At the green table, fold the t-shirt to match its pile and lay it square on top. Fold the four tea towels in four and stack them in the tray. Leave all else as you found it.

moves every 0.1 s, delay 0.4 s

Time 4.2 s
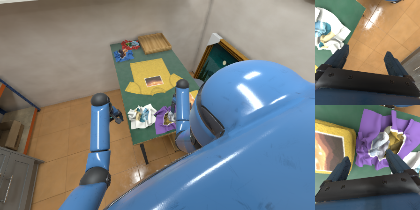C554 R537694386500600500426500433094e535649308 L437673341500600500426500433094e447633264 E458554

hold
E509499
E532497
E565494
E598491
E623488
E635487
E632487
E615489
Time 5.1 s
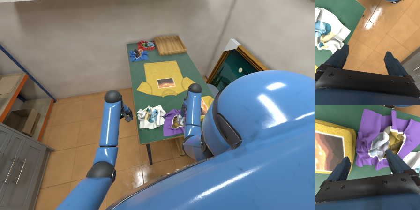C553 R562694378500600500416500446094e547649301 L456674350500600500416500446094e453633273 E468553

E586492
E550495
hold
hold
hold
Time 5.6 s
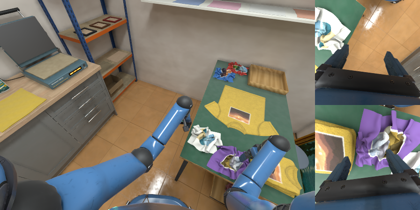C549 R640695307500600500401500512094e579650257 L540675353500600500401500511094e488634295 E507549

hold
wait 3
B502503498
B506509496
B510515493
R498499502 B514521490
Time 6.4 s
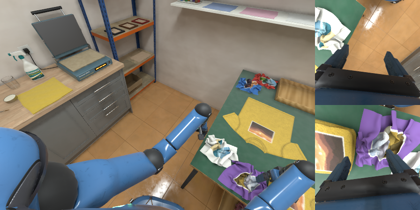C549 R648695289500600500403500524094e581650247 L554675347500600500403500523094e496635296 E514549

B518527487
B522532484
B524536482
B527540480
B530543478
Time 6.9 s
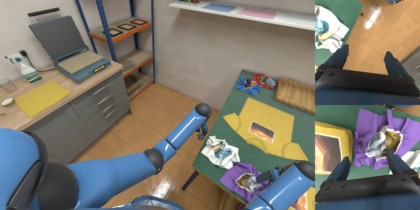C548 R647695289500600500403500524094e581650248 L554675348500600500403500523094e495635296 E514549

B533546476
L499500501 B535550475
B536553474
B537554473
B538555472
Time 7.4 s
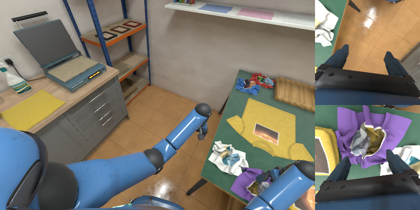C549 R648695289500600500403500524094e581650248 L554675348500600500403500523094e496635296 E514549

B538555472
B538555472
B538554473
B537553473
B535550474
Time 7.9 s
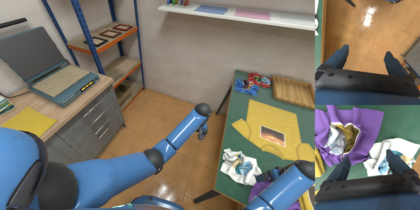C549 R648695289500600500403500524094e579650249 L554675347500600500403500523094e494635299 E514549

B533547476
B530544478
B528541480
B525537482
B521532484
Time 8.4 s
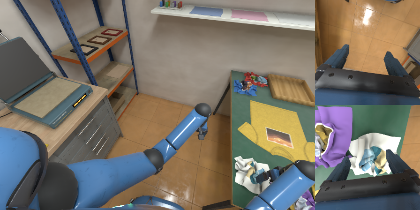C549 R648695289500600500403500524094e582650247 L554675347500600500403500523094e496635295 E514549

B518527486
B515521489
B511516492
B506510495
hold
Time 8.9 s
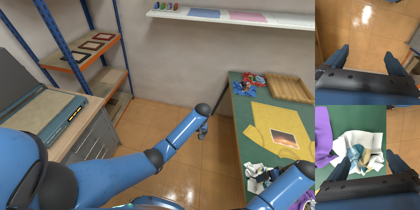C549 R648695289500600500403500524094e582650247 L554675347500600500403500523094e496634295 E514549

B502501498
B504502496
B507504493
B509505491
B513507488
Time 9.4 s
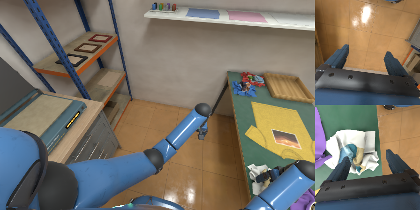C549 R648695289500600500403500524094e582650246 L554675347500600500403500523094e496634295 E514549

B516508485
B518509482
B520510479
B523512476
B525513474
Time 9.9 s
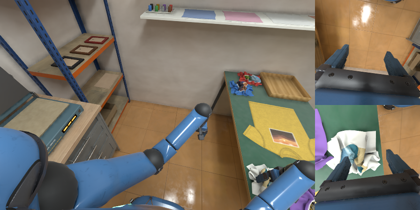C549 R648695289500600500403500524094e581650247 L554675347500600500403500523094e496635296 E514549

B527514473
B529514471
B531515468
B533516466
B535517465
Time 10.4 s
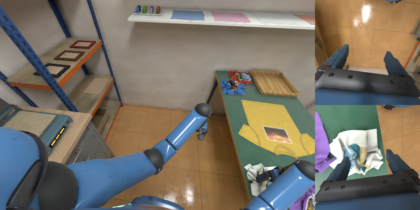C549 R648695289500600500403500524094e581650248 L554675347500600500403500523094e496635296 E514549

B536518465
B537518463
B537519462
B538519462
B538519461
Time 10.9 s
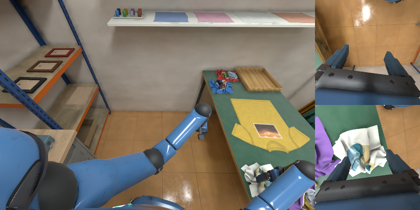C549 R648695289500600500403500524094e581650248 L554675347500600500403500523094e496635296 E514549

B539518461
B538518462
B538519462
B537519462
B537518463
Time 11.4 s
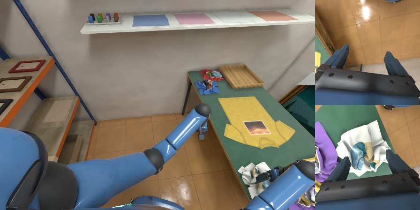C549 R648695289500600500403500524094e582650247 L554675347500600500403500523094e496635296 E514549

B536517464
B535517465
B533516466
B531516468
B529515470
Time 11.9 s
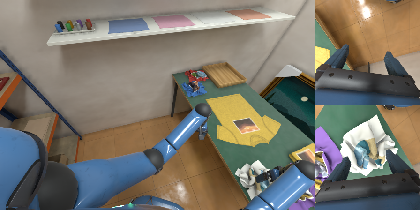C549 R648695289500600500403500524094e582650247 L554675347500600500403500523094e496635296 E514549

B528514472
B526513474
B523512477
B520510479
B518509482
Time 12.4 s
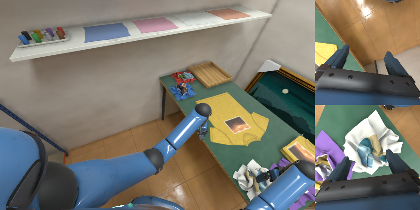C549 R648695289500600500403500524094e581650248 L554675347500600500403500523094e496634297 E514549

B515508485
B513507487
B510505490
B507503493
B504502496
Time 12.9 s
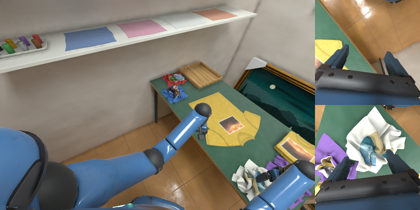C549 R648695289500600500403500524094e581650247 L554675347500600500403500523094e496634295 E514549

hold
hold
hold
B502502497
B506505490
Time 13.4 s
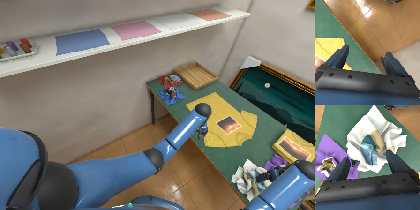C549 R648695289500600500403500524094e581650247 L554675347500600500403500523094e496634295 E514549

B511509481
B517513472
B522517464
B526519457
B529522451
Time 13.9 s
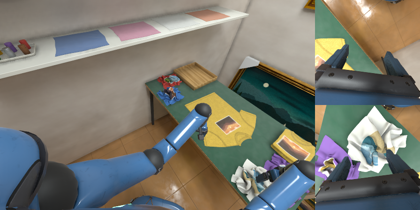C548 R648695290500600500403500524094e581650248 L554675348500600500403500523094e496635297 E514549

B532524446
B534526443
B536526440
B537527439
B536526440
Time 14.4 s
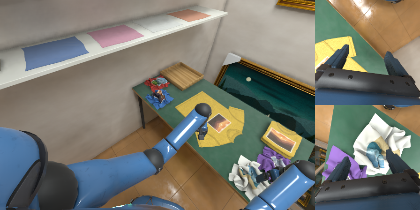C549 R648695289500600500403500524094e581650247 L554675347500600500403500523094e496635296 E514549

B534526442
B532524445
B530522450
B527520456
B522517462
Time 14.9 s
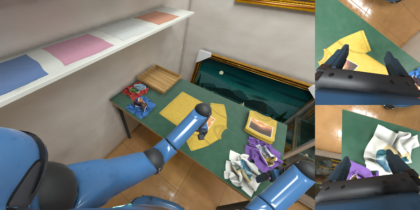C549 R648695289500600500403500524094e582650247 L554675347500600500403500523094e496635295 E514549

B517514470
B512510479
B507506488
hold
B503502498
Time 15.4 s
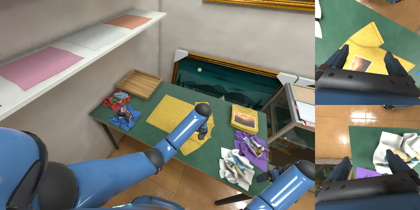C549 R648695289500600500403500524094e581650247 L554675347500600500403500523094e496634295 E514549

B508504496
B514507493
B519510491
B523512489
B526514488
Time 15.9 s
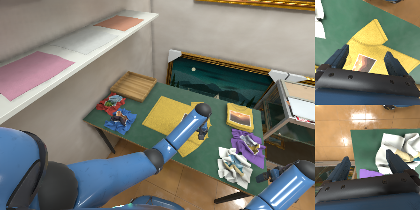C549 R648695289500600500403500524094e581650248 L554675347500600500403500523094e496635296 E514549

B529515486
B531517484
B533517483
B534518482
B535518482
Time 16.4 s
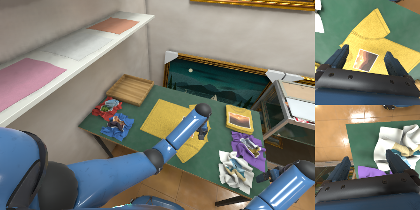C549 R648695289500600500403500524094e581650247 L554675347500600500403500523094e496635295 E514549

B535518482
B534518483
B532517484
B529515485
B526513487
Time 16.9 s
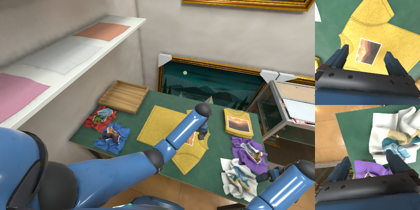C549 R648695289500600500403500524094e581650247 L554675347500600500403500523094e496635296 E514549

B522512489
B518510491
B514507493
B509505495
hold
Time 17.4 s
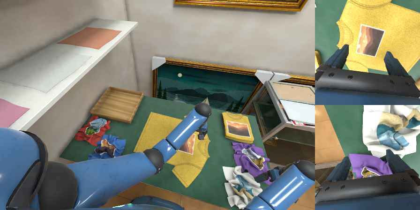C549 R648695289500600500403500524094e582650247 L554675347500600500403500523094e496634295 E514549

hold
hold
hold
hold
hold
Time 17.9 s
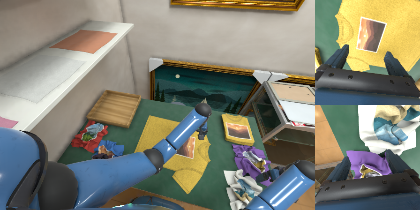C549 R648695289500600500403500524094e581650246 L554675347500600500403500523094e496634295 E514549

R496500506500497500460 L495501504500503500460
R491499511500493500460 L489502507500507500460
R485499518500489500460 L481504511500511500460
R481499524500486500500 L476506515500514500500
R479499527500485500469 L474506517500516500460
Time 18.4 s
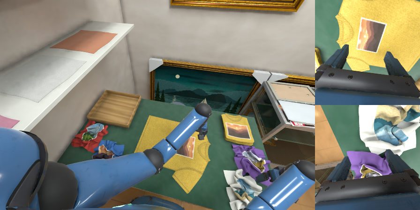C549 R648695289500600500403500524094e581650247 L554675347500600500403500523094e496635296 E514549

R479498528500485500500 L474506518500516500473
R479499527500484500500 L474507517500516500500
R480499526500484500500 L475507517500516500500
R480499526501485500500 L475506516500516500500
R479499527501485501500 L474506516500516500500
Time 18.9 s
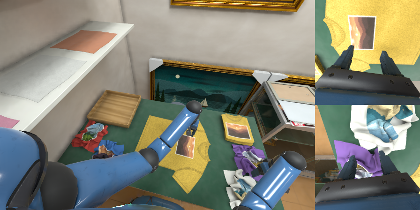C549 R640695300500600500400500502052e579651250 L544677354500600500410500544063e490637297 E514549

R479499527500484501500 L474506517501516500500
R480499527500484500500 L474506517501516500500
R480499527500485500500 L474506517500516501500
R479499527501485500500 L474506517500516501500
R479499527501485500500 L475506517500516500500
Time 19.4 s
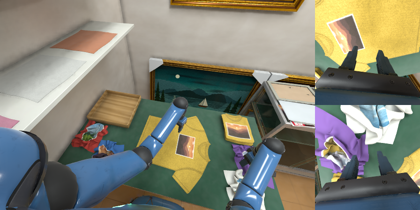C549 R628695315500600500404500473050e577650255 L529681363501600499428501570050e483638300 E514549

R480499526500484500500 L475506517500516500500
R480499526500484500500 L474506517500516500500
R479498527500485501500 L474506516500516500500
R479499527500485501500 L475506517501516500500
R480499527501484500500 L475506517501516500500
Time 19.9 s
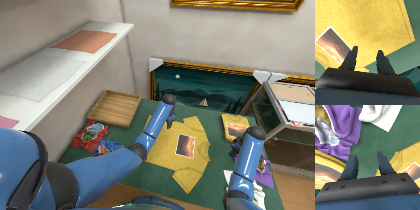C549 R616694330500600500416500445050e575648262 L515685373500600500454501589050e477639303 E514549

R480499527501484500500 L474506517500516500500
R479499526500485500500 L474505517500516500500
R479498527500485500500 L474506517500516500500
R480498527500485500500 L474506517501516500500
R480499527501484500500 L474506517501516500500
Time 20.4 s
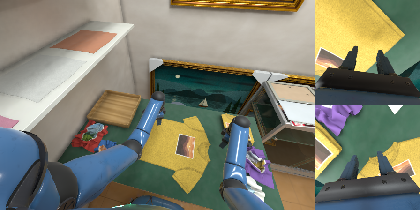C549 R605694345500600500437500423050e574644272 L501689382500600500483500599050e472637308 E514549

R480499525501485500500 L476506516500515500500
R485499518500489500500 L482504512500511500500
R491499511500493500500 L489502507501507501500
R496499505 L495500503501504501500
L499499500
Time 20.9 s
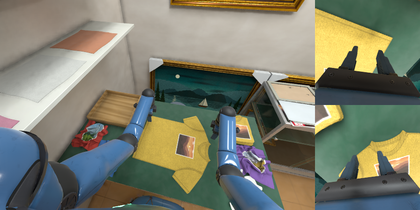C549 R593694359500600500463500407050e572638283 L486692391501600500514500599050e467634314 E514549

hold
hold
hold
hold
E493506
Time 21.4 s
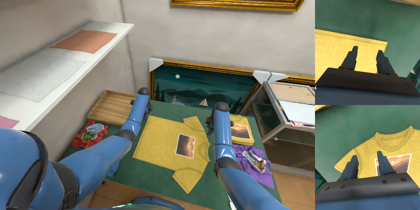C549 R589693365500600500474500404050e570635288 L480693395500600500527500596050e465632317 E514549

E473522
E451539
E443546
E456536
hold
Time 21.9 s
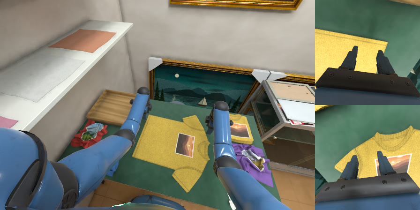C549 R587693367500600500475500403050e569635289 L478693395500600500525500597050e463632316 E513549

hold
hold
hold
hold
hold
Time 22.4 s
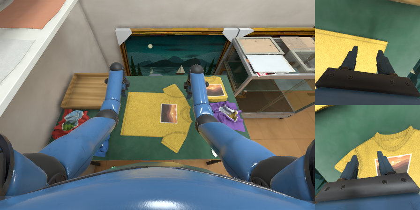C560 R555690385500600500497500400050e555632305 L442690388500600500503500600050e446629308 E500560

hold
R500504500e500504500 L500504500e500504500
R500511500e500512500 L500511500e500512500
R500518500e500519500 L500518499e500519500
R500520500e500521500 L500521500e500521500
R500518500e500519500 L500518500e500519500
R500511500e500512500 L500510500e500512500
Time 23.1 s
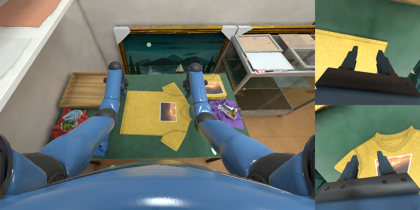C560 R554690386500600500498500400050e555631306 L441691388500600500502500600050e445628308 E500560

hold
hold
hold
hold
R500500500
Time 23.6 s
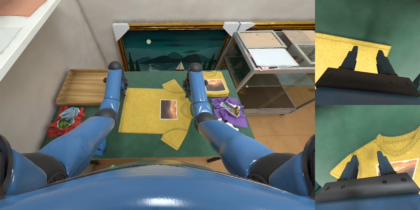C560 R554690385500600500498500400050e555632305 L441690388500600500502500600050e445629308 E500560

R500507500 L500507500
R500519499 L501519500
R501527497500500501500 L502527500
R501529497 L503529500
R501523498 L502522499
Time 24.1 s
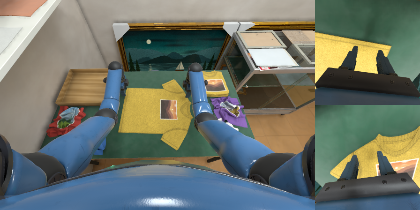C560 R554690386500600500498500400050e555632306 L441691388500600500502500600050e445629308 E500560

R500510500 L501510499
L500501500
hold
hold
hold
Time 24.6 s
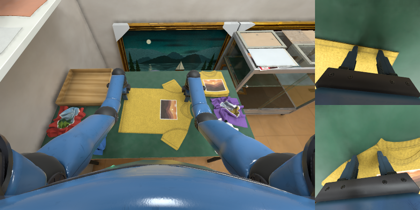C560 R554704384500600499498499400050e555632306 L442704387500600499502501600050e446627310 E500560

R500502500500499500500 L500502500500499499500
R501504499 L500503500
R501503499 L500502500
R500501500 L500501500
hold
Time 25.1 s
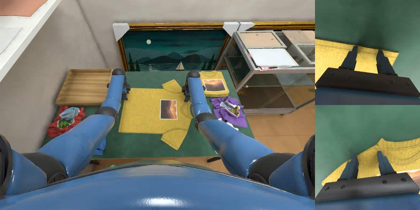C560 R554703385500600500498500400050e555632306 L442704388500600500502500600050e446627310 E500560

hold
hold
R500502500 L500502500
R500503500 L500503500
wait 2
R500504500 L500504500
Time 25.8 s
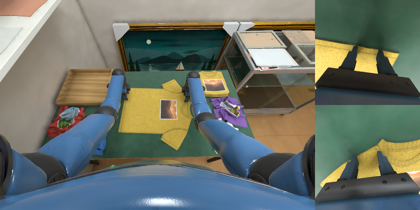C560 R554704385500600500499500400050e555632306 L442704388501600500501500600050e445627311 E500560

R500505500 L500505500
hold
L500506500500500500500
hold
hold
R500503500 L500503500
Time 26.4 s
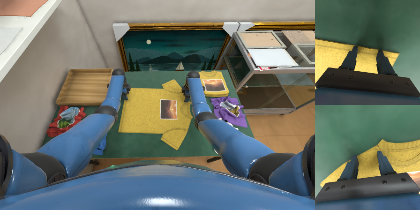C560 R554705385500600500499500400050e555631307 L442704389501600500501500600050e445627311 E500560

R500502500 L500502500
L500502500
hold
hold
R500502500500500500497 L500502500500500500497
L500502500500500500496
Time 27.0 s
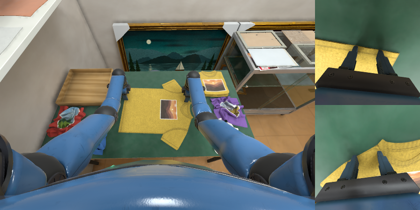C560 R554704385500600500499500400050e555631307 L442704388500600500502500600050e446627311 E500560

L500502500500500500508
R500502500500500500508 L500502500500500500497
R500502500500500500497
hold
hold
R500502500500500500496 L500502500500500500497
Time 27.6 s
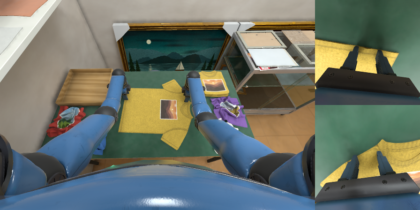C560 R554704385500600500499500400047e555631307 L442704388500600500501500600046e446627310 E500560

R500502500500500500508
L500502500500500500497
hold
R500502500500500499497 L500502500500500500497
hold
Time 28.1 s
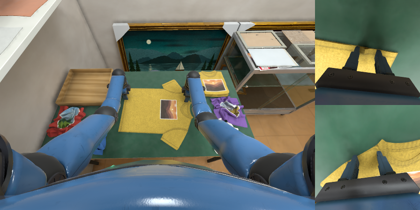C560 R554704385499600500499500400048e555631307 L442704388500600500501500600041e446627310 E500560

L500502500500500500497
R500502500500500500496
L500502500500500500497
R500502500500500500497
L500502500500500500497
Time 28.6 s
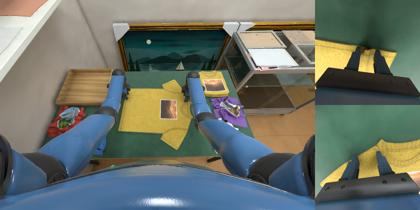C560 R554704385500600500499500400045e555631307 L442704388500600500501500600033e446627310 E500560

R500502500500500500497
L500502500500500500497
R500502500500500500497
L500502500500500500497
R500502501500500500497
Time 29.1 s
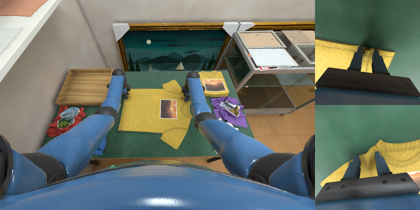C560 R554704385500600500499500400037e555631307 L442704388500600501501499600027e446627310 E500560

L500502500499500500497
R500502500501500500497
L500502500500500500497
R500502500500500500497
L500502500500500499497
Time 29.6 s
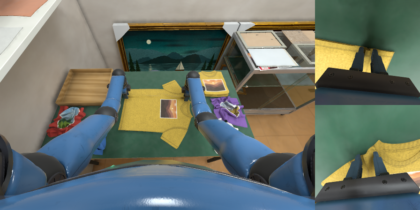C560 R554704385500600500499500400031e555631307 L442704388500600500501500600019e446627310 E500560

R501502501500500500497
L500502500500500500497
R500502501500500500497
L500502500500500500497
R500502501500500500497
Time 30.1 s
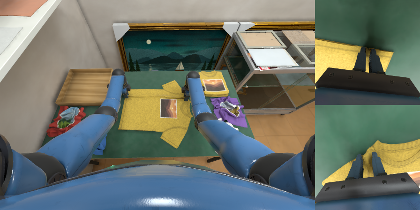C560 R554704385500600500499500400023e555632306 L442704388501600500501500600014e445627311 E500560

L500502500500501500497
R500502500500500500497
hold
R500502500500500500497
hold
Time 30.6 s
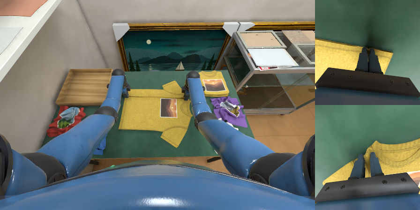C560 R554704385500600500499500400018e555631307 L442704388501600501501499600004e445627311 E500560

R500502501500500500497 L500502500500500500508
hold
R501502501500500500497
hold
R500502500501500500497
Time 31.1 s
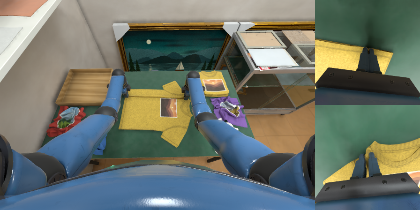C560 R554704385500600500499500400010e555632307 L442704388501600501502499600004e445627310 E500560

hold
hold
hold
L500502500499500500492
hold
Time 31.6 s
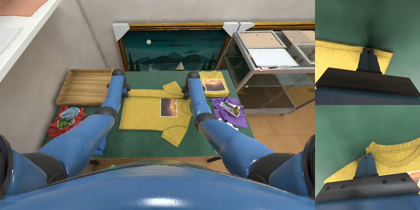C560 R554704385500600500499500400003e555632306 L442704388501600501502499600004e445627310 E500560

hold
hold
hold
hold
hold
R501496500 L500496500
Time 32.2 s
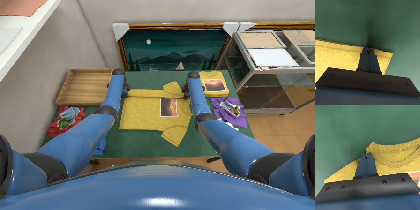C560 R554704385500600501499501400003e555632306 L442704388501600500502500600004e445627311 E500560

R501489500 L500489500
R500481500 L500481500
R500474500 L500474500
R500470500501500500500 L500471499502500500500
R500470500502500500500 L500471499503500500500
R500471500504500500500 L499471500504500500500
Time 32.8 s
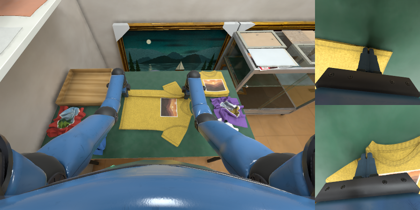C560 R554702385500600501499501400003e555632305 L442702388501600500502500600003e446628309 E500560

R500471500505500500500 L499471500505500500500
R500472498505500500500 L500472499505500500500
R500471498506500500500 L500472498505500500500
R500471497506500500500 L500471497506500500500
R500472497505500500500 L500472497506500501500
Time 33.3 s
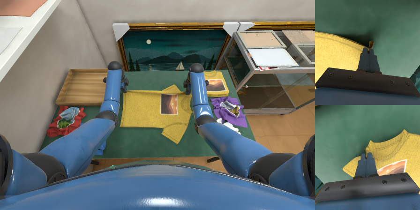C560 R554687385500600505499505400003e555634303 L442687388501600505502495600003e446631306 E500560

R500480498504500500500 L500480498504500501500
R501488499 L500488499502500500500
R501495500501500500500 L500494500
R500498500
hold
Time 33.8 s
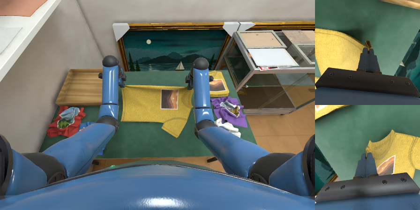C560 R554671384500599515499515401003e555637299 L442671387500599515502485599003e446635301 E500560

hold
hold
R500500500
hold
hold
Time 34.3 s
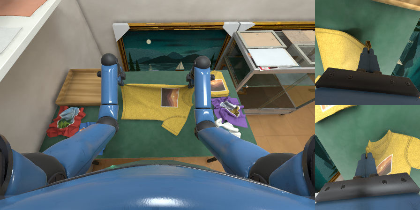C560 R554668383499598517499517402003e555637298 L442668387500599517502483599003e446635301 E500560

hold
L500500499501500500500
hold
hold
hold
hold
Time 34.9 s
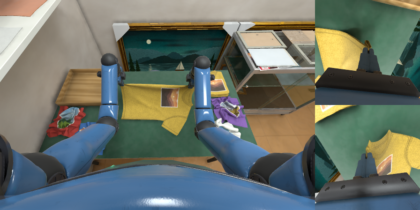C560 R554668383499598517499517402003e555637298 L442668387500599517502483599003e446635301 E500560

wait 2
R500493500502500500500 L500493500502500500500
R500485501505500500500 L500484501505499500500
R500476503508500500500 L500475500508499500500
R500468504510499500500 L500469500510500500500
R501465505511499500500 L499466501511499500500
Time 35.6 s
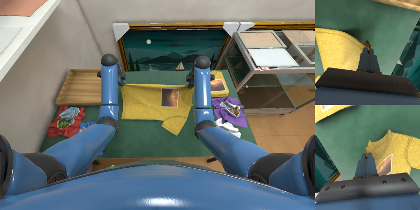C560 R554667383499598518499518402003e555637298 L442667387500598518502482598003e446635300 E500560

R501465506512500500500 L499465502512499500500
R500466507512500500500 L500466503512499501500
R500466508512499500500 L500466503512499501500
R500465509512499500500 L500465503512499500500
R500465509512499500500 L500466503512499500500
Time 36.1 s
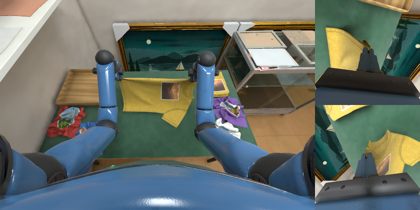C560 R554650386499593537499537407003e556638297 L442650387499593537500463593003e446637298 E500560

R500465509512499500500 L500466505512500500500
R500466511512500500500 L500466507512500500500
R500466513512500500500 L499466509512499499500
R500467514512499500500 L499466510512499499500
R500467515512499500500 L499466511512499500500
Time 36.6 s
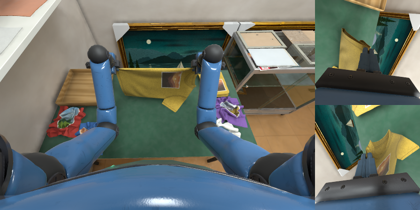C560 R554631391498583556501556417003e556637299 L442631389498582557499443582003e446637297 E500560

R500468515512499499500 L500468511512499500500
R500476511509500499500 L500477508509500500500
R500485506506500500500 L500485505505500500500
R500492503 L500492503503500500500
hold
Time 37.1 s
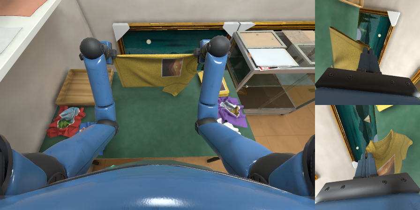C560 R554614398497570572502572430003e556634303 L442614394497569572498428569003e446635300 E500560

hold
hold
hold
hold
R500500499
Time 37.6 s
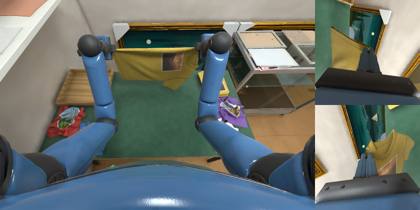C560 R554609401497564577502577436003e556632305 L442608397497564577498423564003e446634302 E500560

hold
R500499499
hold
hold
hold
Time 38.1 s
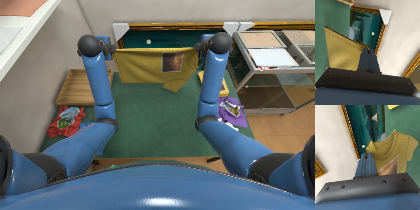C560 R554609401497564576502577436003e556633305 L442609397497564577498423564003e446634302 E500560

hold
R500505497 L500505497
R500511493499500500500 L500511493499500500500
R500517489 L500517489498500500500
R500523485498500500500 L500523485497500500500
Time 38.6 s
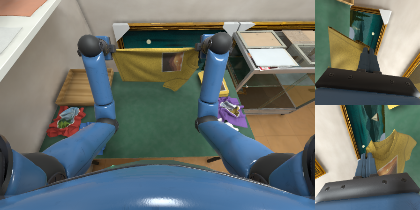C560 R554609400497564576502577436003e556633305 L442609397497564577498423564003e446634302 E500560

R500525482498500500500 L500525482497499500500
R500523480498500500500 L500523481498499500500
R500522479498500499500 L501522480498500500500
R500522479498500499500 L501522479498500500500
R500522479498500500500 L500521478498500500500
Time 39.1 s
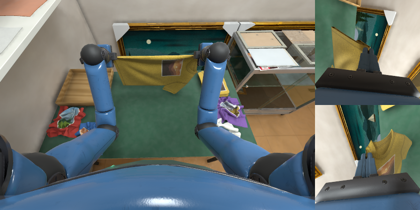C560 R554618395497566575502575434003e556637298 L442618391497567574498425567003e446638296 E500560

R501521478498500500500 L500520478498500500500
R501520477498500500500 L501520477498500500500
R501520477498500500500 L501520477498500500500
R501521478498500500500 L501521477498500500500
R501521478497500500500 L500521478498500500500
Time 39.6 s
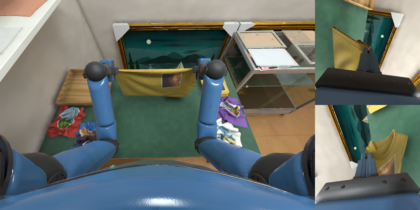C560 R554630384498569572502572431003e556644285 L442630380497570572497428569003e447645282 E500560

R501520478 L500521478498500500500
R500520478498500500500 L500521478497500500500
R500521478498500500500 L501520478497500500500
R501521478498500500500 L501520477498500500500
R501521478497500500500 L501521477498500500500
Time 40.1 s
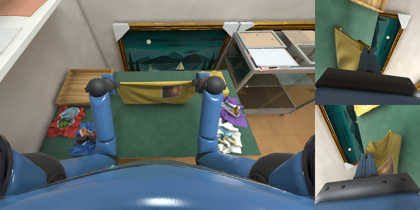C560 R555642371498572569502569428003e556649270 L443642367497572569497431572003e447650267 E500560

R500521477 L500521478498500500500
R500521477498500500500 L500521478498500500500
R501521478497500500500 L501521477497500499500
R501521478 L501520478
R501521478498500500500 L500521478498500500500
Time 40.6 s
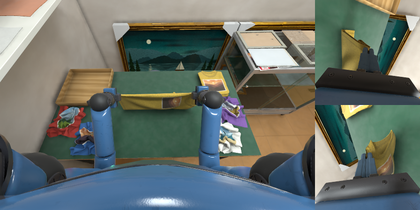C560 R555655358498575566502566425003e556652250 L443655354497576565497435576003e448652247 E500560

R501520478498500500500 L500521478497500500500
R500521478498500500500 L500521478
R500521478498500500500 L501521478498500500500
R501521478498500499500 L501521477498500500500
R501521478498500499500 L500521478498500500500
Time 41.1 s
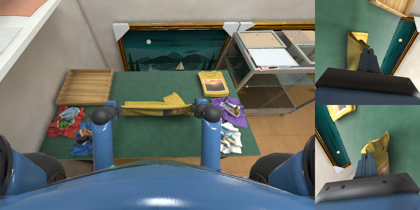C560 R556666347498578563503563422003e556651238 L444666342498578562497438578003e449651234 E500560

R500521478497500500500 L500521478498500500500
R500522478 L501521478498500500500
R501522479498500500500 L501521478498500500500
R501522478498500500500 L500522478498500500500
R500521478498500500500 L500522479498500500500
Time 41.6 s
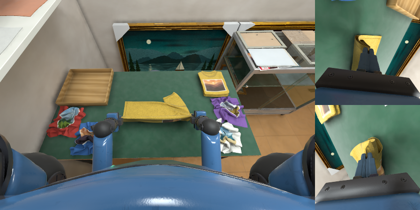C560 R556677334498580560503560420003e556648223 L444677330498580559497441580003e450647219 E500560

R500522479498500500500 L501521479497500500500
R501522479497500500500 L501522479497500500500
R501523479 L500523479498500500500
R501521481498500500500 L500521480498500500500
R500516485498500500500 L500516485498500500500
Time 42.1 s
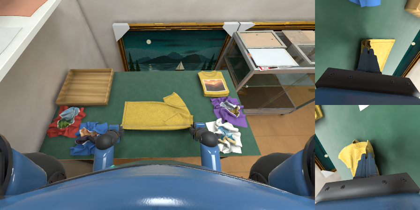C560 R556690322498582557503557418003e555643210 L445689318498583556497444583003e451642207 E500560

R500510491 L500510491498500500500
R500505496499500500500 L500504496
hold
hold
hold
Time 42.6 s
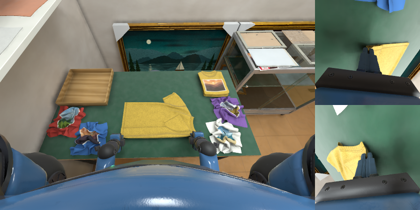C560 R557701313498584554503554416003e554639202 L445700309498585553497447585003e452637199 E500560

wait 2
R501500496 L500501496
R501500491 L500501493
R501500489 L500501491500500501500
R501500490500500499500 L500501491
R500500494
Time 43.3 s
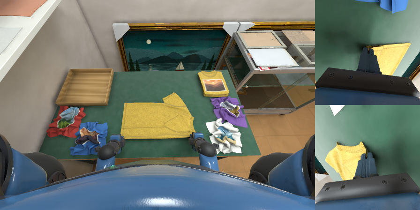C560 R557701312498585553503553415003e554639202 L445701308498585553497447585003e452637199 E500560

R500500498 L500500498500500500500
hold
hold
hold
hold
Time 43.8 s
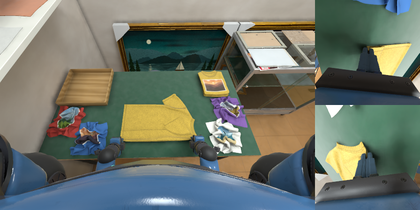C560 R557701308499585553503553416003e553636199 L445701304498585553497447585003e452635195 E500560

R500500500500500500524 L500500500500500500525
R500500500
hold
hold
hold
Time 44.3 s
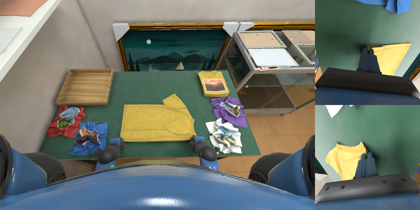C560 R557701308499585553503553415003e553636198 L445701304498585553497447585003e452634195 E500560

hold
hold
hold
hold
hold
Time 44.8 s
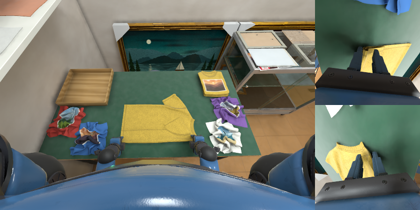C560 R557701308499585553503553415027e553636198 L445701304498585553497447585028e452635195 E500560

R500495496498500500500 L500494496499500500500
R500489491497500500500 L500488491497500500500
R500481488494500500500 L500481488494500499500
R500475489491500500500 L499475489492500499500
R500473496488500500500 L500473496489500500500
R500475504486500500500 L500475504486500500500
R500478511486500500500 L500479510485500499500
R500482516486500500500 L500483515485500499500
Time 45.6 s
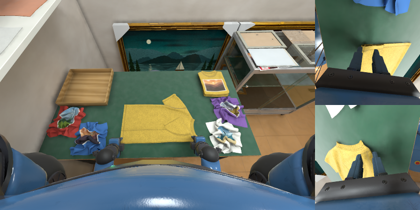C560 R557695304499588547503547412027e553635197 L445695300498588547497452588028e454633194 E500560

R500487522488500500500 L499486522488500500500
R499490528490500499500 L499490529491500500500
R499493531492500499500 L500493532492500500500
R499495533493500500500 L500495532493500500500
R499497533494500500500 L499497533494500500500
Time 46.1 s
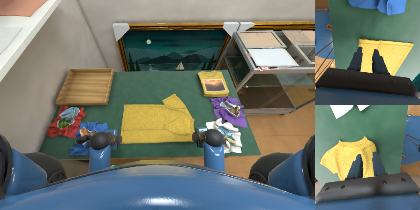C560 R557684307499596527503527404027e555644213 L445684303499596527497473596028e451643209 E500560

R499498531495500500500 L499498531495500500500
R500498523 L500498523497500500500
R500498514499500500500 L500498514498500500500
R500499506499500500500 L500499506
hold
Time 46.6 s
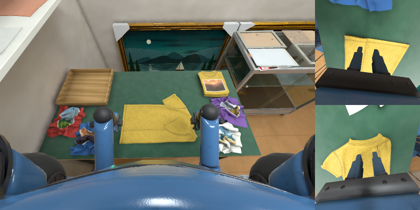C560 R556680324500599512504512401027e556651242 L444680320499599512496488599028e449651238 E500560

hold
hold
R497502507500500500506 L500501505500500500506
R493504516 L500503511
R489506528499500500500 L499506518499500499500
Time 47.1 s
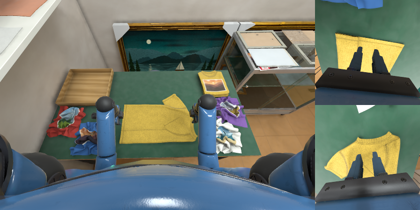C560 R556680331500600508503508400027e556652252 L444680327499600508496492600028e448652248 E500560

R486507536 L499508523498500499500
R484507539499500500500 L499508525
R484507539498500500500 L500508525499501500500
R484507539 L500508525498501500500
R484507538499500501500 L500507525
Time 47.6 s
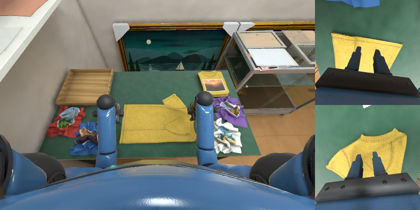C560 R553682338500600507503507400033e556651259 L444681332500600508496492600034e448652253 E500560

R484507538499500501500 L500507525499500500500
R484507539499500500500 L500508525
R484508538 L499508525499500500500
R484508538499500500500 L499508524498500500500
R484507539 L499507525
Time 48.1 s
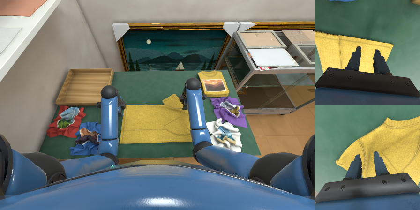C560 R544686359500600504503504400033e553646280 L444686346500600504497496600034e447650266 E500560

R485506537499500500500 L500507524499500500500
R489505527 L500505518
R493503517 L500503510
R497501508 L500500504
L500499500500500500500
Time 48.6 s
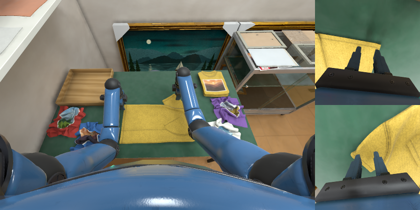C560 R535691381500600501503501400033e548635301 L443691359500600501497499600034e447646280 E500560

hold
hold
hold
hold
hold
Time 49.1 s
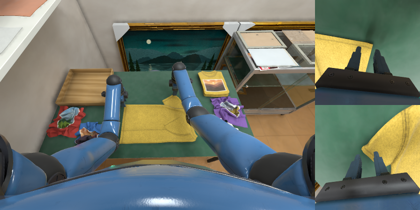C560 R532692389500600500503500400033e545627311 L443692365500600500497500600034e447643286 E500560

R500500500
hold
hold
R500502499 L501503500
R501505498 L501506499
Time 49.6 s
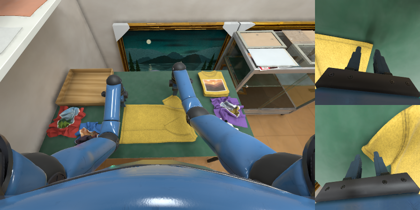C560 R532692389500600500503500400033e545627310 L443692365500600500497500600034e447644285 E500560

R502509497 L501510498
R502512496 L502513498500499500500
R501514496 L502514498
R501515497 L501514498
R500515499 L500515498
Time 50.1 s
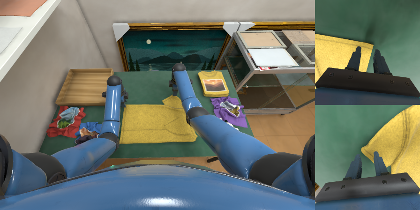C560 R532694389500600500503500400033e545627310 L443694365500600500497500600034e447644285 E500560

R500513500 L500513500
R500509500 L500509500
R500506500 L500505500
R500503500 L500503500
hold
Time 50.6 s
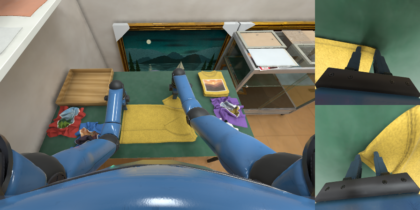C560 R532702388500600500503500400033e546627310 L444702364500600500496500600034e447644284 E500560

R500501500499500500500
hold
hold
hold
R500501500500500500497 L500501500500500500497
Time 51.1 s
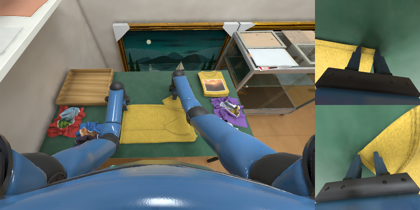C560 R532704388500600501503501400033e545627311 L444704364500600500496500600034e447644285 E500560

L500502500500500500496
L500502500500500500508
R500501500500500500496 L500501500500500500497
hold
R500501500500500500497
hold
R500501500500500500497
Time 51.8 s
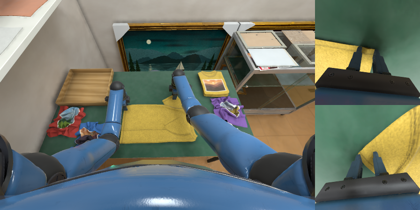C560 R532704388500600500503500400030e545626312 L444704364500600500496500600030e447644285 E500560

hold
R500501500500500500497 L500502500500500500508
hold
R500501500500500500497 L500501500501500500497
hold
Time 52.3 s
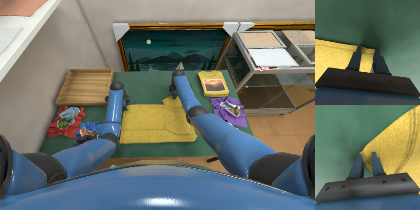C560 R532704388500600500503500400024e545626312 L444704364500600500496500600032e447644285 E500560

R500501500500500500497 L500502500500500500500
hold
R500501500500500500497
L500501500500500500497
R500501500500500500497
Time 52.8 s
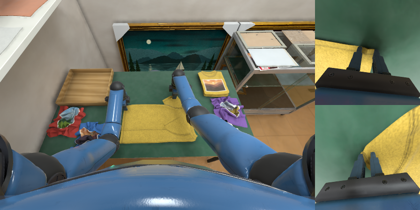C560 R532704388500600500503500400018e545626311 L444704364500600500496500600030e447644284 E500560

L500502501500500500497
R500501500500500500497
L499501501501500500497
R500501500500500500497
L500502501500500500497
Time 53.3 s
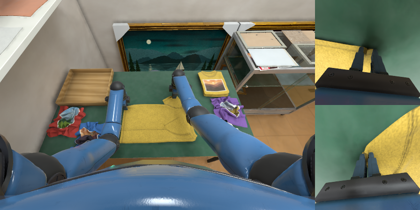C560 R532704388500600500503500400010e545626311 L444704364500600500496500600022e447644284 E500560

hold
L500501500500500500497
hold
R500501500499500500508 L500502501501500500497
hold
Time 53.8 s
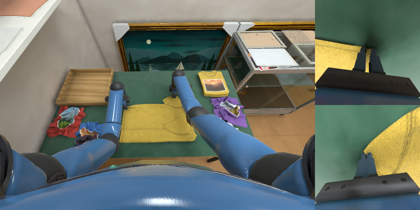C560 R532704388500600500503500400002e545627311 L444704364500600500496500600014e447644285 E500560

L500501500500500500497
hold
L499502501
hold
hold
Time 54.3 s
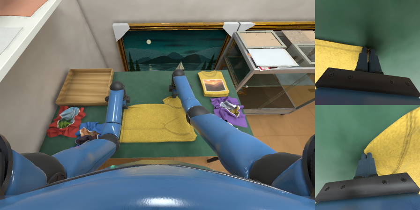C560 R532704388500600500503500400002e545626312 L444704364500600500496500600008e447644284 E500560

L500502501500500500508
R500500500500500500492 L500501500500500500492
R500495499 L500499500
R500489498 L500496499
R500482496 L500492497
R500477493 L500490496
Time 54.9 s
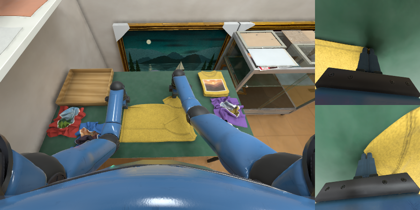C560 R532704388500600500503500400002e545626312 L444704364500600500496500600005e447644285 E500560

R500477491 L500489496
R500478491 L500490495
R501479489501500500500 L500491495
R501479489502500500500 L500491495501500500500
R500480488503500500500 L500491494
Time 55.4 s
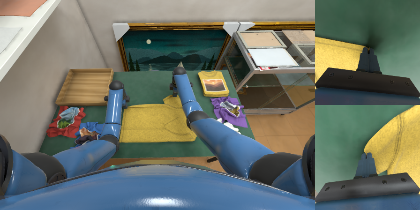C560 R532696385500600500503500400002e546630307 L444701363500600500496500600004e447645283 E500560

R500481486505501500500 L500491493502500500500
R501482484505501500500 L500492493502500500500
R501483484505500500500 L500493493502500500500
R500485483505500500500 L500493493
R500486482505500500500 L500494492502500500500
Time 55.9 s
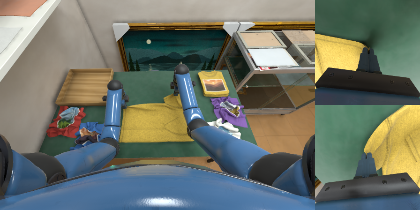C560 R533684379500600505503505400002e547636299 L444696360500600502496498600004e447646280 E500560

R501487481505500500500 L500494492503500500500
R501488481505500500500 L501495492503500500500
R500489480505500500500 L501495491504500500500
R500490480505500500500 L500495491504500500500
R500491479506500500500 L500496491504500500500
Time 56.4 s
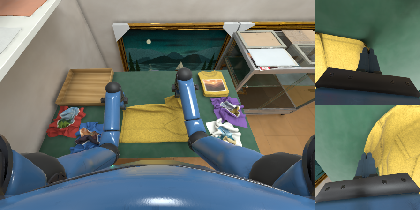C560 R533675369499599515503515401002e548643288 L444692356500600506496494600004e447648274 E500560

R501492478506500500500 L500497491503500500500
R501494478505500500500 L500497491504500500500
R500497478505500500500 L500498491504500500500
R500499478505500500500 L501500490505500500500
R501501478505500500500 L501501490506500501500
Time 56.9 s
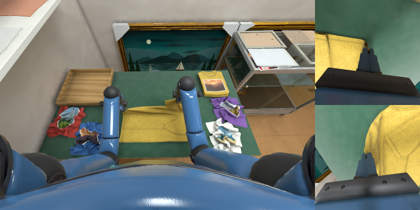C560 R533670358499597525503525403002e550648275 L445689351500599513496487599004e448650266 E500560

R501504477505500500500 L500502490506500501500
R501505477504500500500 L500502491506500500500
R500506478504500501500 L500502491506500500500
R500507479505500501500 L500503491506500500500
R501508479505500500500 L500503491506500500500
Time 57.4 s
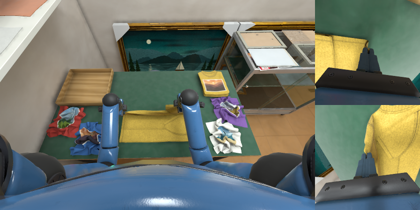C560 R534669346499594535503535406002e553651259 L445689346499597522496478597004e448651256 E500560

R500509479505500500500 L500503492506500500500
R500511479504500500500 L500504492506500500500
R501512480503500500500 L500505492505500500500
R501514482504500500500 L501506492505500500500
R500515483504499500500 L501506493506500500500
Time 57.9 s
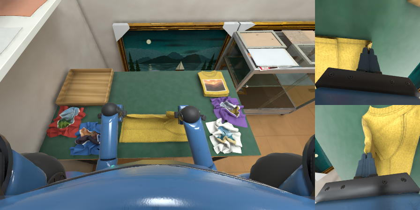C560 R534673334499590543502543410002e559651241 L445691341499594533496467594004e448652244 E500560

R500517484503500500500 L500506494506500501500
R500518485503500501500 L500507494505500501500
R500519487503500500500 L500507494505500500500
R500520488502500500500 L500508495505500500500
R500521489 L500509496504500500500
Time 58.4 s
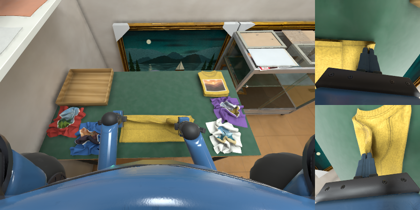C560 R535680323499587549503549413002e567648225 L445694337499591542496457590004e449651233 E500560

R501522491501500500500 L500509497503500500500
R500523493 L500509497503500500500
R500521494501500500500 L500508498503500500500
R500514497 L500505499502500500500
R500508499 L500503499501500500500
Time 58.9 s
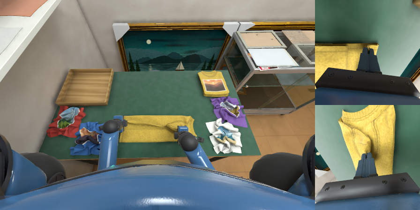C560 R535692317498585552502552415002e574644217 L445698334498587550497450587004e449649225 E500560

hold
hold
hold
hold
R500498500496500500522 L499498500497500500520
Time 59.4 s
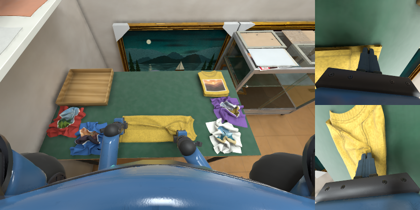C560 R535700315498585553502553415002e576643215 L445701333498585553497447585004e449648223 E500560

R500496499493499500500 L499496500493501500500
L499497500
L500499500498500500500
hold
R501499500500500500500
hold
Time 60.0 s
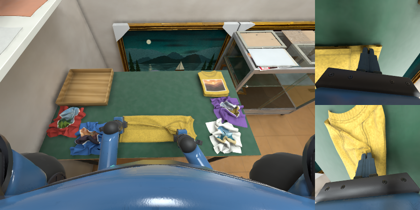C560 R535699314498588548503548412002e574644216 L445700333499588548497452588012e449649225 E500560

R500500500
hold
hold
hold
R500499494497500500500 L500499495498500500500
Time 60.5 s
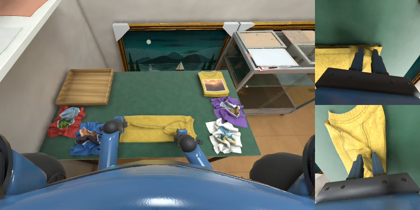C560 R535699314498588547503547412024e574644216 L445700333498588547497453588024e449649226 E500560

R500499488495500499500 L500499488496500500500
R500498482493500499500 L500498481493500500500
R501496478491500499500 L500496477491500500500
R503493478491500500500 L499492476491500499500
R504489480492501500500 L497488478492500499500
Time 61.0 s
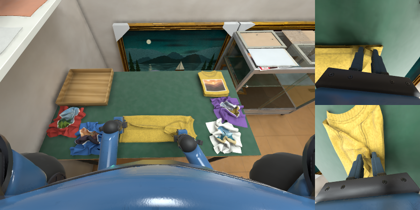C560 R535699313498589545503545411024e574644216 L445700331498589545497455589024e449649225 E500560

R507484485494501500500 L494484485495500500500
R509481490496500500500 L491481492496500500500
R513482495 L491481496497500500500
R516483500498500500500 L493482497498500500500
R518484503498500500500 L495483497498500500500
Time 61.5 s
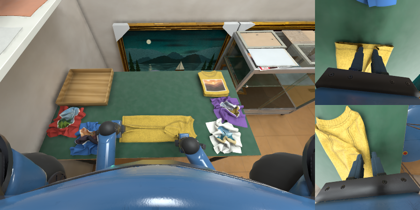C560 R536695302499595531503531405024e576642214 L444696320499595532497468595024e450648222 E500560

R519485504 L496483498
R519486506499500499500 L497485499499500500500
R518487507498500499500 L497486499498500500500
R514491505 L498490499
R509495504 L499494500
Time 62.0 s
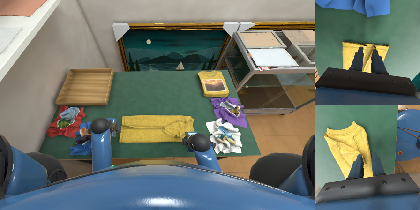C560 R545685300499596527503527404024e569641209 L440686317500596528497472596024e452648224 E500560

R504497502 L500497500
hold
hold
hold
R498500503499500500483 L501501504499500500483
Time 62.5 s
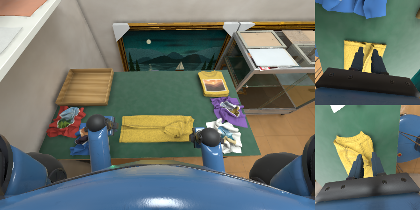C560 R552680303499597526503526403024e560643211 L439680317500597526497474597024e452649227 E500560

R494501508 L502503509
R490502513499500500500 L503506515498500500500
R487502516498500500500 L504508519496500500500
R486503517498500501500 L505509520495500500500
R486505517498500501500 L504509519496500500500
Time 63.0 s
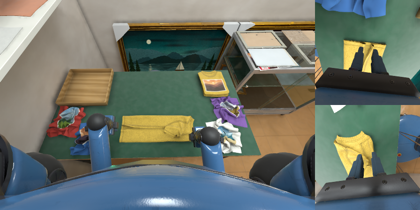C560 R552680304500597525503525403024e560644213 L440680318500597525497475597024e451649228 E500560

R485507516498500500500 L504510518496500500500
R485508516498500500500 L504511517495500500500
R486509515497500500500 L504513516495500500500
R487511514497500500500 L504514515495500500500
R488514512497500500500 L504516512496500500500
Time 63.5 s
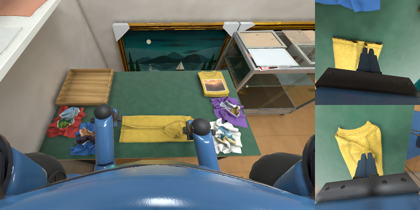C560 R544682313499598522503522402004e561648224 L442685328500598518497482598003e449651240 E500560

R488516511497500501500 L503517509497500500500
R490517508496500501500 L502516506498500500500
R492519506496500500500 L502515505498500500500
R493520503496500500500 L502515503
R494520499496500500500 L501514499499500500500
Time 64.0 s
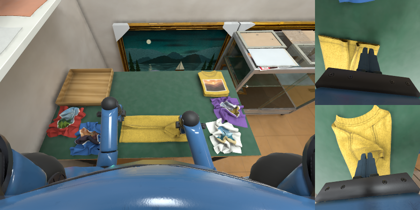C560 R537689320500599516503516401004e560651236 L444693336499600509497491600003e448652252 E500560

R497515490 L500511490
R500508482 L501506481
R501504477 L501502478
R500501476 L501500478
R501500476 L501500479
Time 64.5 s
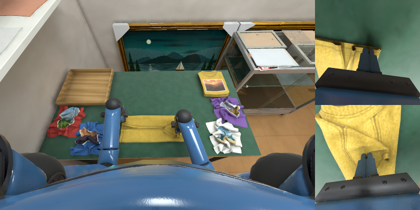C560 R533700322500600508503508400004e558651242 L445702337499600506497494600003e448651255 E500560

R503499478 L500499480
R504495482501500500500 L498495482501500500500
R505489485503500500500 L497489483502500500500
R506484487504500500500 L496484487503500500500
R508482490504500500500 L495482491503500500500
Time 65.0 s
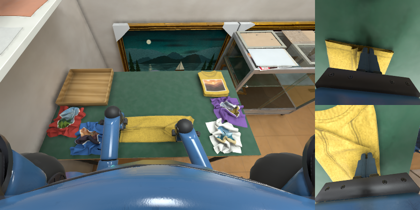C560 R533701310500600509503509400004e563650232 L445703326499600506497494600003e448652244 E500560

R512482493503500500500 L494483495503500500500
R515484497503500500500 L493485497502500500500
R517486500503500500500 L494486498502500500500
R518487501503500500500 L495487498502500500500
R520488502503500500500 L496488497502500500500
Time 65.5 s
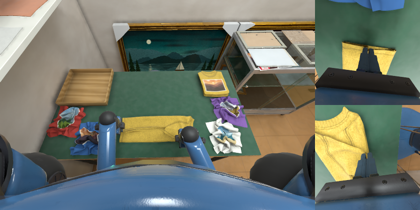C560 R537694303500599515503515401004e568647222 L443695319499599511497489599003e449651234 E500560

R521489504503500500500 L497490498502500500500
R520490506503500500500 L497491499
R519491507503500499500 L497492499501500501500
R515494506 L498494500502500501500
R509496504501500500500 L500497500501500500500
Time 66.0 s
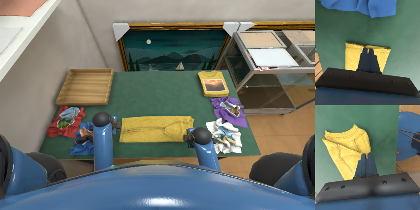C560 R547686303499598520503520402004e564644214 L440688317500599515497485599003e450650232 E500560

R504498502
hold
hold
R493500503499503500536 L496498498501498499536
R485500507499507501500 L492496495502495499500
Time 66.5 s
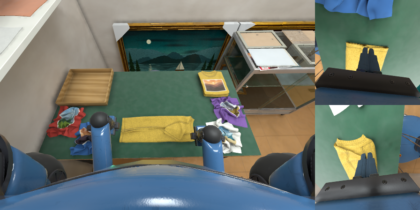C560 R555683306499597524503524403004e557645214 L439685317499598517497483598003e451650231 E500560

R475500512498511502500 L487493491502493498500
R467500515497514502500 L483492489503491498500
R463500516497515502500 L482491489503490498500
R463501515497515503500 L482491489503490497500
R463501514497516503500 L484493490503490497500
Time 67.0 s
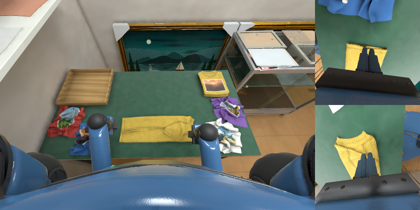C560 R550683308500597523496523403004e559646217 L437684315499598519492481598013e452650229 E500560

R466500511497515503500 L489495494502494499500
R479500506498509502500 L496498497501498500500
R493500502
hold
hold
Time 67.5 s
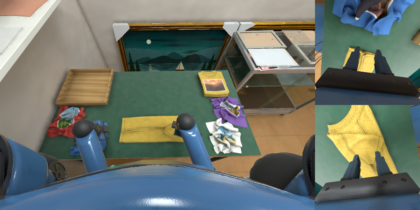C560 R530683316502599517467517407040e562650236 L428679309501597525473476593039e458648226 E500560

hold
R494500501500503501500 L498499505500499500500
R486500502499506501500 L495498510
R477500504498510502500 L492498516501498499500
R470501504498513502500 L490497521502497499500
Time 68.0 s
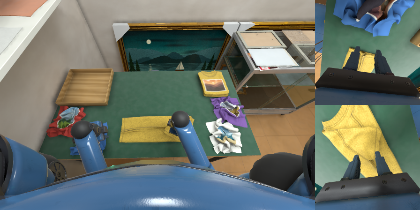C560 R527683317502599516462515409040e560651241 L427679309500597526472475593039e459648225 E500560

R467501504497514502500 L489496521502497500500
R466501504497515503500 L489496520502497500500
R466501503498515503500 L490495519
R466501502498515503500 L490495518501497499500
R465502502497515503500 L490495517502497499500
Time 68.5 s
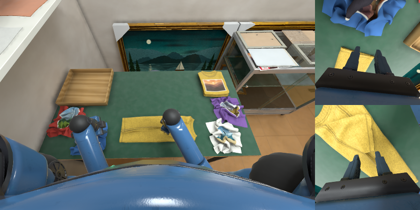C560 R515683318502599513446512417040e558652247 L424678317500596527469474591039e456650232 E500560

R465502502497514503500 L490496516502497500500
R464502502498514502500 L489496515502497500500
R464502502498515501500 L488496513501496499500
R464503501498515501500 L486495511501496498500
R464504500499515501500 L484495510501496498500
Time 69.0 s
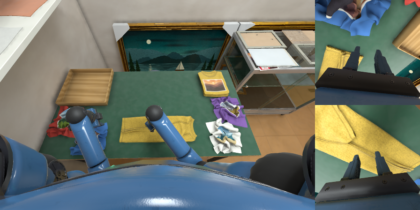C560 R496685320500600508424505435040e548651258 L418675327499595530464472589039e451651243 E500560

R463505500499515501500 L482495508501496499500
R463505500498515501500 L481495506501496499500
R462506499498515501500 L480495505501496499500
R462507499498515502500 L478496504501496499500
R462507498498515502500 L476496502501496499500
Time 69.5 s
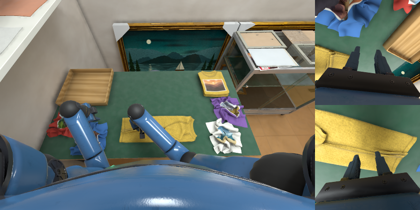C560 R476687320501600505409502459040e536648266 L410673333499595532457471585039e447652251 E500560

R463507498499514501500 L477495501501496499500
R471505499499511501500 L483496500501497499500
R483503499499507501500 L490498500500498500500
R493501499 L496499500500499500500
hold
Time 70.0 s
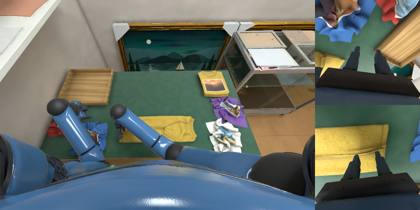C560 R455691319500600501401500487040e522641273 L398671335499594534450471581039e442651257 E500560

hold
R500500500 L500499500
hold
R501502501
R503505502
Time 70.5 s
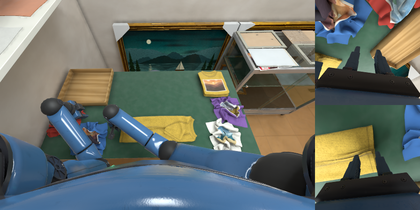C560 R448692319499600500400499496040e515638275 L394670335499594534447471580039e439650259 E500560

R504509503
R505512504
R504514503
R502514502501501499500
R501514501
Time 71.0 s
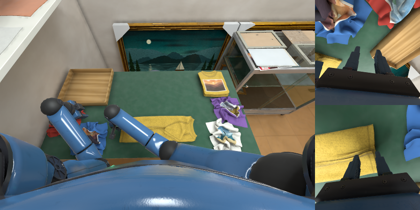C560 R449694320499600500400499496040e516638275 L394670335499594534447471580039e439650260 E500560

R500514500500500500500
R500510500
R500506500
hold
hold
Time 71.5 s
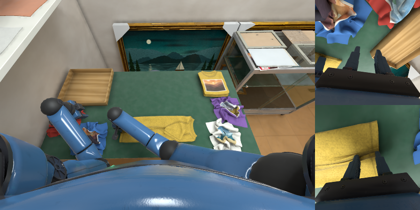C560 R450702321500600500400500497040e516638276 L394670335499594534447471580039e439650260 E500560

hold
hold
R501502500500500500497 L500500500
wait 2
R501502500500500500508
R501502500500500500497
hold
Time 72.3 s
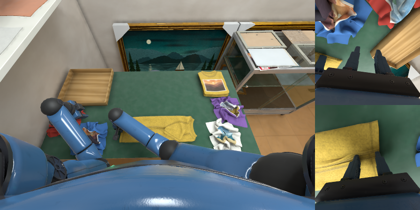C560 R450704321500600500400500497040e516638276 L394670335499594534447470580039e439650260 E500560

hold
R501502500500500499508
hold
R500501499500500500497
hold
R501502500
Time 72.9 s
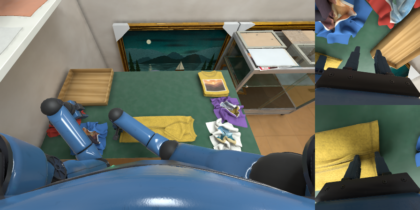C560 R450704321499600500400499497038e516638276 L394670335499594534447470580039e439650260 E500560

R501502500500500500508
R501501499500500500497
hold
hold
R500502500
hold
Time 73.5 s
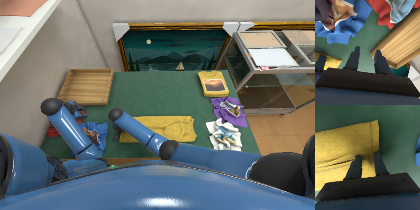C560 R450704321499600500400499497032e516638276 L394670335499594534447470580039e439650260 E500560

R501501499500500499497
hold
R500502499500500500497
hold
R501501499500500500497
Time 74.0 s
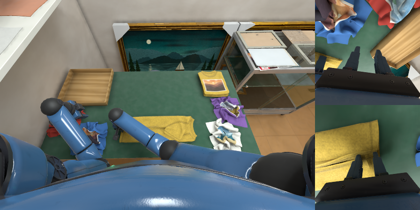C560 R450704321499600500400499497030e516638276 L394670335499594534447470580039e439650260 E500560

hold
R501502500500500500497
hold
R501501499499500499497
hold
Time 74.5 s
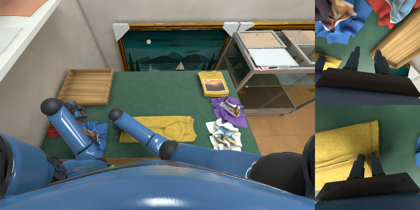C560 R450704321500600501400500497022e516638276 L394670335499594534447470580039e439650260 E500560

R500502500500500500497
hold
R501501499500500500497
hold
R501502499500500500497
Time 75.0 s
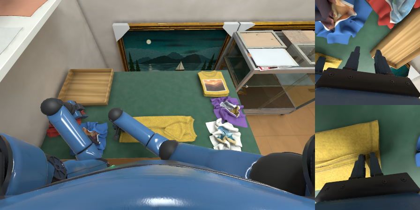C560 R450704321500600500400500497016e516638276 L394670335499594534447470580039e439650260 E500560

hold
R501501499500500499497
hold
hold
hold
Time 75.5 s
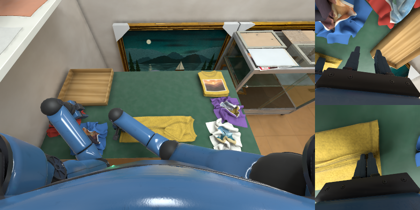C560 R450704321499600500400499497007e516638276 L394670335499594534447470580039e439650260 E500560

hold
hold
R501502499500500500537
hold
hold
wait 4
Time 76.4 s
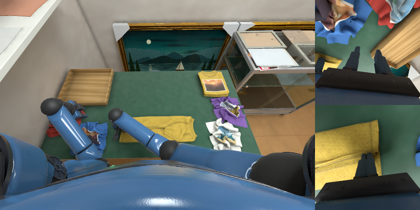C560 R450704321500600501400500497002e516638276 L394670335499594534447470580039e439650260 E500560

hold
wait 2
R500494499
R500488499
R500491500
hold
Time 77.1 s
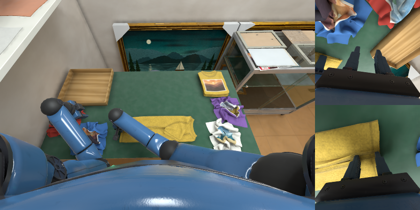C560 R450704321500600501400500497039e516638276 L394670335499594534447470580039e439650260 E500560

hold
hold
R502500500 B500501500
R504500500 B499504500
R506500500 B499507500
R508500500 B499509500
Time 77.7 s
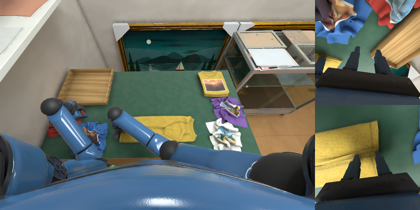C560 R450700321500600501400500497039e516638276 L394670335499594534447470580039e439650260 E500560

R511500501 B499510500
R512500502 B499512500
R514500501 B499514500
R515500501 B499515500
R514500501 B499514500
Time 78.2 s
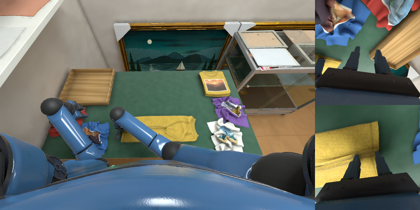C560 R454700321500600501400500497039e519639275 L394670335499594534447470580039e440650260 E500560

R514500501 B499514500
R514500502 B498514500
R512500501 B498512500
R510499501 B499510500
R509500501 B500509500
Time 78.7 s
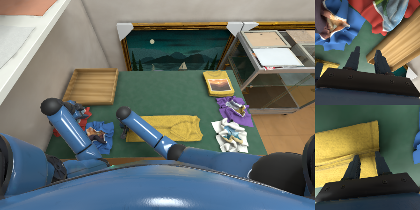C560 R462700322500600501400500497039e525642273 L394670335499594534447471580039e440650260 E500560

R507500501 B500507500
R504500500
hold
hold
hold
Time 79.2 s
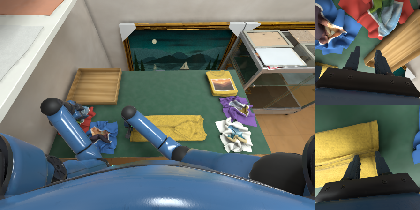C560 R467701323500600501400500497039e529644272 L394670335499594534447470580039e440650260 E500560

hold
hold
R498500500500500499510
R496500500500500498500
R493500499500500496500
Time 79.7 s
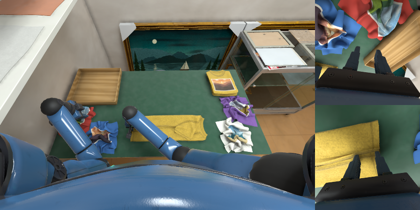C560 R468700323500600501400500497039e529645271 L394670335499594534447470580039e439650260 E500560

R492499499500500495500
R493500500500500493500
R494502500500500493500
R497506500500500496500
R500509500
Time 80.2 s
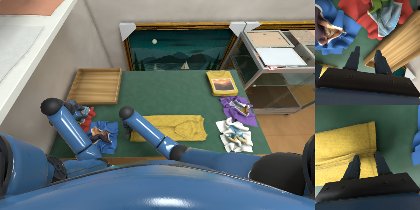C560 R465701322505600501400505497048e526644272 L394670335499594534447470580039e439650260 E500560

R500507500
R500504500500500500500
hold
hold
R500501499500500500497
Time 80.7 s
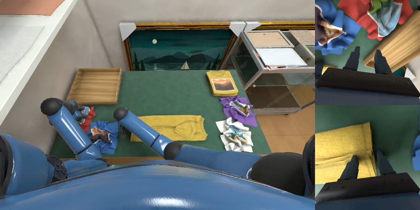C560 R464704322512599500401512497049e521641275 L394670335499594534447471580039e439650259 E500560

hold
hold
R501501500500500500497
hold
R500501500500500500497
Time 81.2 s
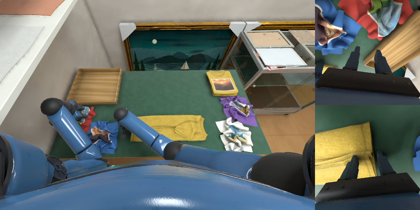C560 R464704322512599501401512497049e521640275 L394670335499594534447471580039e439650260 E500560

hold
R500500500500500500497
hold
R500500500500500499497
hold
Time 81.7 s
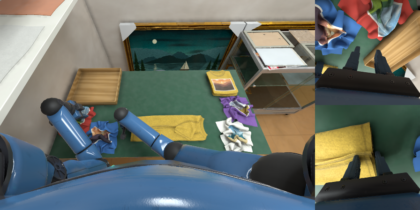C560 R464704322512599500401512497040e521640275 L394670335499594534447470580039e439650260 E500560

R500500500500500500497
hold
R500500500500500500497
hold
R500500499500500501497
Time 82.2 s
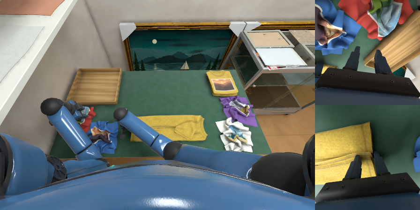C560 R464704322513599500401513497032e520640275 L394670335499594534447470580039e439650260 E500560

hold
R500501500500500500497
hold
R500500500500500500497
hold
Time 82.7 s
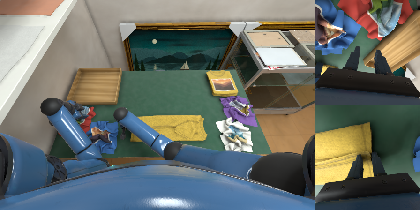C560 R464704322512599500401512497026e521640275 L394670335499594534447471580039e439650260 E500560

R501501500500500500497
hold
R500501500500500500497
hold
R501501500500500500497
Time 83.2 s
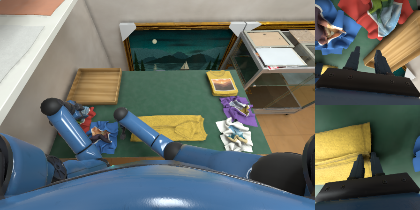C560 R464704322512599500401512497018e521640275 L394670335499594534447471580039e439650260 E500560

hold
R500501499500500500497
hold
R500501500500500500497
hold
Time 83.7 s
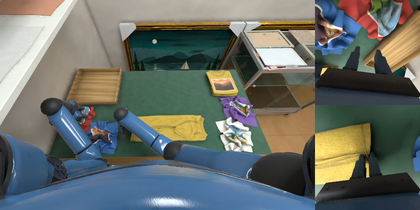C560 R464704323512599500401512497013e521640275 L394670335499594534447470580039e439650260 E500560

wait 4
R500502500
R501502500
hold
R502502500
R502502500500500499500
R502502500
R503502500
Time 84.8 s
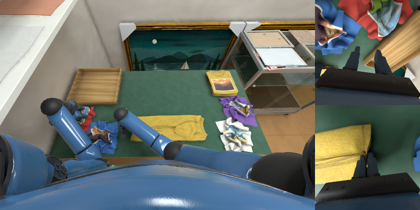C560 R464704323512599501401512497008e521640275 L394670335499594534447470580039e439650260 E500560

R503502500500500499500
R503502500
R503502499500500499500
R503502500
R503502500500500499500
R503502500500500498500
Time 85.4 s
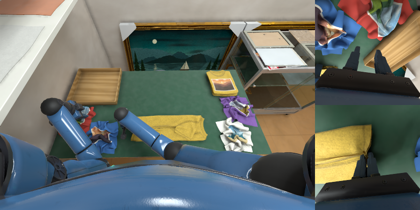C560 R464704323513599501401513497008e521640275 L394670335499594534447470580039e439650260 E500560

R503502500
R503502500
R503502500500500499500
R503502500500500498500
R503502499
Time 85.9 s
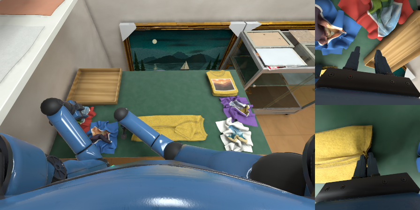C560 R465704323515599501401515497008e521640275 L394670335499594534447470580039e439650260 E500560

R503502499500500498500
R504502500
hold
R503502500500500498500
R503502499
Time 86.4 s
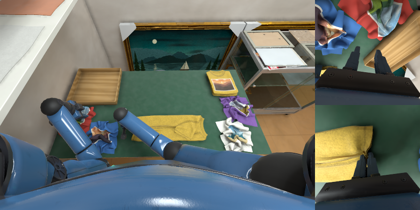C560 R466704323517599501401517497008e521640275 L394670335499594534447470580039e439650260 E500560

R503502499499500498500
R503502500
R503502500500500498500
R503502500
R503502500
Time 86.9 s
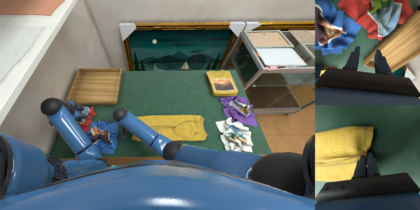C560 R467704323519598501402519497008e520640275 L394670335499594534447470580039e439650260 E500560

R503502500500500498500
R503503500
R503503500500500498500
R504502499500500498500
hold
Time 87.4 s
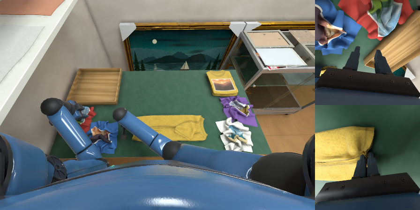C560 R468704323521598501402521497008e520640276 L394670335499594534447470580039e439650260 E500560

hold
hold
R502502500500500499497
hold
hold
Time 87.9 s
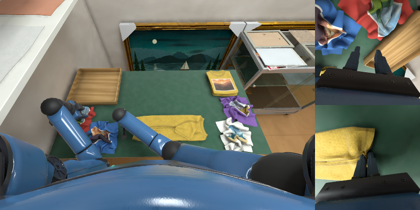C560 R468704323524597501403524497008e519639276 L394670335499594534447471580039e439650260 E500560

hold
hold
hold
R501503500500500500497
R501502500
R501498500500500501500
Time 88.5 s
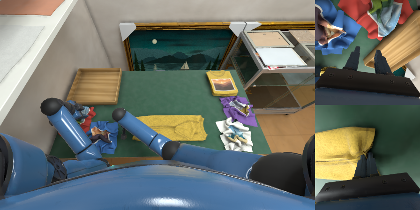C560 R468704323525597501403525497005e519639276 L394670335499594534447470580039e439650260 E500560

R502493500500499502500
R504485500500499503500
R505477500499500503500
R507474500500500504500
R508473500501500504500
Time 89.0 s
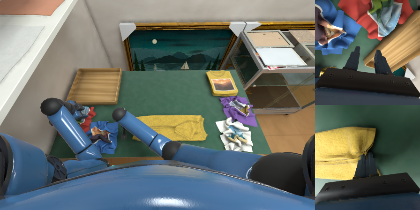C560 R469703323524597501403524497004e519639276 L394670335499594534447470580039e439650260 E500560

R509475500503500505500
R510475501505500506500
R513476501506499506500
R514477500506499506500
R515478500506500506500
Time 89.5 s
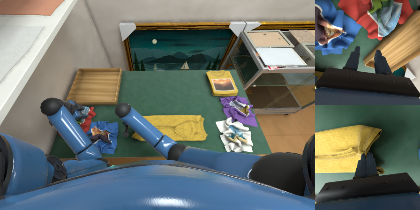C560 R473689323515599503401515497004e526643272 L394670335499594534447471580039e439650260 E500560

R516479500506500506500
R517480500506500507500
R518480501506500508500
R519481501506500508500
R519482501506500509500
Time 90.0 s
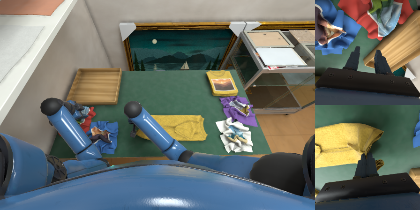C560 R480677323504599514400504497004e534647268 L394670335499594534447471580039e439650260 E500560

R520484501506501509500
R521485501505501509500
R517489500504500507500
R511493500503500504500
R505496500
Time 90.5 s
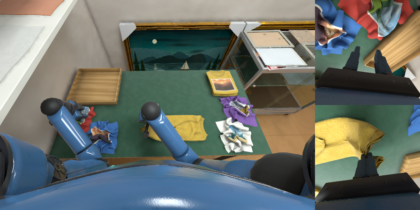C560 R490666324488596525401488497004e544650261 L394670335499594534447471580039e439650260 E500560

R501499500
hold
hold
hold
hold
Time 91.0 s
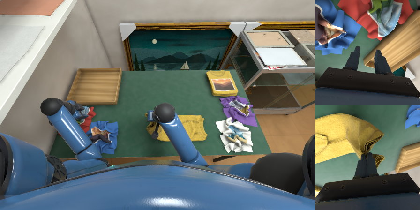C560 R496662324480593530402480496004e551651255 L394670335499594534447470580039e439650260 E500560

R506496500501501501500
R512493500502501502500
R519489500504501502500
R525487500505501502500
R529487500505501502500
R530489501505502502500
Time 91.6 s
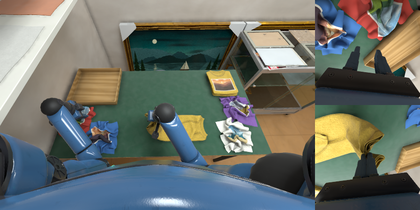C560 R497661324480593531402479497004e552651255 L394670335499594534447471580039e439650260 E500560

R530493502506502502500
R531496501505501502500
R532499501
R531502501500500499500
R531504501499500498500
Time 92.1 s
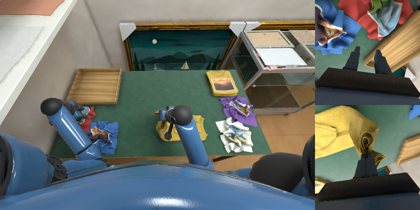C560 R511655324476589539403476497004e557652247 L394670335499594534447470580039e439650260 E500560

R531506501
R531507501499500499500
R531508501498500498500
R530510501497500498500
R529512501496500499500
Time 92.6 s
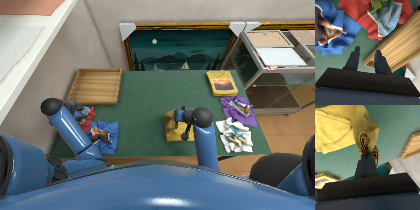C560 R528655325476588542403475496004e559651238 L394670335499594534447470580039e439650260 E500560

R528515500495499499500
R526518500495499499500
R525520501495499499500
R523522501495499498500
R520524501494499498500
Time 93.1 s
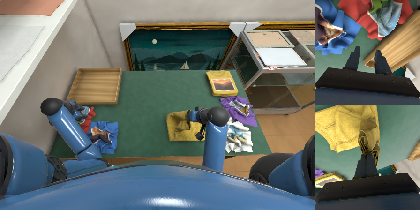C560 R545660326477590538403477497004e556651236 L394670335499594534447470580039e439650260 E500560

R518525501493499499500
R516527501492498498500
R514528501490498498500
R512529501489498498500
R510530500490498498500
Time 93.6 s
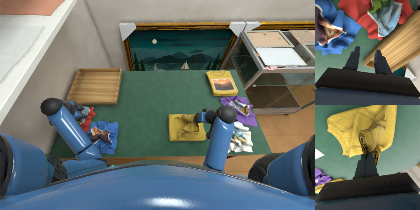C560 R558672326478594528402478497004e554651240 L394670335499594534447470580039e439650260 E500560

R507530500491498498500
R504529500492499498500
R502522500494499499500
R501513500
R500506500499500500500
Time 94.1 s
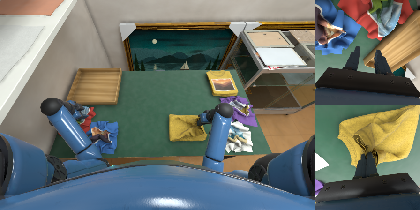C560 R566688327481598509402481497004e556652247 L394670335499594534447471580039e439650259 E500560

hold
hold
hold
R502499500500500500518
R503498500
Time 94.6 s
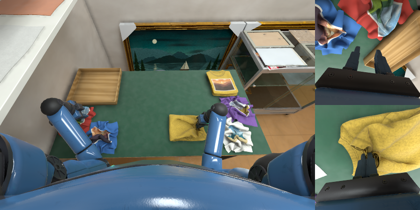C560 R567699327482598500402482497004e557652251 L394670335499594534447470580039e439650259 E500560

R502498500
R501499500
hold
hold
hold
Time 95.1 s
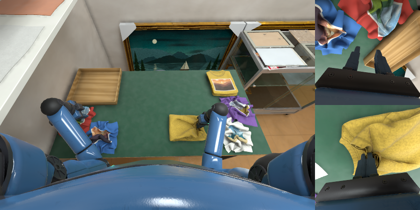C560 R568698327482598500402482497006e557652251 L394670335499594534447471580039e439650260 E500560

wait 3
R505500500500500499500
R512499500500500498500
R519498500500500497500
R525496501501500496500
R526492501503500496500
R524488502504500497500
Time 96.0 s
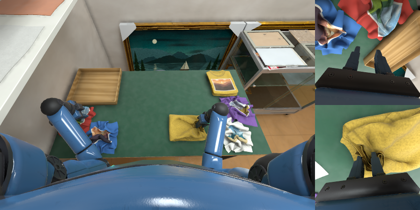C560 R569698327483599500402483497022e557652251 L394670335499594534447470580039e439650260 E500560

R518482503506500497500
R512477505508501497500
R508475505509501497500
R506474504508501498500
R504474503507500498500
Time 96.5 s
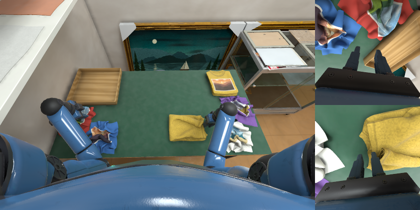C560 R581695328489599503401489496022e558652253 L394670335499594534447471580039e439650259 E500560

R503475503507500498500
R501481501505501499500
R500488500
R500494501501500500500
R500498501
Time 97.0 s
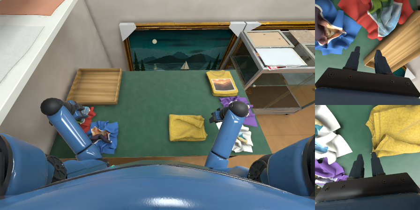C560 R586681330493598519400494496022e557652252 L394670335499594534447470580039e439650260 E500560

hold
hold
R498500499500497499518
R496500499499494498500
R494501498499490496500
R492502498499487494500
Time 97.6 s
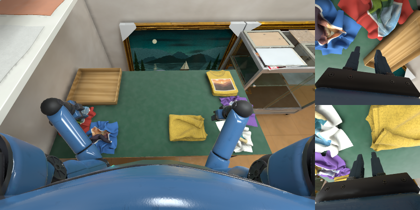C560 R586675330494597524400495496022e557652252 L394670335499594534447471580039e439650259 E500560

R491503497499486494500
R491503497499486494500
R491505497498486494500
R491506498498485494500
R491506498499485494500
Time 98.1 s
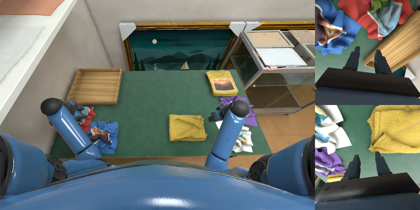C560 R583676330498598522402502479040e556652250 L394670335499594534447471580039e439650259 E500560

R491507498499486494500
R491507498499486495500
R491508498498486495500
R491508498498486494500
R491509498499485494500
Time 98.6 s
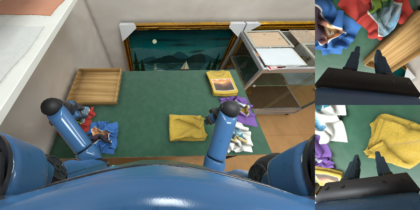C560 R579678328503598519411511456040e555652247 L394670335499594534447471580039e439650260 E500560

R490510498499485495500
R489511498499485496500
R488515498499485497500
R488518499499486497500
R492522499499488498500
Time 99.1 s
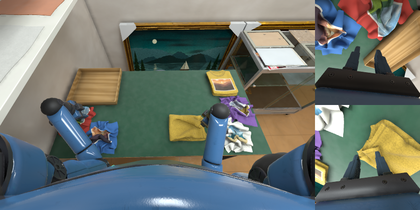C560 R574683327508598518429519433040e555651242 L394670335499594534447471580039e439650259 E500560

R496524499499491499500
R499520500
R500513500
R500506500500500500500
hold
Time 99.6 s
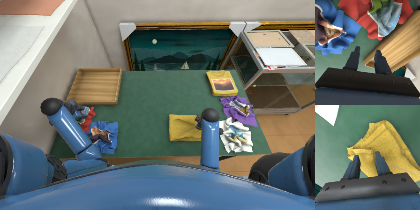C560 R568692327510598518451521416040e555651238 L394670335499594534447470580039e439650260 E500560

hold
hold
hold
R500499500500500500497
R500499500501500500508
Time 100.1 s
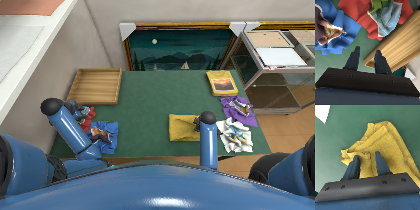C560 R567699327510598518454520414040e555651237 L394670335499594534447470580039e439650260 E500560

hold
R500500500500500500497
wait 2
R501500500500500500508
hold
R500500501500500499497
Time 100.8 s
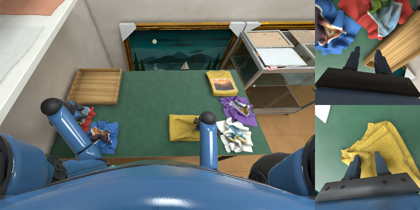C560 R567698327509598519454521414038e555651237 L394670335499594534447470580039e439650260 E500560

R500500501
R500500500500500500500
R500500500
R501500501500500500497
hold
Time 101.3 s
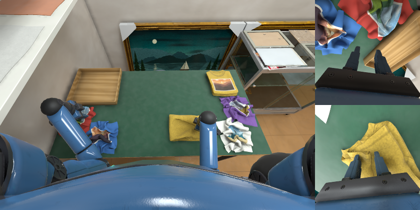C560 R568699327510598519454521414036e555651237 L394670335499594534447470580039e439650260 E500560

R500500500500500500497
hold
R500500500500500500497
hold
R500500501500500500497
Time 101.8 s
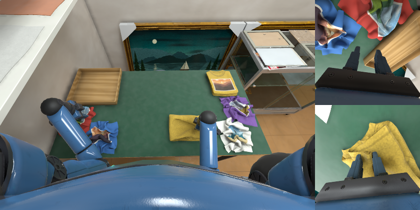C560 R568699327510598518454521414025e555651237 L394670335499594534447470580039e439650260 E500560

hold
R501500500500500500497
R501501500
R500501500500500500497
hold
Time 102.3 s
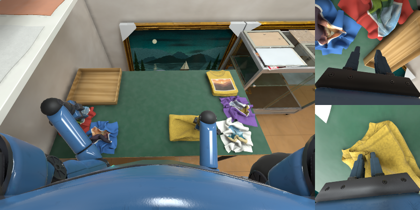C560 R568699327510598518454521414019e555651237 L394670335499594534447470580039e439650260 E500560

R500500500500500500497
hold
R500500501500500500497
hold
R501500500500500500497
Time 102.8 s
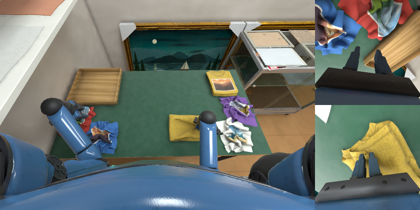C560 R568699327510598518454521414010e555651238 L394670335499594534447470580039e439650260 E500560

hold
R500500500
hold
hold
R500497500500499501504
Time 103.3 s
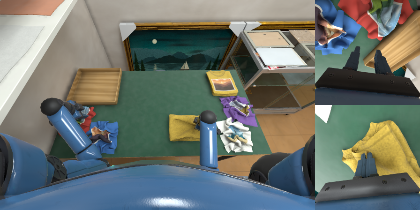C560 R568699328510598518454521414004e555651238 L394670335499594534447471580039e439650260 E500560

R501494501500497503500
R502490503499496505500
R502487505499494505500
R503488508498492504500
R504490510497490502500
R505492512497490500500
R504494513497490499500
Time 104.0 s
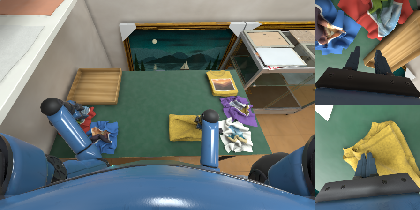C560 R568697328505598518456519412004e555651239 L394670335499594534447470580039e439650260 E500560

R503497514497490499500
R503500514496490499500
R504502514495490499500
R504504513495490499500
R503506512495490499500
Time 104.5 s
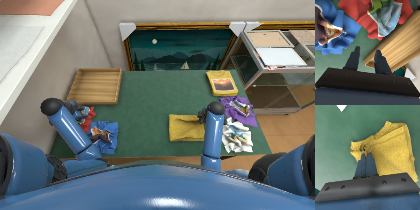C560 R570692334499599514472513405004e556652250 L394670335499594534447470580039e439650259 E500560

R503507511495490499500
R502509510494491499500
R502511508494493500500
R501509506496496500500
R501505503497497500500
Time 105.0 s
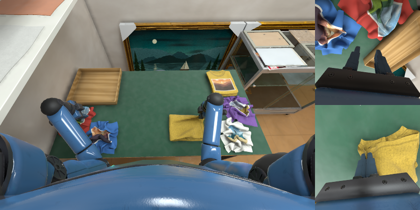C560 R572693341499600505491504400004e558651262 L394670335499594534447470580039e439650259 E500560

hold
hold
R500500500
hold
R500500500500500500514
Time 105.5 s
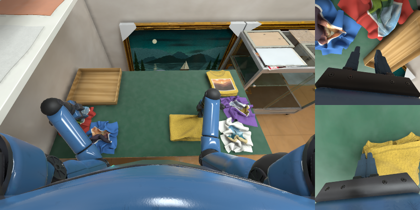C560 R573698345500600495503495400004e560649270 L394670335499594534447471580039e439650259 E500560

hold
hold
hold
hold
hold
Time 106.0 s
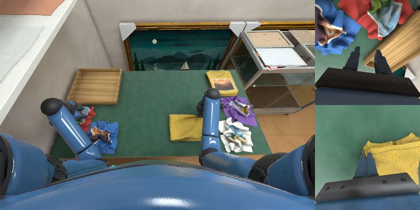C560 R573698345500600495503495400005e560649270 L394670335499594534447471580039e439650260 E500560

R500499505501500500500
R500498511
R500495518502500500500
R499492522503500500500
R498487521504499500500
R497483518504497500500
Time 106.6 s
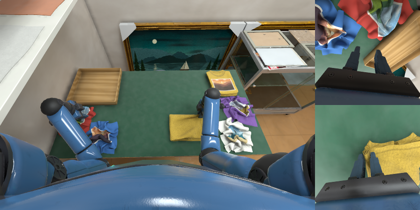C560 R573698348500600496504496400018e560649272 L394670335499594534447470580039e439650260 E500560

R496480516504494499500
R495479513505492499500
R496477511505492500500
R497477508504493500500
R498482505502494500500
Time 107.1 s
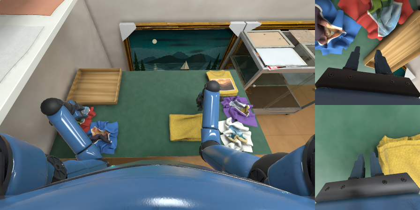C560 R572691358500600502507502400018e560647278 L394670335499594534447471580039e439650259 E500560

R499489502501496500500
R500495501
hold
hold
hold
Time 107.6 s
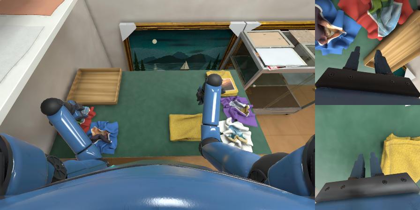C560 R570681362500600508520508402018e560646282 L394670335499594534447471580039e439650260 E500560

B499494505
B497485513
B496474522
B494465529
R504500499 B493457536
B493453540
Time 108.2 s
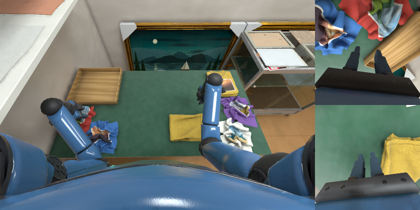C560 R571680362500600509521508403018e561645281 L394670335499594534447471580039e440650260 E500560

B493450543
B492450543
B493452542
B494456538
B494462532
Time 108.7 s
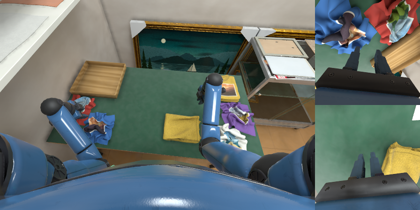C560 R570680363500600509521509403018e558645282 L394670336499594534447470580039e436651262 E500560

B495471525
B497481517
B498491508
hold
hold
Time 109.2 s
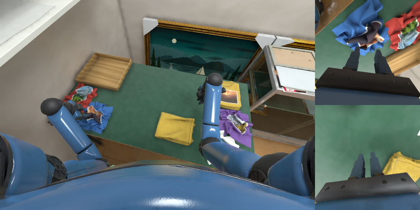C560 R570680363500600509521509403018e558645282 L393670335499594534447470580039e437650261 E500560

hold
hold
hold
R494500500499498500537 L509501496499498498515
R484501500499496499500 L517503493498497496500
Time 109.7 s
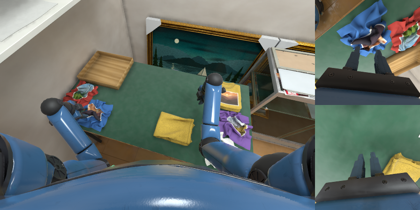C560 R571680362500600509521508403018e561645282 L394670335499594534447471580039e440650259 E500560

R474501500498494498500 L527506489497495494500
R467502500497492498500 L535507485496493492500
R465502500497491498500 L540508484495492490500
R466503499497491497500 L541508484495492490500
R466503499497491497500 L542508485495492490500
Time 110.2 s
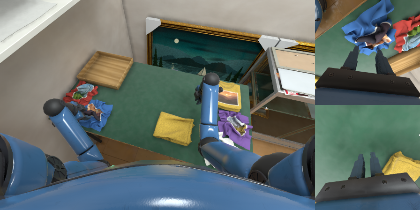C560 R564680362501600507526506404018e558645282 L401671332503595532442476578054e442651256 E500560

R466503499497491498500 L542508486494492490500
R467503498497491498500 L541508487494491489500
R468503497497491498500 L541508488494491489500
R469503497497490498500 L542507491495491489500
R471504497496489497500 L542507492495491490500
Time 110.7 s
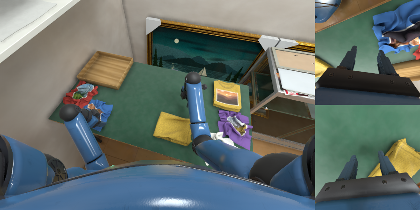C560 R546682362505600502541499409055e552645284 L421676325514596525429493570054e448652248 E500560

R474504496495488496500 L541508493494493492500
R476504495495487495500 L539508495495494493500
R477503495495487495500 L537508496495494494500
R477503495494487495500 L537507495495494495500
R479504494494486494500 L537507496495494495500
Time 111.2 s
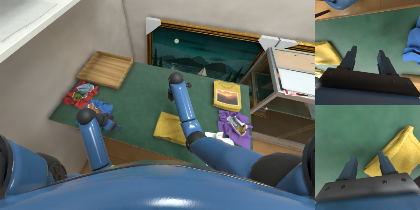C560 R529684360511599497558491419055e546643287 L445680320528594518418514556054e452651238 E500560

R480504494494486494500 L536507497494494494500
R481505494494487495500 L536507497494495494500
R481505493494487495500 L536507498495495495500
R483504492494486495500 L535507499495494495500
R484504492495486495500 L535507500495494494500
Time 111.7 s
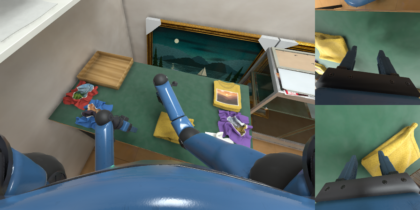C560 R517686357524597490575475438055e537639291 L465684317536593512414527544054e450650233 E500560

R485505492495487494500 L535507501495494494500
R487505492495488494500 L532506501495495495500
R491504494496490496500 L524504502496496496500
R495502496497494498500 L516503502498497497500
hold
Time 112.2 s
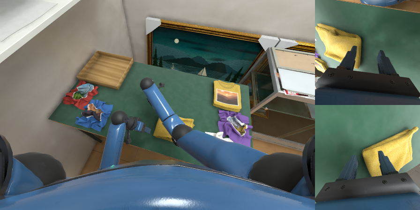C560 R507689353537592488584461463055e529636293 L485689316544590507414540531054e446651235 E500560

R500500499500499500500 L502500500
hold
hold
hold
hold
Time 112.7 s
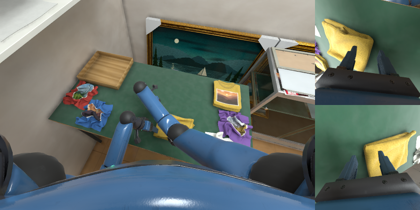C560 R504691351544589488586455476055e525634293 L494691317548588505414545524054e445651238 E500560

R499500500 L500500501
hold
R499499500 L499499500
hold
L500500500
hold
R501502500 L501501500
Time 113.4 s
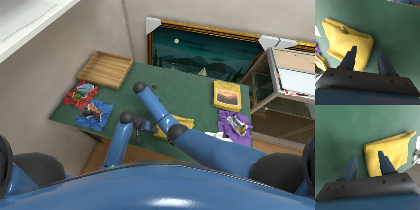C560 R504691351544589488586455476055e525634293 L494691317548588505414545524054e446651238 E500560

R502505500499500499500 L501504499499500498500
R505509499498500497500 L502508497499500496500
R507512498498500495500 L505512496499500495500
R509514497499500494500 L507514496498500495500
R511514497499500494500 L509514496498500495500
R510512497499500496500 L509511497499500496500
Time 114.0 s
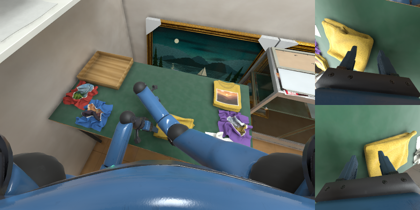C560 R504692351544589488586454476055e524634293 L494691317549587504415546524054e446651238 E500560

R507507498499500498500 L507507498499500497500
R504503498 L505503499
R502501499500500499500
hold
hold
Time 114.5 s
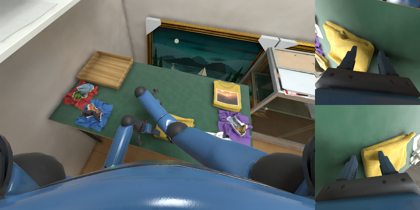C560 R509699349553584485581445478055e523632295 L499698315556583502419554522054e445651236 E500560

R500500500500500500497 L500500500500500500497
hold
hold
R500500500500500500497 L500500499500500500497
hold
R500499500500500500497 L500500500500500500497
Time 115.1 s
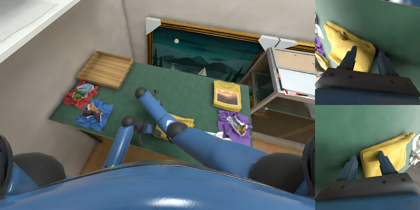C560 R510700349554583485580444478055e524632295 L500699315557582501420556522054e445651237 E500560

hold
R500500500500500500497 L500499500500500500497
hold
R500500500500500500497 L500500500500500500497
hold
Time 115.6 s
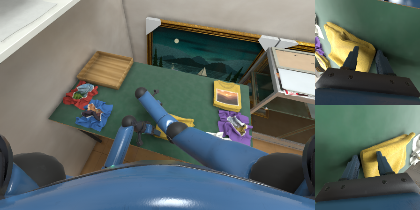C560 R510700349554583485580444478047e524632295 L500699315557582501420556522046e445651237 E500560

R500499500500500500497 L500500500500500500497
hold
R500500500500500500497 L500500500500500500497
hold
R500500500500500500497 L500499500500500500497
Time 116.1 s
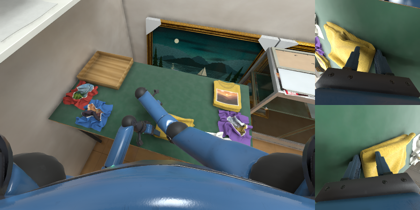C560 R510700349554583485580444478037e523632295 L500699315557582501420556522037e445651237 E500560

hold
R500500499500500500497 L500500500501500500497
hold
R500499500500500500497 L500500499500500500497
hold
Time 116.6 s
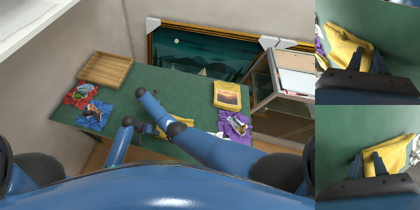C560 R510700349554583485580444478032e523632295 L500699315557582501420556522031e445651237 E500560

R500500500500500501497 L500499500500500500497
hold
R501500500500500500497 L500500500500500500497
hold
R500500500500500500497 L500500500500500500497
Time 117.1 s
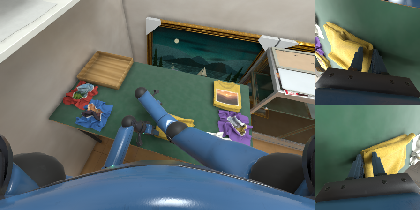C560 R510700349554583485580444478026e523632295 L500699315557582502420556522025e445651236 E500560

hold
R500499500500500500497 L500500500500500500497
hold
R500500499500500500497 L500499500500500500497
hold
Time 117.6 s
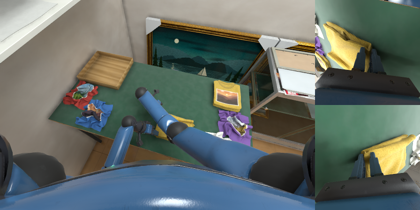C560 R510700349553583485580444478017e524632295 L500699315557582502420556522016e445651236 E500560

R500500500500500500497 L500500500500500500497
hold
hold
hold
hold
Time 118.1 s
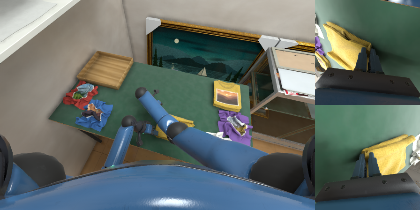C560 R510700349553583485580444478011e524633294 L500699315557582502420556522011e445651236 E500560

hold
L501500499
hold
R501501500 L501501500
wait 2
R500501499 L500501499
hold
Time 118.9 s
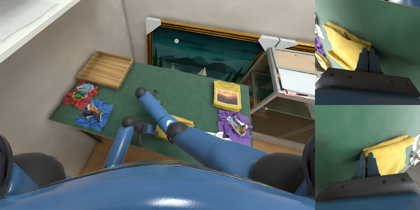C560 R510700349553583485580444478009e524632295 L500699315557582502420556522008e445651236 E500560

L501501500
R501500500 L501501500
R501501500
R501501500
L501501500
R501500500
R501501500 L501501499
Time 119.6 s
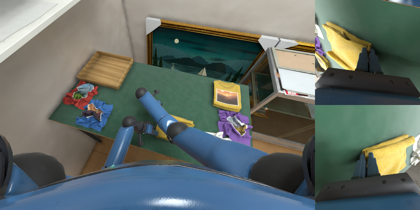C560 R511700349553583485580444478009e524633295 L500700315558582502420556522008e445651237 E500560

hold
R500501500 L500502500
hold
R501501500 L501501500
L501501500
R501501500
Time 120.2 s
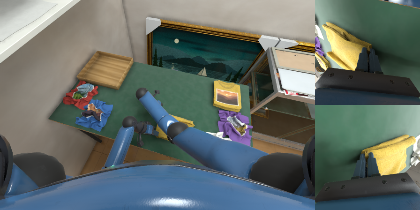C560 R511701349553583484580444478009e524633295 L500700314558582502420556522008e445651236 E500560

L500501500
R501501500 L500501500
L501502500
R501501500
R501502500
L500501500
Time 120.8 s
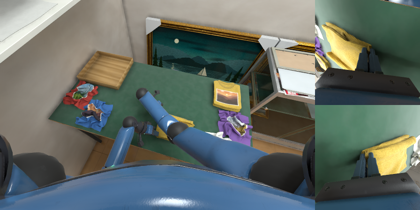C560 R511701349553583484580444478009e524633295 L501701314558582502420556522008e445651236 E500560

L500502500
R501501499
hold
R501502500 L501502500
hold
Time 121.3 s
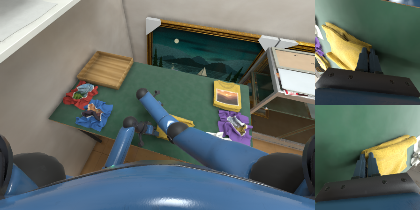C560 R511702349553583484580444478009e524633295 L501701314558582502420556522008e445651237 E500560

R501502500
L500502500
hold
R502502500 L501502500
hold
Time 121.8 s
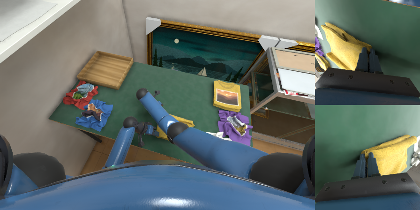C560 R512702349553583485580444478009e524633295 L501702314558582502420556522008e445651237 E500560

hold
L500502500
hold
hold
R501502499500500500495
R501502499500500500495
R501502500500500500495
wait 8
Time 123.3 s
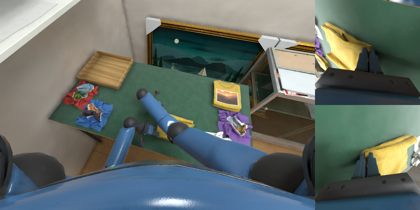C560 R512702349553583485580444478009e524633295 L501702314558582502420556523008e445651237 E500560

hold
R501498501501500502500 L501498500500500503500
R501492502502500505500 L501492501502500505500
R500484503504500508500 L502485503503500508500
R500477505505500511500 L503479505504500511500
R502477506505501512500 L503477506506501512500
R504479506506502512500 L502479506507502513500
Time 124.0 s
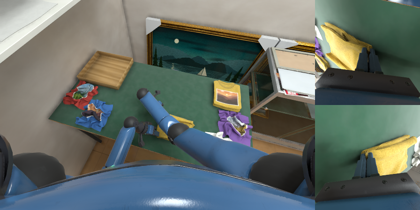C560 R512701349552584485581446477006e525633294 L502701314556583502419554523008e445651237 E500560

R505481506506503512500 L502481507506502512500
R506482507506503512500 L502482509506503512500
R507482508507503512500 L501482510506504512500
R507482507507504511500 L500481509506504512500
R508481507507506510500 L500481509507505511500
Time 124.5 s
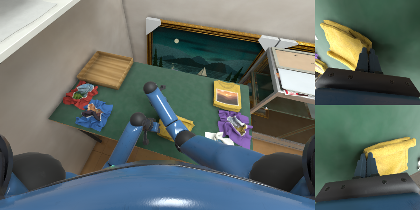C560 R513690352532594494590467471006e533640287 L503690317537592511410533529007e445651241 E500560

R508480507508507508500 L501480510507507509500
R508479508509508507500 L500479511507508508500
R509479508509508507500 L500478512507508508500
R509478508509508507500 L500478512507508509500
R509478507509508507500 L500478513507508509500
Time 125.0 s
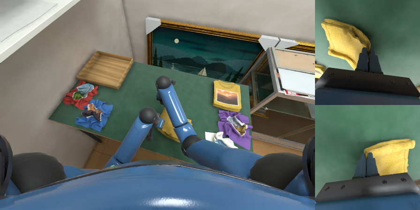C560 R517679356511599505592491461006e540644283 L503679323518596520408509539007e449652249 E500560

R509479507509508507500 L500479513507508508500
R509480507509508507500 L500479513507508508500
R509480507508509507500 L499480514507509508500
R508481506507510507500 L499481514506509508500
R509481505506511507500 L499481513505510508500
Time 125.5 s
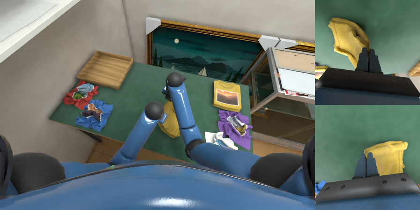C560 R521667360500598521584511448006e545645280 L503667329506595531416488552007e455651256 E500560

R509481505506511507500 L500481514505510508500
R510482505506511507500 L500482515505510508500
R510482505506511507500 L500482515505510508500
R509482505506511507500 L499482515506510508500
R508483505506511507500 L499482516506510508500
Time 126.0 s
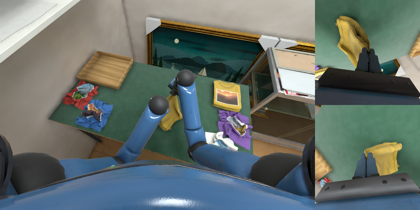C560 R526656364492593535570530436006e548646279 L502657337499591541430470564007e461650262 E500560

R508483505506511507500 L500482517506510508500
R508483505506510507500 L500483518505510508500
R508482506506511506500 L500482520505510507500
R508482508506511506500 L501482521506510507500
R507482509506511505500 L501482522506510506500
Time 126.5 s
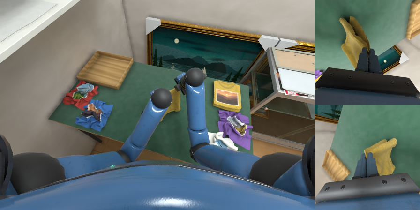C560 R531647367488587547551546427006e550647279 L502647346494586551449454572007e466648268 E500560

R507483508506511505500 L501483523506510506500
R506484509506511505500 L501484524505510506500
R506484509506511504500 L502484525505509505500
R505485509505510504500 L502485525505509505500
R505485510505510504500 L502485525505509505500
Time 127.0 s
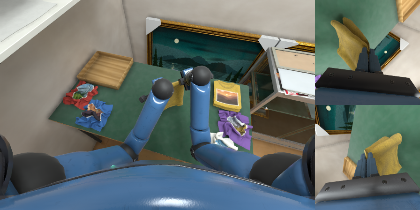C560 R536637371490580559529559425006e551646280 L502637358494579560470441575007e470645275 E500560

R505486511505510504500 L502486525505509505500
R504487510505509504500 L503487523505508505500
R503490507504506503500 L502490518504506504500
R502494504503504502500 L501494511503504502500
R501497501
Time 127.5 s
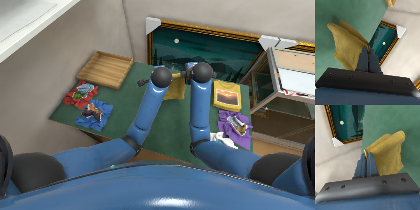C560 R539629376496573568509568427006e550645283 L503629372497573568490432573007e472641283 E500560

L500499501
hold
hold
hold
hold
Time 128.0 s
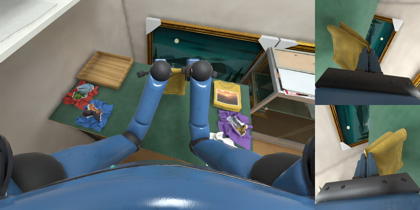C560 R540625379500569572500572431006e550644285 L504625379499570572500428570007e473639287 E500560

L500499499
hold
hold
hold
hold
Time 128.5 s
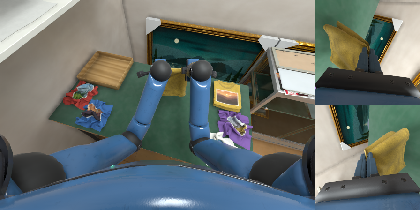C560 R540625379499570572501572430006e550644285 L504625379499569572499428569007e473639287 E500560

hold
hold
hold
hold
hold
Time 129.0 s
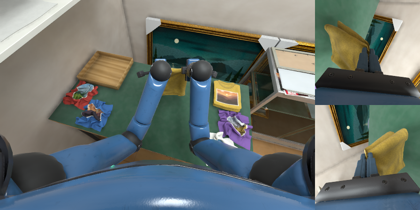C560 R540625379499570572501572430006e550644285 L504625379499569572499428569007e473639287 E500560

hold
hold
hold
hold
hold
hold
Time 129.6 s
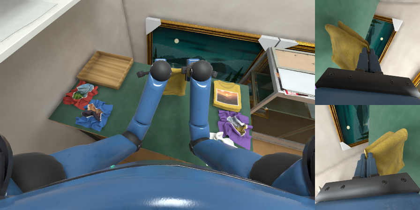C560 R540625379499570572501572430006e550644285 L504625379499569572499428569007e473639287 E500560

B500498499
B499492493
B498482484
B496472476
B494464469
B493458463
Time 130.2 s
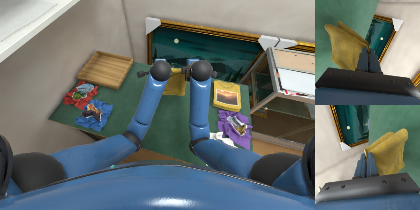C560 R540625379500570572501572430006e550644285 L504625379500569572499428569007e473639287 E500560

R503499498500500501500 B493453459
B492451456
R499499500 B491450455
B492452457
B493456461
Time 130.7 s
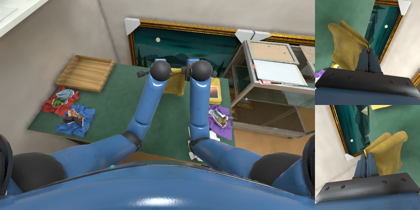C560 R540625379499570572501572430006e546644285 L504625379500570572500428570007e469639287 E500560

B494461466
B495468472
B497477479
B498487488
hold
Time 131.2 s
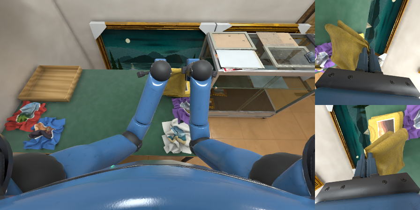C560 R539625379499570572500572430006e546644286 L504625379499569572500428569007e469639287 E500560

hold
hold
hold
hold
hold
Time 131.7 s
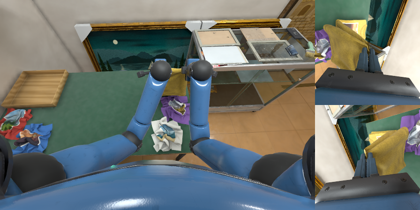C560 R540625379499570572500572430006e549644285 L504625379499569572500428569007e472639287 E500560

hold
hold
hold
hold
hold
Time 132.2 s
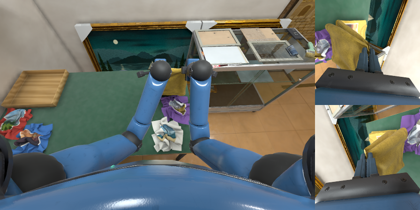C560 R540625379499570572500572430006e549644285 L504625379499569572500428569007e472639287 E500560

hold
hold
hold
hold
hold
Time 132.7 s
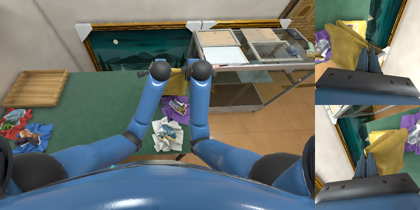C560 R540625379499570572501572430006e550644285 L504625379499569572499428569007e473639287 E500560

hold
hold
hold
hold
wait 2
R499499505 L499500505
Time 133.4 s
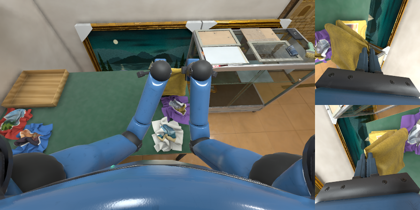C560 R540625379499570572500572430006e550644285 L504625379499569572499428569007e473639287 E500560

R498499511501500500500 L498499510501500500500
R497500518502499500500 L497499517502499500500
R496499524503499500500 L497500523503499500500
R497499527504499500500 L496500525503499500500
R497499527504499501500 L496499525503499500500
R496499526504499501500 L496499525503499500500
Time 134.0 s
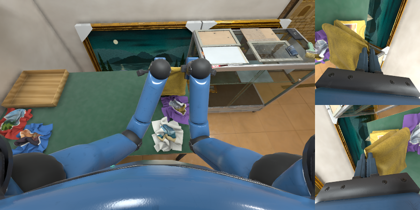C560 R539625382499569572501572431006e549643286 L503625382499569573499427569007e473638288 E500560

R496499525504499500500 L496499525504499500500
R496499525503499500500 L496499524504499500500
R496499526503499500500 L497499524503499500500
R497499526504499500500 L497499525503499500500
R497499526504499500500 L497500525503499500500
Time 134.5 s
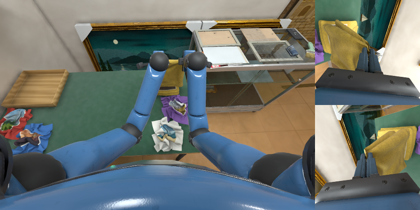C560 R537625397497565576502576435006e549640292 L501625396498565576498424565007e473635294 E500560

R497499526503499501500 L497499524503499500500
R497499526503499501500 L496499524503499500500
R497499526504499500500 L496500525503499500500
R497500525504500500500 L497500525503499500500
R497501525503500500500 L498501524503499500500
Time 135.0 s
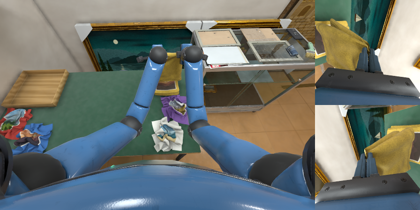C560 R535625413495560580503580440006e548635301 L499625411496560580496420560007e473630301 E500560

R497501526503499500500 L498501524504500500500
R498501526503499500500 L498502525504500500500
R498502525503499501500 L498503525503499500500
R498503525504500501500 L498503524503499501500
R498504526504500500500 L497503524503500501500
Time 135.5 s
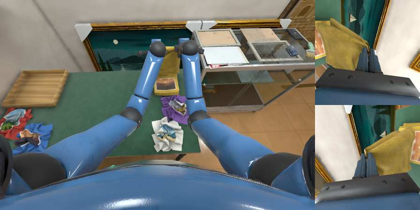C560 R533626427494556583504583444006e547630307 L497626424494556583496417556007e473625307 E500560

R497503525503499500500 L498503524503500500500
R498503525503499500500 L498503525503499500500
R498504526503499500500 L498504525503499500500
R498504525503499501500 L499504523503499500500
R499502518 L499503517
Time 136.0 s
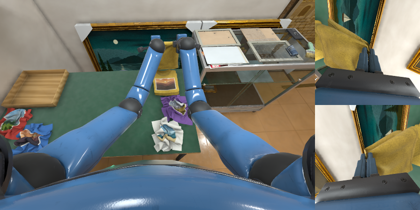C560 R532628441493551586504586449006e546623315 L496628438493551586496414551007e473618314 E500560

R500501510502500500500 L500501510501500500500
L500500504
R499499500
hold
L500499499
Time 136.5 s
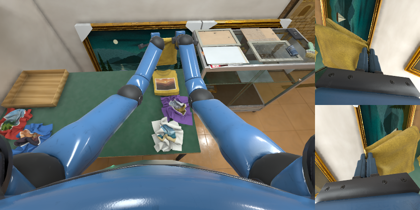C560 R531630454492547588505588453006e546612323 L495630450492547588495412547007e474605323 E500560

hold
hold
R501499499 L501499499
L501499499
R501499499 L501499499
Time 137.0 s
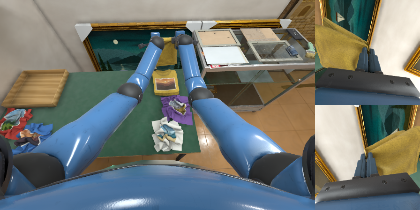C560 R531630454492547588505588453006e546611324 L495630451492547588495412547007e474604324 E500560

hold
hold
hold
hold
hold
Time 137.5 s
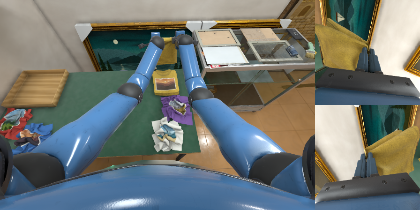C560 R531630454492547588505588453006e546612324 L495630451492547588495412547007e474604324 E500560

hold
hold
hold
hold
hold
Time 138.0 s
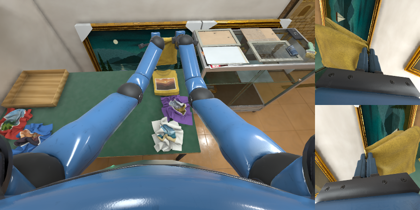C560 R531630454492547588505588453006e546612324 L495630451492547588495412547007e474604324 E500560

hold
hold
hold
hold
hold
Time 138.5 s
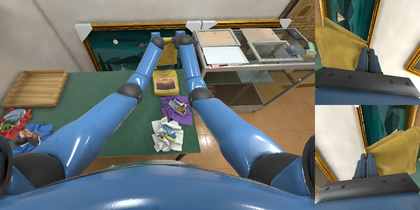C560 R531630454492547588505588453006e546612324 L495630451492547588495412547007e474604323 E500560

hold
R500502503502500500500 L500502503502500500500
R500506506504500500500 L499505506504500500500
R500511507505500501500 L498510508505500501500
R499516506506500501500 L499515507506500501500
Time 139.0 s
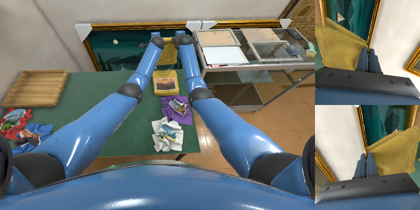C560 R531630454492547588505588453006e546612324 L495630451492547588495412547007e474604323 E500560

R500518500 L501518500
R500519493500500500500 L501520492500500500500
R501518488498500500500 L501519487497500499500
R501517485497500500500 L501517485497500499500
R501516483496500500500 L501516484497500500500
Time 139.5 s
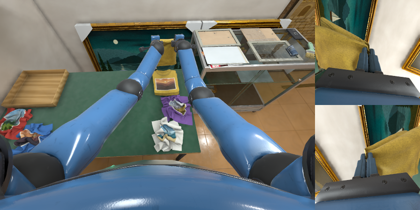C560 R531636457491540591504592460006e546611324 L495636454491540591496408540007e475601325 E500560

R501515483497500500500 L501515483496500500500
R502514482497500500500 L501514482496500500500
R502514481496500499500 L502514481497500500500
R502512481497500499500 L502513481497500500500
R501512481497500500500 L501512481497500500500
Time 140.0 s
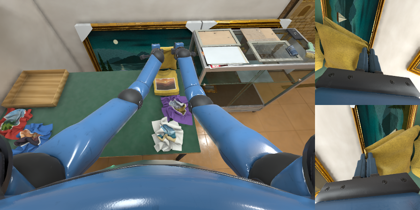C560 R532646450491545589504589455006e547618319 L496646447492545589496411545007e474609320 E500560

R501513481497500500500 L501513481497500500500
R501514482497500500500 L502514482497500499500
R502514483497500500500 L502514483497500499500
R502514483497500500500 L501514483497500500500
R502515482497500500500 L501514482496500500500
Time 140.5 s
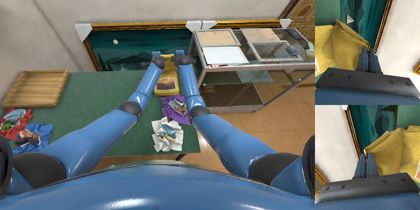C560 R533653440492551586505586449006e548627311 L497653436492551586495414550007e473620312 E500560

R501515482497500500500 L501515482497500500500
R501514483497500499500 L501515483497500500500
R501515483496500499500 L502515483497500500500
R501515483496500500500 L502514483497500500500
R502515483497500500500 L501516483497500500500
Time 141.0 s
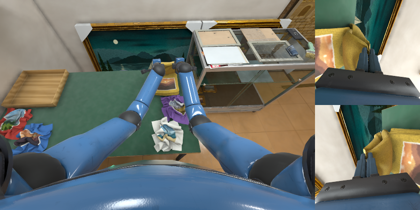C560 R534662430492556583505583445006e549634303 L498662427493556582495417556007e472628305 E500560

R502515483497500500500 L501515483497500499500
R502515483497500500500 L501515483497500499500
R501515483497500500500 L501515483497500500500
R501515483496500500500 L502515483497500500500
R501515483496500500500 L502515483496500500500
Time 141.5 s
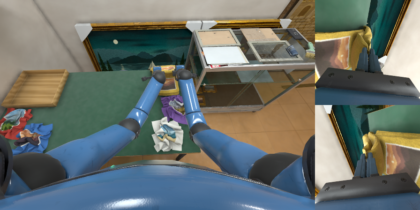C560 R534670420492561579506579439006e550638296 L499670417493561579494420560007e470633298 E500560

R502516483497500499500 L501516483496500500500
R501516483497500499500 L501516483497500500500
R501516483496500500500 L501515484497500500500
R502515484496500500500 L501516484496500499500
R502516484496500500500 L502516484496500499500
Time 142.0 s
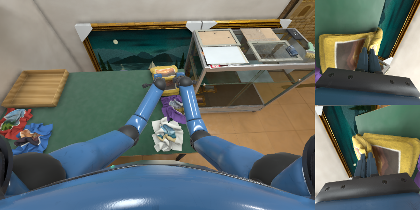C560 R535679411492566575506575435006e551642289 L499679408493566575494425565007e469637292 E500560

R501517484496500500500 L501517483496500500500
R501517484495500499500 L501516484495500500500
R501512488496500499500 L501512488496500500500
R501507492497500500500 L501508493498500500500
L500504496
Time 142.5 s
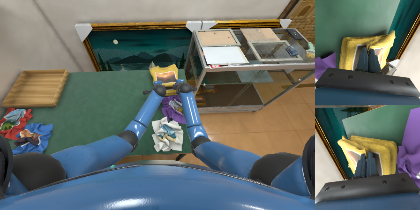C560 R536688402493571570507571430006e551645282 L500688399494571571493429570007e468641287 E500560

L500502498499500500500
R500503498
hold
hold
hold
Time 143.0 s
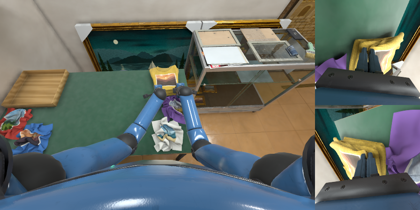C560 R537692398493573568507568427006e552646279 L501692395494573568493432573008e467642284 E500560

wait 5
R501503497498500499500 L500501497498500500500
R501504494 L500501495
R501504493497500500500 L500501494
R501504493 L501501494498499500500
hold
R500504497 L500501499499500500500
hold
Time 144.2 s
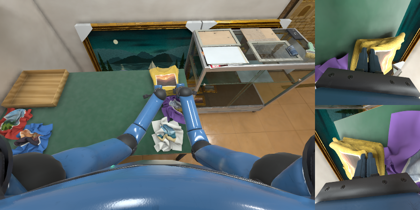C560 R537692397494574567507568427006e552647278 L501692393494574567493433574008e467642284 E500560

R500504498498500499500
hold
hold
R501503498498500500518 L499500500500500500516
R501501498 L499498500
hold
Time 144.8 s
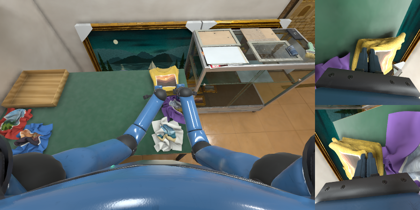C560 R537692396494574567507567426006e552647278 L501692392494575566493434574008e467643283 E500560

hold
hold
hold
L500499500
hold
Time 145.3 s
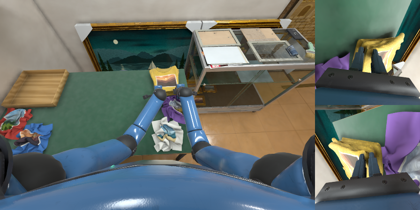C560 R537692395494575566507566425019e552647277 L501692392494575566493433574024e467643283 E500560

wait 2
R500496496 L501497496
R499492491499500500500 L502493491499501500500
R500487486 L501487485498501500500
R502481483498500500500 L500483482497500500500
R506480482496500499500 L497481482495500500500
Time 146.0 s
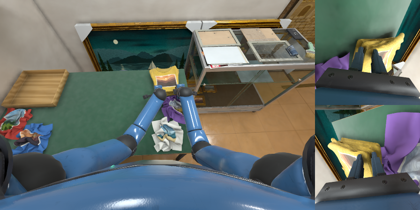C560 R537692395494575565507566425024e552647277 L501692392494575566493434574024e467643283 E500560

R509480484494500499500 L494480484494500500500
R511480487492500500500 L491480486493500500500
R511480491492500500500 L489480488492500500500
R510479497493500499500 L487479492493500500500
R509478501493500499500 L485478495493500499500
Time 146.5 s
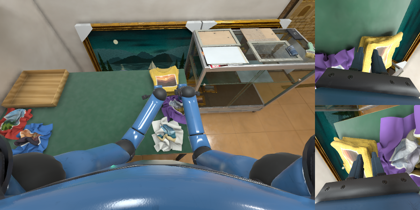C560 R538683387495578562508562422024e553649273 L500683384495579562493438578024e465645278 E500560

R509478504493500499500 L484478499493500499500
R510479505494500500500 L483480503494500500500
R511481507494500500500 L482481507494499500500
R511483508495500499500 L483482508495499500500
R508488506496500499500 L488487507496500500500
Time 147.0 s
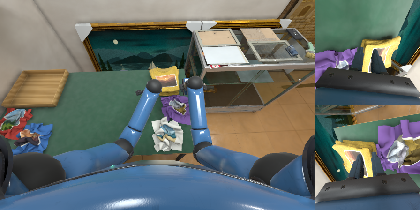C560 R544672384495586551508551414024e553647278 L494672378496586551493449586024e463645279 E500560

R504492504 L492493504
R502496502499500500500 L496496502499500500500
hold
hold
hold
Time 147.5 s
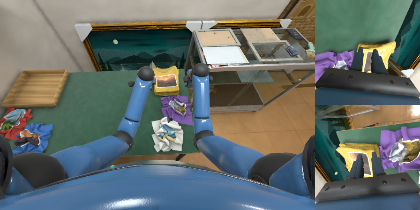C560 R549663387496590543509543410024e554642289 L485663381496590543492457590024e463642287 E500560

R500498507502500501483 L498499507503500499483
R501496516505501502500 L496497516505500499500
R501493526508502503500 L494494525508500498500
R502491534511502503500 L492492534511500497500
R503490538512501504500 L491491537513500497500
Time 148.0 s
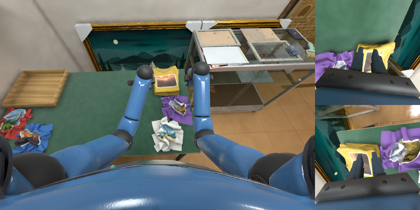C560 R549662388496590542509543410024e554642290 L485662382496590543492457590024e463641288 E500560

R503490538513501504500 L492490537513501497500
R503490538513502504500 L492490537513501497500
R502491538512502504500 L493490537513500497500
R502491538511502504500 L493490536512500497500
R503492537511502503500 L493489536511499497500
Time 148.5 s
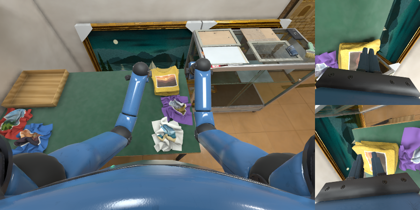C560 R550658405492581558503558419023e556639296 L481659399500581558490442581004e461639292 E500560

R502493537510501503500 L493490536510499497500
R502493537509501503500 L494490536509499497500
R503493538509501503500 L495489535509499497500
R502494537508501503500 L495489535509499497500
R501494537508501503500 L496489535509498497500
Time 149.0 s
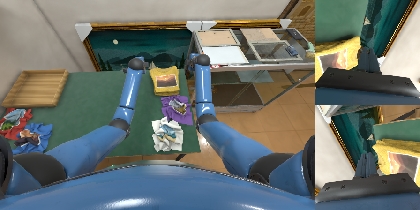C560 R551654426489567573496574432004e557633304 L476653419504567574486427566004e459635299 E500560

R501494535508501503500 L497489533508498497500
R501496526507501502500 L497492524506499498500
R501497516504501502500 L498495515504500499500
R500498507502501501500 L499497506
L500497501501500500500
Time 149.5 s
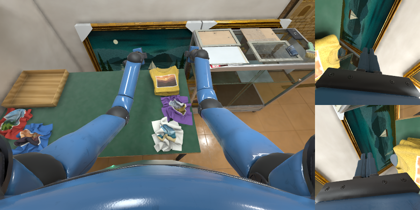C560 R552651447486554583490583444004e558621317 L474648439505554584481418553004e458627310 E500560

hold
hold
hold
R500503500e500503500 L500503500e500504499
R500508500e500508500 L500509499e500509499
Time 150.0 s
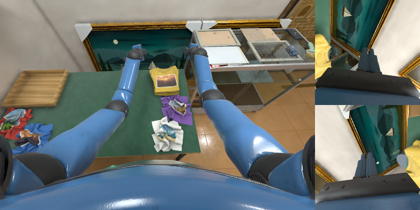C560 R552650453486549586488585449004e558613323 L473646445505549587479415549004e458622315 E500560

R500514499e500515500 L500514499e500515499
R500519500e500518500 L500518500e500519500
R500524500e500520501 L500524500e500521500
R500524500e500520501 L500525500e500521500
R500523500e500519501 L500523500e500520500
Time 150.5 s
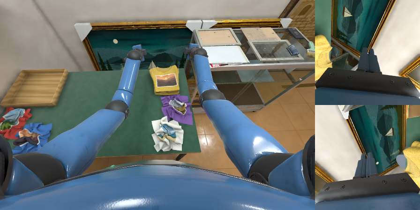C560 R552650453486549586488585449004e558612323 L473647444505549587479415549004e458621314 E500560

R500519500e500519500 L500519500e500520500
R500517499e500520500 L500518499e500520500
R500519499e500519500 L500519499e500520500
R500519500e500519500 L500519500e500520500
R500519500e500520500 L500519500e500521500
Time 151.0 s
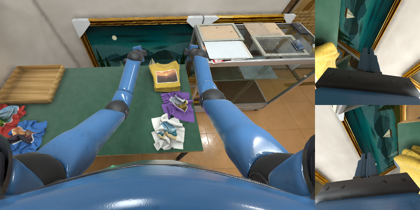C560 R552652453486549586488585449004e558612323 L473648444505549587479415549004e458621314 E500560

R500519500e500520500 L500520500e500521500
R500519500e500520500 L500520500e500521500
R500520500e500521500 L500520500e500521500
R500522499e500521500 L500521499e500522499
R500520499e500520500 L500520499e500521499
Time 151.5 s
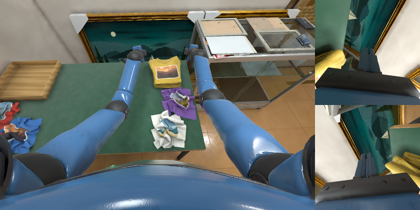C560 R552652453486549586488585449004e558612324 L473648445505549587479415549004e458621314 E500560

R500518500e500519500 L500518500e500519500
R500517500e500520500 L500517500e500520500
R500515499e500522499 L500515500e500521500
R500510499e500517499 L500510500e500516500
R500504500e500507500 L500504500e500508500
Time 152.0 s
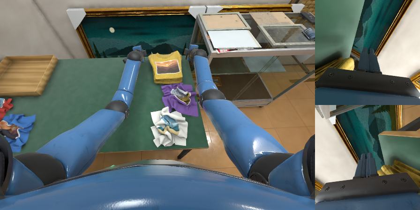C560 R552652453486549586488585449004e558612323 L473648444505549587479415549004e458621314 E500560

hold
R500500499
hold
hold
R499502500 L501501500
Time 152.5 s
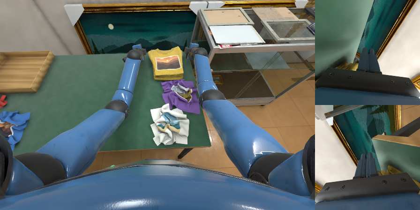C560 R552650453486549586488585449004e558613323 L473646445505549587479415549004e458622314 E500560

R498503501 L502502500
R496503501 L503503501
R494504502 L503505501
R493505502 L504506501
R493504501500499500500 L505505502
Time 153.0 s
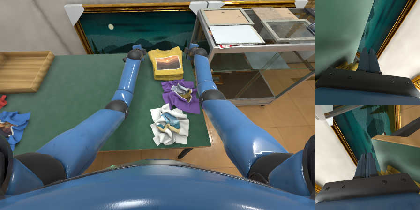C560 R552651453486549586488585449004e558613323 L473646445505549587479415549004e458622314 E500560

R493503501 L507504503
R493502501 L508503502
R493500500 L508502501
R494499499 L508502500501500499500
R494498499 L508501500
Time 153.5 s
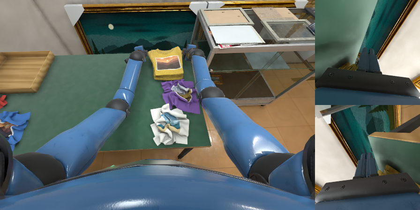C560 R549653454486549586488585449004e557611325 L475649446505549587479415549004e459621315 E500560

R494498499 L509501500500500500500
R494498499 L509500500
R494498499 L509501500
R493499499 L509501500
R493499500 L508502500
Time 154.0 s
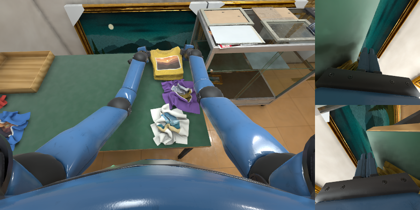C560 R545653454486549586488585449004e555610325 L480650446506548587479415548004e461619316 E500560

R494499500 L505502500
R495499500 L505501500
L505501500
hold
hold
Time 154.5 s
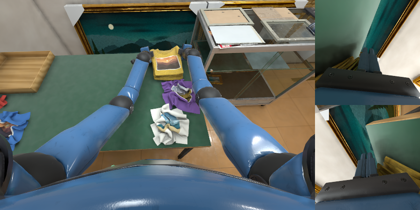C560 R542652454486549586488585449004e553611325 L484651447505548587479415548003e464617318 E500560

hold
L504501500
R499500500 L501501499
R503500500 L496500499
R510499499 L489499498
R515497497 L482496497
R513494494 L482493494
R510490491500501500500 L484489492
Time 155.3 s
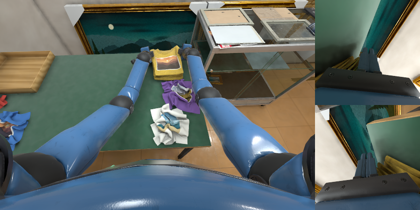C560 R542651454486549586488585449004e553611325 L484651447505548587479415548003e464618318 E500560

R508487489 L487488491
R507485489 L490485491
R506484490 L492484491
R506483491 L495484491
R505482491 L497484492
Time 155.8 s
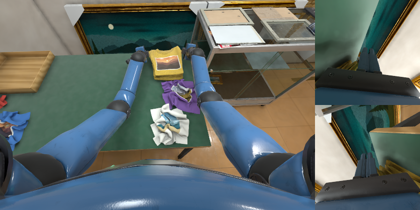C560 R548649452486549586488585449004e556616322 L476648444505549587479415549004e460622314 E500560

R505483491 L498484492
R503487494 L499489493
R501492496 L501493496
L501496499
hold
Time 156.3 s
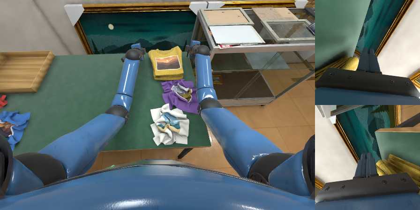C560 R552640446486549586488585449004e558622317 L472640439505549587479415549004e458626310 E500560

hold
R500499500
hold
hold
R501501501 L499502501
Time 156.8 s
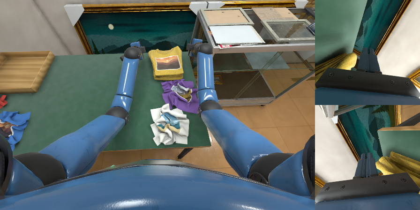C560 R552637444486549586488585449004e558623315 L472636437505549587479415549004e458627309 E500560

R501503502 L499504502
R502506504 L499507504499500500500
R502509505 L498509506
R501510506 L498510507
R501510506 L499510506
R500509506 L501509507
R500510506 L502509507
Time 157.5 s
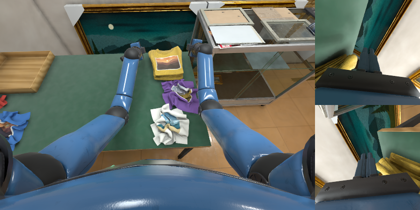C560 R553638446486549586488585449004e558622316 L472638438505549587479415549004e458627310 E500560

R498510506 L502509506
R498509506 L503509506
R498510506 L504507505
R497510506 L505507505
R496509506 L505507504
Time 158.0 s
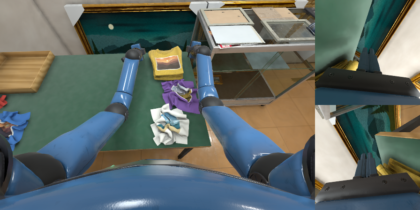C560 R553644449486549586488585449004e558619319 L472644442505549587479416549004e458624313 E500560

R496510506500499500500 L506506503
R495509505 L507505504
R494509504 L509504504
R492506503 L511502504
R491502502 L511500503
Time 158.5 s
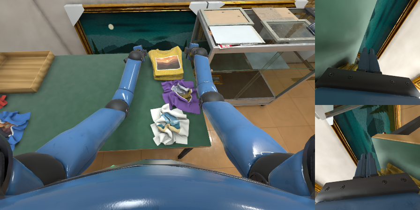C560 R552650453486549586488585449004e558614323 L474649445505549587479416549004e459621315 E500560

R491497501 L510498502
R490494499 L509497500
R490493498 L509495500
R491491499 L508495500
R491491499 L508495500
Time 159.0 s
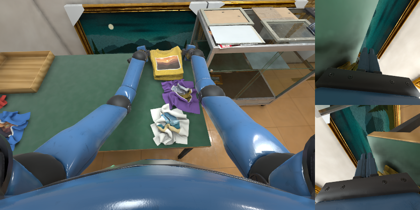C560 R548654455486549586488585449004e556609326 L479651448505549587479416549004e461617318 E500560

R490492499 L508497500
R489495499 L510498500
R489497500 L511499500
R492499500 L509499500
R495499499 L506499500
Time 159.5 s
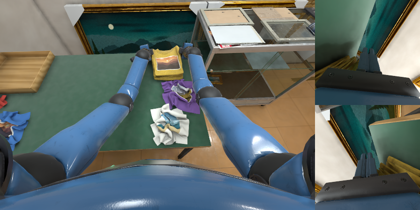C560 R543650455486549586488585449004e554611325 L484648448505549587479416549004e464615319 E500560

L503500500
R499500500
hold
hold
hold
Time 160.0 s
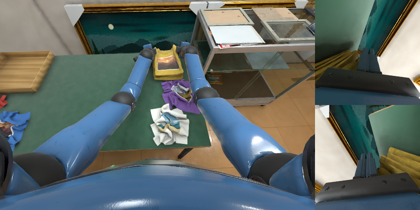C560 R538648454486549586488585449004e551611325 L489648448505549587479416549004e466613320 E500560

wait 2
R504499500 L496500500
R509499501 L491499500
R515498501 L486498499
R519496501 L482497498
R518495498 L480495496
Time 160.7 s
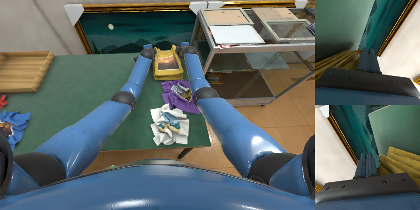C560 R538648454486549586488585449004e551611325 L489648448505549587479416549004e466613320 E500560

R514494494 L481494494
R512492490 L483491492
R510488489 L484489489
R509487488 L488487488
R508486487 L490486487
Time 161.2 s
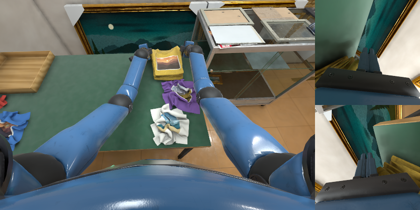C560 R545647455486549586488585449004e555611324 L481647447505549587479416549004e462617318 E500560

R508485487 L492486487
R507486488 L494486487
R505489491 L496489490
R503493494 L498493494
hold
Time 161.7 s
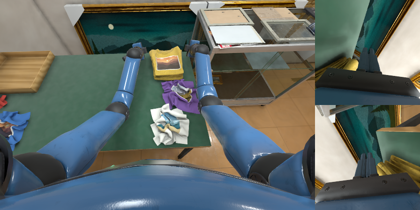C560 R551641449486549586488585449004e558619319 L473641441506549587479416549004e458624312 E500560

L500499500
R500499500 L500499500
hold
hold
hold
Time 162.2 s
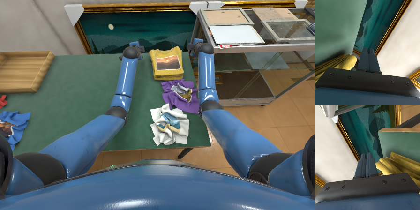C560 R554636444486549586488585449004e559623316 L471636437505549587479416549004e457627309 E500560

R500498500 L500498500
R500495500e500495500 L500495500e500495500
R500489500e500489500 L500489499e500489500
R500484500e500483500 L500484499e500483500
R500479499e500480500 L500479499e500480500
R500475499e500479500 L500475500e500478501
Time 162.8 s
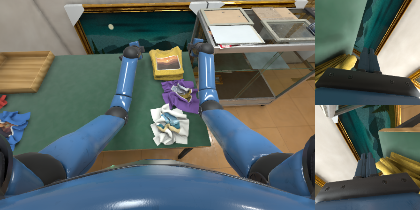C560 R554636444486549586488585449004e559623316 L471636437505549587479416549004e457627309 E500560

R500475500e500479501 L500475500e500479501
R500478500e500480501 L500478500e500480501
R500480500e500481500 L500480500e500480500
R500480500e500481500 L500480499e500480500
R500480500e500480500 L500480499e500480500
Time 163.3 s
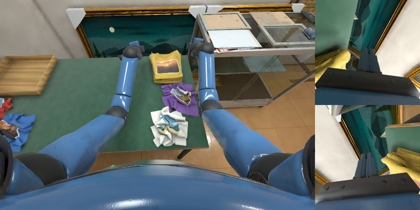C560 R554635444486549586488585449004e559623316 L471635437505549587479416549004e457627310 E500560

R500480499e500480499 L500480500e500480500
R500479499e500480499 L500479500e500480500
R500480500e500480500 L500480500e500480500
R500481500e500480500 L500481499e500480500
R500480500e500480500 L500480499e500480500
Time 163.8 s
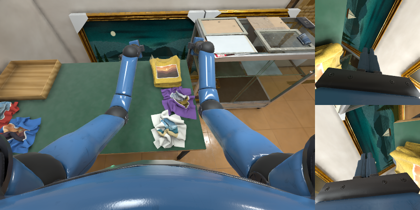C560 R554634444486549586488585449004e559622316 L471634437505549587479416549004e457627310 E500560

R500479499e500480500 L500479500e500480500
R500480499e500481500 L500480500e500480500
R500480500e500480500 L500480500e500480500
R500480500e500480500 L500480500e500480500
R500480500e500480500 L500480500e500480500
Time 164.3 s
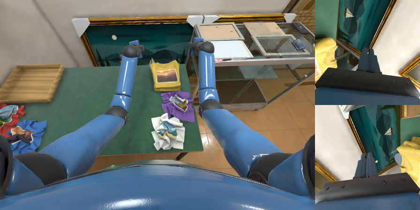C560 R554634444486549586488585449004e559622316 L471634437505549587479416549004e457627310 E500560

R500480499e500481500 L500480499e500480500
R500482499e500481499 L500482499e500481499
R500486500e500481499 L500486499e500481499
R500492500e500488499 L500492500e500488499
L500497500
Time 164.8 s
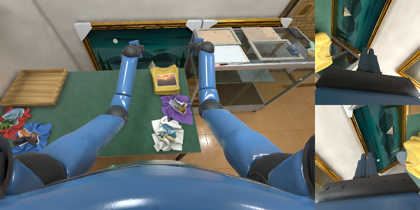C560 R554634444486549586488585449004e559622316 L471634437505549587479416549004e457627310 E500560

hold
hold
hold
hold
B498499500
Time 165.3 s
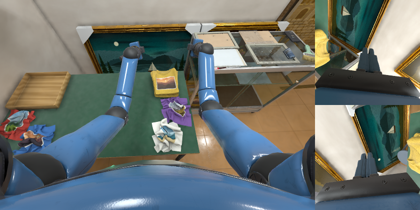C560 R554636444486549586488585449004e559623316 L471636437505549587479416549004e457627309 E500560

B490496502
B477491505
B463486507
B454482509
B449480510
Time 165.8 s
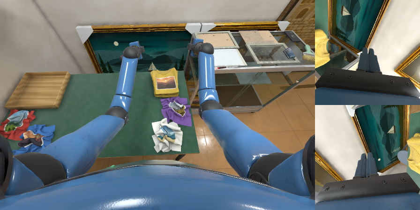C560 R554636444486549586488585449004e559623315 L471636437505549587479416549004e457627309 E500560

B449480510
B454482509
B464485508
B477491506
B491497502
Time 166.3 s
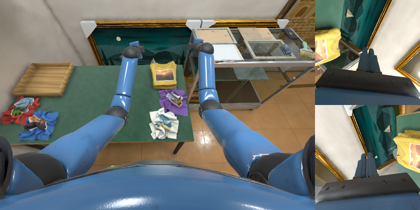C560 R554636445486549586488585449004e558623319 L471636437505549587479415549004e456627314 E500560

hold
hold
hold
hold
hold
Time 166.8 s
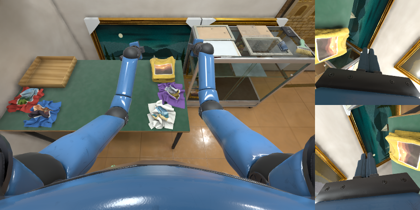C560 R553635445486549586488585449004e558623317 L471635437505549587479415549004e457627310 E500560

hold
hold
hold
hold
R500502492498499499522 L501502493498501501522
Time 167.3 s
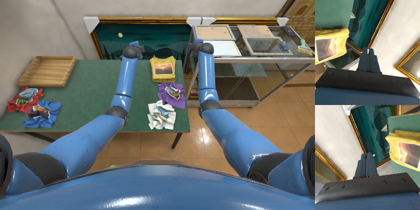C560 R553636445486549586488585449004e558623316 L471636437505549587479415549004e457627310 E500560

R500504481496498497500 L502504483496501502500
R499508469494498496500 L504507473494502503500
R498511461493497495500 L504511466492503503500
R497513458491496494500 L504513463491503503500
R496514459490496493500 L504515463490502504500
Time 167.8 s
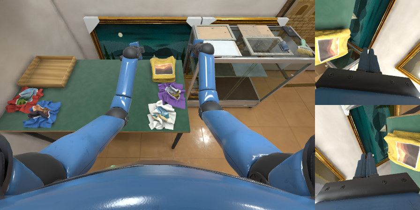C560 R554637442485551584490584447004e559623314 L472637435506551586480417551004e457628308 E500560

R495516460491496493500 L505516464490502505500
R495517459491496494500 L505516464490503504500
R495517459490496494500 L505516463490503504500
R494516459490496494500 L505517463490503504500
R493517459490497494500 L505518463490503504500
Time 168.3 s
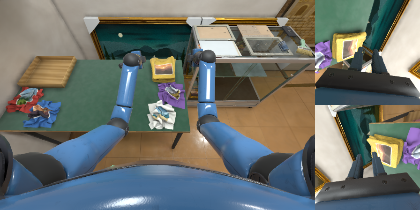C560 R552643421487565575503576435026e558633304 L474644416505564576488425565026e457635300 E500560

R493518460490496493500 L505518464490503504500
R492519461490496493500 L506518464489503504500
R492519461490496493500 L506519463489503504500
R491519461490496494500 L506520463490503504500
R491520461490496494500 L507520464490503504500
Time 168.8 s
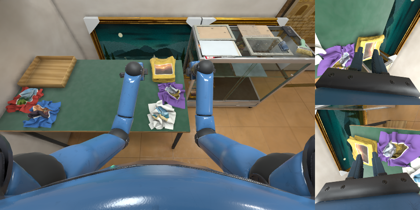C560 R550653398491578562516562423026e556641291 L477653396504578563497437578026e458641290 E500560

R490521461490495494500 L507520464489503504500
R489520462490495495500 L507520464489503503500
R488521463490494496500 L507520464490502502500
R488522463490493498500 L507521464490502501500
R487522464490493499500 L507522465489502500500
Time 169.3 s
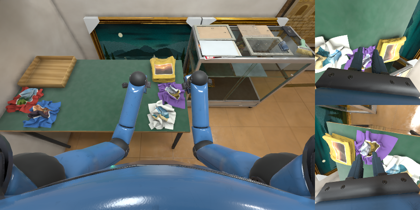C560 R545664376497589546529545415026e553646279 L481664376501589546506454588026e458645280 E500560

R486522465489493499500 L508522466489501500500
R485523465489493498500 L508523466490501501500
R485524466490493498500 L508524467490502501500
R485524467490493499500 L508524467490502500500
R484524467490493499500 L508524467490501500500
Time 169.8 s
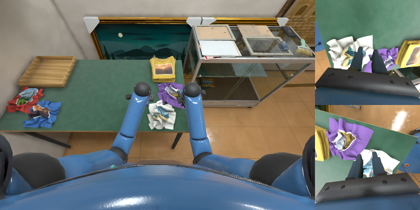C560 R539676356498596528542527413026e553650268 L485676356501596528511472595026e457648271 E500560

R484524467490493499500 L508524468490501500500
R484523470491493499500 L508524470490502500500
R488518478493495499500 L506518477493501500500
R493511487495497500500 L503511486496501500500
R496505494 L502505494
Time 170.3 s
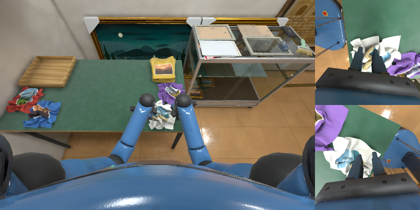C560 R529690335499600507555507417026e554651257 L490690336500600508513492599026e455650262 E500560

L501501498499500500500
hold
hold
R501503500500499500500 L499503501
R501507500500497499500 L498507502
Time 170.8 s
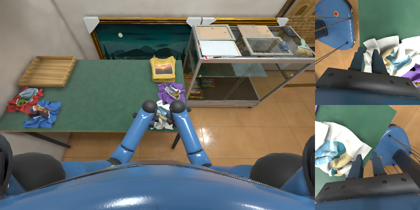C560 R526696328500600500559500420026e554651255 L492696329500600500515500599026e455651259 E500560

R500512500500495499500 L498512503
R500515500500494500500 L498515503
R501517500500494500500 L498517502
R501518500501494500500 L499518501
R500518500 L499517500
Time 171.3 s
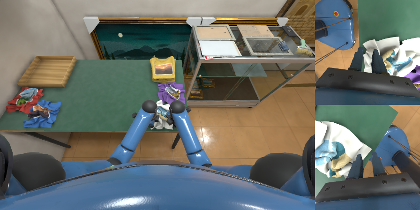C560 R526698329500600500562500422026e554651255 L492698329500600500515500599026e454651260 E500560

R500516500 L500516500
R500512500 L500512500
R500508501 L500508500
hold
R500503500
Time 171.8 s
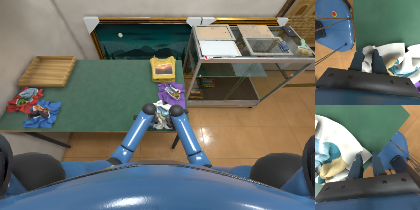C560 R526708329500600500569500427026e554652254 L491708330500600500515500599026e454651259 E500560

R500503500499500500500
hold
R500503500499500500497 L500503500499500500497
hold
hold
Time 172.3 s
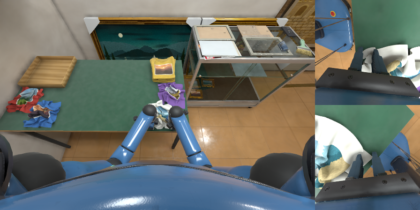C560 R526710329500600501569501427026e554652254 L491710331500600501515499599026e454651260 E500560

R500503500499500500497 L500503500500500500508
hold
R500502499499500500497 L500503499499500500497
hold
R501502499499500500497
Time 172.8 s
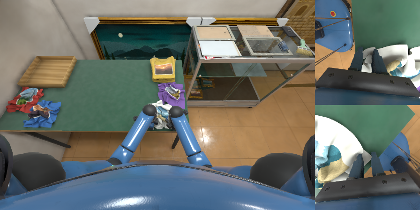C560 R526711329500600501569501427021e554652254 L491710331500600501515499599023e454651260 E500560

L500503499499500500508
R501502499499500500497 L499503498499500500497
L499503498
R501502499499500499497
L500503499499500500497
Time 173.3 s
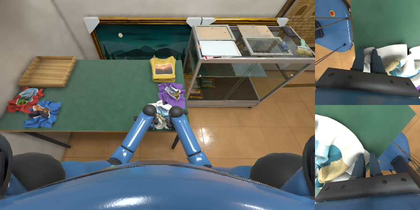C560 R526711329500600501569501427015e554652254 L491710331500600501515499599020e454651259 E500560

R501502499499500500497
L499503498498500500497
R501502499499501500497
L500503498499500500497
hold
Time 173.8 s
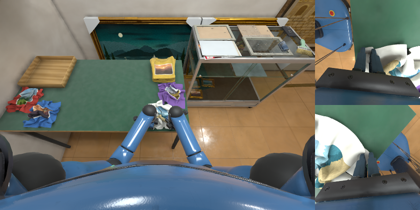C560 R526711329500600501569501428004e554652254 L491710331501600501515498599014e454651259 E500560

L499503498499500501497
hold
hold
hold
R501501499 L499502497499500500497
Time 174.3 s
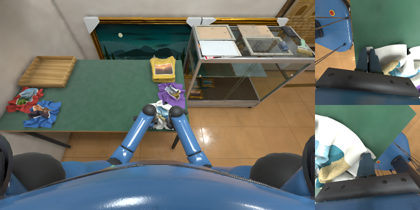C560 R526711329500600501569501427000e554652254 L491710331501600501515499599004e454651259 E500560

R501500499
L500501499
L500501499
hold
hold
hold
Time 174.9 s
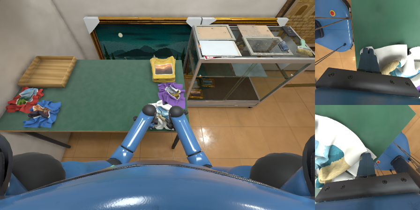C560 R526710329500600501569501427000e554652254 L491710331501600501515499599002e454651259 E500560

R500491499500500500530 L500492499
R500482499 L499483499
R500478500 L500479499
R500480500 L500480499
R500488500 L500488500
R500496500 L500496500
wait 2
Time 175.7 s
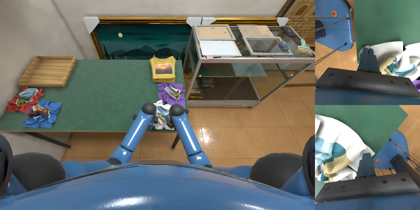C560 R526704329500600501568501427000e554652254 L491704330500600500515500599002e454651259 E500560

hold
hold
R500500500500497500503
R499500500499493500500
R499500500499489500500
R499501500500486500500
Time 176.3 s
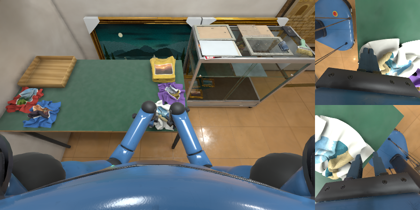C560 R526701329500600501568500427030e554652254 L491701330500600500515500599002e454651259 E500560

R499501499500485500500
R499501499500485500500
R499502500500485500500
R498502500500485500500
R498503500500485500500
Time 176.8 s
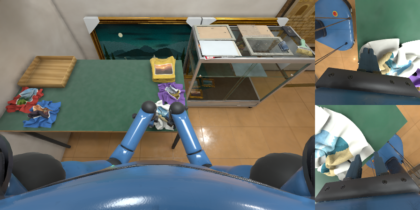C560 R526701329500600500581500441033e554651254 L491701330500600500515500599002e454651259 E500560

R498504500500485500500
R498507500500485500500
R497510500500485500500
R498514500500489500500
R499516500500494500500
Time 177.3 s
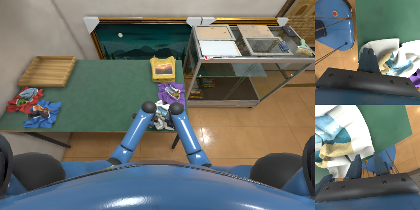C560 R525702329500600500593500464033e554651255 L491701330500600500515500599002e454651259 E500560

R500513500500497500500
R500508500
R500504500
R500501499500500500497
R500501500500500500496
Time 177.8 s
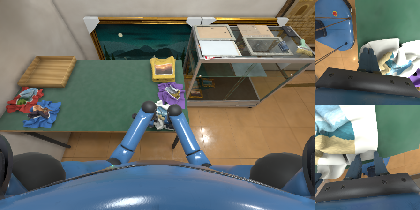C560 R524709329500600499599500486033e554651255 L491701330500600500515500599002e454651259 E500560

R500502500500500500509
hold
hold
hold
hold
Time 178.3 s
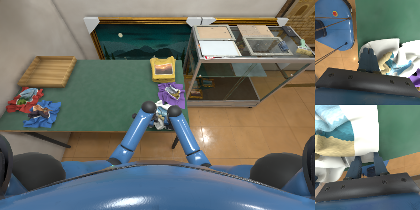C560 R524711329500600500599500487033e554651255 L491701330500600500515500599002e454651260 E500560

hold
R501501499500500500497
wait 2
R500502499499501500508
R500502499500501500497
R500501499500500500500
hold
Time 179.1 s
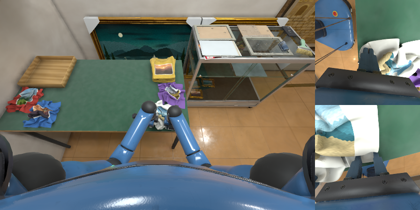C560 R524711329500600500599500488032e554651255 L491701330500600500515500599002e454651260 E500560

R500502500499500500508
hold
R501501499500500500497
hold
hold
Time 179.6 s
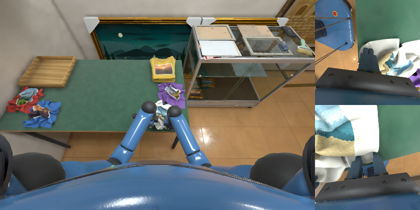C560 R524711329500600500599500487030e554651255 L491701330500600500515500599002e454651260 E500560

hold
hold
R500502500500500500497
hold
R500501500500500500497
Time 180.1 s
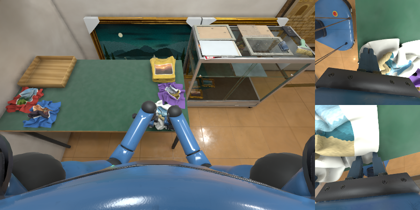C560 R524711329500600500599500487027e554651255 L491701330500600500515500599002e454651260 E500560

hold
R500502499500500500497
hold
R500501499499500500497
hold
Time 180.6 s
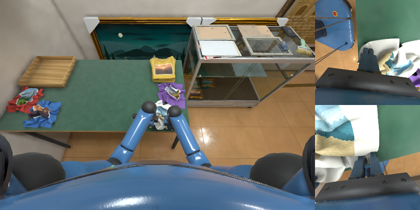C560 R524711329500600500599500487018e554651255 L491701330500600500515500599002e454651260 E500560

R500502500500501500497
hold
R500501499500500500497
hold
hold
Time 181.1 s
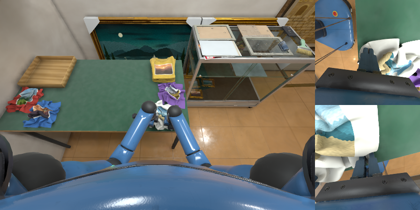C560 R524711329500600499599500488012e554651255 L491701330500600500515500599002e454651260 E500560

hold
hold
hold
R501502500500500500497
hold
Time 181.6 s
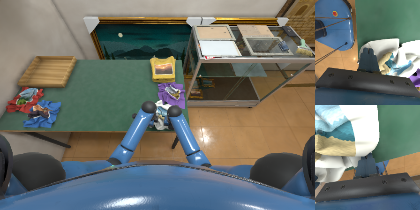C560 R524711329500600500599500487003e554651255 L491701330500600500515500599002e454651260 E500560

hold
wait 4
R500496500500503500500 L498497501
R500489500501506502500 L496494501501499499500
R499480502503510504500 L493490501502499498500
R498473503505513505500 L490486501503498498500
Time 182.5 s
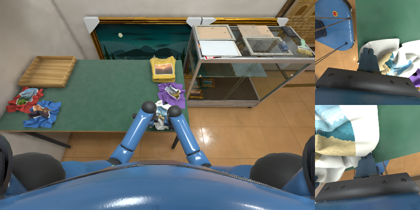C560 R524711329500600500599500487002e554651255 L491701330500600500515500599002e454651260 E500560

R497471503505514506500 L489484502504498499500
R497473504504514507500 L488483504504498499500
R497475506503514507500 L488483505505499498500
R496476507503513508500 L488482506507499498500
R494476508504513509500 L487481508508499498500
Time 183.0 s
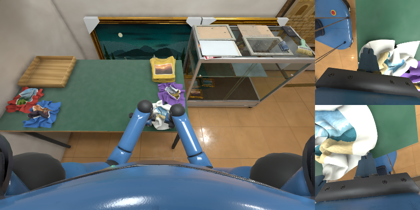C560 R523701330494600506595508471002e555652252 L487696331503600504512496599002e453651257 E500560

R494476509504513509500 L486481508508499498500
R494477510504513509500 L485481509508499498500
R493478511504513509500 L485480510507499498500
R492478512503513509500 L485479510507499498500
R492477513503513509500 L485479511508499498500
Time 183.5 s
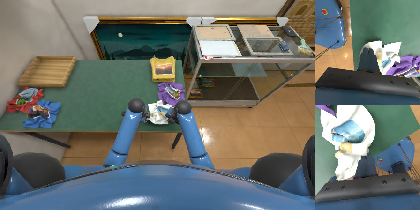C560 R521687333482597516582524449002e555652251 L480686334506599516510483598002e450651253 E500560

R492476513504513509500 L484478511508499498500
R492476513504512509500 L484477511508499498500
R492475513503511509500 L483476512508499498500
R491474514503510509500 L483476514508499498500
R489475515503509508500 L483476515507499498500
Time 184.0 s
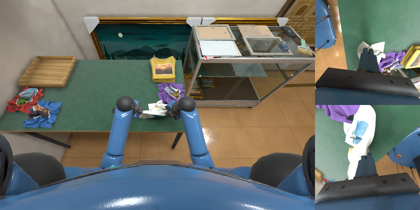C560 R517674340471591528562540433002e555652252 L472674340510595530507469595002e449652251 E500560

R489476514503509508500 L483476515507499497500
R489475515503509508500 L483475515508499497500
R489476515503508508500 L483476515507499498500
R489477515503508508500 L482476515507498498500
R490478514503508507500 L483477514507498498500
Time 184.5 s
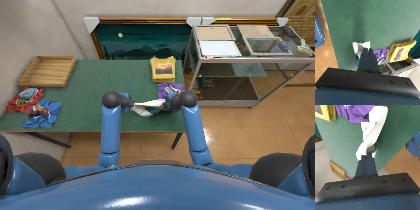C560 R511661348463584540540553425003e554651257 L462661347514589543504456590002e449652254 E500560

R494483511502507505500 L486482511505499499500
R498490507501505503500 L490489507503499500500
R501496503 L494495503
R503499501 L497498501
L498499500
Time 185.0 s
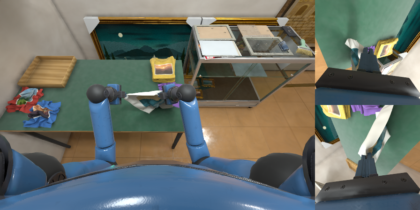C560 R504648355457576549520561424002e551650264 L454648355517582555500444583002e448651260 E500560

hold
hold
hold
hold
hold
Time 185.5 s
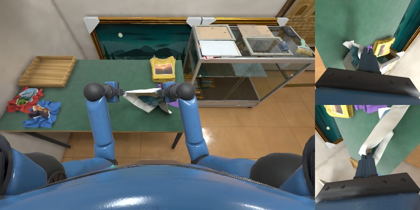C560 R503646357456574551517562423002e550650266 L452646356517581557500443582002e447651262 E500560

hold
hold
hold
hold
hold
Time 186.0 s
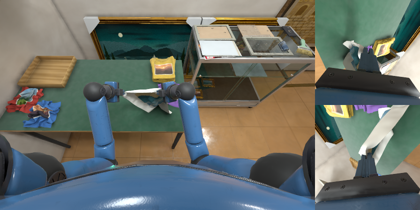C560 R503646357456574551517562423002e550650266 L452646356517581557500443582002e447651262 E500560

hold
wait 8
R499500501501501499500 L497498500
R493497502 L495496502501500500500
R486493506502501499500 L492492506503500500500
R480489510503502500500 L490488509504499500500
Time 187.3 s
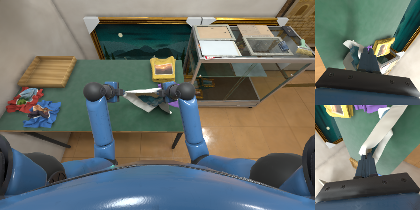C560 R503646357456574551517562423002e550650266 L452646356517581557500443582002e447651262 E500560

R478487511504502500500 L488486511504499500500
R478485513504501501500 L486485512504500500500
R479485514503501502500 L485485513505500500500
R481484514503502502500 L484484515505500501500
R483484514504502501500 L482484516504500500500
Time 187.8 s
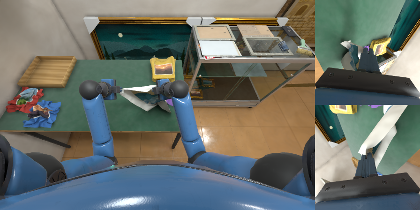C560 R496642360457572554515565425002e547649270 L449642359517578560499439579002e446650265 E500560

R484484515504502501500 L481485516504500500500
R486484516503501502500 L481485516504500500500
R489485515503501501500 L482485515504500500500
R493489511502501501500 L486489511
R496493507 L492493507502500500500
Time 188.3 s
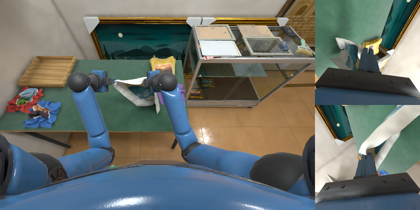C560 R484633369458567561511570430002e539645280 L438632368517572567500432574002e442647275 E500560

L497496503
hold
hold
hold
hold
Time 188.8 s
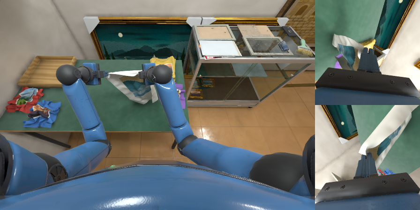C560 R480628374457565563509572431002e536642284 L432627373517569570500429571002e438645280 E500560

hold
hold
hold
hold
hold
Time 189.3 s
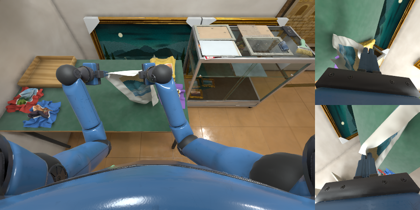C560 R480628374457565563509572432002e536642285 L432627374517569570500429570002e438645280 E500560

hold
L499499500
R503495499502501500500 L502493499
R507488498503501500500 L508481498502499500500
R510483496504500500500 L512473497503499501500
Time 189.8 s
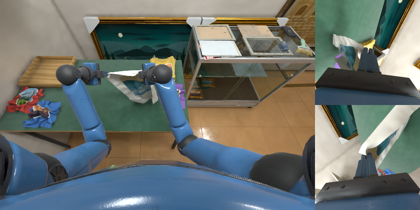C560 R480628374457565563509572431002e536642285 L432627374517569570500429571002e438645280 E500560

R511481496504500500500 L513470496504500501500
R508486497503501500500 L509478497
R503493499 L504490499
hold
L499500500
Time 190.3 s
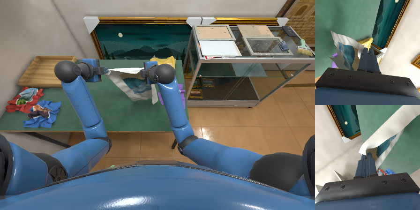C560 R483622373457562566509575435002e536642284 L436619373516567572500427568002e439644284 E500560

hold
hold
R501499499501500501500
L500499498
hold
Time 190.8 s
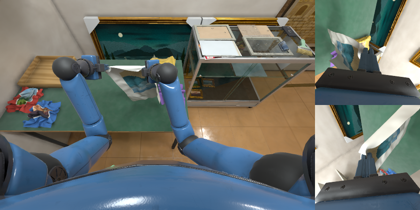C560 R485620372458561567508576436002e536642285 L437615372516566573500426567002e439642287 E500560

hold
L500500500
hold
R501500499
hold
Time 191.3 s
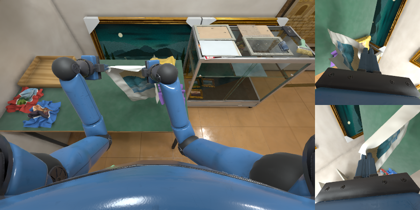C560 R485620372457560568508577437002e536642284 L437615372516566573500426567002e438642287 E500560

B499505500
R500499500 B499514500
B499523500
B499530500
B499538500
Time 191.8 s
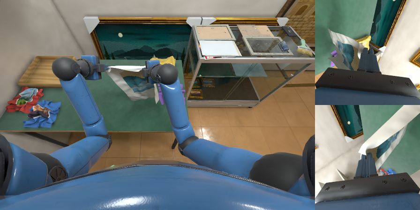C560 R485620372457560568508577437002e536642284 L437615372516566573500426567002e438642286 E500560

B499544500
B498548499
B498551499
B498552500
B498553500
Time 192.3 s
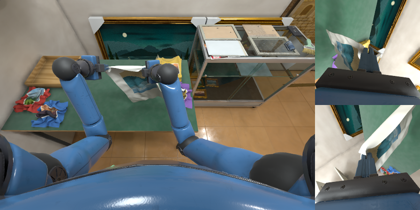C560 R485620372457560568508577437002e539642284 L437615372516566573500426567002e441643287 E500560

B497552500
B498549500
B498544500
R503500500500500500500 B499539499
B499532499
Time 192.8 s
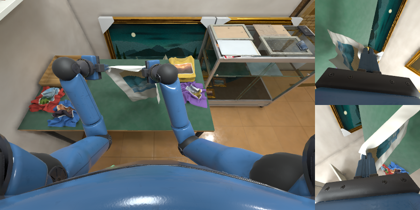C560 R485620372457560568508577437002e539642285 L437615372516566573500426567002e441642287 E500560

R503499500 B499524500
B499516500
B500508500
hold
hold
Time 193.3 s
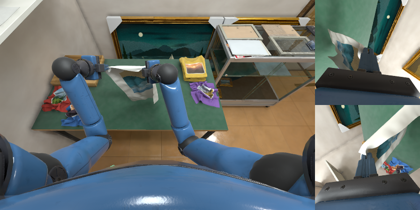C560 R485620372458560567508577437002e539642284 L438615372517566573500426567002e441642287 E500560

hold
hold
hold
hold
hold
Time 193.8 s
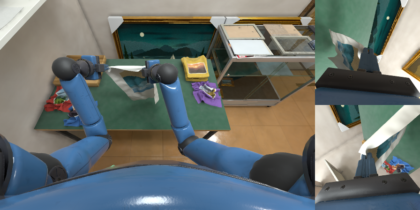C560 R485620372457560567508577437002e536642284 L437615372516566573500426567002e438642287 E500560

R507500497 L507500497
R514500495 L514500494
R521500491499500500500 L522499491499500500500
R527500488498500500500 L528500489
R530501489498500500500 L531501489499500500500
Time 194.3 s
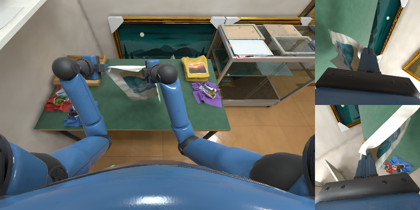C560 R485620372457560567508577437002e537642284 L438615372516566573500426567002e439642287 E500560

R530504492498500500500 L531503490498500499500
R527509497497500500500 L528509495497500499500
R524516501496500500500 L524516501496500500500
R518523503495500500500 L518523503496501500500
R512529503495500500500 L513529503496501500500
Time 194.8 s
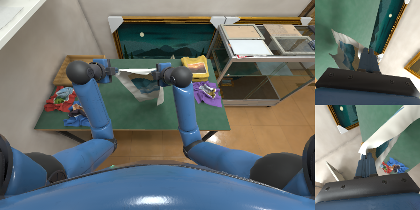C560 R498620367457562566508575435002e542645281 L451615367516568572499427569002e444644284 E500560

R510530505497500500500 L510530505497500500500
R510529507 L510529507498500500500
R509528510499500500500 L509528510
R508527514 L507528514
R506526518499501499500 L505526517499500500500
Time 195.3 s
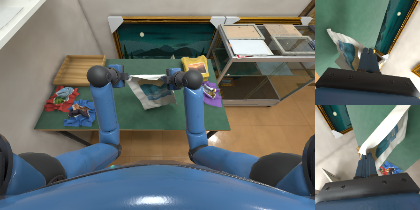C560 R509632368457567560509570429002e548647277 L462627368517573566500433574002e449646279 E500560

R504524520 L503525519
R502522521 L502524522
R500521522500500500500 L500522523
R499520524499500501500 L499520524500500500500
R498518525 L498519525
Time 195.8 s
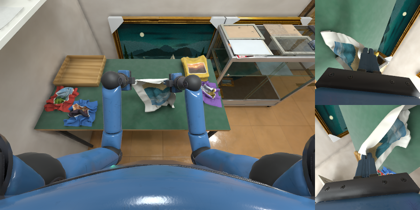C560 R513647376458569559509568427002e551648274 L466643375517575564500435576002e450648274 E500560

R498517526 L496518526499499500500
R497516525 L496516526
R497511519 L496512519
R497506512 L497506511
L498501505
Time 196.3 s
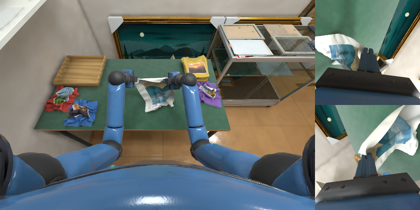C560 R512659389457569558508567426002e551646280 L466655389517575564500435576002e451646279 E500560

R500499500
L500499499
R500499500499500500500
R500500500
hold
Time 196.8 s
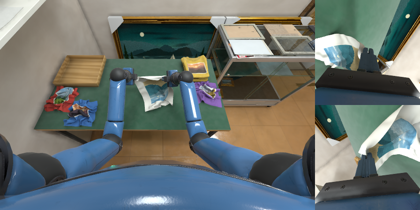C560 R511664397457569558508567427002e550643286 L464660396516575563499436577002e450644284 E500560

hold
hold
hold
hold
B502500500
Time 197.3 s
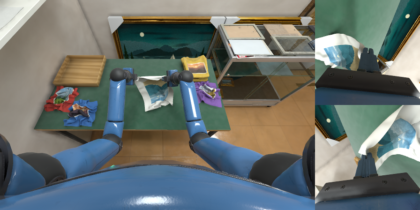C560 R511664397457570558509567426002e550643286 L464660396516575564499436577002e450644284 E500560

B508500500
B514500500
B520500500
B525499500
B528499500
B530500499
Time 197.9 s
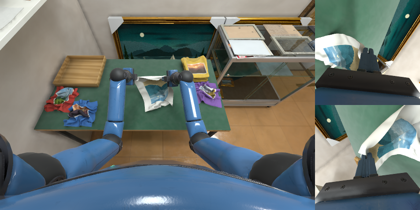C560 R511663397457569558509567426002e550643288 L464659397516575564499435576002e450644285 E500560

B531500499
B530500500
B528500500
B526500500
B522500500
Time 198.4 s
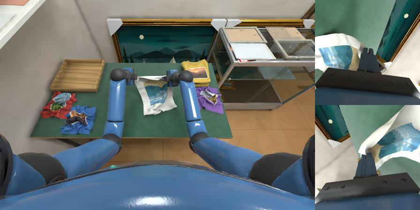C560 R511664396457570558508567426002e549643286 L464660396516575564499436577002e450644284 E500560

B516500500
B510500500
hold
hold
hold
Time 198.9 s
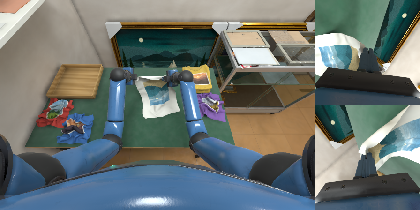C560 R511664396457570558509567426002e550643286 L464660396516576563499436577002e450644284 E500560

hold
hold
hold
hold
R500500500 L500500500
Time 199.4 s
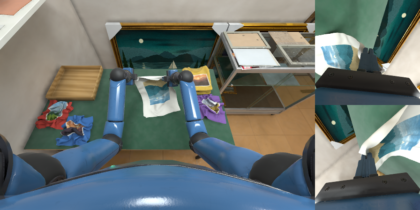C560 R511663397457569558509567426002e550643287 L464660396516575564499436576002e450644285 E500560

R500504501 L500504501
R500510504 L500511504
R500519509499500500500 L500519509499500500500
R500525513 L500526512
R501527513499500500500 L500529513499500500500
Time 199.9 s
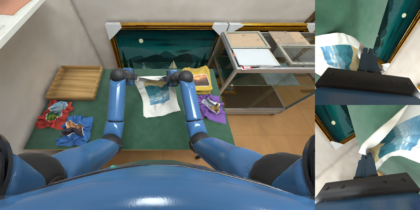C560 R511664397457570558509567426002e550643286 L464660396516575564499436577002e450644284 E500560

R501527512499500500500 L500528512499500500500
R500526511 L500527511499500500500
R500526511499501500500 L500528511498500500500
R500525511498500500500 L500528511
R500526511498500500500 L500528511498500500500
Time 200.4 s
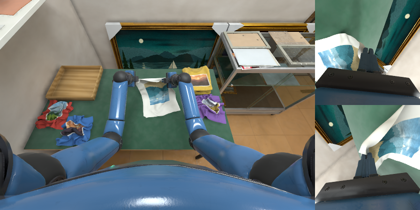C560 R511676402457570556509565425002e549641291 L464673402517577562499437578002e450643287 E500560

R500526511498500500500 L500529511498500500500
R500525511498500500500 L500529510498500500500
R500524511498501500500 L500528510498500500500
R501523510498501500500 L500526509498500500500
R501518507498500500500 L500520507
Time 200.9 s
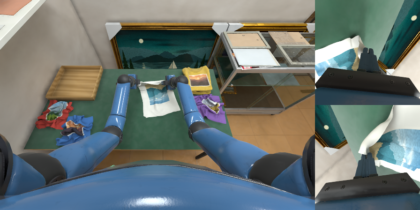C560 R511690409457572554509563423002e548637298 L464687408517578560499439580002e451640293 E500560

R501511504 L500513504499500500500
L500506501
R500500500
hold
hold
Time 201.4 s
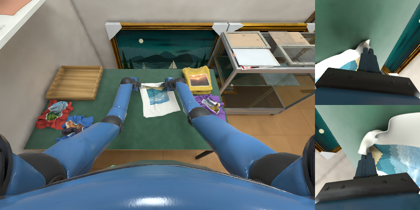C560 R511703414457574552508561421002e547626311 L464702413517580557499442582002e451633303 E500560

hold
hold
hold
R499500500 L499500500
hold
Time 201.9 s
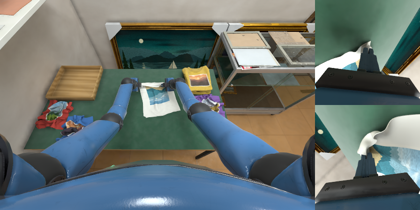C560 R511704415457574552509560421002e547624314 L464704414517581557499443582002e451632305 E500560

hold
hold
R500500500500500499532 L500499500500500500533
hold
R500499500 L500500500
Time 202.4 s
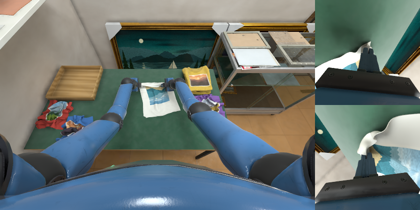C560 R511704415457574552509560421002e546624314 L464704414517581557499443582002e451632305 E500560

hold
hold
hold
hold
hold
hold
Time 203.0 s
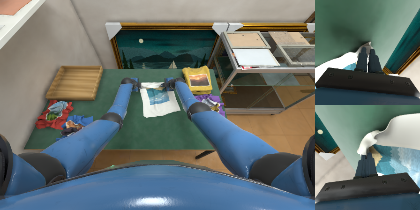C560 R511704415457574552509560421002e546624314 L464704414517581557499443582017e451632305 E500560

hold
hold
hold
R502494497499500501500 L497494497499500500500
R506487494 L494486494
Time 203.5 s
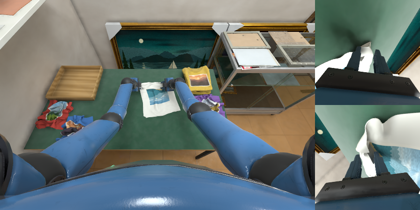C560 R511704415457574552509560421034e546624314 L464704414517581557499443582035e451632305 E500560

R511480489498500500500 L491479489498500500500
R514474485497500500500 L488474485497500501500
R518475480496499497500 L487475482495499501500
R521480477494498494500 L489480479493499501500
R523484476493497492500 L490484477492499502500
R524486475493497492500 L492485476491499502500
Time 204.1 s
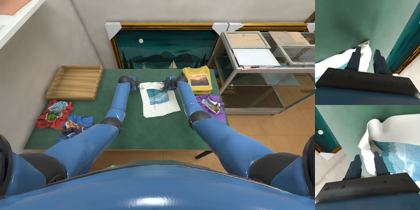C560 R514697411457575550509558419034e548630307 L461697410517582554499445583035e450635300 E500560

R524487474493497492500 L494487474491500502500
R524488473494497492500 L495488473492500502500
R525490472494497492500 L496490471492499501500
R525492472493497492500 L498491471492499501500
R525493472493497492500 L500493471492499502500
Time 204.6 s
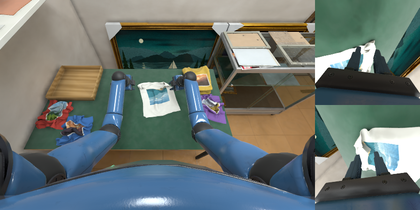C560 R527687398465585539518547414034e552638296 L456687398513589543499457590035e448639293 E500560

R525495472494497492500 L501495472492500502500
R525497472494497493500 L502497471492500502500
R524499472494498494500 L503498472493499501500
R519500479496498495500 L503499478495499501500
R511500487497498496500 L503499487496500501500
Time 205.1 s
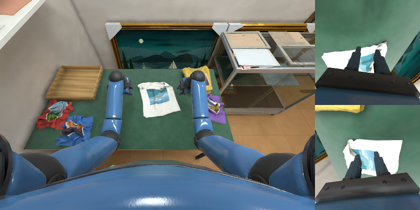C560 R541682383477593528529534410034e555642289 L454682382510595530499470595035e448643287 E500560

R505500494 L502500494
hold
hold
hold
B500500501
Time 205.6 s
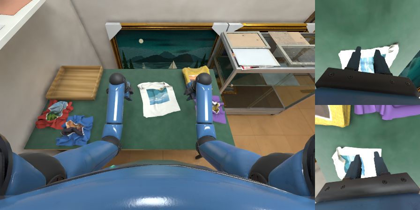C560 R550681373485597520535524410034e557645284 L456681371508597521499479598035e449645282 E500560

B504496509
B512489524
L500501501 B520484538
B525481545
B525481545
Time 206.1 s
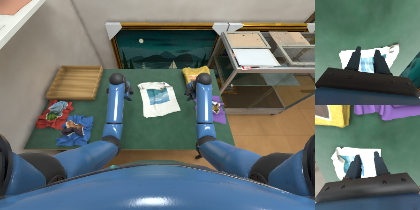C560 R551681372486597520535524409034e557645283 L456681371508598520499480598035e449645282 E500560

B520484538
B512490524
hold
hold
hold
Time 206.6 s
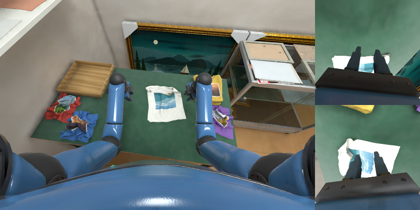C560 R550682372485597520535524409034e556645280 L455681370508598520499480598035e448645280 E500560

hold
hold
hold
hold
hold
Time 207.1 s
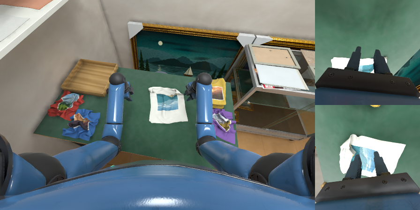C560 R551681373486597520535524410034e558645285 L456681372508597521499479598035e450645283 E500560

hold
hold
R500502500 L500501500
R500508501e500507500 L500507501e500507500
R500515500e500516500 L500516500e500516500
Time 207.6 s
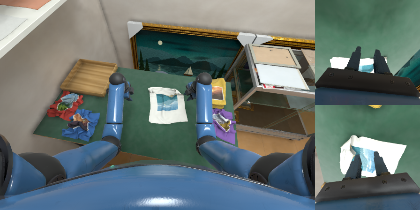C560 R551681372486597520535524409034e557645283 L456681371508598520499480598035e449645282 E500560

R500521500e500521500 L500522500e500521500
R500524500e500521499 L500524500e500521499
R500524500e500520499 L500523500e500520499
R500520500e500520500 L500519500e500520500
R500512500e500519501 L500512500e500519502
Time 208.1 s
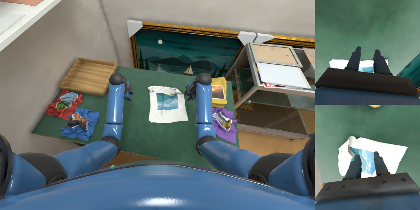C560 R551682372486597520535524409034e557644283 L456682371508598520499480598035e449644282 E500560

hold
hold
R500499499
hold
hold
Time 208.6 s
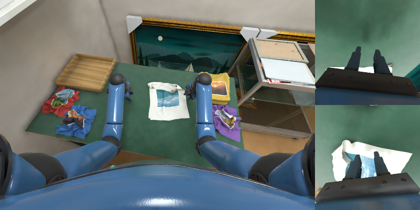C560 R551681372486597520535524409034e557644283 L456681371508598520499480598035e449644282 E500560

R500500503499502499505 L507500502499500500505
R500500507497504499500 L514500505498499501500
R499500511496506498500 L522500509496499502500
R499500514495508497500 L529500512495499502500
R499500516494508497500 L532500513494499502500
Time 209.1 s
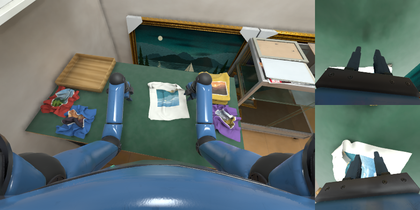C560 R551681372486597520535524409034e557645283 L456681371508598520499480598035e449645282 E500560

R499500516494508497500 L533500513494499502500
R498499515494509497500 L532500513495499502500
R498499514494509497500 L532500513495499502500
R499499514494509497500 L532499512495499502500
R499499514494508497500 L531499512495498501500
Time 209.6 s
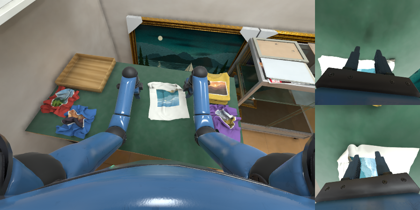C560 R550681379492599512523514404039e556641293 L470681377504599511497489599040e455640292 E500560

R499499511496506498500 L523499509496499501500
R499500507498504499500 L514499505498500501500
L506499502
R499498500
hold
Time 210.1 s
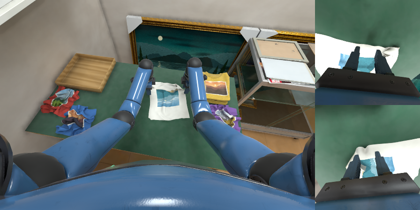C560 R549681387499600501508501400039e553631306 L487681384501600501495499600040e464629306 E500560

hold
hold
hold
R501500501 L500500501
L500500501
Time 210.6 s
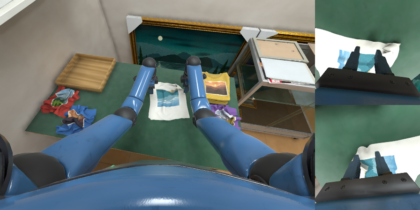C560 R549681389500600500505500400039e553629309 L490681385500600500495500600040e467626309 E500560

hold
hold
R500503499500500500490 L500503500500500500496
R499508499 L500507500
R499513498 L500512499
R499515498 L501515499
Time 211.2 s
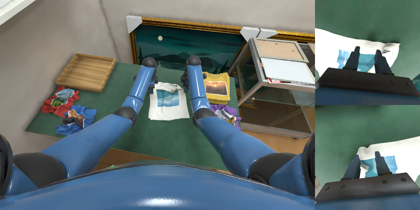C560 R549681389500600500506500400039e553629309 L490681386500600500495500600040e467626309 E500560

R499517499 L501517499499499500500
R499517499 L500517500
R500517499 L500517500
R500516499 L500516500
R500512500 L500512500
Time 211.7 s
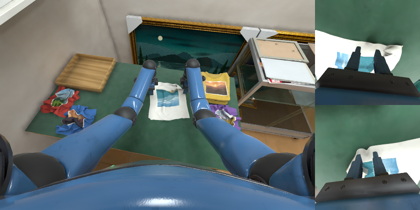C560 R549686388500600500506500400029e553630308 L490686385500600500495500600036e467626309 E500560

R500507500 L500507499
R500503500 L500503499
hold
hold
R500501500499500499497 L500502500500500500497
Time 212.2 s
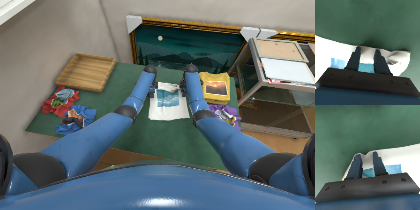C560 R549695388500600500506500400029e553630308 L490695385500600499494501600036e467624310 E500560

L500502499500500500496
R500501500500500500500 L500502499500500499508
R500501499500500500497
L500502500500500500497
R500502500500500500497
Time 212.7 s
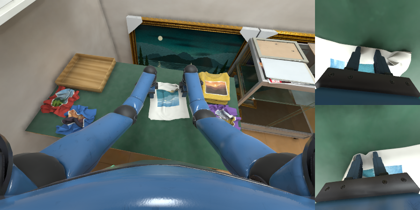C560 R549696388500600500505500400029e553629309 L490696386500600500494500600036e467624310 E500560

hold
R500501500500500500497 L500502500499500500497
hold
R501502500499500500497 L500502500500500500497
hold
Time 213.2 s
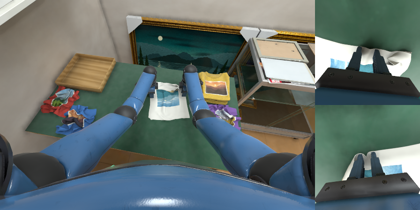C560 R549696388501600500505500400021e553629309 L490696386500600500494500600029e467625310 E500560

R500501500500500500497 L500502499500500500497
hold
R500501499500500500497 L499502500500500500497
hold
R500502500500500500497 L500502500499500500497
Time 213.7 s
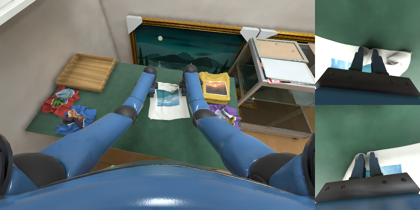C560 R549696388501600500505500400015e553629309 L490696386500600500494500600024e467625310 E500560

hold
R500501500499500500497 L500502500500500500497
hold
L500502499500500500497
hold
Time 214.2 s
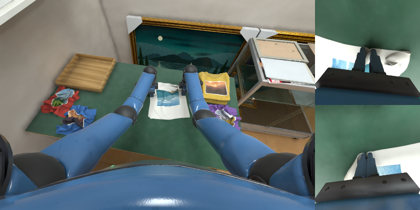C560 R549696388500600500505500400005e553630309 L490696386500600500494500600016e467624311 E500560

L499502499500500500497
R500501500500500500508
L500502500499500500497
hold
hold
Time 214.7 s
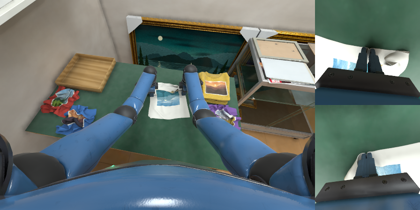C560 R549696388500600500505500400002e553629309 L490696386500600500494500600010e467625310 E500560

hold
hold
R500495500500500500505 L499495500500500500505
R501487500 L499488500500501500500
R501477500501501500500 L500477500
R500469499501502500500 L500469500502501500500
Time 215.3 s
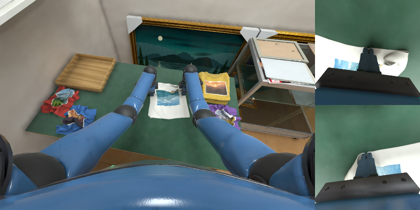C560 R549696388501600500505500400002e553629309 L490696386500600500494500600002e467624311 E500560

R500466497504503500500 L500466500505503500500
R500467497508504500500 L500467500507504500500
R500468495509504500500 L500468501509504500500
R501468493509504500500 L500468501509504500500
R501469491509504500500 L500468502509505500500
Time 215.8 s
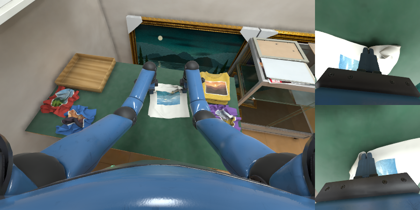C560 R549687388500600501504501400002e553630307 L490686386500600501496499600002e467626308 E500560

R501470489509505499500 L501469502509505499500
R501471488509507498500 L501471502510506499500
R501473487509509498500 L501473502510509498500
R501474486509511498500 L503474503509511497500
R500475485509513497500 L505475504509513497500
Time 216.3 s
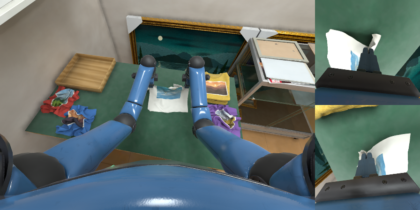C560 R549668385501598518496518402002e553637299 L490668386501599517504483598002e466631303 E500560

R500476482508514497500 L507476505509514497500
R500477481508514496500 L508477505509513497500
R499479479508513496500 L510478506509513497500
R499480477509513497500 L511479506509514497500
R499480475509514497500 L512480507509514496500
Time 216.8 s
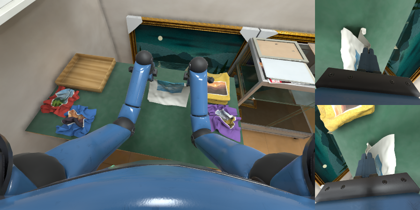C560 R550653377510594534479535409002e551642291 L492653388510594534520465591002e464634300 E500560

R499483475508513497500 L512482507508513496500
R499489481506510497500 L509486505506510498500
R499494489504506498500 L506492503504506499500
R500497495502503499500 L503497502502503499500
hold
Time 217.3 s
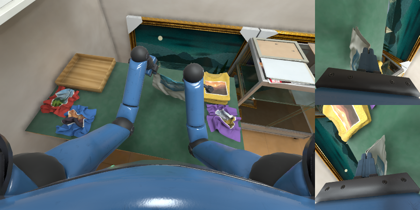C560 R549641365526586545460552424002e548645282 L497641391526586544540449576002e463634300 E500560

hold
hold
hold
hold
L500499499
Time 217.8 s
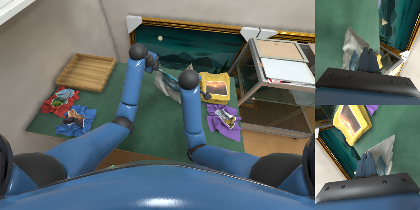C560 R549638359533582548454558433002e547647278 L500637393533582547546443568002e463633301 E500560

hold
hold
L500500499
hold
hold
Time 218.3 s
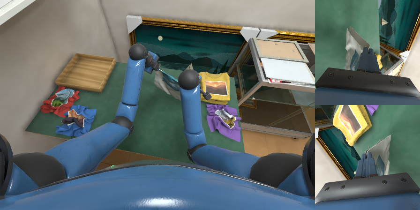C560 R549638359533582547454558433002e547647278 L500637393533582547546443568002e463633301 E500560

R500500500
hold
hold
hold
hold
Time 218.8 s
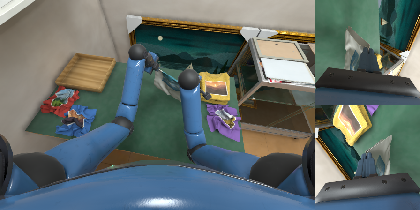C560 R549638359533582547454558433002e547647278 L500637393533582547546443568002e463633301 E500560

hold
hold
hold
hold
hold
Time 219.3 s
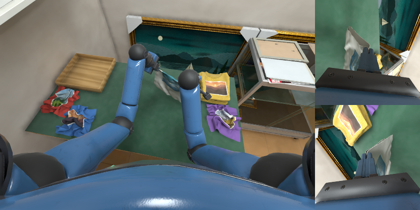C560 R549638359533582547454558433002e547647278 L500637393533582547546443568002e463633301 E500560

hold
hold
hold
hold
hold
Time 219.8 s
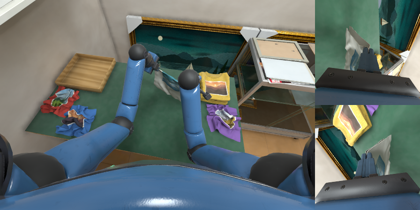C560 R549638359533582547454558433002e547647278 L500637393533582547546443568002e463633301 E500560

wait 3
R501501499500501500500 L504502502501501500500
R502504497500503499500 L509505505501503499500
R504510495501505499500 L514511507502505498500
R505515494502507499500 L515516507503507498500
R503520492502507498500 L510520503503507498500
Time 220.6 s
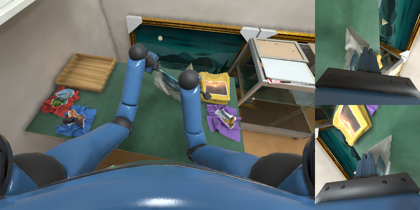C560 R549638359533582547454558433002e547647278 L500637393533582547546443568002e463633301 E500560

R499522490502505498500 L503522498503505499500
R494521488501503500500 L495522492
R489520487 L489520488500501500500
R487519486 L487519486
R486518485 L487519485
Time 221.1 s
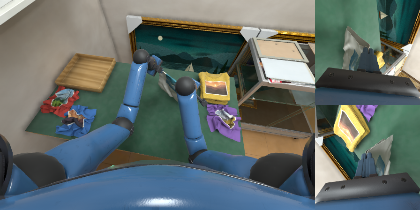C560 R551646356540580546448561439002e548648272 L506646396540579546552439560002e463634300 E500560

R486517485 L486518484
R486517484499500501500 L486517484
R486517483 L486516484499500501500
R485516484 L485515484
R485516484 L485516484
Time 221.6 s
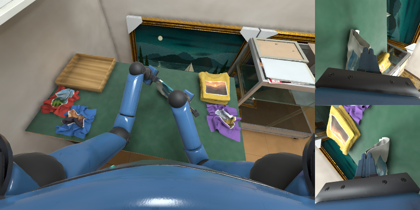C560 R545657348541579545447561441002e550651261 L500657389541579546553439559002e459640291 E500560

R485515484499500501500 L485516484
R485516483 L485517483
R485517483 L486517483499500501500
R486517484 L486516484
R486516484499500501500 L486516484
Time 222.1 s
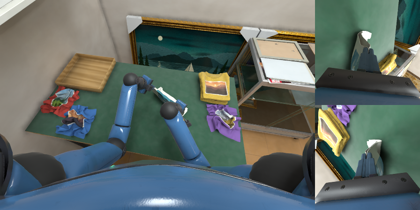C560 R537666339540580545447560440002e553652253 L492666380540580545553440560002e455645280 E500560

R486516484 L485517484
R485516484 L485517485
R485517484499500501500 L486517485499500501500
R486518485 L487518484
R487519486 L487519485
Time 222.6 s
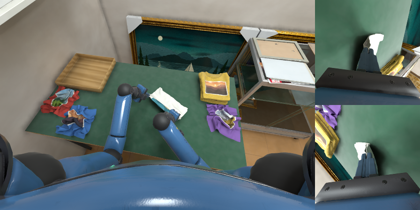C560 R529675330539581543446559440002e556652249 L484675370539581544553441560002e451649269 E500560

R488519486 L487520486
R488519486499500501500 L488520486
R488519487 L489519487499500501500
R491515490 L491515491
R495509494 L494509495
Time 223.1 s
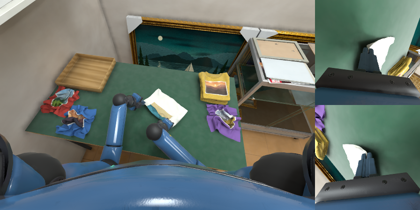C560 R521685322539581543446558439002e559652247 L477686362539581544554442561002e449651259 E500560

R498504497 L498504497
L500501499
R500500500
hold
R500499500500500500518 L500500500500500500517
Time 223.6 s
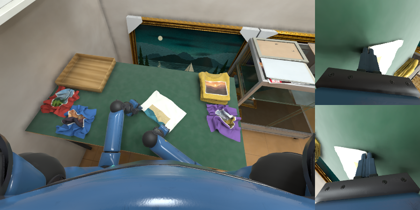C560 R516693317538582542445557439002e560652247 L472694357538582543554443561002e448652252 E500560

R500498501 L499498500
R501498502501500500500 L499495499
R501498502
hold
R500500500
hold
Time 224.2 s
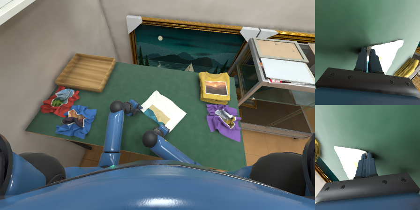C560 R516693317538582542445557439002e559652247 L472693357538582543554443561018e448652252 E500560

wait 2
R496495495499500501520 L496495496499501500520
R493491491498499502500 L492490492498500501500
R492487491496496503500 L492487489496497503500
R493484494494493503500 L493485488494493504500
R496486501493490503500 L498486491493490503500
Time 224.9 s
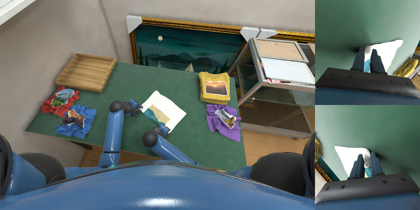C560 R516692316538582542445557439020e559652247 L471692356538582542555443561019e448652252 E500560

R501489509493487503500 L502489494492488503500
R503491515494486502500 L504490496492486503500
R504492518494486502500 L506491497493486503500
R505492520494486502500 L507493497493487503500
R506493521494487502500 L508493497492487503500
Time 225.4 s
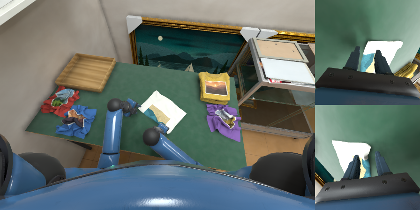C560 R513685315528588539451548427040e560652247 L469685351529588538549452573039e448652251 E500560

R506494522494487502500 L508494497492486503500
R506495523495486502500 L508496497493486503500
R505497523495486502500 L508497497493487502500
R504498522494486502500 L509498496493487502500
R504499520494486501500 L509499496493486502500
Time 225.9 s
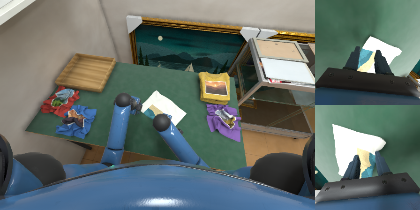C560 R516681325515593533471536411040e557652248 L472681349515594531530466589039e450651256 E500560

R504499518495486500500 L509499496494485501500
R504500518496486499500 L509500495495485500500
R503500518496485499500 L509500495496486499500
R503500518496485499500 L509500495497485499500
R503500518496485499500 L510500495497485499500
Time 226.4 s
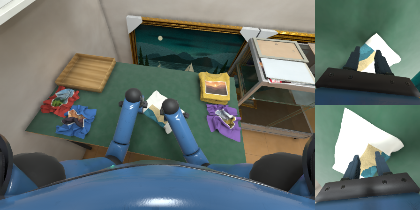C560 R518680337504597525496525403040e552651256 L477680347504598521505479598039e453650263 E500560

R503500518496485499500 L510500496497485499500
R503500518496485498500 L511501495496485499500
R503500518496485498500 L511501495496485498500
R503501518496485499500 L511501495497485498500
R503501518496485499500 L511501495497485499500
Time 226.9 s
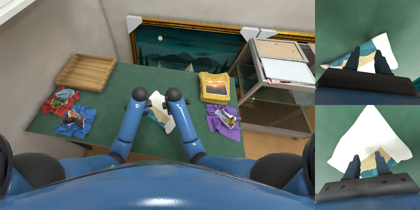C560 R520680348499599517524517404040e549650267 L482680345500599514477486596039e455650266 E500560

R503501518497485499500 L512501495496485499500
R502501518497485499500 L512501495496485499500
R502502519496485499500 L512502494496485499500
R502502519496485499500 L513502494497485499500
R502502518496486499500 L512502495497486499500
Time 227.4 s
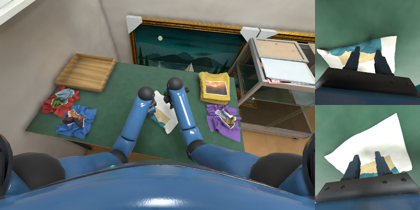C560 R521681358498600508552508415040e546646279 L489681342499600508449493586039e458649269 E500560

R502501513498490499500 L509502496497490499500
R501501508499494499500 L506502497498494499500
hold
R500499501500499500500 L501499499500499500500
hold
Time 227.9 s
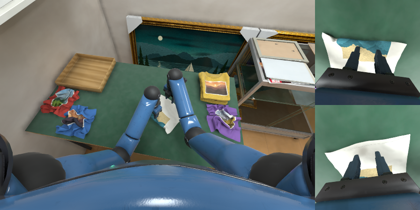C560 R522682368499600500573501432040e544640291 L495682339500600501427499569039e460648271 E500560

hold
R500504500 L500504500
R500509500 L499509500
R501515499 L499515499
R501519500 L499520499
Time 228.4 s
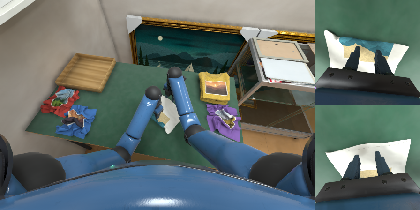C560 R523682369499600500576500435040e544639294 L497682339500600500424500566039e461648272 E500560

R500521500501500499500 L499522499
R500520500 L500520500
R500515500 L500515500
R500509500 L500509500
L500505500
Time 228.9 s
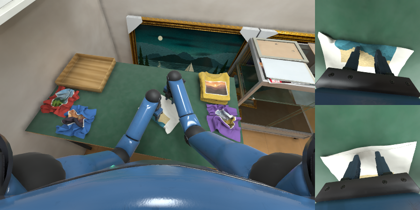C560 R523690370500600500576500435040e544639293 L496690338500600500425500566039e460648270 E500560

R500501499
hold
hold
R500501500499500500497 L500501499500499500497
hold
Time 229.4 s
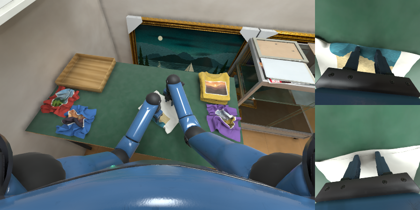C560 R523695370500600501576500435040e544640293 L496696339500600500425500566039e459649269 E500560

L500501500500500500500
R500501500500500500496 L500501500500500500497
hold
R500501500500500500497 L500501500500500500497
hold
R500501499500500500497 L500501500500500500497
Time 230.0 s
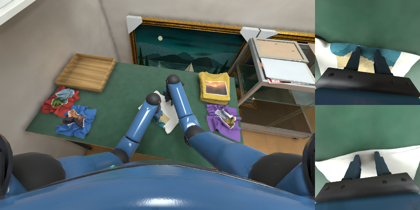C560 R523695370500600500576500435036e544640293 L496695339500600500424500565034e459649269 E500560

hold
R500501500500500500497 L500501499500500500497
hold
R500501500500500500497 L499501500499500500497
hold
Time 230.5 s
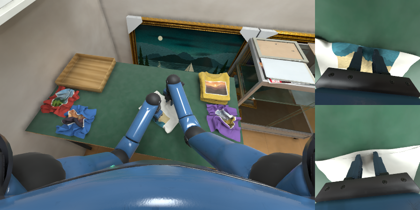C560 R523695370500600501576500435031e544640293 L496695339500600501424500565028e459649269 E500560

R501501500499500500497 L500501500500500500497
hold
R500501499500500500497 L500501500500501500497
hold
R500501500500500500497 L500501500500500500497
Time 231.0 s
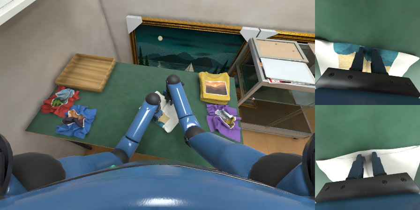C560 R523695370500600501576500435022e544640292 L496695339501600500424500565020e459649269 E500560

hold
R500501499499500500497 L499501500500500500497
hold
R501501500500500500497 L500501500500500500497
hold
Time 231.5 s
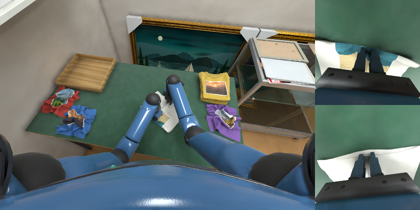C560 R523695370500600501576500435017e544640293 L496695339501600501424500565015e459649269 E500560

R500501500500501500497
hold
R501502500499500500497
hold
R501502499
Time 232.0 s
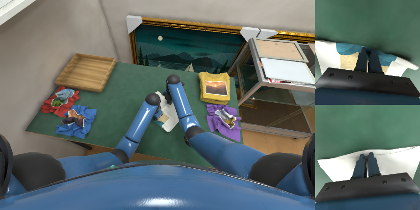C560 R523695370500600501576500435007e544640293 L496695339501600501424500565010e459649269 E500560

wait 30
R501501499500500499537
hold
hold
hold
R500500500
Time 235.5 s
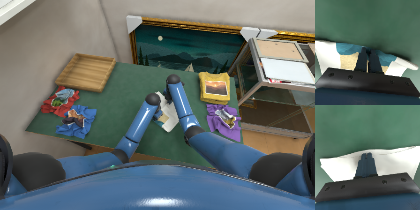C560 R523695370500600500576500435002e544640293 L496695339501600501424500565010e459649268 E500560

hold
hold
hold
hold
R501497501498500502500
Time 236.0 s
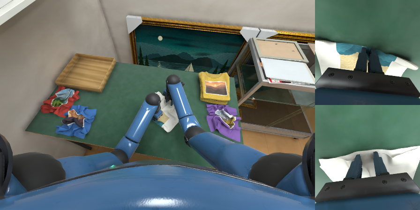C560 R523695369501600500576500435039e544640292 L496695339501600501424500565010e459649268 E500560

R502495502496500504500
R502497504494500505500
R502499504493500506500
R502500502
hold
hold
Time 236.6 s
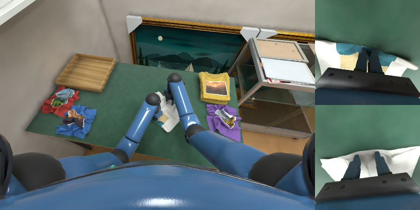C560 R523694370497600496576500435039e544639294 L496695339501600501424500565010e459649268 E500560

R500499500
R500500500
R500503500
R500506500
hold
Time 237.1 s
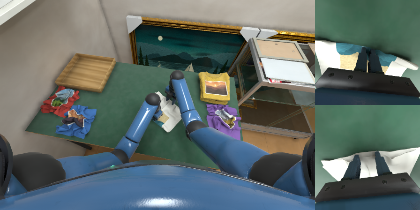C560 R524694371493599491576500435039e545637298 L496695339501600501424500565010e459649268 E500560

hold
hold
R500501500499500500497
hold
R500501500500500500500
R500501500500500500496
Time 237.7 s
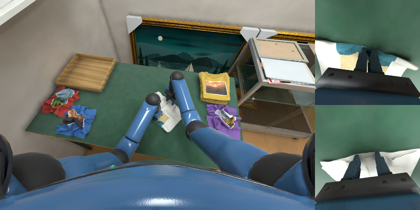C560 R524695371493599491576500435039e545637298 L496695339501600501424500565010e459649269 E500560

hold
R500501500500500500497
hold
R501501500500500500497
hold
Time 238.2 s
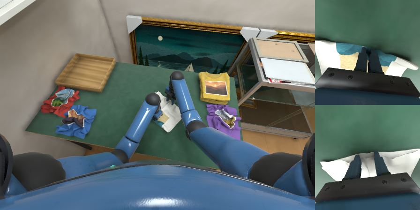C560 R524695371492599491576500435036e545637298 L496695339501600501424500565010e459649268 E500560

R500501500499500500497
hold
R500501500500500500497
hold
R501501500500500500497
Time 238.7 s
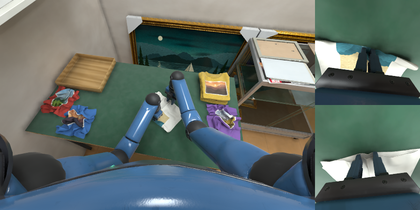C560 R524695371492599491576500435030e545637298 L496695339501600501424500565010e459649268 E500560

hold
R500501499500500500497
hold
R500501500499500500497
hold
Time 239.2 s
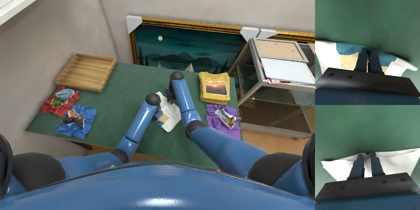C560 R524695371492599491576500435021e545637298 L496695339501600501424500565010e459649268 E500560

R501501500500500500497
hold
R500501500500500499497
hold
R500501500500501500497
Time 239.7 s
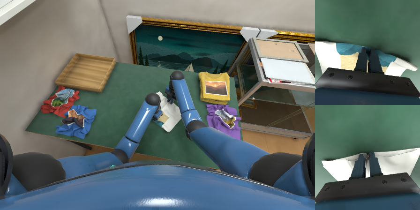C560 R524695371492599491576500435016e545637298 L496695339501600501424500565010e459649268 E500560

hold
R501501500500500500497
hold
hold
hold
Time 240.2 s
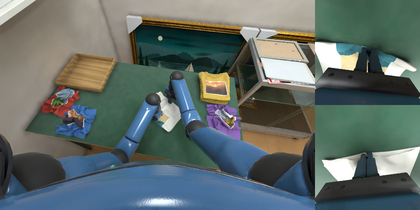C560 R524695371492599491576500435006e545637298 L496695339501600501424500565010e459649268 E500560

hold
R500501500500500500508
hold
hold
hold
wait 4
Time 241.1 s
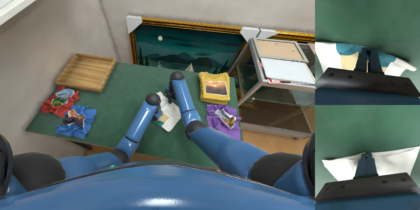C560 R524695371492599491576500435003e545637298 L496695339501600501424500565010e459649268 E500560

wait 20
R500501500499500500505 L500501500499500501497
hold
L500501500500500500500
hold
hold
hold
L499501500500500500497
L499501500500500500505
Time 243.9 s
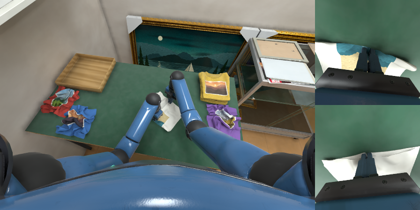C560 R524695371492599491576500435003e545637298 L496695339500600500424500565009e459649269 E500560

L499501500500500500505
hold
hold
hold
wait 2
R501495500502500501500 L500495499502500501500
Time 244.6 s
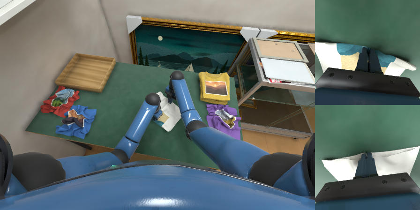C560 R524695371492599491576500435003e545637298 L496695339501600501424500565007e459649269 E500560

R500488500505500502500 L500488499504500502500
R500479500508501503500 L499478500508501504505
R500471501510501504500 L498471501511501505505
R501468501511502505500 L499468502512502504505
R500468501511502506500 L498468503512503504500
R499468502511502507500 L498468504513503505500
R499468503511503507500 L497468506513503505505
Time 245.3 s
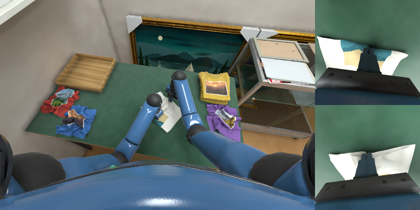C560 R524689371488599500575509434003e547639294 L496688339497599510425491566003e459649266 E500560

R499470504510506506500 L495470508511506506500
R498472505509509506500 L492472510509509507500
R498474506508511507500 L489474515507510508500
R498477507507510507500 L487477519507510508500
R497479508507510506500 L486479522507509507500
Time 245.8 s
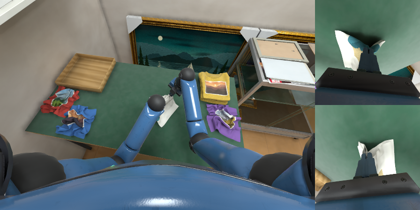C560 R524671372477595522569531435003e549643286 L495671341490594533431469565002e459650263 E500560

R496480508507510505500 L485480523507509507500
R495482508507511504500 L484482524506510506500
R495484508506513503500 L484484524505511506500
R494485508506513503500 L484485524505511505500
R492486508505513502500 L484486524504510504500
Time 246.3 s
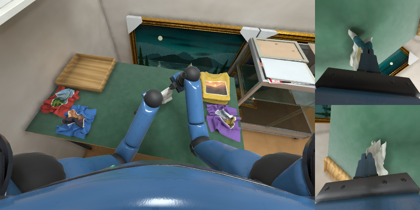C560 R522657376473588540551548429003e550645284 L488657351485586548449451571002e460649265 E500560

R491488508505513501500 L484487525504510504500
R489489508505512501500 L484488525504510504500
R488490508505512502500 L484490525504510504500
R487491508504512502500 L483491525504510504500
R486493508504512501500 L483492526503510504500
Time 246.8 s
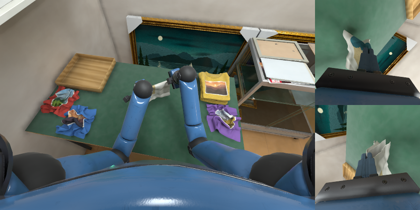C560 R519649380480581555530558425003e548645283 L479649364488580558469441575002e459648270 E500560

R487495508504511501500 L484495525503509504500
R490496506503508501500 L488497519503506503500
R493498503502505500500 L493498511502504502500
R497499501 L497498505
hold
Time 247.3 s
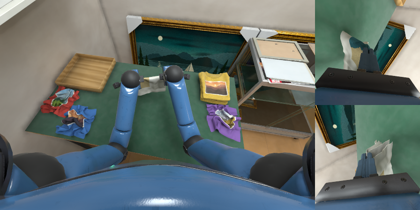C560 R512644385491576565511565425003e542643284 L470644379494576565489435575002e457646277 E500560

L500500499
hold
hold
hold
hold
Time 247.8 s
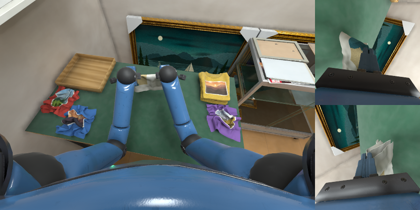C560 R509643386495574567506567426003e540643285 L467643383495574567494433574002e455646280 E500560

hold
hold
hold
hold
hold
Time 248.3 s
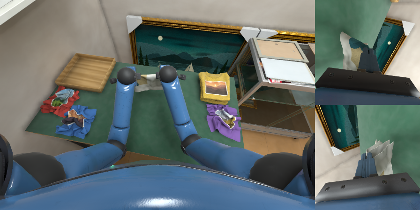C560 R509644386495574567506567426003e540643285 L467644383495574567494433574002e455646280 E500560

hold
hold
B501502500
B503511502
B506526505
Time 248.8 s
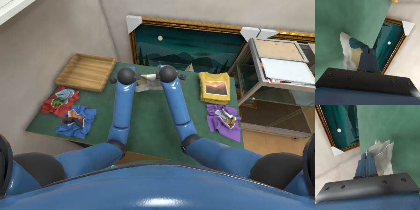C560 R509644386495574567506567426003e540643285 L467644383495574567494433574002e455646280 E500560

B509540507
B511549509
B512554510
B512554510
B511549509
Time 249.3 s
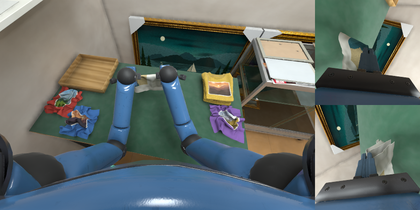C560 R508643386494574567506567426003e539643285 L466643383494574567495433574002e455646280 E500560

B509539507
B507526505
B503512503
hold
B500501500
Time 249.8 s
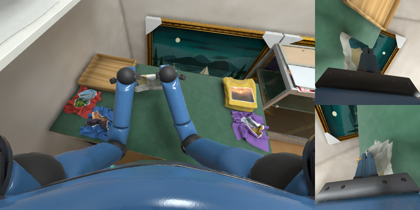C560 R510644386496574567507567426003e544643284 L467644383496574567494433574002e459646279 E500560

hold
B501503500
B501504501
B501506501
B501506501
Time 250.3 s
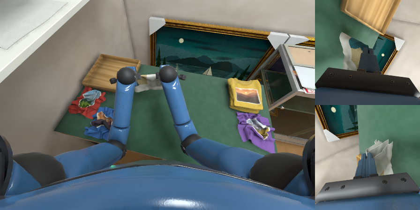C560 R509643386495574567506567426003e539643285 L466643383495574567494433574002e454646280 E500560

B502506501
B502506501
B502507501
B502508502
B502509502
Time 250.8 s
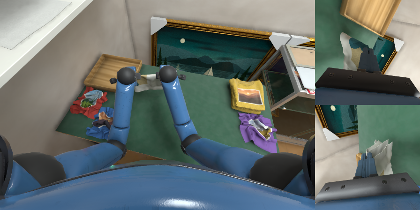C560 R509644386495574567506567426003e540643285 L467644383495574567494433574002e455646280 E500560

B502509502
B502510502
B502510502
B502510501
B502510501
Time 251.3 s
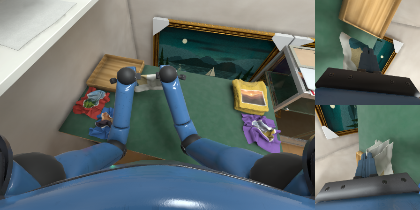C560 R509644386495574567506567426003e540643285 L467644383495574567494433574002e456646279 E500560

B503510502
B503510502
B502510502
B502510502
B503510502
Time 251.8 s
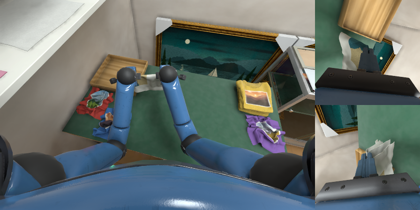C560 R509644386495574567506567426003e540643285 L467644383495574567494433574002e456646280 E500560

B502510502
B502509502
B502509501
B502508501
B502507502
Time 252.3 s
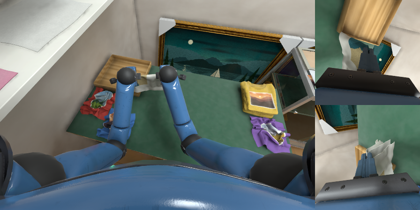C560 R509644386495574567506567426003e540643285 L467644383495574567494433574002e456646280 E500560

B502507502
B501507501
B501506501
B501504501
B501504500
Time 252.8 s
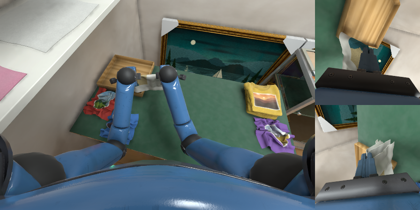C560 R509644386495574567506567426003e540643285 L467644383495574567494433574002e455646280 E500560

hold
B501502500
hold
hold
hold
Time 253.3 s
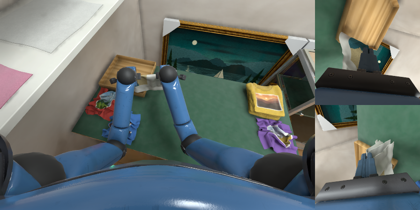C560 R509644386495574567506567426003e540643285 L467644383495574567494433574002e456646280 E500560

hold
hold
hold
hold
hold
hold
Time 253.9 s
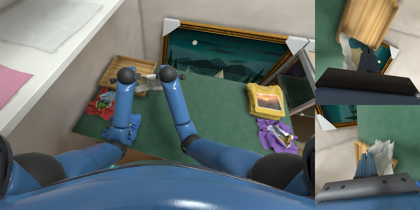C560 R509644386495574567506567426003e540643285 L467644383495574567494433574002e455646280 E500560

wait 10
R496500504 L496500506
R492501509501501501500 L492501513501501501500
R486502516502503502500 L487502521502503501500
R482503521503504502500 L483503527503504502500
R480503522503503502500 L481503530503503502500
R480503522503503502500 L481503531503503502500
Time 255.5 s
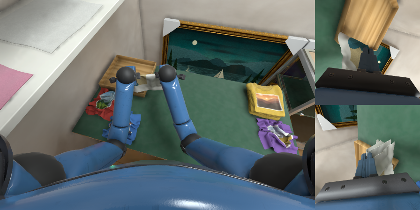C560 R508644387495574567506567426003e539642286 L465644385495574567494433574002e455645281 E500560

R480503522502503502500 L481503530503503502500
R480503521502503502500 L481503529503503502500
R480502521503504502500 L481502530503504502500
R480502522503504502500 L481502530503504502500
R480503522503503502500 L481503530503503502500
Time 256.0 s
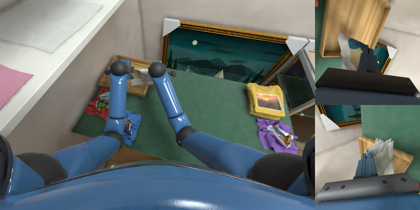C560 R498646399497571571499571429003e534638292 L456646400497571570501430571002e452642288 E500560

R480503522503503502500 L481503530503503502500
R479503521503503502500 L480503530503503502500
R501499496500500500500 L499500499500500500500
hold
hold
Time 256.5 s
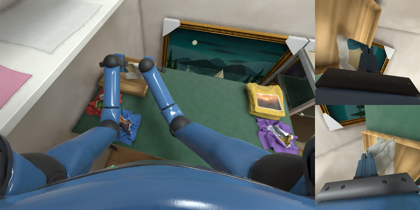C560 R487648411500567574492574433003e526630300 L445648417499568574509427567002e447637297 E500560

hold
hold
hold
hold
hold
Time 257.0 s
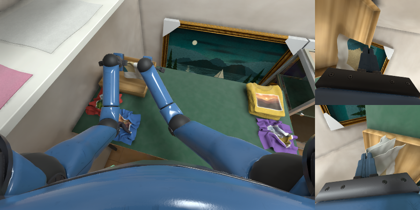C560 R486648412500567574491574433003e525629301 L444648418499567574509427567002e447636299 E500560

hold
hold
hold
hold
hold
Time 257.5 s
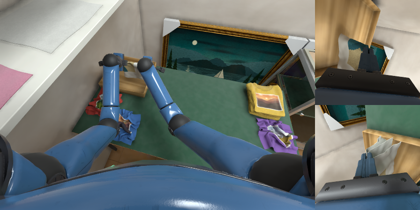C560 R486648412500567574491574433003e525629301 L444648418499567574509427567002e447636299 E500560

hold
hold
hold
hold
hold
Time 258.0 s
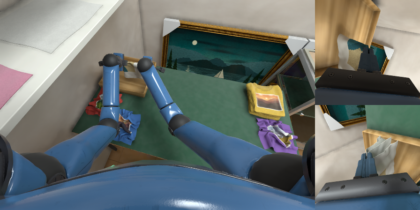C560 R486648412500567574491574433003e525629301 L444648418499567574509427567002e447636299 E500560

hold
hold
hold
hold
hold
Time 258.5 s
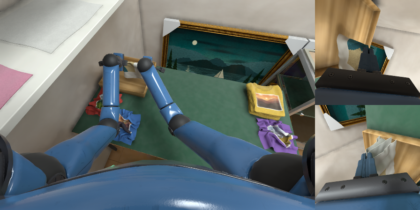C560 R486648412500567574491574433003e525629301 L444648418499567574509427567002e447636299 E500560

hold
hold
hold
hold
hold
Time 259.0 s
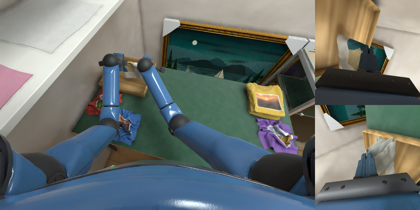C560 R486648412500567574491574433003e525629301 L444648418499567574509427567002e447636299 E500560

hold
hold
hold
hold
hold
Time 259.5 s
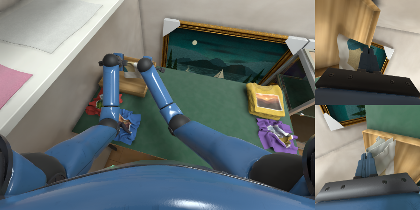C560 R486648412500567574491574433003e525629301 L444648418499567574509427567002e447636299 E500560

hold
hold
hold
hold
hold
B499498502
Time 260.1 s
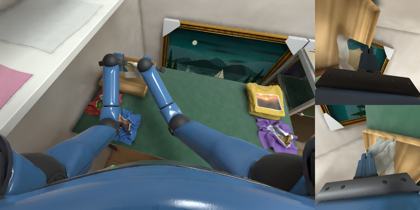C560 R486648412500567574491574433003e525629301 L444648418499567574509427567002e447636299 E500560

B497492513
B495483528
B493479534
R503498498500500500500 B494483527
B497492512
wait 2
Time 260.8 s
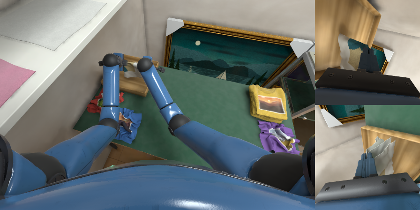C560 R487648411500567574491574433003e527629300 L445648417499568574508427568002e448636298 E500560

hold
R500499499
hold
hold
hold
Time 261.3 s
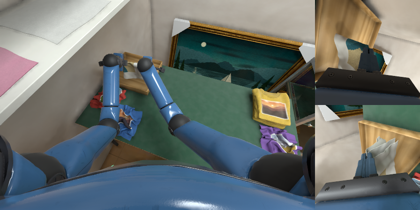C560 R487648412500567574491574433003e525629301 L445648417499568574509427567002e447636299 E500560

hold
hold
hold
E507499
E529495
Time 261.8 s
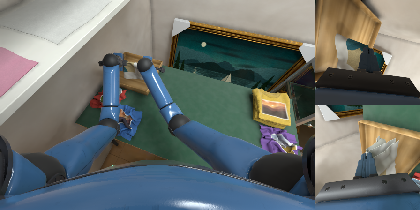C560 R486648412500567574491574433003e525629302 L445648418499567574509427567002e447636300 E500560

E561489
E591484
E606482
E600483
E575488
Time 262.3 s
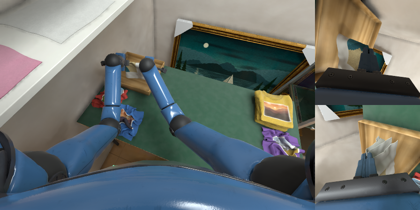C560 R493648412503567574489574433003e528629300 L451648419502568574511427567002e449636301 E502560

hold
hold
hold
hold
hold
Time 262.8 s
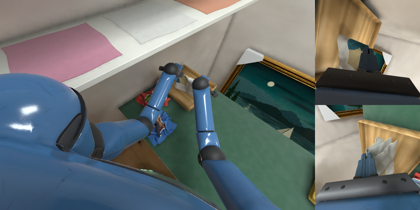C555 R578649394538567564458574447003e555630279 L545649420537568564542427554002e487637317 E531555

hold
hold
hold
hold
L500499500
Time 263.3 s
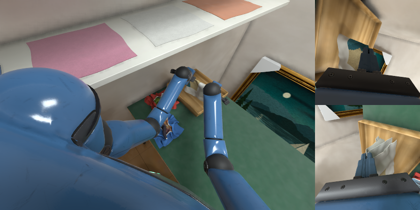C554 R588649388542567561455574449003e558630275 L557649417541568561545427551002e492637318 E534554

R500499500
Re500505501 Le501505502
Re500509502 Le502509503
Re500511503 Le502510504
R500498500e500511504 L500498500e503511504
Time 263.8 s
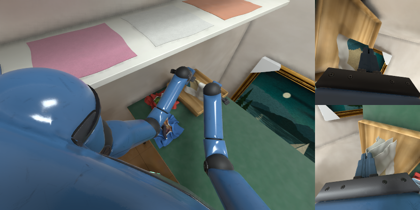C554 R588649388542567561455574449003e558630275 L557649417541568561545427551002e492637318 E534554

Re500513505 Le503513505
Re500514505 Le504514506
Re500514506 Le504514506
Re500514506 Le504514506
Re501514506 Le504514507
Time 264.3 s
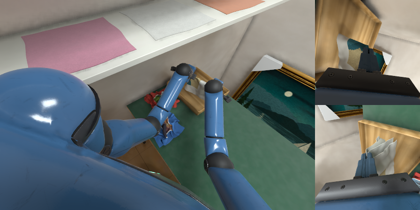C554 R588644388542567561455574449003e558629277 L557644417541568561545427551002e493636319 E534554

Re501513506 Le504513507
Re500511506 L500500500e504512506
Re500510505 Le503510505
Re500508504 Le503508504
R500501499e500506503 Le502506503
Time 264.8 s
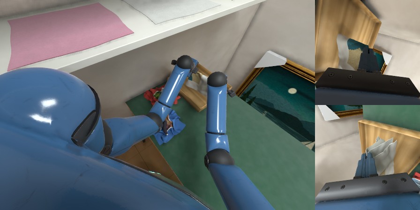C554 R588633388542567561455574449003e558626280 L557633417541568562545427551002e495633323 E534554

Re500504502 L500500500
hold
R500499500
hold
hold
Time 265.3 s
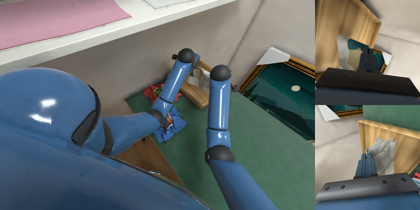C554 R588625388542567561455574449003e559623282 L557625417541568561545427551002e497630325 E534554

hold
hold
R502500503 L503500504501501500500
R504500507501501500500 L506499510
R508500512502503499500 L511499517502502499500
R511500516503503499500 L515500522503503499500
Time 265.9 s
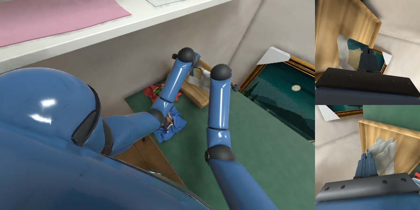C554 R588624388542567561455574449003e559623282 L557624417541568561545427551002e497630325 E534554

R511501518503503499500 L516501524503504499500
R511501518503503499500 L516501524503504498500
R512501518503504499500 L516501524503503498500
R512502518504504499500 L517501523504503498500
R512502519504503498500 L517502523504504499500
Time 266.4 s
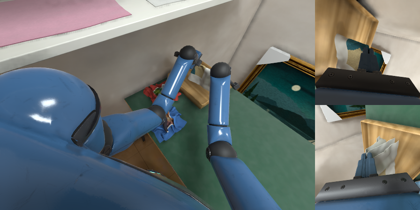C554 R591624394544565562454575453003e560620285 L562625424543566562546425548002e499626329 E534554

R512503519503503498500 L517504523504504499500
R514506518502503499500 L517506521503503498500
R515510517502503499500 L517509519502502498500
R515513515502502498500 L518512517502502498500
R515514512502502498500 L518514514502502498500
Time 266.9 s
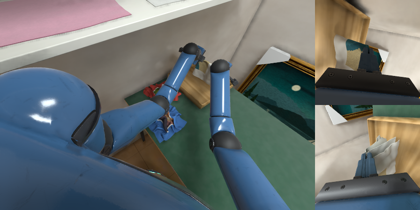C554 R598626404550561562453579461003e561611291 L571626437549561562547422540002e503617337 E534554

R512512508 L514512510
R507508505 L508507506501501499500
R503503502 L503502502
L500500500
hold
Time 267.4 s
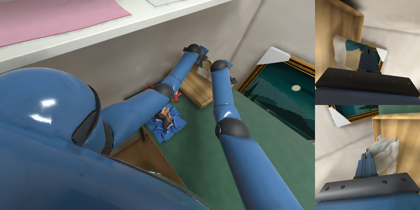C554 R606632413554557562453582466003e564598298 L581632448554557562547419535002e507604343 E534554

hold
hold
hold
R499499499
R499499498
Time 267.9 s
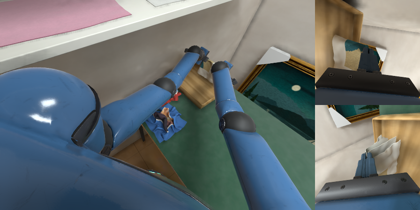C554 R608634415555557562453582466003e565593300 L583634449555556562546418534002e508600345 E534554

hold
hold
hold
hold
hold
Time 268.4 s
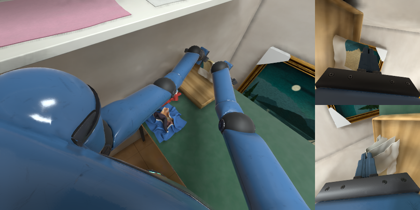C554 R608634414555557562453582466003e565595299 L583634449555556562546418534002e508600345 E534554

hold
hold
hold
hold
hold
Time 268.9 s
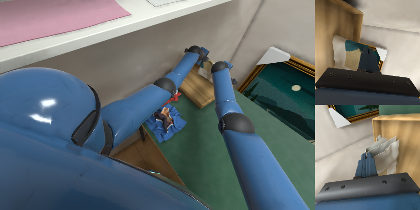C554 R608634414555557562453582466003e565595299 L583634449555556562546418534002e508600345 E534554

R500504500 L499504500500500501500
R499509499499501500500 L499509499499500502500
R497515498498501502500 L496515497498500503500
R494518496497501504500 L493517496497501504500
R489514492496501504500 L488514493496501505500
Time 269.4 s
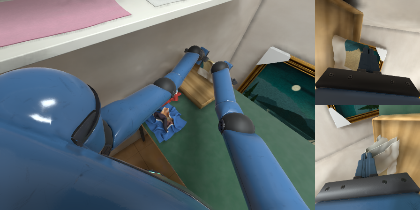C554 R608634414555557562453582466003e565595299 L583634449555556562546418534002e508600345 E534554

R484507489496501504500 L485507489496501505500
R482507487496501505500 L482506487496501505500
R482508486496501505500 L481507487496500504500
R482510486495501504500 L482510487496500504500
R483512487495501504500 L483512487496501505500
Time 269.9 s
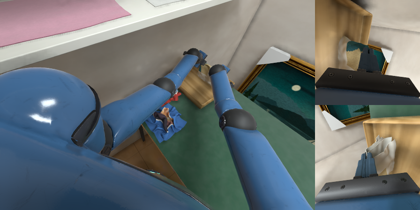C554 R605641413553562558449578463003e564593300 L580641447552562558552423537002e507601345 E534554

R484513489496501504500 L483513488496501505500
R484514489496500505500 L483514489496500504500
R484514488496500505500 L484515489496500504500
R485515488497501504500 L485515489496501504500
R485516489497501503500 L485515489497501504500
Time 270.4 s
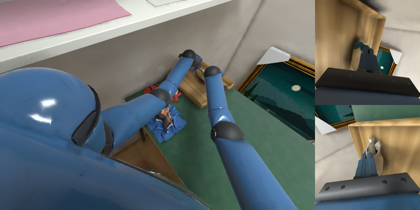C554 R595647406548571552442570458003e560604295 L570646440547571552558430542002e503612340 E534554

R485516489496501504500 L485516489497501504500
R486516489496501504500 L485516490496500504500
R486517490496500504500 L486517490496500504500
R486518490496500505500 L486517490496501505500
R486518490496501505500 L486518490496501505500
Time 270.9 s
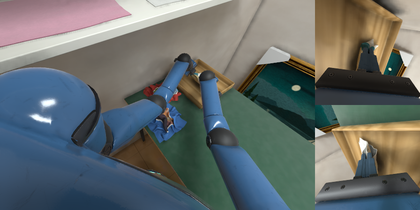C554 R587655399543577546437562454003e558610292 L561655434542578546564438546002e498619337 E534554

R489514492496501504500 L489514493496500504500
R493509495497500502500 L493510495497500503500
R497505497 L497505497
hold
R500500499500500501500
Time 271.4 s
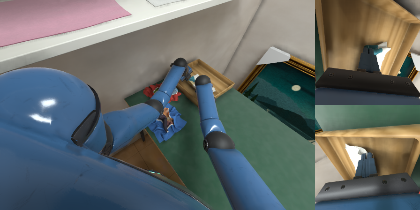C554 R578666393536585539431552450003e555613290 L553665428535585539569448550002e495624334 E534554

R500499500 L500499500
R500499500500500500519 L500499500500500500520
hold
L499499500
hold
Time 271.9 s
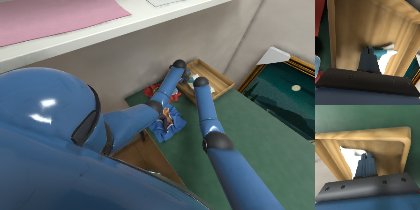C554 R577668392534586538430550449003e555613290 L552667427534586538570450551002e495624334 E534554

hold
R500499500
hold
hold
R497493496499500501500 L497493497499500501500
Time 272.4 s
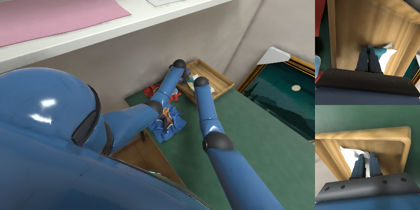C554 R577667392534586538430550449022e555613290 L551667427534586538570450551015e495624334 E534554

R493487494 L493486495
R491485493499500502500 L491484494499500502500
R491486493 L491486494
R495491496499500501500 L494491497499500501500
hold
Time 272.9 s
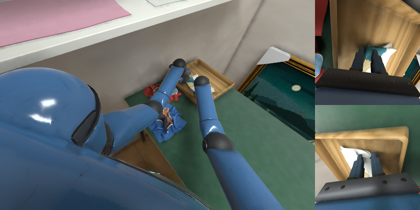C554 R576665391534587537430549449022e555614290 L551665426533587537571451551022e495624334 E534554

hold
L501500500
hold
hold
hold
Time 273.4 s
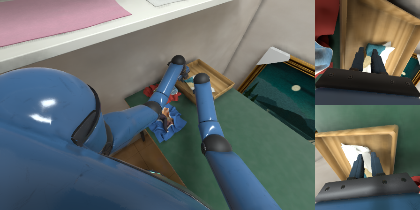C554 R573661389532588536429547448022e554616289 L547660424531588536572453552022e494625333 E534554

L500499499
hold
hold
hold
R500498499 L500497500
R500492500e500493500 L500492500e500493500
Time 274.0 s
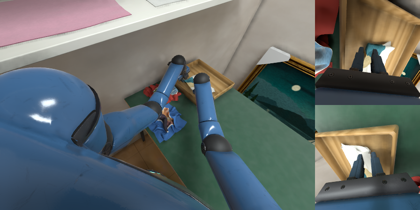C554 R573661389532588536429547448022e554616289 L548660424531588536572453552022e494625333 E534554

R500485500e500484500 L500484500e500484500
R500477500e500479500 L500477500e500479500
R499473499e500479500 L500473499e500479501
R499476499e500480500 L500476499e500480500
R500480499e500480500 L500480500e500480500
R500481500e500480500 L500481500e500480500
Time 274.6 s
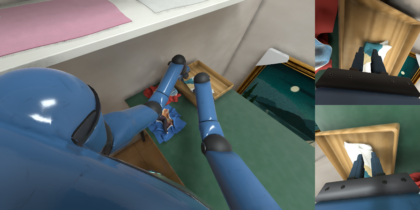C554 R573660389532588536429547448022e554617288 L548660424531588536572453552022e494626333 E534554

R500480500e500480500 L500480500e500480500
R500480500e500480500 L500480500e500480500
R500480499e500480500 L500480500e500480500
R500484499e500481499 L500484500e499481499
R500491500e500486499 L500491500e499487498
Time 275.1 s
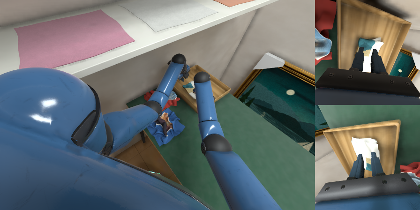C554 R573659389532588536429547448022e554616289 L548658424531588536572453552022e494626333 E534554

R500498500
hold
L500500500
hold
R500499500500500500508 L499499499500500500508
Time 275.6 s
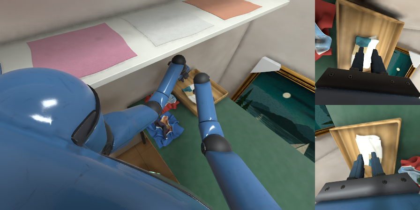C554 R573661389532588536429547448022e554616289 L548660424531588536572453552022e494625334 E534554

R497499496 L496499495
R492500490499500501500 L492501490498500501500
R484503482497500503500 L486504481496501502500
R478505475496501504500 L480505473496501503500
R475507471496501504500 L477508468495501503500
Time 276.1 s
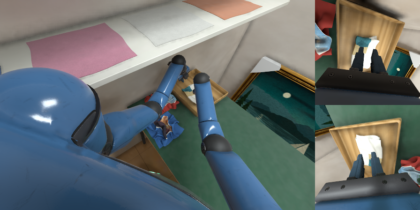C554 R573661389532588536429547448022e554616289 L547660424531588536572453552022e494625333 E534554

R474508469495501504500 L477509466494501503500
R475510469494501505500 L478511466493501504500
R477512470494500505500 L479513466493501505500
R477513470494500505500 L480514467494501505500
R478514470493501506500 L480515467494501506500
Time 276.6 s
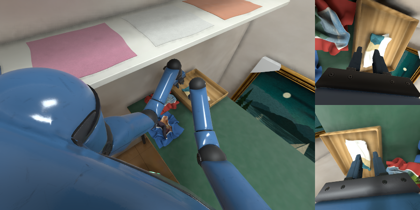C554 R563663377527591530426540446030e551624282 L538663411528592529574460554030e489633326 E534554

R479516470493501506500 L480517467494500506500
R479518471493500505500 L481518467494500506500
R480520472493501505500 L483519467494500507500
R480521472493501506500 L484520468494500507500
R484518477494500505500 L488517473495501505500
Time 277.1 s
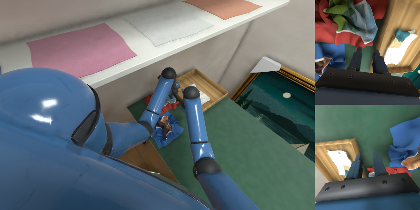C554 R550670360518597519422526443030e548632273 L527671392520596518578474557030e484641315 E534554

R491512485496500503500 L492512482496501503500
R495506492 L496506491498500502500
L498502497
hold
hold
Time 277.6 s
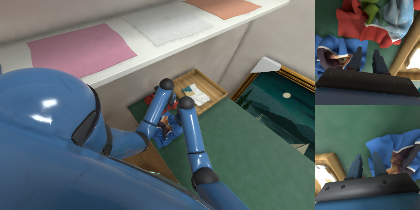C554 R540681346509599507420512441030e547638265 L519681376510599508580488558030e479647304 E534554

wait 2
R500502499499498501497 L501503500499499501497
R501505498498495502500 L501506500
R501510498498491502500 L502510500498498502500
R501515497497488503500 L503514500497497503500
R501517496496487504500 L502516500497497504500
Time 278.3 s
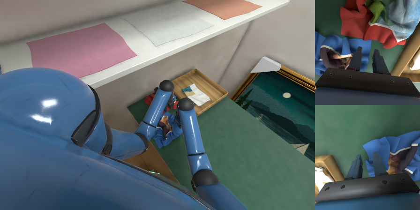C554 R540682345509599507420511442030e546639263 L518682374508599507580489558030e479648303 E534554

R500517497497487503500 L501518500497497504500
R499519499498490503500 L501519500498498503500
R500520499498493502500 L500519499499498501500
R500515499 L499515499
R500509500 L499510500500500500500
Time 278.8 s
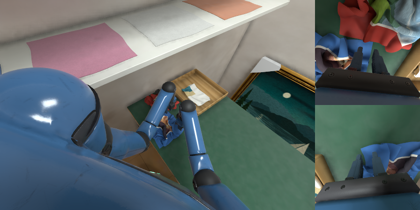C554 R540688343503600502431503428027e548639263 L519688375503600502578496562027e480647304 E534554

R500504499 L500504500
R500501500
L500502500
hold
hold
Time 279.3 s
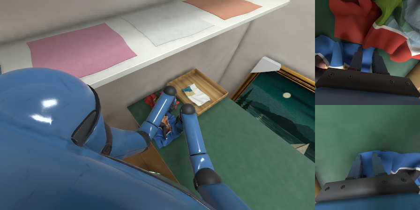C554 R540697343500600499440499420027e549639264 L519697374500600500576500564027e481646305 E534554

L500501500
L500500500
L500498500
L500497499
L499498498
L497499498
L498501499
L499503500
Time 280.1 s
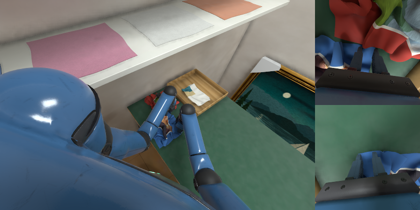C554 R540697343500600499439500420027e549639264 L519696375500600500577500564027e481646305 E534554

L500503500
L500502500
hold
hold
R500501500500500500497 L500502500500500500497
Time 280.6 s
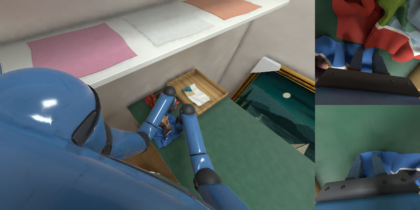C554 R540697343500600500439500420027e549639264 L518697374500600500577500564027e480647304 E534554

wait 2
R500501500500500500508 L500502501500500500497
hold
R500501500500500500497 L500502500500500500497
hold
L500502500500500500497
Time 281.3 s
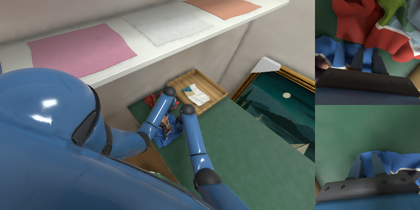C554 R540697343500600500439500420024e549639264 L518697374500600500577500564022e480647304 E534554

R500501500500500500508
L500502500500500500497
R500501500500500500497
L500502500499500500497
hold
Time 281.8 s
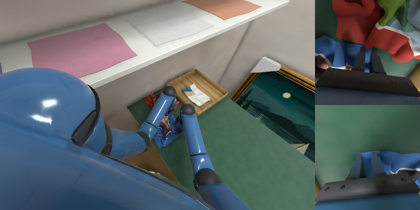C554 R540697343500600500440500420021e549639264 L518697374500600500576500564017e480647304 E534554

L500502500500500500497
R500501500500500500497
L500502500500500500497
R500501500500500500497
hold
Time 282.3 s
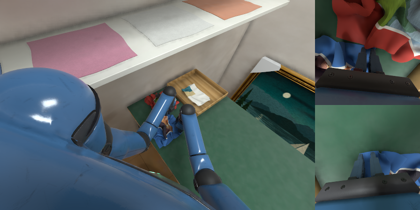C554 R540697343500600500440500420018e549639264 L518697374500600500576500564007e480647304 E534554

R500501500499500500497
hold
R500501501500500500497
hold
R500501500500500500497
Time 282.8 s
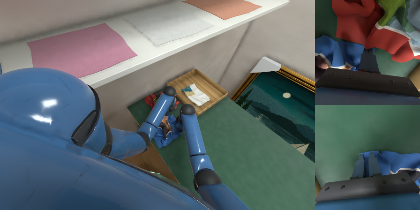C554 R540697343500600500440500420010e549639264 L518697374500600500576500565000e480647304 E534554

hold
hold
hold
hold
hold
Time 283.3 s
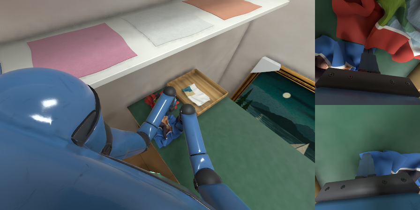C554 R540697343500600500440500420000e549639264 L518697374500600500576500565000e480647304 E534554

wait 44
R500497500 L500498500
R500494500 L500495500
R500495500 L500495500
hold
hold
hold
R500499500500500500540 L500500500500500500540
R498498497500500500540 L498498498500500500540
R496496495500500500540 L497496496500500500540
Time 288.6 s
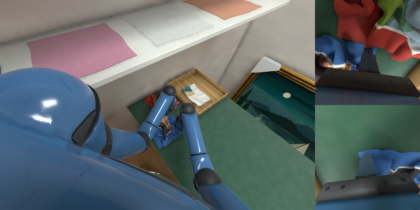C554 R540695343500600500440500420000e549639264 L518695374500600500576500565000e480647304 E534554

R497497496500500500537 L497497497500500500536
hold
hold
hold
hold
hold
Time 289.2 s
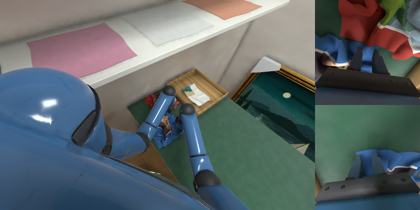C554 R539694341500600500440500420033e548640262 L517694373500600500576500564035e480647303 E534554

hold
R499500500 L500500499
R499502500 L499501499
R499503500501501500500 L499503499
R499504500 L499504499
R499505500 L499505499
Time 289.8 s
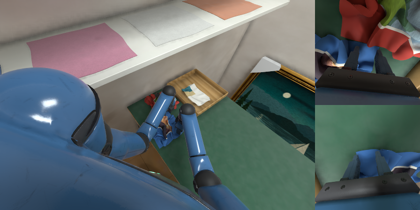C554 R539694341500600500440500420042e548640262 L517694373500600500576500564042e480647303 E534554

R500505499 L499505500
R500504499 L500504500
hold
R500502500
hold
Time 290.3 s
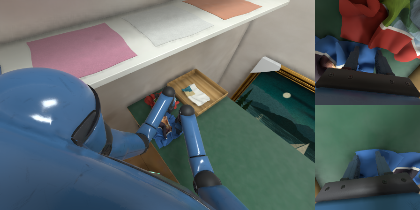C554 R538697341500600500439500421042e548640262 L517697372500600500576500564042e479648302 E534554

hold
R500502500500500500497 L500502500500500500497
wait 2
R501502500500501500497 L500502500500500500496
hold
R501502500500500500497 L500502500500500500497
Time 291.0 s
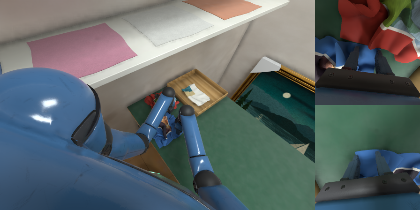C554 R538697342500600500439500421040e548640262 L517697373500600500576500565042e479648303 E534554

hold
R500501500500500499497 L500502500500501500497
hold
R500501501500500500497 L500502500500500500497
hold
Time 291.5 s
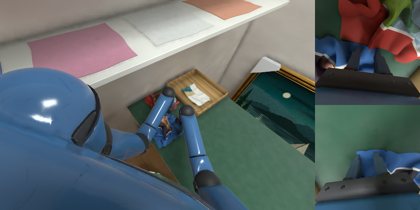C554 R538697342499600500438499421033e548640262 L517697373500600500576500565036e479648303 E534554

R501501500500500500497 L500502500500500500497
hold
R500501500500500500497 L500502500499500500497
hold
R500501501500500500497 L500502500500500500497
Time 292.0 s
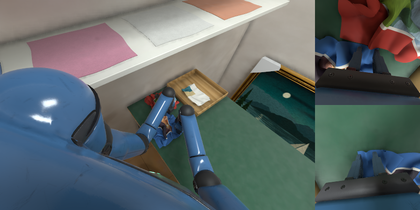C554 R538697342500600500438500421024e548640263 L517697373500600501577500564027e479648302 E534554

hold
R500501500500500500497 L500502499500500500497
hold
R500501500500500500497 L500502500500500500497
hold
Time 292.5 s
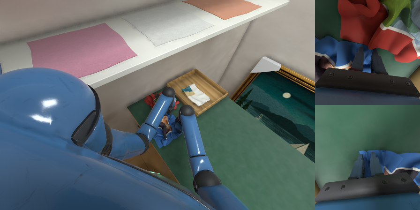C554 R538697342500600500438500421019e548640263 L517697373500600500577500564022e479648303 E534554

R500501500500500500497 L500502500500500500497
hold
R500501501500500500497 L500502500499500500497
hold
R500501500500499500497 L500502500500500500497
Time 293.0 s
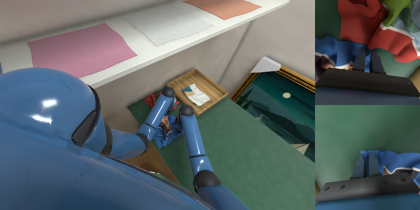C554 R538697341500600500438500421010e548640262 L517697373500600501577499564014e479648302 E534554

hold
R500501500500500500500 L499502499500500500497
hold
hold
R500501500500500500508
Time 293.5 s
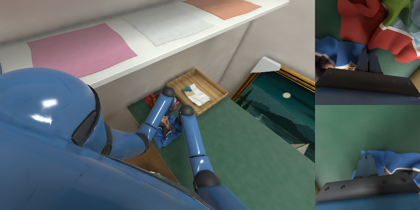C554 R538697341500600500439500421002e548640262 L517697373500600500577500564007e479648303 E534554

hold
hold
hold
hold
hold
hold
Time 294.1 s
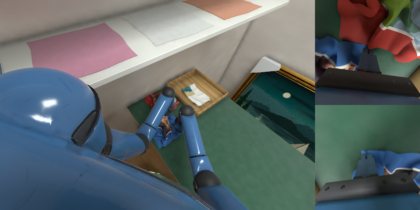C554 R538697341500600500439500421003e548640262 L517697373500600501577499564002e479648302 E534554

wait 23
R500501500500500500505 L500502499499500501497
hold
L499502499500500500500
L499502499500500500505
hold
hold
hold
hold
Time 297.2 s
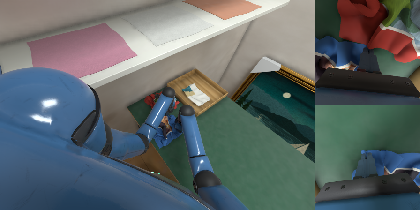C554 R538697341500600500439500421002e548640262 L517697372500600501577499564002e479648302 E534554

hold
R502496496501501499500 L502496496501500499500
R505489492503501498500 L505489493502500498500
R511480489506502497500 L510480491505500497500
R517473488508503496500 L515473489507501496500
R521472487508504495500 L519472490508501495500
R523473488508505495500 L520473493509501494500
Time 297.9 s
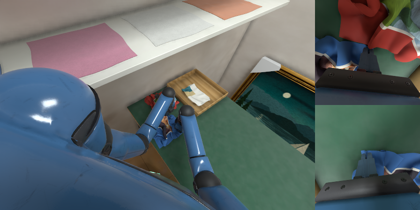C554 R539696341500600501438501421002e548640261 L517696372501600501577499564002e479648301 E534554

R525474490509505495500 L520474495509502494500
R525474490509505494500 L520474496508502494500
R525474489509505494500 L521474495508501494500
R525474488508504495500 L522474495509501494500
R525474488508504495500 L522474495509502494500
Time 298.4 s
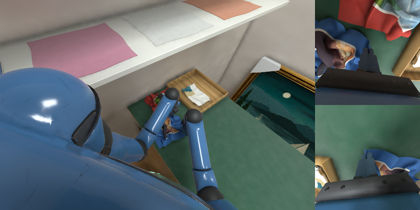C554 R548683335508599515434516427002e551646250 L525683367509599515577484562002e478650295 E534554

R526474489509505494500 L523474495508502494500
R526475489508505495500 L524474496507502494500
R526475490507505495500 L525474497506503495500
R527475491506505495500 L527475497506504495500
R528475492506505496500 L528475498506504495500
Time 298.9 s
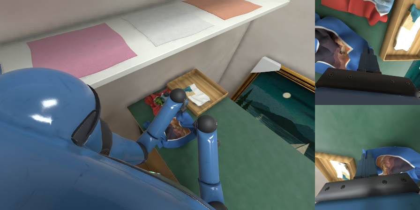C554 R562668328519593530431534437002e553650240 L537668365520593530576466555002e479650293 E534554

R529476493506505496500 L528475499506503495500
R529476494506505495500 L529475499506503494500
R529476495507505495500 L530476500505503494500
R529475496507505495500 L530476501505503495500
R529475497506505496500 L530475503506504495500
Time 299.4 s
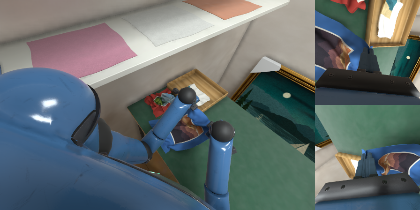C554 R577654323530586540429548449002e555651235 L552654363531586540575452546002e485649294 E534554

R528475498506505496500 L530474503506504495500
R527475498506505495500 L529474504506503495500
R526474499506505495500 L528474504506503495500
R525473500506505496500 L527473505505504495500
R523472501505504496500 L526472506504504495500
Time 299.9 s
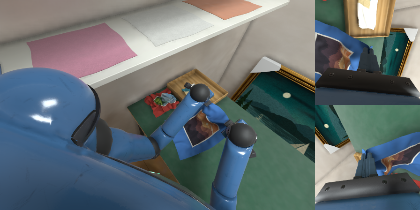C554 R593641321541578547429560462002e558650237 L568640364541578547572441536002e495645298 E534554

R522472502503504496500 L525473508503504495500
R522473503502504496500 L525473509503504496500
R521473504503504496500 L525473510503503496500
R521473505503503496500 L525472511503503496500
R520473506503503496500 L524472511503503496500
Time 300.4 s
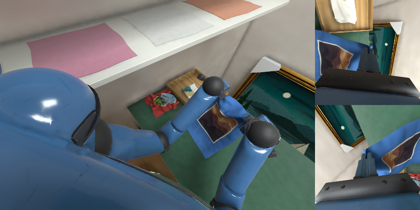C554 R607626321551569551431568475002e563648243 L584626366551569551568431525002e505639303 E534554

R518474506503504497500 L522474512502503497500
R513480505502503497500 L516480509502503498500
R508488503 L509487506502502498500
R503494501 L504494502
hold
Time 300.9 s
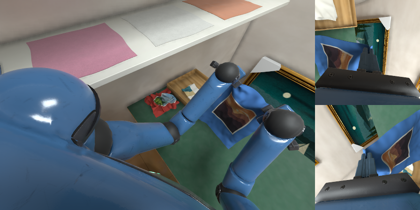C554 R619611323559563551435574483002e570642255 L598611372559563551565426517002e515629310 E534554

hold
hold
hold
hold
L499500501
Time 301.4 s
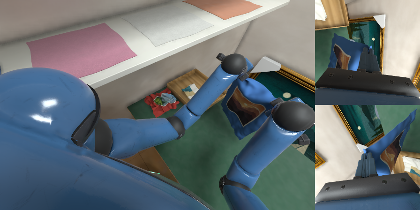C554 R623605325562561550437576486002e572639259 L603605375562560550563424513002e519624312 E534554

hold
hold
L500500500
hold
hold
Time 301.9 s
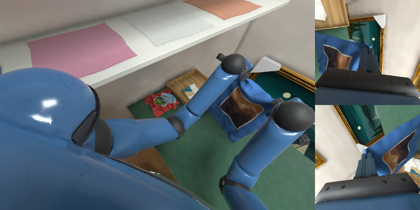C554 R623605325562561550437576486002e572639259 L603605375562560551563424513002e519625312 E534554

hold
hold
hold
hold
hold
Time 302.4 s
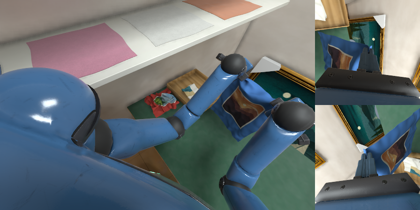C554 R623605325562561550437576486002e572639259 L603605376562560550563424513002e519625313 E534554

hold
hold
hold
hold
hold
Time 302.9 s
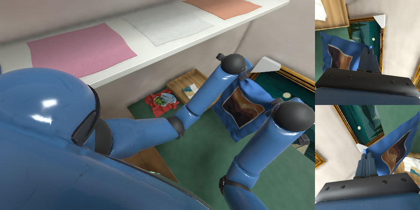C554 R623605325562561550437576486002e572639259 L603605376562560550563424513002e519625313 E534554

hold
hold
hold
hold
hold
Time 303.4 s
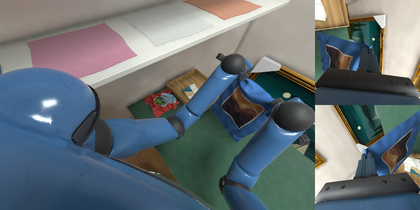C554 R623605325562561550437576486002e572639259 L603605376562560550563424513002e519625313 E534554

hold
hold
hold
hold
hold
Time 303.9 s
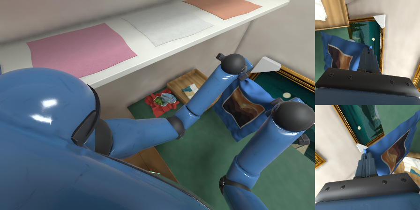C554 R623605325562561550437576486002e572639259 L603605376562560550563424513002e519625313 E534554

hold
hold
hold
hold
hold
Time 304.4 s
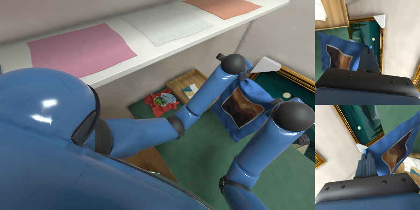C554 R623605325562561550437576486002e572639259 L603605376562560550563424513002e519625313 E534554

hold
hold
hold
hold
hold
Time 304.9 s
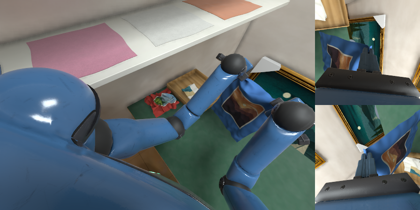C554 R623605325562561550437576486002e572639259 L603605376562560550563424513002e519625313 E534554

hold
hold
hold
B499496493
B496489477
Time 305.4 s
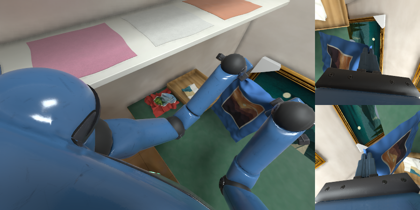C554 R623605325562561550437576486002e572639259 L603605376562560550563424513002e519625313 E534554

B493481461
B492475450
B491473446
B492476451
B494483465
B498493484
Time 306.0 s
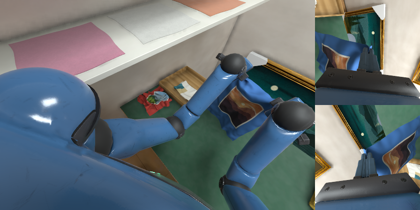C555 R624605324562561550437576486002e572639261 L603605375562560550563423514002e517625313 E534555

hold
hold
hold
hold
hold
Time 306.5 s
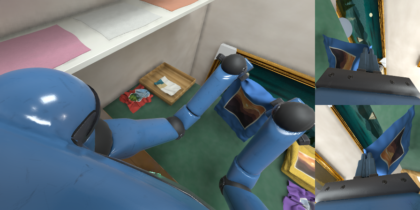C554 R623605325561560551436576486002e571640261 L602605376562560551564424513002e518625314 E534554

hold
hold
hold
hold
hold
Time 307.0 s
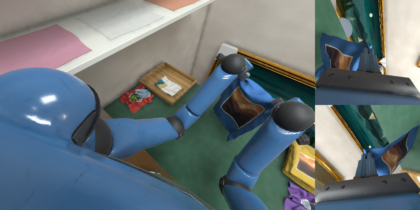C554 R623605325561561551436576486002e571639260 L602605376562560551563424513002e518625313 E534554

hold
hold
E499500
E484502
E456507
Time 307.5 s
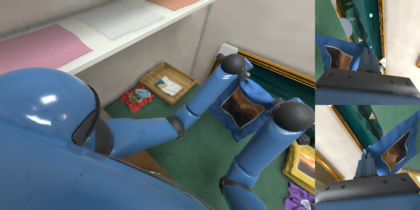C554 R623605325562561550437576486002e572639259 L603605376562560550563424513002e519625312 E534554

E423513
E400517
E394518
E410515
E441510
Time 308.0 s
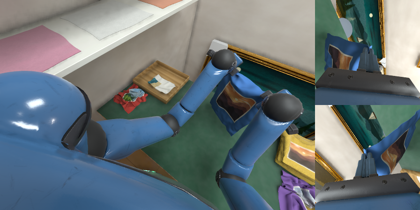C555 R613605337556561557438576479002e569639267 L587605386556560557561424520002e510624314 E528555

hold
hold
hold
hold
hold
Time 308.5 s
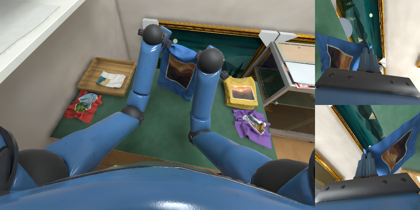C560 R554604378524561576454576454002e547638295 L509604409524560576546424546002e473623310 E501560

hold
hold
hold
hold
hold
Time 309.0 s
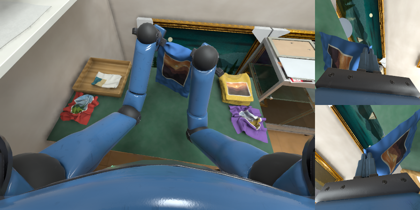C560 R551604379522561576456576453002e546638296 L505603409523560577545424547002e472623310 E500560

hold
hold
hold
hold
hold
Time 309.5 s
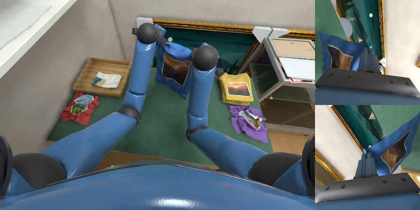C560 R551604379522561576456576453002e546638296 L505603409523560577545424547002e472623310 E500560

hold
hold
hold
hold
hold
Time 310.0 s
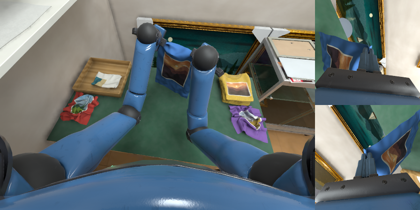C560 R551604379522561576456576453002e546638296 L505603409523560577545424547002e472623310 E500560

hold
hold
hold
hold
hold
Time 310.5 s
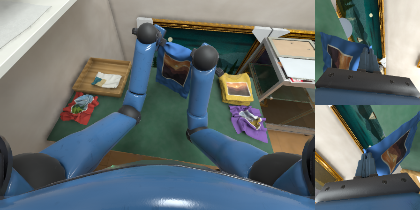C560 R551604379522561576456576453002e546638296 L505603409523560577545424547002e472623310 E500560

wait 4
R497503495 L497503496
R494506489500501500500 L493507492
R490510482 L488511486500501500500
R487514477499501500500 L484514481499501500500
R485515475498501500500 L482515479498501500500
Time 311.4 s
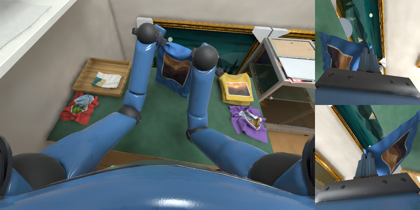C560 R551604379522561576456576453002e546638296 L505603409523560577545424547002e472623310 E500560

R484515475497501501500 L482515478497501501500
R485517476497500501500 L483517477496500501500
R485518477497500501500 L483518477496500501500
R485518477497500501500 L484518478497500501500
R485519478497500501500 L485519478497500501500
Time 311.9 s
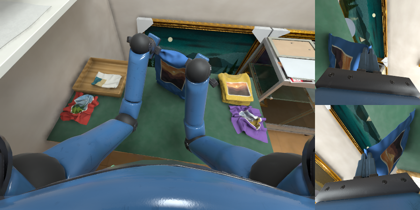C560 R546610369524561575455575452002e544643287 L499610401524561576545424547002e467631303 E500560

R486520478497500501500 L485520479498500501500
R486521479497500501500 L485521480498500501500
R486522479497500501500 L485521480497500501500
R486522480498500501500 L486522480497500501500
R486522480498500501500 L486523480497500501500
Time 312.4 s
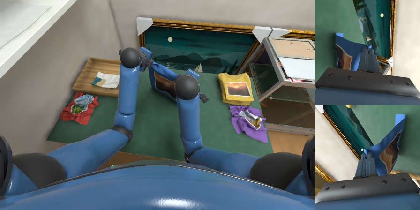C560 R537620356523566572453572449002e544647274 L490620388523566572546428552002e461639293 E500560

R486522480497500501500 L486522480498500501500
R487523480 L486522480498500501500
R487523481498500501500 L486523481498500501500
R487523481498500501500 L487524481498500501500
R487524481497500501500 L488524482498500501500
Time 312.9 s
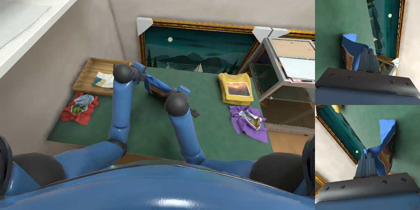C560 R529632344522569569452569446002e548651261 L482632377522570568548431555002e456646280 E500560

R487525482 L488524482497500501500
R488523483498499501500 L488523483
R491518487498500501500 L491518487
R495511492 L495511492499500500500
R498505497 L498506496
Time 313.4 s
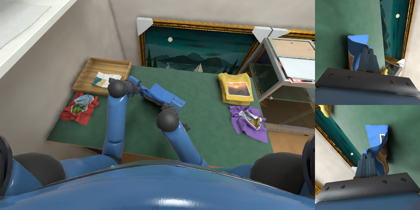C560 R522645334521572566451566443002e555652251 L474645366521572566549434557002e451650265 E500560

hold
R500500500
hold
L500499500
hold
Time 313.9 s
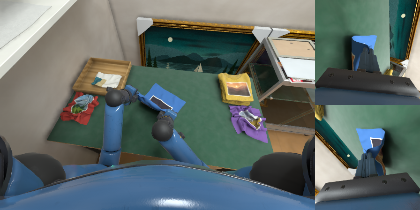C560 R518653328521574564451564441002e559652247 L470653360521574564549436559002e449651255 E500560

R501500502499500500500 L501500502499500501500
R503500506498500501500 L503500506498500501500
R506501511496500502500 L506501512497500501500
R509504517495500502500 L510504518495500502500
R511506521494500503500 L512506522493500503500
R512506522493500503500 L513507523493501504500
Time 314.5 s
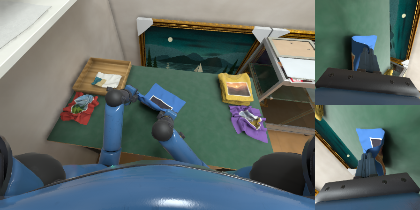C560 R518653328520574564451564441002e559652247 L470653361520575563549436559002e449651256 E500560

R512508521492501503500 L513507523493501503500
R512509520493501503500 L512508522493501503500
R512510520494500502500 L512510521493501503500
R511512519494500502500 L512512520494500502500
R511515518494501502500 L511514519495500502500
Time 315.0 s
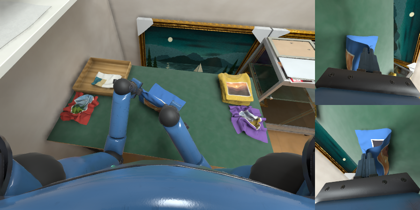C560 R523656337517582555448555435002e554652252 L476656371517581555552445565002e453649270 E500560

R511516517494501502500 L511516519495501502500
R510517516494501502500 L511517519494501502500
R509517516494501503500 L510517518494501503500
R509518516494501503500 L510517518494501503500
R509518515494501502500 L510518517494501502500
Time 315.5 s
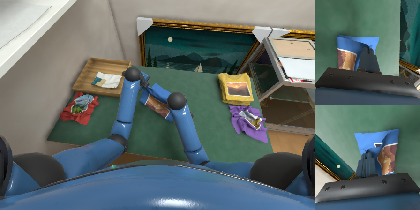C560 R529663348514589544445544429002e551651260 L482663383513589545555456571002e457643285 E500560

R508516513495501502500 L508516515495501502500
R505511509497501502500 L506511510496500502500
R503507505498500501500 L503506505498500501500
L501502501
hold
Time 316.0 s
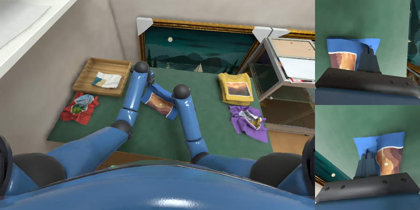C560 R535673357510594533442532425002e550649268 L488673393510594533559467574002e462635298 E500560

hold
hold
hold
R500503500 L500503500
R500510500e500509500 L500509500e500509500
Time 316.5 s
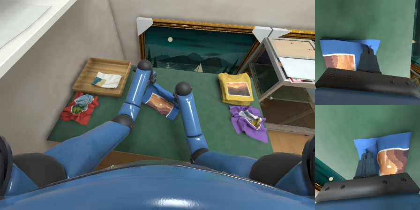C560 R536676360509595529441529424002e550649271 L490676396509595530559471575002e463632302 E500560

R500517499e500518500 L500517500e500518500
R500521500e500522500 L500521500e500522500
R500520501e500521501 L500520500e500521500
R500515500e500518502 L500516500e500518501
R500507499e500510501 L500508500e500510501
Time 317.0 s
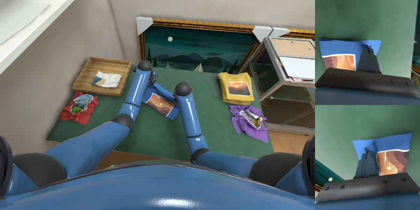C560 R536677360509595529441529424002e550648271 L490677396509595530559471575002e463631303 E500560

hold
hold
hold
hold
hold
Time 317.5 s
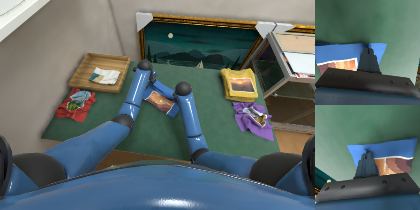C560 R536676360509595529441529424002e550649271 L490676396509595530559471575002e463632302 E500560

hold
R501501501497500501500 L501501501498500501500
R502503503494500502500 L503503502495500501500
R504506506491500503500 L504506505492500502500
R506508507489501504500 L505508507490500503500
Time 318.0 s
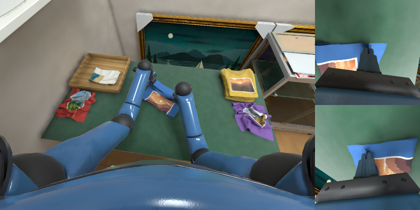C560 R536677360509595529441529424002e550649271 L490676396509595530559471575002e463632302 E500560

R505509508487501504500 L506508508490500503500
R505508507487500504500 L506507506490500503500
R504505504491500503500 L504505504492500502500
R503502502495500502500 L503502502495500501500
L501501500498500501500
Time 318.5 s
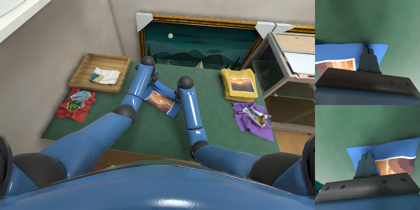C560 R538680363504599514439514422002e550647278 L492680399505598517560483578002e466624310 E500560

R500501500499500500500
hold
hold
hold
R499495499503500499500 L498497498502500499500
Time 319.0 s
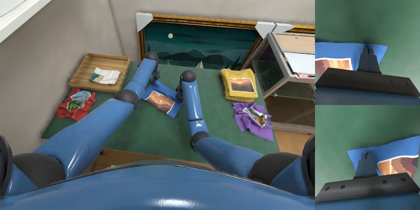C560 R540682365500600502439502421002e551643287 L493681401502600507561493579002e470611321 E500560

R497489496506500498500 L497491496504500499500
R495482493509500497500 L494483493508500498500
R492477490511500497500 L492477491510500497500
R491475488513500496500 L490476488511500496500
R491475487513500495500 L490475487511500496500
R490477487513500495500 L489477486512500496500
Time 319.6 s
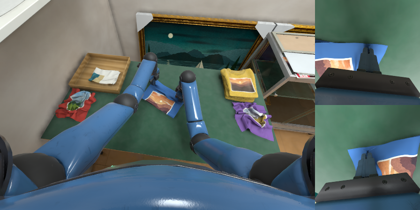C560 R539679364502600506439506421002e550644285 L493680399503599510560490579002e468616317 E500560

R489478487513500496500 L489478486512500496500
R488479485512500496500 L488478484511500496500
R487479483511500497500 L487478483510500497500
R486480483510500497500 L487480483510500497500
R486481483510500497500 L487481482510500497500
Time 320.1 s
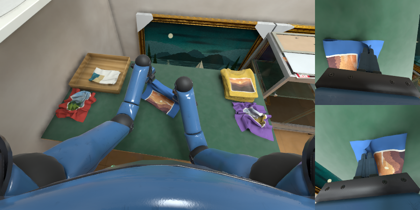C560 R534666358510595530441529425002e549648273 L488667394510595531559470575002e462633301 E500560

R485483482510500497500 L486483481510500497500
R485486481510500497500 L485485481510500497500
R484490480509500497500 L484489480510500497500
R483494478509500497500 L483494478509500497500
R482499477507500497500 L482499477507500497500
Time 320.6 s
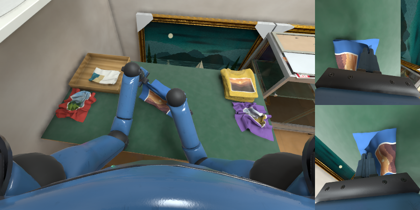C560 R527655349515586549443548433002e549650262 L481655384515586549557452567002e457643286 E500560

R482502477505500498500 L482503477505500498500
R482505478504500499500 L483505478505500499500
R483507479504500499500 L484507479504500499500
R490508487 L489508487
R498508497499500500500 L497508497499500500500
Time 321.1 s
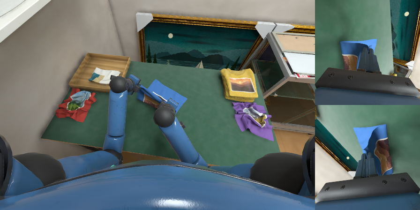C560 R518650337520575563446562443002e552652253 L472650372520575563554438557002e451649269 E500560

R508507510495500501500 L507507510496500501500
R515506520493500502500 L515505520494500502500
R517505523492500503500 L518505523492500503500
R517505523492500503500 L518506523491500503500
R517507521492500503500 L517507521491500503500
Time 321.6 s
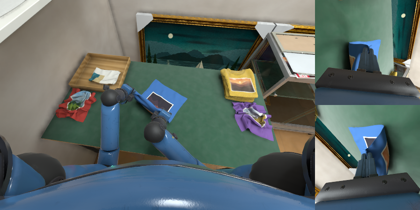C560 R512654329521571567447566446002e556652250 L465654364521572566553434554002e449651256 E500560

R517509520491500503500 L516509520490500503500
R517511519490500503500 L515511520490500503500
R516513519490500503500 L515513520490500503500
R516516519489500503500 L515515520489500504500
R515517518488500504500 L514516519489500504500
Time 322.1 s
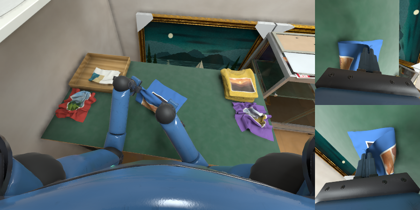C560 R520657340517582555444554437002e552651254 L474658375517582555556446563002e453648274 E500560

R513518517488500504500 L513518516488500504500
R512519515488500504500 L513520515488500504500
R512520515488500504500 L512520515488500504500
R512521515488500504500 L511521515489500504500
R511521515488500504500 L512521514489500503500
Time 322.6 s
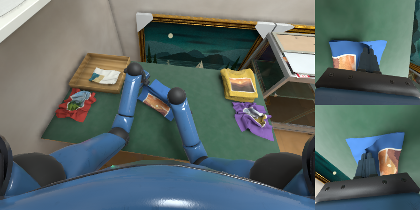C560 R529665351512592536441536427002e549650265 L482666387511592537558464573002e459639292 E500560

R511520514488500504500 L512520514490500503500
R508515510491500503500 L508515510493500502500
R505509506495500502500 L505510505496500501500
R502504502498500501500 L502504502498500501500
hold
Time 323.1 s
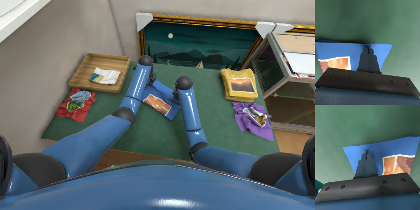C560 R536678360504599511440511421002e550646281 L490679396504599512560488579002e467621314 E500560

L499504499
R500501501
hold
hold
hold
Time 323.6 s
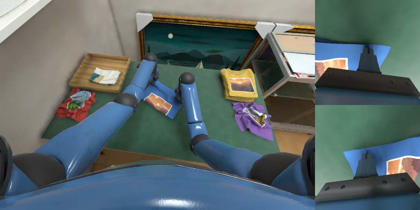C560 R538682363501600504439504421002e550644285 L492681399502600507561493579002e469614319 E500560

R500503501499500500500 L498506499
R500505502498500500500 L498509499
R501506502498500500500 L498512499
R501508501498500500500 L498513498
R500507501 L498511498
hold
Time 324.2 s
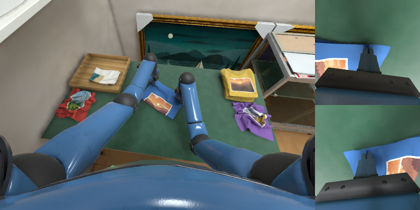C560 R538682363501600503439503421002e550644285 L492682399502600507561493579002e469614319 E500560

hold
hold
R502501504499500500537 L501505503500500500537
R505501507 L503505506
R506501509499500501500 L505505509
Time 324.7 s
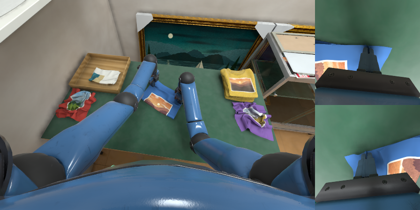C560 R539684364501600501439501421002e550644286 L492684399502600507561493579002e469613320 E500560

R506501509499500501500 L506505509
R504501506 L504505505
hold
R499501500
hold
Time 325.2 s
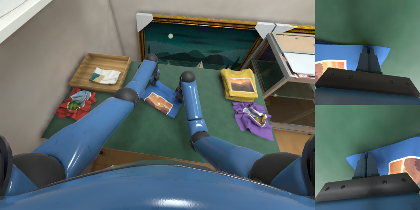C560 R540684366500600500439500421014e551643289 L494684402502600507561493579012e471608323 E500560

hold
hold
hold
hold
R499492500504500498500 L498498498502500499500
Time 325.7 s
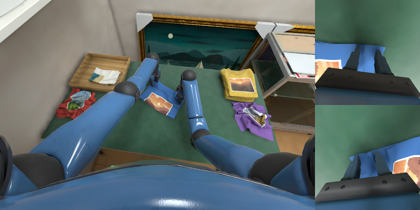C560 R541684367500600500439500421039e551642290 L495684403502600507561493579039e471603326 E500560

R499484500509500497500 L498490498504500498500
R499479499511500496500 L498481498506500498500
R498475497512500496500 L498474497508500497500
R499477497510500497500 L499477496508501497500
R500488499 L499488498
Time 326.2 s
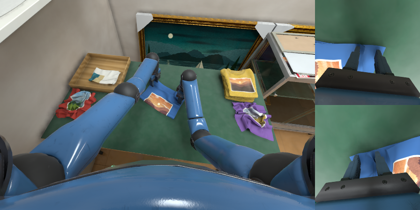C560 R541683367501600502439502421039e551643289 L494683402502600508561492579039e470607323 E500560

L500498500501500500500
hold
hold
hold
hold
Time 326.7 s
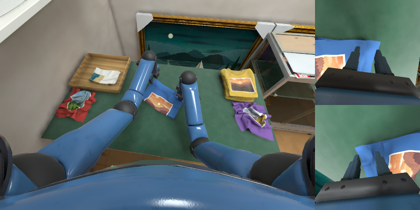C560 R541672366506598520440519422039e550645283 L494673402507598519561481577039e468621314 E500560

L500498499
L500499499
hold
hold
hold
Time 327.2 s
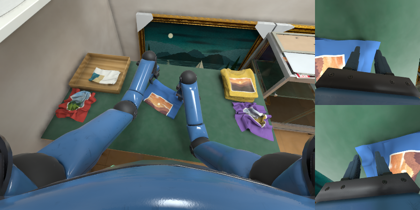C560 R541672366506598519440519422039e550645282 L494673401506598519560481577039e468621313 E500560

hold
R500495499e500496499 L500494500e500496500
R500487500e500488499 L500487500e500488500
R500481500e500481500 L500480500e500482500
R500478499e500480500 L500478499e500480500
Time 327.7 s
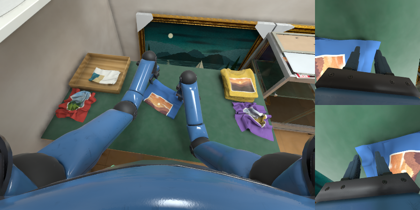C560 R541672366506598519440519422039e550645282 L494673401506598519560481577039e468621313 E500560

R500480499e500480499 L500480499e500481499
R500486500e500483499 L500486500e500483499
hold
R500499500 L500499500
hold
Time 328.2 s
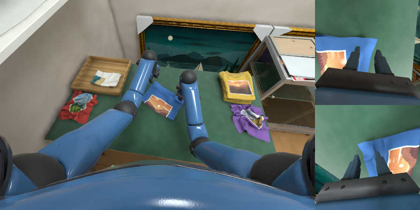C560 R541671366506598519440519422039e550646282 L494672401506598519560481577039e468622313 E500560

hold
hold
R495502493501500499490 L495502494501500499490
R489506485501500498500 L489506487
R482510476501500497500 L481510478500500498500
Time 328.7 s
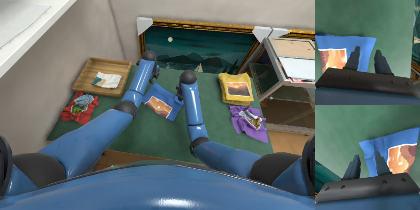C560 R541672366506598519440519422039e550645282 L494673401506598519560481577039e467621313 E500560

R477513470501501497500 L475512472501500496500
R475515467501501497500 L473515468501500496500
R475515466500500497500 L473515468501500497500
R476515466500500497500 L474515469500501497500
R478515468501500497500 L476514471500501497500
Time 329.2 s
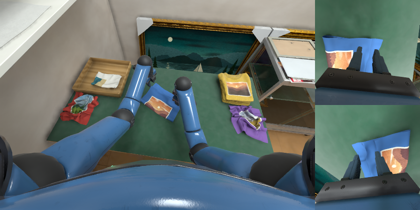C560 R535676358510597521440522423036e549647276 L488676394509597520560478577029e464628307 E500560

R483511476501500497500 L481511479500500497500
R489507485 L488507487
R495503494 L495503494500500499500
hold
R500500500
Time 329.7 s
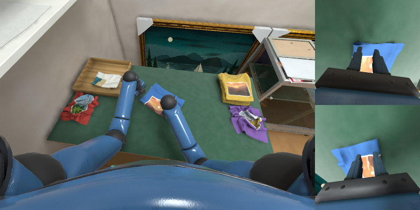C560 R522684340516596522442527424029e550651261 L474684377516596522559473576029e454642288 E500560

hold
hold
hold
hold
L500500501
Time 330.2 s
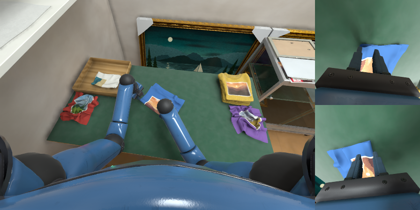C560 R520685338517596522442528424029e550651259 L472685375517596522558472576029e452644284 E500560

hold
R500500500 L500500500
hold
hold
R503502499499500501500 L502502498499500501500
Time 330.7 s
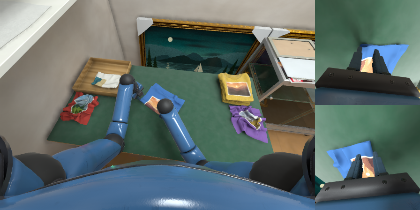C560 R520685338517596522442528424029e550651259 L472685375517596522558472576029e453644284 E500560

R506505498497499502500 L504505496497500503500
R508509497495498503500 L506509494495499504500
R509513496493497505500 L508513493494499505500
R507516496494497505500 L506516494494499505500
R503517498496498503500 L502516497496499503500
R501513499 L500513498498500502500
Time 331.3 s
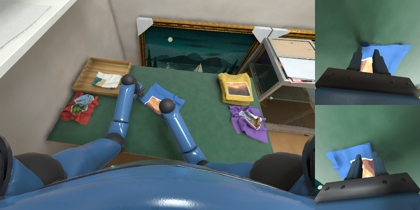C560 R522688337514597518442523422029e551651259 L473688374513597518559478578029e454644285 E500560

R500507500499500500500 L499508499
R500504500 L500503500500500500500
hold
hold
R500502500500500500497 L500502500500500500497
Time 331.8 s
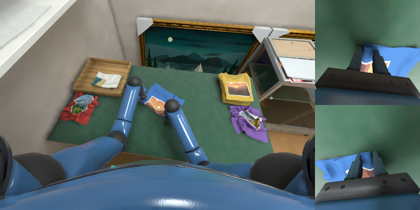C560 R524695336509599512444514419029e552651258 L475695372508599511559486579029e456643287 E500560

hold
hold
R500501500500500500496
R500501501 L500502500500500500496
R500501501500500500497 L500502501500500500497
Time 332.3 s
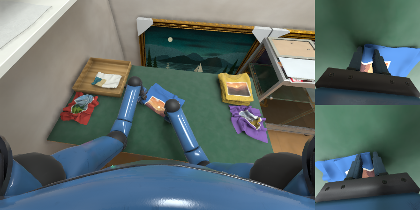C560 R524695336508599511444514419029e552651258 L475695372508599511559486579029e456643287 E500560

hold
R501501501501500500497 L500502501501500499497
hold
R500501501500500499497 L500501501500500500497
hold
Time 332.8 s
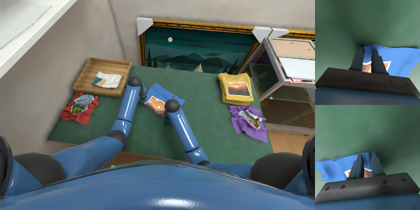C560 R524695336508599511444513418022e552651258 L475695372507599511559487579024e456643287 E500560

R500501501500500500497 L500501501500500500497
hold
R500500500500500500497 L500501500501499500497
hold
R500500500500500500497 L500501500500500500497
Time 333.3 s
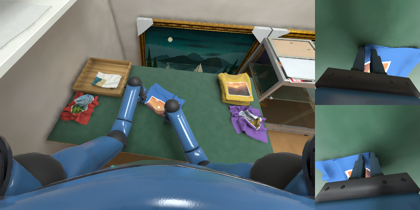C560 R524695336508599511444514418014e552651258 L475695372508599511559486579015e456642287 E500560

hold
L500501501500500500497
R501501501500500500497
hold
hold
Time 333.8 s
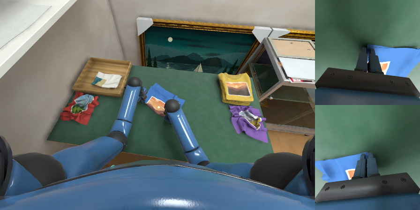C560 R524695336508599511444514418007e552651258 L475695372508599512559486580009e456643287 E500560

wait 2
R501504501500500500508 L501501501
R501504501501500499500 L501501502501500499500
R502503501 L502501502
R502503501501500499500 L502501502501500499500
R502503502501500499500 L502501502501500499500
R502503502502500499500 L501501502502500499500
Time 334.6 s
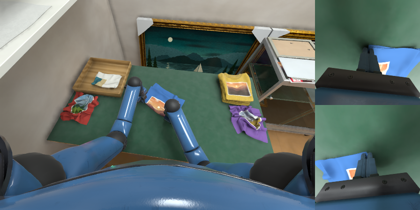C560 R524695337508599512444514418004e552651258 L475695372508599512559486580003e456643287 E500560

R501502501502500499508 L501500502502500498500
R501502501502500498500 L502501503502500498500
R501502502502500498500 L502501503502500498497
R501502502502500499500 L502501502503500498500
R502502501502500499500 L501501502503500499500
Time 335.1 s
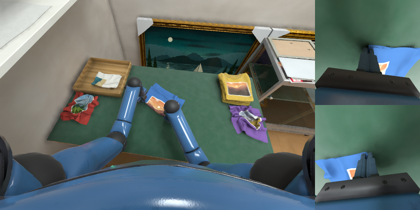C560 R525695337510598515444518419005e552651258 L475695373510599514558483579003e455643286 E500560

R502501501502500498500 L501501502503500498508
R501501502503500498500 L502501503503500498500
R501502502503500498500 L502501503503500498500
R501502501503500498500 L502501503503500498500
R501501501503500498500 L501501502503500498500
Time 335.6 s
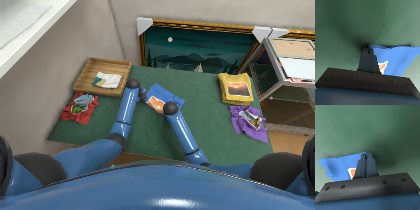C560 R525695337513597519445523420005e553651256 L476695374513597518558478578002e455644284 E500560

R501501501503500498500 L501501502503500498500
R501501502503500498500 L502502502503500498500
R501502502503500497500 L502502503504500497500
hold
R501502502
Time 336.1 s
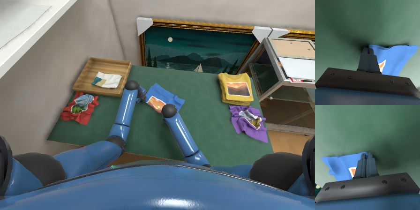C560 R525695338516596524446529421005e553652255 L476695374517596523557471577003e454645282 E500560

R501502502500500500500
hold
hold
hold
R502502502500500500505 L501502502501500500505
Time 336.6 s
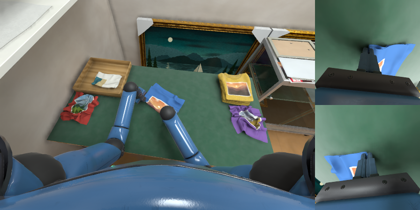C560 R525695338519594528447534423004e554652254 L477695375520594527556466576003e453646280 E500560

hold
hold
R501502501500500500505
hold
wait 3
R500495501501502499500 L502495503501500499500
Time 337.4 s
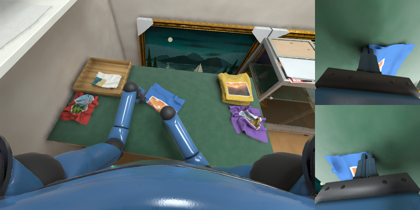C560 R525695338519594528447535423004e554652254 L477695375520594528556466575002e453646280 E500560

R500486503502503498500 L502486504502501498500
R501475505503503497505 L503474506504501497500
R503466508505503497500 L505466508505501496500
R507463510505502496500 L508464511505501496500
R510464513505501495500 L511465513505501496500
R512466516505500496500 L513466515505500496500
R514468518505500496500 L514467516505500496500
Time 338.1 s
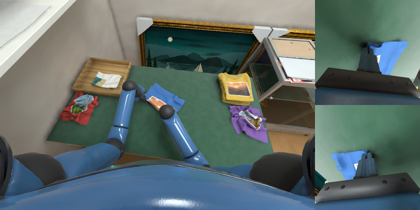C560 R525689339523592531445538426002e553651254 L477689376523592531556462574002e453646279 E500560

R515468518505500496500 L515467518505500496500
R515468517505500496500 L514468518505500496500
R514468517505500496500 L514469517505500496500
R515469519505500496500 L515469518504500496500
R516470520504500496500 L516470520504500497500
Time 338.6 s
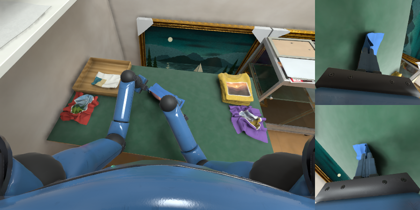C560 R531669347530587539447549431002e550651261 L483669383530587539553451569002e454643285 E500560

R516470521504501497500 L516470521504500497500
R516471521504500497500 L517471521504500497500
R516473520504500497500 L517473520504500497500
R513480515503500497500 L512480515503500498500
R508488510502500498500 L507488509502500498500
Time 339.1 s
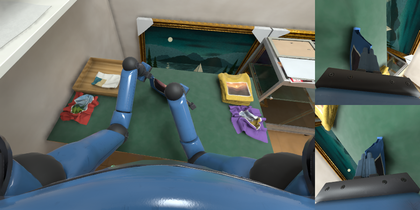C560 R539652357535581546451558435002e547649270 L492652394535581547550442564002e457638296 E500560

R504495504 L503494504
R501498501 L501497501501500500500
L500499500
hold
hold
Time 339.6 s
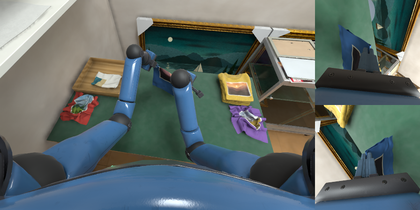C560 R547640367539577551453564439002e545646279 L499640403539577551547436561002e460631304 E500560

hold
hold
hold
hold
hold
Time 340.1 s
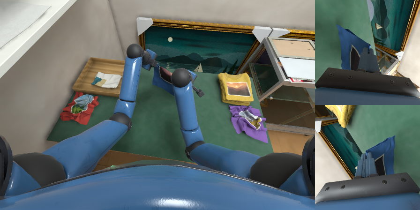C560 R547639367539577551453564439002e545646280 L499639404539577551547436560002e461631304 E500560

hold
hold
hold
hold
hold
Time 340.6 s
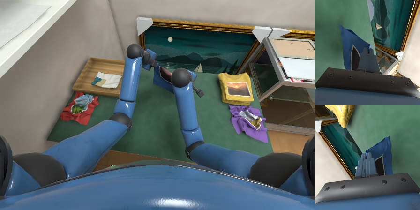C560 R547639367539577551453564439002e545646280 L499640404539577551547436561002e461631304 E500560

hold
hold
hold
hold
hold
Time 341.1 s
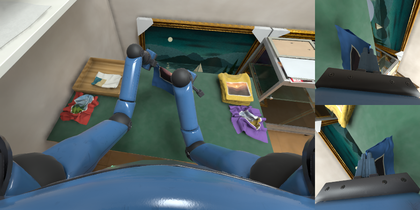C560 R547639367539577551453564439002e545646280 L499640404539577551547436561002e461631304 E500560

hold
hold
hold
hold
R500505500 L500505500
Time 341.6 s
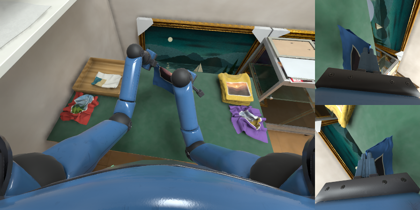C560 R547639367539577551453564439002e545646280 L499640404539577551547436560002e461631304 E500560

R501510501 L501510502
R503516504 L503516505
R505520507 L505520507
R509518512501500500500 L509518512
R513512516 L512513516
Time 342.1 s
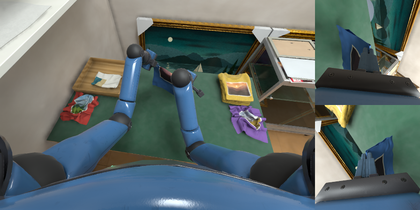C560 R547640367539577551453564439002e545646279 L499640404539577551547436561002e461631304 E500560

R515508518 L514508518
R514504518 L515504518
R511501514 L511501514
R507500508 L507500508
R503499503 L503499503500500499500
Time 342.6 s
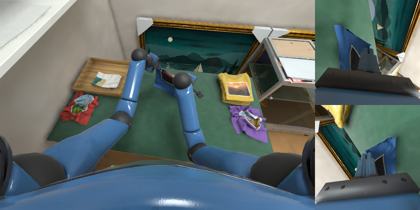C560 R551649373539576551453565440002e547647278 L503649410539577551547436561002e462630306 E500560

hold
hold
hold
hold
R500500500
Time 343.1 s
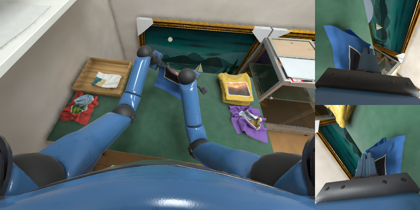C560 R556651379539576551453564440002e548645281 L508651416539577551547436561002e465624311 E500560

hold
hold
hold
hold
hold
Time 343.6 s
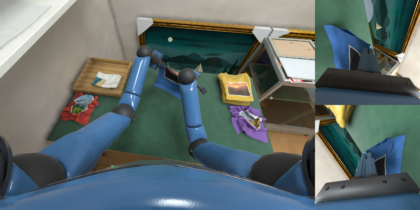C560 R556651379539576551453565440002e548645281 L508651416539576551546436561002e465624311 E500560

hold
hold
R499493499 L500493499
R498487498 L499486497
R494484493 L495483492
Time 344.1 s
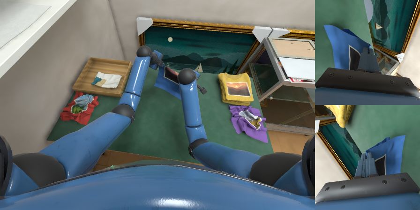C560 R556651379539576551453565440002e549645281 L508651416539576551546436561002e465624311 E500560

R490486486499500500500 L490486486499500501500
R486498481 L485498481
R483511478499500500500 L483510479
R482515477 L482516477
R482515477499500501500 L482515476499500501500
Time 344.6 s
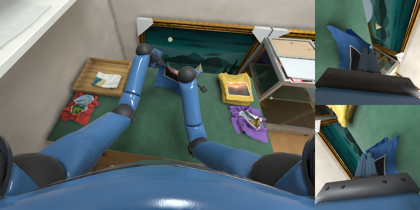C560 R555646378539576551453565440002e548645282 L507646414539576551546436561002e464625310 E500560

R483516477 L482516477
R483518477499500501500 L482517478
R483519478 L483519478499500500500
R483520479499500500500 L484520478499500501500
R484521479 L484521479
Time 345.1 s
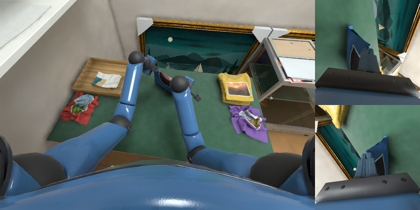C560 R546650366539577550453563439002e547648273 L498650402538578550547437562002e460634300 E500560

R485521479499500501500 L484521480499500500500
R485522480 L485522481499500500500
R485523481499500501500 L485523481499500501500
R485523481498500501500 L485523481499500501500
R486524481 L485523481499500501500
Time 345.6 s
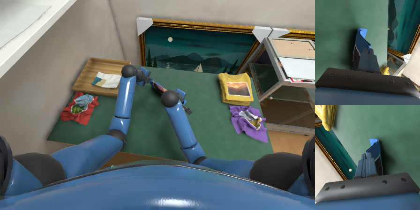C560 R537661354538578549453562438002e549650262 L489661390537579549548438562002e455642287 E500560

R486524482499500501500 L486524482499500501500
R486525482499499501500 L487525482499500501500
R486525482499499501500 L486525482499500501500
R487525482499500502500 L486525482499500501500
R486524482 L486524482499500501500
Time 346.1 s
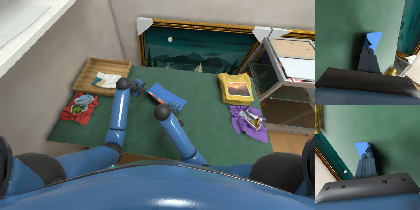C560 R528674343537580547452560437002e552651254 L480674379536580548549440564002e451648275 E500560

R487523483498500501500 L487524483
R490518487 L490518487
R494511492 L493511492499499501500
R497505496 L497505496
hold
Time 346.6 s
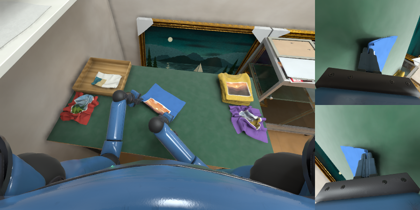C560 R521688333536581547451559436002e556652250 L473688369535582546550442565002e449650263 E500560

hold
hold
R500499500500500501519 L500499501501501499519
R500498501 L500498502
L500499501500501499500
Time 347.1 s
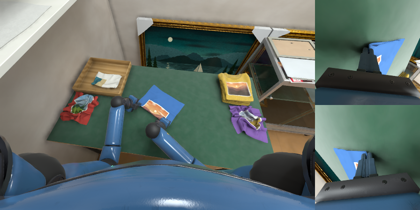C560 R518694329535582545451557435002e556652249 L469693365534582545550443566002e448651259 E500560

hold
L500500500500500500500
hold
hold
R496494495499500501500 L496495495499500501500
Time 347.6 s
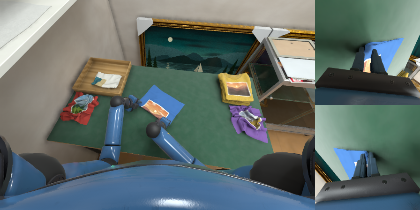C560 R518693329534582545450557435015e556652249 L470693366536582546550442564021e448651259 E500560

R494487492497500502500 L494487492498500502500
R496479498495500504500 L498478496495500504500
R501474507493500505500 L506474503493500505500
R508478520493500505500 L516478515493500505500
R513486531494500505500 L524486524493500505500
R516494536494500505500 L528493527493500505500
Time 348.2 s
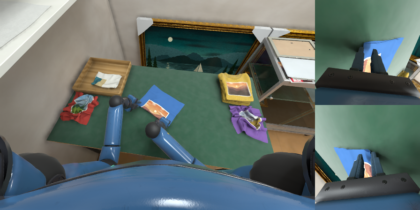C560 R517690327533583544449555434021e556652249 L468690364534583544551444565021e448651258 E500560

R517499536494500505500 L529497526494500505500
R516503535494500505500 L528502525494500505500
R516507535493500505500 L528506525493500505500
R516511534493500505500 L527510526493500506500
R515514533493500505500 L526514525493500506500
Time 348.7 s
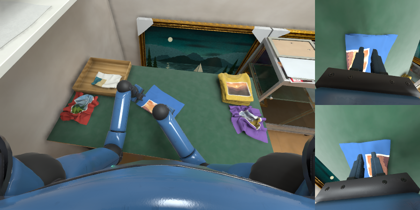C560 R522681341524592532444540427021e549651260 L479681374525591532556459572021e454645280 E500560

R514519530494500505500 L524520523494500505500
R513523525495500505500 L521523520495500504500
R509520516497500503500 L513520513496500503500
R505514508498500502500 L507513506
R502507502 L502506501
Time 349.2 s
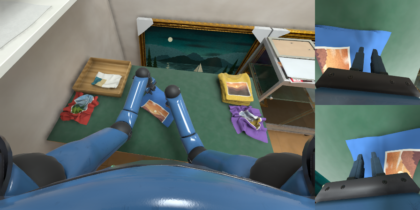C560 R530686359515597520442525423021e547648274 L493685387516597520559474577021e462635298 E500560

L500501500500500500500
hold
hold
L500501500
hold
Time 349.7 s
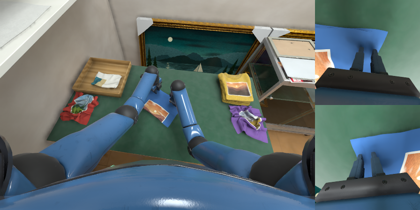C560 R534695367510599513440516421021e548645282 L499694393511598514560482578021e468624310 E500560

hold
R500502500 L501501502
R501502501 L502501503
R502502502 L503500504
R503502503 L503500505
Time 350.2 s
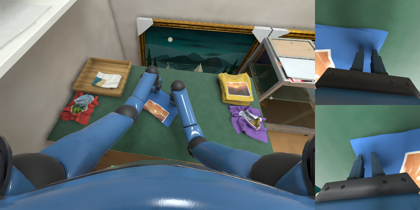C560 R534695367510599514440517422021e548645282 L499694394511598514560482578021e468624310 E500560

R503502504 L504501505
R503502504 L504501504
R503501504 L504501504
R503501503 L503501504
R502502502 L502500503
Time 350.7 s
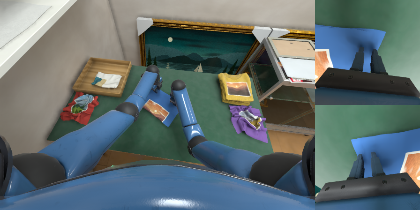C560 R535695368510599513440516421022e548645283 L501694395511598514560482578021e470621313 E500560

R501502502
L501501501
hold
hold
R501496500 L499496501
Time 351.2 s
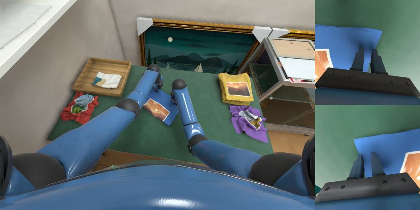C560 R536695369510599513440516421022e548644284 L502694397511598514560482578021e471618315 E500560

R501491499 L498490500
R500488498 L498488499
R500488498 L498488498
R500492498 L498492498
hold
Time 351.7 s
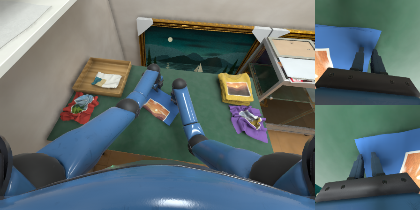C560 R536693369510599513440516422021e548644284 L501693397511598514560482578021e470618315 E500560

hold
hold
hold
hold
R500497501500497500520 L497497496500497500520
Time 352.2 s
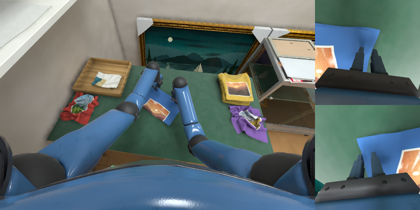C560 R536689369510599513440517422021e548644284 L501689396511598514560482578021e470621313 E500560

R500495503500493500500 L494495491500493500500
R501492504501489500500 L489493485500489500500
R501489504501486500500 L486490481500485500500
R501489504500484499500 L485490479500483501500
R501489505500483499500 L486490479500483501500
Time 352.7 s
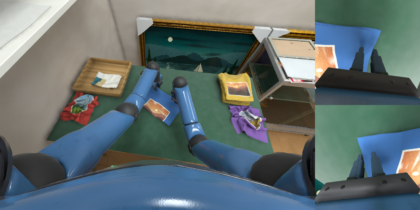C560 R536689369509599514443517420021e548644284 L500688395511598514557482580021e469622312 E500560

R500491506500484500500 L487492480500484500500
R499492506500484500500 L488493481500484500500
R498493506500484500500 L490494481499483500500
R498493506500484500500 L492494482499483500500
R498494506500484500500 L494495483500484500500
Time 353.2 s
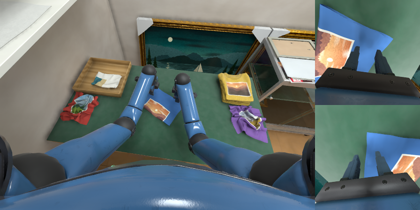C560 R537683372506598517468518407041e549644286 L493683385506598517532482593041e465633300 E500560

R498496506500484500500 L496497483500484500500
R498498506500484500500 L499498484499484500500
R498498506500484500500 L501499485499484500500
R497499506498484500500 L502500485498484500500
R495500505497484500500 L503501485497484499500
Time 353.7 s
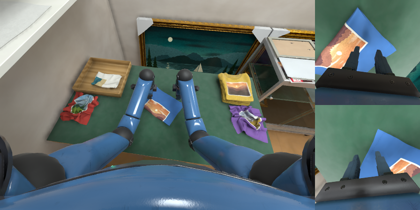C560 R535680375500598517498517402041e549642289 L488680375501598518501482598041e463640291 E500560

R493500505497484500500 L504500486497484499500
R492501504497484500500 L503501486497484499500
R490501504497484500500 L503502486498484498500
R488502504496484500500 L504502485498484498500
R487502505497484500500 L504502486497484498500
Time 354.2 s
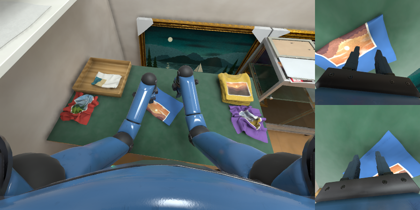C560 R533680378495599514529514405041e549640293 L489680366496599515471485594041e463642286 E500560

R487503505497484500500 L504503487497485499500
R486504505497484500500 L504504487498485499500
R485504504497484500500 L505505487498484498500
R485505504497484500500 L505506487497484498500
R485506505497485500500 L505506488497485499500
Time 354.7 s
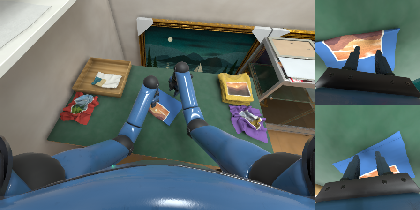C560 R527681381493600505557509418041e547636300 L491681358496600509443490581041e463643283 E500560

R488505504498488500500 L504505491498489499500
R493503502498493500500 L502503495499493499500
R497501500499497500500 L501501498
L501500499500499500500
hold
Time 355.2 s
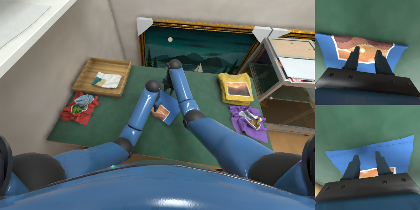C560 R519684384492600497579504438041e542629307 L494684352496600503421495562041e463645280 E500560

hold
R501500501495500503500 L499501499499500499500
R502501502491500505500 L499501497498500498500
R503501503489500506500 L500501497498500498500
R502501502489500506500 L500501497499500498500
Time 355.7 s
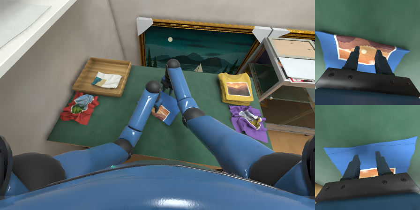C560 R518685384493600495581503442041e541628309 L494685351497600503419496558041e463645279 E500560

R501500501494500504500
R500499499498500501500
hold
hold
R500501500 L500501500
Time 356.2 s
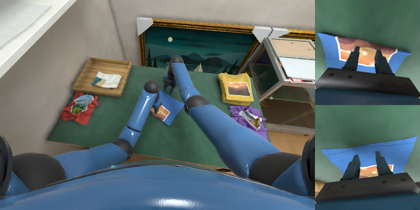C560 R519685385484596479581501442041e543618319 L494685349500600500418500558041e462645278 E500560

R500505500e500505500 L500505500e500504501
R500512500e500513500 L500512500e500512501
R500518500e500519500 L500517500e500518501
R500516500e500518500 L500516500e500517501
R500509500e500511500 L500509500e500510501
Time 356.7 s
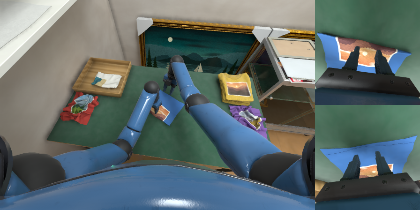C560 R519685385484596478581500442041e543616320 L494686349500600500418500558041e462645278 E500560

hold
hold
hold
hold
hold
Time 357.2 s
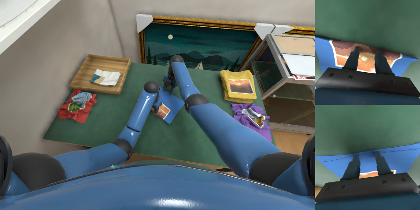C560 R519685384484596478581500442041e543616320 L494685349500600500418500558041e462645278 E500560

R500503500 L500503500
R500505500500499500500 L501506499
R500505499 L501507499
R500505500 L500506500499500500500
hold
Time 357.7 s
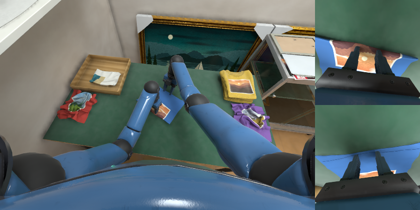C560 R519685385484596478581500442041e543616320 L494685349500600500418500558041e462645278 E500560

hold
L500502500
hold
hold
R500502500500500500497 L500502500500500500497
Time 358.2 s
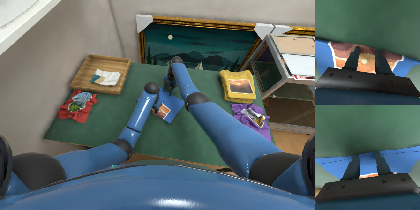C560 R519687385484596478582500442041e542615321 L495688350500600500418500558041e462645279 E500560

L500502500500500500496
L500502500500500500508
R500502500500500500496
R500502500500500500508 L500502500500500500497
R500502500500500500497
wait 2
L500502500499500500497
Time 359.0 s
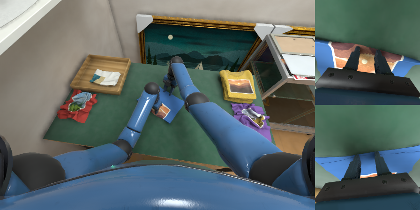C560 R519687385484596478582500442038e542615321 L495688350500600500418500558039e462645279 E500560

R500502499499500500497
L499502500500500500497
R500502500500500500497
L500502500500500500497
R500502499500500500497
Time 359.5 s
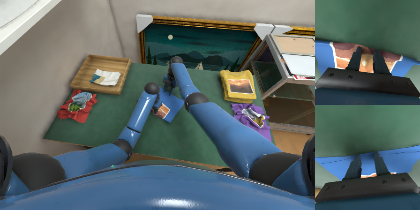C560 R519687385484596478582500442033e542615321 L495688350500600500418500558032e462645279 E500560

L500502500499500500497
R500502500499500500497
L500502500500500501497
R500502499500500500497
L500502500500500500497
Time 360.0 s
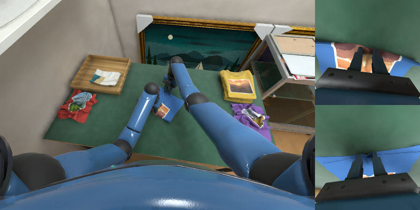C560 R519687385484596478582500442027e542615321 L495688350500600500418500558024e462645278 E500560

R501502499500500500497
L500502500499500500497
R500502500499500500497
L500502500500500500497
R500502500500500500497
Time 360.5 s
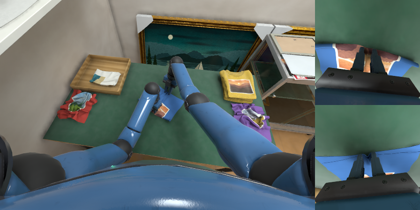C560 R519687385484596478582500443019e542615321 L495688350500600500418500558019e462645278 E500560

L500502499500500500497
R500502500500500500497
L500502500499500500497
R500501500500500500497
hold
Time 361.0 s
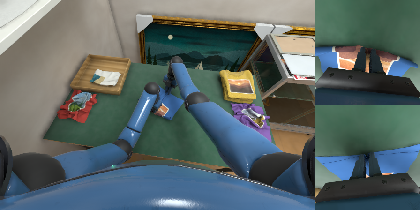C560 R519687385484596478582500443014e542615321 L495688350500600500418500558012e462645279 E500560

R500502500500500500497
hold
hold
hold
hold
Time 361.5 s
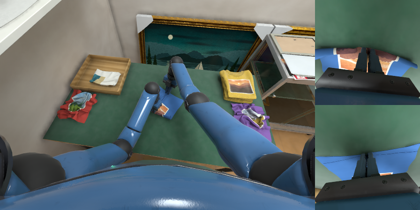C560 R519687385484596477582500443003e542615321 L495688350500600500418500558010e462645279 E500560

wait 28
R500502500500501500497 L500502500500500500497
hold
hold
R500502500500500500505
R500502500500500500505
L500502500500500500497
hold
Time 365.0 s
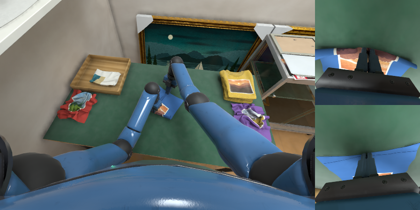C560 R519687385484596478582500442003e543615321 L495688350500600500418500558009e462645279 E500560

hold
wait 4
R500496501503500501500 L499496500502501501500
R500490501507500502500 L499488501505501502500
R500480502511501503500 L499478502509501504500
R500472503513503505500 L498471503513502505497
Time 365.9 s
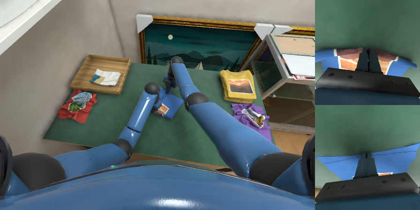C560 R519687385484596478582500442003e543615321 L495688350500600500418500558007e462645279 E500560

R499468503514504505500 L497468505514503506500
R498466504515504505500 L495468507514504506500
R497467505515504505500 L494468508514504506505
R497469506514505506500 L492469510513504506500
R496470507512508506500 L490471512510507506500
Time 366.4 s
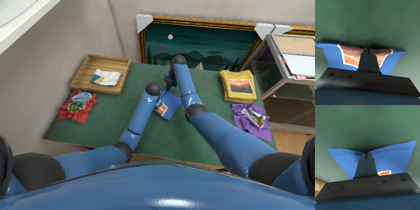C560 R519679386479598493580513442003e545626311 L494679350495599514420488559002e462646275 E500560

R496471507509511505500 L488472514508510507500
R496474508508512505500 L487474517506510508500
R495476508507511505500 L485476519505510508500
R495478508507511505500 L484478521505509507500
R495480509507511505500 L483480522505509506500
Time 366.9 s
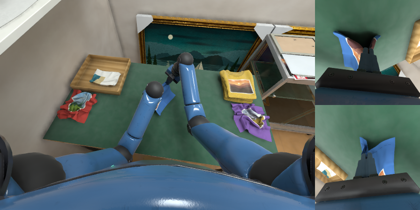C560 R517662388470593521571536440003e547634302 L490662356487592538429465561002e463647273 E500560

R494481508507511505500 L483480522506510506500
R494481508507511504500 L483481522506510507500
R493482508506511504500 L483482523505509506500
R493482508505511503500 L483482523505510505500
R492482507505512503500 L483482523505510505500
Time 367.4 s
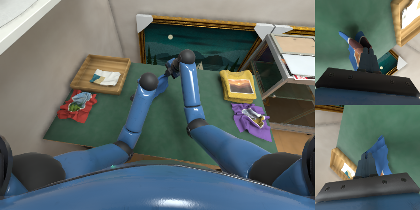C560 R515649393468586540553551432003e546635300 L482649366483585550447450568002e463645279 E500560

R491483507505512502500 L483483523505510504500
R490484507505512502500 L483484523504510503500
R488484506505512502500 L483484523504510504500
R487484506505512502500 L483484524505510504500
R486485506504512503500 L483486524504511503500
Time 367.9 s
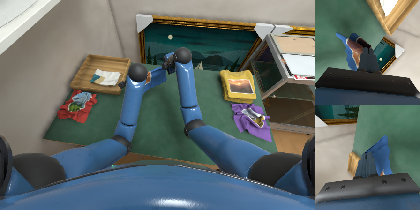C560 R511639397473579555534562429003e543635299 L472639379485578561466438571002e461643284 E500560

R485487505504511503500 L483486524504511503500
R484487505505511502500 L482487524504510504500
R484488505505511502500 L482487525505509504500
R483489504504511502500 L482488525505510503500
R482489504504511502500 L482489525504510503500
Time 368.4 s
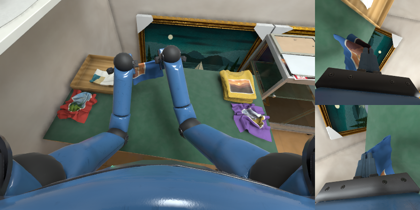C560 R504630401484573567514569429003e537633300 L463630392493572569485431571002e456640292 E500560

R482490504504511502500 L483491523504509503500
R487493503503508502500 L487493517503507503500
R492496502502505501500 L492495511502504502500
R497498501 L497498505501502501500
hold
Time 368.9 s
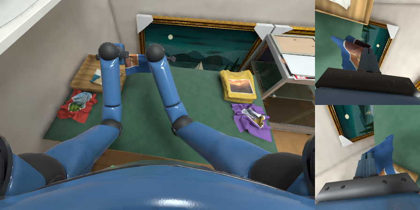C560 R495624404496566575497575434003e528630301 L452624406502567574504426567002e450635301 E500560

hold
hold
hold
hold
hold
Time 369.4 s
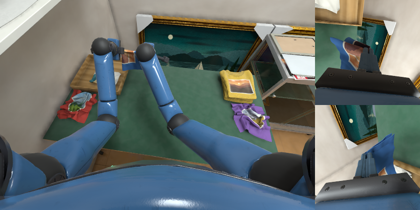C560 R491622405502564577490577437003e524627302 L448622412506565576511424564002e447632304 E500560

hold
hold
hold
hold
R500501499 L500501500
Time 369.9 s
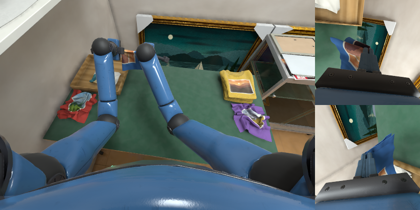C560 R491622405502564577490577437003e524628302 L448622412506565576511424564002e447633304 E500560

R500507499e500508500 L500507500e500508500
R500516500e499517500 L500515499e500517500
R500523500e500522500 L500522500e500522499
R500525500e501522498 L500525501e500523497
R500524500e501521499 L500524500e500522497
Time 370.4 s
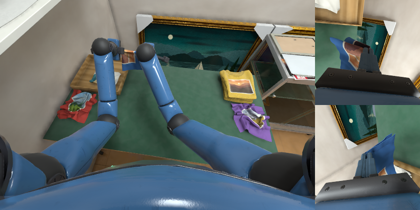C560 R491622405502564577490577436003e524628302 L448622412506565576511424564002e447633304 E500560

R500520500e500520500 L500520499e500520499
R500516499e499519501 L500516499e500519501
R501511499e498517502 L500511499e500517503
L500505500
R500500500
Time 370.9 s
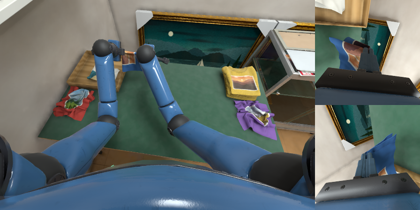C560 R490624404502564577490577437003e525628301 L448624412506565576511424564002e447633303 E500560

hold
hold
hold
hold
B500502504
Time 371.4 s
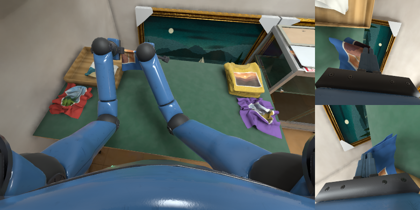C560 R491621404502564577490577436003e524627302 L448622412506565576511424564002e447632304 E500560

B502509517
B505519534
R496500500500501499500 B507528548
B507531553
B506528548
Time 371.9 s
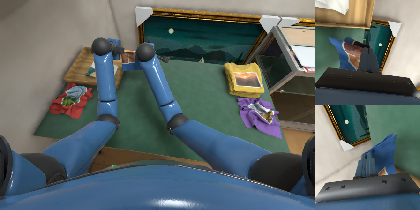C560 R490622404501564577490577436003e524628302 L448622412506565576511424564002e446633304 E500560

B504520536
B502510518
hold
hold
hold
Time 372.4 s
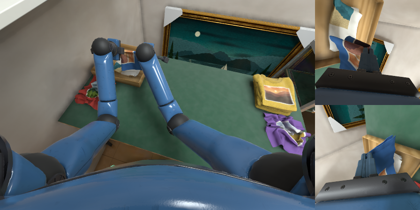C560 R491622404503564577490577436003e526627301 L449623412506565576510424564002e449632303 E500560

hold
hold
hold
hold
hold
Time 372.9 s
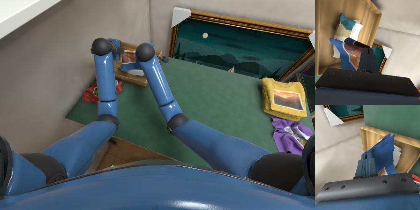C560 R490622405502564577489577437003e523628302 L448622412505565576511424564002e446633304 E500560

hold
hold
hold
hold
hold
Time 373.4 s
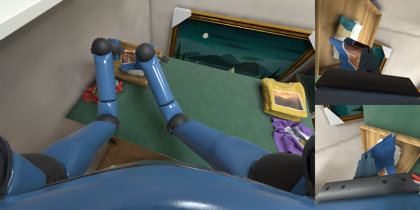C560 R491622405502564577490577437003e524627302 L448622412506565576511424564002e447633304 E500560

hold
hold
hold
hold
hold
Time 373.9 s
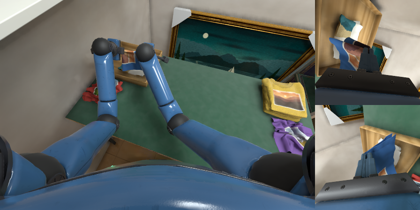C560 R491622405502564577490577437003e524627302 L448622412506565576511424564002e447633304 E500560

hold
hold
hold
hold
hold
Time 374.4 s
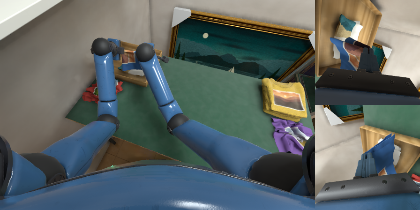C560 R491622404502564577490577437003e524627302 L448622412506565576511424564002e447633304 E500560

hold
hold
R498499504500501500500 L499499506500501500500
R495500509501502500500 L497499514501502500500
R492500516501503501500 L495500523502503501500
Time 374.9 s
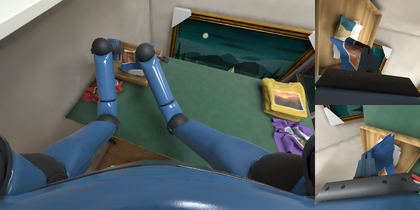C560 R491622404502564577490577437003e524627302 L448622412506565576511424564002e447633304 E500560

R491501521501504501500 L494501530502504501500
R491500523502505501500 L495501533502504501500
R492501523502505501500 L496501533502504501500
R494502523502506501500 L497501532503504501500
R495503524502506501500 L498501532503505501500
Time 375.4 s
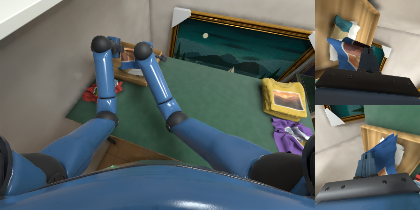C560 R488622409504563577488577437003e522625304 L447622418507564577513423563002e446630307 E500560

R495503524502505501500 L498503533502505502500
R497504525502505501500 L498504533502505502500
R499506525502506500500 L500506532503505501500
R501509524503505500500 L502508531503504500500
R503512521503504500500 L504511528503504499500
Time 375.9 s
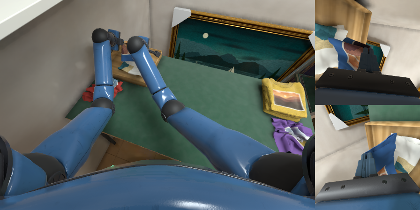C560 R484623422511561578480579441003e517614312 L445623436513561578520421558002e443619317 E500560

R504515518502504499500 L507514524502504499500
R503513515501503499500 L506513518502503500500
R503509509501502500500 L505509512502502500500
R502505503e497471508 L503505505
hold
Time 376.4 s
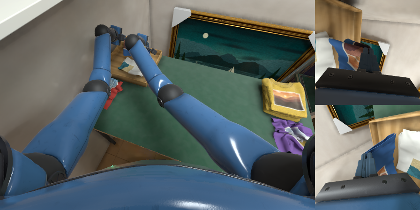C560 R484628435519558579474581447003e514599320 L445628454519558579525419553002e441603328 E500560

hold
hold
hold
hold
hold
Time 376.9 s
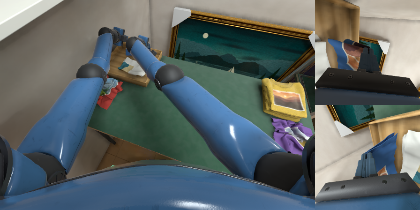C560 R485632440522556580473582449003e511582325 L447633460522556580527418550002e441590334 E500560

L499499500
hold
hold
hold
hold
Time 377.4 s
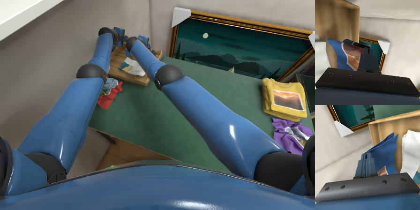C560 R485633440522557579473582449003e511582325 L447633460522556580527418551002e441590334 E500560

hold
R499503498 L500503499
R499508496 L500508498499500500500
R498513494499500500500e500513496 L498513493498500501500
R496513492498500501500e502523492 L496513489498499502500
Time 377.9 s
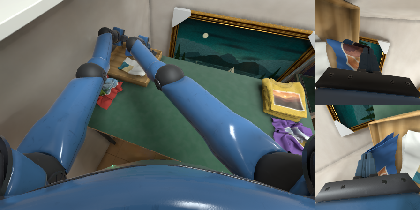C560 R485633440522557579473582449003e511582325 L447633460522556580527418551002e441589334 E500560

R495509488497498502500e505539487 L494511484497498501500
R495504485497497502500e507542485 L493504481497497501500
R496502483496497502500 L493501478496497502500
R495501482496497501500 L492501478495497502500
R494501483495497501500 L491501478495496502500
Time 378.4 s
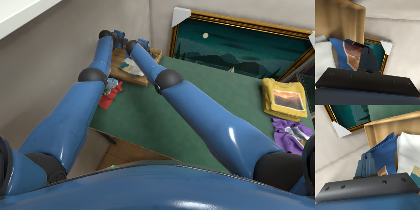C560 R484637437522558578473581448003e511588323 L446637457521559578528420553002e441596332 E500560

R495502485495497502500 L492503479495497502500
R496501489496498502500 L494502484496498501500
R498501492497499501500 L496501490497499501500
R499500496
L500500499
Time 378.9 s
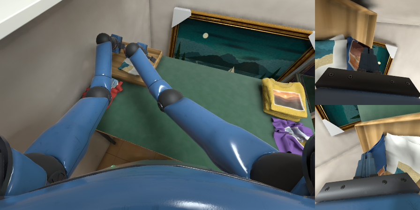C560 R481639428515565575474575440003e514605317 L442639446514565575526425561002e441612323 E500560

hold
hold
hold
hold
L500499499
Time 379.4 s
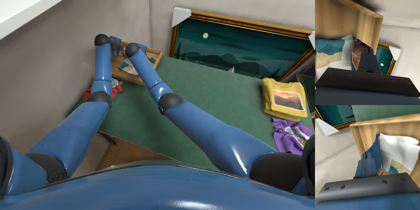C560 R480640425512568572474572436003e515608315 L440640440512569572526428564002e441615320 E500560

R499501497499499500500 L499501496499499500500
R498504494497499500500 L497504492498499500500
R497507491496499501500 L496507488496499501500
R496509488495498502500 L494509485495498502500
R496512486495498501500 L494510484494498502500
R495512487495498501500 L495513484494498501500
R495514487494499501500 L495513485495499501500
R496515487494500502500 L495515486494500501500
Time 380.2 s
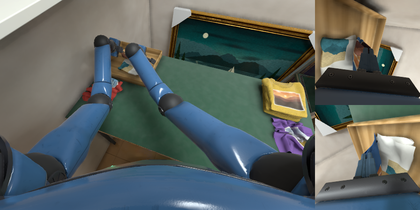C560 R479641422511571570474570433003e515609314 L439641437511571570526430567002e441617319 E500560

R496516488494500502500 L495516487494500501500
R496516489494500501500 L496516488495500501500
R496516490495500501500 L497517489495500501500
R497517491495500501500 L497518491494500501500
R498518492495501501500 L497518492494500501500
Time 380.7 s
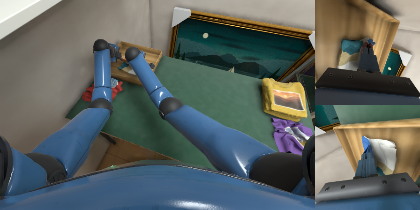C560 R477649415507578562475562426003e515612312 L436649429507578562525439575002e441621315 E500560

R498518494495501501500 L498517493495501501500
R498513496496500500500 L498514495497501501500
R499508497498500500500 L499508498498500500500
L500503499
L500500499
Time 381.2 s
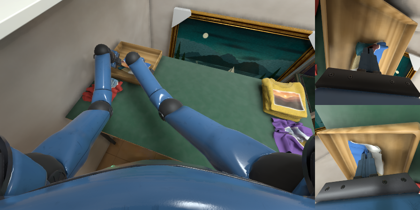C560 R475659410506584554473553420003e515613311 L434658423506584553526447581002e440623314 E500560

hold
hold
hold
hold
R500499497500500500515 L499498498500501500516
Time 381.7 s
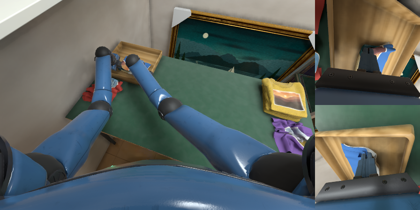C560 R474663409506586551473550418003e515612312 L434663422506586550527450582002e440623314 E500560

R499498495500501500500 L499497497
L499498497
hold
L500500500
hold
hold
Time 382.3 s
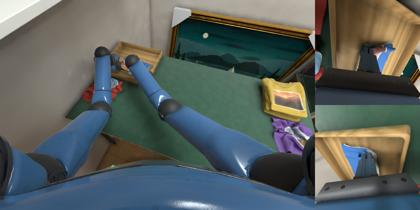C560 R474662407506586551472550418003e515613311 L433662421507586550528450582003e440623313 E500560

hold
hold
R499492496499500500500 L498492496499500501500
R498485492498500501500 L497485493498500501500
R497482490498500501500 L497482491498500501500
R497484490498500501500 L497484492
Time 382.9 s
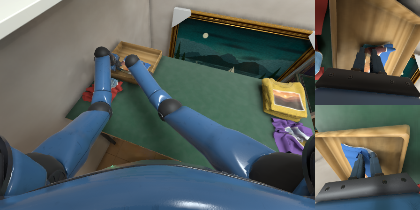C560 R474662408506586551472550418018e515613311 L433662421507586550528450582018e440623313 E500560

R498491494 L498490495499500500500
R499498498499500500500
R500500500
hold
hold
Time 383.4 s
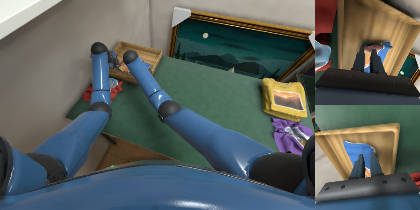C560 R473655404505587548471548417018e514614310 L432655418505587548529452583018e439624313 E500560

R500495500e499494500 L500495499e500495500
R500488500e499487500 L500488499e500488500
R500480499e499481500 L500481500e500481501
R500475499e499479500 L500476500e500478501
R500473499e499478501 L500472499e500478502
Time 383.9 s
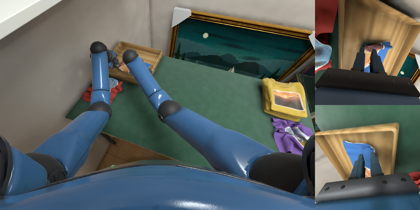C560 R473655403505588548471547416018e514614310 L432655417505588547528453584018e439624313 E500560

R500477500e499479500 L500476499e500479501
R500480500e500479500 L500479500e500479501
R501480500e500479500 L500480500e500479500
R501479500e500479500 L500479500e500479500
R500479499e499479500 L500479500e500479500
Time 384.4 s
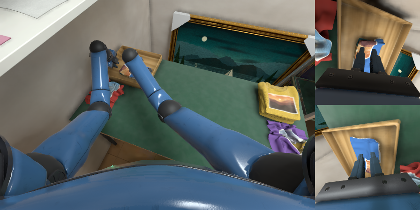C560 R473653403505588548471547417018e514615310 L432653417505588548528453584018e439624313 E500560

R500483499e499479500 L500483500e500480500
R500490500e500485500 L500490500e500485499
R500497500
hold
hold
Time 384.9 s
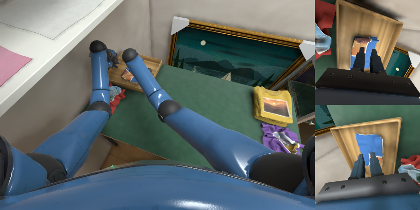C560 R473653403505588548471547417018e514615310 L432653417505588548528453584018e439625313 E500560

hold
hold
R504500492499501500524 L500500491499501500540
R509502482498501500500 L498502482497501500540
R515505472496500500500 L497505473495501499540
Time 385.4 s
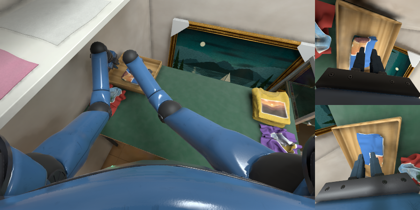C560 R473655403505588548471547416018e514614310 L432655417505588547528453584018e439624313 E500560

R520507464494500500500 L496506466494502498540
R523508461494501501500 L496508462493502498540
R524509461494501501500 L495509463493502498540
R525509462494501500500 L496510465493502499527
R526509464495501499500 L496511467493501500500
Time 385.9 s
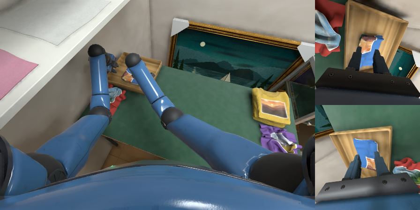C560 R478657394505590543471543415042e517621305 L431657408507590543529457585039e439627309 E500560

R527510465497501499500 L496511468495500500500
R528510465498501499500 L496511469496500501500
R529509465498501499500 L497511470496500501500
R530509466498501498500 L497511472496500501500
R530510467 L496513473495501501500
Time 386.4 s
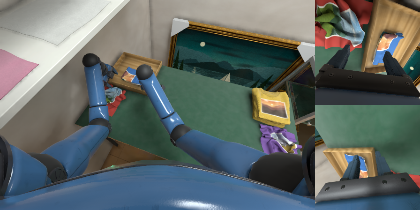C560 R491661374505594535469535411042e528635292 L429662389510594531531467589088e438635299 E500560

R531511469498501499500 L496514473496500501500
R532511469498501498500 L497514474496500502500
R532510470 L497513476496500502500
R532510470498501499500 L498514477496500501500
R531510472498501499500 L498514479496500501500
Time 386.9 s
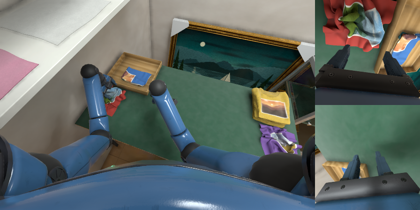C560 R507667355507594532469533411042e539646276 L427669373509597524532474591088e439642288 E500560

R524507479 L498511484497500501500
R515504488499500499500 L499507491
R507502495 L499503497499500500500
L499501499
L500500500
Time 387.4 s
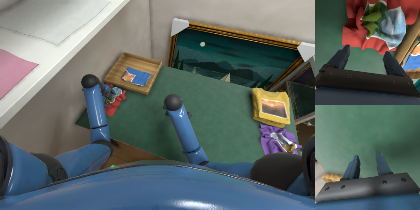C560 R525672339510595530469531410042e551651259 L425676361506598517532482593088e440646278 E500560

hold
hold
hold
R500500500 L500505500498500501500
L500512500496500502500
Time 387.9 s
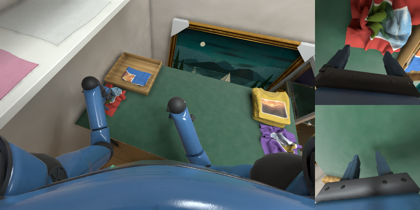C560 R528673337510595529469531410042e553651255 L425678359506599516532483593088e441647276 E500560

L501520501493500503500
L501526500491500504500
L501528499492500503500
L500527499494500502500
L500520499
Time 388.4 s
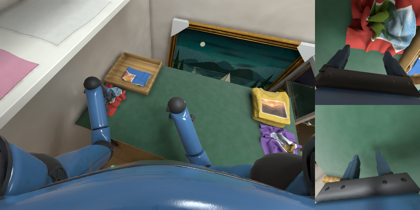C560 R528673337510595529469531410042e553651255 L425682359504599512533488594088e441647277 E500560

L500512500499500501500
L500506499
hold
hold
L503501498
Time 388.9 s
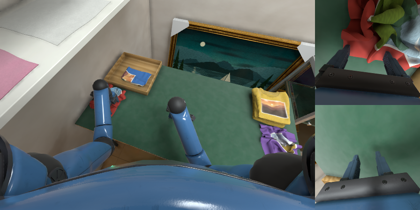C560 R528673337510595529469531410042e553651255 L426695359500600500533500594088e442645281 E500560

L507501496
L512501493
L516501491
L518501490
L518501490
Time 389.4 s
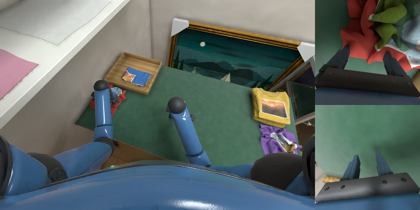C560 R528673337510595529469531410042e553651255 L427696358499600500533500594088e442645280 E500560

L518501490
L517501491
L513502493
L509502495
hold
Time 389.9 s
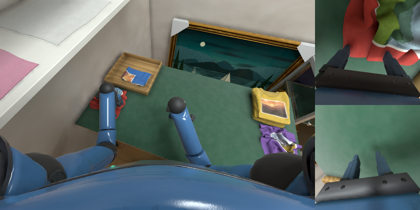C560 R528673337510595529469531410042e553651255 L435696354499600500533500594088e445647276 E500560

L502501498
hold
hold
hold
R502500500 L505502497
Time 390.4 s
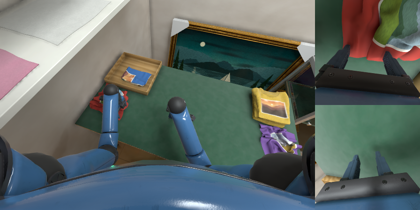C560 R528673337510595529469531410042e553651255 L440696352499600500533500594088e446648273 E500560

R504500500 L511502494
R506500500 L518501491
R508500500 L523502489
R509500500 L525502488
R509500500 L525502488
R508500500 L525502488
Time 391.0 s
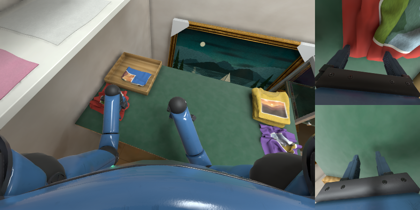C560 R529673337510595529469531410042e554651255 L443696351499600500533500594088e447648272 E500560

R508501500 L526502488
R508501500 L526502489
R509500500 L526502489
R509500500 L526502489
R508500499 L526502489
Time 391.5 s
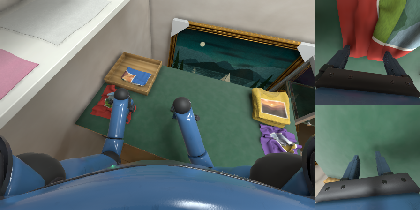C560 R533673337510595529469531410042e554652253 L456696345499600501533500594088e450650267 E500560

R508500499 L525502489
R508499499 L525502490
R507499499 L526502490
R507500499 L526502490
R508500499 L526502490
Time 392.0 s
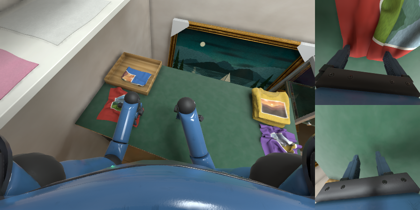C560 R538674337510595529469531410042e555652252 L470696340499600500533500594088e452650263 E500560

R507500498 L525502491
R505500498 L520502493
R503500499 L513502495
R502500500
L502502499
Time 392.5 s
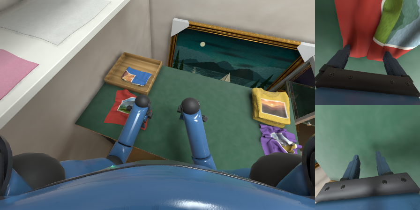C560 R542673336510595529469531410042e556652250 L483696335499600500533500594088e454650262 E500560

hold
hold
R497500500 L500491499504500498500
R495501500 L498481499507500497500
R494501499 L497475499508500497500
R494501499 L497476500508500497500
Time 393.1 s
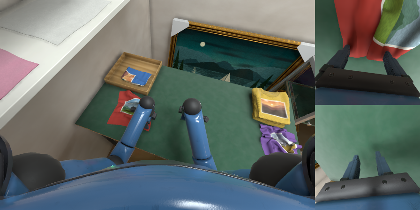C560 R543674336510595529469531410042e556652249 L488696334499600500533500594088e455650262 E500560

R496500499 L498486500505500498500
L499495500
hold
hold
R493501498 L493498500501499500460
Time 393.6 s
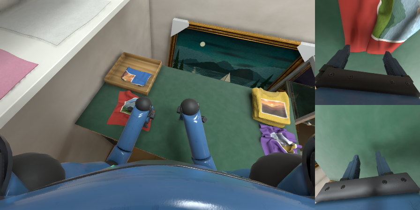C560 R541674336510595529469531410042e556652249 L487686334503599512533488594088e453651257 E500560

R483502495500499501500 L483495500501498499460
R473504492499499502500 L471492501502498499460
R465505490499499503500 L462491502503497499500
R461506490498498504500 L459492501503497499464
R461507491498498504500 L459494501503497499500
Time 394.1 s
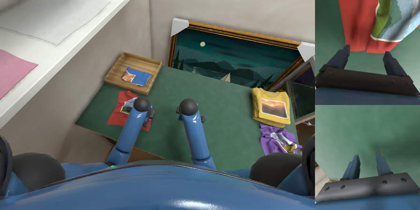C560 R539674335510595529469531410042e556652249 L485685333504599514532485594088e452651256 E500560

R461508493498499504500 L458496502503496500500
R461508494498499503500 L457498502502496500500
R462508494496499502500 L458501501499497501500
R462509494494499501500 L457504501496497502500
R463510495493499500500 L457507502495497502500
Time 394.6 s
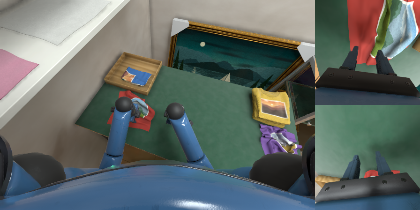C560 R521677330505596527470527409042e555652251 L466681334506598519527480594044e449652250 E500560

R464511496493500500500 L458509501495498502500
R465511496493500500500 L459511501495498502500
R467510496494499500500 L462512501495497501500
R475508497496500500500 L471510501496498501500
R485505498497500500500 L482507500498499501500
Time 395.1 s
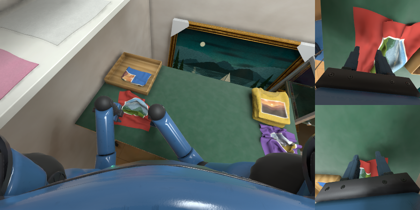C560 R500682327502598519470519406042e548651259 L442682335504599516521483596042e448652251 E500560

R494502499 L492503500499499501500
R499500499
hold
hold
R502508501496501502500 L501509499496500501500
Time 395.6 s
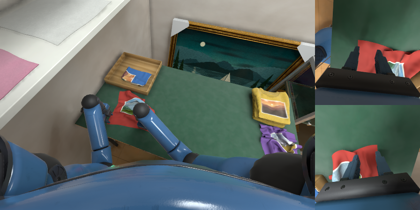C560 R485688325503600509471510405042e539648266 L425687335503600509518491598042e446651256 E500560

R504516501493503503500 L502517499493500502500
R503519501494503502500 L502519500494500502500
R501518500496501501500 L501518500497500501500
R500511499 L500511500
hold
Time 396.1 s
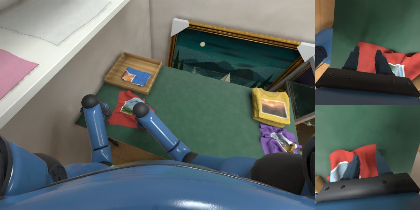C560 R485689325502600506470507405042e539648267 L424689335501600506517494598042e446651257 E500560

hold
hold
R500501500500500500497 L500502500499500500497
hold
hold
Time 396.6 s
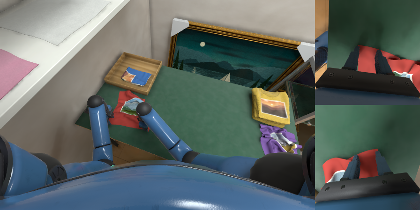C560 R485696325500600500468500405042e539648268 L424696335500600501517500598042e445651259 E500560

R500502499500500500497 L500502499500500500508
L500502499500500500497
R500501500500500500497
hold
R500502500500500500497 L500502500500500500497
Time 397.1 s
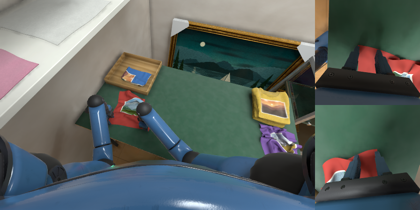C560 R485696325500600500468500405039e539648267 L424696335500600500517500598040e445651259 E500560

hold
R500501500500500500497 L500502500500500500497
hold
R500502500499500500497 L500502500500500500497
hold
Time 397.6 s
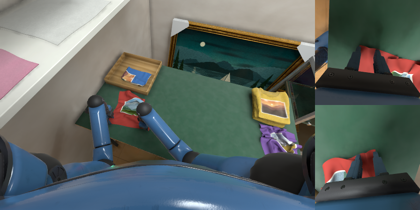C560 R485696325500600500468500405031e539648267 L424696335499600500518500598035e445651259 E500560

R500501500500500500497 L500502500500500500497
hold
R500502500500500500497 L500502500500500500497
hold
R501501500500500500497 L500502500500500500497
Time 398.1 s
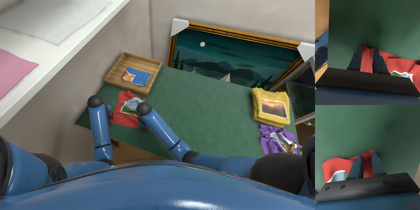C560 R485696325499600500468499405025e539648267 L424696335499600500518500598029e445651259 E500560

hold
R500502500500500499497 L500502500500500500497
hold
R500501500500500500497 L499502500500500500497
hold
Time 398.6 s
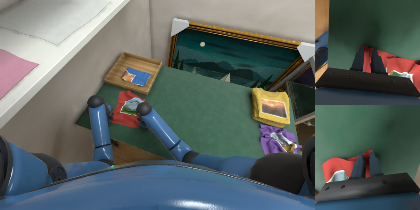C560 R485696325499600500468500405017e539648267 L424696335499600500518500598021e445651259 E500560

R500502500500500500497 L500502500500500500497
hold
R500501500500500500497 L500502500500500500497
hold
L500502500499500500497
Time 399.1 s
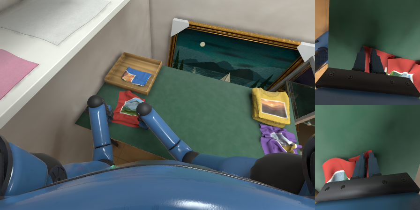C560 R485696325500600500468500405011e539648267 L424696335499600500518500598016e445651259 E500560

hold
L499502500500499500497
hold
hold
hold
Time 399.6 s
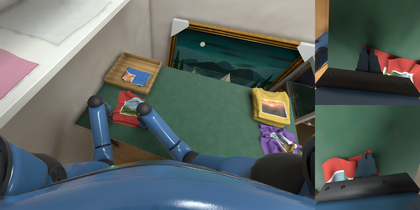C560 R485696325500600500468500405002e539648267 L424696335499600500518500598007e445651259 E500560

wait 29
R500502500500500500497
hold
hold
R500502500500500500505
hold
hold
hold
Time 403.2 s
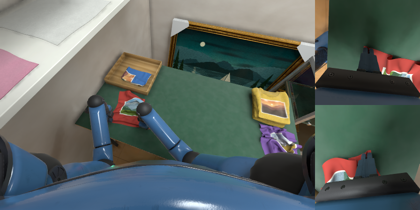C560 R485696325499600500467500405002e539648267 L424696335499600500517500598002e445651259 E500560

hold
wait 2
R503495500502499500500 L503496499502500500500
R506488500505498501500 L508488499505500501500
R511478501509498501500 L515478501509499502500
R517471502512498501500 L520471502512499502500
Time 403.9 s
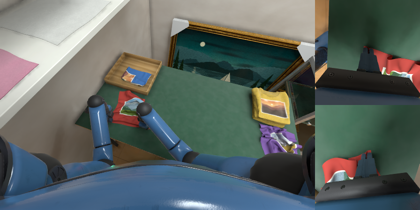C560 R485696325499600500467500405002e539648267 L424696335499600500517500598002e445651259 E500560

R522470504514498501500 L524469505514501502500
R525471507514498500500 L526471508514501501500
R526472509514498500500 L526473510514501501500
R526472510514499500500 L525473512514501501500
R526472511514499500500 L526472513514501500500
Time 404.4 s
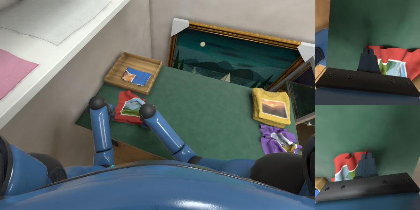C560 R490687325497599513470511405002e544650262 L431687335497599513517488598002e448652252 E500560

R526473511514499500500 L527472513514502500500
R526473511514499500500 L526473513513502501500
R526472511513499499500 L525472514512501500500
R524472512510500498500 L525472515510502499500
R523472514508501498500 L524473516508502499500
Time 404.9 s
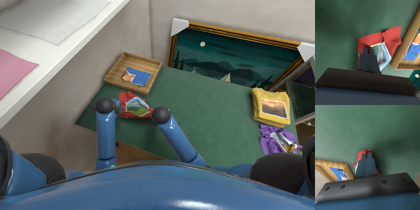C560 R504671330495592538473536411002e553652253 L445671341495592539519463591002e448652246 E500560

R523473515506502498500 L523473518506502498500
R522473516506502498500 L523473519505502498500
R521474517506501497500 L523474520506502499500
R521474518506501497500 L522474521506502499500
R521474519506502498500 L521474521506502498500
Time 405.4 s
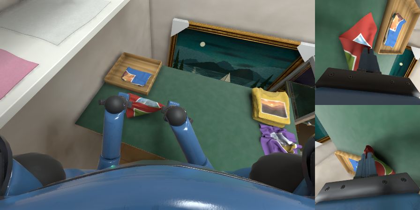C560 R518655337496582557474554420002e557652248 L459656349496582557522445581002e449652250 E500560

R520474520506502498500 L521474523506502498500
R520475521505501498500 L521475524506502499500
R520476521506501498500 L520476524506502499500
R519476522506501498500 L520476525506502498500
R519476523506501497500 L520476525506502498500
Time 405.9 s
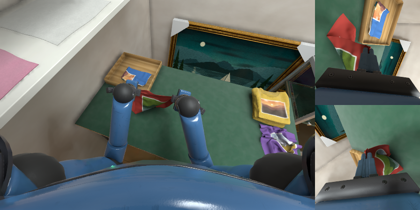C560 R530641347500575566475564427002e553651256 L471641360500575566523436573002e453650265 E500560

R519477523505502498500 L520476525504502498500
R519477523503502498500 L519477526503502498500
R518478524502502498500 L519478527502502499500
R517479526502502498500 L518480527502502499500
R517480527502501498500 L518480528502502498500
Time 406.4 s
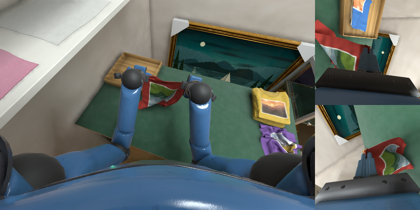C560 R540627359504568573476572435002e551650268 L482628374504568573524428565002e460645279 E500560

R517480527502501498500 L517480528502501498500
R516480527502502499500 L516480529502501498500
R515481528502502499500 L516481530502502498500
R515482530502501498500 L516481531502502498500
R515482530502501498500 L515482531502501498500
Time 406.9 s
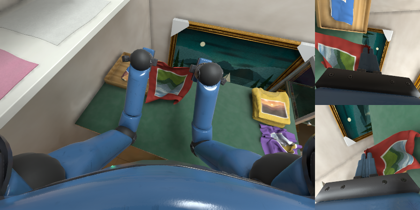C560 R550616373509565576477575438002e551644285 L492616390509565576524425562002e467636295 E500560

R514482531502501498500 L514483531502501498500
R513484530502502498500 L513484530502502498500
R509488522 L509488523
R506492513 L505492514
R503496505 L502496505501500500500
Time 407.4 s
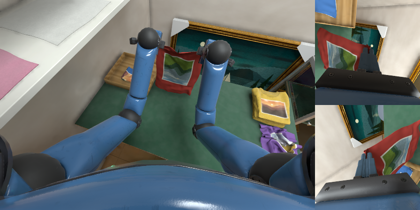C560 R559605390513562577478578441002e553636301 L501606407513562577523422559002e472624308 E500560

R500498500501500500500
L500499499
hold
R500500500
B500499498
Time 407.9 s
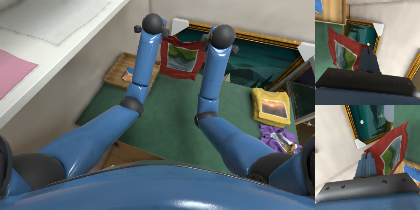C560 R563600400515561578478579443002e555630308 L506600418515561578522421557002e475616315 E500560

B498494488
B494484471
L504499498 B490476455
B489471447
B489472448
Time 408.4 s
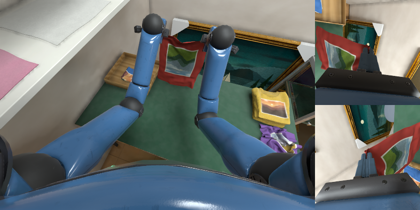C560 R563600400515560578478579443002e555630308 L506600418515561578522421557002e475616315 E500560

B491477458
B495487474
hold
hold
hold
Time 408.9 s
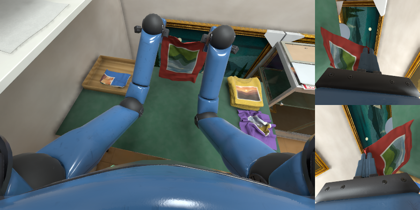C560 R563600400515561578477579443002e553630308 L505600418515561578523421557002e473616315 E500560

hold
hold
hold
hold
hold
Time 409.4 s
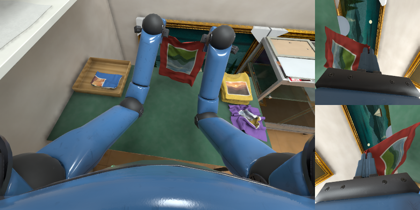C560 R564600400515560578478579443002e557630308 L506600418515561578522421557002e477616315 E500560

hold
hold
hold
hold
hold
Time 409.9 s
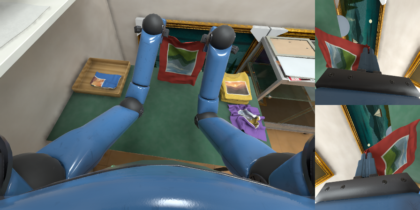C560 R563600400515560578478579443002e555630309 L506600418515560578522421557002e474616315 E500560

hold
hold
hold
hold
hold
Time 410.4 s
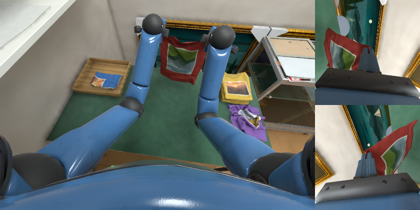C560 R563600400515560578478579443002e555630308 L506600418515561578522421557002e474616315 E500560

hold
hold
hold
hold
hold
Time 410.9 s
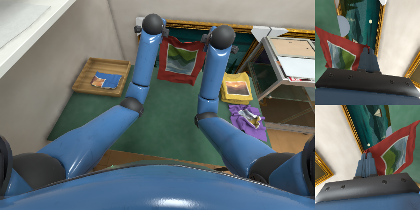C560 R563600400515560578478579443002e555630308 L506600418515561578522421557002e475616315 E500560

hold
hold
hold
hold
hold
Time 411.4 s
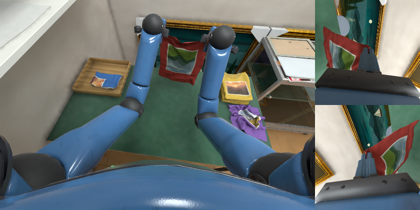C560 R563600400515560578478579443002e555630308 L506600418515561578522421557002e475616315 E500560

hold
hold
hold
hold
hold
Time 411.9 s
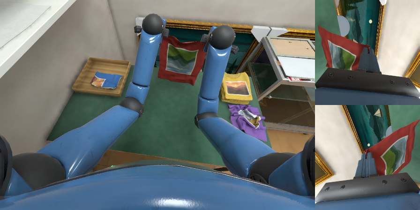C560 R563600400515560578478579443002e555630308 L506600418515561578522421557002e475616315 E500560

hold
hold
hold
hold
hold
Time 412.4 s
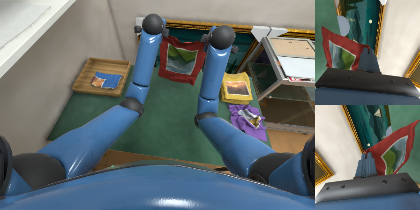C560 R563600400515560578478579443002e555630308 L506600418515561578522421557002e475616315 E500560

hold
hold
hold
hold
hold
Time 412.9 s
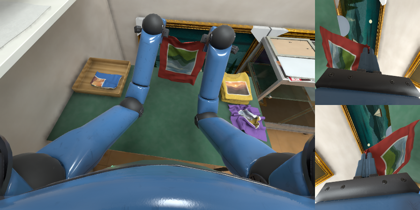C560 R563600400515560578478579443002e555630308 L506600418515561578522421557002e475616315 E500560

hold
hold
R498502504500501499500 L498502505500501499500
R496505508500502498500 L496505511500502498500
R492510512499503496500 L492510517499503496500
R488514512499505494500 L489514518498505494500
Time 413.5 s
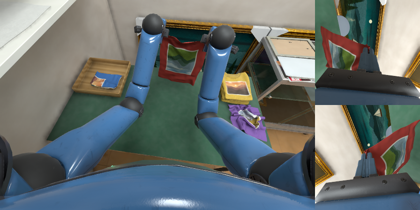C560 R563600400515560578478579443002e555630308 L506600418515561578522421557002e475616315 E500560

R486515500498505495500 L486515504498504495500
R486515485498503497500 L487515487499503497500
R489513474498501499500 L490513475499502499500
R492510470 L491510470498501500500
R491509469498500501500 L491509469498500501500
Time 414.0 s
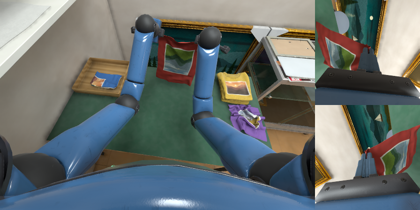C560 R559605405524560576480580443002e551630308 L502605424523561576520421558002e470615317 E500560

R490511471497500501500 L490510471498500501500
R489513472497500501500 L490512472498500501500
R490514473498500501500 L489515473497500501500
R490516473498500501500 L490517473497500501500
R491518474497501501500 L491518473498500501500
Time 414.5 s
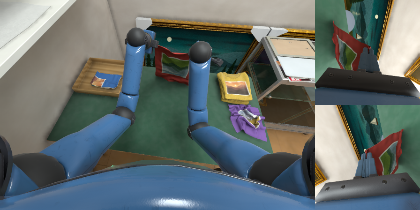C560 R553612391525563574480578440002e547636299 L496612411526563574521422559002e465626310 E500560

R492520475497500501500 L492519475498500501500
R492521476498500501500 L492521477497500501500
R492522477498500501500 L492522477497500501500
R492522478497500501500 L492523477498500501500
R492522478497500501500 L492523478498500501500
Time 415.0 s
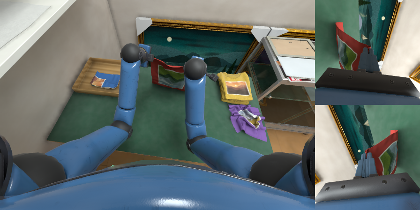C560 R548621376525567570478575437002e546643287 L491621395525566571522425562002e462635298 E500560

R492523477498500501500 L492522478497500501500
R492523477497500501500 L492522477497500501500
R492522477496500501500 L492523477497500501500
R492522477496500501500 L492523477496500501500
R492523478497500502500 L492522478496500502500
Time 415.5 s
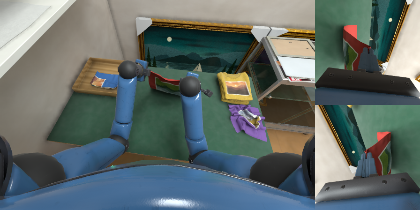C560 R544633363523570568477571434002e548648272 L486634383524570568523428566002e458643285 E500560

R492523478496500502500 L492523478496500502500
R492523477496500501500 L492523477496500501500
R492523477496500501500 L492523477496500501500
R492523478496500502500 L492523478497500501500
R492523478496500502500 L492524478497500501500
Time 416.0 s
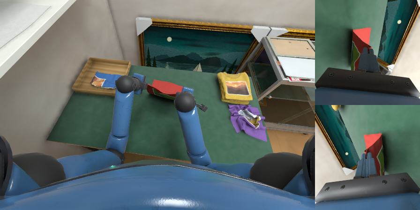C560 R539646350522575563476567430002e553651257 L482646370522575563525433570002e454648271 E500560

R492524478496500501500 L492524478496500502500
R492524478496500501500 L492523478495500502500
R492523477496500502500 L492523477495500502500
R492522476495500502500 L492522476495500502500
R492521476494500502500 L492521476495500502500
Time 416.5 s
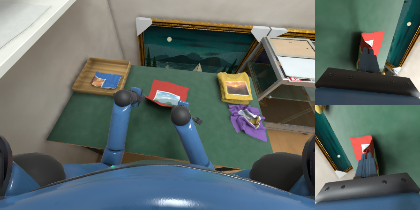C560 R535659338520579557474561425002e558652245 L478660358520579558526439575002e450651257 E500560

R491521475494500502500 L491521476495500502500
R491521475495499502500 L491521475494500502500
R491522476494499503500 L491521476494500502500
R492523478493500503500 L492523478494500502500
R494526482493500503500 L494526482493500502500
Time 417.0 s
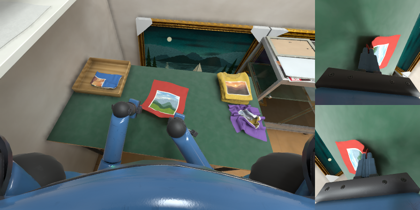C560 R531672325518585550472553420002e565650237 L473672345517585550528447580002e447652244 E500560

R496527488491500503500 L496528487491500503500
R499527497488500504500 L499527497488500504500
R502523506487500505500 L502523507487500505500
R503516510490500504500 L503516510490500504500
R503508509494500502500 L503508509494500502500
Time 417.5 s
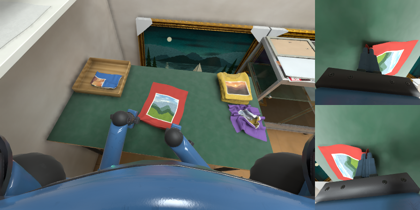C560 R527685313514591540471542414002e571649233 L469685333514591539529458586002e445651234 E500560

R502503504 L502502504497500501500
hold
R500500499500500500500
R500500500
hold
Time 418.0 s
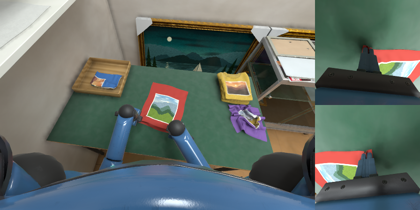C560 R527694316508597523468524408002e565650235 L470694336508597523532475592002e448652245 E500560

L500502500
R500502500 L500503500
R500503500 L500504499
hold
hold
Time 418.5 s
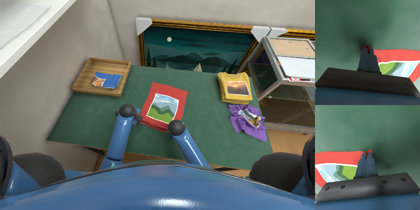C560 R527694316508597523468524408002e565650236 L470694336508597523532476592002e448652246 E500560

R500502500
R500502499499500500515 L499502499500500500515
R500501497 L499502497
R499501495 L498502494
R497500492 L497501491
R496500489 L496502488
R496501487 L495502487
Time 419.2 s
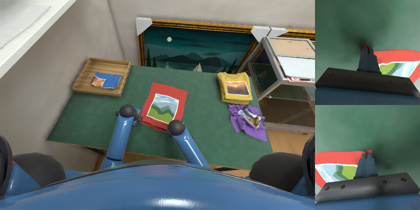C560 R527695316508597523468524408002e564650236 L470695336508597523532475592002e448652246 E500560

R496501487500500500500 L495502486
R495502487 L495502487
R496500488 L495501488
R497496491501500499500 L496497491501500500500
R498494495 L498495494
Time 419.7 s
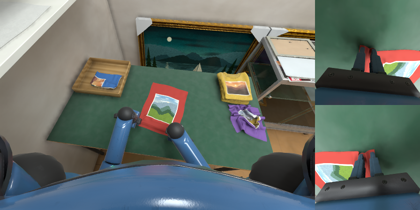C560 R526695312508597523468524408017e567650234 L469695332508597523532475592017e447651241 E500560

R499496498 L499496498
hold
hold
hold
hold
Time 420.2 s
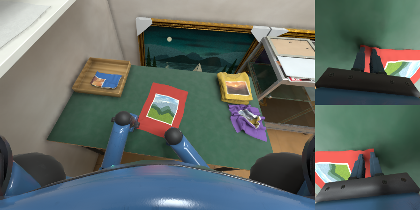C560 R524693307509597524469526409017e570649233 L467693326508597524532474591017e446651235 E500560

hold
L501499500
hold
R501500500
hold
L500500500
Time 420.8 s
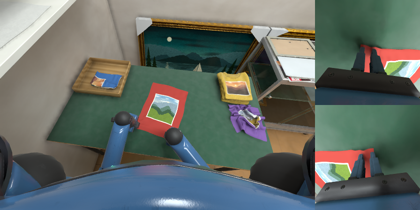C560 R524693307509597524469526409017e570649232 L467693326508597524532474591017e446651235 E500560

R500496500501500500524 L500497501501500499524
R501488502503500499500 L501489502503500498500
R503482506505500498500 L502482506505500498500
R506479513505500498500 L504479514505500499500
R509482522502500500500 L507482523501500500500
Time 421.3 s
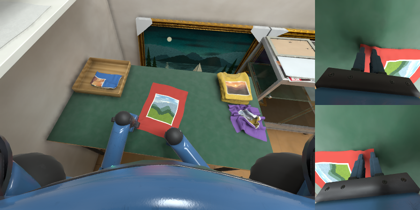C560 R525693307509597524468526409017e570649232 L467693326508597524532474591017e445651235 E500560

R512491531495501502500 L510491532495501502500
R514499538491501503500 L512499539491501503500
R515502541491500503500 L514502542491500503500
R514502540492500502500 L515502541492500503500
R514502539493500502500 L515502539493500503500
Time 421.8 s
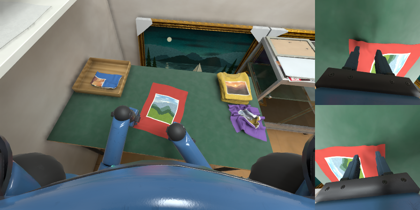C560 R528684314510595529469530410041e568650234 L470684335510595529531470590041e447651241 E500560

R514502539494500502500 L514501539494500502500
R514502539495501502500 L514501540495500502500
R513502536496501501500 L513502536495500502500
R509502525497500501500 L510502526
R505500514 L506500515499500500500
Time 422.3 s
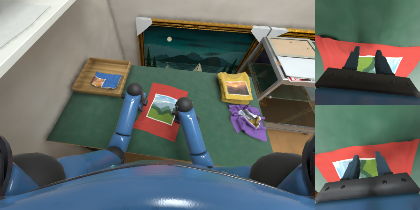C560 R535685336504599513467513407041e555652253 L477685357504599513533486593041e454648271 E500560

R502499505500500500500 L502499504
hold
hold
L500500500
R500501500 L500502500
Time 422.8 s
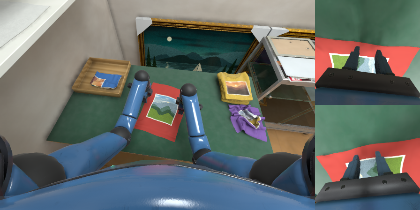C560 R540686350502600506467507406041e552649270 L482686371502600506533493594041e460640290 E500560

R501504499499500500500 L500504498499500501500
R501507498498499501500 L500507496498500501500
R501511497497499501500 L500511494497499501500
R501515497496499501500 L499515494496499501500
R501516498497499501500 L499517496497499501500
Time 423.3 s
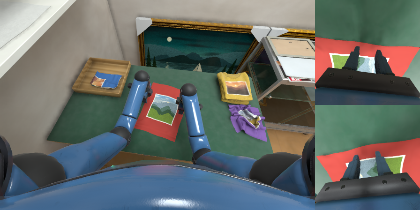C560 R540686350502600506466507406041e552649271 L482687371502600506533493594041e460640291 E500560

R500515499498500501500 L500515499498500501500
R500511499 L500510499
R500506500 L500505500500500500500
hold
hold
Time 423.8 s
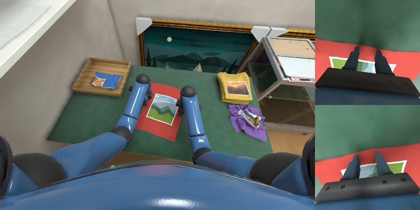C560 R541694349501600500468501405041e553649271 L482694369500600501532499595041e460640291 E500560

hold
R500502499500499500497 L500503499500500500497
hold
R500502500500500500500
R500502500500500500496 L500503500499500500497
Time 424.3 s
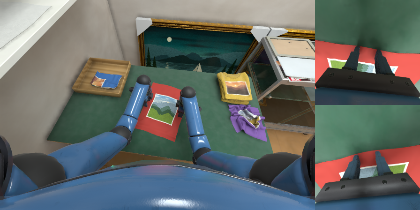C560 R541696349500600500468500405041e553649271 L482696369500600500532500595041e461639292 E500560

R500502500500500500500
R501502500500500500497 L500503500500500500497
hold
R500502500500500500497 L500503500500500500497
hold
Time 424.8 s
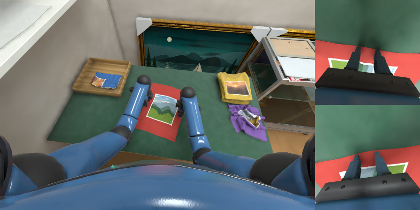C560 R541696349500600500468500405037e553649271 L482696369500600500532500595036e461639292 E500560

R500502501500500500497 L500503500500500500497
hold
R501502501500500500497 L499503500499500500497
hold
R500502500500500500497 L500503500500500500497
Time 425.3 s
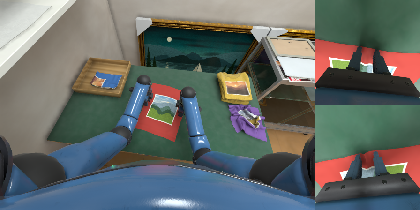C560 R541696349500600500468500405029e553649271 L482696369500600500532500595029e461640292 E500560

hold
R500502500500500500497 L500503500500500500497
hold
R500502500500500500497 L499503500500500500497
hold
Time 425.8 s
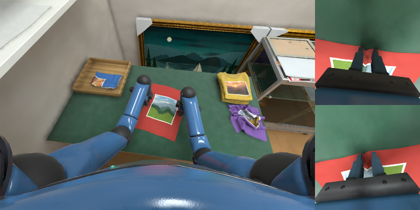C560 R541696349500600500468500405024e553649271 L482696369500600500532500595024e461639292 E500560

R500502501500500500497 L500503500499500500497
hold
R500502501500500500497 L500503500500500500497
hold
R500502500500500500497 L499503500500500500497
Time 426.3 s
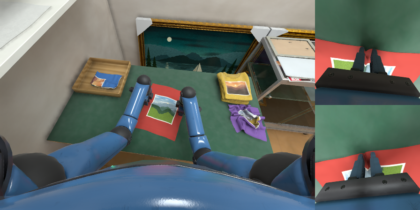C560 R541696349500600500468500405015e553649271 L482696369500600500532500595017e461640292 E500560

hold
R500502500500500500497 L500503500499500500497
hold
R500502500500500500497 L499503500500500500497
hold
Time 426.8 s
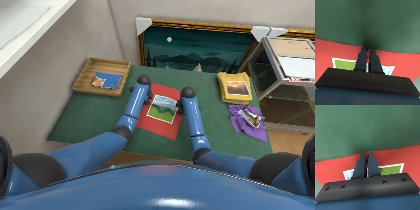C560 R541696349500600500468500405010e553649271 L482696369500600501532500595012e461640292 E500560

hold
hold
hold
R500502500499500500508
hold
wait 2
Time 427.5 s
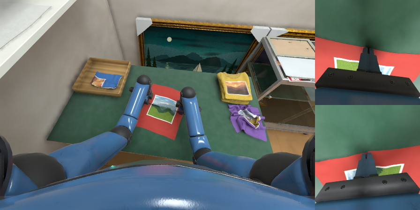C560 R541696349500600501468501405002e553649271 L482696369500600500532500595003e461639292 E500560

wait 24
R500502500500500500505 L500503500500500500497
hold
hold
L499503500499500500505
hold
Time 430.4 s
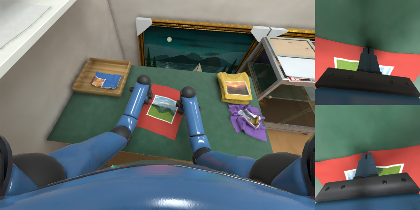C560 R541696349500600500468500405003e553649272 L482696369500600500532500595003e461639292 E500560

hold
L499503499500500500500
hold
hold
hold
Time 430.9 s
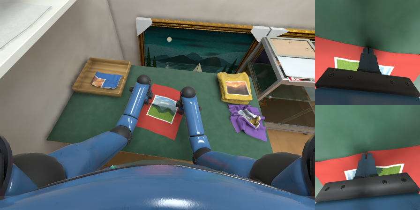C560 R541696349500600500468500405002e553649271 L482696369500600500532500595002e461639292 E500560

hold
hold
R500494500502500499500 L500495500501500500500
R500486501504500498500 L501486501503500499500
R501474503507501497500 L502474505508501497500
R501465504510502496500 L503466507511502495500
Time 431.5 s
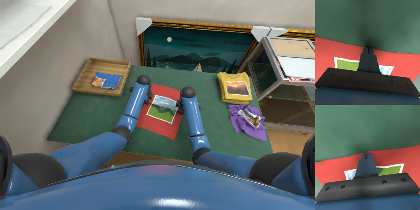C560 R541696349500600500468500405002e553649271 L482696369500600500532500595002e461640292 E500560

R501463505513503495500 L504463509512503495500
R502463506514504495500 L505463512513504495500
R503464508514504495500 L506464516514504494500
R504465509513504494500 L507465519514504494500
R504467510512504494500 L508466520513504494500
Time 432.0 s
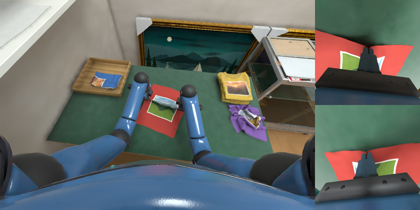C560 R541683351505599513466514407002e552649269 L483683371505599513534486593002e459641288 E500560

R504468510512505494500 L509467521512505495500
R505469511510506495500 L510469523510506495500
R506470513508506496500 L511471524508506496500
R506473515506506496500 L513473526507506496500
R507475517506506496500 L514475527506506496500
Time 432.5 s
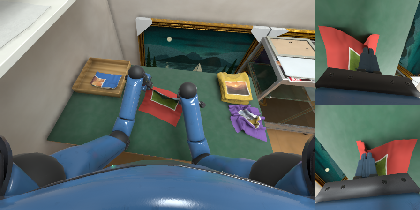C560 R543664355517591537462541417002e551650267 L487664381517591537538459583002e459642287 E500560

R507477518506506496500 L514477528506506496500
R508479518506506496500 L515478529506506496500
R508480518506506496500 L515480530506506496500
R508482518506506497500 L515482529506505497500
R506488514505504498500 L512488522505504497500
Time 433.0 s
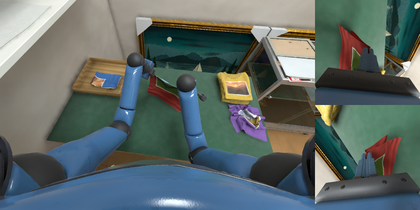C560 R547647364530583547457556429002e548647276 L494647396530583547544444571002e460635299 E500560

R504493509503503498500 L508493514503503498500
R502496504 L503496506
hold
hold
hold
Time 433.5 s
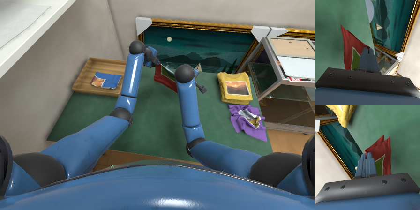C560 R550640372538577551454564438002e546645283 L501640409538577551546436562002e462628308 E500560

hold
hold
hold
hold
hold
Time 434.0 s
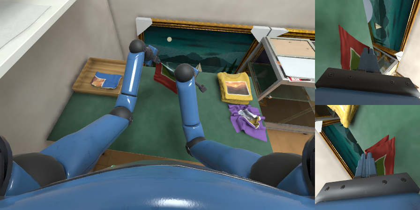C560 R550639373539577551454564439002e546644284 L501639411539577551546436561002e462626309 E500560

hold
R500500500
hold
hold
hold
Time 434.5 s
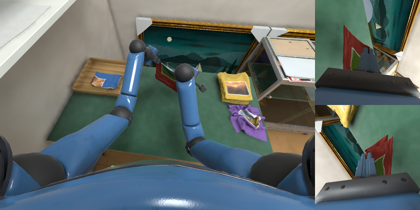C560 R550639373539577551454564439002e545644284 L501639410539577551546436561002e462626309 E500560

hold
hold
hold
hold
hold
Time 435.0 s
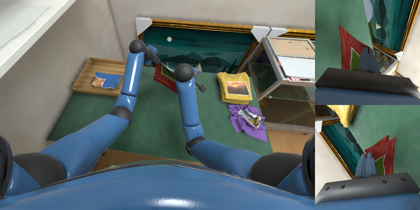C560 R550639373539577551454564439002e546644284 L501639410539577551546436561002e462626309 E500560

hold
hold
hold
hold
hold
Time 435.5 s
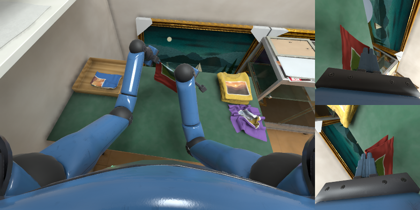C560 R550639373539577551454564439002e546644284 L501639410539577551546436561002e462626309 E500560

hold
hold
hold
hold
hold
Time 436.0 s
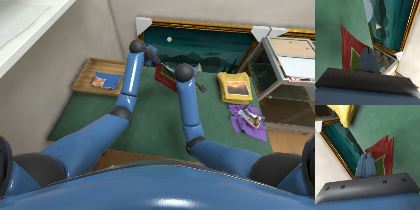C560 R550639373539577551454564439002e546644284 L501639410539577551546436561002e462626309 E500560

hold
R503503504 L503503504
R506508508 L506508508
R508515510 L508515510
R507522508 L507521508
R499522498 L499522498
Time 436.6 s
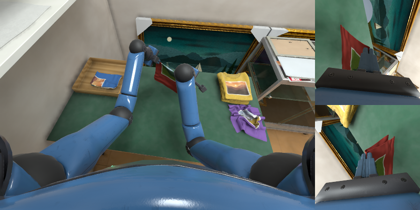C560 R550639373539577551454564439002e546644284 L501639410539577551546436561002e462626309 E500560

R489519486 L489519486
R483512478 L483512478
R481507475500499501500 L481507475500500500500
R481506475 L481505475499500501500
R482507476499500501500 L482507476
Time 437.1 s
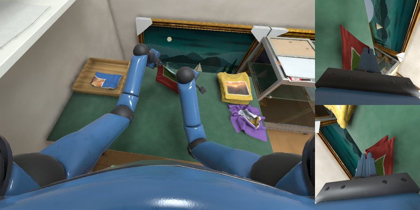C560 R553648376539577551454564439002e547645281 L503648413539577551547436561002e463626309 E500560

R483509477 L483510478
R484512478 L483513479499500500500
R484515479499500501500 L484515479
R484518480 L484517479499500501500
R485519480499500500500 L485519480
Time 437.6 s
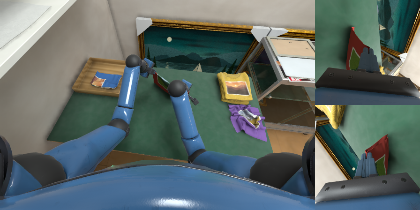C560 R543653364538577551454564438002e547649270 L494653401538577551547437562002e458636298 E500560

R486520481499500500500 L486520481
R486521482499500501500 L487521482499500501500
R487522483499500501500 L487522483
R487523483498500501500 L487523484499500501500
R487523483 L487523484499500501500
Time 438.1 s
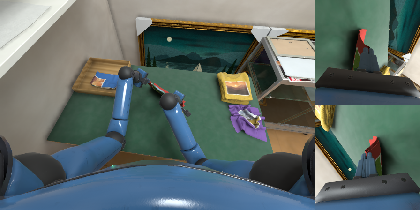C560 R534662352537578550453563438002e549651261 L485662389537578550547438563002e453643285 E500560

R488523484499500502500 L487524484499500501500
R489524485 L488524484499500501500
R488524485499500501500 L489524484
R488525485 L488524485499500501500
R488525485499500501500 L488525485
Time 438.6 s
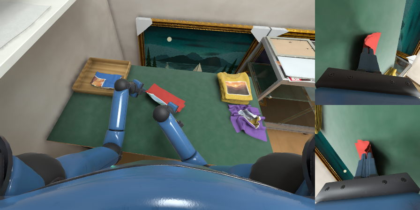C560 R527675342537580548452561436002e552651254 L478675380536580548548440564002e450648274 E500560

R489523486 L490524486499500501500
R493518489499500501500 L492518490
R496511493 L495511494
R498505497 L498505497
hold
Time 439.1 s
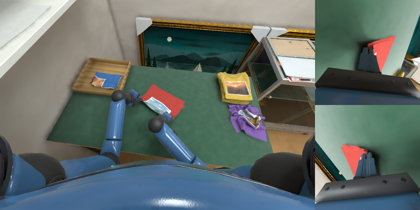C560 R520688334535581547451559436002e555652250 L471688371535581547549442565002e449650264 E500560

hold
hold
hold
R499498500499500500519 L500498500499500500520
R499497500 L500497499
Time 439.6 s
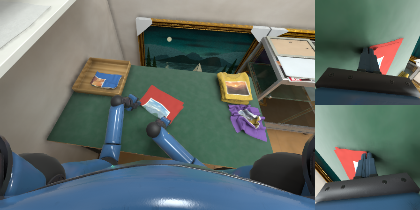C560 R518694330535582546451558435002e556652249 L469694368534582546550442565002e448651261 E500560

R500497500
L500499500
R500500500 L499501499
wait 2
R497494496499500501500 L496495495499500500500
R494488493498500502500 L494489492497500501500
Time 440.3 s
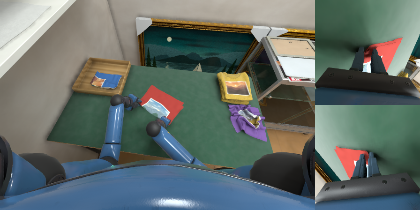C560 R518693330535582546451557434018e556652249 L469693368534582546549443565022e448651261 E500560

R495481497495500504500 L498480495495500504500
R498476505493500505500 L506475500493500506500
R504479518493500505500 L517478509493500505500
R509486529494500505500 L526486516494500505500
R511493535494500505500 L531493520494500505500
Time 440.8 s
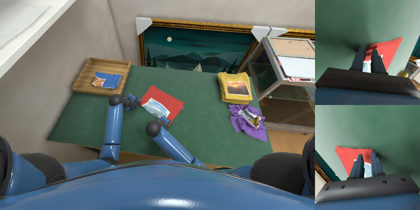C560 R516690329533584543450554433021e555652250 L467690365533584543550445567022e448651262 E500560

R511497535494500504500 L531497521494500505500
R512502534494500504500 L530502520493500505500
R513507532493500505500 L529506520493500505500
R513511531493500506500 L528510521493500505500
R513514530493500506500 L526514521493500505500
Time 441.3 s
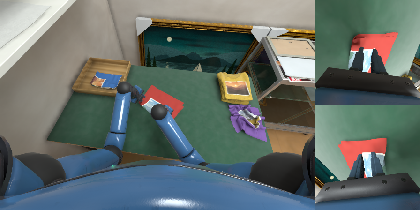C560 R519682340525591533445542427021e549651258 L478682371525591534554458573022e452648275 E500560

R513519528493500506500 L523519519493500505500
R512523523494500505500 L519522516494500505500
R508519514497500503500 L512519511496500504500
R504512507499500502500 L506512506
R501506502 L502506501500500500500
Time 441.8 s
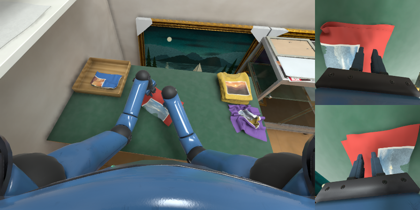C560 R526686358515597520442525423021e546648274 L493686383516597520558474577022e462638295 E500560

R499501500500500500500
hold
R500501500
hold
R499501500 L499501500
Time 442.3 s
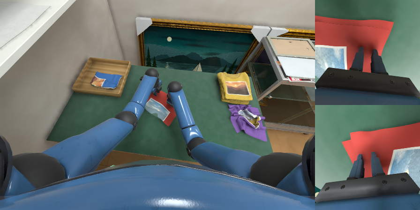C560 R530695366510599514441517421021e546645281 L499695389510598514559483579022e468629305 E500560

R498501501500499500500 L497501499500499500500
R497501501500497500500 L495501499500498500500
R496501501500497500500 L493501499500497500500
R495501502500497500500 L493501498500497500500
R495501502500497500500 L492501498500497500500
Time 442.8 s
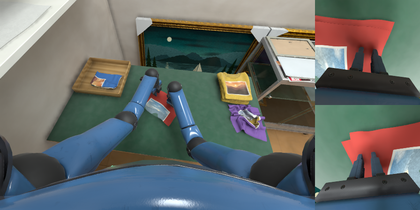C560 R530695366510599513441517421021e546645282 L499695389511598514559483579022e467629305 E500560

R496501502501497500500 L492501498499497500500
R496501501501497500500 L493501499499497500500
R496501501 L495501499500498500500
R497501501500499500500 L496501499
hold
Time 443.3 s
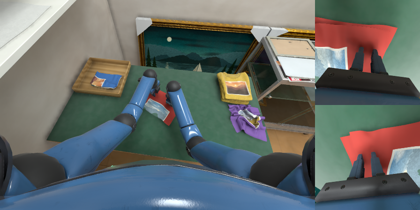C560 R528695367509599514445517418021e546645283 L496695388510598514554482582022e466631303 E500560

hold
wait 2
R499496500 L499496500
R499491500 L499491500
R500488500 L500487501
R500487500 L500487500
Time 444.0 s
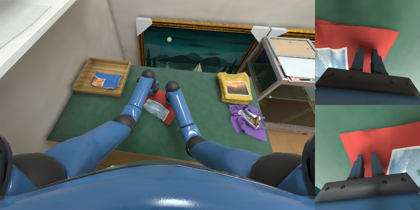C560 R527695367509599514448517416021e545645283 L494695387510598514552483583022e465632303 E500560

R500492500
L500498500
hold
hold
R502497502500497500520 L498497497500496500520
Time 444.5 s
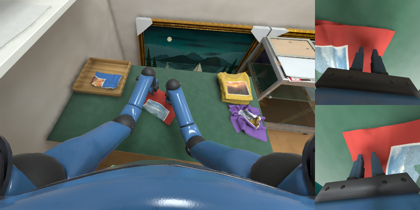C560 R527690367509599515448517416021e545644283 L494690387510598514552483583022e465632302 E500560

R504494504500493500500 L496494494500493500500
R505492506500489500500 L494493490500489500500
R506490507500486500500 L491491488500485500500
R506490508500484500500 L491490486500484500500
R505491508500484499500 L491491486500484501500
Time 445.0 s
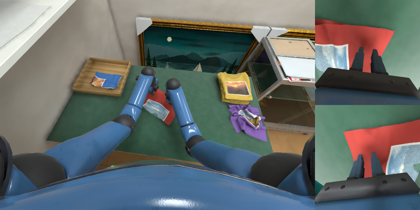C560 R527689367509599515449517416021e545644283 L493689387509599515550483585022e465632302 E500560

R504491508500484499500 L492492486500484501500
R503492509500484500500 L493493487500484500500
R502493509500484500500 L494494488500484500500
R501494508500484500500 L495495487499484500500
R500495507500484500500 L497495487500484500500
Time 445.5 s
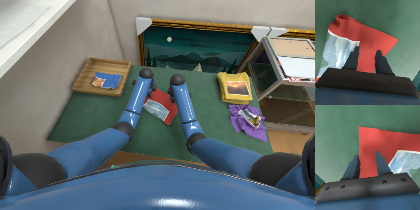C560 R530685371505599516473517405041e546643286 L489684380505598517526483595042e463637295 E500560

R500497508500484500500 L499497487500484500500
R499498507500485500500 L500498488499485500500
R498499507499485501500 L501499488499485500500
R496500507497484501500 L502500488498485499500
R495500506496485501500 L503501488498485499500
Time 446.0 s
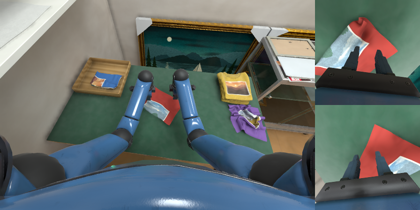C560 R531681376500599517504517402041e547641290 L486681373499598518496482598042e462641288 E500560

R494500506495485501500 L504501488498485499500
R493501506495485501500 L504501487497485498500
R492501506496485501500 L504501487497485498500
R491501505496485501500 L504502487498485499500
R491502505495485501500 L504503487498485499500
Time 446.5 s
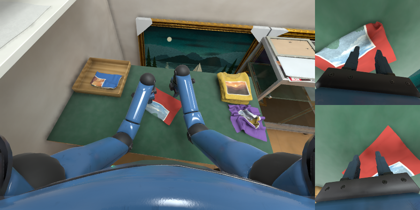C560 R529681380494599512533513406041e547638296 L487681366496599515467485593042e462642285 E500560

R490503505495485501500 L505503487497486498500
R488504505495485501500 L506504487497486498500
R487504505496485501500 L506505488498485499500
R487505506496485501500 L506506488498485499500
R488506505496486501500 L507506488498486498500
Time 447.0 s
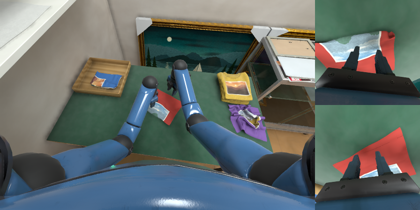C560 R525682383490600500558506419041e545632305 L489682359495599509441490580042e463644282 E500560

R490504503497489501500 L506504491498489498500
R493502501498493501500 L504503494498493499500
R497501501 L502501497499497500500
R499500501500499500500
hold
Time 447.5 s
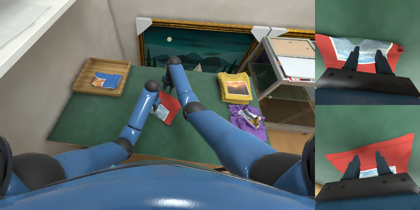C560 R518685386490599488579501439041e541621315 L493685352496600504421495561042e463645280 E500560

hold
R501503499 L500503499
R502506498 L500507498500501499500
R502511498501501500500 L500512497499501498500
R502514498 L500515497499501498500
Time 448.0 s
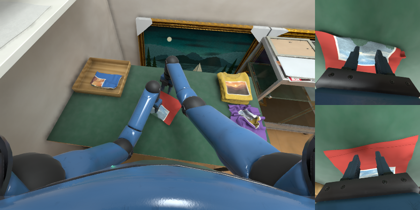C560 R516685387490598486583500445041e539618318 L494685351497600502417496556042e463645279 E500560

R502516499501500499500 L500515498499501498500
R501515500 L500515499
R500511500 L500512499
R500506500 L500507499
R500503500
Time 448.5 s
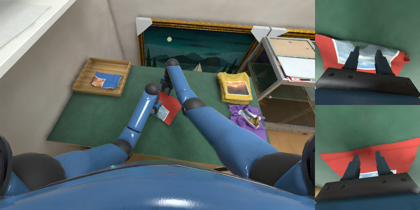C560 R517690386490599486583500444041e540619317 L494690350499600501418499557042e462645278 E500560

L500501500
hold
L500501500
hold
hold
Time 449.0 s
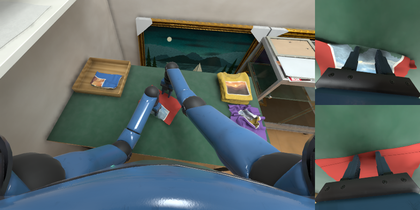C560 R517695386491599487583500444041e540618318 L494695350500600500418500557042e461646277 E500560

R500501499500500500497 L500501500500501500497
R500501499500500500496 L500501500500501500496
R500501500500500500508 L500501500500500500508
L500501500500500500497
R500501500500501500497
hold
L500501500500500500508
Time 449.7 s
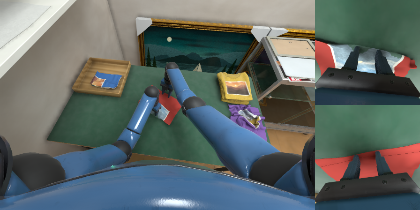C560 R517695386491599487583500444041e540618318 L494696350500600500418500558038e461646277 E500560

L500501499500500500497
hold
R500501499499500500497 L500501500
L500501500499500500508
R500501500500500500497
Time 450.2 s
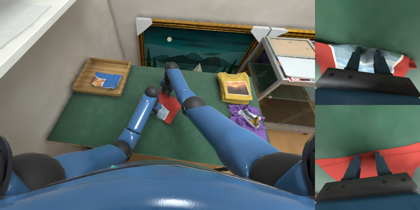C560 R517695386491599488582500443039e540618318 L494696350500600501418500558035e461646277 E500560

hold
R500501500500500500497
L500501500500499500497
R500501500500500500497
L500501500500500500500
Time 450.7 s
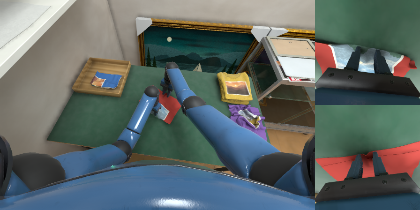C560 R517695386491599487582500443029e540618318 L494696350500600500418500558036e461646277 E500560

R500501499500500500497 L500501500500500500496
L500501500500500500508
R500501500500500500497 L500501499500500500497
hold
R500501500499500500497 L500501500
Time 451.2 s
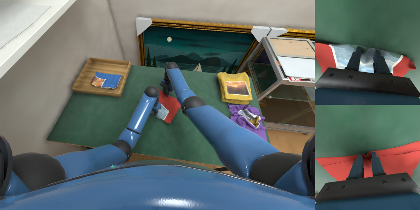C560 R517695386491599487582500443023e540618318 L494696350500600500418500557034e461646277 E500560

L500501500500500500496
R500501500500500500497
L500501500499500500497
R500501500500500500497
L500501500500500500497
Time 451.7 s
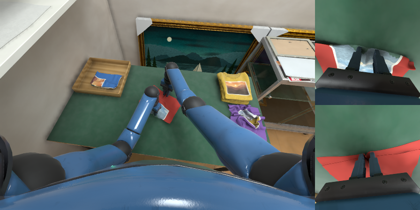C560 R517695386491599487582500443015e539618318 L494696350500600501418500557028e461646277 E500560

R500501500500500500497
L500501500500500500497
hold
L500501500500500500497
hold
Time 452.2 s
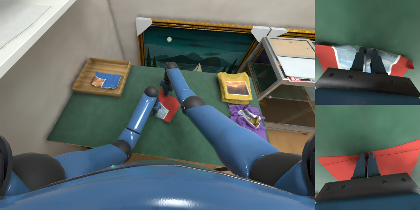C560 R517695386491599487582500443009e539618318 L494696350500600500418500557021e461646277 E500560

L500501499500500500497
hold
L500501500499500500497
hold
R501501500500500500497 L500501500500500500497
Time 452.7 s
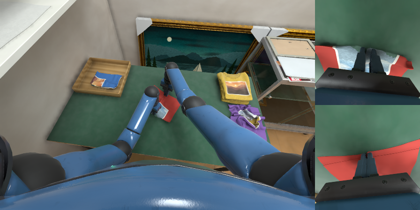C560 R517695386492599487582500443004e539618318 L494696350500600501418500557016e461646277 E500560

hold
hold
R500501500500500500508
R500501500500500500497
L500501499500500500496
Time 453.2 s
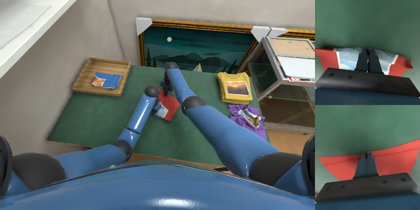C560 R517695386491599487582500443004e540618318 L494696350500600500418500557009e461646277 E500560

L500501499500500500508
R501501500500500500508 L500501499499500500497
R501501500500500500508
R501501500500500500508 L500501500500500500497
hold
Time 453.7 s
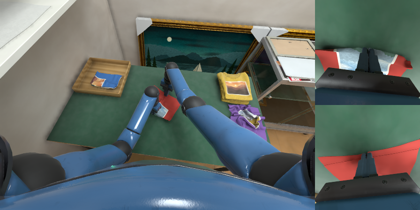C560 R517695386491599487582500443002e539618318 L494696350500600501418500557006e461646277 E500560

L500501499500500500497
R500501500500500500508
hold
L500501500499500500508
L500501500499500500508
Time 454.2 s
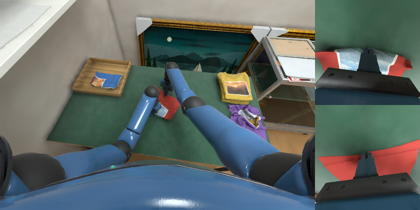C560 R517695386491599487583500444003e540618318 L494696350501600501418500557002e461646277 E500560

hold
hold
hold
hold
hold
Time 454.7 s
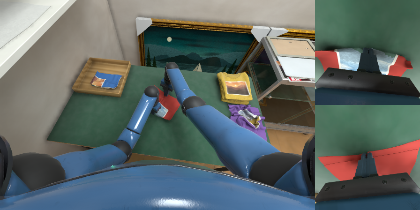C560 R517695386491599487583500444003e540618318 L494696350501600500418500557002e461646277 E500560

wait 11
R501501500500500500505 L500501499500500500505
hold
hold
hold
hold
hold
hold
R500495501502500501500 L500495500501499502500
R500488501504499502500 L499487502504498503500
R501478502507500504500 L498477504508499504500
R500470502510502506500 L496470504510501505500
R500467502511503507500 L495468505511503506500
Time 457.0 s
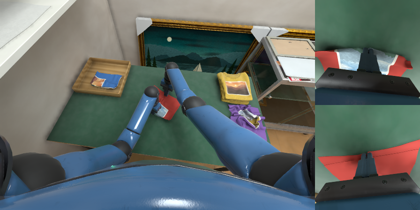C560 R517695386491599487583500444003e540618318 L494696350501600501418500557002e461646277 E500560

R500467504511504507500 L495468507512504506500
R499468505511505507500 L494468509513505506500
R499469506511506507500 L493468510512506507500
R498469507510508507500 L492469512510507507500
R498470507509509506500 L490471514509508507500
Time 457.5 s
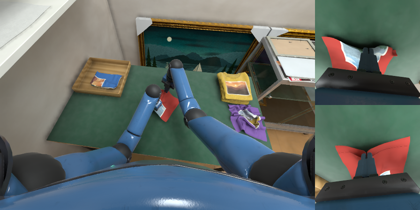C560 R517681387481598504580518443003e544631306 L492681352492598518420483557002e462647274 E500560

R497473508507510506500 L488473516507509507500
R496475509507511506500 L487475518506510507500
R496477509507510505500 L485477520506510506500
R495478509506510505500 L485478521506509506500
R495479509506510505500 L484478521506509506500
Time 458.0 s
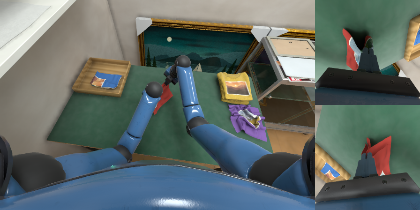C560 R516665390472593524570537438003e546635301 L488666358485591537430463561002e462647273 E500560

R495479509507510505500 L484479522506509506500
R494479509507510504500 L484480522505509506500
R494480509506510504500 L485480521505509506500
R494480508505511504500 L484479521505510505500
R494480507505511503500 L484479522505510504500
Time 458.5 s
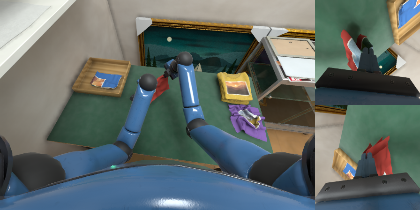C560 R514653395469586541552551432003e546635300 L480653369482585550447449568002e462645278 E500560

R492480507504511502500 L485480521504509503500
R491480507504511502500 L485481521504509503500
R490481506504511502500 L484481521504509503500
R489482506504511502500 L483481522504509504500
R488482506504511501500 L483482522504510504500
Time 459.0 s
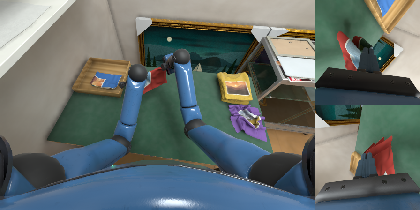C560 R510642400473579556534562429003e543635300 L471641381485578561466438571002e460643284 E500560

R487482505504510501500 L484482522504510503500
R486483504504510502500 L484483522504509503500
R485483504505511502500 L483483522504509504500
R484483505505511502500 L483483522504509504500
R483484504504511502500 L483484522504509503500
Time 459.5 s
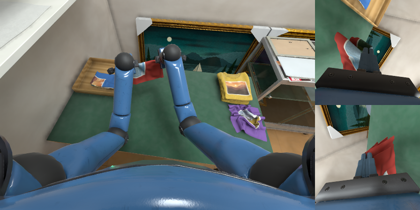C560 R504631403483573566516568429003e537632302 L462631393491573568483431571002e456639293 E500560

R483485504504511502500 L483485523504509503500
R483486503504510502500 L484486522504509503500
R487489502503507502500 L487489516503507502500
R492494501501504501500 L492493509502504502500
R497497500501502500500 L497496504
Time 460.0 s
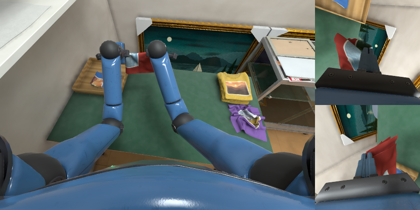C560 R496622406495567574499574433003e528628304 L453622406500567574500426567002e451634301 E500560

hold
hold
R501500500500500500505
hold
hold
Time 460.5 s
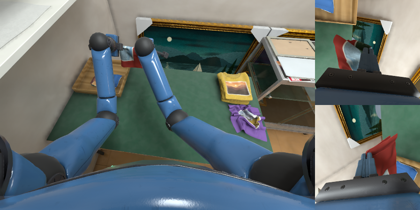C560 R490617407502564577490577437003e523624305 L447617413505564576510423564002e447630307 E500560

hold
hold
hold
hold
hold
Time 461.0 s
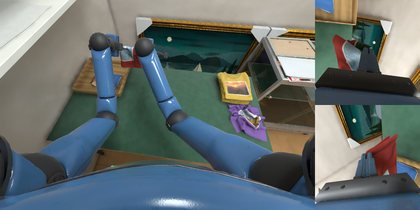C560 R490617407502564577490577437003e523624305 L447617413505564577510423564002e446630307 E500560

hold
hold
hold
hold
hold
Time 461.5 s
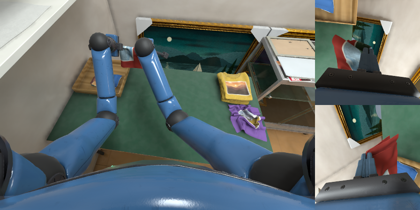C560 R490617407502564577490577437002e523624305 L447617413505564577510423564002e446630307 E500560

hold
hold
R500501500 L500501500
R500507500e500507501 L500507500e500508500
R500515499e500516501 L500515500e500516500
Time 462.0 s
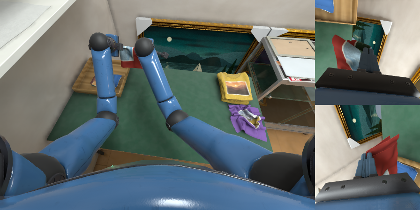C560 R490617407502564577490577437002e523624305 L447617413505564577510423564002e446630307 E500560

R500521500e500521500 L500522500e500522499
R500525500e501522499 L500526500e500523497
R501523500e501521499 L500523500e500522498
R501520499e500520500 L500519500e500520499
R500518499e500519501 L500517499e500520500
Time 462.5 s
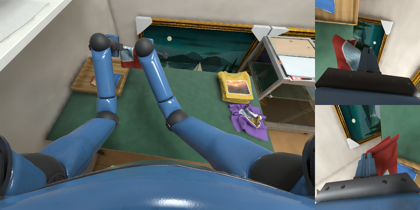C560 R490618407502564577490577437002e523625305 L447618414505564577510423564002e446630307 E500560

R500520499e500520500 L500520499e500521499
R500519500e500519501 L499520500e500520500
R500518500e500519501 L499519500e500519500
R500514500e499517502 L500514500e500518502
R501508500e499512503 L500507500e500512503
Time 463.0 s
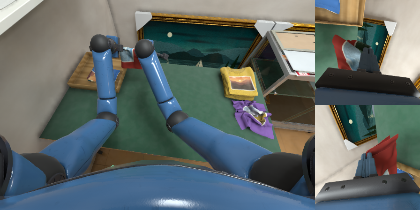C560 R490619407502564577490577437002e523625304 L447619413505564577510423564002e446631306 E500560

R501501499
L500499499
R500500499
hold
hold
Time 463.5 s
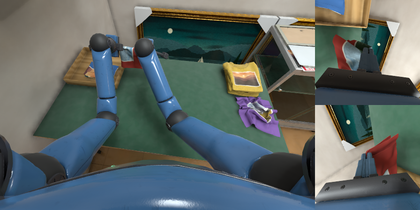C560 R490617407502564577490577437002e523624305 L447618413505564577510423563002e446630306 E500560

hold
B501504509
B504512526
B507521542
B508527552
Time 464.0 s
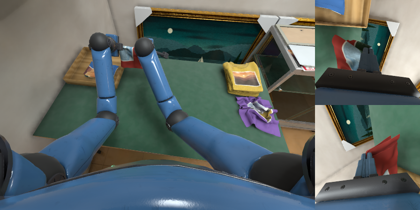C560 R490617407502564577490577437002e523624305 L447617413505564577510423564002e446630307 E500560

B507528554
B506524547
B505516532
B502506514
hold
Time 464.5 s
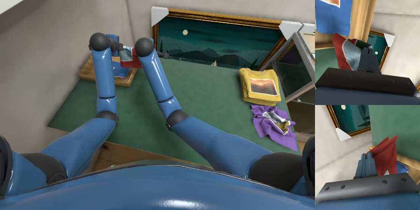C560 R489617407502564577490577437002e522624305 L447617413505564577510423564002e446630306 E500560

hold
hold
hold
hold
hold
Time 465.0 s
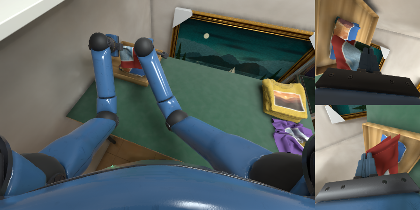C560 R490617407502564577490577437002e523624305 L447617413505564577510423563002e447630307 E500560

hold
hold
hold
hold
hold
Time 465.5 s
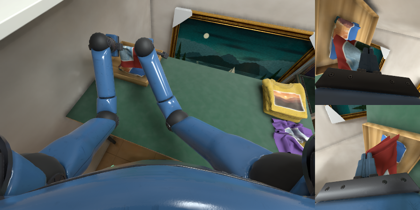C560 R490617407502564577490577437002e523624305 L447618413505564577510423564002e447630307 E500560

hold
hold
hold
hold
hold
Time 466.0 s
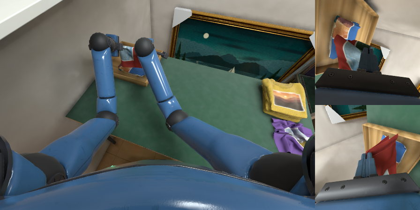C560 R490617407502564577490577437002e523624305 L447617413505564577510423564002e447630307 E500560

hold
hold
hold
hold
hold
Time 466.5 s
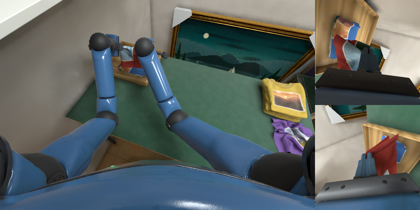C560 R490617407502564577490577437002e523624305 L447617413505564577510423564002e446630307 E500560

hold
hold
hold
hold
hold
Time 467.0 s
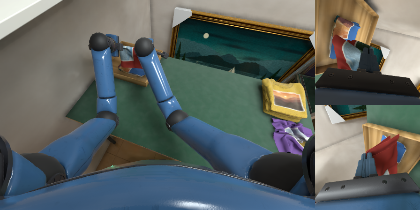C560 R490617407502564577490577437002e523624305 L447617413505564577510423564002e446630307 E500560

hold
hold
hold
hold
hold
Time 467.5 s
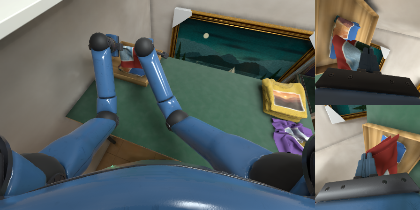C560 R490617407502564577490577437002e523624305 L447617413505564577510423564002e446630307 E500560

hold
hold
hold
hold
R498499504500501500500 L499499507
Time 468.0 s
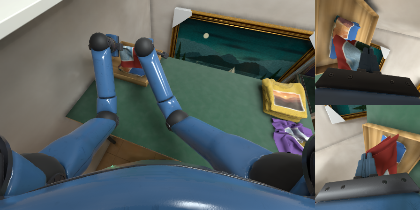C560 R490617407502564577490577437002e523624305 L447617413505564577510423564002e446630307 E500560

R496500510501502500500 L498499515501501501500
R493500518501503500500 L497500525501503501500
R492501523502503501500 L496501532502503501500
R492501525502504501500 L497502535503503501500
R494502526502504501500 L498502536503504502500
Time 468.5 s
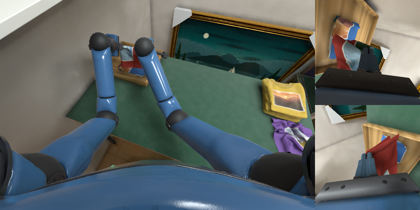C560 R489617408502564577489577437002e522624305 L447617415505564577510423564002e446630307 E500560

R495502526502504501500 L498502536503504502500
R497504527502505501500 L499504535503504501500
R498506527503505501500 L499506534503504501500
R499509527503505501500 L500508534503504501500
R502515525503504500500 L503515530503504501500
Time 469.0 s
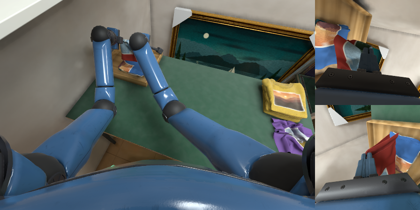C560 R485618420507562578484578440002e519615311 L445618432508562578516422560002e445621316 E500560

R505519521503503500500 L505520525503503500500
R505517514502502500500 L505517517503502499500
R504511508501501499500 L504510509
R502505503 L502505503
hold
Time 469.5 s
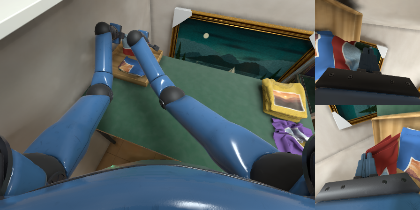C560 R484623435514558580479581445002e516602319 L445624451513559580522420555002e443607326 E500560

hold
L500499500
hold
hold
hold
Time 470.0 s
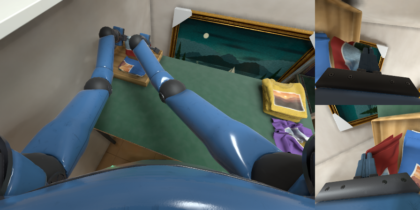C560 R486629439516557581478582447002e515597322 L447629456515556581522418553002e443602329 E500560

R500504499 L500503499
R500509499500500501500 L500508499
R499514497 L499513497499500500500
R498516494499500501500 L498515494
R496512488497499502500 L495512488497500501500
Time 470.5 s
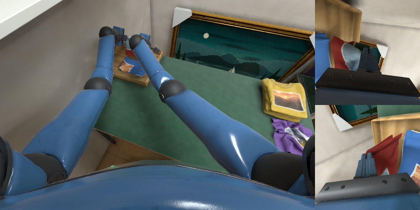C560 R486629439516557581478582447002e515597322 L447629456515557581522418553002e443602329 E500560

R495506483496498502500 L493507482496499502500
R494502482496498502500 L493503479496498502500
R494502482495499501500 L493502479495498502500
R494503482495500501500 L492502480494499502500
R494504483494500501500 L493503481494499501500
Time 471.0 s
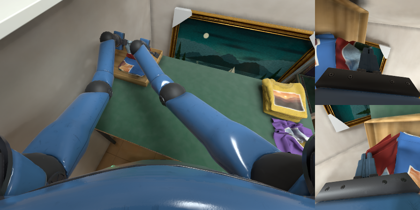C560 R485636436514559580477580445002e516601320 L446636453515559580523420555002e443606326 E500560

R495502487495499501500 L495504485496499501500
R497501492497499501500 L497501491497500501500
R499501496 L499500496
L500499499
hold
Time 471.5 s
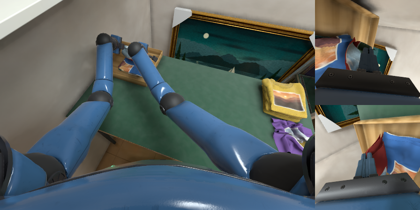C560 R481638426510567573476573436002e516609315 L441638441510567574523426564002e442616320 E500560

hold
hold
hold
L499499500
R500499500
hold
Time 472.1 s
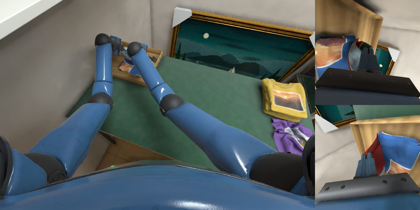C560 R481638425509568572476572435002e516610314 L441638439510569572524428565002e442616320 E500560

R500499499
hold
L500499499
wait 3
R499501496499501500500 L498502496499500501500
R497504492497501500500 L497504492497500501500
R495508488495500501500 L495508487496500501500
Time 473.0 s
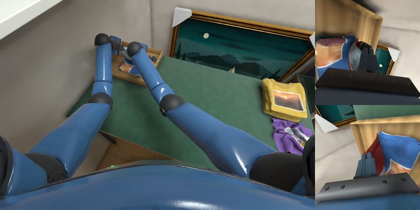C560 R480638425509568572476572435002e516610314 L441638439510569572524428565002e442616320 E500560

R495511484494500502500 L494511483494500501500
R495514483494500502500 L493515482493500502500
R494516484493500501500 L494515483493500502500
R495517485493500501500 L495517485493500501500
R495518486494501502500 L495518487494500501500
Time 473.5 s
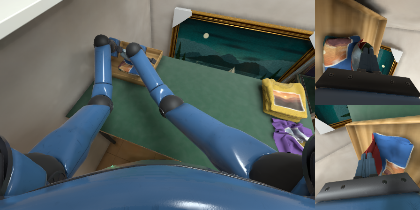C560 R479641421509572569475568431002e516610314 L439641435509572569525432569002e441618318 E500560

R496519488494501501500 L495519488494501502500
R496520489493501501500 L496519489494501502500
R497520490494501501500 L497520490494501501500
R498519492495500501500 L497521492494501501500
R498515494496500501500 L498515494496500501500
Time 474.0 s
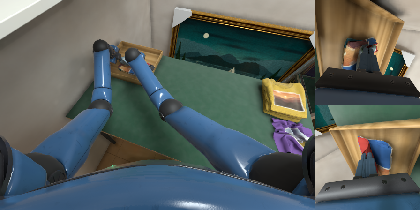C560 R476650412507580559472559424002e515613311 L436650427508580559527441576002e441622315 E500560

R499510497497501500500 L499509497498500501500
L500504498499500500500
R500500499
hold
hold
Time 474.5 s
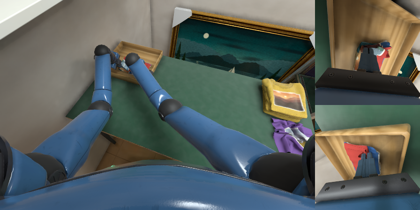C560 R475660408506586551471551419002e515613311 L435660422507586551529449581002e440623314 E500560

R500499497 L499499498
R499498495 L498498496
L499498497500501500500
hold
hold
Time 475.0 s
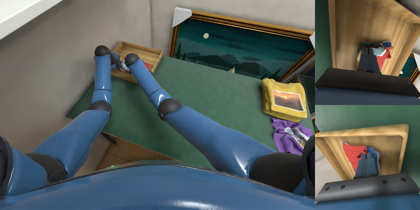C560 R474661408507586551471550419002e514612311 L435661422507586551529450581002e440623314 E500560

R500499500
R500499499500500500515 L499499500500500500516
L499498499
R500498499
R500498499 L500499499
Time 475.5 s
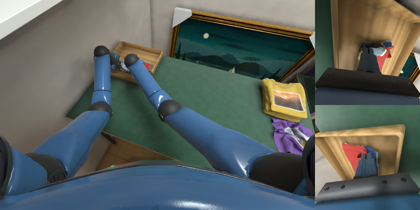C560 R474660407507586551471550419002e515613310 L434660421508586551529450581002e440624313 E500560

hold
hold
hold
hold
R500498499 L500498499
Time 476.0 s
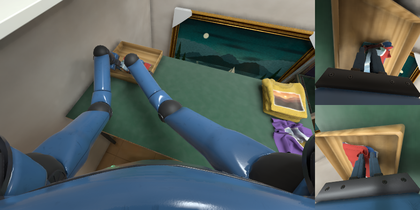C560 R474660406507586551471550419017e515614310 L434660421508586551529450581018e440624313 E500560

R499492496499500501500 L498492496499499501500
R498486492498500501500 L497485493498499501500
R497482491498500501500 L497482491498500501500
R497483492498500501500 L496483491498500501500
R498490495 L498490494
hold
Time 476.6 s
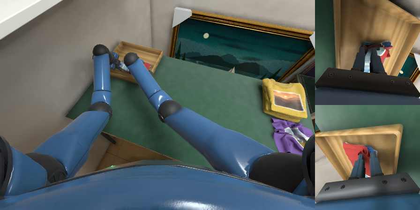C560 R474658405506586550470549418017e515614310 L433657419507587550529451582018e440624313 E500560

R500500500 L500501500
hold
hold
hold
R500497500 L500497500
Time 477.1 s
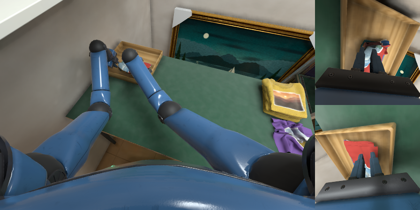C560 R473652402505588548470547417017e514615309 L432652417506588548529453583018e439624313 E500560

R500492500e500492500 L500492500e500492501
R500484500e500484500 L500484500e500483500
R501478499e500479500 L500477500e500478501
R501474499e500478500 L501473499e500477501
R500473499e500478501 L501473499e500477501
R500477500e500478500 L500478500e500478501
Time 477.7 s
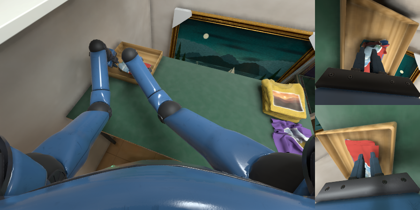C560 R473652402505588548470547417017e514615309 L432652417506588548530453583018e439625313 E500560

R500479500e500479500 L500479500e500478500
R500479500e500479500 L500479500e500478500
R500478500e500479500 L500478500e500479501
R500481499e500480500 L500481499e500480500
R500488499e501483499 L500487499e500483499
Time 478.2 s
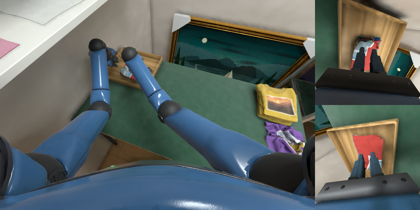C560 R473651402505588548470547417017e514615310 L432650417506588548530453583018e439624313 E500560

R500496500
L500500500
hold
hold
hold
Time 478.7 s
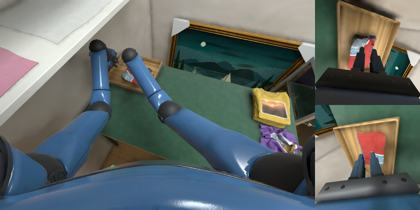C560 R473652402505588548470547417017e514615310 L432652417506588548530453583018e439624313 E500560

R505499492500499500524 L505499492499499499524
R511499485499498500500 L510499483
R519500477499497499500 L517500473499498499500
R525500471499497499500 L522500466499497499500
R528501468499497499500 L525501463499497499500
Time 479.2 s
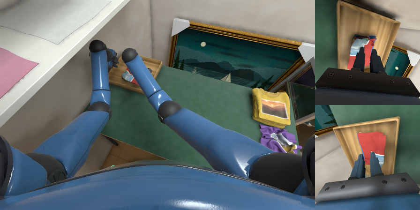C560 R473652402505588548470547417017e514614309 L433652416506588548529453583018e439624313 E500560

R528502469499497499500 L526501463498497499500
R529503470498497499500 L527502464498498499500
R529503470498497499500 L527503464498497498500
R530503471498497499500 L529504465498497498500
R531504472498497499500 L530504466498497499500
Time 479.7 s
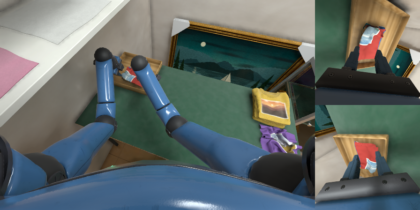C560 R486653386503588547476546414041e525631297 L445652398505589546524454586042e445636300 E500560

R532504473498496499500 L531504467497497499500
R532505473498496499500 L532505468497497498500
R532507474497496500500 L532507469496498498500
R532508475497496500500 L532508469495498498500
R533510476497496499500 L533509471495497499500
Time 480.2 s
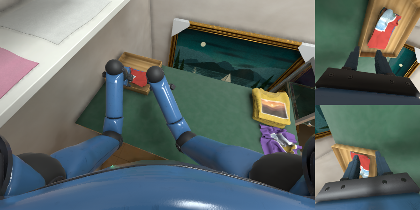C560 R502654372502590544482544412041e534640287 L459654381505590544518456588042e451642288 E500560

R532511476497495499500 L533511472495497499500
R532512477497495500500 L534513472496498498500
R533514478497496500500 L534513473496498498500
R533515479497496500500 L534514474496498498500
R532515480497496499500 L534515475495497498500
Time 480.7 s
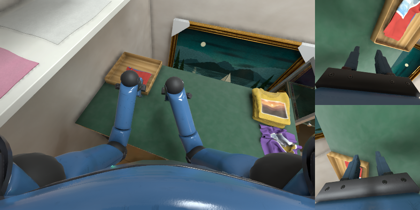C560 R520659358499592540490540409041e545648274 L478659364505593537512463592042e456646278 E500560

R532516481497496499500 L534516476495497499500
R532517482498496500500 L535516478496498499500
R533518483498496500500 L535517479496498498500
R532517484497496499500 L534517480496498498500
R524513488498497499500 L526513485497498498500
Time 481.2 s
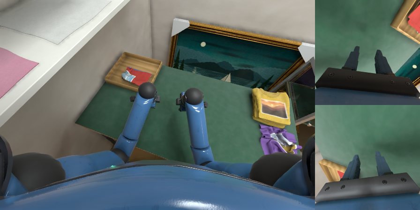C560 R538667347496594535498535406041e554651260 L497667350506595530506470595042e459648270 E500560

R514508493499498500500 L516507491498499499500
R506503498 L507503496
hold
R500500500
hold
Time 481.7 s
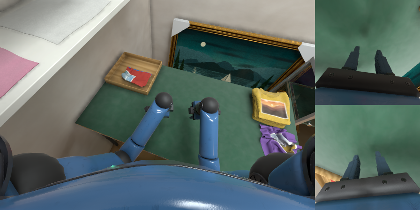C560 R553675339493595531505531405041e556652248 L513675340507597524502476597042e463648268 E500560

hold
B500497498
B499491493
B498484489
B497478485
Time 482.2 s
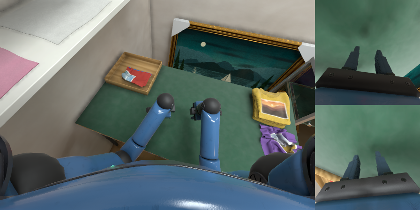C560 R554676338493595530505531405041e556652247 L515675339508597524502476597042e464648267 E500560

B496472480
B495466476
B495461472
B494457469
B493454467
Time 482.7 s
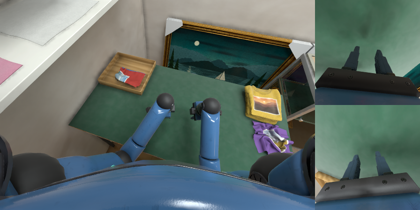C560 R555676338493595530505531405041e555652248 L515675339508597524502476597042e463648267 E500560

B493451465
B493448462
B492447461
B491446461
B492446462
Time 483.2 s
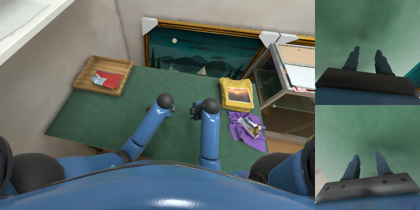C560 R554676338493595530505531405041e553652248 L515675339508597524502476597042e461648267 E500560

B492447462
B492449463
B493451465
B494454467
B494458470
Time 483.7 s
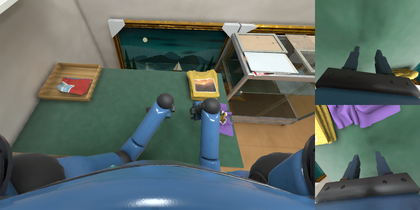C560 R554676338493595530505531405041e552652248 L514675339508597524502476597042e460648267 E500560

B495463473
B496468477
B496474481
B497480485
B498486490
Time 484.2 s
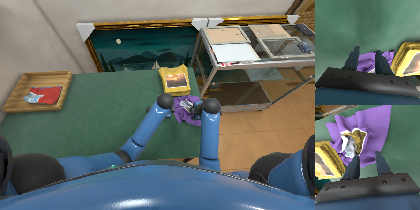C560 R554676338493595530505531405041e553652248 L514675339507597524502476597042e461648267 E500560

B499492495
hold
hold
hold
hold
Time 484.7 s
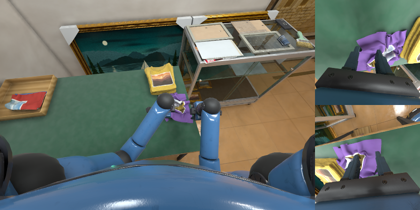C560 R554676338493595530505531405041e555652248 L514675339507597524502476597042e463648268 E500560

hold
hold
R500501500499500500500 L501501501499497500500
R500502501497501499500 L500503502497494500500
R501506501494501499500 L500506503495491500500
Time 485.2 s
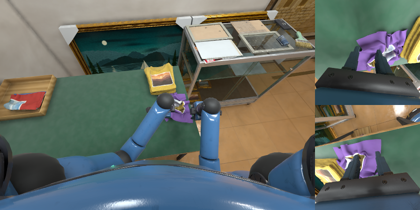C560 R554676338493595530505531405041e556652247 L515675339508597524502476597042e464648267 E500560

R501509502492501499500 L501509504494488501500
R501511502492502498500 L502511504494486501500
R501512501492502498500 L502512503494486501500
R501514499492502499500 L501514502494486501500
R501515499493502499500 L500516501494486500500
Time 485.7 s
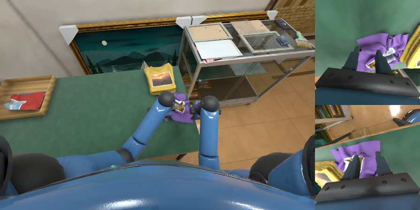C560 R555678339494597524504525403041e556652250 L515677340505598519491482598042e465647270 E500560

R501517500492502498500 L500517501494486500500
R500518500492501498500 L500518501494487500500
R500520500494501499500 L500520500495491500500
R500521499496501499500 L500521499496494500500
R500516499497500500500 L500516499
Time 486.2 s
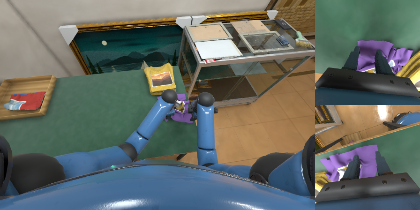C560 R555686339498600510501510400041e556651257 L515686342500600508465493593042e468645275 E500560

R500510499 L499510500499499499500
R500504500500500500500
L499502500
hold
hold
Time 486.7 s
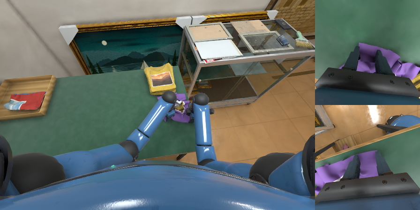C560 R555696339500600500500500400041e556651260 L516696342499600500453499588042e469644277 E500560

L500499500
L499497500
L499497501
L498497501
L497499501
L497501501
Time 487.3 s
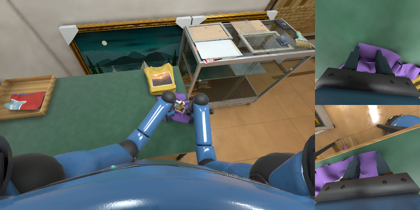C560 R555696339500600500500500400041e556651260 L515695342500600500453500588042e469644277 E500560

L499503501
L500504501
hold
L500502500
hold
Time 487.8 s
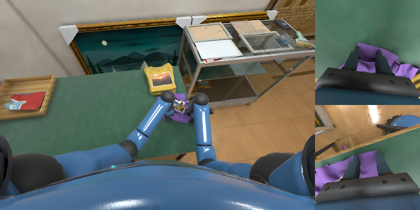C560 R555696339500600500500500400041e556651260 L514695342500600500453500588042e469645277 E500560

hold
R500502500500500500497 L500502500500500500497
L500502500500500500508
hold
R500502500500500500508
hold
R500502500500500500497 L500502500500500501497
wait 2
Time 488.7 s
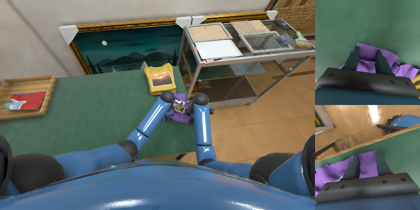C560 R555696339500600500500500400039e556651260 L514696343500600500453500588040e469645277 E500560

R500502500500500500508 L500502500500500500497
R500502500500500500497
L500502501500500500497
hold
R500502500500500500508 L499502501500500500497
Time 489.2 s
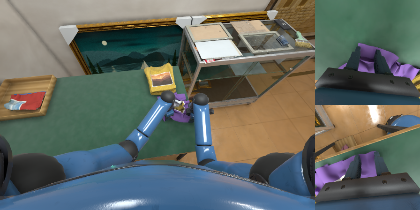C560 R555696339500600500500500400036e556651260 L514696343500600500453500588034e469644277 E500560

R500502500500500500508
R500502500500500500497 L500502500500500500497
hold
L500502500500500501497
hold
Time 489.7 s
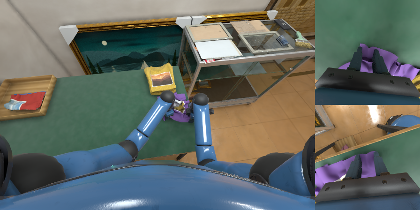C560 R555696339500600500500500400033e556651260 L514696343500600500453500588029e469644277 E500560

R500502500500500500497 L500502500500500500497
hold
R500502500500500500497 L499502500500500500497
hold
R500502500500500500497 L499502500500500501497
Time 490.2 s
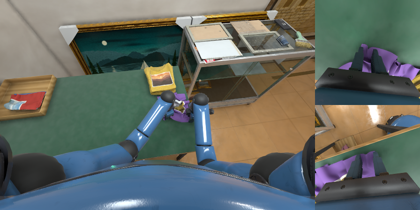C560 R555696339500600500500500400028e556651260 L514696343500600500453500589021e469644277 E500560

hold
R500502500500500500497 L500502500500500500497
hold
R500502500500500500497 L499502500499500500497
hold
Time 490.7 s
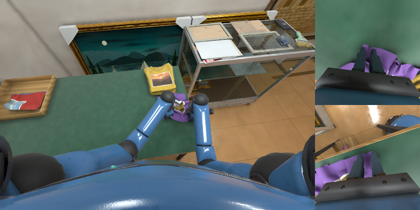C560 R555696339500600500500500400022e556651260 L514696343500600500454500589016e469645277 E500560

R500502500500500500497 L500502500500499501497
hold
R500502500500500500497
hold
R500502500499500500497
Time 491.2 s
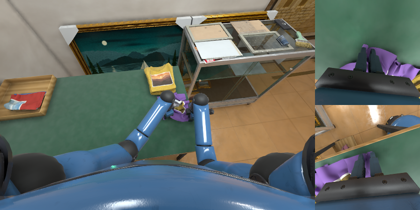C560 R555696339500600500500500400014e556651260 L514696343500600500453500588009e469644277 E500560

hold
R500502500500500500497
hold
hold
hold
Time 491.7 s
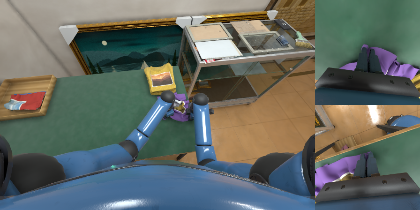C560 R555696339500600500500500400008e556651260 L514696343500600501453499588009e469644277 E500560

hold
R500502500500500501496
hold
hold
R500502500500500500508
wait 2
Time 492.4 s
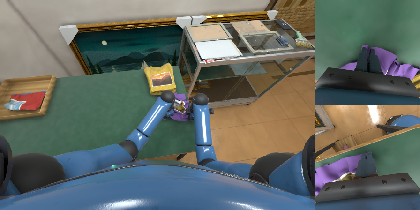C560 R555696339500600500500500400002e556651260 L514696343500600501453499588009e469644277 E500560

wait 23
R500502500500500500505 L500503499499501500497
L500503499499501500505
hold
hold
L500502499
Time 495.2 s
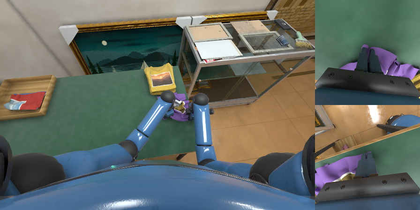C560 R555696339500600500500500400003e556651260 L514696343500600501453499588009e469644277 E500560

L500502499500500500505
hold
hold
hold
L500502499499500500505
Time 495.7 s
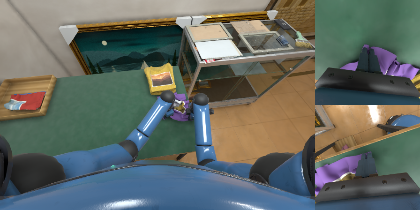C560 R555696339500600500500500400002e556651260 L514696343500600500453500589005e469644277 E500560

hold
L500502499499500501505
hold
hold
R500495500 L500495499
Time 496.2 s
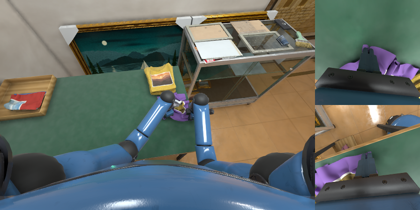C560 R555696339500600500500500400002e556651260 L514695343500600501453500588002e469645277 E500560

R500486500 L500487499500501500500
R500476502503500500500 L499477502504503500500
R499471504507501500500 L496472503507506500500
R497471506509501499500 L492472506509508501500
R495473509511501499500 L487474510511510501500
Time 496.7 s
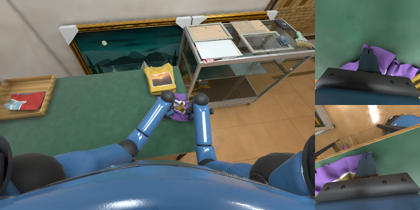C560 R555695339500600500500500400002e556651260 L514695342500600500453500588002e469644277 E500560

R494475513512501500500 L483475513512510501500
R494476515512501500500 L482475515512510501500
R493475515512501499500 L481474515512510502500
R493472514512501499500 L481472514512509502500
R492470514512501500500 L482471513512507502500
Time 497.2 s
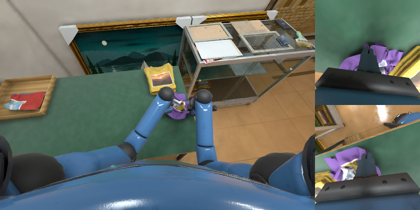C560 R554680342501599514498514401002e556651259 L511681345500599514465487593002e467646275 E500560

R491470514512501500500 L482470514512505502500
R489470514511501499500 L481469514511504502500
R488469514510500500500 L481470514511504502500
R488469514511500500500 L481470514511504502500
R487469514511500500500 L481469514511504502500
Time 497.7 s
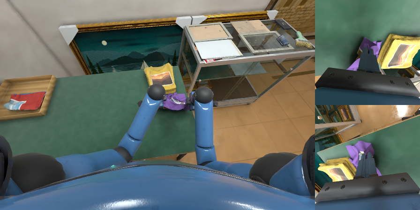C560 R550666350502593536497536407002e555651260 L500665353502593536481465592002e463647271 E500560

R486469514511501499500 L481468513511504502500
R486468513511501499500 L481469513511504502500
R486469512510500500500 L481469513510504502500
R486468513510500500500 L481468512510503502500
R486468512509500500500 L482468512510502501500
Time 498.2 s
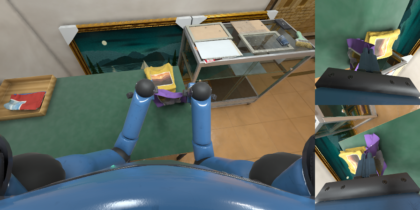C560 R543648357502584554496554416002e553650265 L490648361502584554490446584002e460648272 E500560

R486468511509500500500 L482468511509502501500
R485468510508500499500 L482467510508501501500
R484467510508500499500 L481467510508501501500
R484467510508500500500 L481468510508501501500
R483467509508500500500 L481467510508501501500
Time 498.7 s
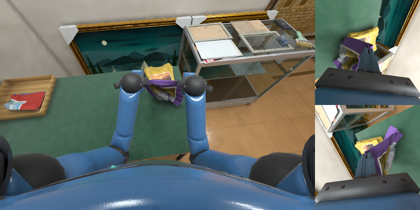C560 R536631364504572569496569428002e549648273 L479631368504572569498431572002e458647275 E500560

R482467509508500499500 L482467509508501501500
R483469508508500499500 L483469508508501501500
R487476506506500500500 L487476506506501501500
R492485503504500500500 L492485504504501501500
R497493501 L497492501
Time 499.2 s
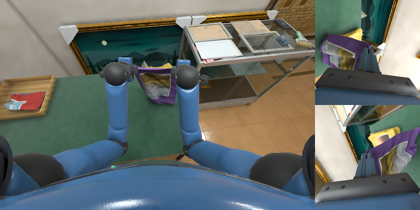C560 R527612370504561579496579439002e541644283 L469613373504561579501421561002e457644284 E500560

hold
hold
R500500500
hold
hold
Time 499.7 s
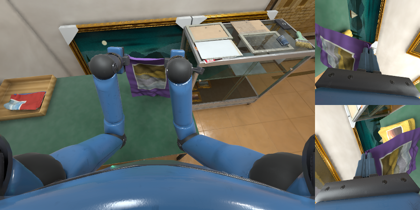C560 R521602373505553585497585447002e536640288 L463601376505553585503415553002e455641290 E500560

R500500500 L500501500
hold
L500500500
hold
hold
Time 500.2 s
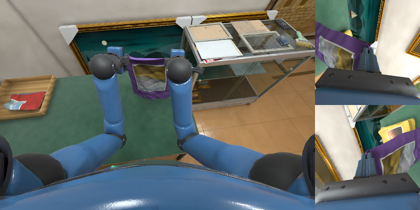C560 R521602373505553585497585447002e536640289 L463601376505553585503415553002e455641290 E500560

hold
R500500500 B500501500
B500506503
B500514507
B500522511
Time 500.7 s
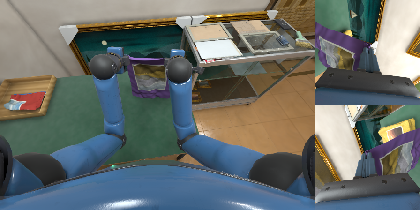C560 R521602373505553585497585447002e536640289 L463602376505553585503415553002e454641290 E500560

B500531515
B500539518
B500546522
B499551525
B499554526
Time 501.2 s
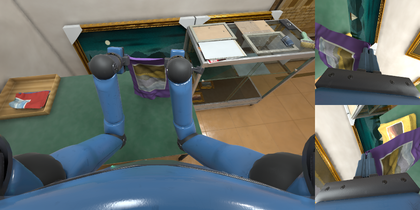C560 R520602373504553585496585447002e534640288 L462602376504553585504415553002e453641290 E500560

B499557527
B499558528
B499558529
B499557528
B500554526
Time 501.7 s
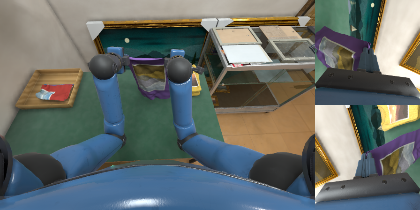C560 R521602373505553584497585447002e535640288 L463602376505553585503415553002e454641289 E500560

B500549524
B500544522
B499537518
B500529514
B500520510
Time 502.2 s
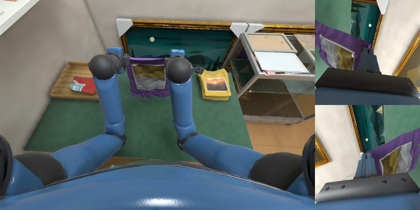C560 R521602373505553585497585447002e536640288 L463602376505553585503415553002e455641289 E500560

B500512506
hold
hold
hold
hold
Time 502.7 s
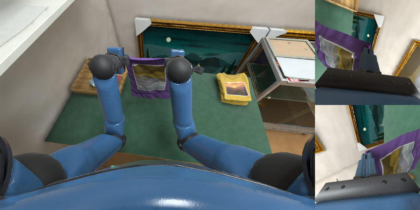C560 R521602373505553585497585447002e537640289 L463602376505553585503415553002e456641290 E500560

hold
hold
hold
hold
hold
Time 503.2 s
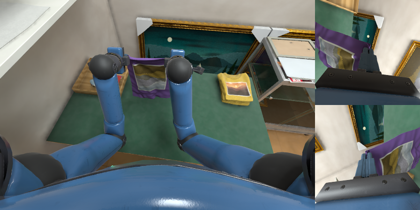C560 R520602373505553585497585447002e535640288 L462602376505553585503415553002e454641290 E500560

hold
hold
hold
R503499503500501500500 L503499504500501500500
R507499507500502500500 L507499510
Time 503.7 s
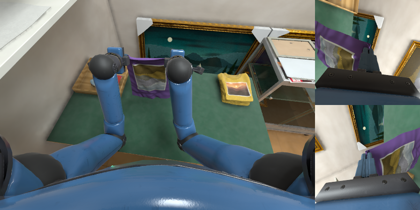C560 R521602373505553585497585447002e536640288 L463602376505553585503415553002e454641290 E500560

R512499512499502499500 L512499517499502499500
R516499516499503499500 L515498522499504499500
R516499517499504500500 L516499524499504500500
R516499516500504500500 L517499524500504500500
R517498516500504499500 L517498523500504499500
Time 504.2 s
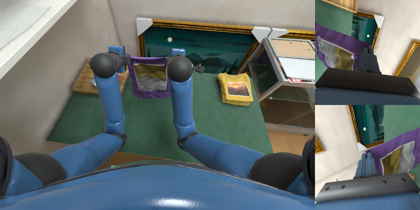C560 R522602375506553584496585447002e536640290 L464602378506553584504415553002e455641291 E500560

R517498515499504499500 L517498522500504499500
R518499514499504499500 L518499522499504499500
R518500514500504499500 L518500522499504499500
R518500515500504499500 L519500521500504499500
R518500514499504500500 L519499521500504499500
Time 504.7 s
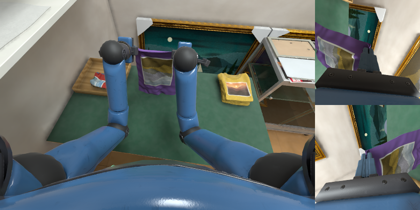C560 R532601385513555583493584446002e539636297 L474601392513555583507416554002e458634300 E500560

R518499513499504500500 L519499521499504500500
R518500513499504500500 L519500520499504501500
R519501512499503501500 L520501520499504501500
R519502512499503502500 L520502520499503501500
R518504512499504501500 L520503519499503501500
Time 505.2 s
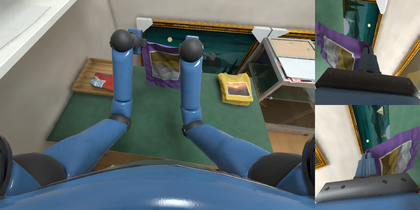C560 R541601392519556581490583445002e541634301 L483601404519556581510417555002e461630306 E500560

R519504511499504501500 L520504519499504501500
R519504511499503501500 L521504519499504501500
R518504510499503501500 L520504517499503502500
R514503507499503501500 L515503512
R509502504 L509502507500501500500
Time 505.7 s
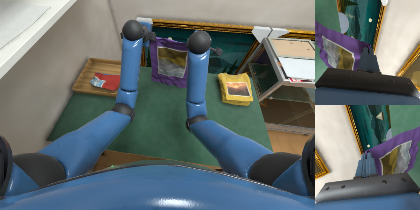C560 R551603399524558578485581444002e546631305 L494602415523558578515419556002e465622313 E500560

L504500503500501500500
hold
hold
hold
hold
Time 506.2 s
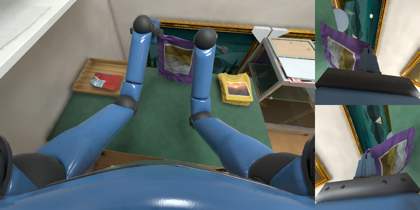C560 R559605404526560575480580443002e549630308 L503605424526560576519420557002e469616317 E500560

hold
hold
hold
R498502495 L498503494
R496506489499500501500 L495506488
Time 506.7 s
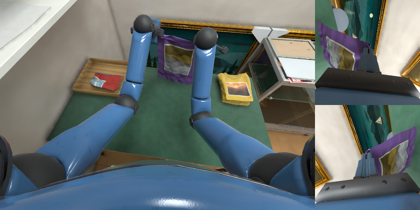C560 R559605404527560575480580443002e549630308 L503605424526560575520420557002e469616317 E500560

R493510481 L492510481499501501500
R490512475498500501500 L490512475498501501500
R489512472 L489512472498500500500
R489511471498500501500 L489511472498500501500
R490511471497500501500 L489512472497500501500
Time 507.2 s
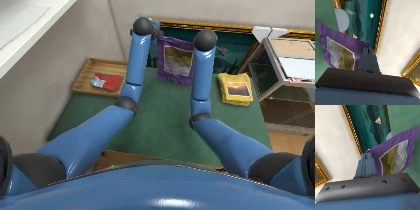C560 R559606402526561575480579443002e549631306 L502606421526560576520420557002e468618315 E500560

R490512472497500501500 L490513472497500501500
R490515473 L490515473497500501500
R490517474498500501500 L490517474
R491518475497500501500 L490518475498500501500
R492520476497500501500 L491520476497500501500
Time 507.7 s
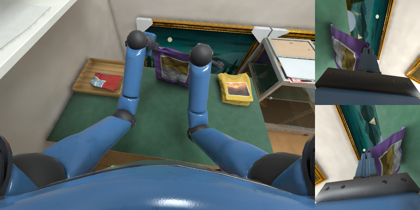C560 R553613387525564573479577440002e547638296 L497613407526563573521423560002e465628306 E500560

R492522477497501501500 L492522477497500501500
R492522478 L492522478498500501500
R492522478498500501500 L492522478498500501500
R492522478497500501500 L492522478497500501500
R492522477497500501500 L492522477497500501500
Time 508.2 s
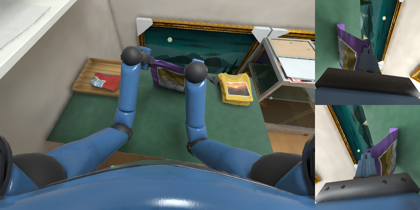C560 R548622373524567570478574437002e547645283 L492622392525567570522426563002e461638295 E500560

R491522477497500501500 L492522477497500501500
R492522477497500501500 L492522478497500501500
R492522477496500501500 L492522478497500502500
R492523478496500502500 L492523478496500502500
R492523478496500502500 L492523478496500501500
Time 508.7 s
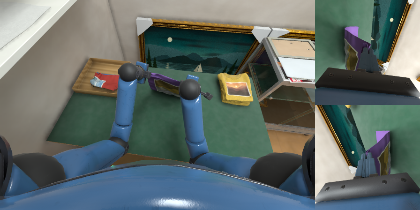C560 R544635360523571567476571434002e549650268 L487635380524570567523429566002e457645281 E500560

R492523478496499501500 L492523478496500501500
R492523478496499501500 L492523478496500501500
R492523478496500502500 L492523478496500502500
R492523478497500502500 L492523478497500502500
R492523478497500501500 L492523478497500501500
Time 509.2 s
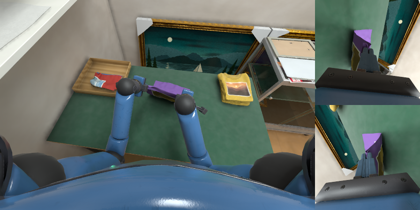C560 R539647348522575562474566429002e554652254 L483648367522575562525434571002e453649268 E500560

R492523478496500501500 L492523478496500501500
R492523478495500502500 L492524478495500502500
R492524478494500502500 L491524478494500502500
R492524478494500502500 L491524478494500502500
R492524477494500503500 L492524478494500502500
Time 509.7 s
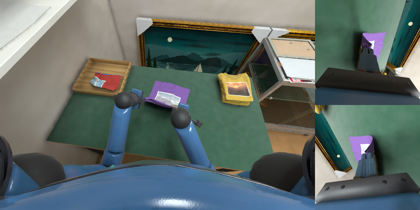C560 R535660335520579557473561425002e561651242 L478660355520579557527439575002e450652253 E500560

R492523477493500503500 L493523477494500503500
R492523478493500502500 L492523477494500503500
R492524478494500502500 L492524478494500502500
R492523479494500503500 L492523479494500502500
R494517484495499502500 L494517484495500502500
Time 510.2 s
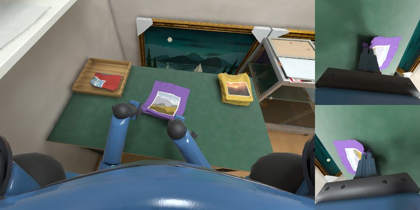C560 R530674323517586549471552419002e567650235 L474674343517586549528448581002e447651241 E500560

R496510490497500501500 L496510490
R498504495 L498505496
hold
hold
L500499500
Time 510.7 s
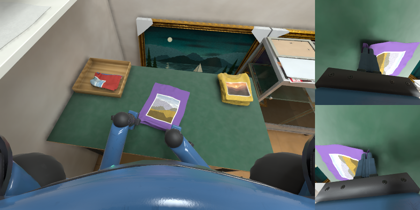C560 R527686312514591539470542414002e572649232 L470686332514591539530458586002e445650233 E500560

hold
R500500500
hold
R500501500499499500500 L500501500499500500500
R500503500498499501500 L501503500498500501500
R501507501496500502500 L501506500496500501500
R501509502495500502500 L501508501494500502500
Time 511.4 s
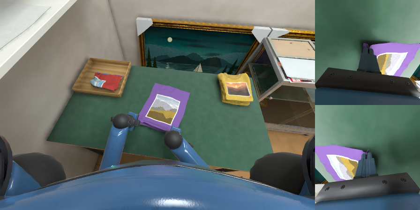C560 R526687311513591538469541414002e573648232 L469687330513591539530459586002e445650231 E500560

R501510504494500502500 L502510503493500502500
R502510505494500502500 L503509504493500502500
R503509506494500502500 L503508505494500502500
R503507507495499502500 L502507506495500502500
R502505506497500501500 L502505506496500502500
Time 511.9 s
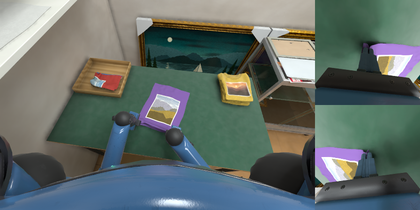C560 R526690311511594532469534411002e571649232 L470690331511594532531466589002e445651235 E500560

R501503503498500500500 L502503505
R501501502
R500501501499500500500
hold
hold
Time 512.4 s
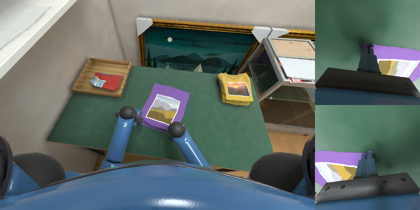C560 R527694314508597524468525409002e566650234 L471694334508597523532476591002e447652244 E500560

L500501500499500500500
R500501499 L500502500
R500503499 L500503500
hold
L500502500
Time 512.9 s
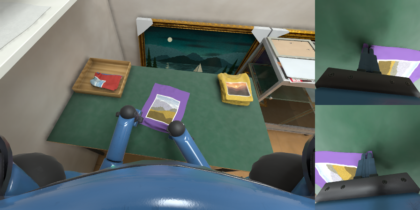C560 R528695315508597523469524408002e565650235 L471694334508597523532476591002e447652244 E500560

R500502500
hold
R500502499500500500515 L499502500500500500516
R500502498 L499502498
R499501496499500500500 L498501496
R498501493 L497501493
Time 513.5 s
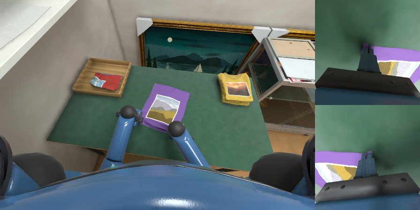C560 R527695315508597523469524408002e565650235 L471695334508597522532476592002e447652245 E500560

R497501490 L496501490
R496502487 L496501488
R496502486 L495500487
R496502486 L495500486
R496501488 L496501487
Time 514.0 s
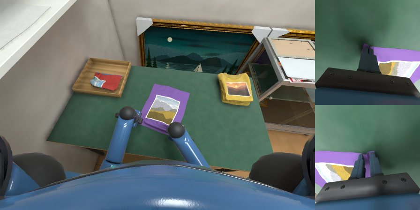C560 R527695313508597523468524408017e566650234 L471695332508597523532476592002e447652243 E500560

R497498491501500500500 L497498491501500500500
R498495494 L498494494
R499495497501500500500 L499495497501500499500
hold
hold
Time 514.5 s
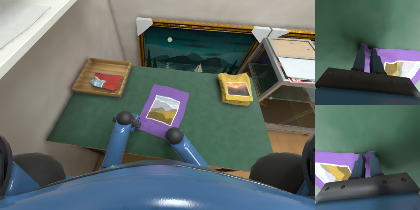C560 R525695307508597523468525408017e570649232 L468694326508597523532476591018e445651237 E500560

hold
hold
R500492501502500499524 L501492501502500500524
R501484503504500498500 L501484503504500499500
R503479508506500498500 L503479508506500498500
R505478513505500498500 L505478513506500498500
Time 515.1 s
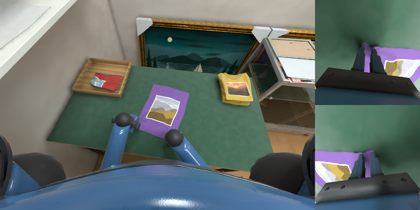C560 R524693305508597525468526409017e572649231 L468693325509597524532474591018e445651234 E500560

R508487521498500500500 L508487521499500500500
R510497528491500503500 L510498528491500503500
R512502533489501504500 L511501534488500504500
R513502534490500503500 L512501535489500504500
R514501533492500503500 L512501534491500503500
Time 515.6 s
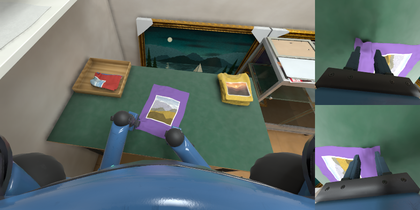C560 R526685309510594532469533411041e571649233 L469685329511594532531466589042e445651235 E500560

R514501532493500503500 L512501533493500503500
R513501532493500502500 L513501533494500503500
R513501534494501501500 L513502535494501502500
R514502535495501502500 L512502536494501502500
R513503532495500502500 L511502534495500502500
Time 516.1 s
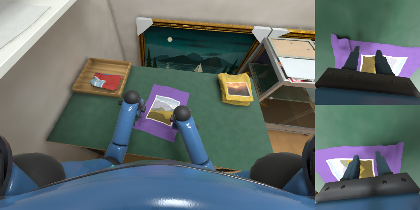C560 R532685326504599514468515407041e557652246 L475685346505599514533485593042e453650263 E500560

R510502524496500501500 L509501524496500501500
R506500514498500500500 L506500514
R502499505 L503499506500500500500
R500499501500500500500
hold
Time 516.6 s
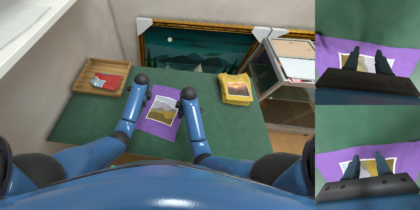C560 R539686344500600502467502406041e553650267 L482686365501600502534498594042e460641288 E500560

hold
R501503499 L499504499
R501507498 L499507497
R502511497 L499511496500499500500
R502514497 L500514495
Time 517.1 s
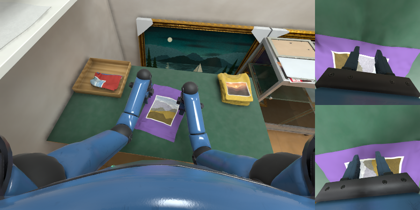C560 R541686349500600500467500406041e553649273 L484686369500600500534500594042e462638294 E500560

R501516498 L500516496
R501515499 L500516499
R500512500 L499512500
R500507500501500500500 L499507499
R500503500 L500503499
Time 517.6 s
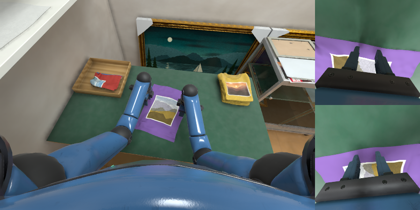C560 R542691348500600500467500406041e553649271 L483691368500600500533500594042e461640291 E500560

L500503500500499501500
hold
hold
R500502500500500500497 L500503499500500500497
hold
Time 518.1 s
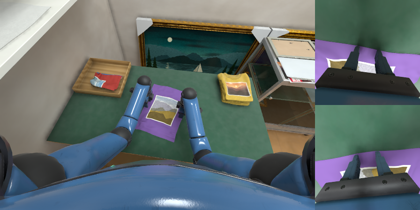C560 R542696348500600501467501406041e553649270 L483696368500600500533500594042e461640291 E500560

hold
R500502500500500500497 L500503500499500500497
hold
R500502500500500500497 L500503500500500500497
hold
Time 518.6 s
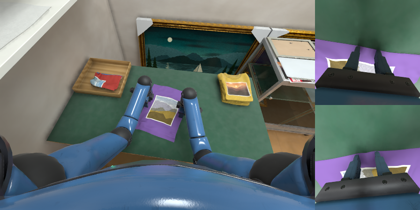C560 R542696348500600501467500406039e553649270 L483696368500600500533500594039e461640291 E500560

R500502500500500500497 L500503499500500500497
hold
R500502500500500500497 L500503500499500500497
hold
R501502501500500500497 L500503500500500500497
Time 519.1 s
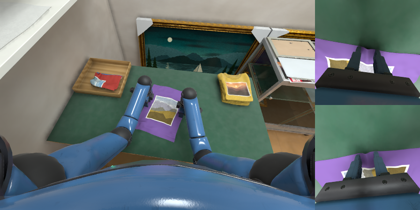C560 R542696348500600500467500406030e553649270 L483696368500600500533500594031e461640291 E500560

hold
R500502500500500500497 L500503499500500500497
hold
R500502500500500500497 L500503500499500500497
hold
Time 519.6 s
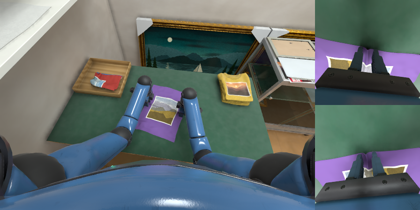C560 R542696348500600500467500406025e553649270 L483696368500600500533500594026e461640291 E500560

R500502500500500500497 L500503500500500500497
hold
R500502501500500500497 L500503499500500500497
hold
R501502500500500500497 L500503500499500500497
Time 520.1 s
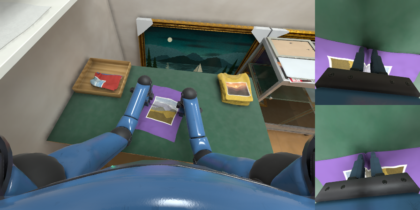C560 R542696348500600501467500406016e553649270 L483696368500600500533500594018e461640291 E500560

hold
R500502500500500500497 L500503500500500500497
hold
R500502501500500500497 L499503499500500500497
hold
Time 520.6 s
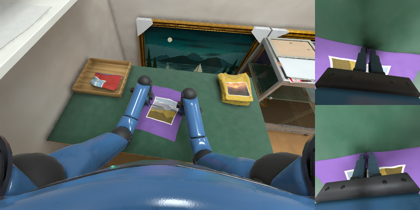C560 R542696348500600501467501406011e553649270 L483696368500600500533500595012e461640291 E500560

R500502500 L500503500499500500497
hold
hold
hold
hold
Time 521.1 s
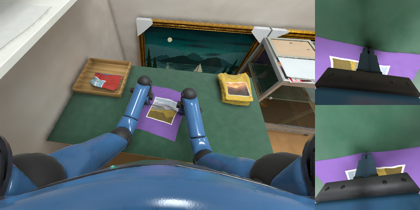C560 R542696348500600501467501406002e553649270 L483696368500600501533500595002e461640291 E500560

L500503500500500500508
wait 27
L500503500500500500505
hold
hold
hold
hold
hold
hold
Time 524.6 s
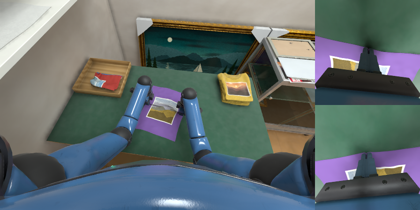C560 R542696348500600501467501406002e553649269 L483696368500600500533500595002e461640291 E500560

R500496500501499499500 L500497499501500500500
R500489500502499499500 L500490499503500499500
R500479501505500498500 L500479501506500497500
R501472501509501497500 L501471503508501496500
R501469503511502496500 L502469505510502496500
R501469504511503495500 L503469509511502496500
R502470506511503495500 L503471512511503496500
R502471508511503496500 L504472515511503496500
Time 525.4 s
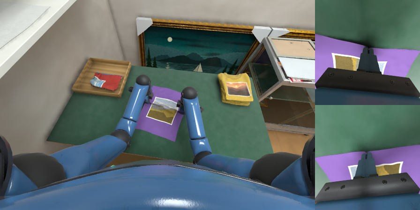C560 R542689348502600507467507406002e553650267 L483689367503600507533493594002e460642288 E500560

R502472509511503496500 L505472516511503496500
R502473508511503495500 L506472517511503495500
R502473508510504495500 L507472518510504495500
R503473509509504496500 L507473518509504496500
R503474510508505496500 L508475519508505496500
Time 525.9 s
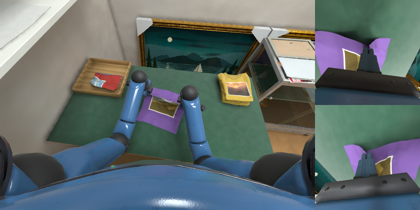C560 R543672351511596528464530412002e553650264 L485673374511596527536471589002e459643285 E500560

R504476511506506496500 L509476520507506496500
R505478512505505497500 L509478521506505496500
R505479513505505497500 L510478521505505497500
R506480513505505497500 L511479522505505497500
R506481514505505497500 L512481523505505497500
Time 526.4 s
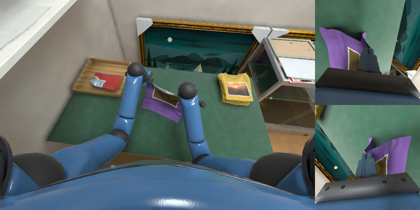C560 R544658356522588542460547422002e551650267 L489658384521588542540453579002e459641289 E500560

R507482515505505497500 L513483523505505497500
R507484515505505496500 L513483524505505497500
R507485515505505497500 L513484525505505497500
R506486515505504497500 L512486524505504497500
R505490511504503498500 L510490518504503498500
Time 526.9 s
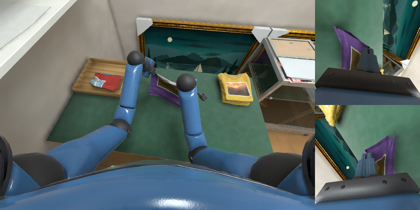C560 R547646364531582548456557430002e548648275 L495647397531583547544444570002e460635299 E500560

R504494507502502499500 L506494511503502499500
R502497503501501499500 L503497504
hold
hold
hold
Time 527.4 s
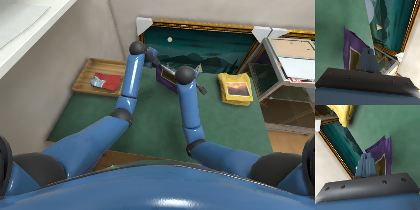C560 R551640371538577551454564439002e546645281 L501640408538577551547437562002e462628307 E500560

hold
hold
hold
hold
L500499500
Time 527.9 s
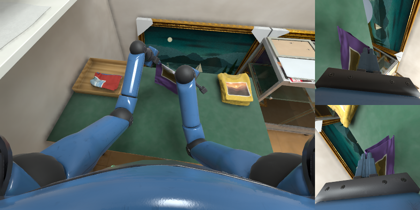C560 R551639372539576551454565439002e546645282 L502639409538577551547436561002e463627308 E500560

hold
hold
hold
hold
R503502503 L503502503
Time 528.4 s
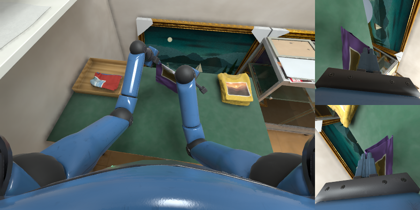C560 R551639372539576551454565439002e546645282 L502639409538577551547436561002e462627308 E500560

R506505507 L506505507500500499500
R506511507 L506511507
R503517504 L503516503
R495518494500500501500 L496517493
R488514485 L488514484
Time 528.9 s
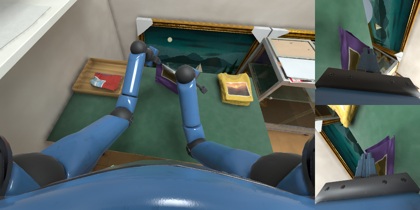C560 R552640373539576551454565439002e546645282 L503640410539577551547436561002e463627309 E500560

R484510479500500500500 L484510479500500500500
R483508478499500500500 L483508478
R483508478 L483508479499500501500
R484509479499500501500 L484509480
R485511480 L485511480
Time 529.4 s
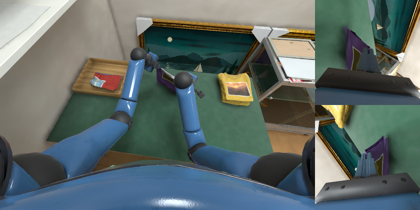C560 R550648370538577551453564439002e547647277 L500648407539577551546436561002e461630305 E500560

R485513481 L485513480499501500500
R485514481 L485515481
R486516482499500501500 L486517482499500501500
R487518483 L487518483
R487519483 L487518484
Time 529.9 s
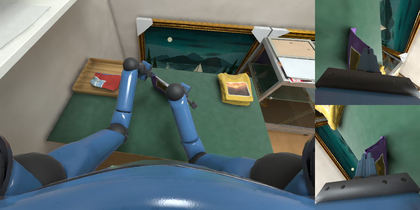C560 R541654358538578550453563438002e547649268 L492654396538577550547437562002e457638294 E500560

R487519483 L488519484499500500500
R488519484499500501500 L488519484499500501500
R488520485 L488520484499500501500
R488521485499500501500 L488521485499500501500
R489521485499500501500 L489521485499500501500
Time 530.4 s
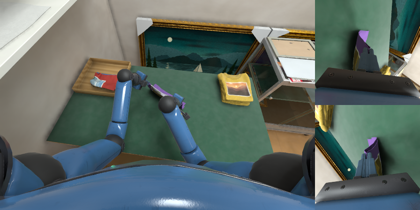C560 R533663348537579549452562438002e550651259 L484663386538578549547438563002e453644284 E500560

R489521485498500501500 L489521486
R489522486 L489522486499500501500
R490522487499500501500 L490522486
R490522486 L490522486499500501500
R489522486499500501500 L490522486
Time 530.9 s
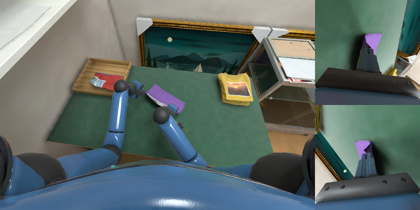C560 R527675340536580548451560437002e553652253 L478675377537580548548440564002e450648273 E500560

R490523487 L490523487
R491522488499500501500 L490522488499500501500
R493516491 L493517491
R495510495 L496510495
R498505497 L498505497
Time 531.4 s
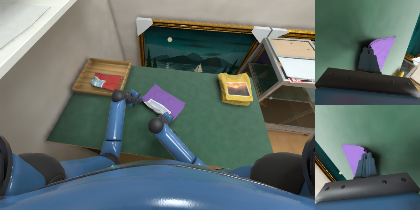C560 R521687332535581546451558436002e556652250 L472687370536581546549442565002e449650264 E500560

hold
R500499500
hold
hold
hold
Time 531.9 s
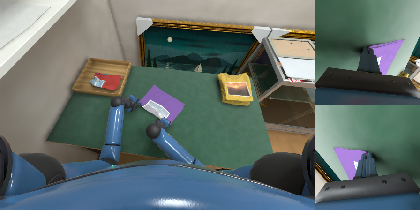C560 R518694329535582546450558435002e557652248 L469694366535582546550443565002e448651260 E500560

R500499500500500500519 L500499500500500500519
R500498500 L500498500
hold
hold
hold
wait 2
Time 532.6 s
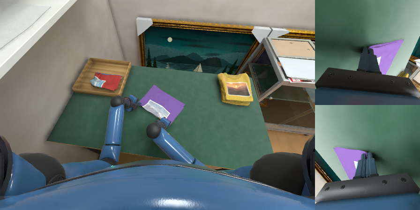C560 R518693329535582546450558435011e557652248 L469694366535582546550443565002e448651260 E500560

hold
R497495496498500501500 L496495495498500501500
R495488493497500503500 L494488492497500502500
R497479497494500505500 L498480497494500505500
R503475504491500507500 L504476504491500507500
R510479516490500508500 L513479514489500508500
R517487526490500508500 L520487523489500508500
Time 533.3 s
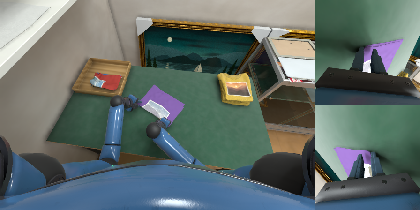C560 R518693328535582545450557434021e557652249 L469692366535582545550443566021e448651260 E500560

R520494531491500507500 L524494527491500507500
R520500531492500505500 L524499528492500506500
R520504530493500505500 L523503527493500505500
R520506529494500505500 L522505527494500505500
R520509529495500504500 L521509527494500505500
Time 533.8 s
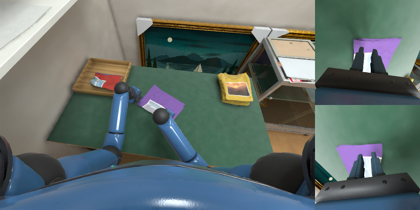C560 R521682334523592531444539427021e553652254 L473682370524592531556461573021e451648275 E500560

R518512527495500504500 L519512526495500504500
R514511520496500503500 L514511519497500503500
R508508512498500502500 L509508511498500502500
R503504504 L503503504
hold
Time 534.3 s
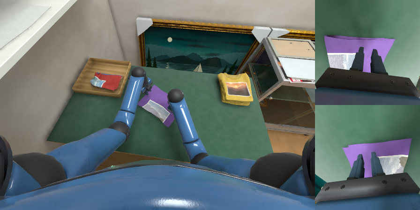C560 R532685351513597518441523422021e550650268 L486685386514597518559478578021e460636298 E500560

hold
R500499500 L500500500
hold
hold
hold
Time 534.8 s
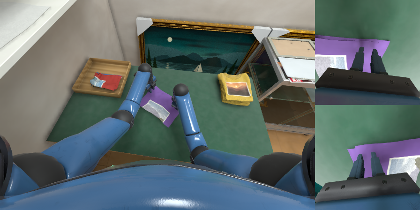C560 R536689357510599514440517422021e550648273 L490689391511599513559483579021e463629306 E500560

R499506500 L499506500
R499513500500501499500 L499512500500501500500
R500514500 L499513499
R500511500 L500511500
R500507499 L500508500
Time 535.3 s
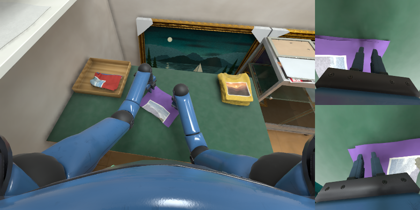C560 R536689357510599514440517422021e550648273 L490689392511598514559483579021e463629306 E500560

R500503499 L500503500
hold
R500501500
R501501503 L501501504
R501501506 L503501508
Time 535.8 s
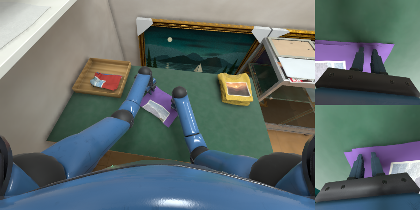C560 R536695357511598514440518422021e550648272 L490695392511598513560483578022e463628307 E500560

R501501507 L504502510
R501501507 L504502510
R501501505 L502501507
hold
hold
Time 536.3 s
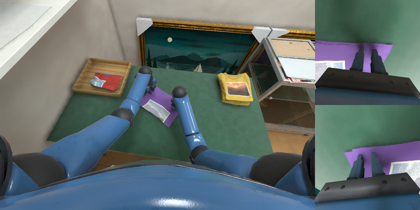C560 R536695358511598514440518422021e550648274 L490695394511598514560483578022e464626309 E500560

hold
R500494501 L500494500
R500487501500499500500 L500487500500499500500
R500483502500494500500 L499483499500494500500
R500483503500489500500 L498483496500489500500
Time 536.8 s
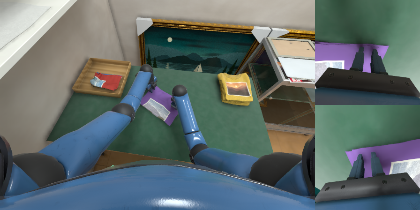C560 R536695360511598514440518422021e550648275 L491695396511599513560483578021e465623312 E500560

R499485505500486500500 L497486491500486500500
R498488508500484500500 L495489487500485500500
R498491512500484500500 L494492483500484500500
R498493514500484500500 L493493481500484500500
R497494515500484500500 L492494478500484501500
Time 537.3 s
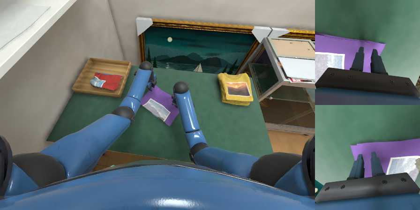C560 R536688361509598515449517416021e549647276 L490687395509598515550483585021e464626309 E500560

R496495515500484500500 L492495476499484501500
R497495516500484500500 L494496476499484500500
R497496515500484500500 L494496477500484500500
R497497515500484500500 L496498477500484500500
R497498514500484500500 L498499479499484500500
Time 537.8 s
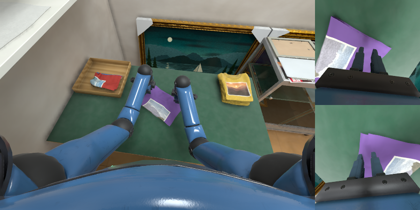C560 R535683368504599517478517404021e549645281 L487683384504598517522482596021e463635299 E500560

R496498512499484501500 L500499482499484500500
R496499510498484501500 L502499484498484499500
R496500508497485501500 L503501485497485499500
R494500508496485502500 L503501485497486499500
R494500507495485502500 L503501485497485498500
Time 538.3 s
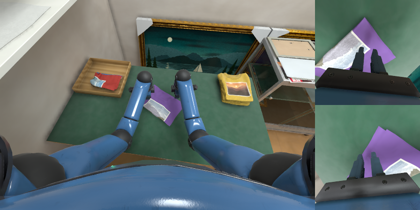C560 R533682376499599516509516402021e548642289 L485681372499598517492483598021e461641288 E500560

R493500506495485502500 L504501486497485498500
R492501506495485502500 L505501487497485499500
R491501506495485502500 L505501486497485498500
R491502505495485502500 L505502487497485498500
R490502504496485502500 L505503487497485498500
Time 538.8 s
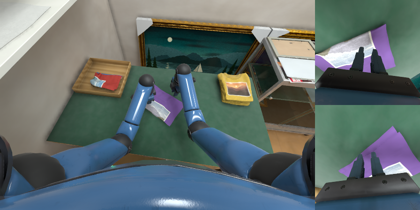C560 R530682381492599507537510408021e548637298 L486682364497599512463488592021e461643284 E500560

R490503504496485502500 L506503487497486498500
R489503504495485502500 L507503488497486498500
R489504503495485502500 L508504489497485499500
R490504503496486502500 L508505490497486499500
R492503502497489501500 L506504492497489498500
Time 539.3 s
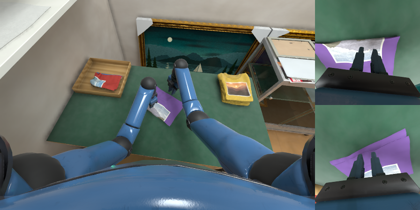C560 R525683383488599495562504422021e546630307 L489683356498600506438494578021e462644281 E500560

R495502501498493501500 L504502495498493499500
hold
R500500500500499500500
R500499500 L500500500
hold
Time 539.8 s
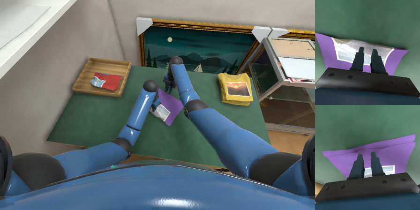C560 R520686385488598484580500439021e543621316 L493685351500600500420500561021e462645280 E500560

R500500500500500500520 L500501500500500500520
R501503500502500498500 L501503498
R502505500504501497500 L502507497500501499500
R502507499503500498500 L501509497
R501508499 L500508498
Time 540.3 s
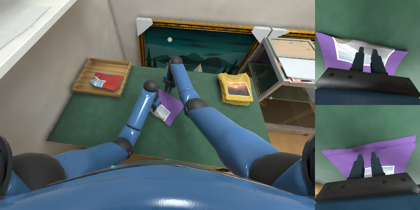C560 R519686385488598483581500441021e542620317 L493686351500600500420500560021e462645280 E500560

R500509500 L500508500
R500509500 L500509501
R500508500 L500509500
R500508500 L500508500
R500508500 L500508499
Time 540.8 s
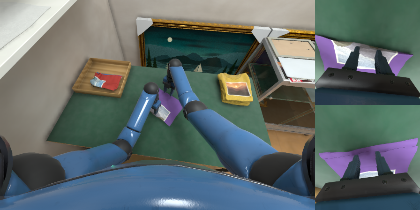C560 R520689385491599487581500441041e542622315 L494690350501600500420501560041e462645279 E500560

R500507500 L500507499
R500505500 L500506500
R500504500 L500504501
L500502500
hold
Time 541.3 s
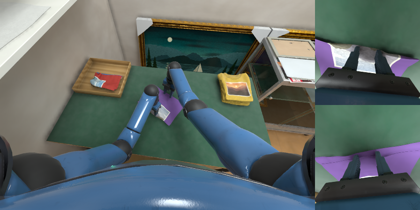C560 R520694385491599487581500441041e542621316 L494694350500600500420501560041e461646278 E500560

hold
L500501500500500500500
hold
R500501500500500500497 L500501500500500500497
hold
hold
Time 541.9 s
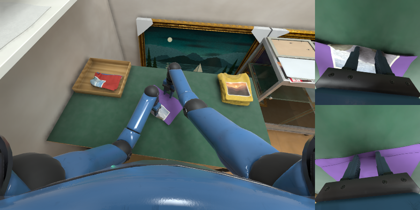C560 R520695385491599487581500441041e542620317 L494696350500600500420500560041e461646278 E500560

R500501500500501500496 L500501500500500500508
hold
R500501500500500500497 L500501500500500500497
hold
R500501500500500500497
L500501500499500500508
R500501500500500500497 L500501500499500500497
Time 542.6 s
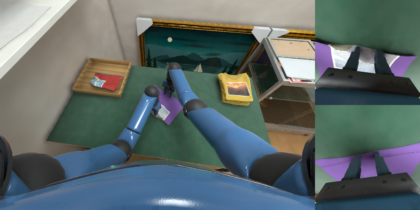C560 R520695385491599487580500440035e542621316 L494696350500600500420500560039e461646278 E500560

hold
R500501500500500500497
hold
R500501500500500500497 L500501500500500499497
hold
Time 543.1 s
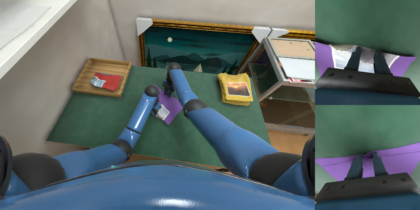C560 R520695385491599487580500440029e542621316 L494696350500600500420500560037e462646278 E500560

R500501500500500500497 L500501499500500500497
hold
R500501500500499500497 L501501500500500500497
hold
R500501500500500500497 L500501499499500500497
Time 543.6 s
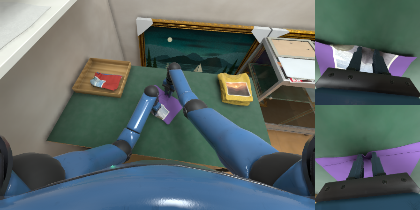C560 R520695385491599487580500440021e542621316 L494695351501600500420500560027e461646278 E500560

hold
R500501500500500500497 L500501500500500500497
hold
R500501500500500500497 L501501500500500500497
hold
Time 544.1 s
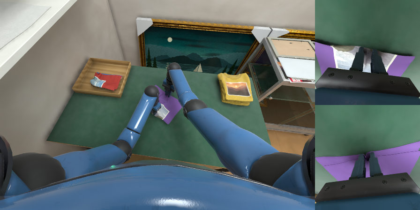C560 R520695385491599487580500441015e542621316 L494696350500600500420500560022e462646278 E500560

R500501500500500500497 L500501500500500499497
hold
R500501500500500500497 L500501499499500500497
hold
L500501499500500500497
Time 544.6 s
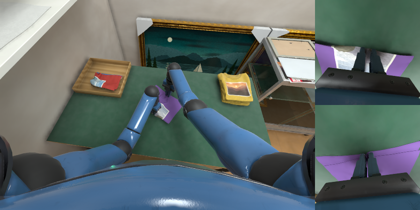C560 R520695385491599487580500441005e542621316 L494696351500600501420500560013e462646278 E500560

hold
hold
R501501500500500500508
hold
L500501500499500500496
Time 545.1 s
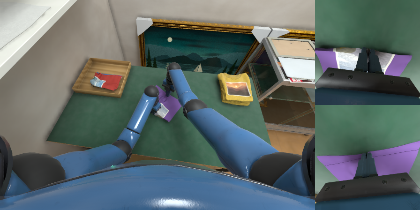C560 R520695385491599487580500441002e542621316 L494696350500600501420500560009e461646278 E500560

L500501500499500500508
L501501499500500500497
hold
L500501500500500500497
hold
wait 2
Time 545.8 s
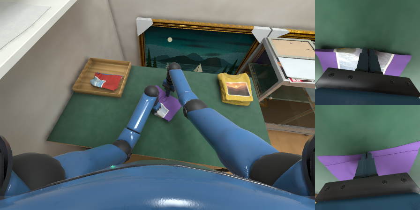C560 R520695385491599487581500441003e542621316 L494696350500600500420500560009e462646278 E500560

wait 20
R500501500500500500505
hold
hold
hold
hold
hold
hold
R501498500501500501500 L500498499
R501494500502501501500 L500494499502500501500
R500488500504501502500 L500488500504500502497
R500484500506501502500 L500485500505500503500
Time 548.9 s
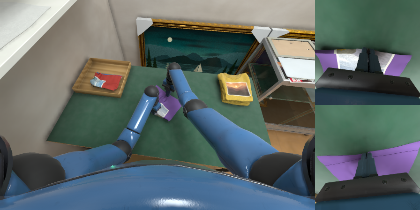C560 R520695385491599487581500441002e542621316 L494696350500600501420500560007e461646278 E500560

R500482500506501503500 L499483500506500503500
R499482501506501503500 L498482502506501503500
R499483503506502503500 L498482503506502503497
R499484503505502503500 L498483504506502503500
R499487502504501502500 L498488503505501502500
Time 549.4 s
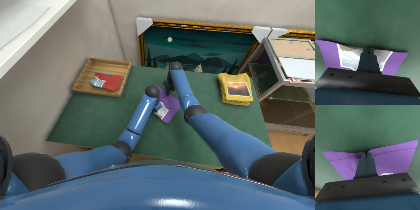C560 R520691385488599493580506440002e543626311 L494691350498600506420495560002e462646276 E500560

R500493501503501501500 L498493502503500502505
R500497501 L499496501501500501500
hold
hold
hold
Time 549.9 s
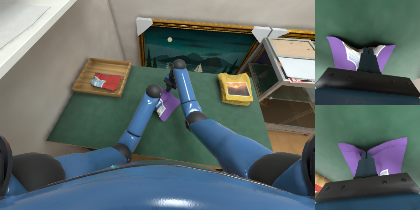C560 R520682386483598504577516439002e545631306 L493682352493598517422484561002e462647274 E500560

hold
hold
R499493501503501502500 L499494501503501501500
R499486502505502503500 L497486503506503503500
R498478503508503505500 L495478506509504504500
R497472504510504506500 L493472509511506505500
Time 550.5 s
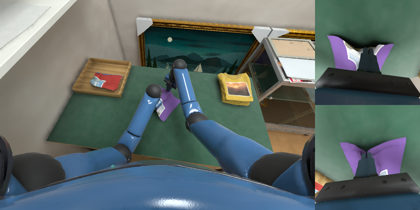C560 R520681386482598505577517439002e545631305 L493681352492598517422483561002e462647274 E500560

R497470505510507506500 L490470512511508506500
R497472506509509506500 L489471514509509506500
R496473507508510506500 L488473516507509506500
R495475508507510505500 L486475518507509506500
R494477508506509505500 L485477519506509506500
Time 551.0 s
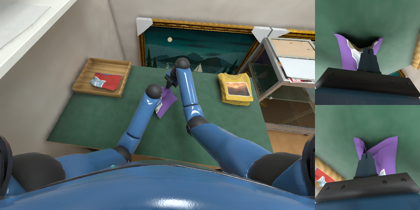C560 R519672388476596517573529438002e546635301 L491672355489595530428471563002e462647272 E500560

R494478508506509505500 L485477519506509506500
R494478508507510505500 L485477520506508506500
R494479507507510505500 L484478521506508506500
R494479507507510504500 L484480521506509506500
R493479508506510504500 L485479521506509506500
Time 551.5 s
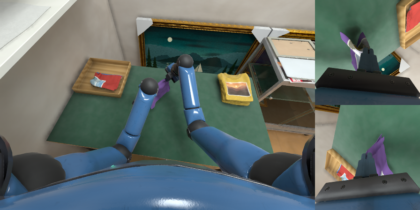C560 R516657392471589535557546432002e547637298 L483658364485588546444455569002e462646275 E500560

R492480508505510503500 L485480521505509505500
R492480507505510503500 L485480521505509504500
R492480507505510502500 L484480521505509503500
R490480506504510502500 L484480521504509503500
R489481505504510502500 L485481521504509503500
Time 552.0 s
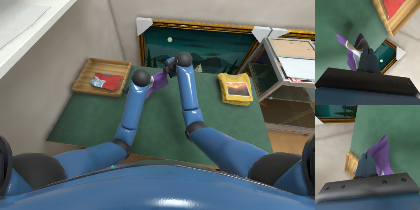C560 R513646396472581552539559429002e545637298 L475646375484580557461442571002e461645281 E500560

R488482505504510502500 L485482521504509503500
R488482506504510502500 L484482522504509503500
R487482506504510502500 L484482522504508504500
R486483505504510502500 L484482522504508504500
R485483505504510502500 L484483522504509503500
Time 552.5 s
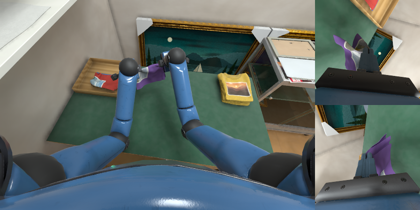C560 R507635400480575563522566428002e540635299 L466635387490575566478434572002e458642288 E500560

R484484504504510502500 L484484522504509503500
R484484504504510502500 L484484522504509503500
R484485505504510502500 L484484522504509503500
R484485505504510502500 L484485522504508503500
R487490503503507501500 L488489517503506503500
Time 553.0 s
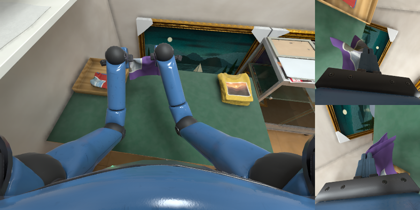C560 R500625403490570571505572431002e532631302 L457626400497569572495428569002e453637297 E500560

R492493501502504501500 L493493510502503502500
R497497500 L497497504
L500498500501501500500
hold
hold
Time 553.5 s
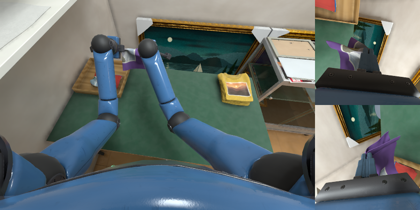C560 R491618405500564576491576436002e524626304 L449618411505565576509424564002e447631305 E500560

L499500500
hold
hold
hold
hold
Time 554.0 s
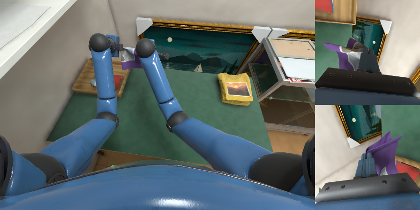C560 R490617405501564577490577437002e523626304 L448617412506564577511423563002e446631306 E500560

hold
hold
hold
hold
hold
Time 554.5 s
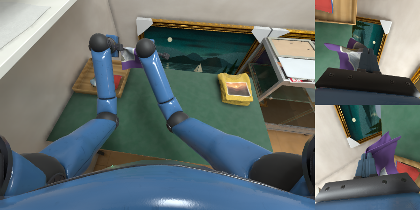C560 R491617405501564577490577437002e523626304 L448617412506564577511423563002e446631306 E500560

hold
hold
R500501500 L500502500
R500507500e499508500 L500508500e500508500
R500516499e499517500 L500515500e500516501
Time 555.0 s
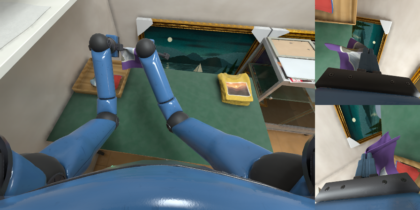C560 R491617405501564577490577437002e523626304 L448617412506564577511423563002e446631306 E500560

R500522500e500522499 L500522500e500521500
R500525500e500522498 L500525500e500522498
R500524500e500521498 L500524500e500521498
R500520499e500520499 L500520499e500520500
R501518499e499520500 L500518499e500519500
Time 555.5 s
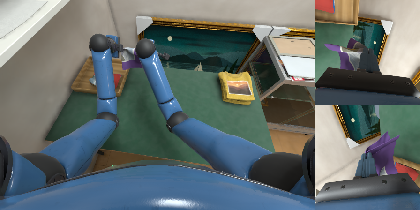C560 R490618405501564577490577437002e523625304 L448618413506564577511423563002e446630306 E500560

R501519499e499520500 L500519499e500519501
R500519500e499520500 L500519500e500520501
R500518500e499519501 L500518500e500520501
R500514500e498518502 L500514500e500518503
R500507500e498511502 L500507500e500511503
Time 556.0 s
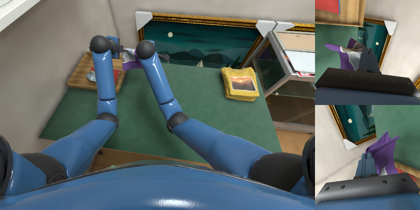C560 R491619405501564577490577437002e524625303 L448619412506564577511423563002e447630305 E500560

hold
hold
hold
hold
hold
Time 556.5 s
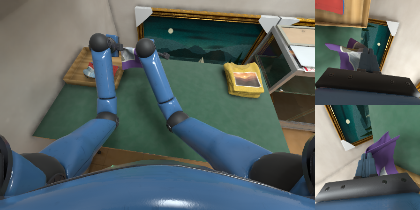C560 R490617405501564577490577437002e523625304 L448617412506564577511423563002e447631306 E500560

hold
B501503506
B502511521
B503521538
R495500500500501499500 B504527550
B504529555
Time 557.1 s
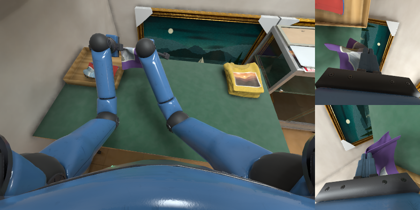C560 R490617405501564577490577437002e522626304 L448617413506564577511423563002e446631306 E500560

R497500499 B504527550
B503520536
B501509518
hold
hold
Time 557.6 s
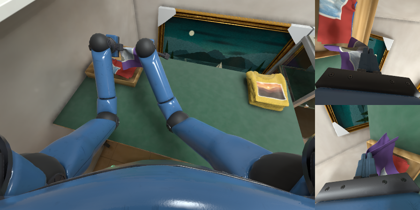C560 R491617405502564577490577436002e524625303 L448618412506564577511423563002e447631305 E500560

hold
hold
hold
hold
hold
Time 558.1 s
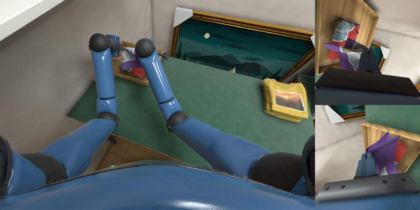C560 R490617405502564577489577437002e522626304 L448617413506564577511423563002e446631306 E500560

hold
hold
hold
hold
hold
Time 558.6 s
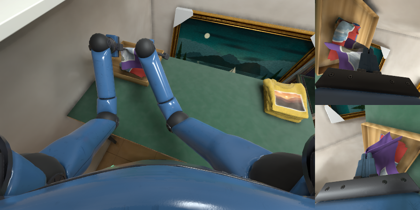C560 R491617405502564577489577437002e523625304 L448617413506564577511423563002e447631306 E500560

hold
hold
hold
hold
hold
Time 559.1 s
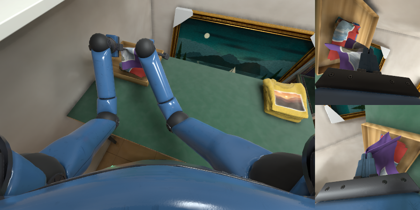C560 R491617405502564577489577437002e523625304 L448617413506564577511423563002e447631306 E500560

R499499504500501500500 L500499505
R498499508501502500500 L499499511501501501500
R497500514501503500500 L499500519501503501500
R496501518501503501500 L498501525501503501500
R497500520501504501500 L498501528502503501500
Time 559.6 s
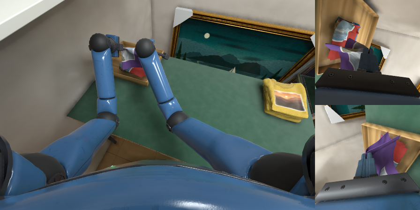C560 R491617405502564577489577437002e523625304 L448617413506564577511423563002e447631306 E500560

R497501520501504500500 L499500527502503501500
R497501519502504500500 L499500527502503501500
R497501519502504501500 L500501527502503501500
R498502519502504501500 L500502526502504501500
R499502520502505501500 L500502527502504502500
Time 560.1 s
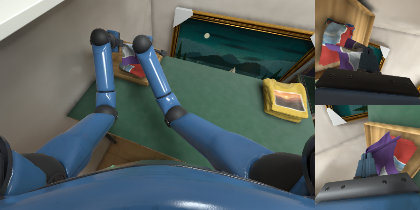C560 R489617413506563578485577438002e521620308 L447618424508563577515422561002e445625312 E500560

R499503520502505500500 L500503527502504501500
R499505519502504499500 L501504527502504500500
R499507518502504500500 L502506526502505499500
R500508518502505500500 L503508526503505500500
R500509518502505499500 L503509525503505500500
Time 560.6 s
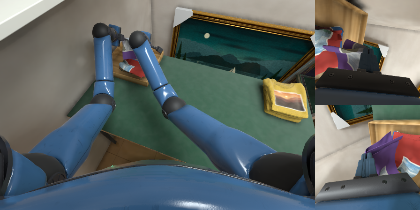C560 R487619425512561579479579442002e518612314 L447619439512561579521421558002e444616320 E500560

R500510517502504499500 L503510523502504499500
R500508512501503500500 L502508517502503500500
R500505507501502500500 L502504510501502500500
L501501504
L500499501
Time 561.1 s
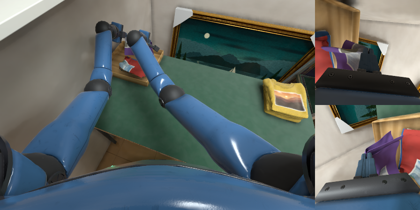C560 R487623435519558579475581447002e515600320 L448623454519558579525419553002e442602329 E500560

hold
hold
hold
hold
hold
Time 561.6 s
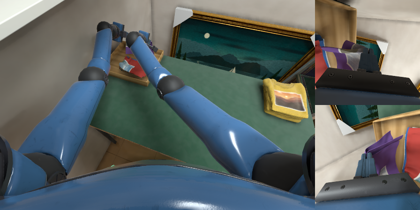C560 R487626439522556580474582449002e513593323 L448626459522557579526418551002e442593333 E500560

hold
hold
hold
hold
hold
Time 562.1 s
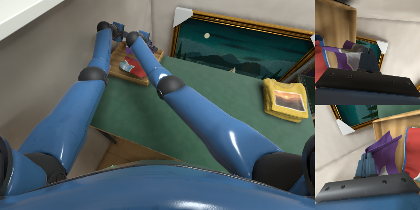C560 R487626439522556580474582449002e513593323 L448626459522557579526418551002e442593333 E500560

hold
hold
hold
hold
R501500500
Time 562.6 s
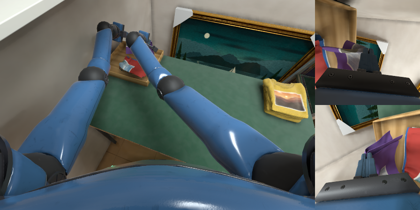C560 R487626439522556580474582449002e513593323 L448626459522557579526418551002e442593333 E500560

R501502500 L501502500
R501505501 L501504501
R500508501500501501500 L501507501
R500510501 L501510501
R500511500 L500512501501501500500
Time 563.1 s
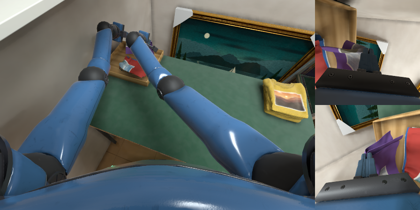C560 R487626439522556580474582449002e513593323 L448626459522557579526418551002e442593333 E500560

R500512499 L500512500
R499511498 L499511497500499500500
R499509496500499500500 L498509494
R498506494499498500500 L497507491499498501500
R498502493499497501500 L495502489499497501500
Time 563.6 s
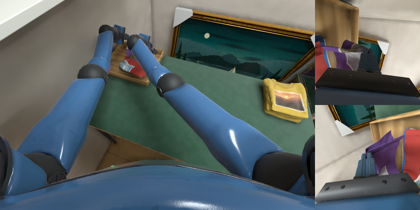C560 R487631440522557579473582449002e513590324 L449630460523556580527418550002e442590334 E500560

R498500492499497501500 L496500488499497501500
R498500492498497501500 L496500487499497501500
R497499491498497501500 L496499488498497501500
R498499491498497501500 L495500488497497501500
R497501491497497501500 L495500488497498501500
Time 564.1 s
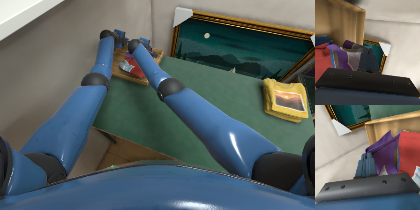C560 R486635437520558579474581448002e514597321 L447635456520557580526419552002e442600330 E500560

R497500491497498501500 L495500488497498501500
R498500493498499501500 L496500491498498501500
R499500496498499501500 L498500494499499501500
hold
R500499499500500500500
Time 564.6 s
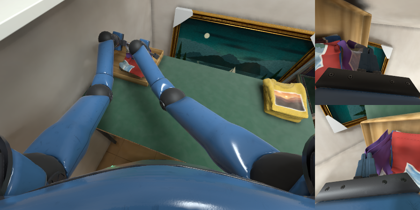C560 R485635433514561578475578443002e516605318 L445635450514561578524421557002e442609325 E500560

hold
hold
R500500500
hold
hold
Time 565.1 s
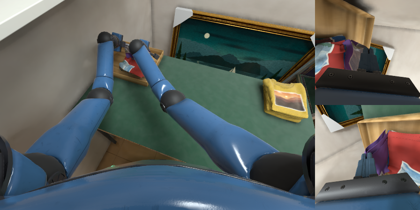C560 R484635431512564576475576440002e517607317 L444635447512563577524423559002e443612323 E500560

L500498500
hold
L500499499
hold
hold
hold
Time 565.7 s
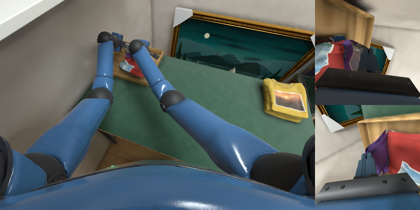C560 R484635431512564576475576440002e517607317 L444635447512563577524423559002e443612323 E500560

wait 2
R500500498 L499499497499499500500
R499500495499499500500 L498498494498499500500
R497501492498499500500 L497498491498499501500
R497502490497499500500 L495497488497499501500
R496503489497498500500 L495498486496498501500
R496504488497498500500 L495500486496498500500
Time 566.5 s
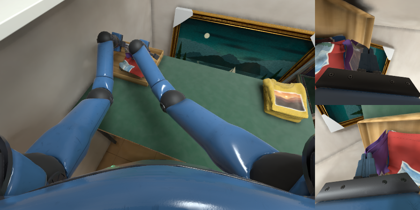C560 R484635430512564576475576440002e517607317 L443635446512563577524423560002e443612323 E500560

R496506488497499500500 L495501486497499500500
R496506489496500501500 L495501486496499501500
R495507488496500501500 L495502486496499501500
R496507488496499500500 L496503487497500501500
R497506491 L497503490497500500500
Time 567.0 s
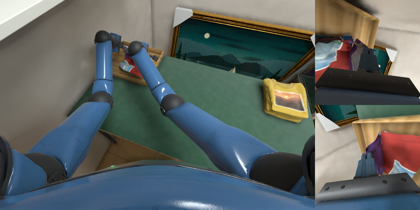C560 R482637425510567573477573436002e517611314 L441634440509568573523427565002e442616320 E500560

R498502495499500500500 L498501494498500500500
hold
hold
L500500500
R500500500
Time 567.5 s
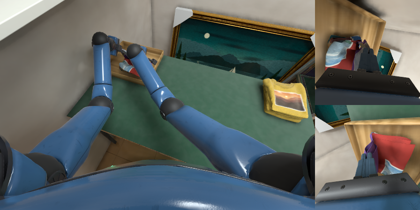C560 R480641419508572569478569431002e516613312 L439636433508572569523432569002e442619317 E500560

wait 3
R500500498499499501500 L499500497499499500500
R499501496498498501500 L497500493499498500500
R498504494498497501500 L496500488499497501500
R497506492498496501500 L495501484498496501500
R496508490497496501500 L495502484497495501500
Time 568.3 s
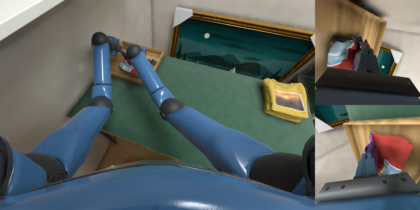C560 R479641419508572569477569431002e516613312 L439636432508573568523432570002e442619317 E500560

R496509489496497501500 L494505485496496501500
R496512489495498501500 L495509487495498500500
R496514490495500500500 L496512489495500500500
R496514491495501500500 L497515492495501501500
R497514492495502500500 L497516495495502501500
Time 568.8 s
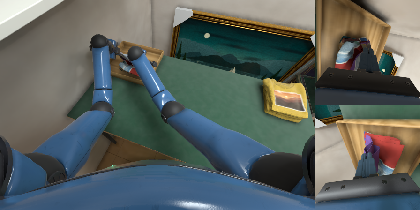C560 R478644415502576566481565426002e518616310 L436637425502575566519435574002e442624313 E500560

R498514492495503500500 L498516496495503500500
R498515492495504501500 L499516498495504500500
R498515493494504501500 L500516499495505501500
R499514495494504501500 L501516500495504501500
R499510497496503501500 L500512500496503501500
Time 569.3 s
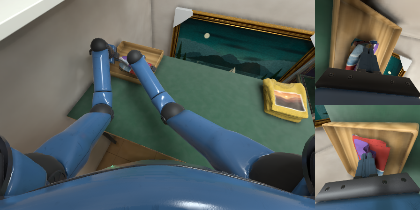C560 R476652410503581558479557421002e517617309 L434645420502581558520443579002e441625312 E500560

R500506498498502500500 L500507501
R500502499 L500502501499501500500
hold
L500499499
hold
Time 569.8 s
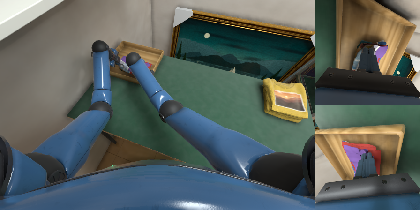C560 R475659407505586550473550418002e516615310 L434653420505586551527450582002e440623313 E500560

hold
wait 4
R500500498
R499501497501501500500 L500500498
R498501495501502500500 L499500497501501500500
R498500494501502500500 L498500496502502500500
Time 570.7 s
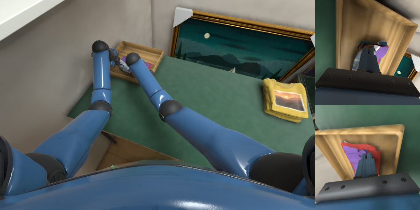C560 R475660407506586550473550418002e515614311 L434653420506586550527450582002e440623314 E500560

R498500493502502499500 L498501495502502499500
R498501493 L499501495501502499500
R498501494501501500500 L499500497501502500500
R499500497
R500500499500501500500 L500500499
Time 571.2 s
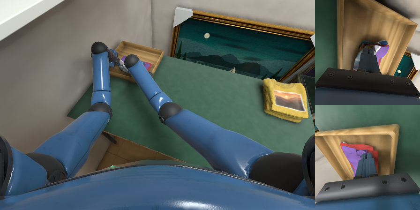C560 R474660404508585552471552420002e515617308 L434653419507585552529448581002e440625312 E500560

hold
hold
hold
hold
hold
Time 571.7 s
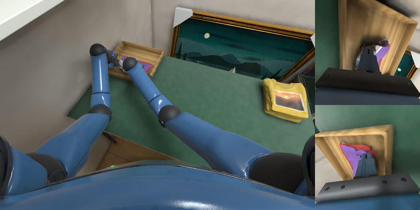C560 R474660403508585553470553421002e515618307 L433654418508585553530447580002e439626311 E500560

hold
hold
R500500499500500500516 L500499500500500500516
hold
hold
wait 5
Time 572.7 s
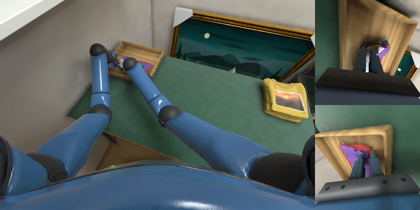C560 R474660402508585553470553421018e515618307 L433654418508585553530447580018e439626311 E500560

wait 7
R499496498 L499497498
R499492496 L498494495
R498488493 L498489493
R497484492 L498485492
R497481493499500500500 L497483493
R498481494 L497483494499500500500
R498481496498500501500 L498483495498499500500
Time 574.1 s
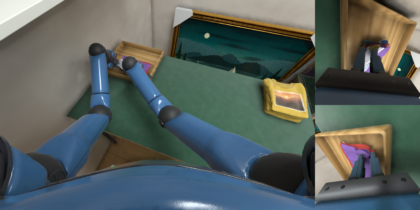C560 R473658401508585553470552421018e515618306 L433652416508585553530447580018e439626310 E500560

R499482496 L499484496498499501500
R500486498499499500500 L499488498498500501500
R500491499499499500500 L500492499
hold
L500499500
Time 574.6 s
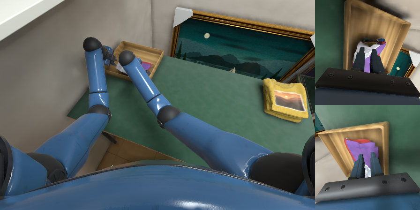C560 R472648398508586551469551419018e514618306 L432643413508585551529449581018e438626311 E500560

hold
hold
R505494496501500499540 L501500501500500500482
R512489493502500498540 L502500503499500500500
R520484488503499497540 L503500505498500500500
R527481485505498497535 L504501507498500500500
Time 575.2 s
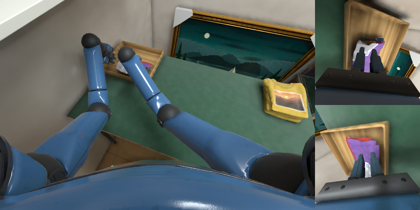C560 R472645398507586550470550419018e513617307 L432640413507586550530450581018e438624312 E500560

R531482484505498496500 L505501507498500500500
R533486483504498496500 L505502506498500500500
R534488483504498497500 L504502507
R535490484504498497500 L503503506499500500500
R536491484504498497500 L503503506
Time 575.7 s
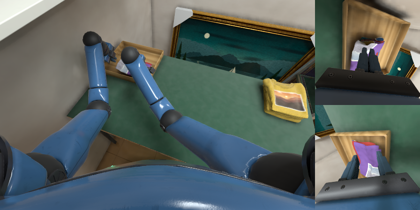C560 R480638393509583555473555421054e517623302 L433640415507587548530452583000e439622315 E500560

R536492484504498497500 L503503505499500500500
R536493484503498497500 L503503504
R537494485503498497500 L503503504499501500500
R537496485503498497500 L502504504
R535497486503498498500 L502504504499500500500
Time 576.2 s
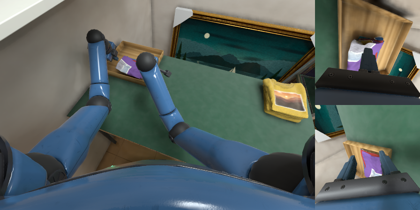C560 R499632384511578562480563425060e527634294 L435642419508589546530454584000e440618318 E500560

R526498490503499498500 L502503502
R517499494
R508500497 L500501500
hold
hold
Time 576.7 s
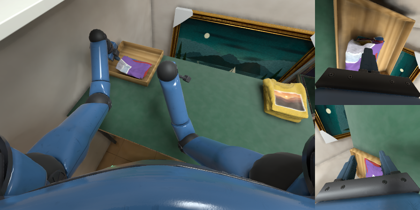C560 R520629375511573568487569428060e539643284 L436644421508590544530456585000e440616320 E500560

R500499500500499500500
hold
hold
L500502501
L501505502
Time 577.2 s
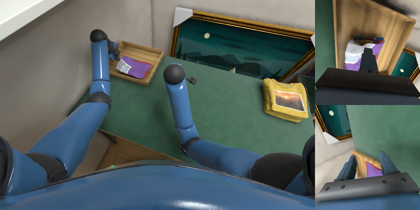C560 R523629374512572568487569429060e540643284 L436645421508590543530456585000e440616320 E500560

L501509503
R500500500 L501512504
L501512504
L501512503
L501513501
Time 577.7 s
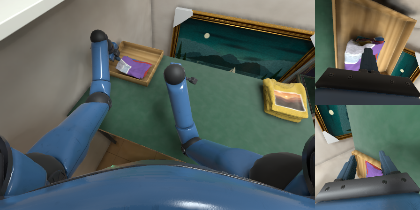C560 R523628374511572568488569429060e540643284 L436646422508590544530456585000e440616320 E500560

L501514500
L500514500
L500514500
L500514500
L500513500
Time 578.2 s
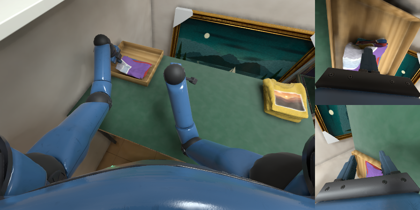C560 R523628374511572568488569429060e540643284 L437653424508590543530456585000e441616320 E500560

L500509500
L500505500
L500502500
hold
hold
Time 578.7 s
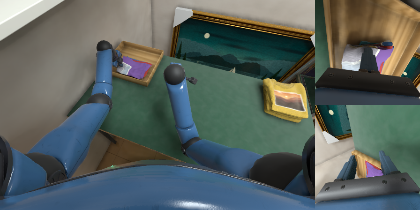C560 R523628374511572568488569429060e540643284 L437661424508590543530456585000e441617319 E500560

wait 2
L500496500
L500492500
L500491501
L501494502
L502497504
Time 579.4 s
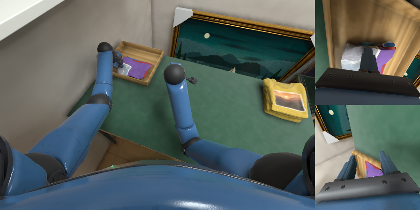C560 R523628374511572568488569429060e540643284 L437662424508590543530456585000e441617319 E500560

L502499505
L502499506
L503499507
L503499506
L502500505
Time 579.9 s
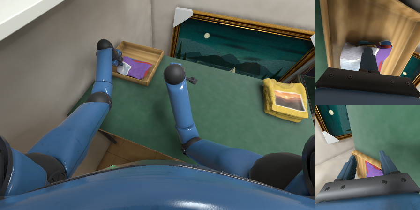C560 R523628374511572568488569429060e540643284 L437659425508590544530456585000e441615320 E500560

hold
hold
L500500500
hold
hold
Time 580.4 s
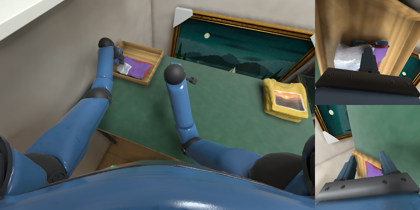C560 R523628374511572568488569429060e540643284 L439659429508590544530456585000e441611323 E500560

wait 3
L500494500
L500488499
L500481498
L499476497
L497475492
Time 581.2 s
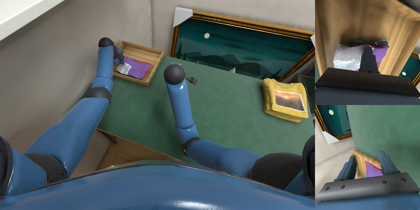C560 R523628374511572568488569429060e540643284 L439659429508590544530456585000e441611323 E500560

L495479487
L495487487
L496492491
hold
L500499499
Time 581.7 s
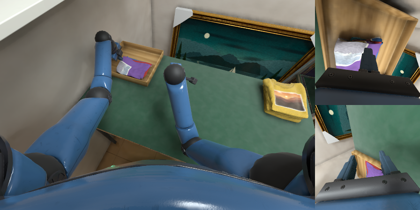C560 R523628374511572568488569429060e540643283 L438649427508590544530456585000e441612323 E500560

hold
hold
L501494494502500499540
L501488486504500498540
L502483476506499496540
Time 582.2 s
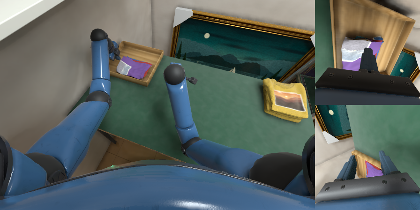C560 R523628374511572568488569429060e540643283 L436645423508590544530456585000e440615321 E500560

L503478469507498495540
L504479464508498496540
L505482462507498497540
L508484461506498496528
L509485462506498496500
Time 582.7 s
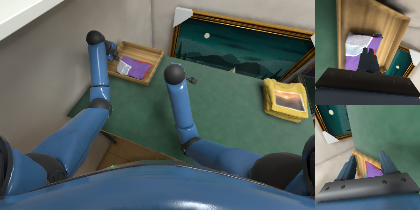C560 R523629374511572568488569429060e540643283 L437639415511586550527449582010e440621315 E500560

L511487462506498497500
L513488461506498497500
L514490461506498497500
L514492463506498497500
L511495472504498497500
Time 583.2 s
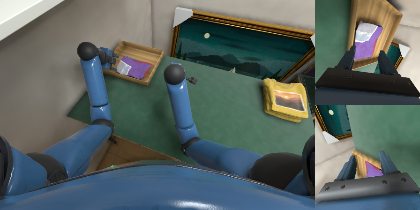C560 R523628374511572568488569429060e540643284 L441629394514577562520437575060e441635300 E500560

L507498483502499498500
L504500492
hold
hold
hold
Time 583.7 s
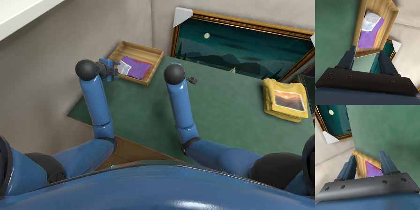C560 R523628374511572568488569429060e540643284 L448625376515570570514428568060e444644284 E500560

hold
hold
hold
hold
hold
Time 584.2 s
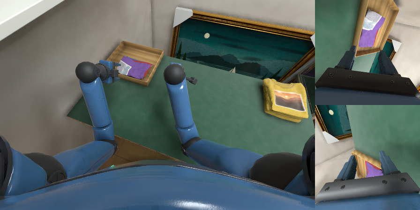C560 R523628374511572568488569429060e540643284 L449625375515570570514428568060e445645282 E500560

hold
hold
hold
hold
hold
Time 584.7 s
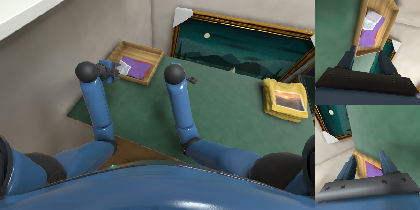C560 R523628374511572568488569429060e540643284 L449625375515570570514428568060e445645282 E500560

done
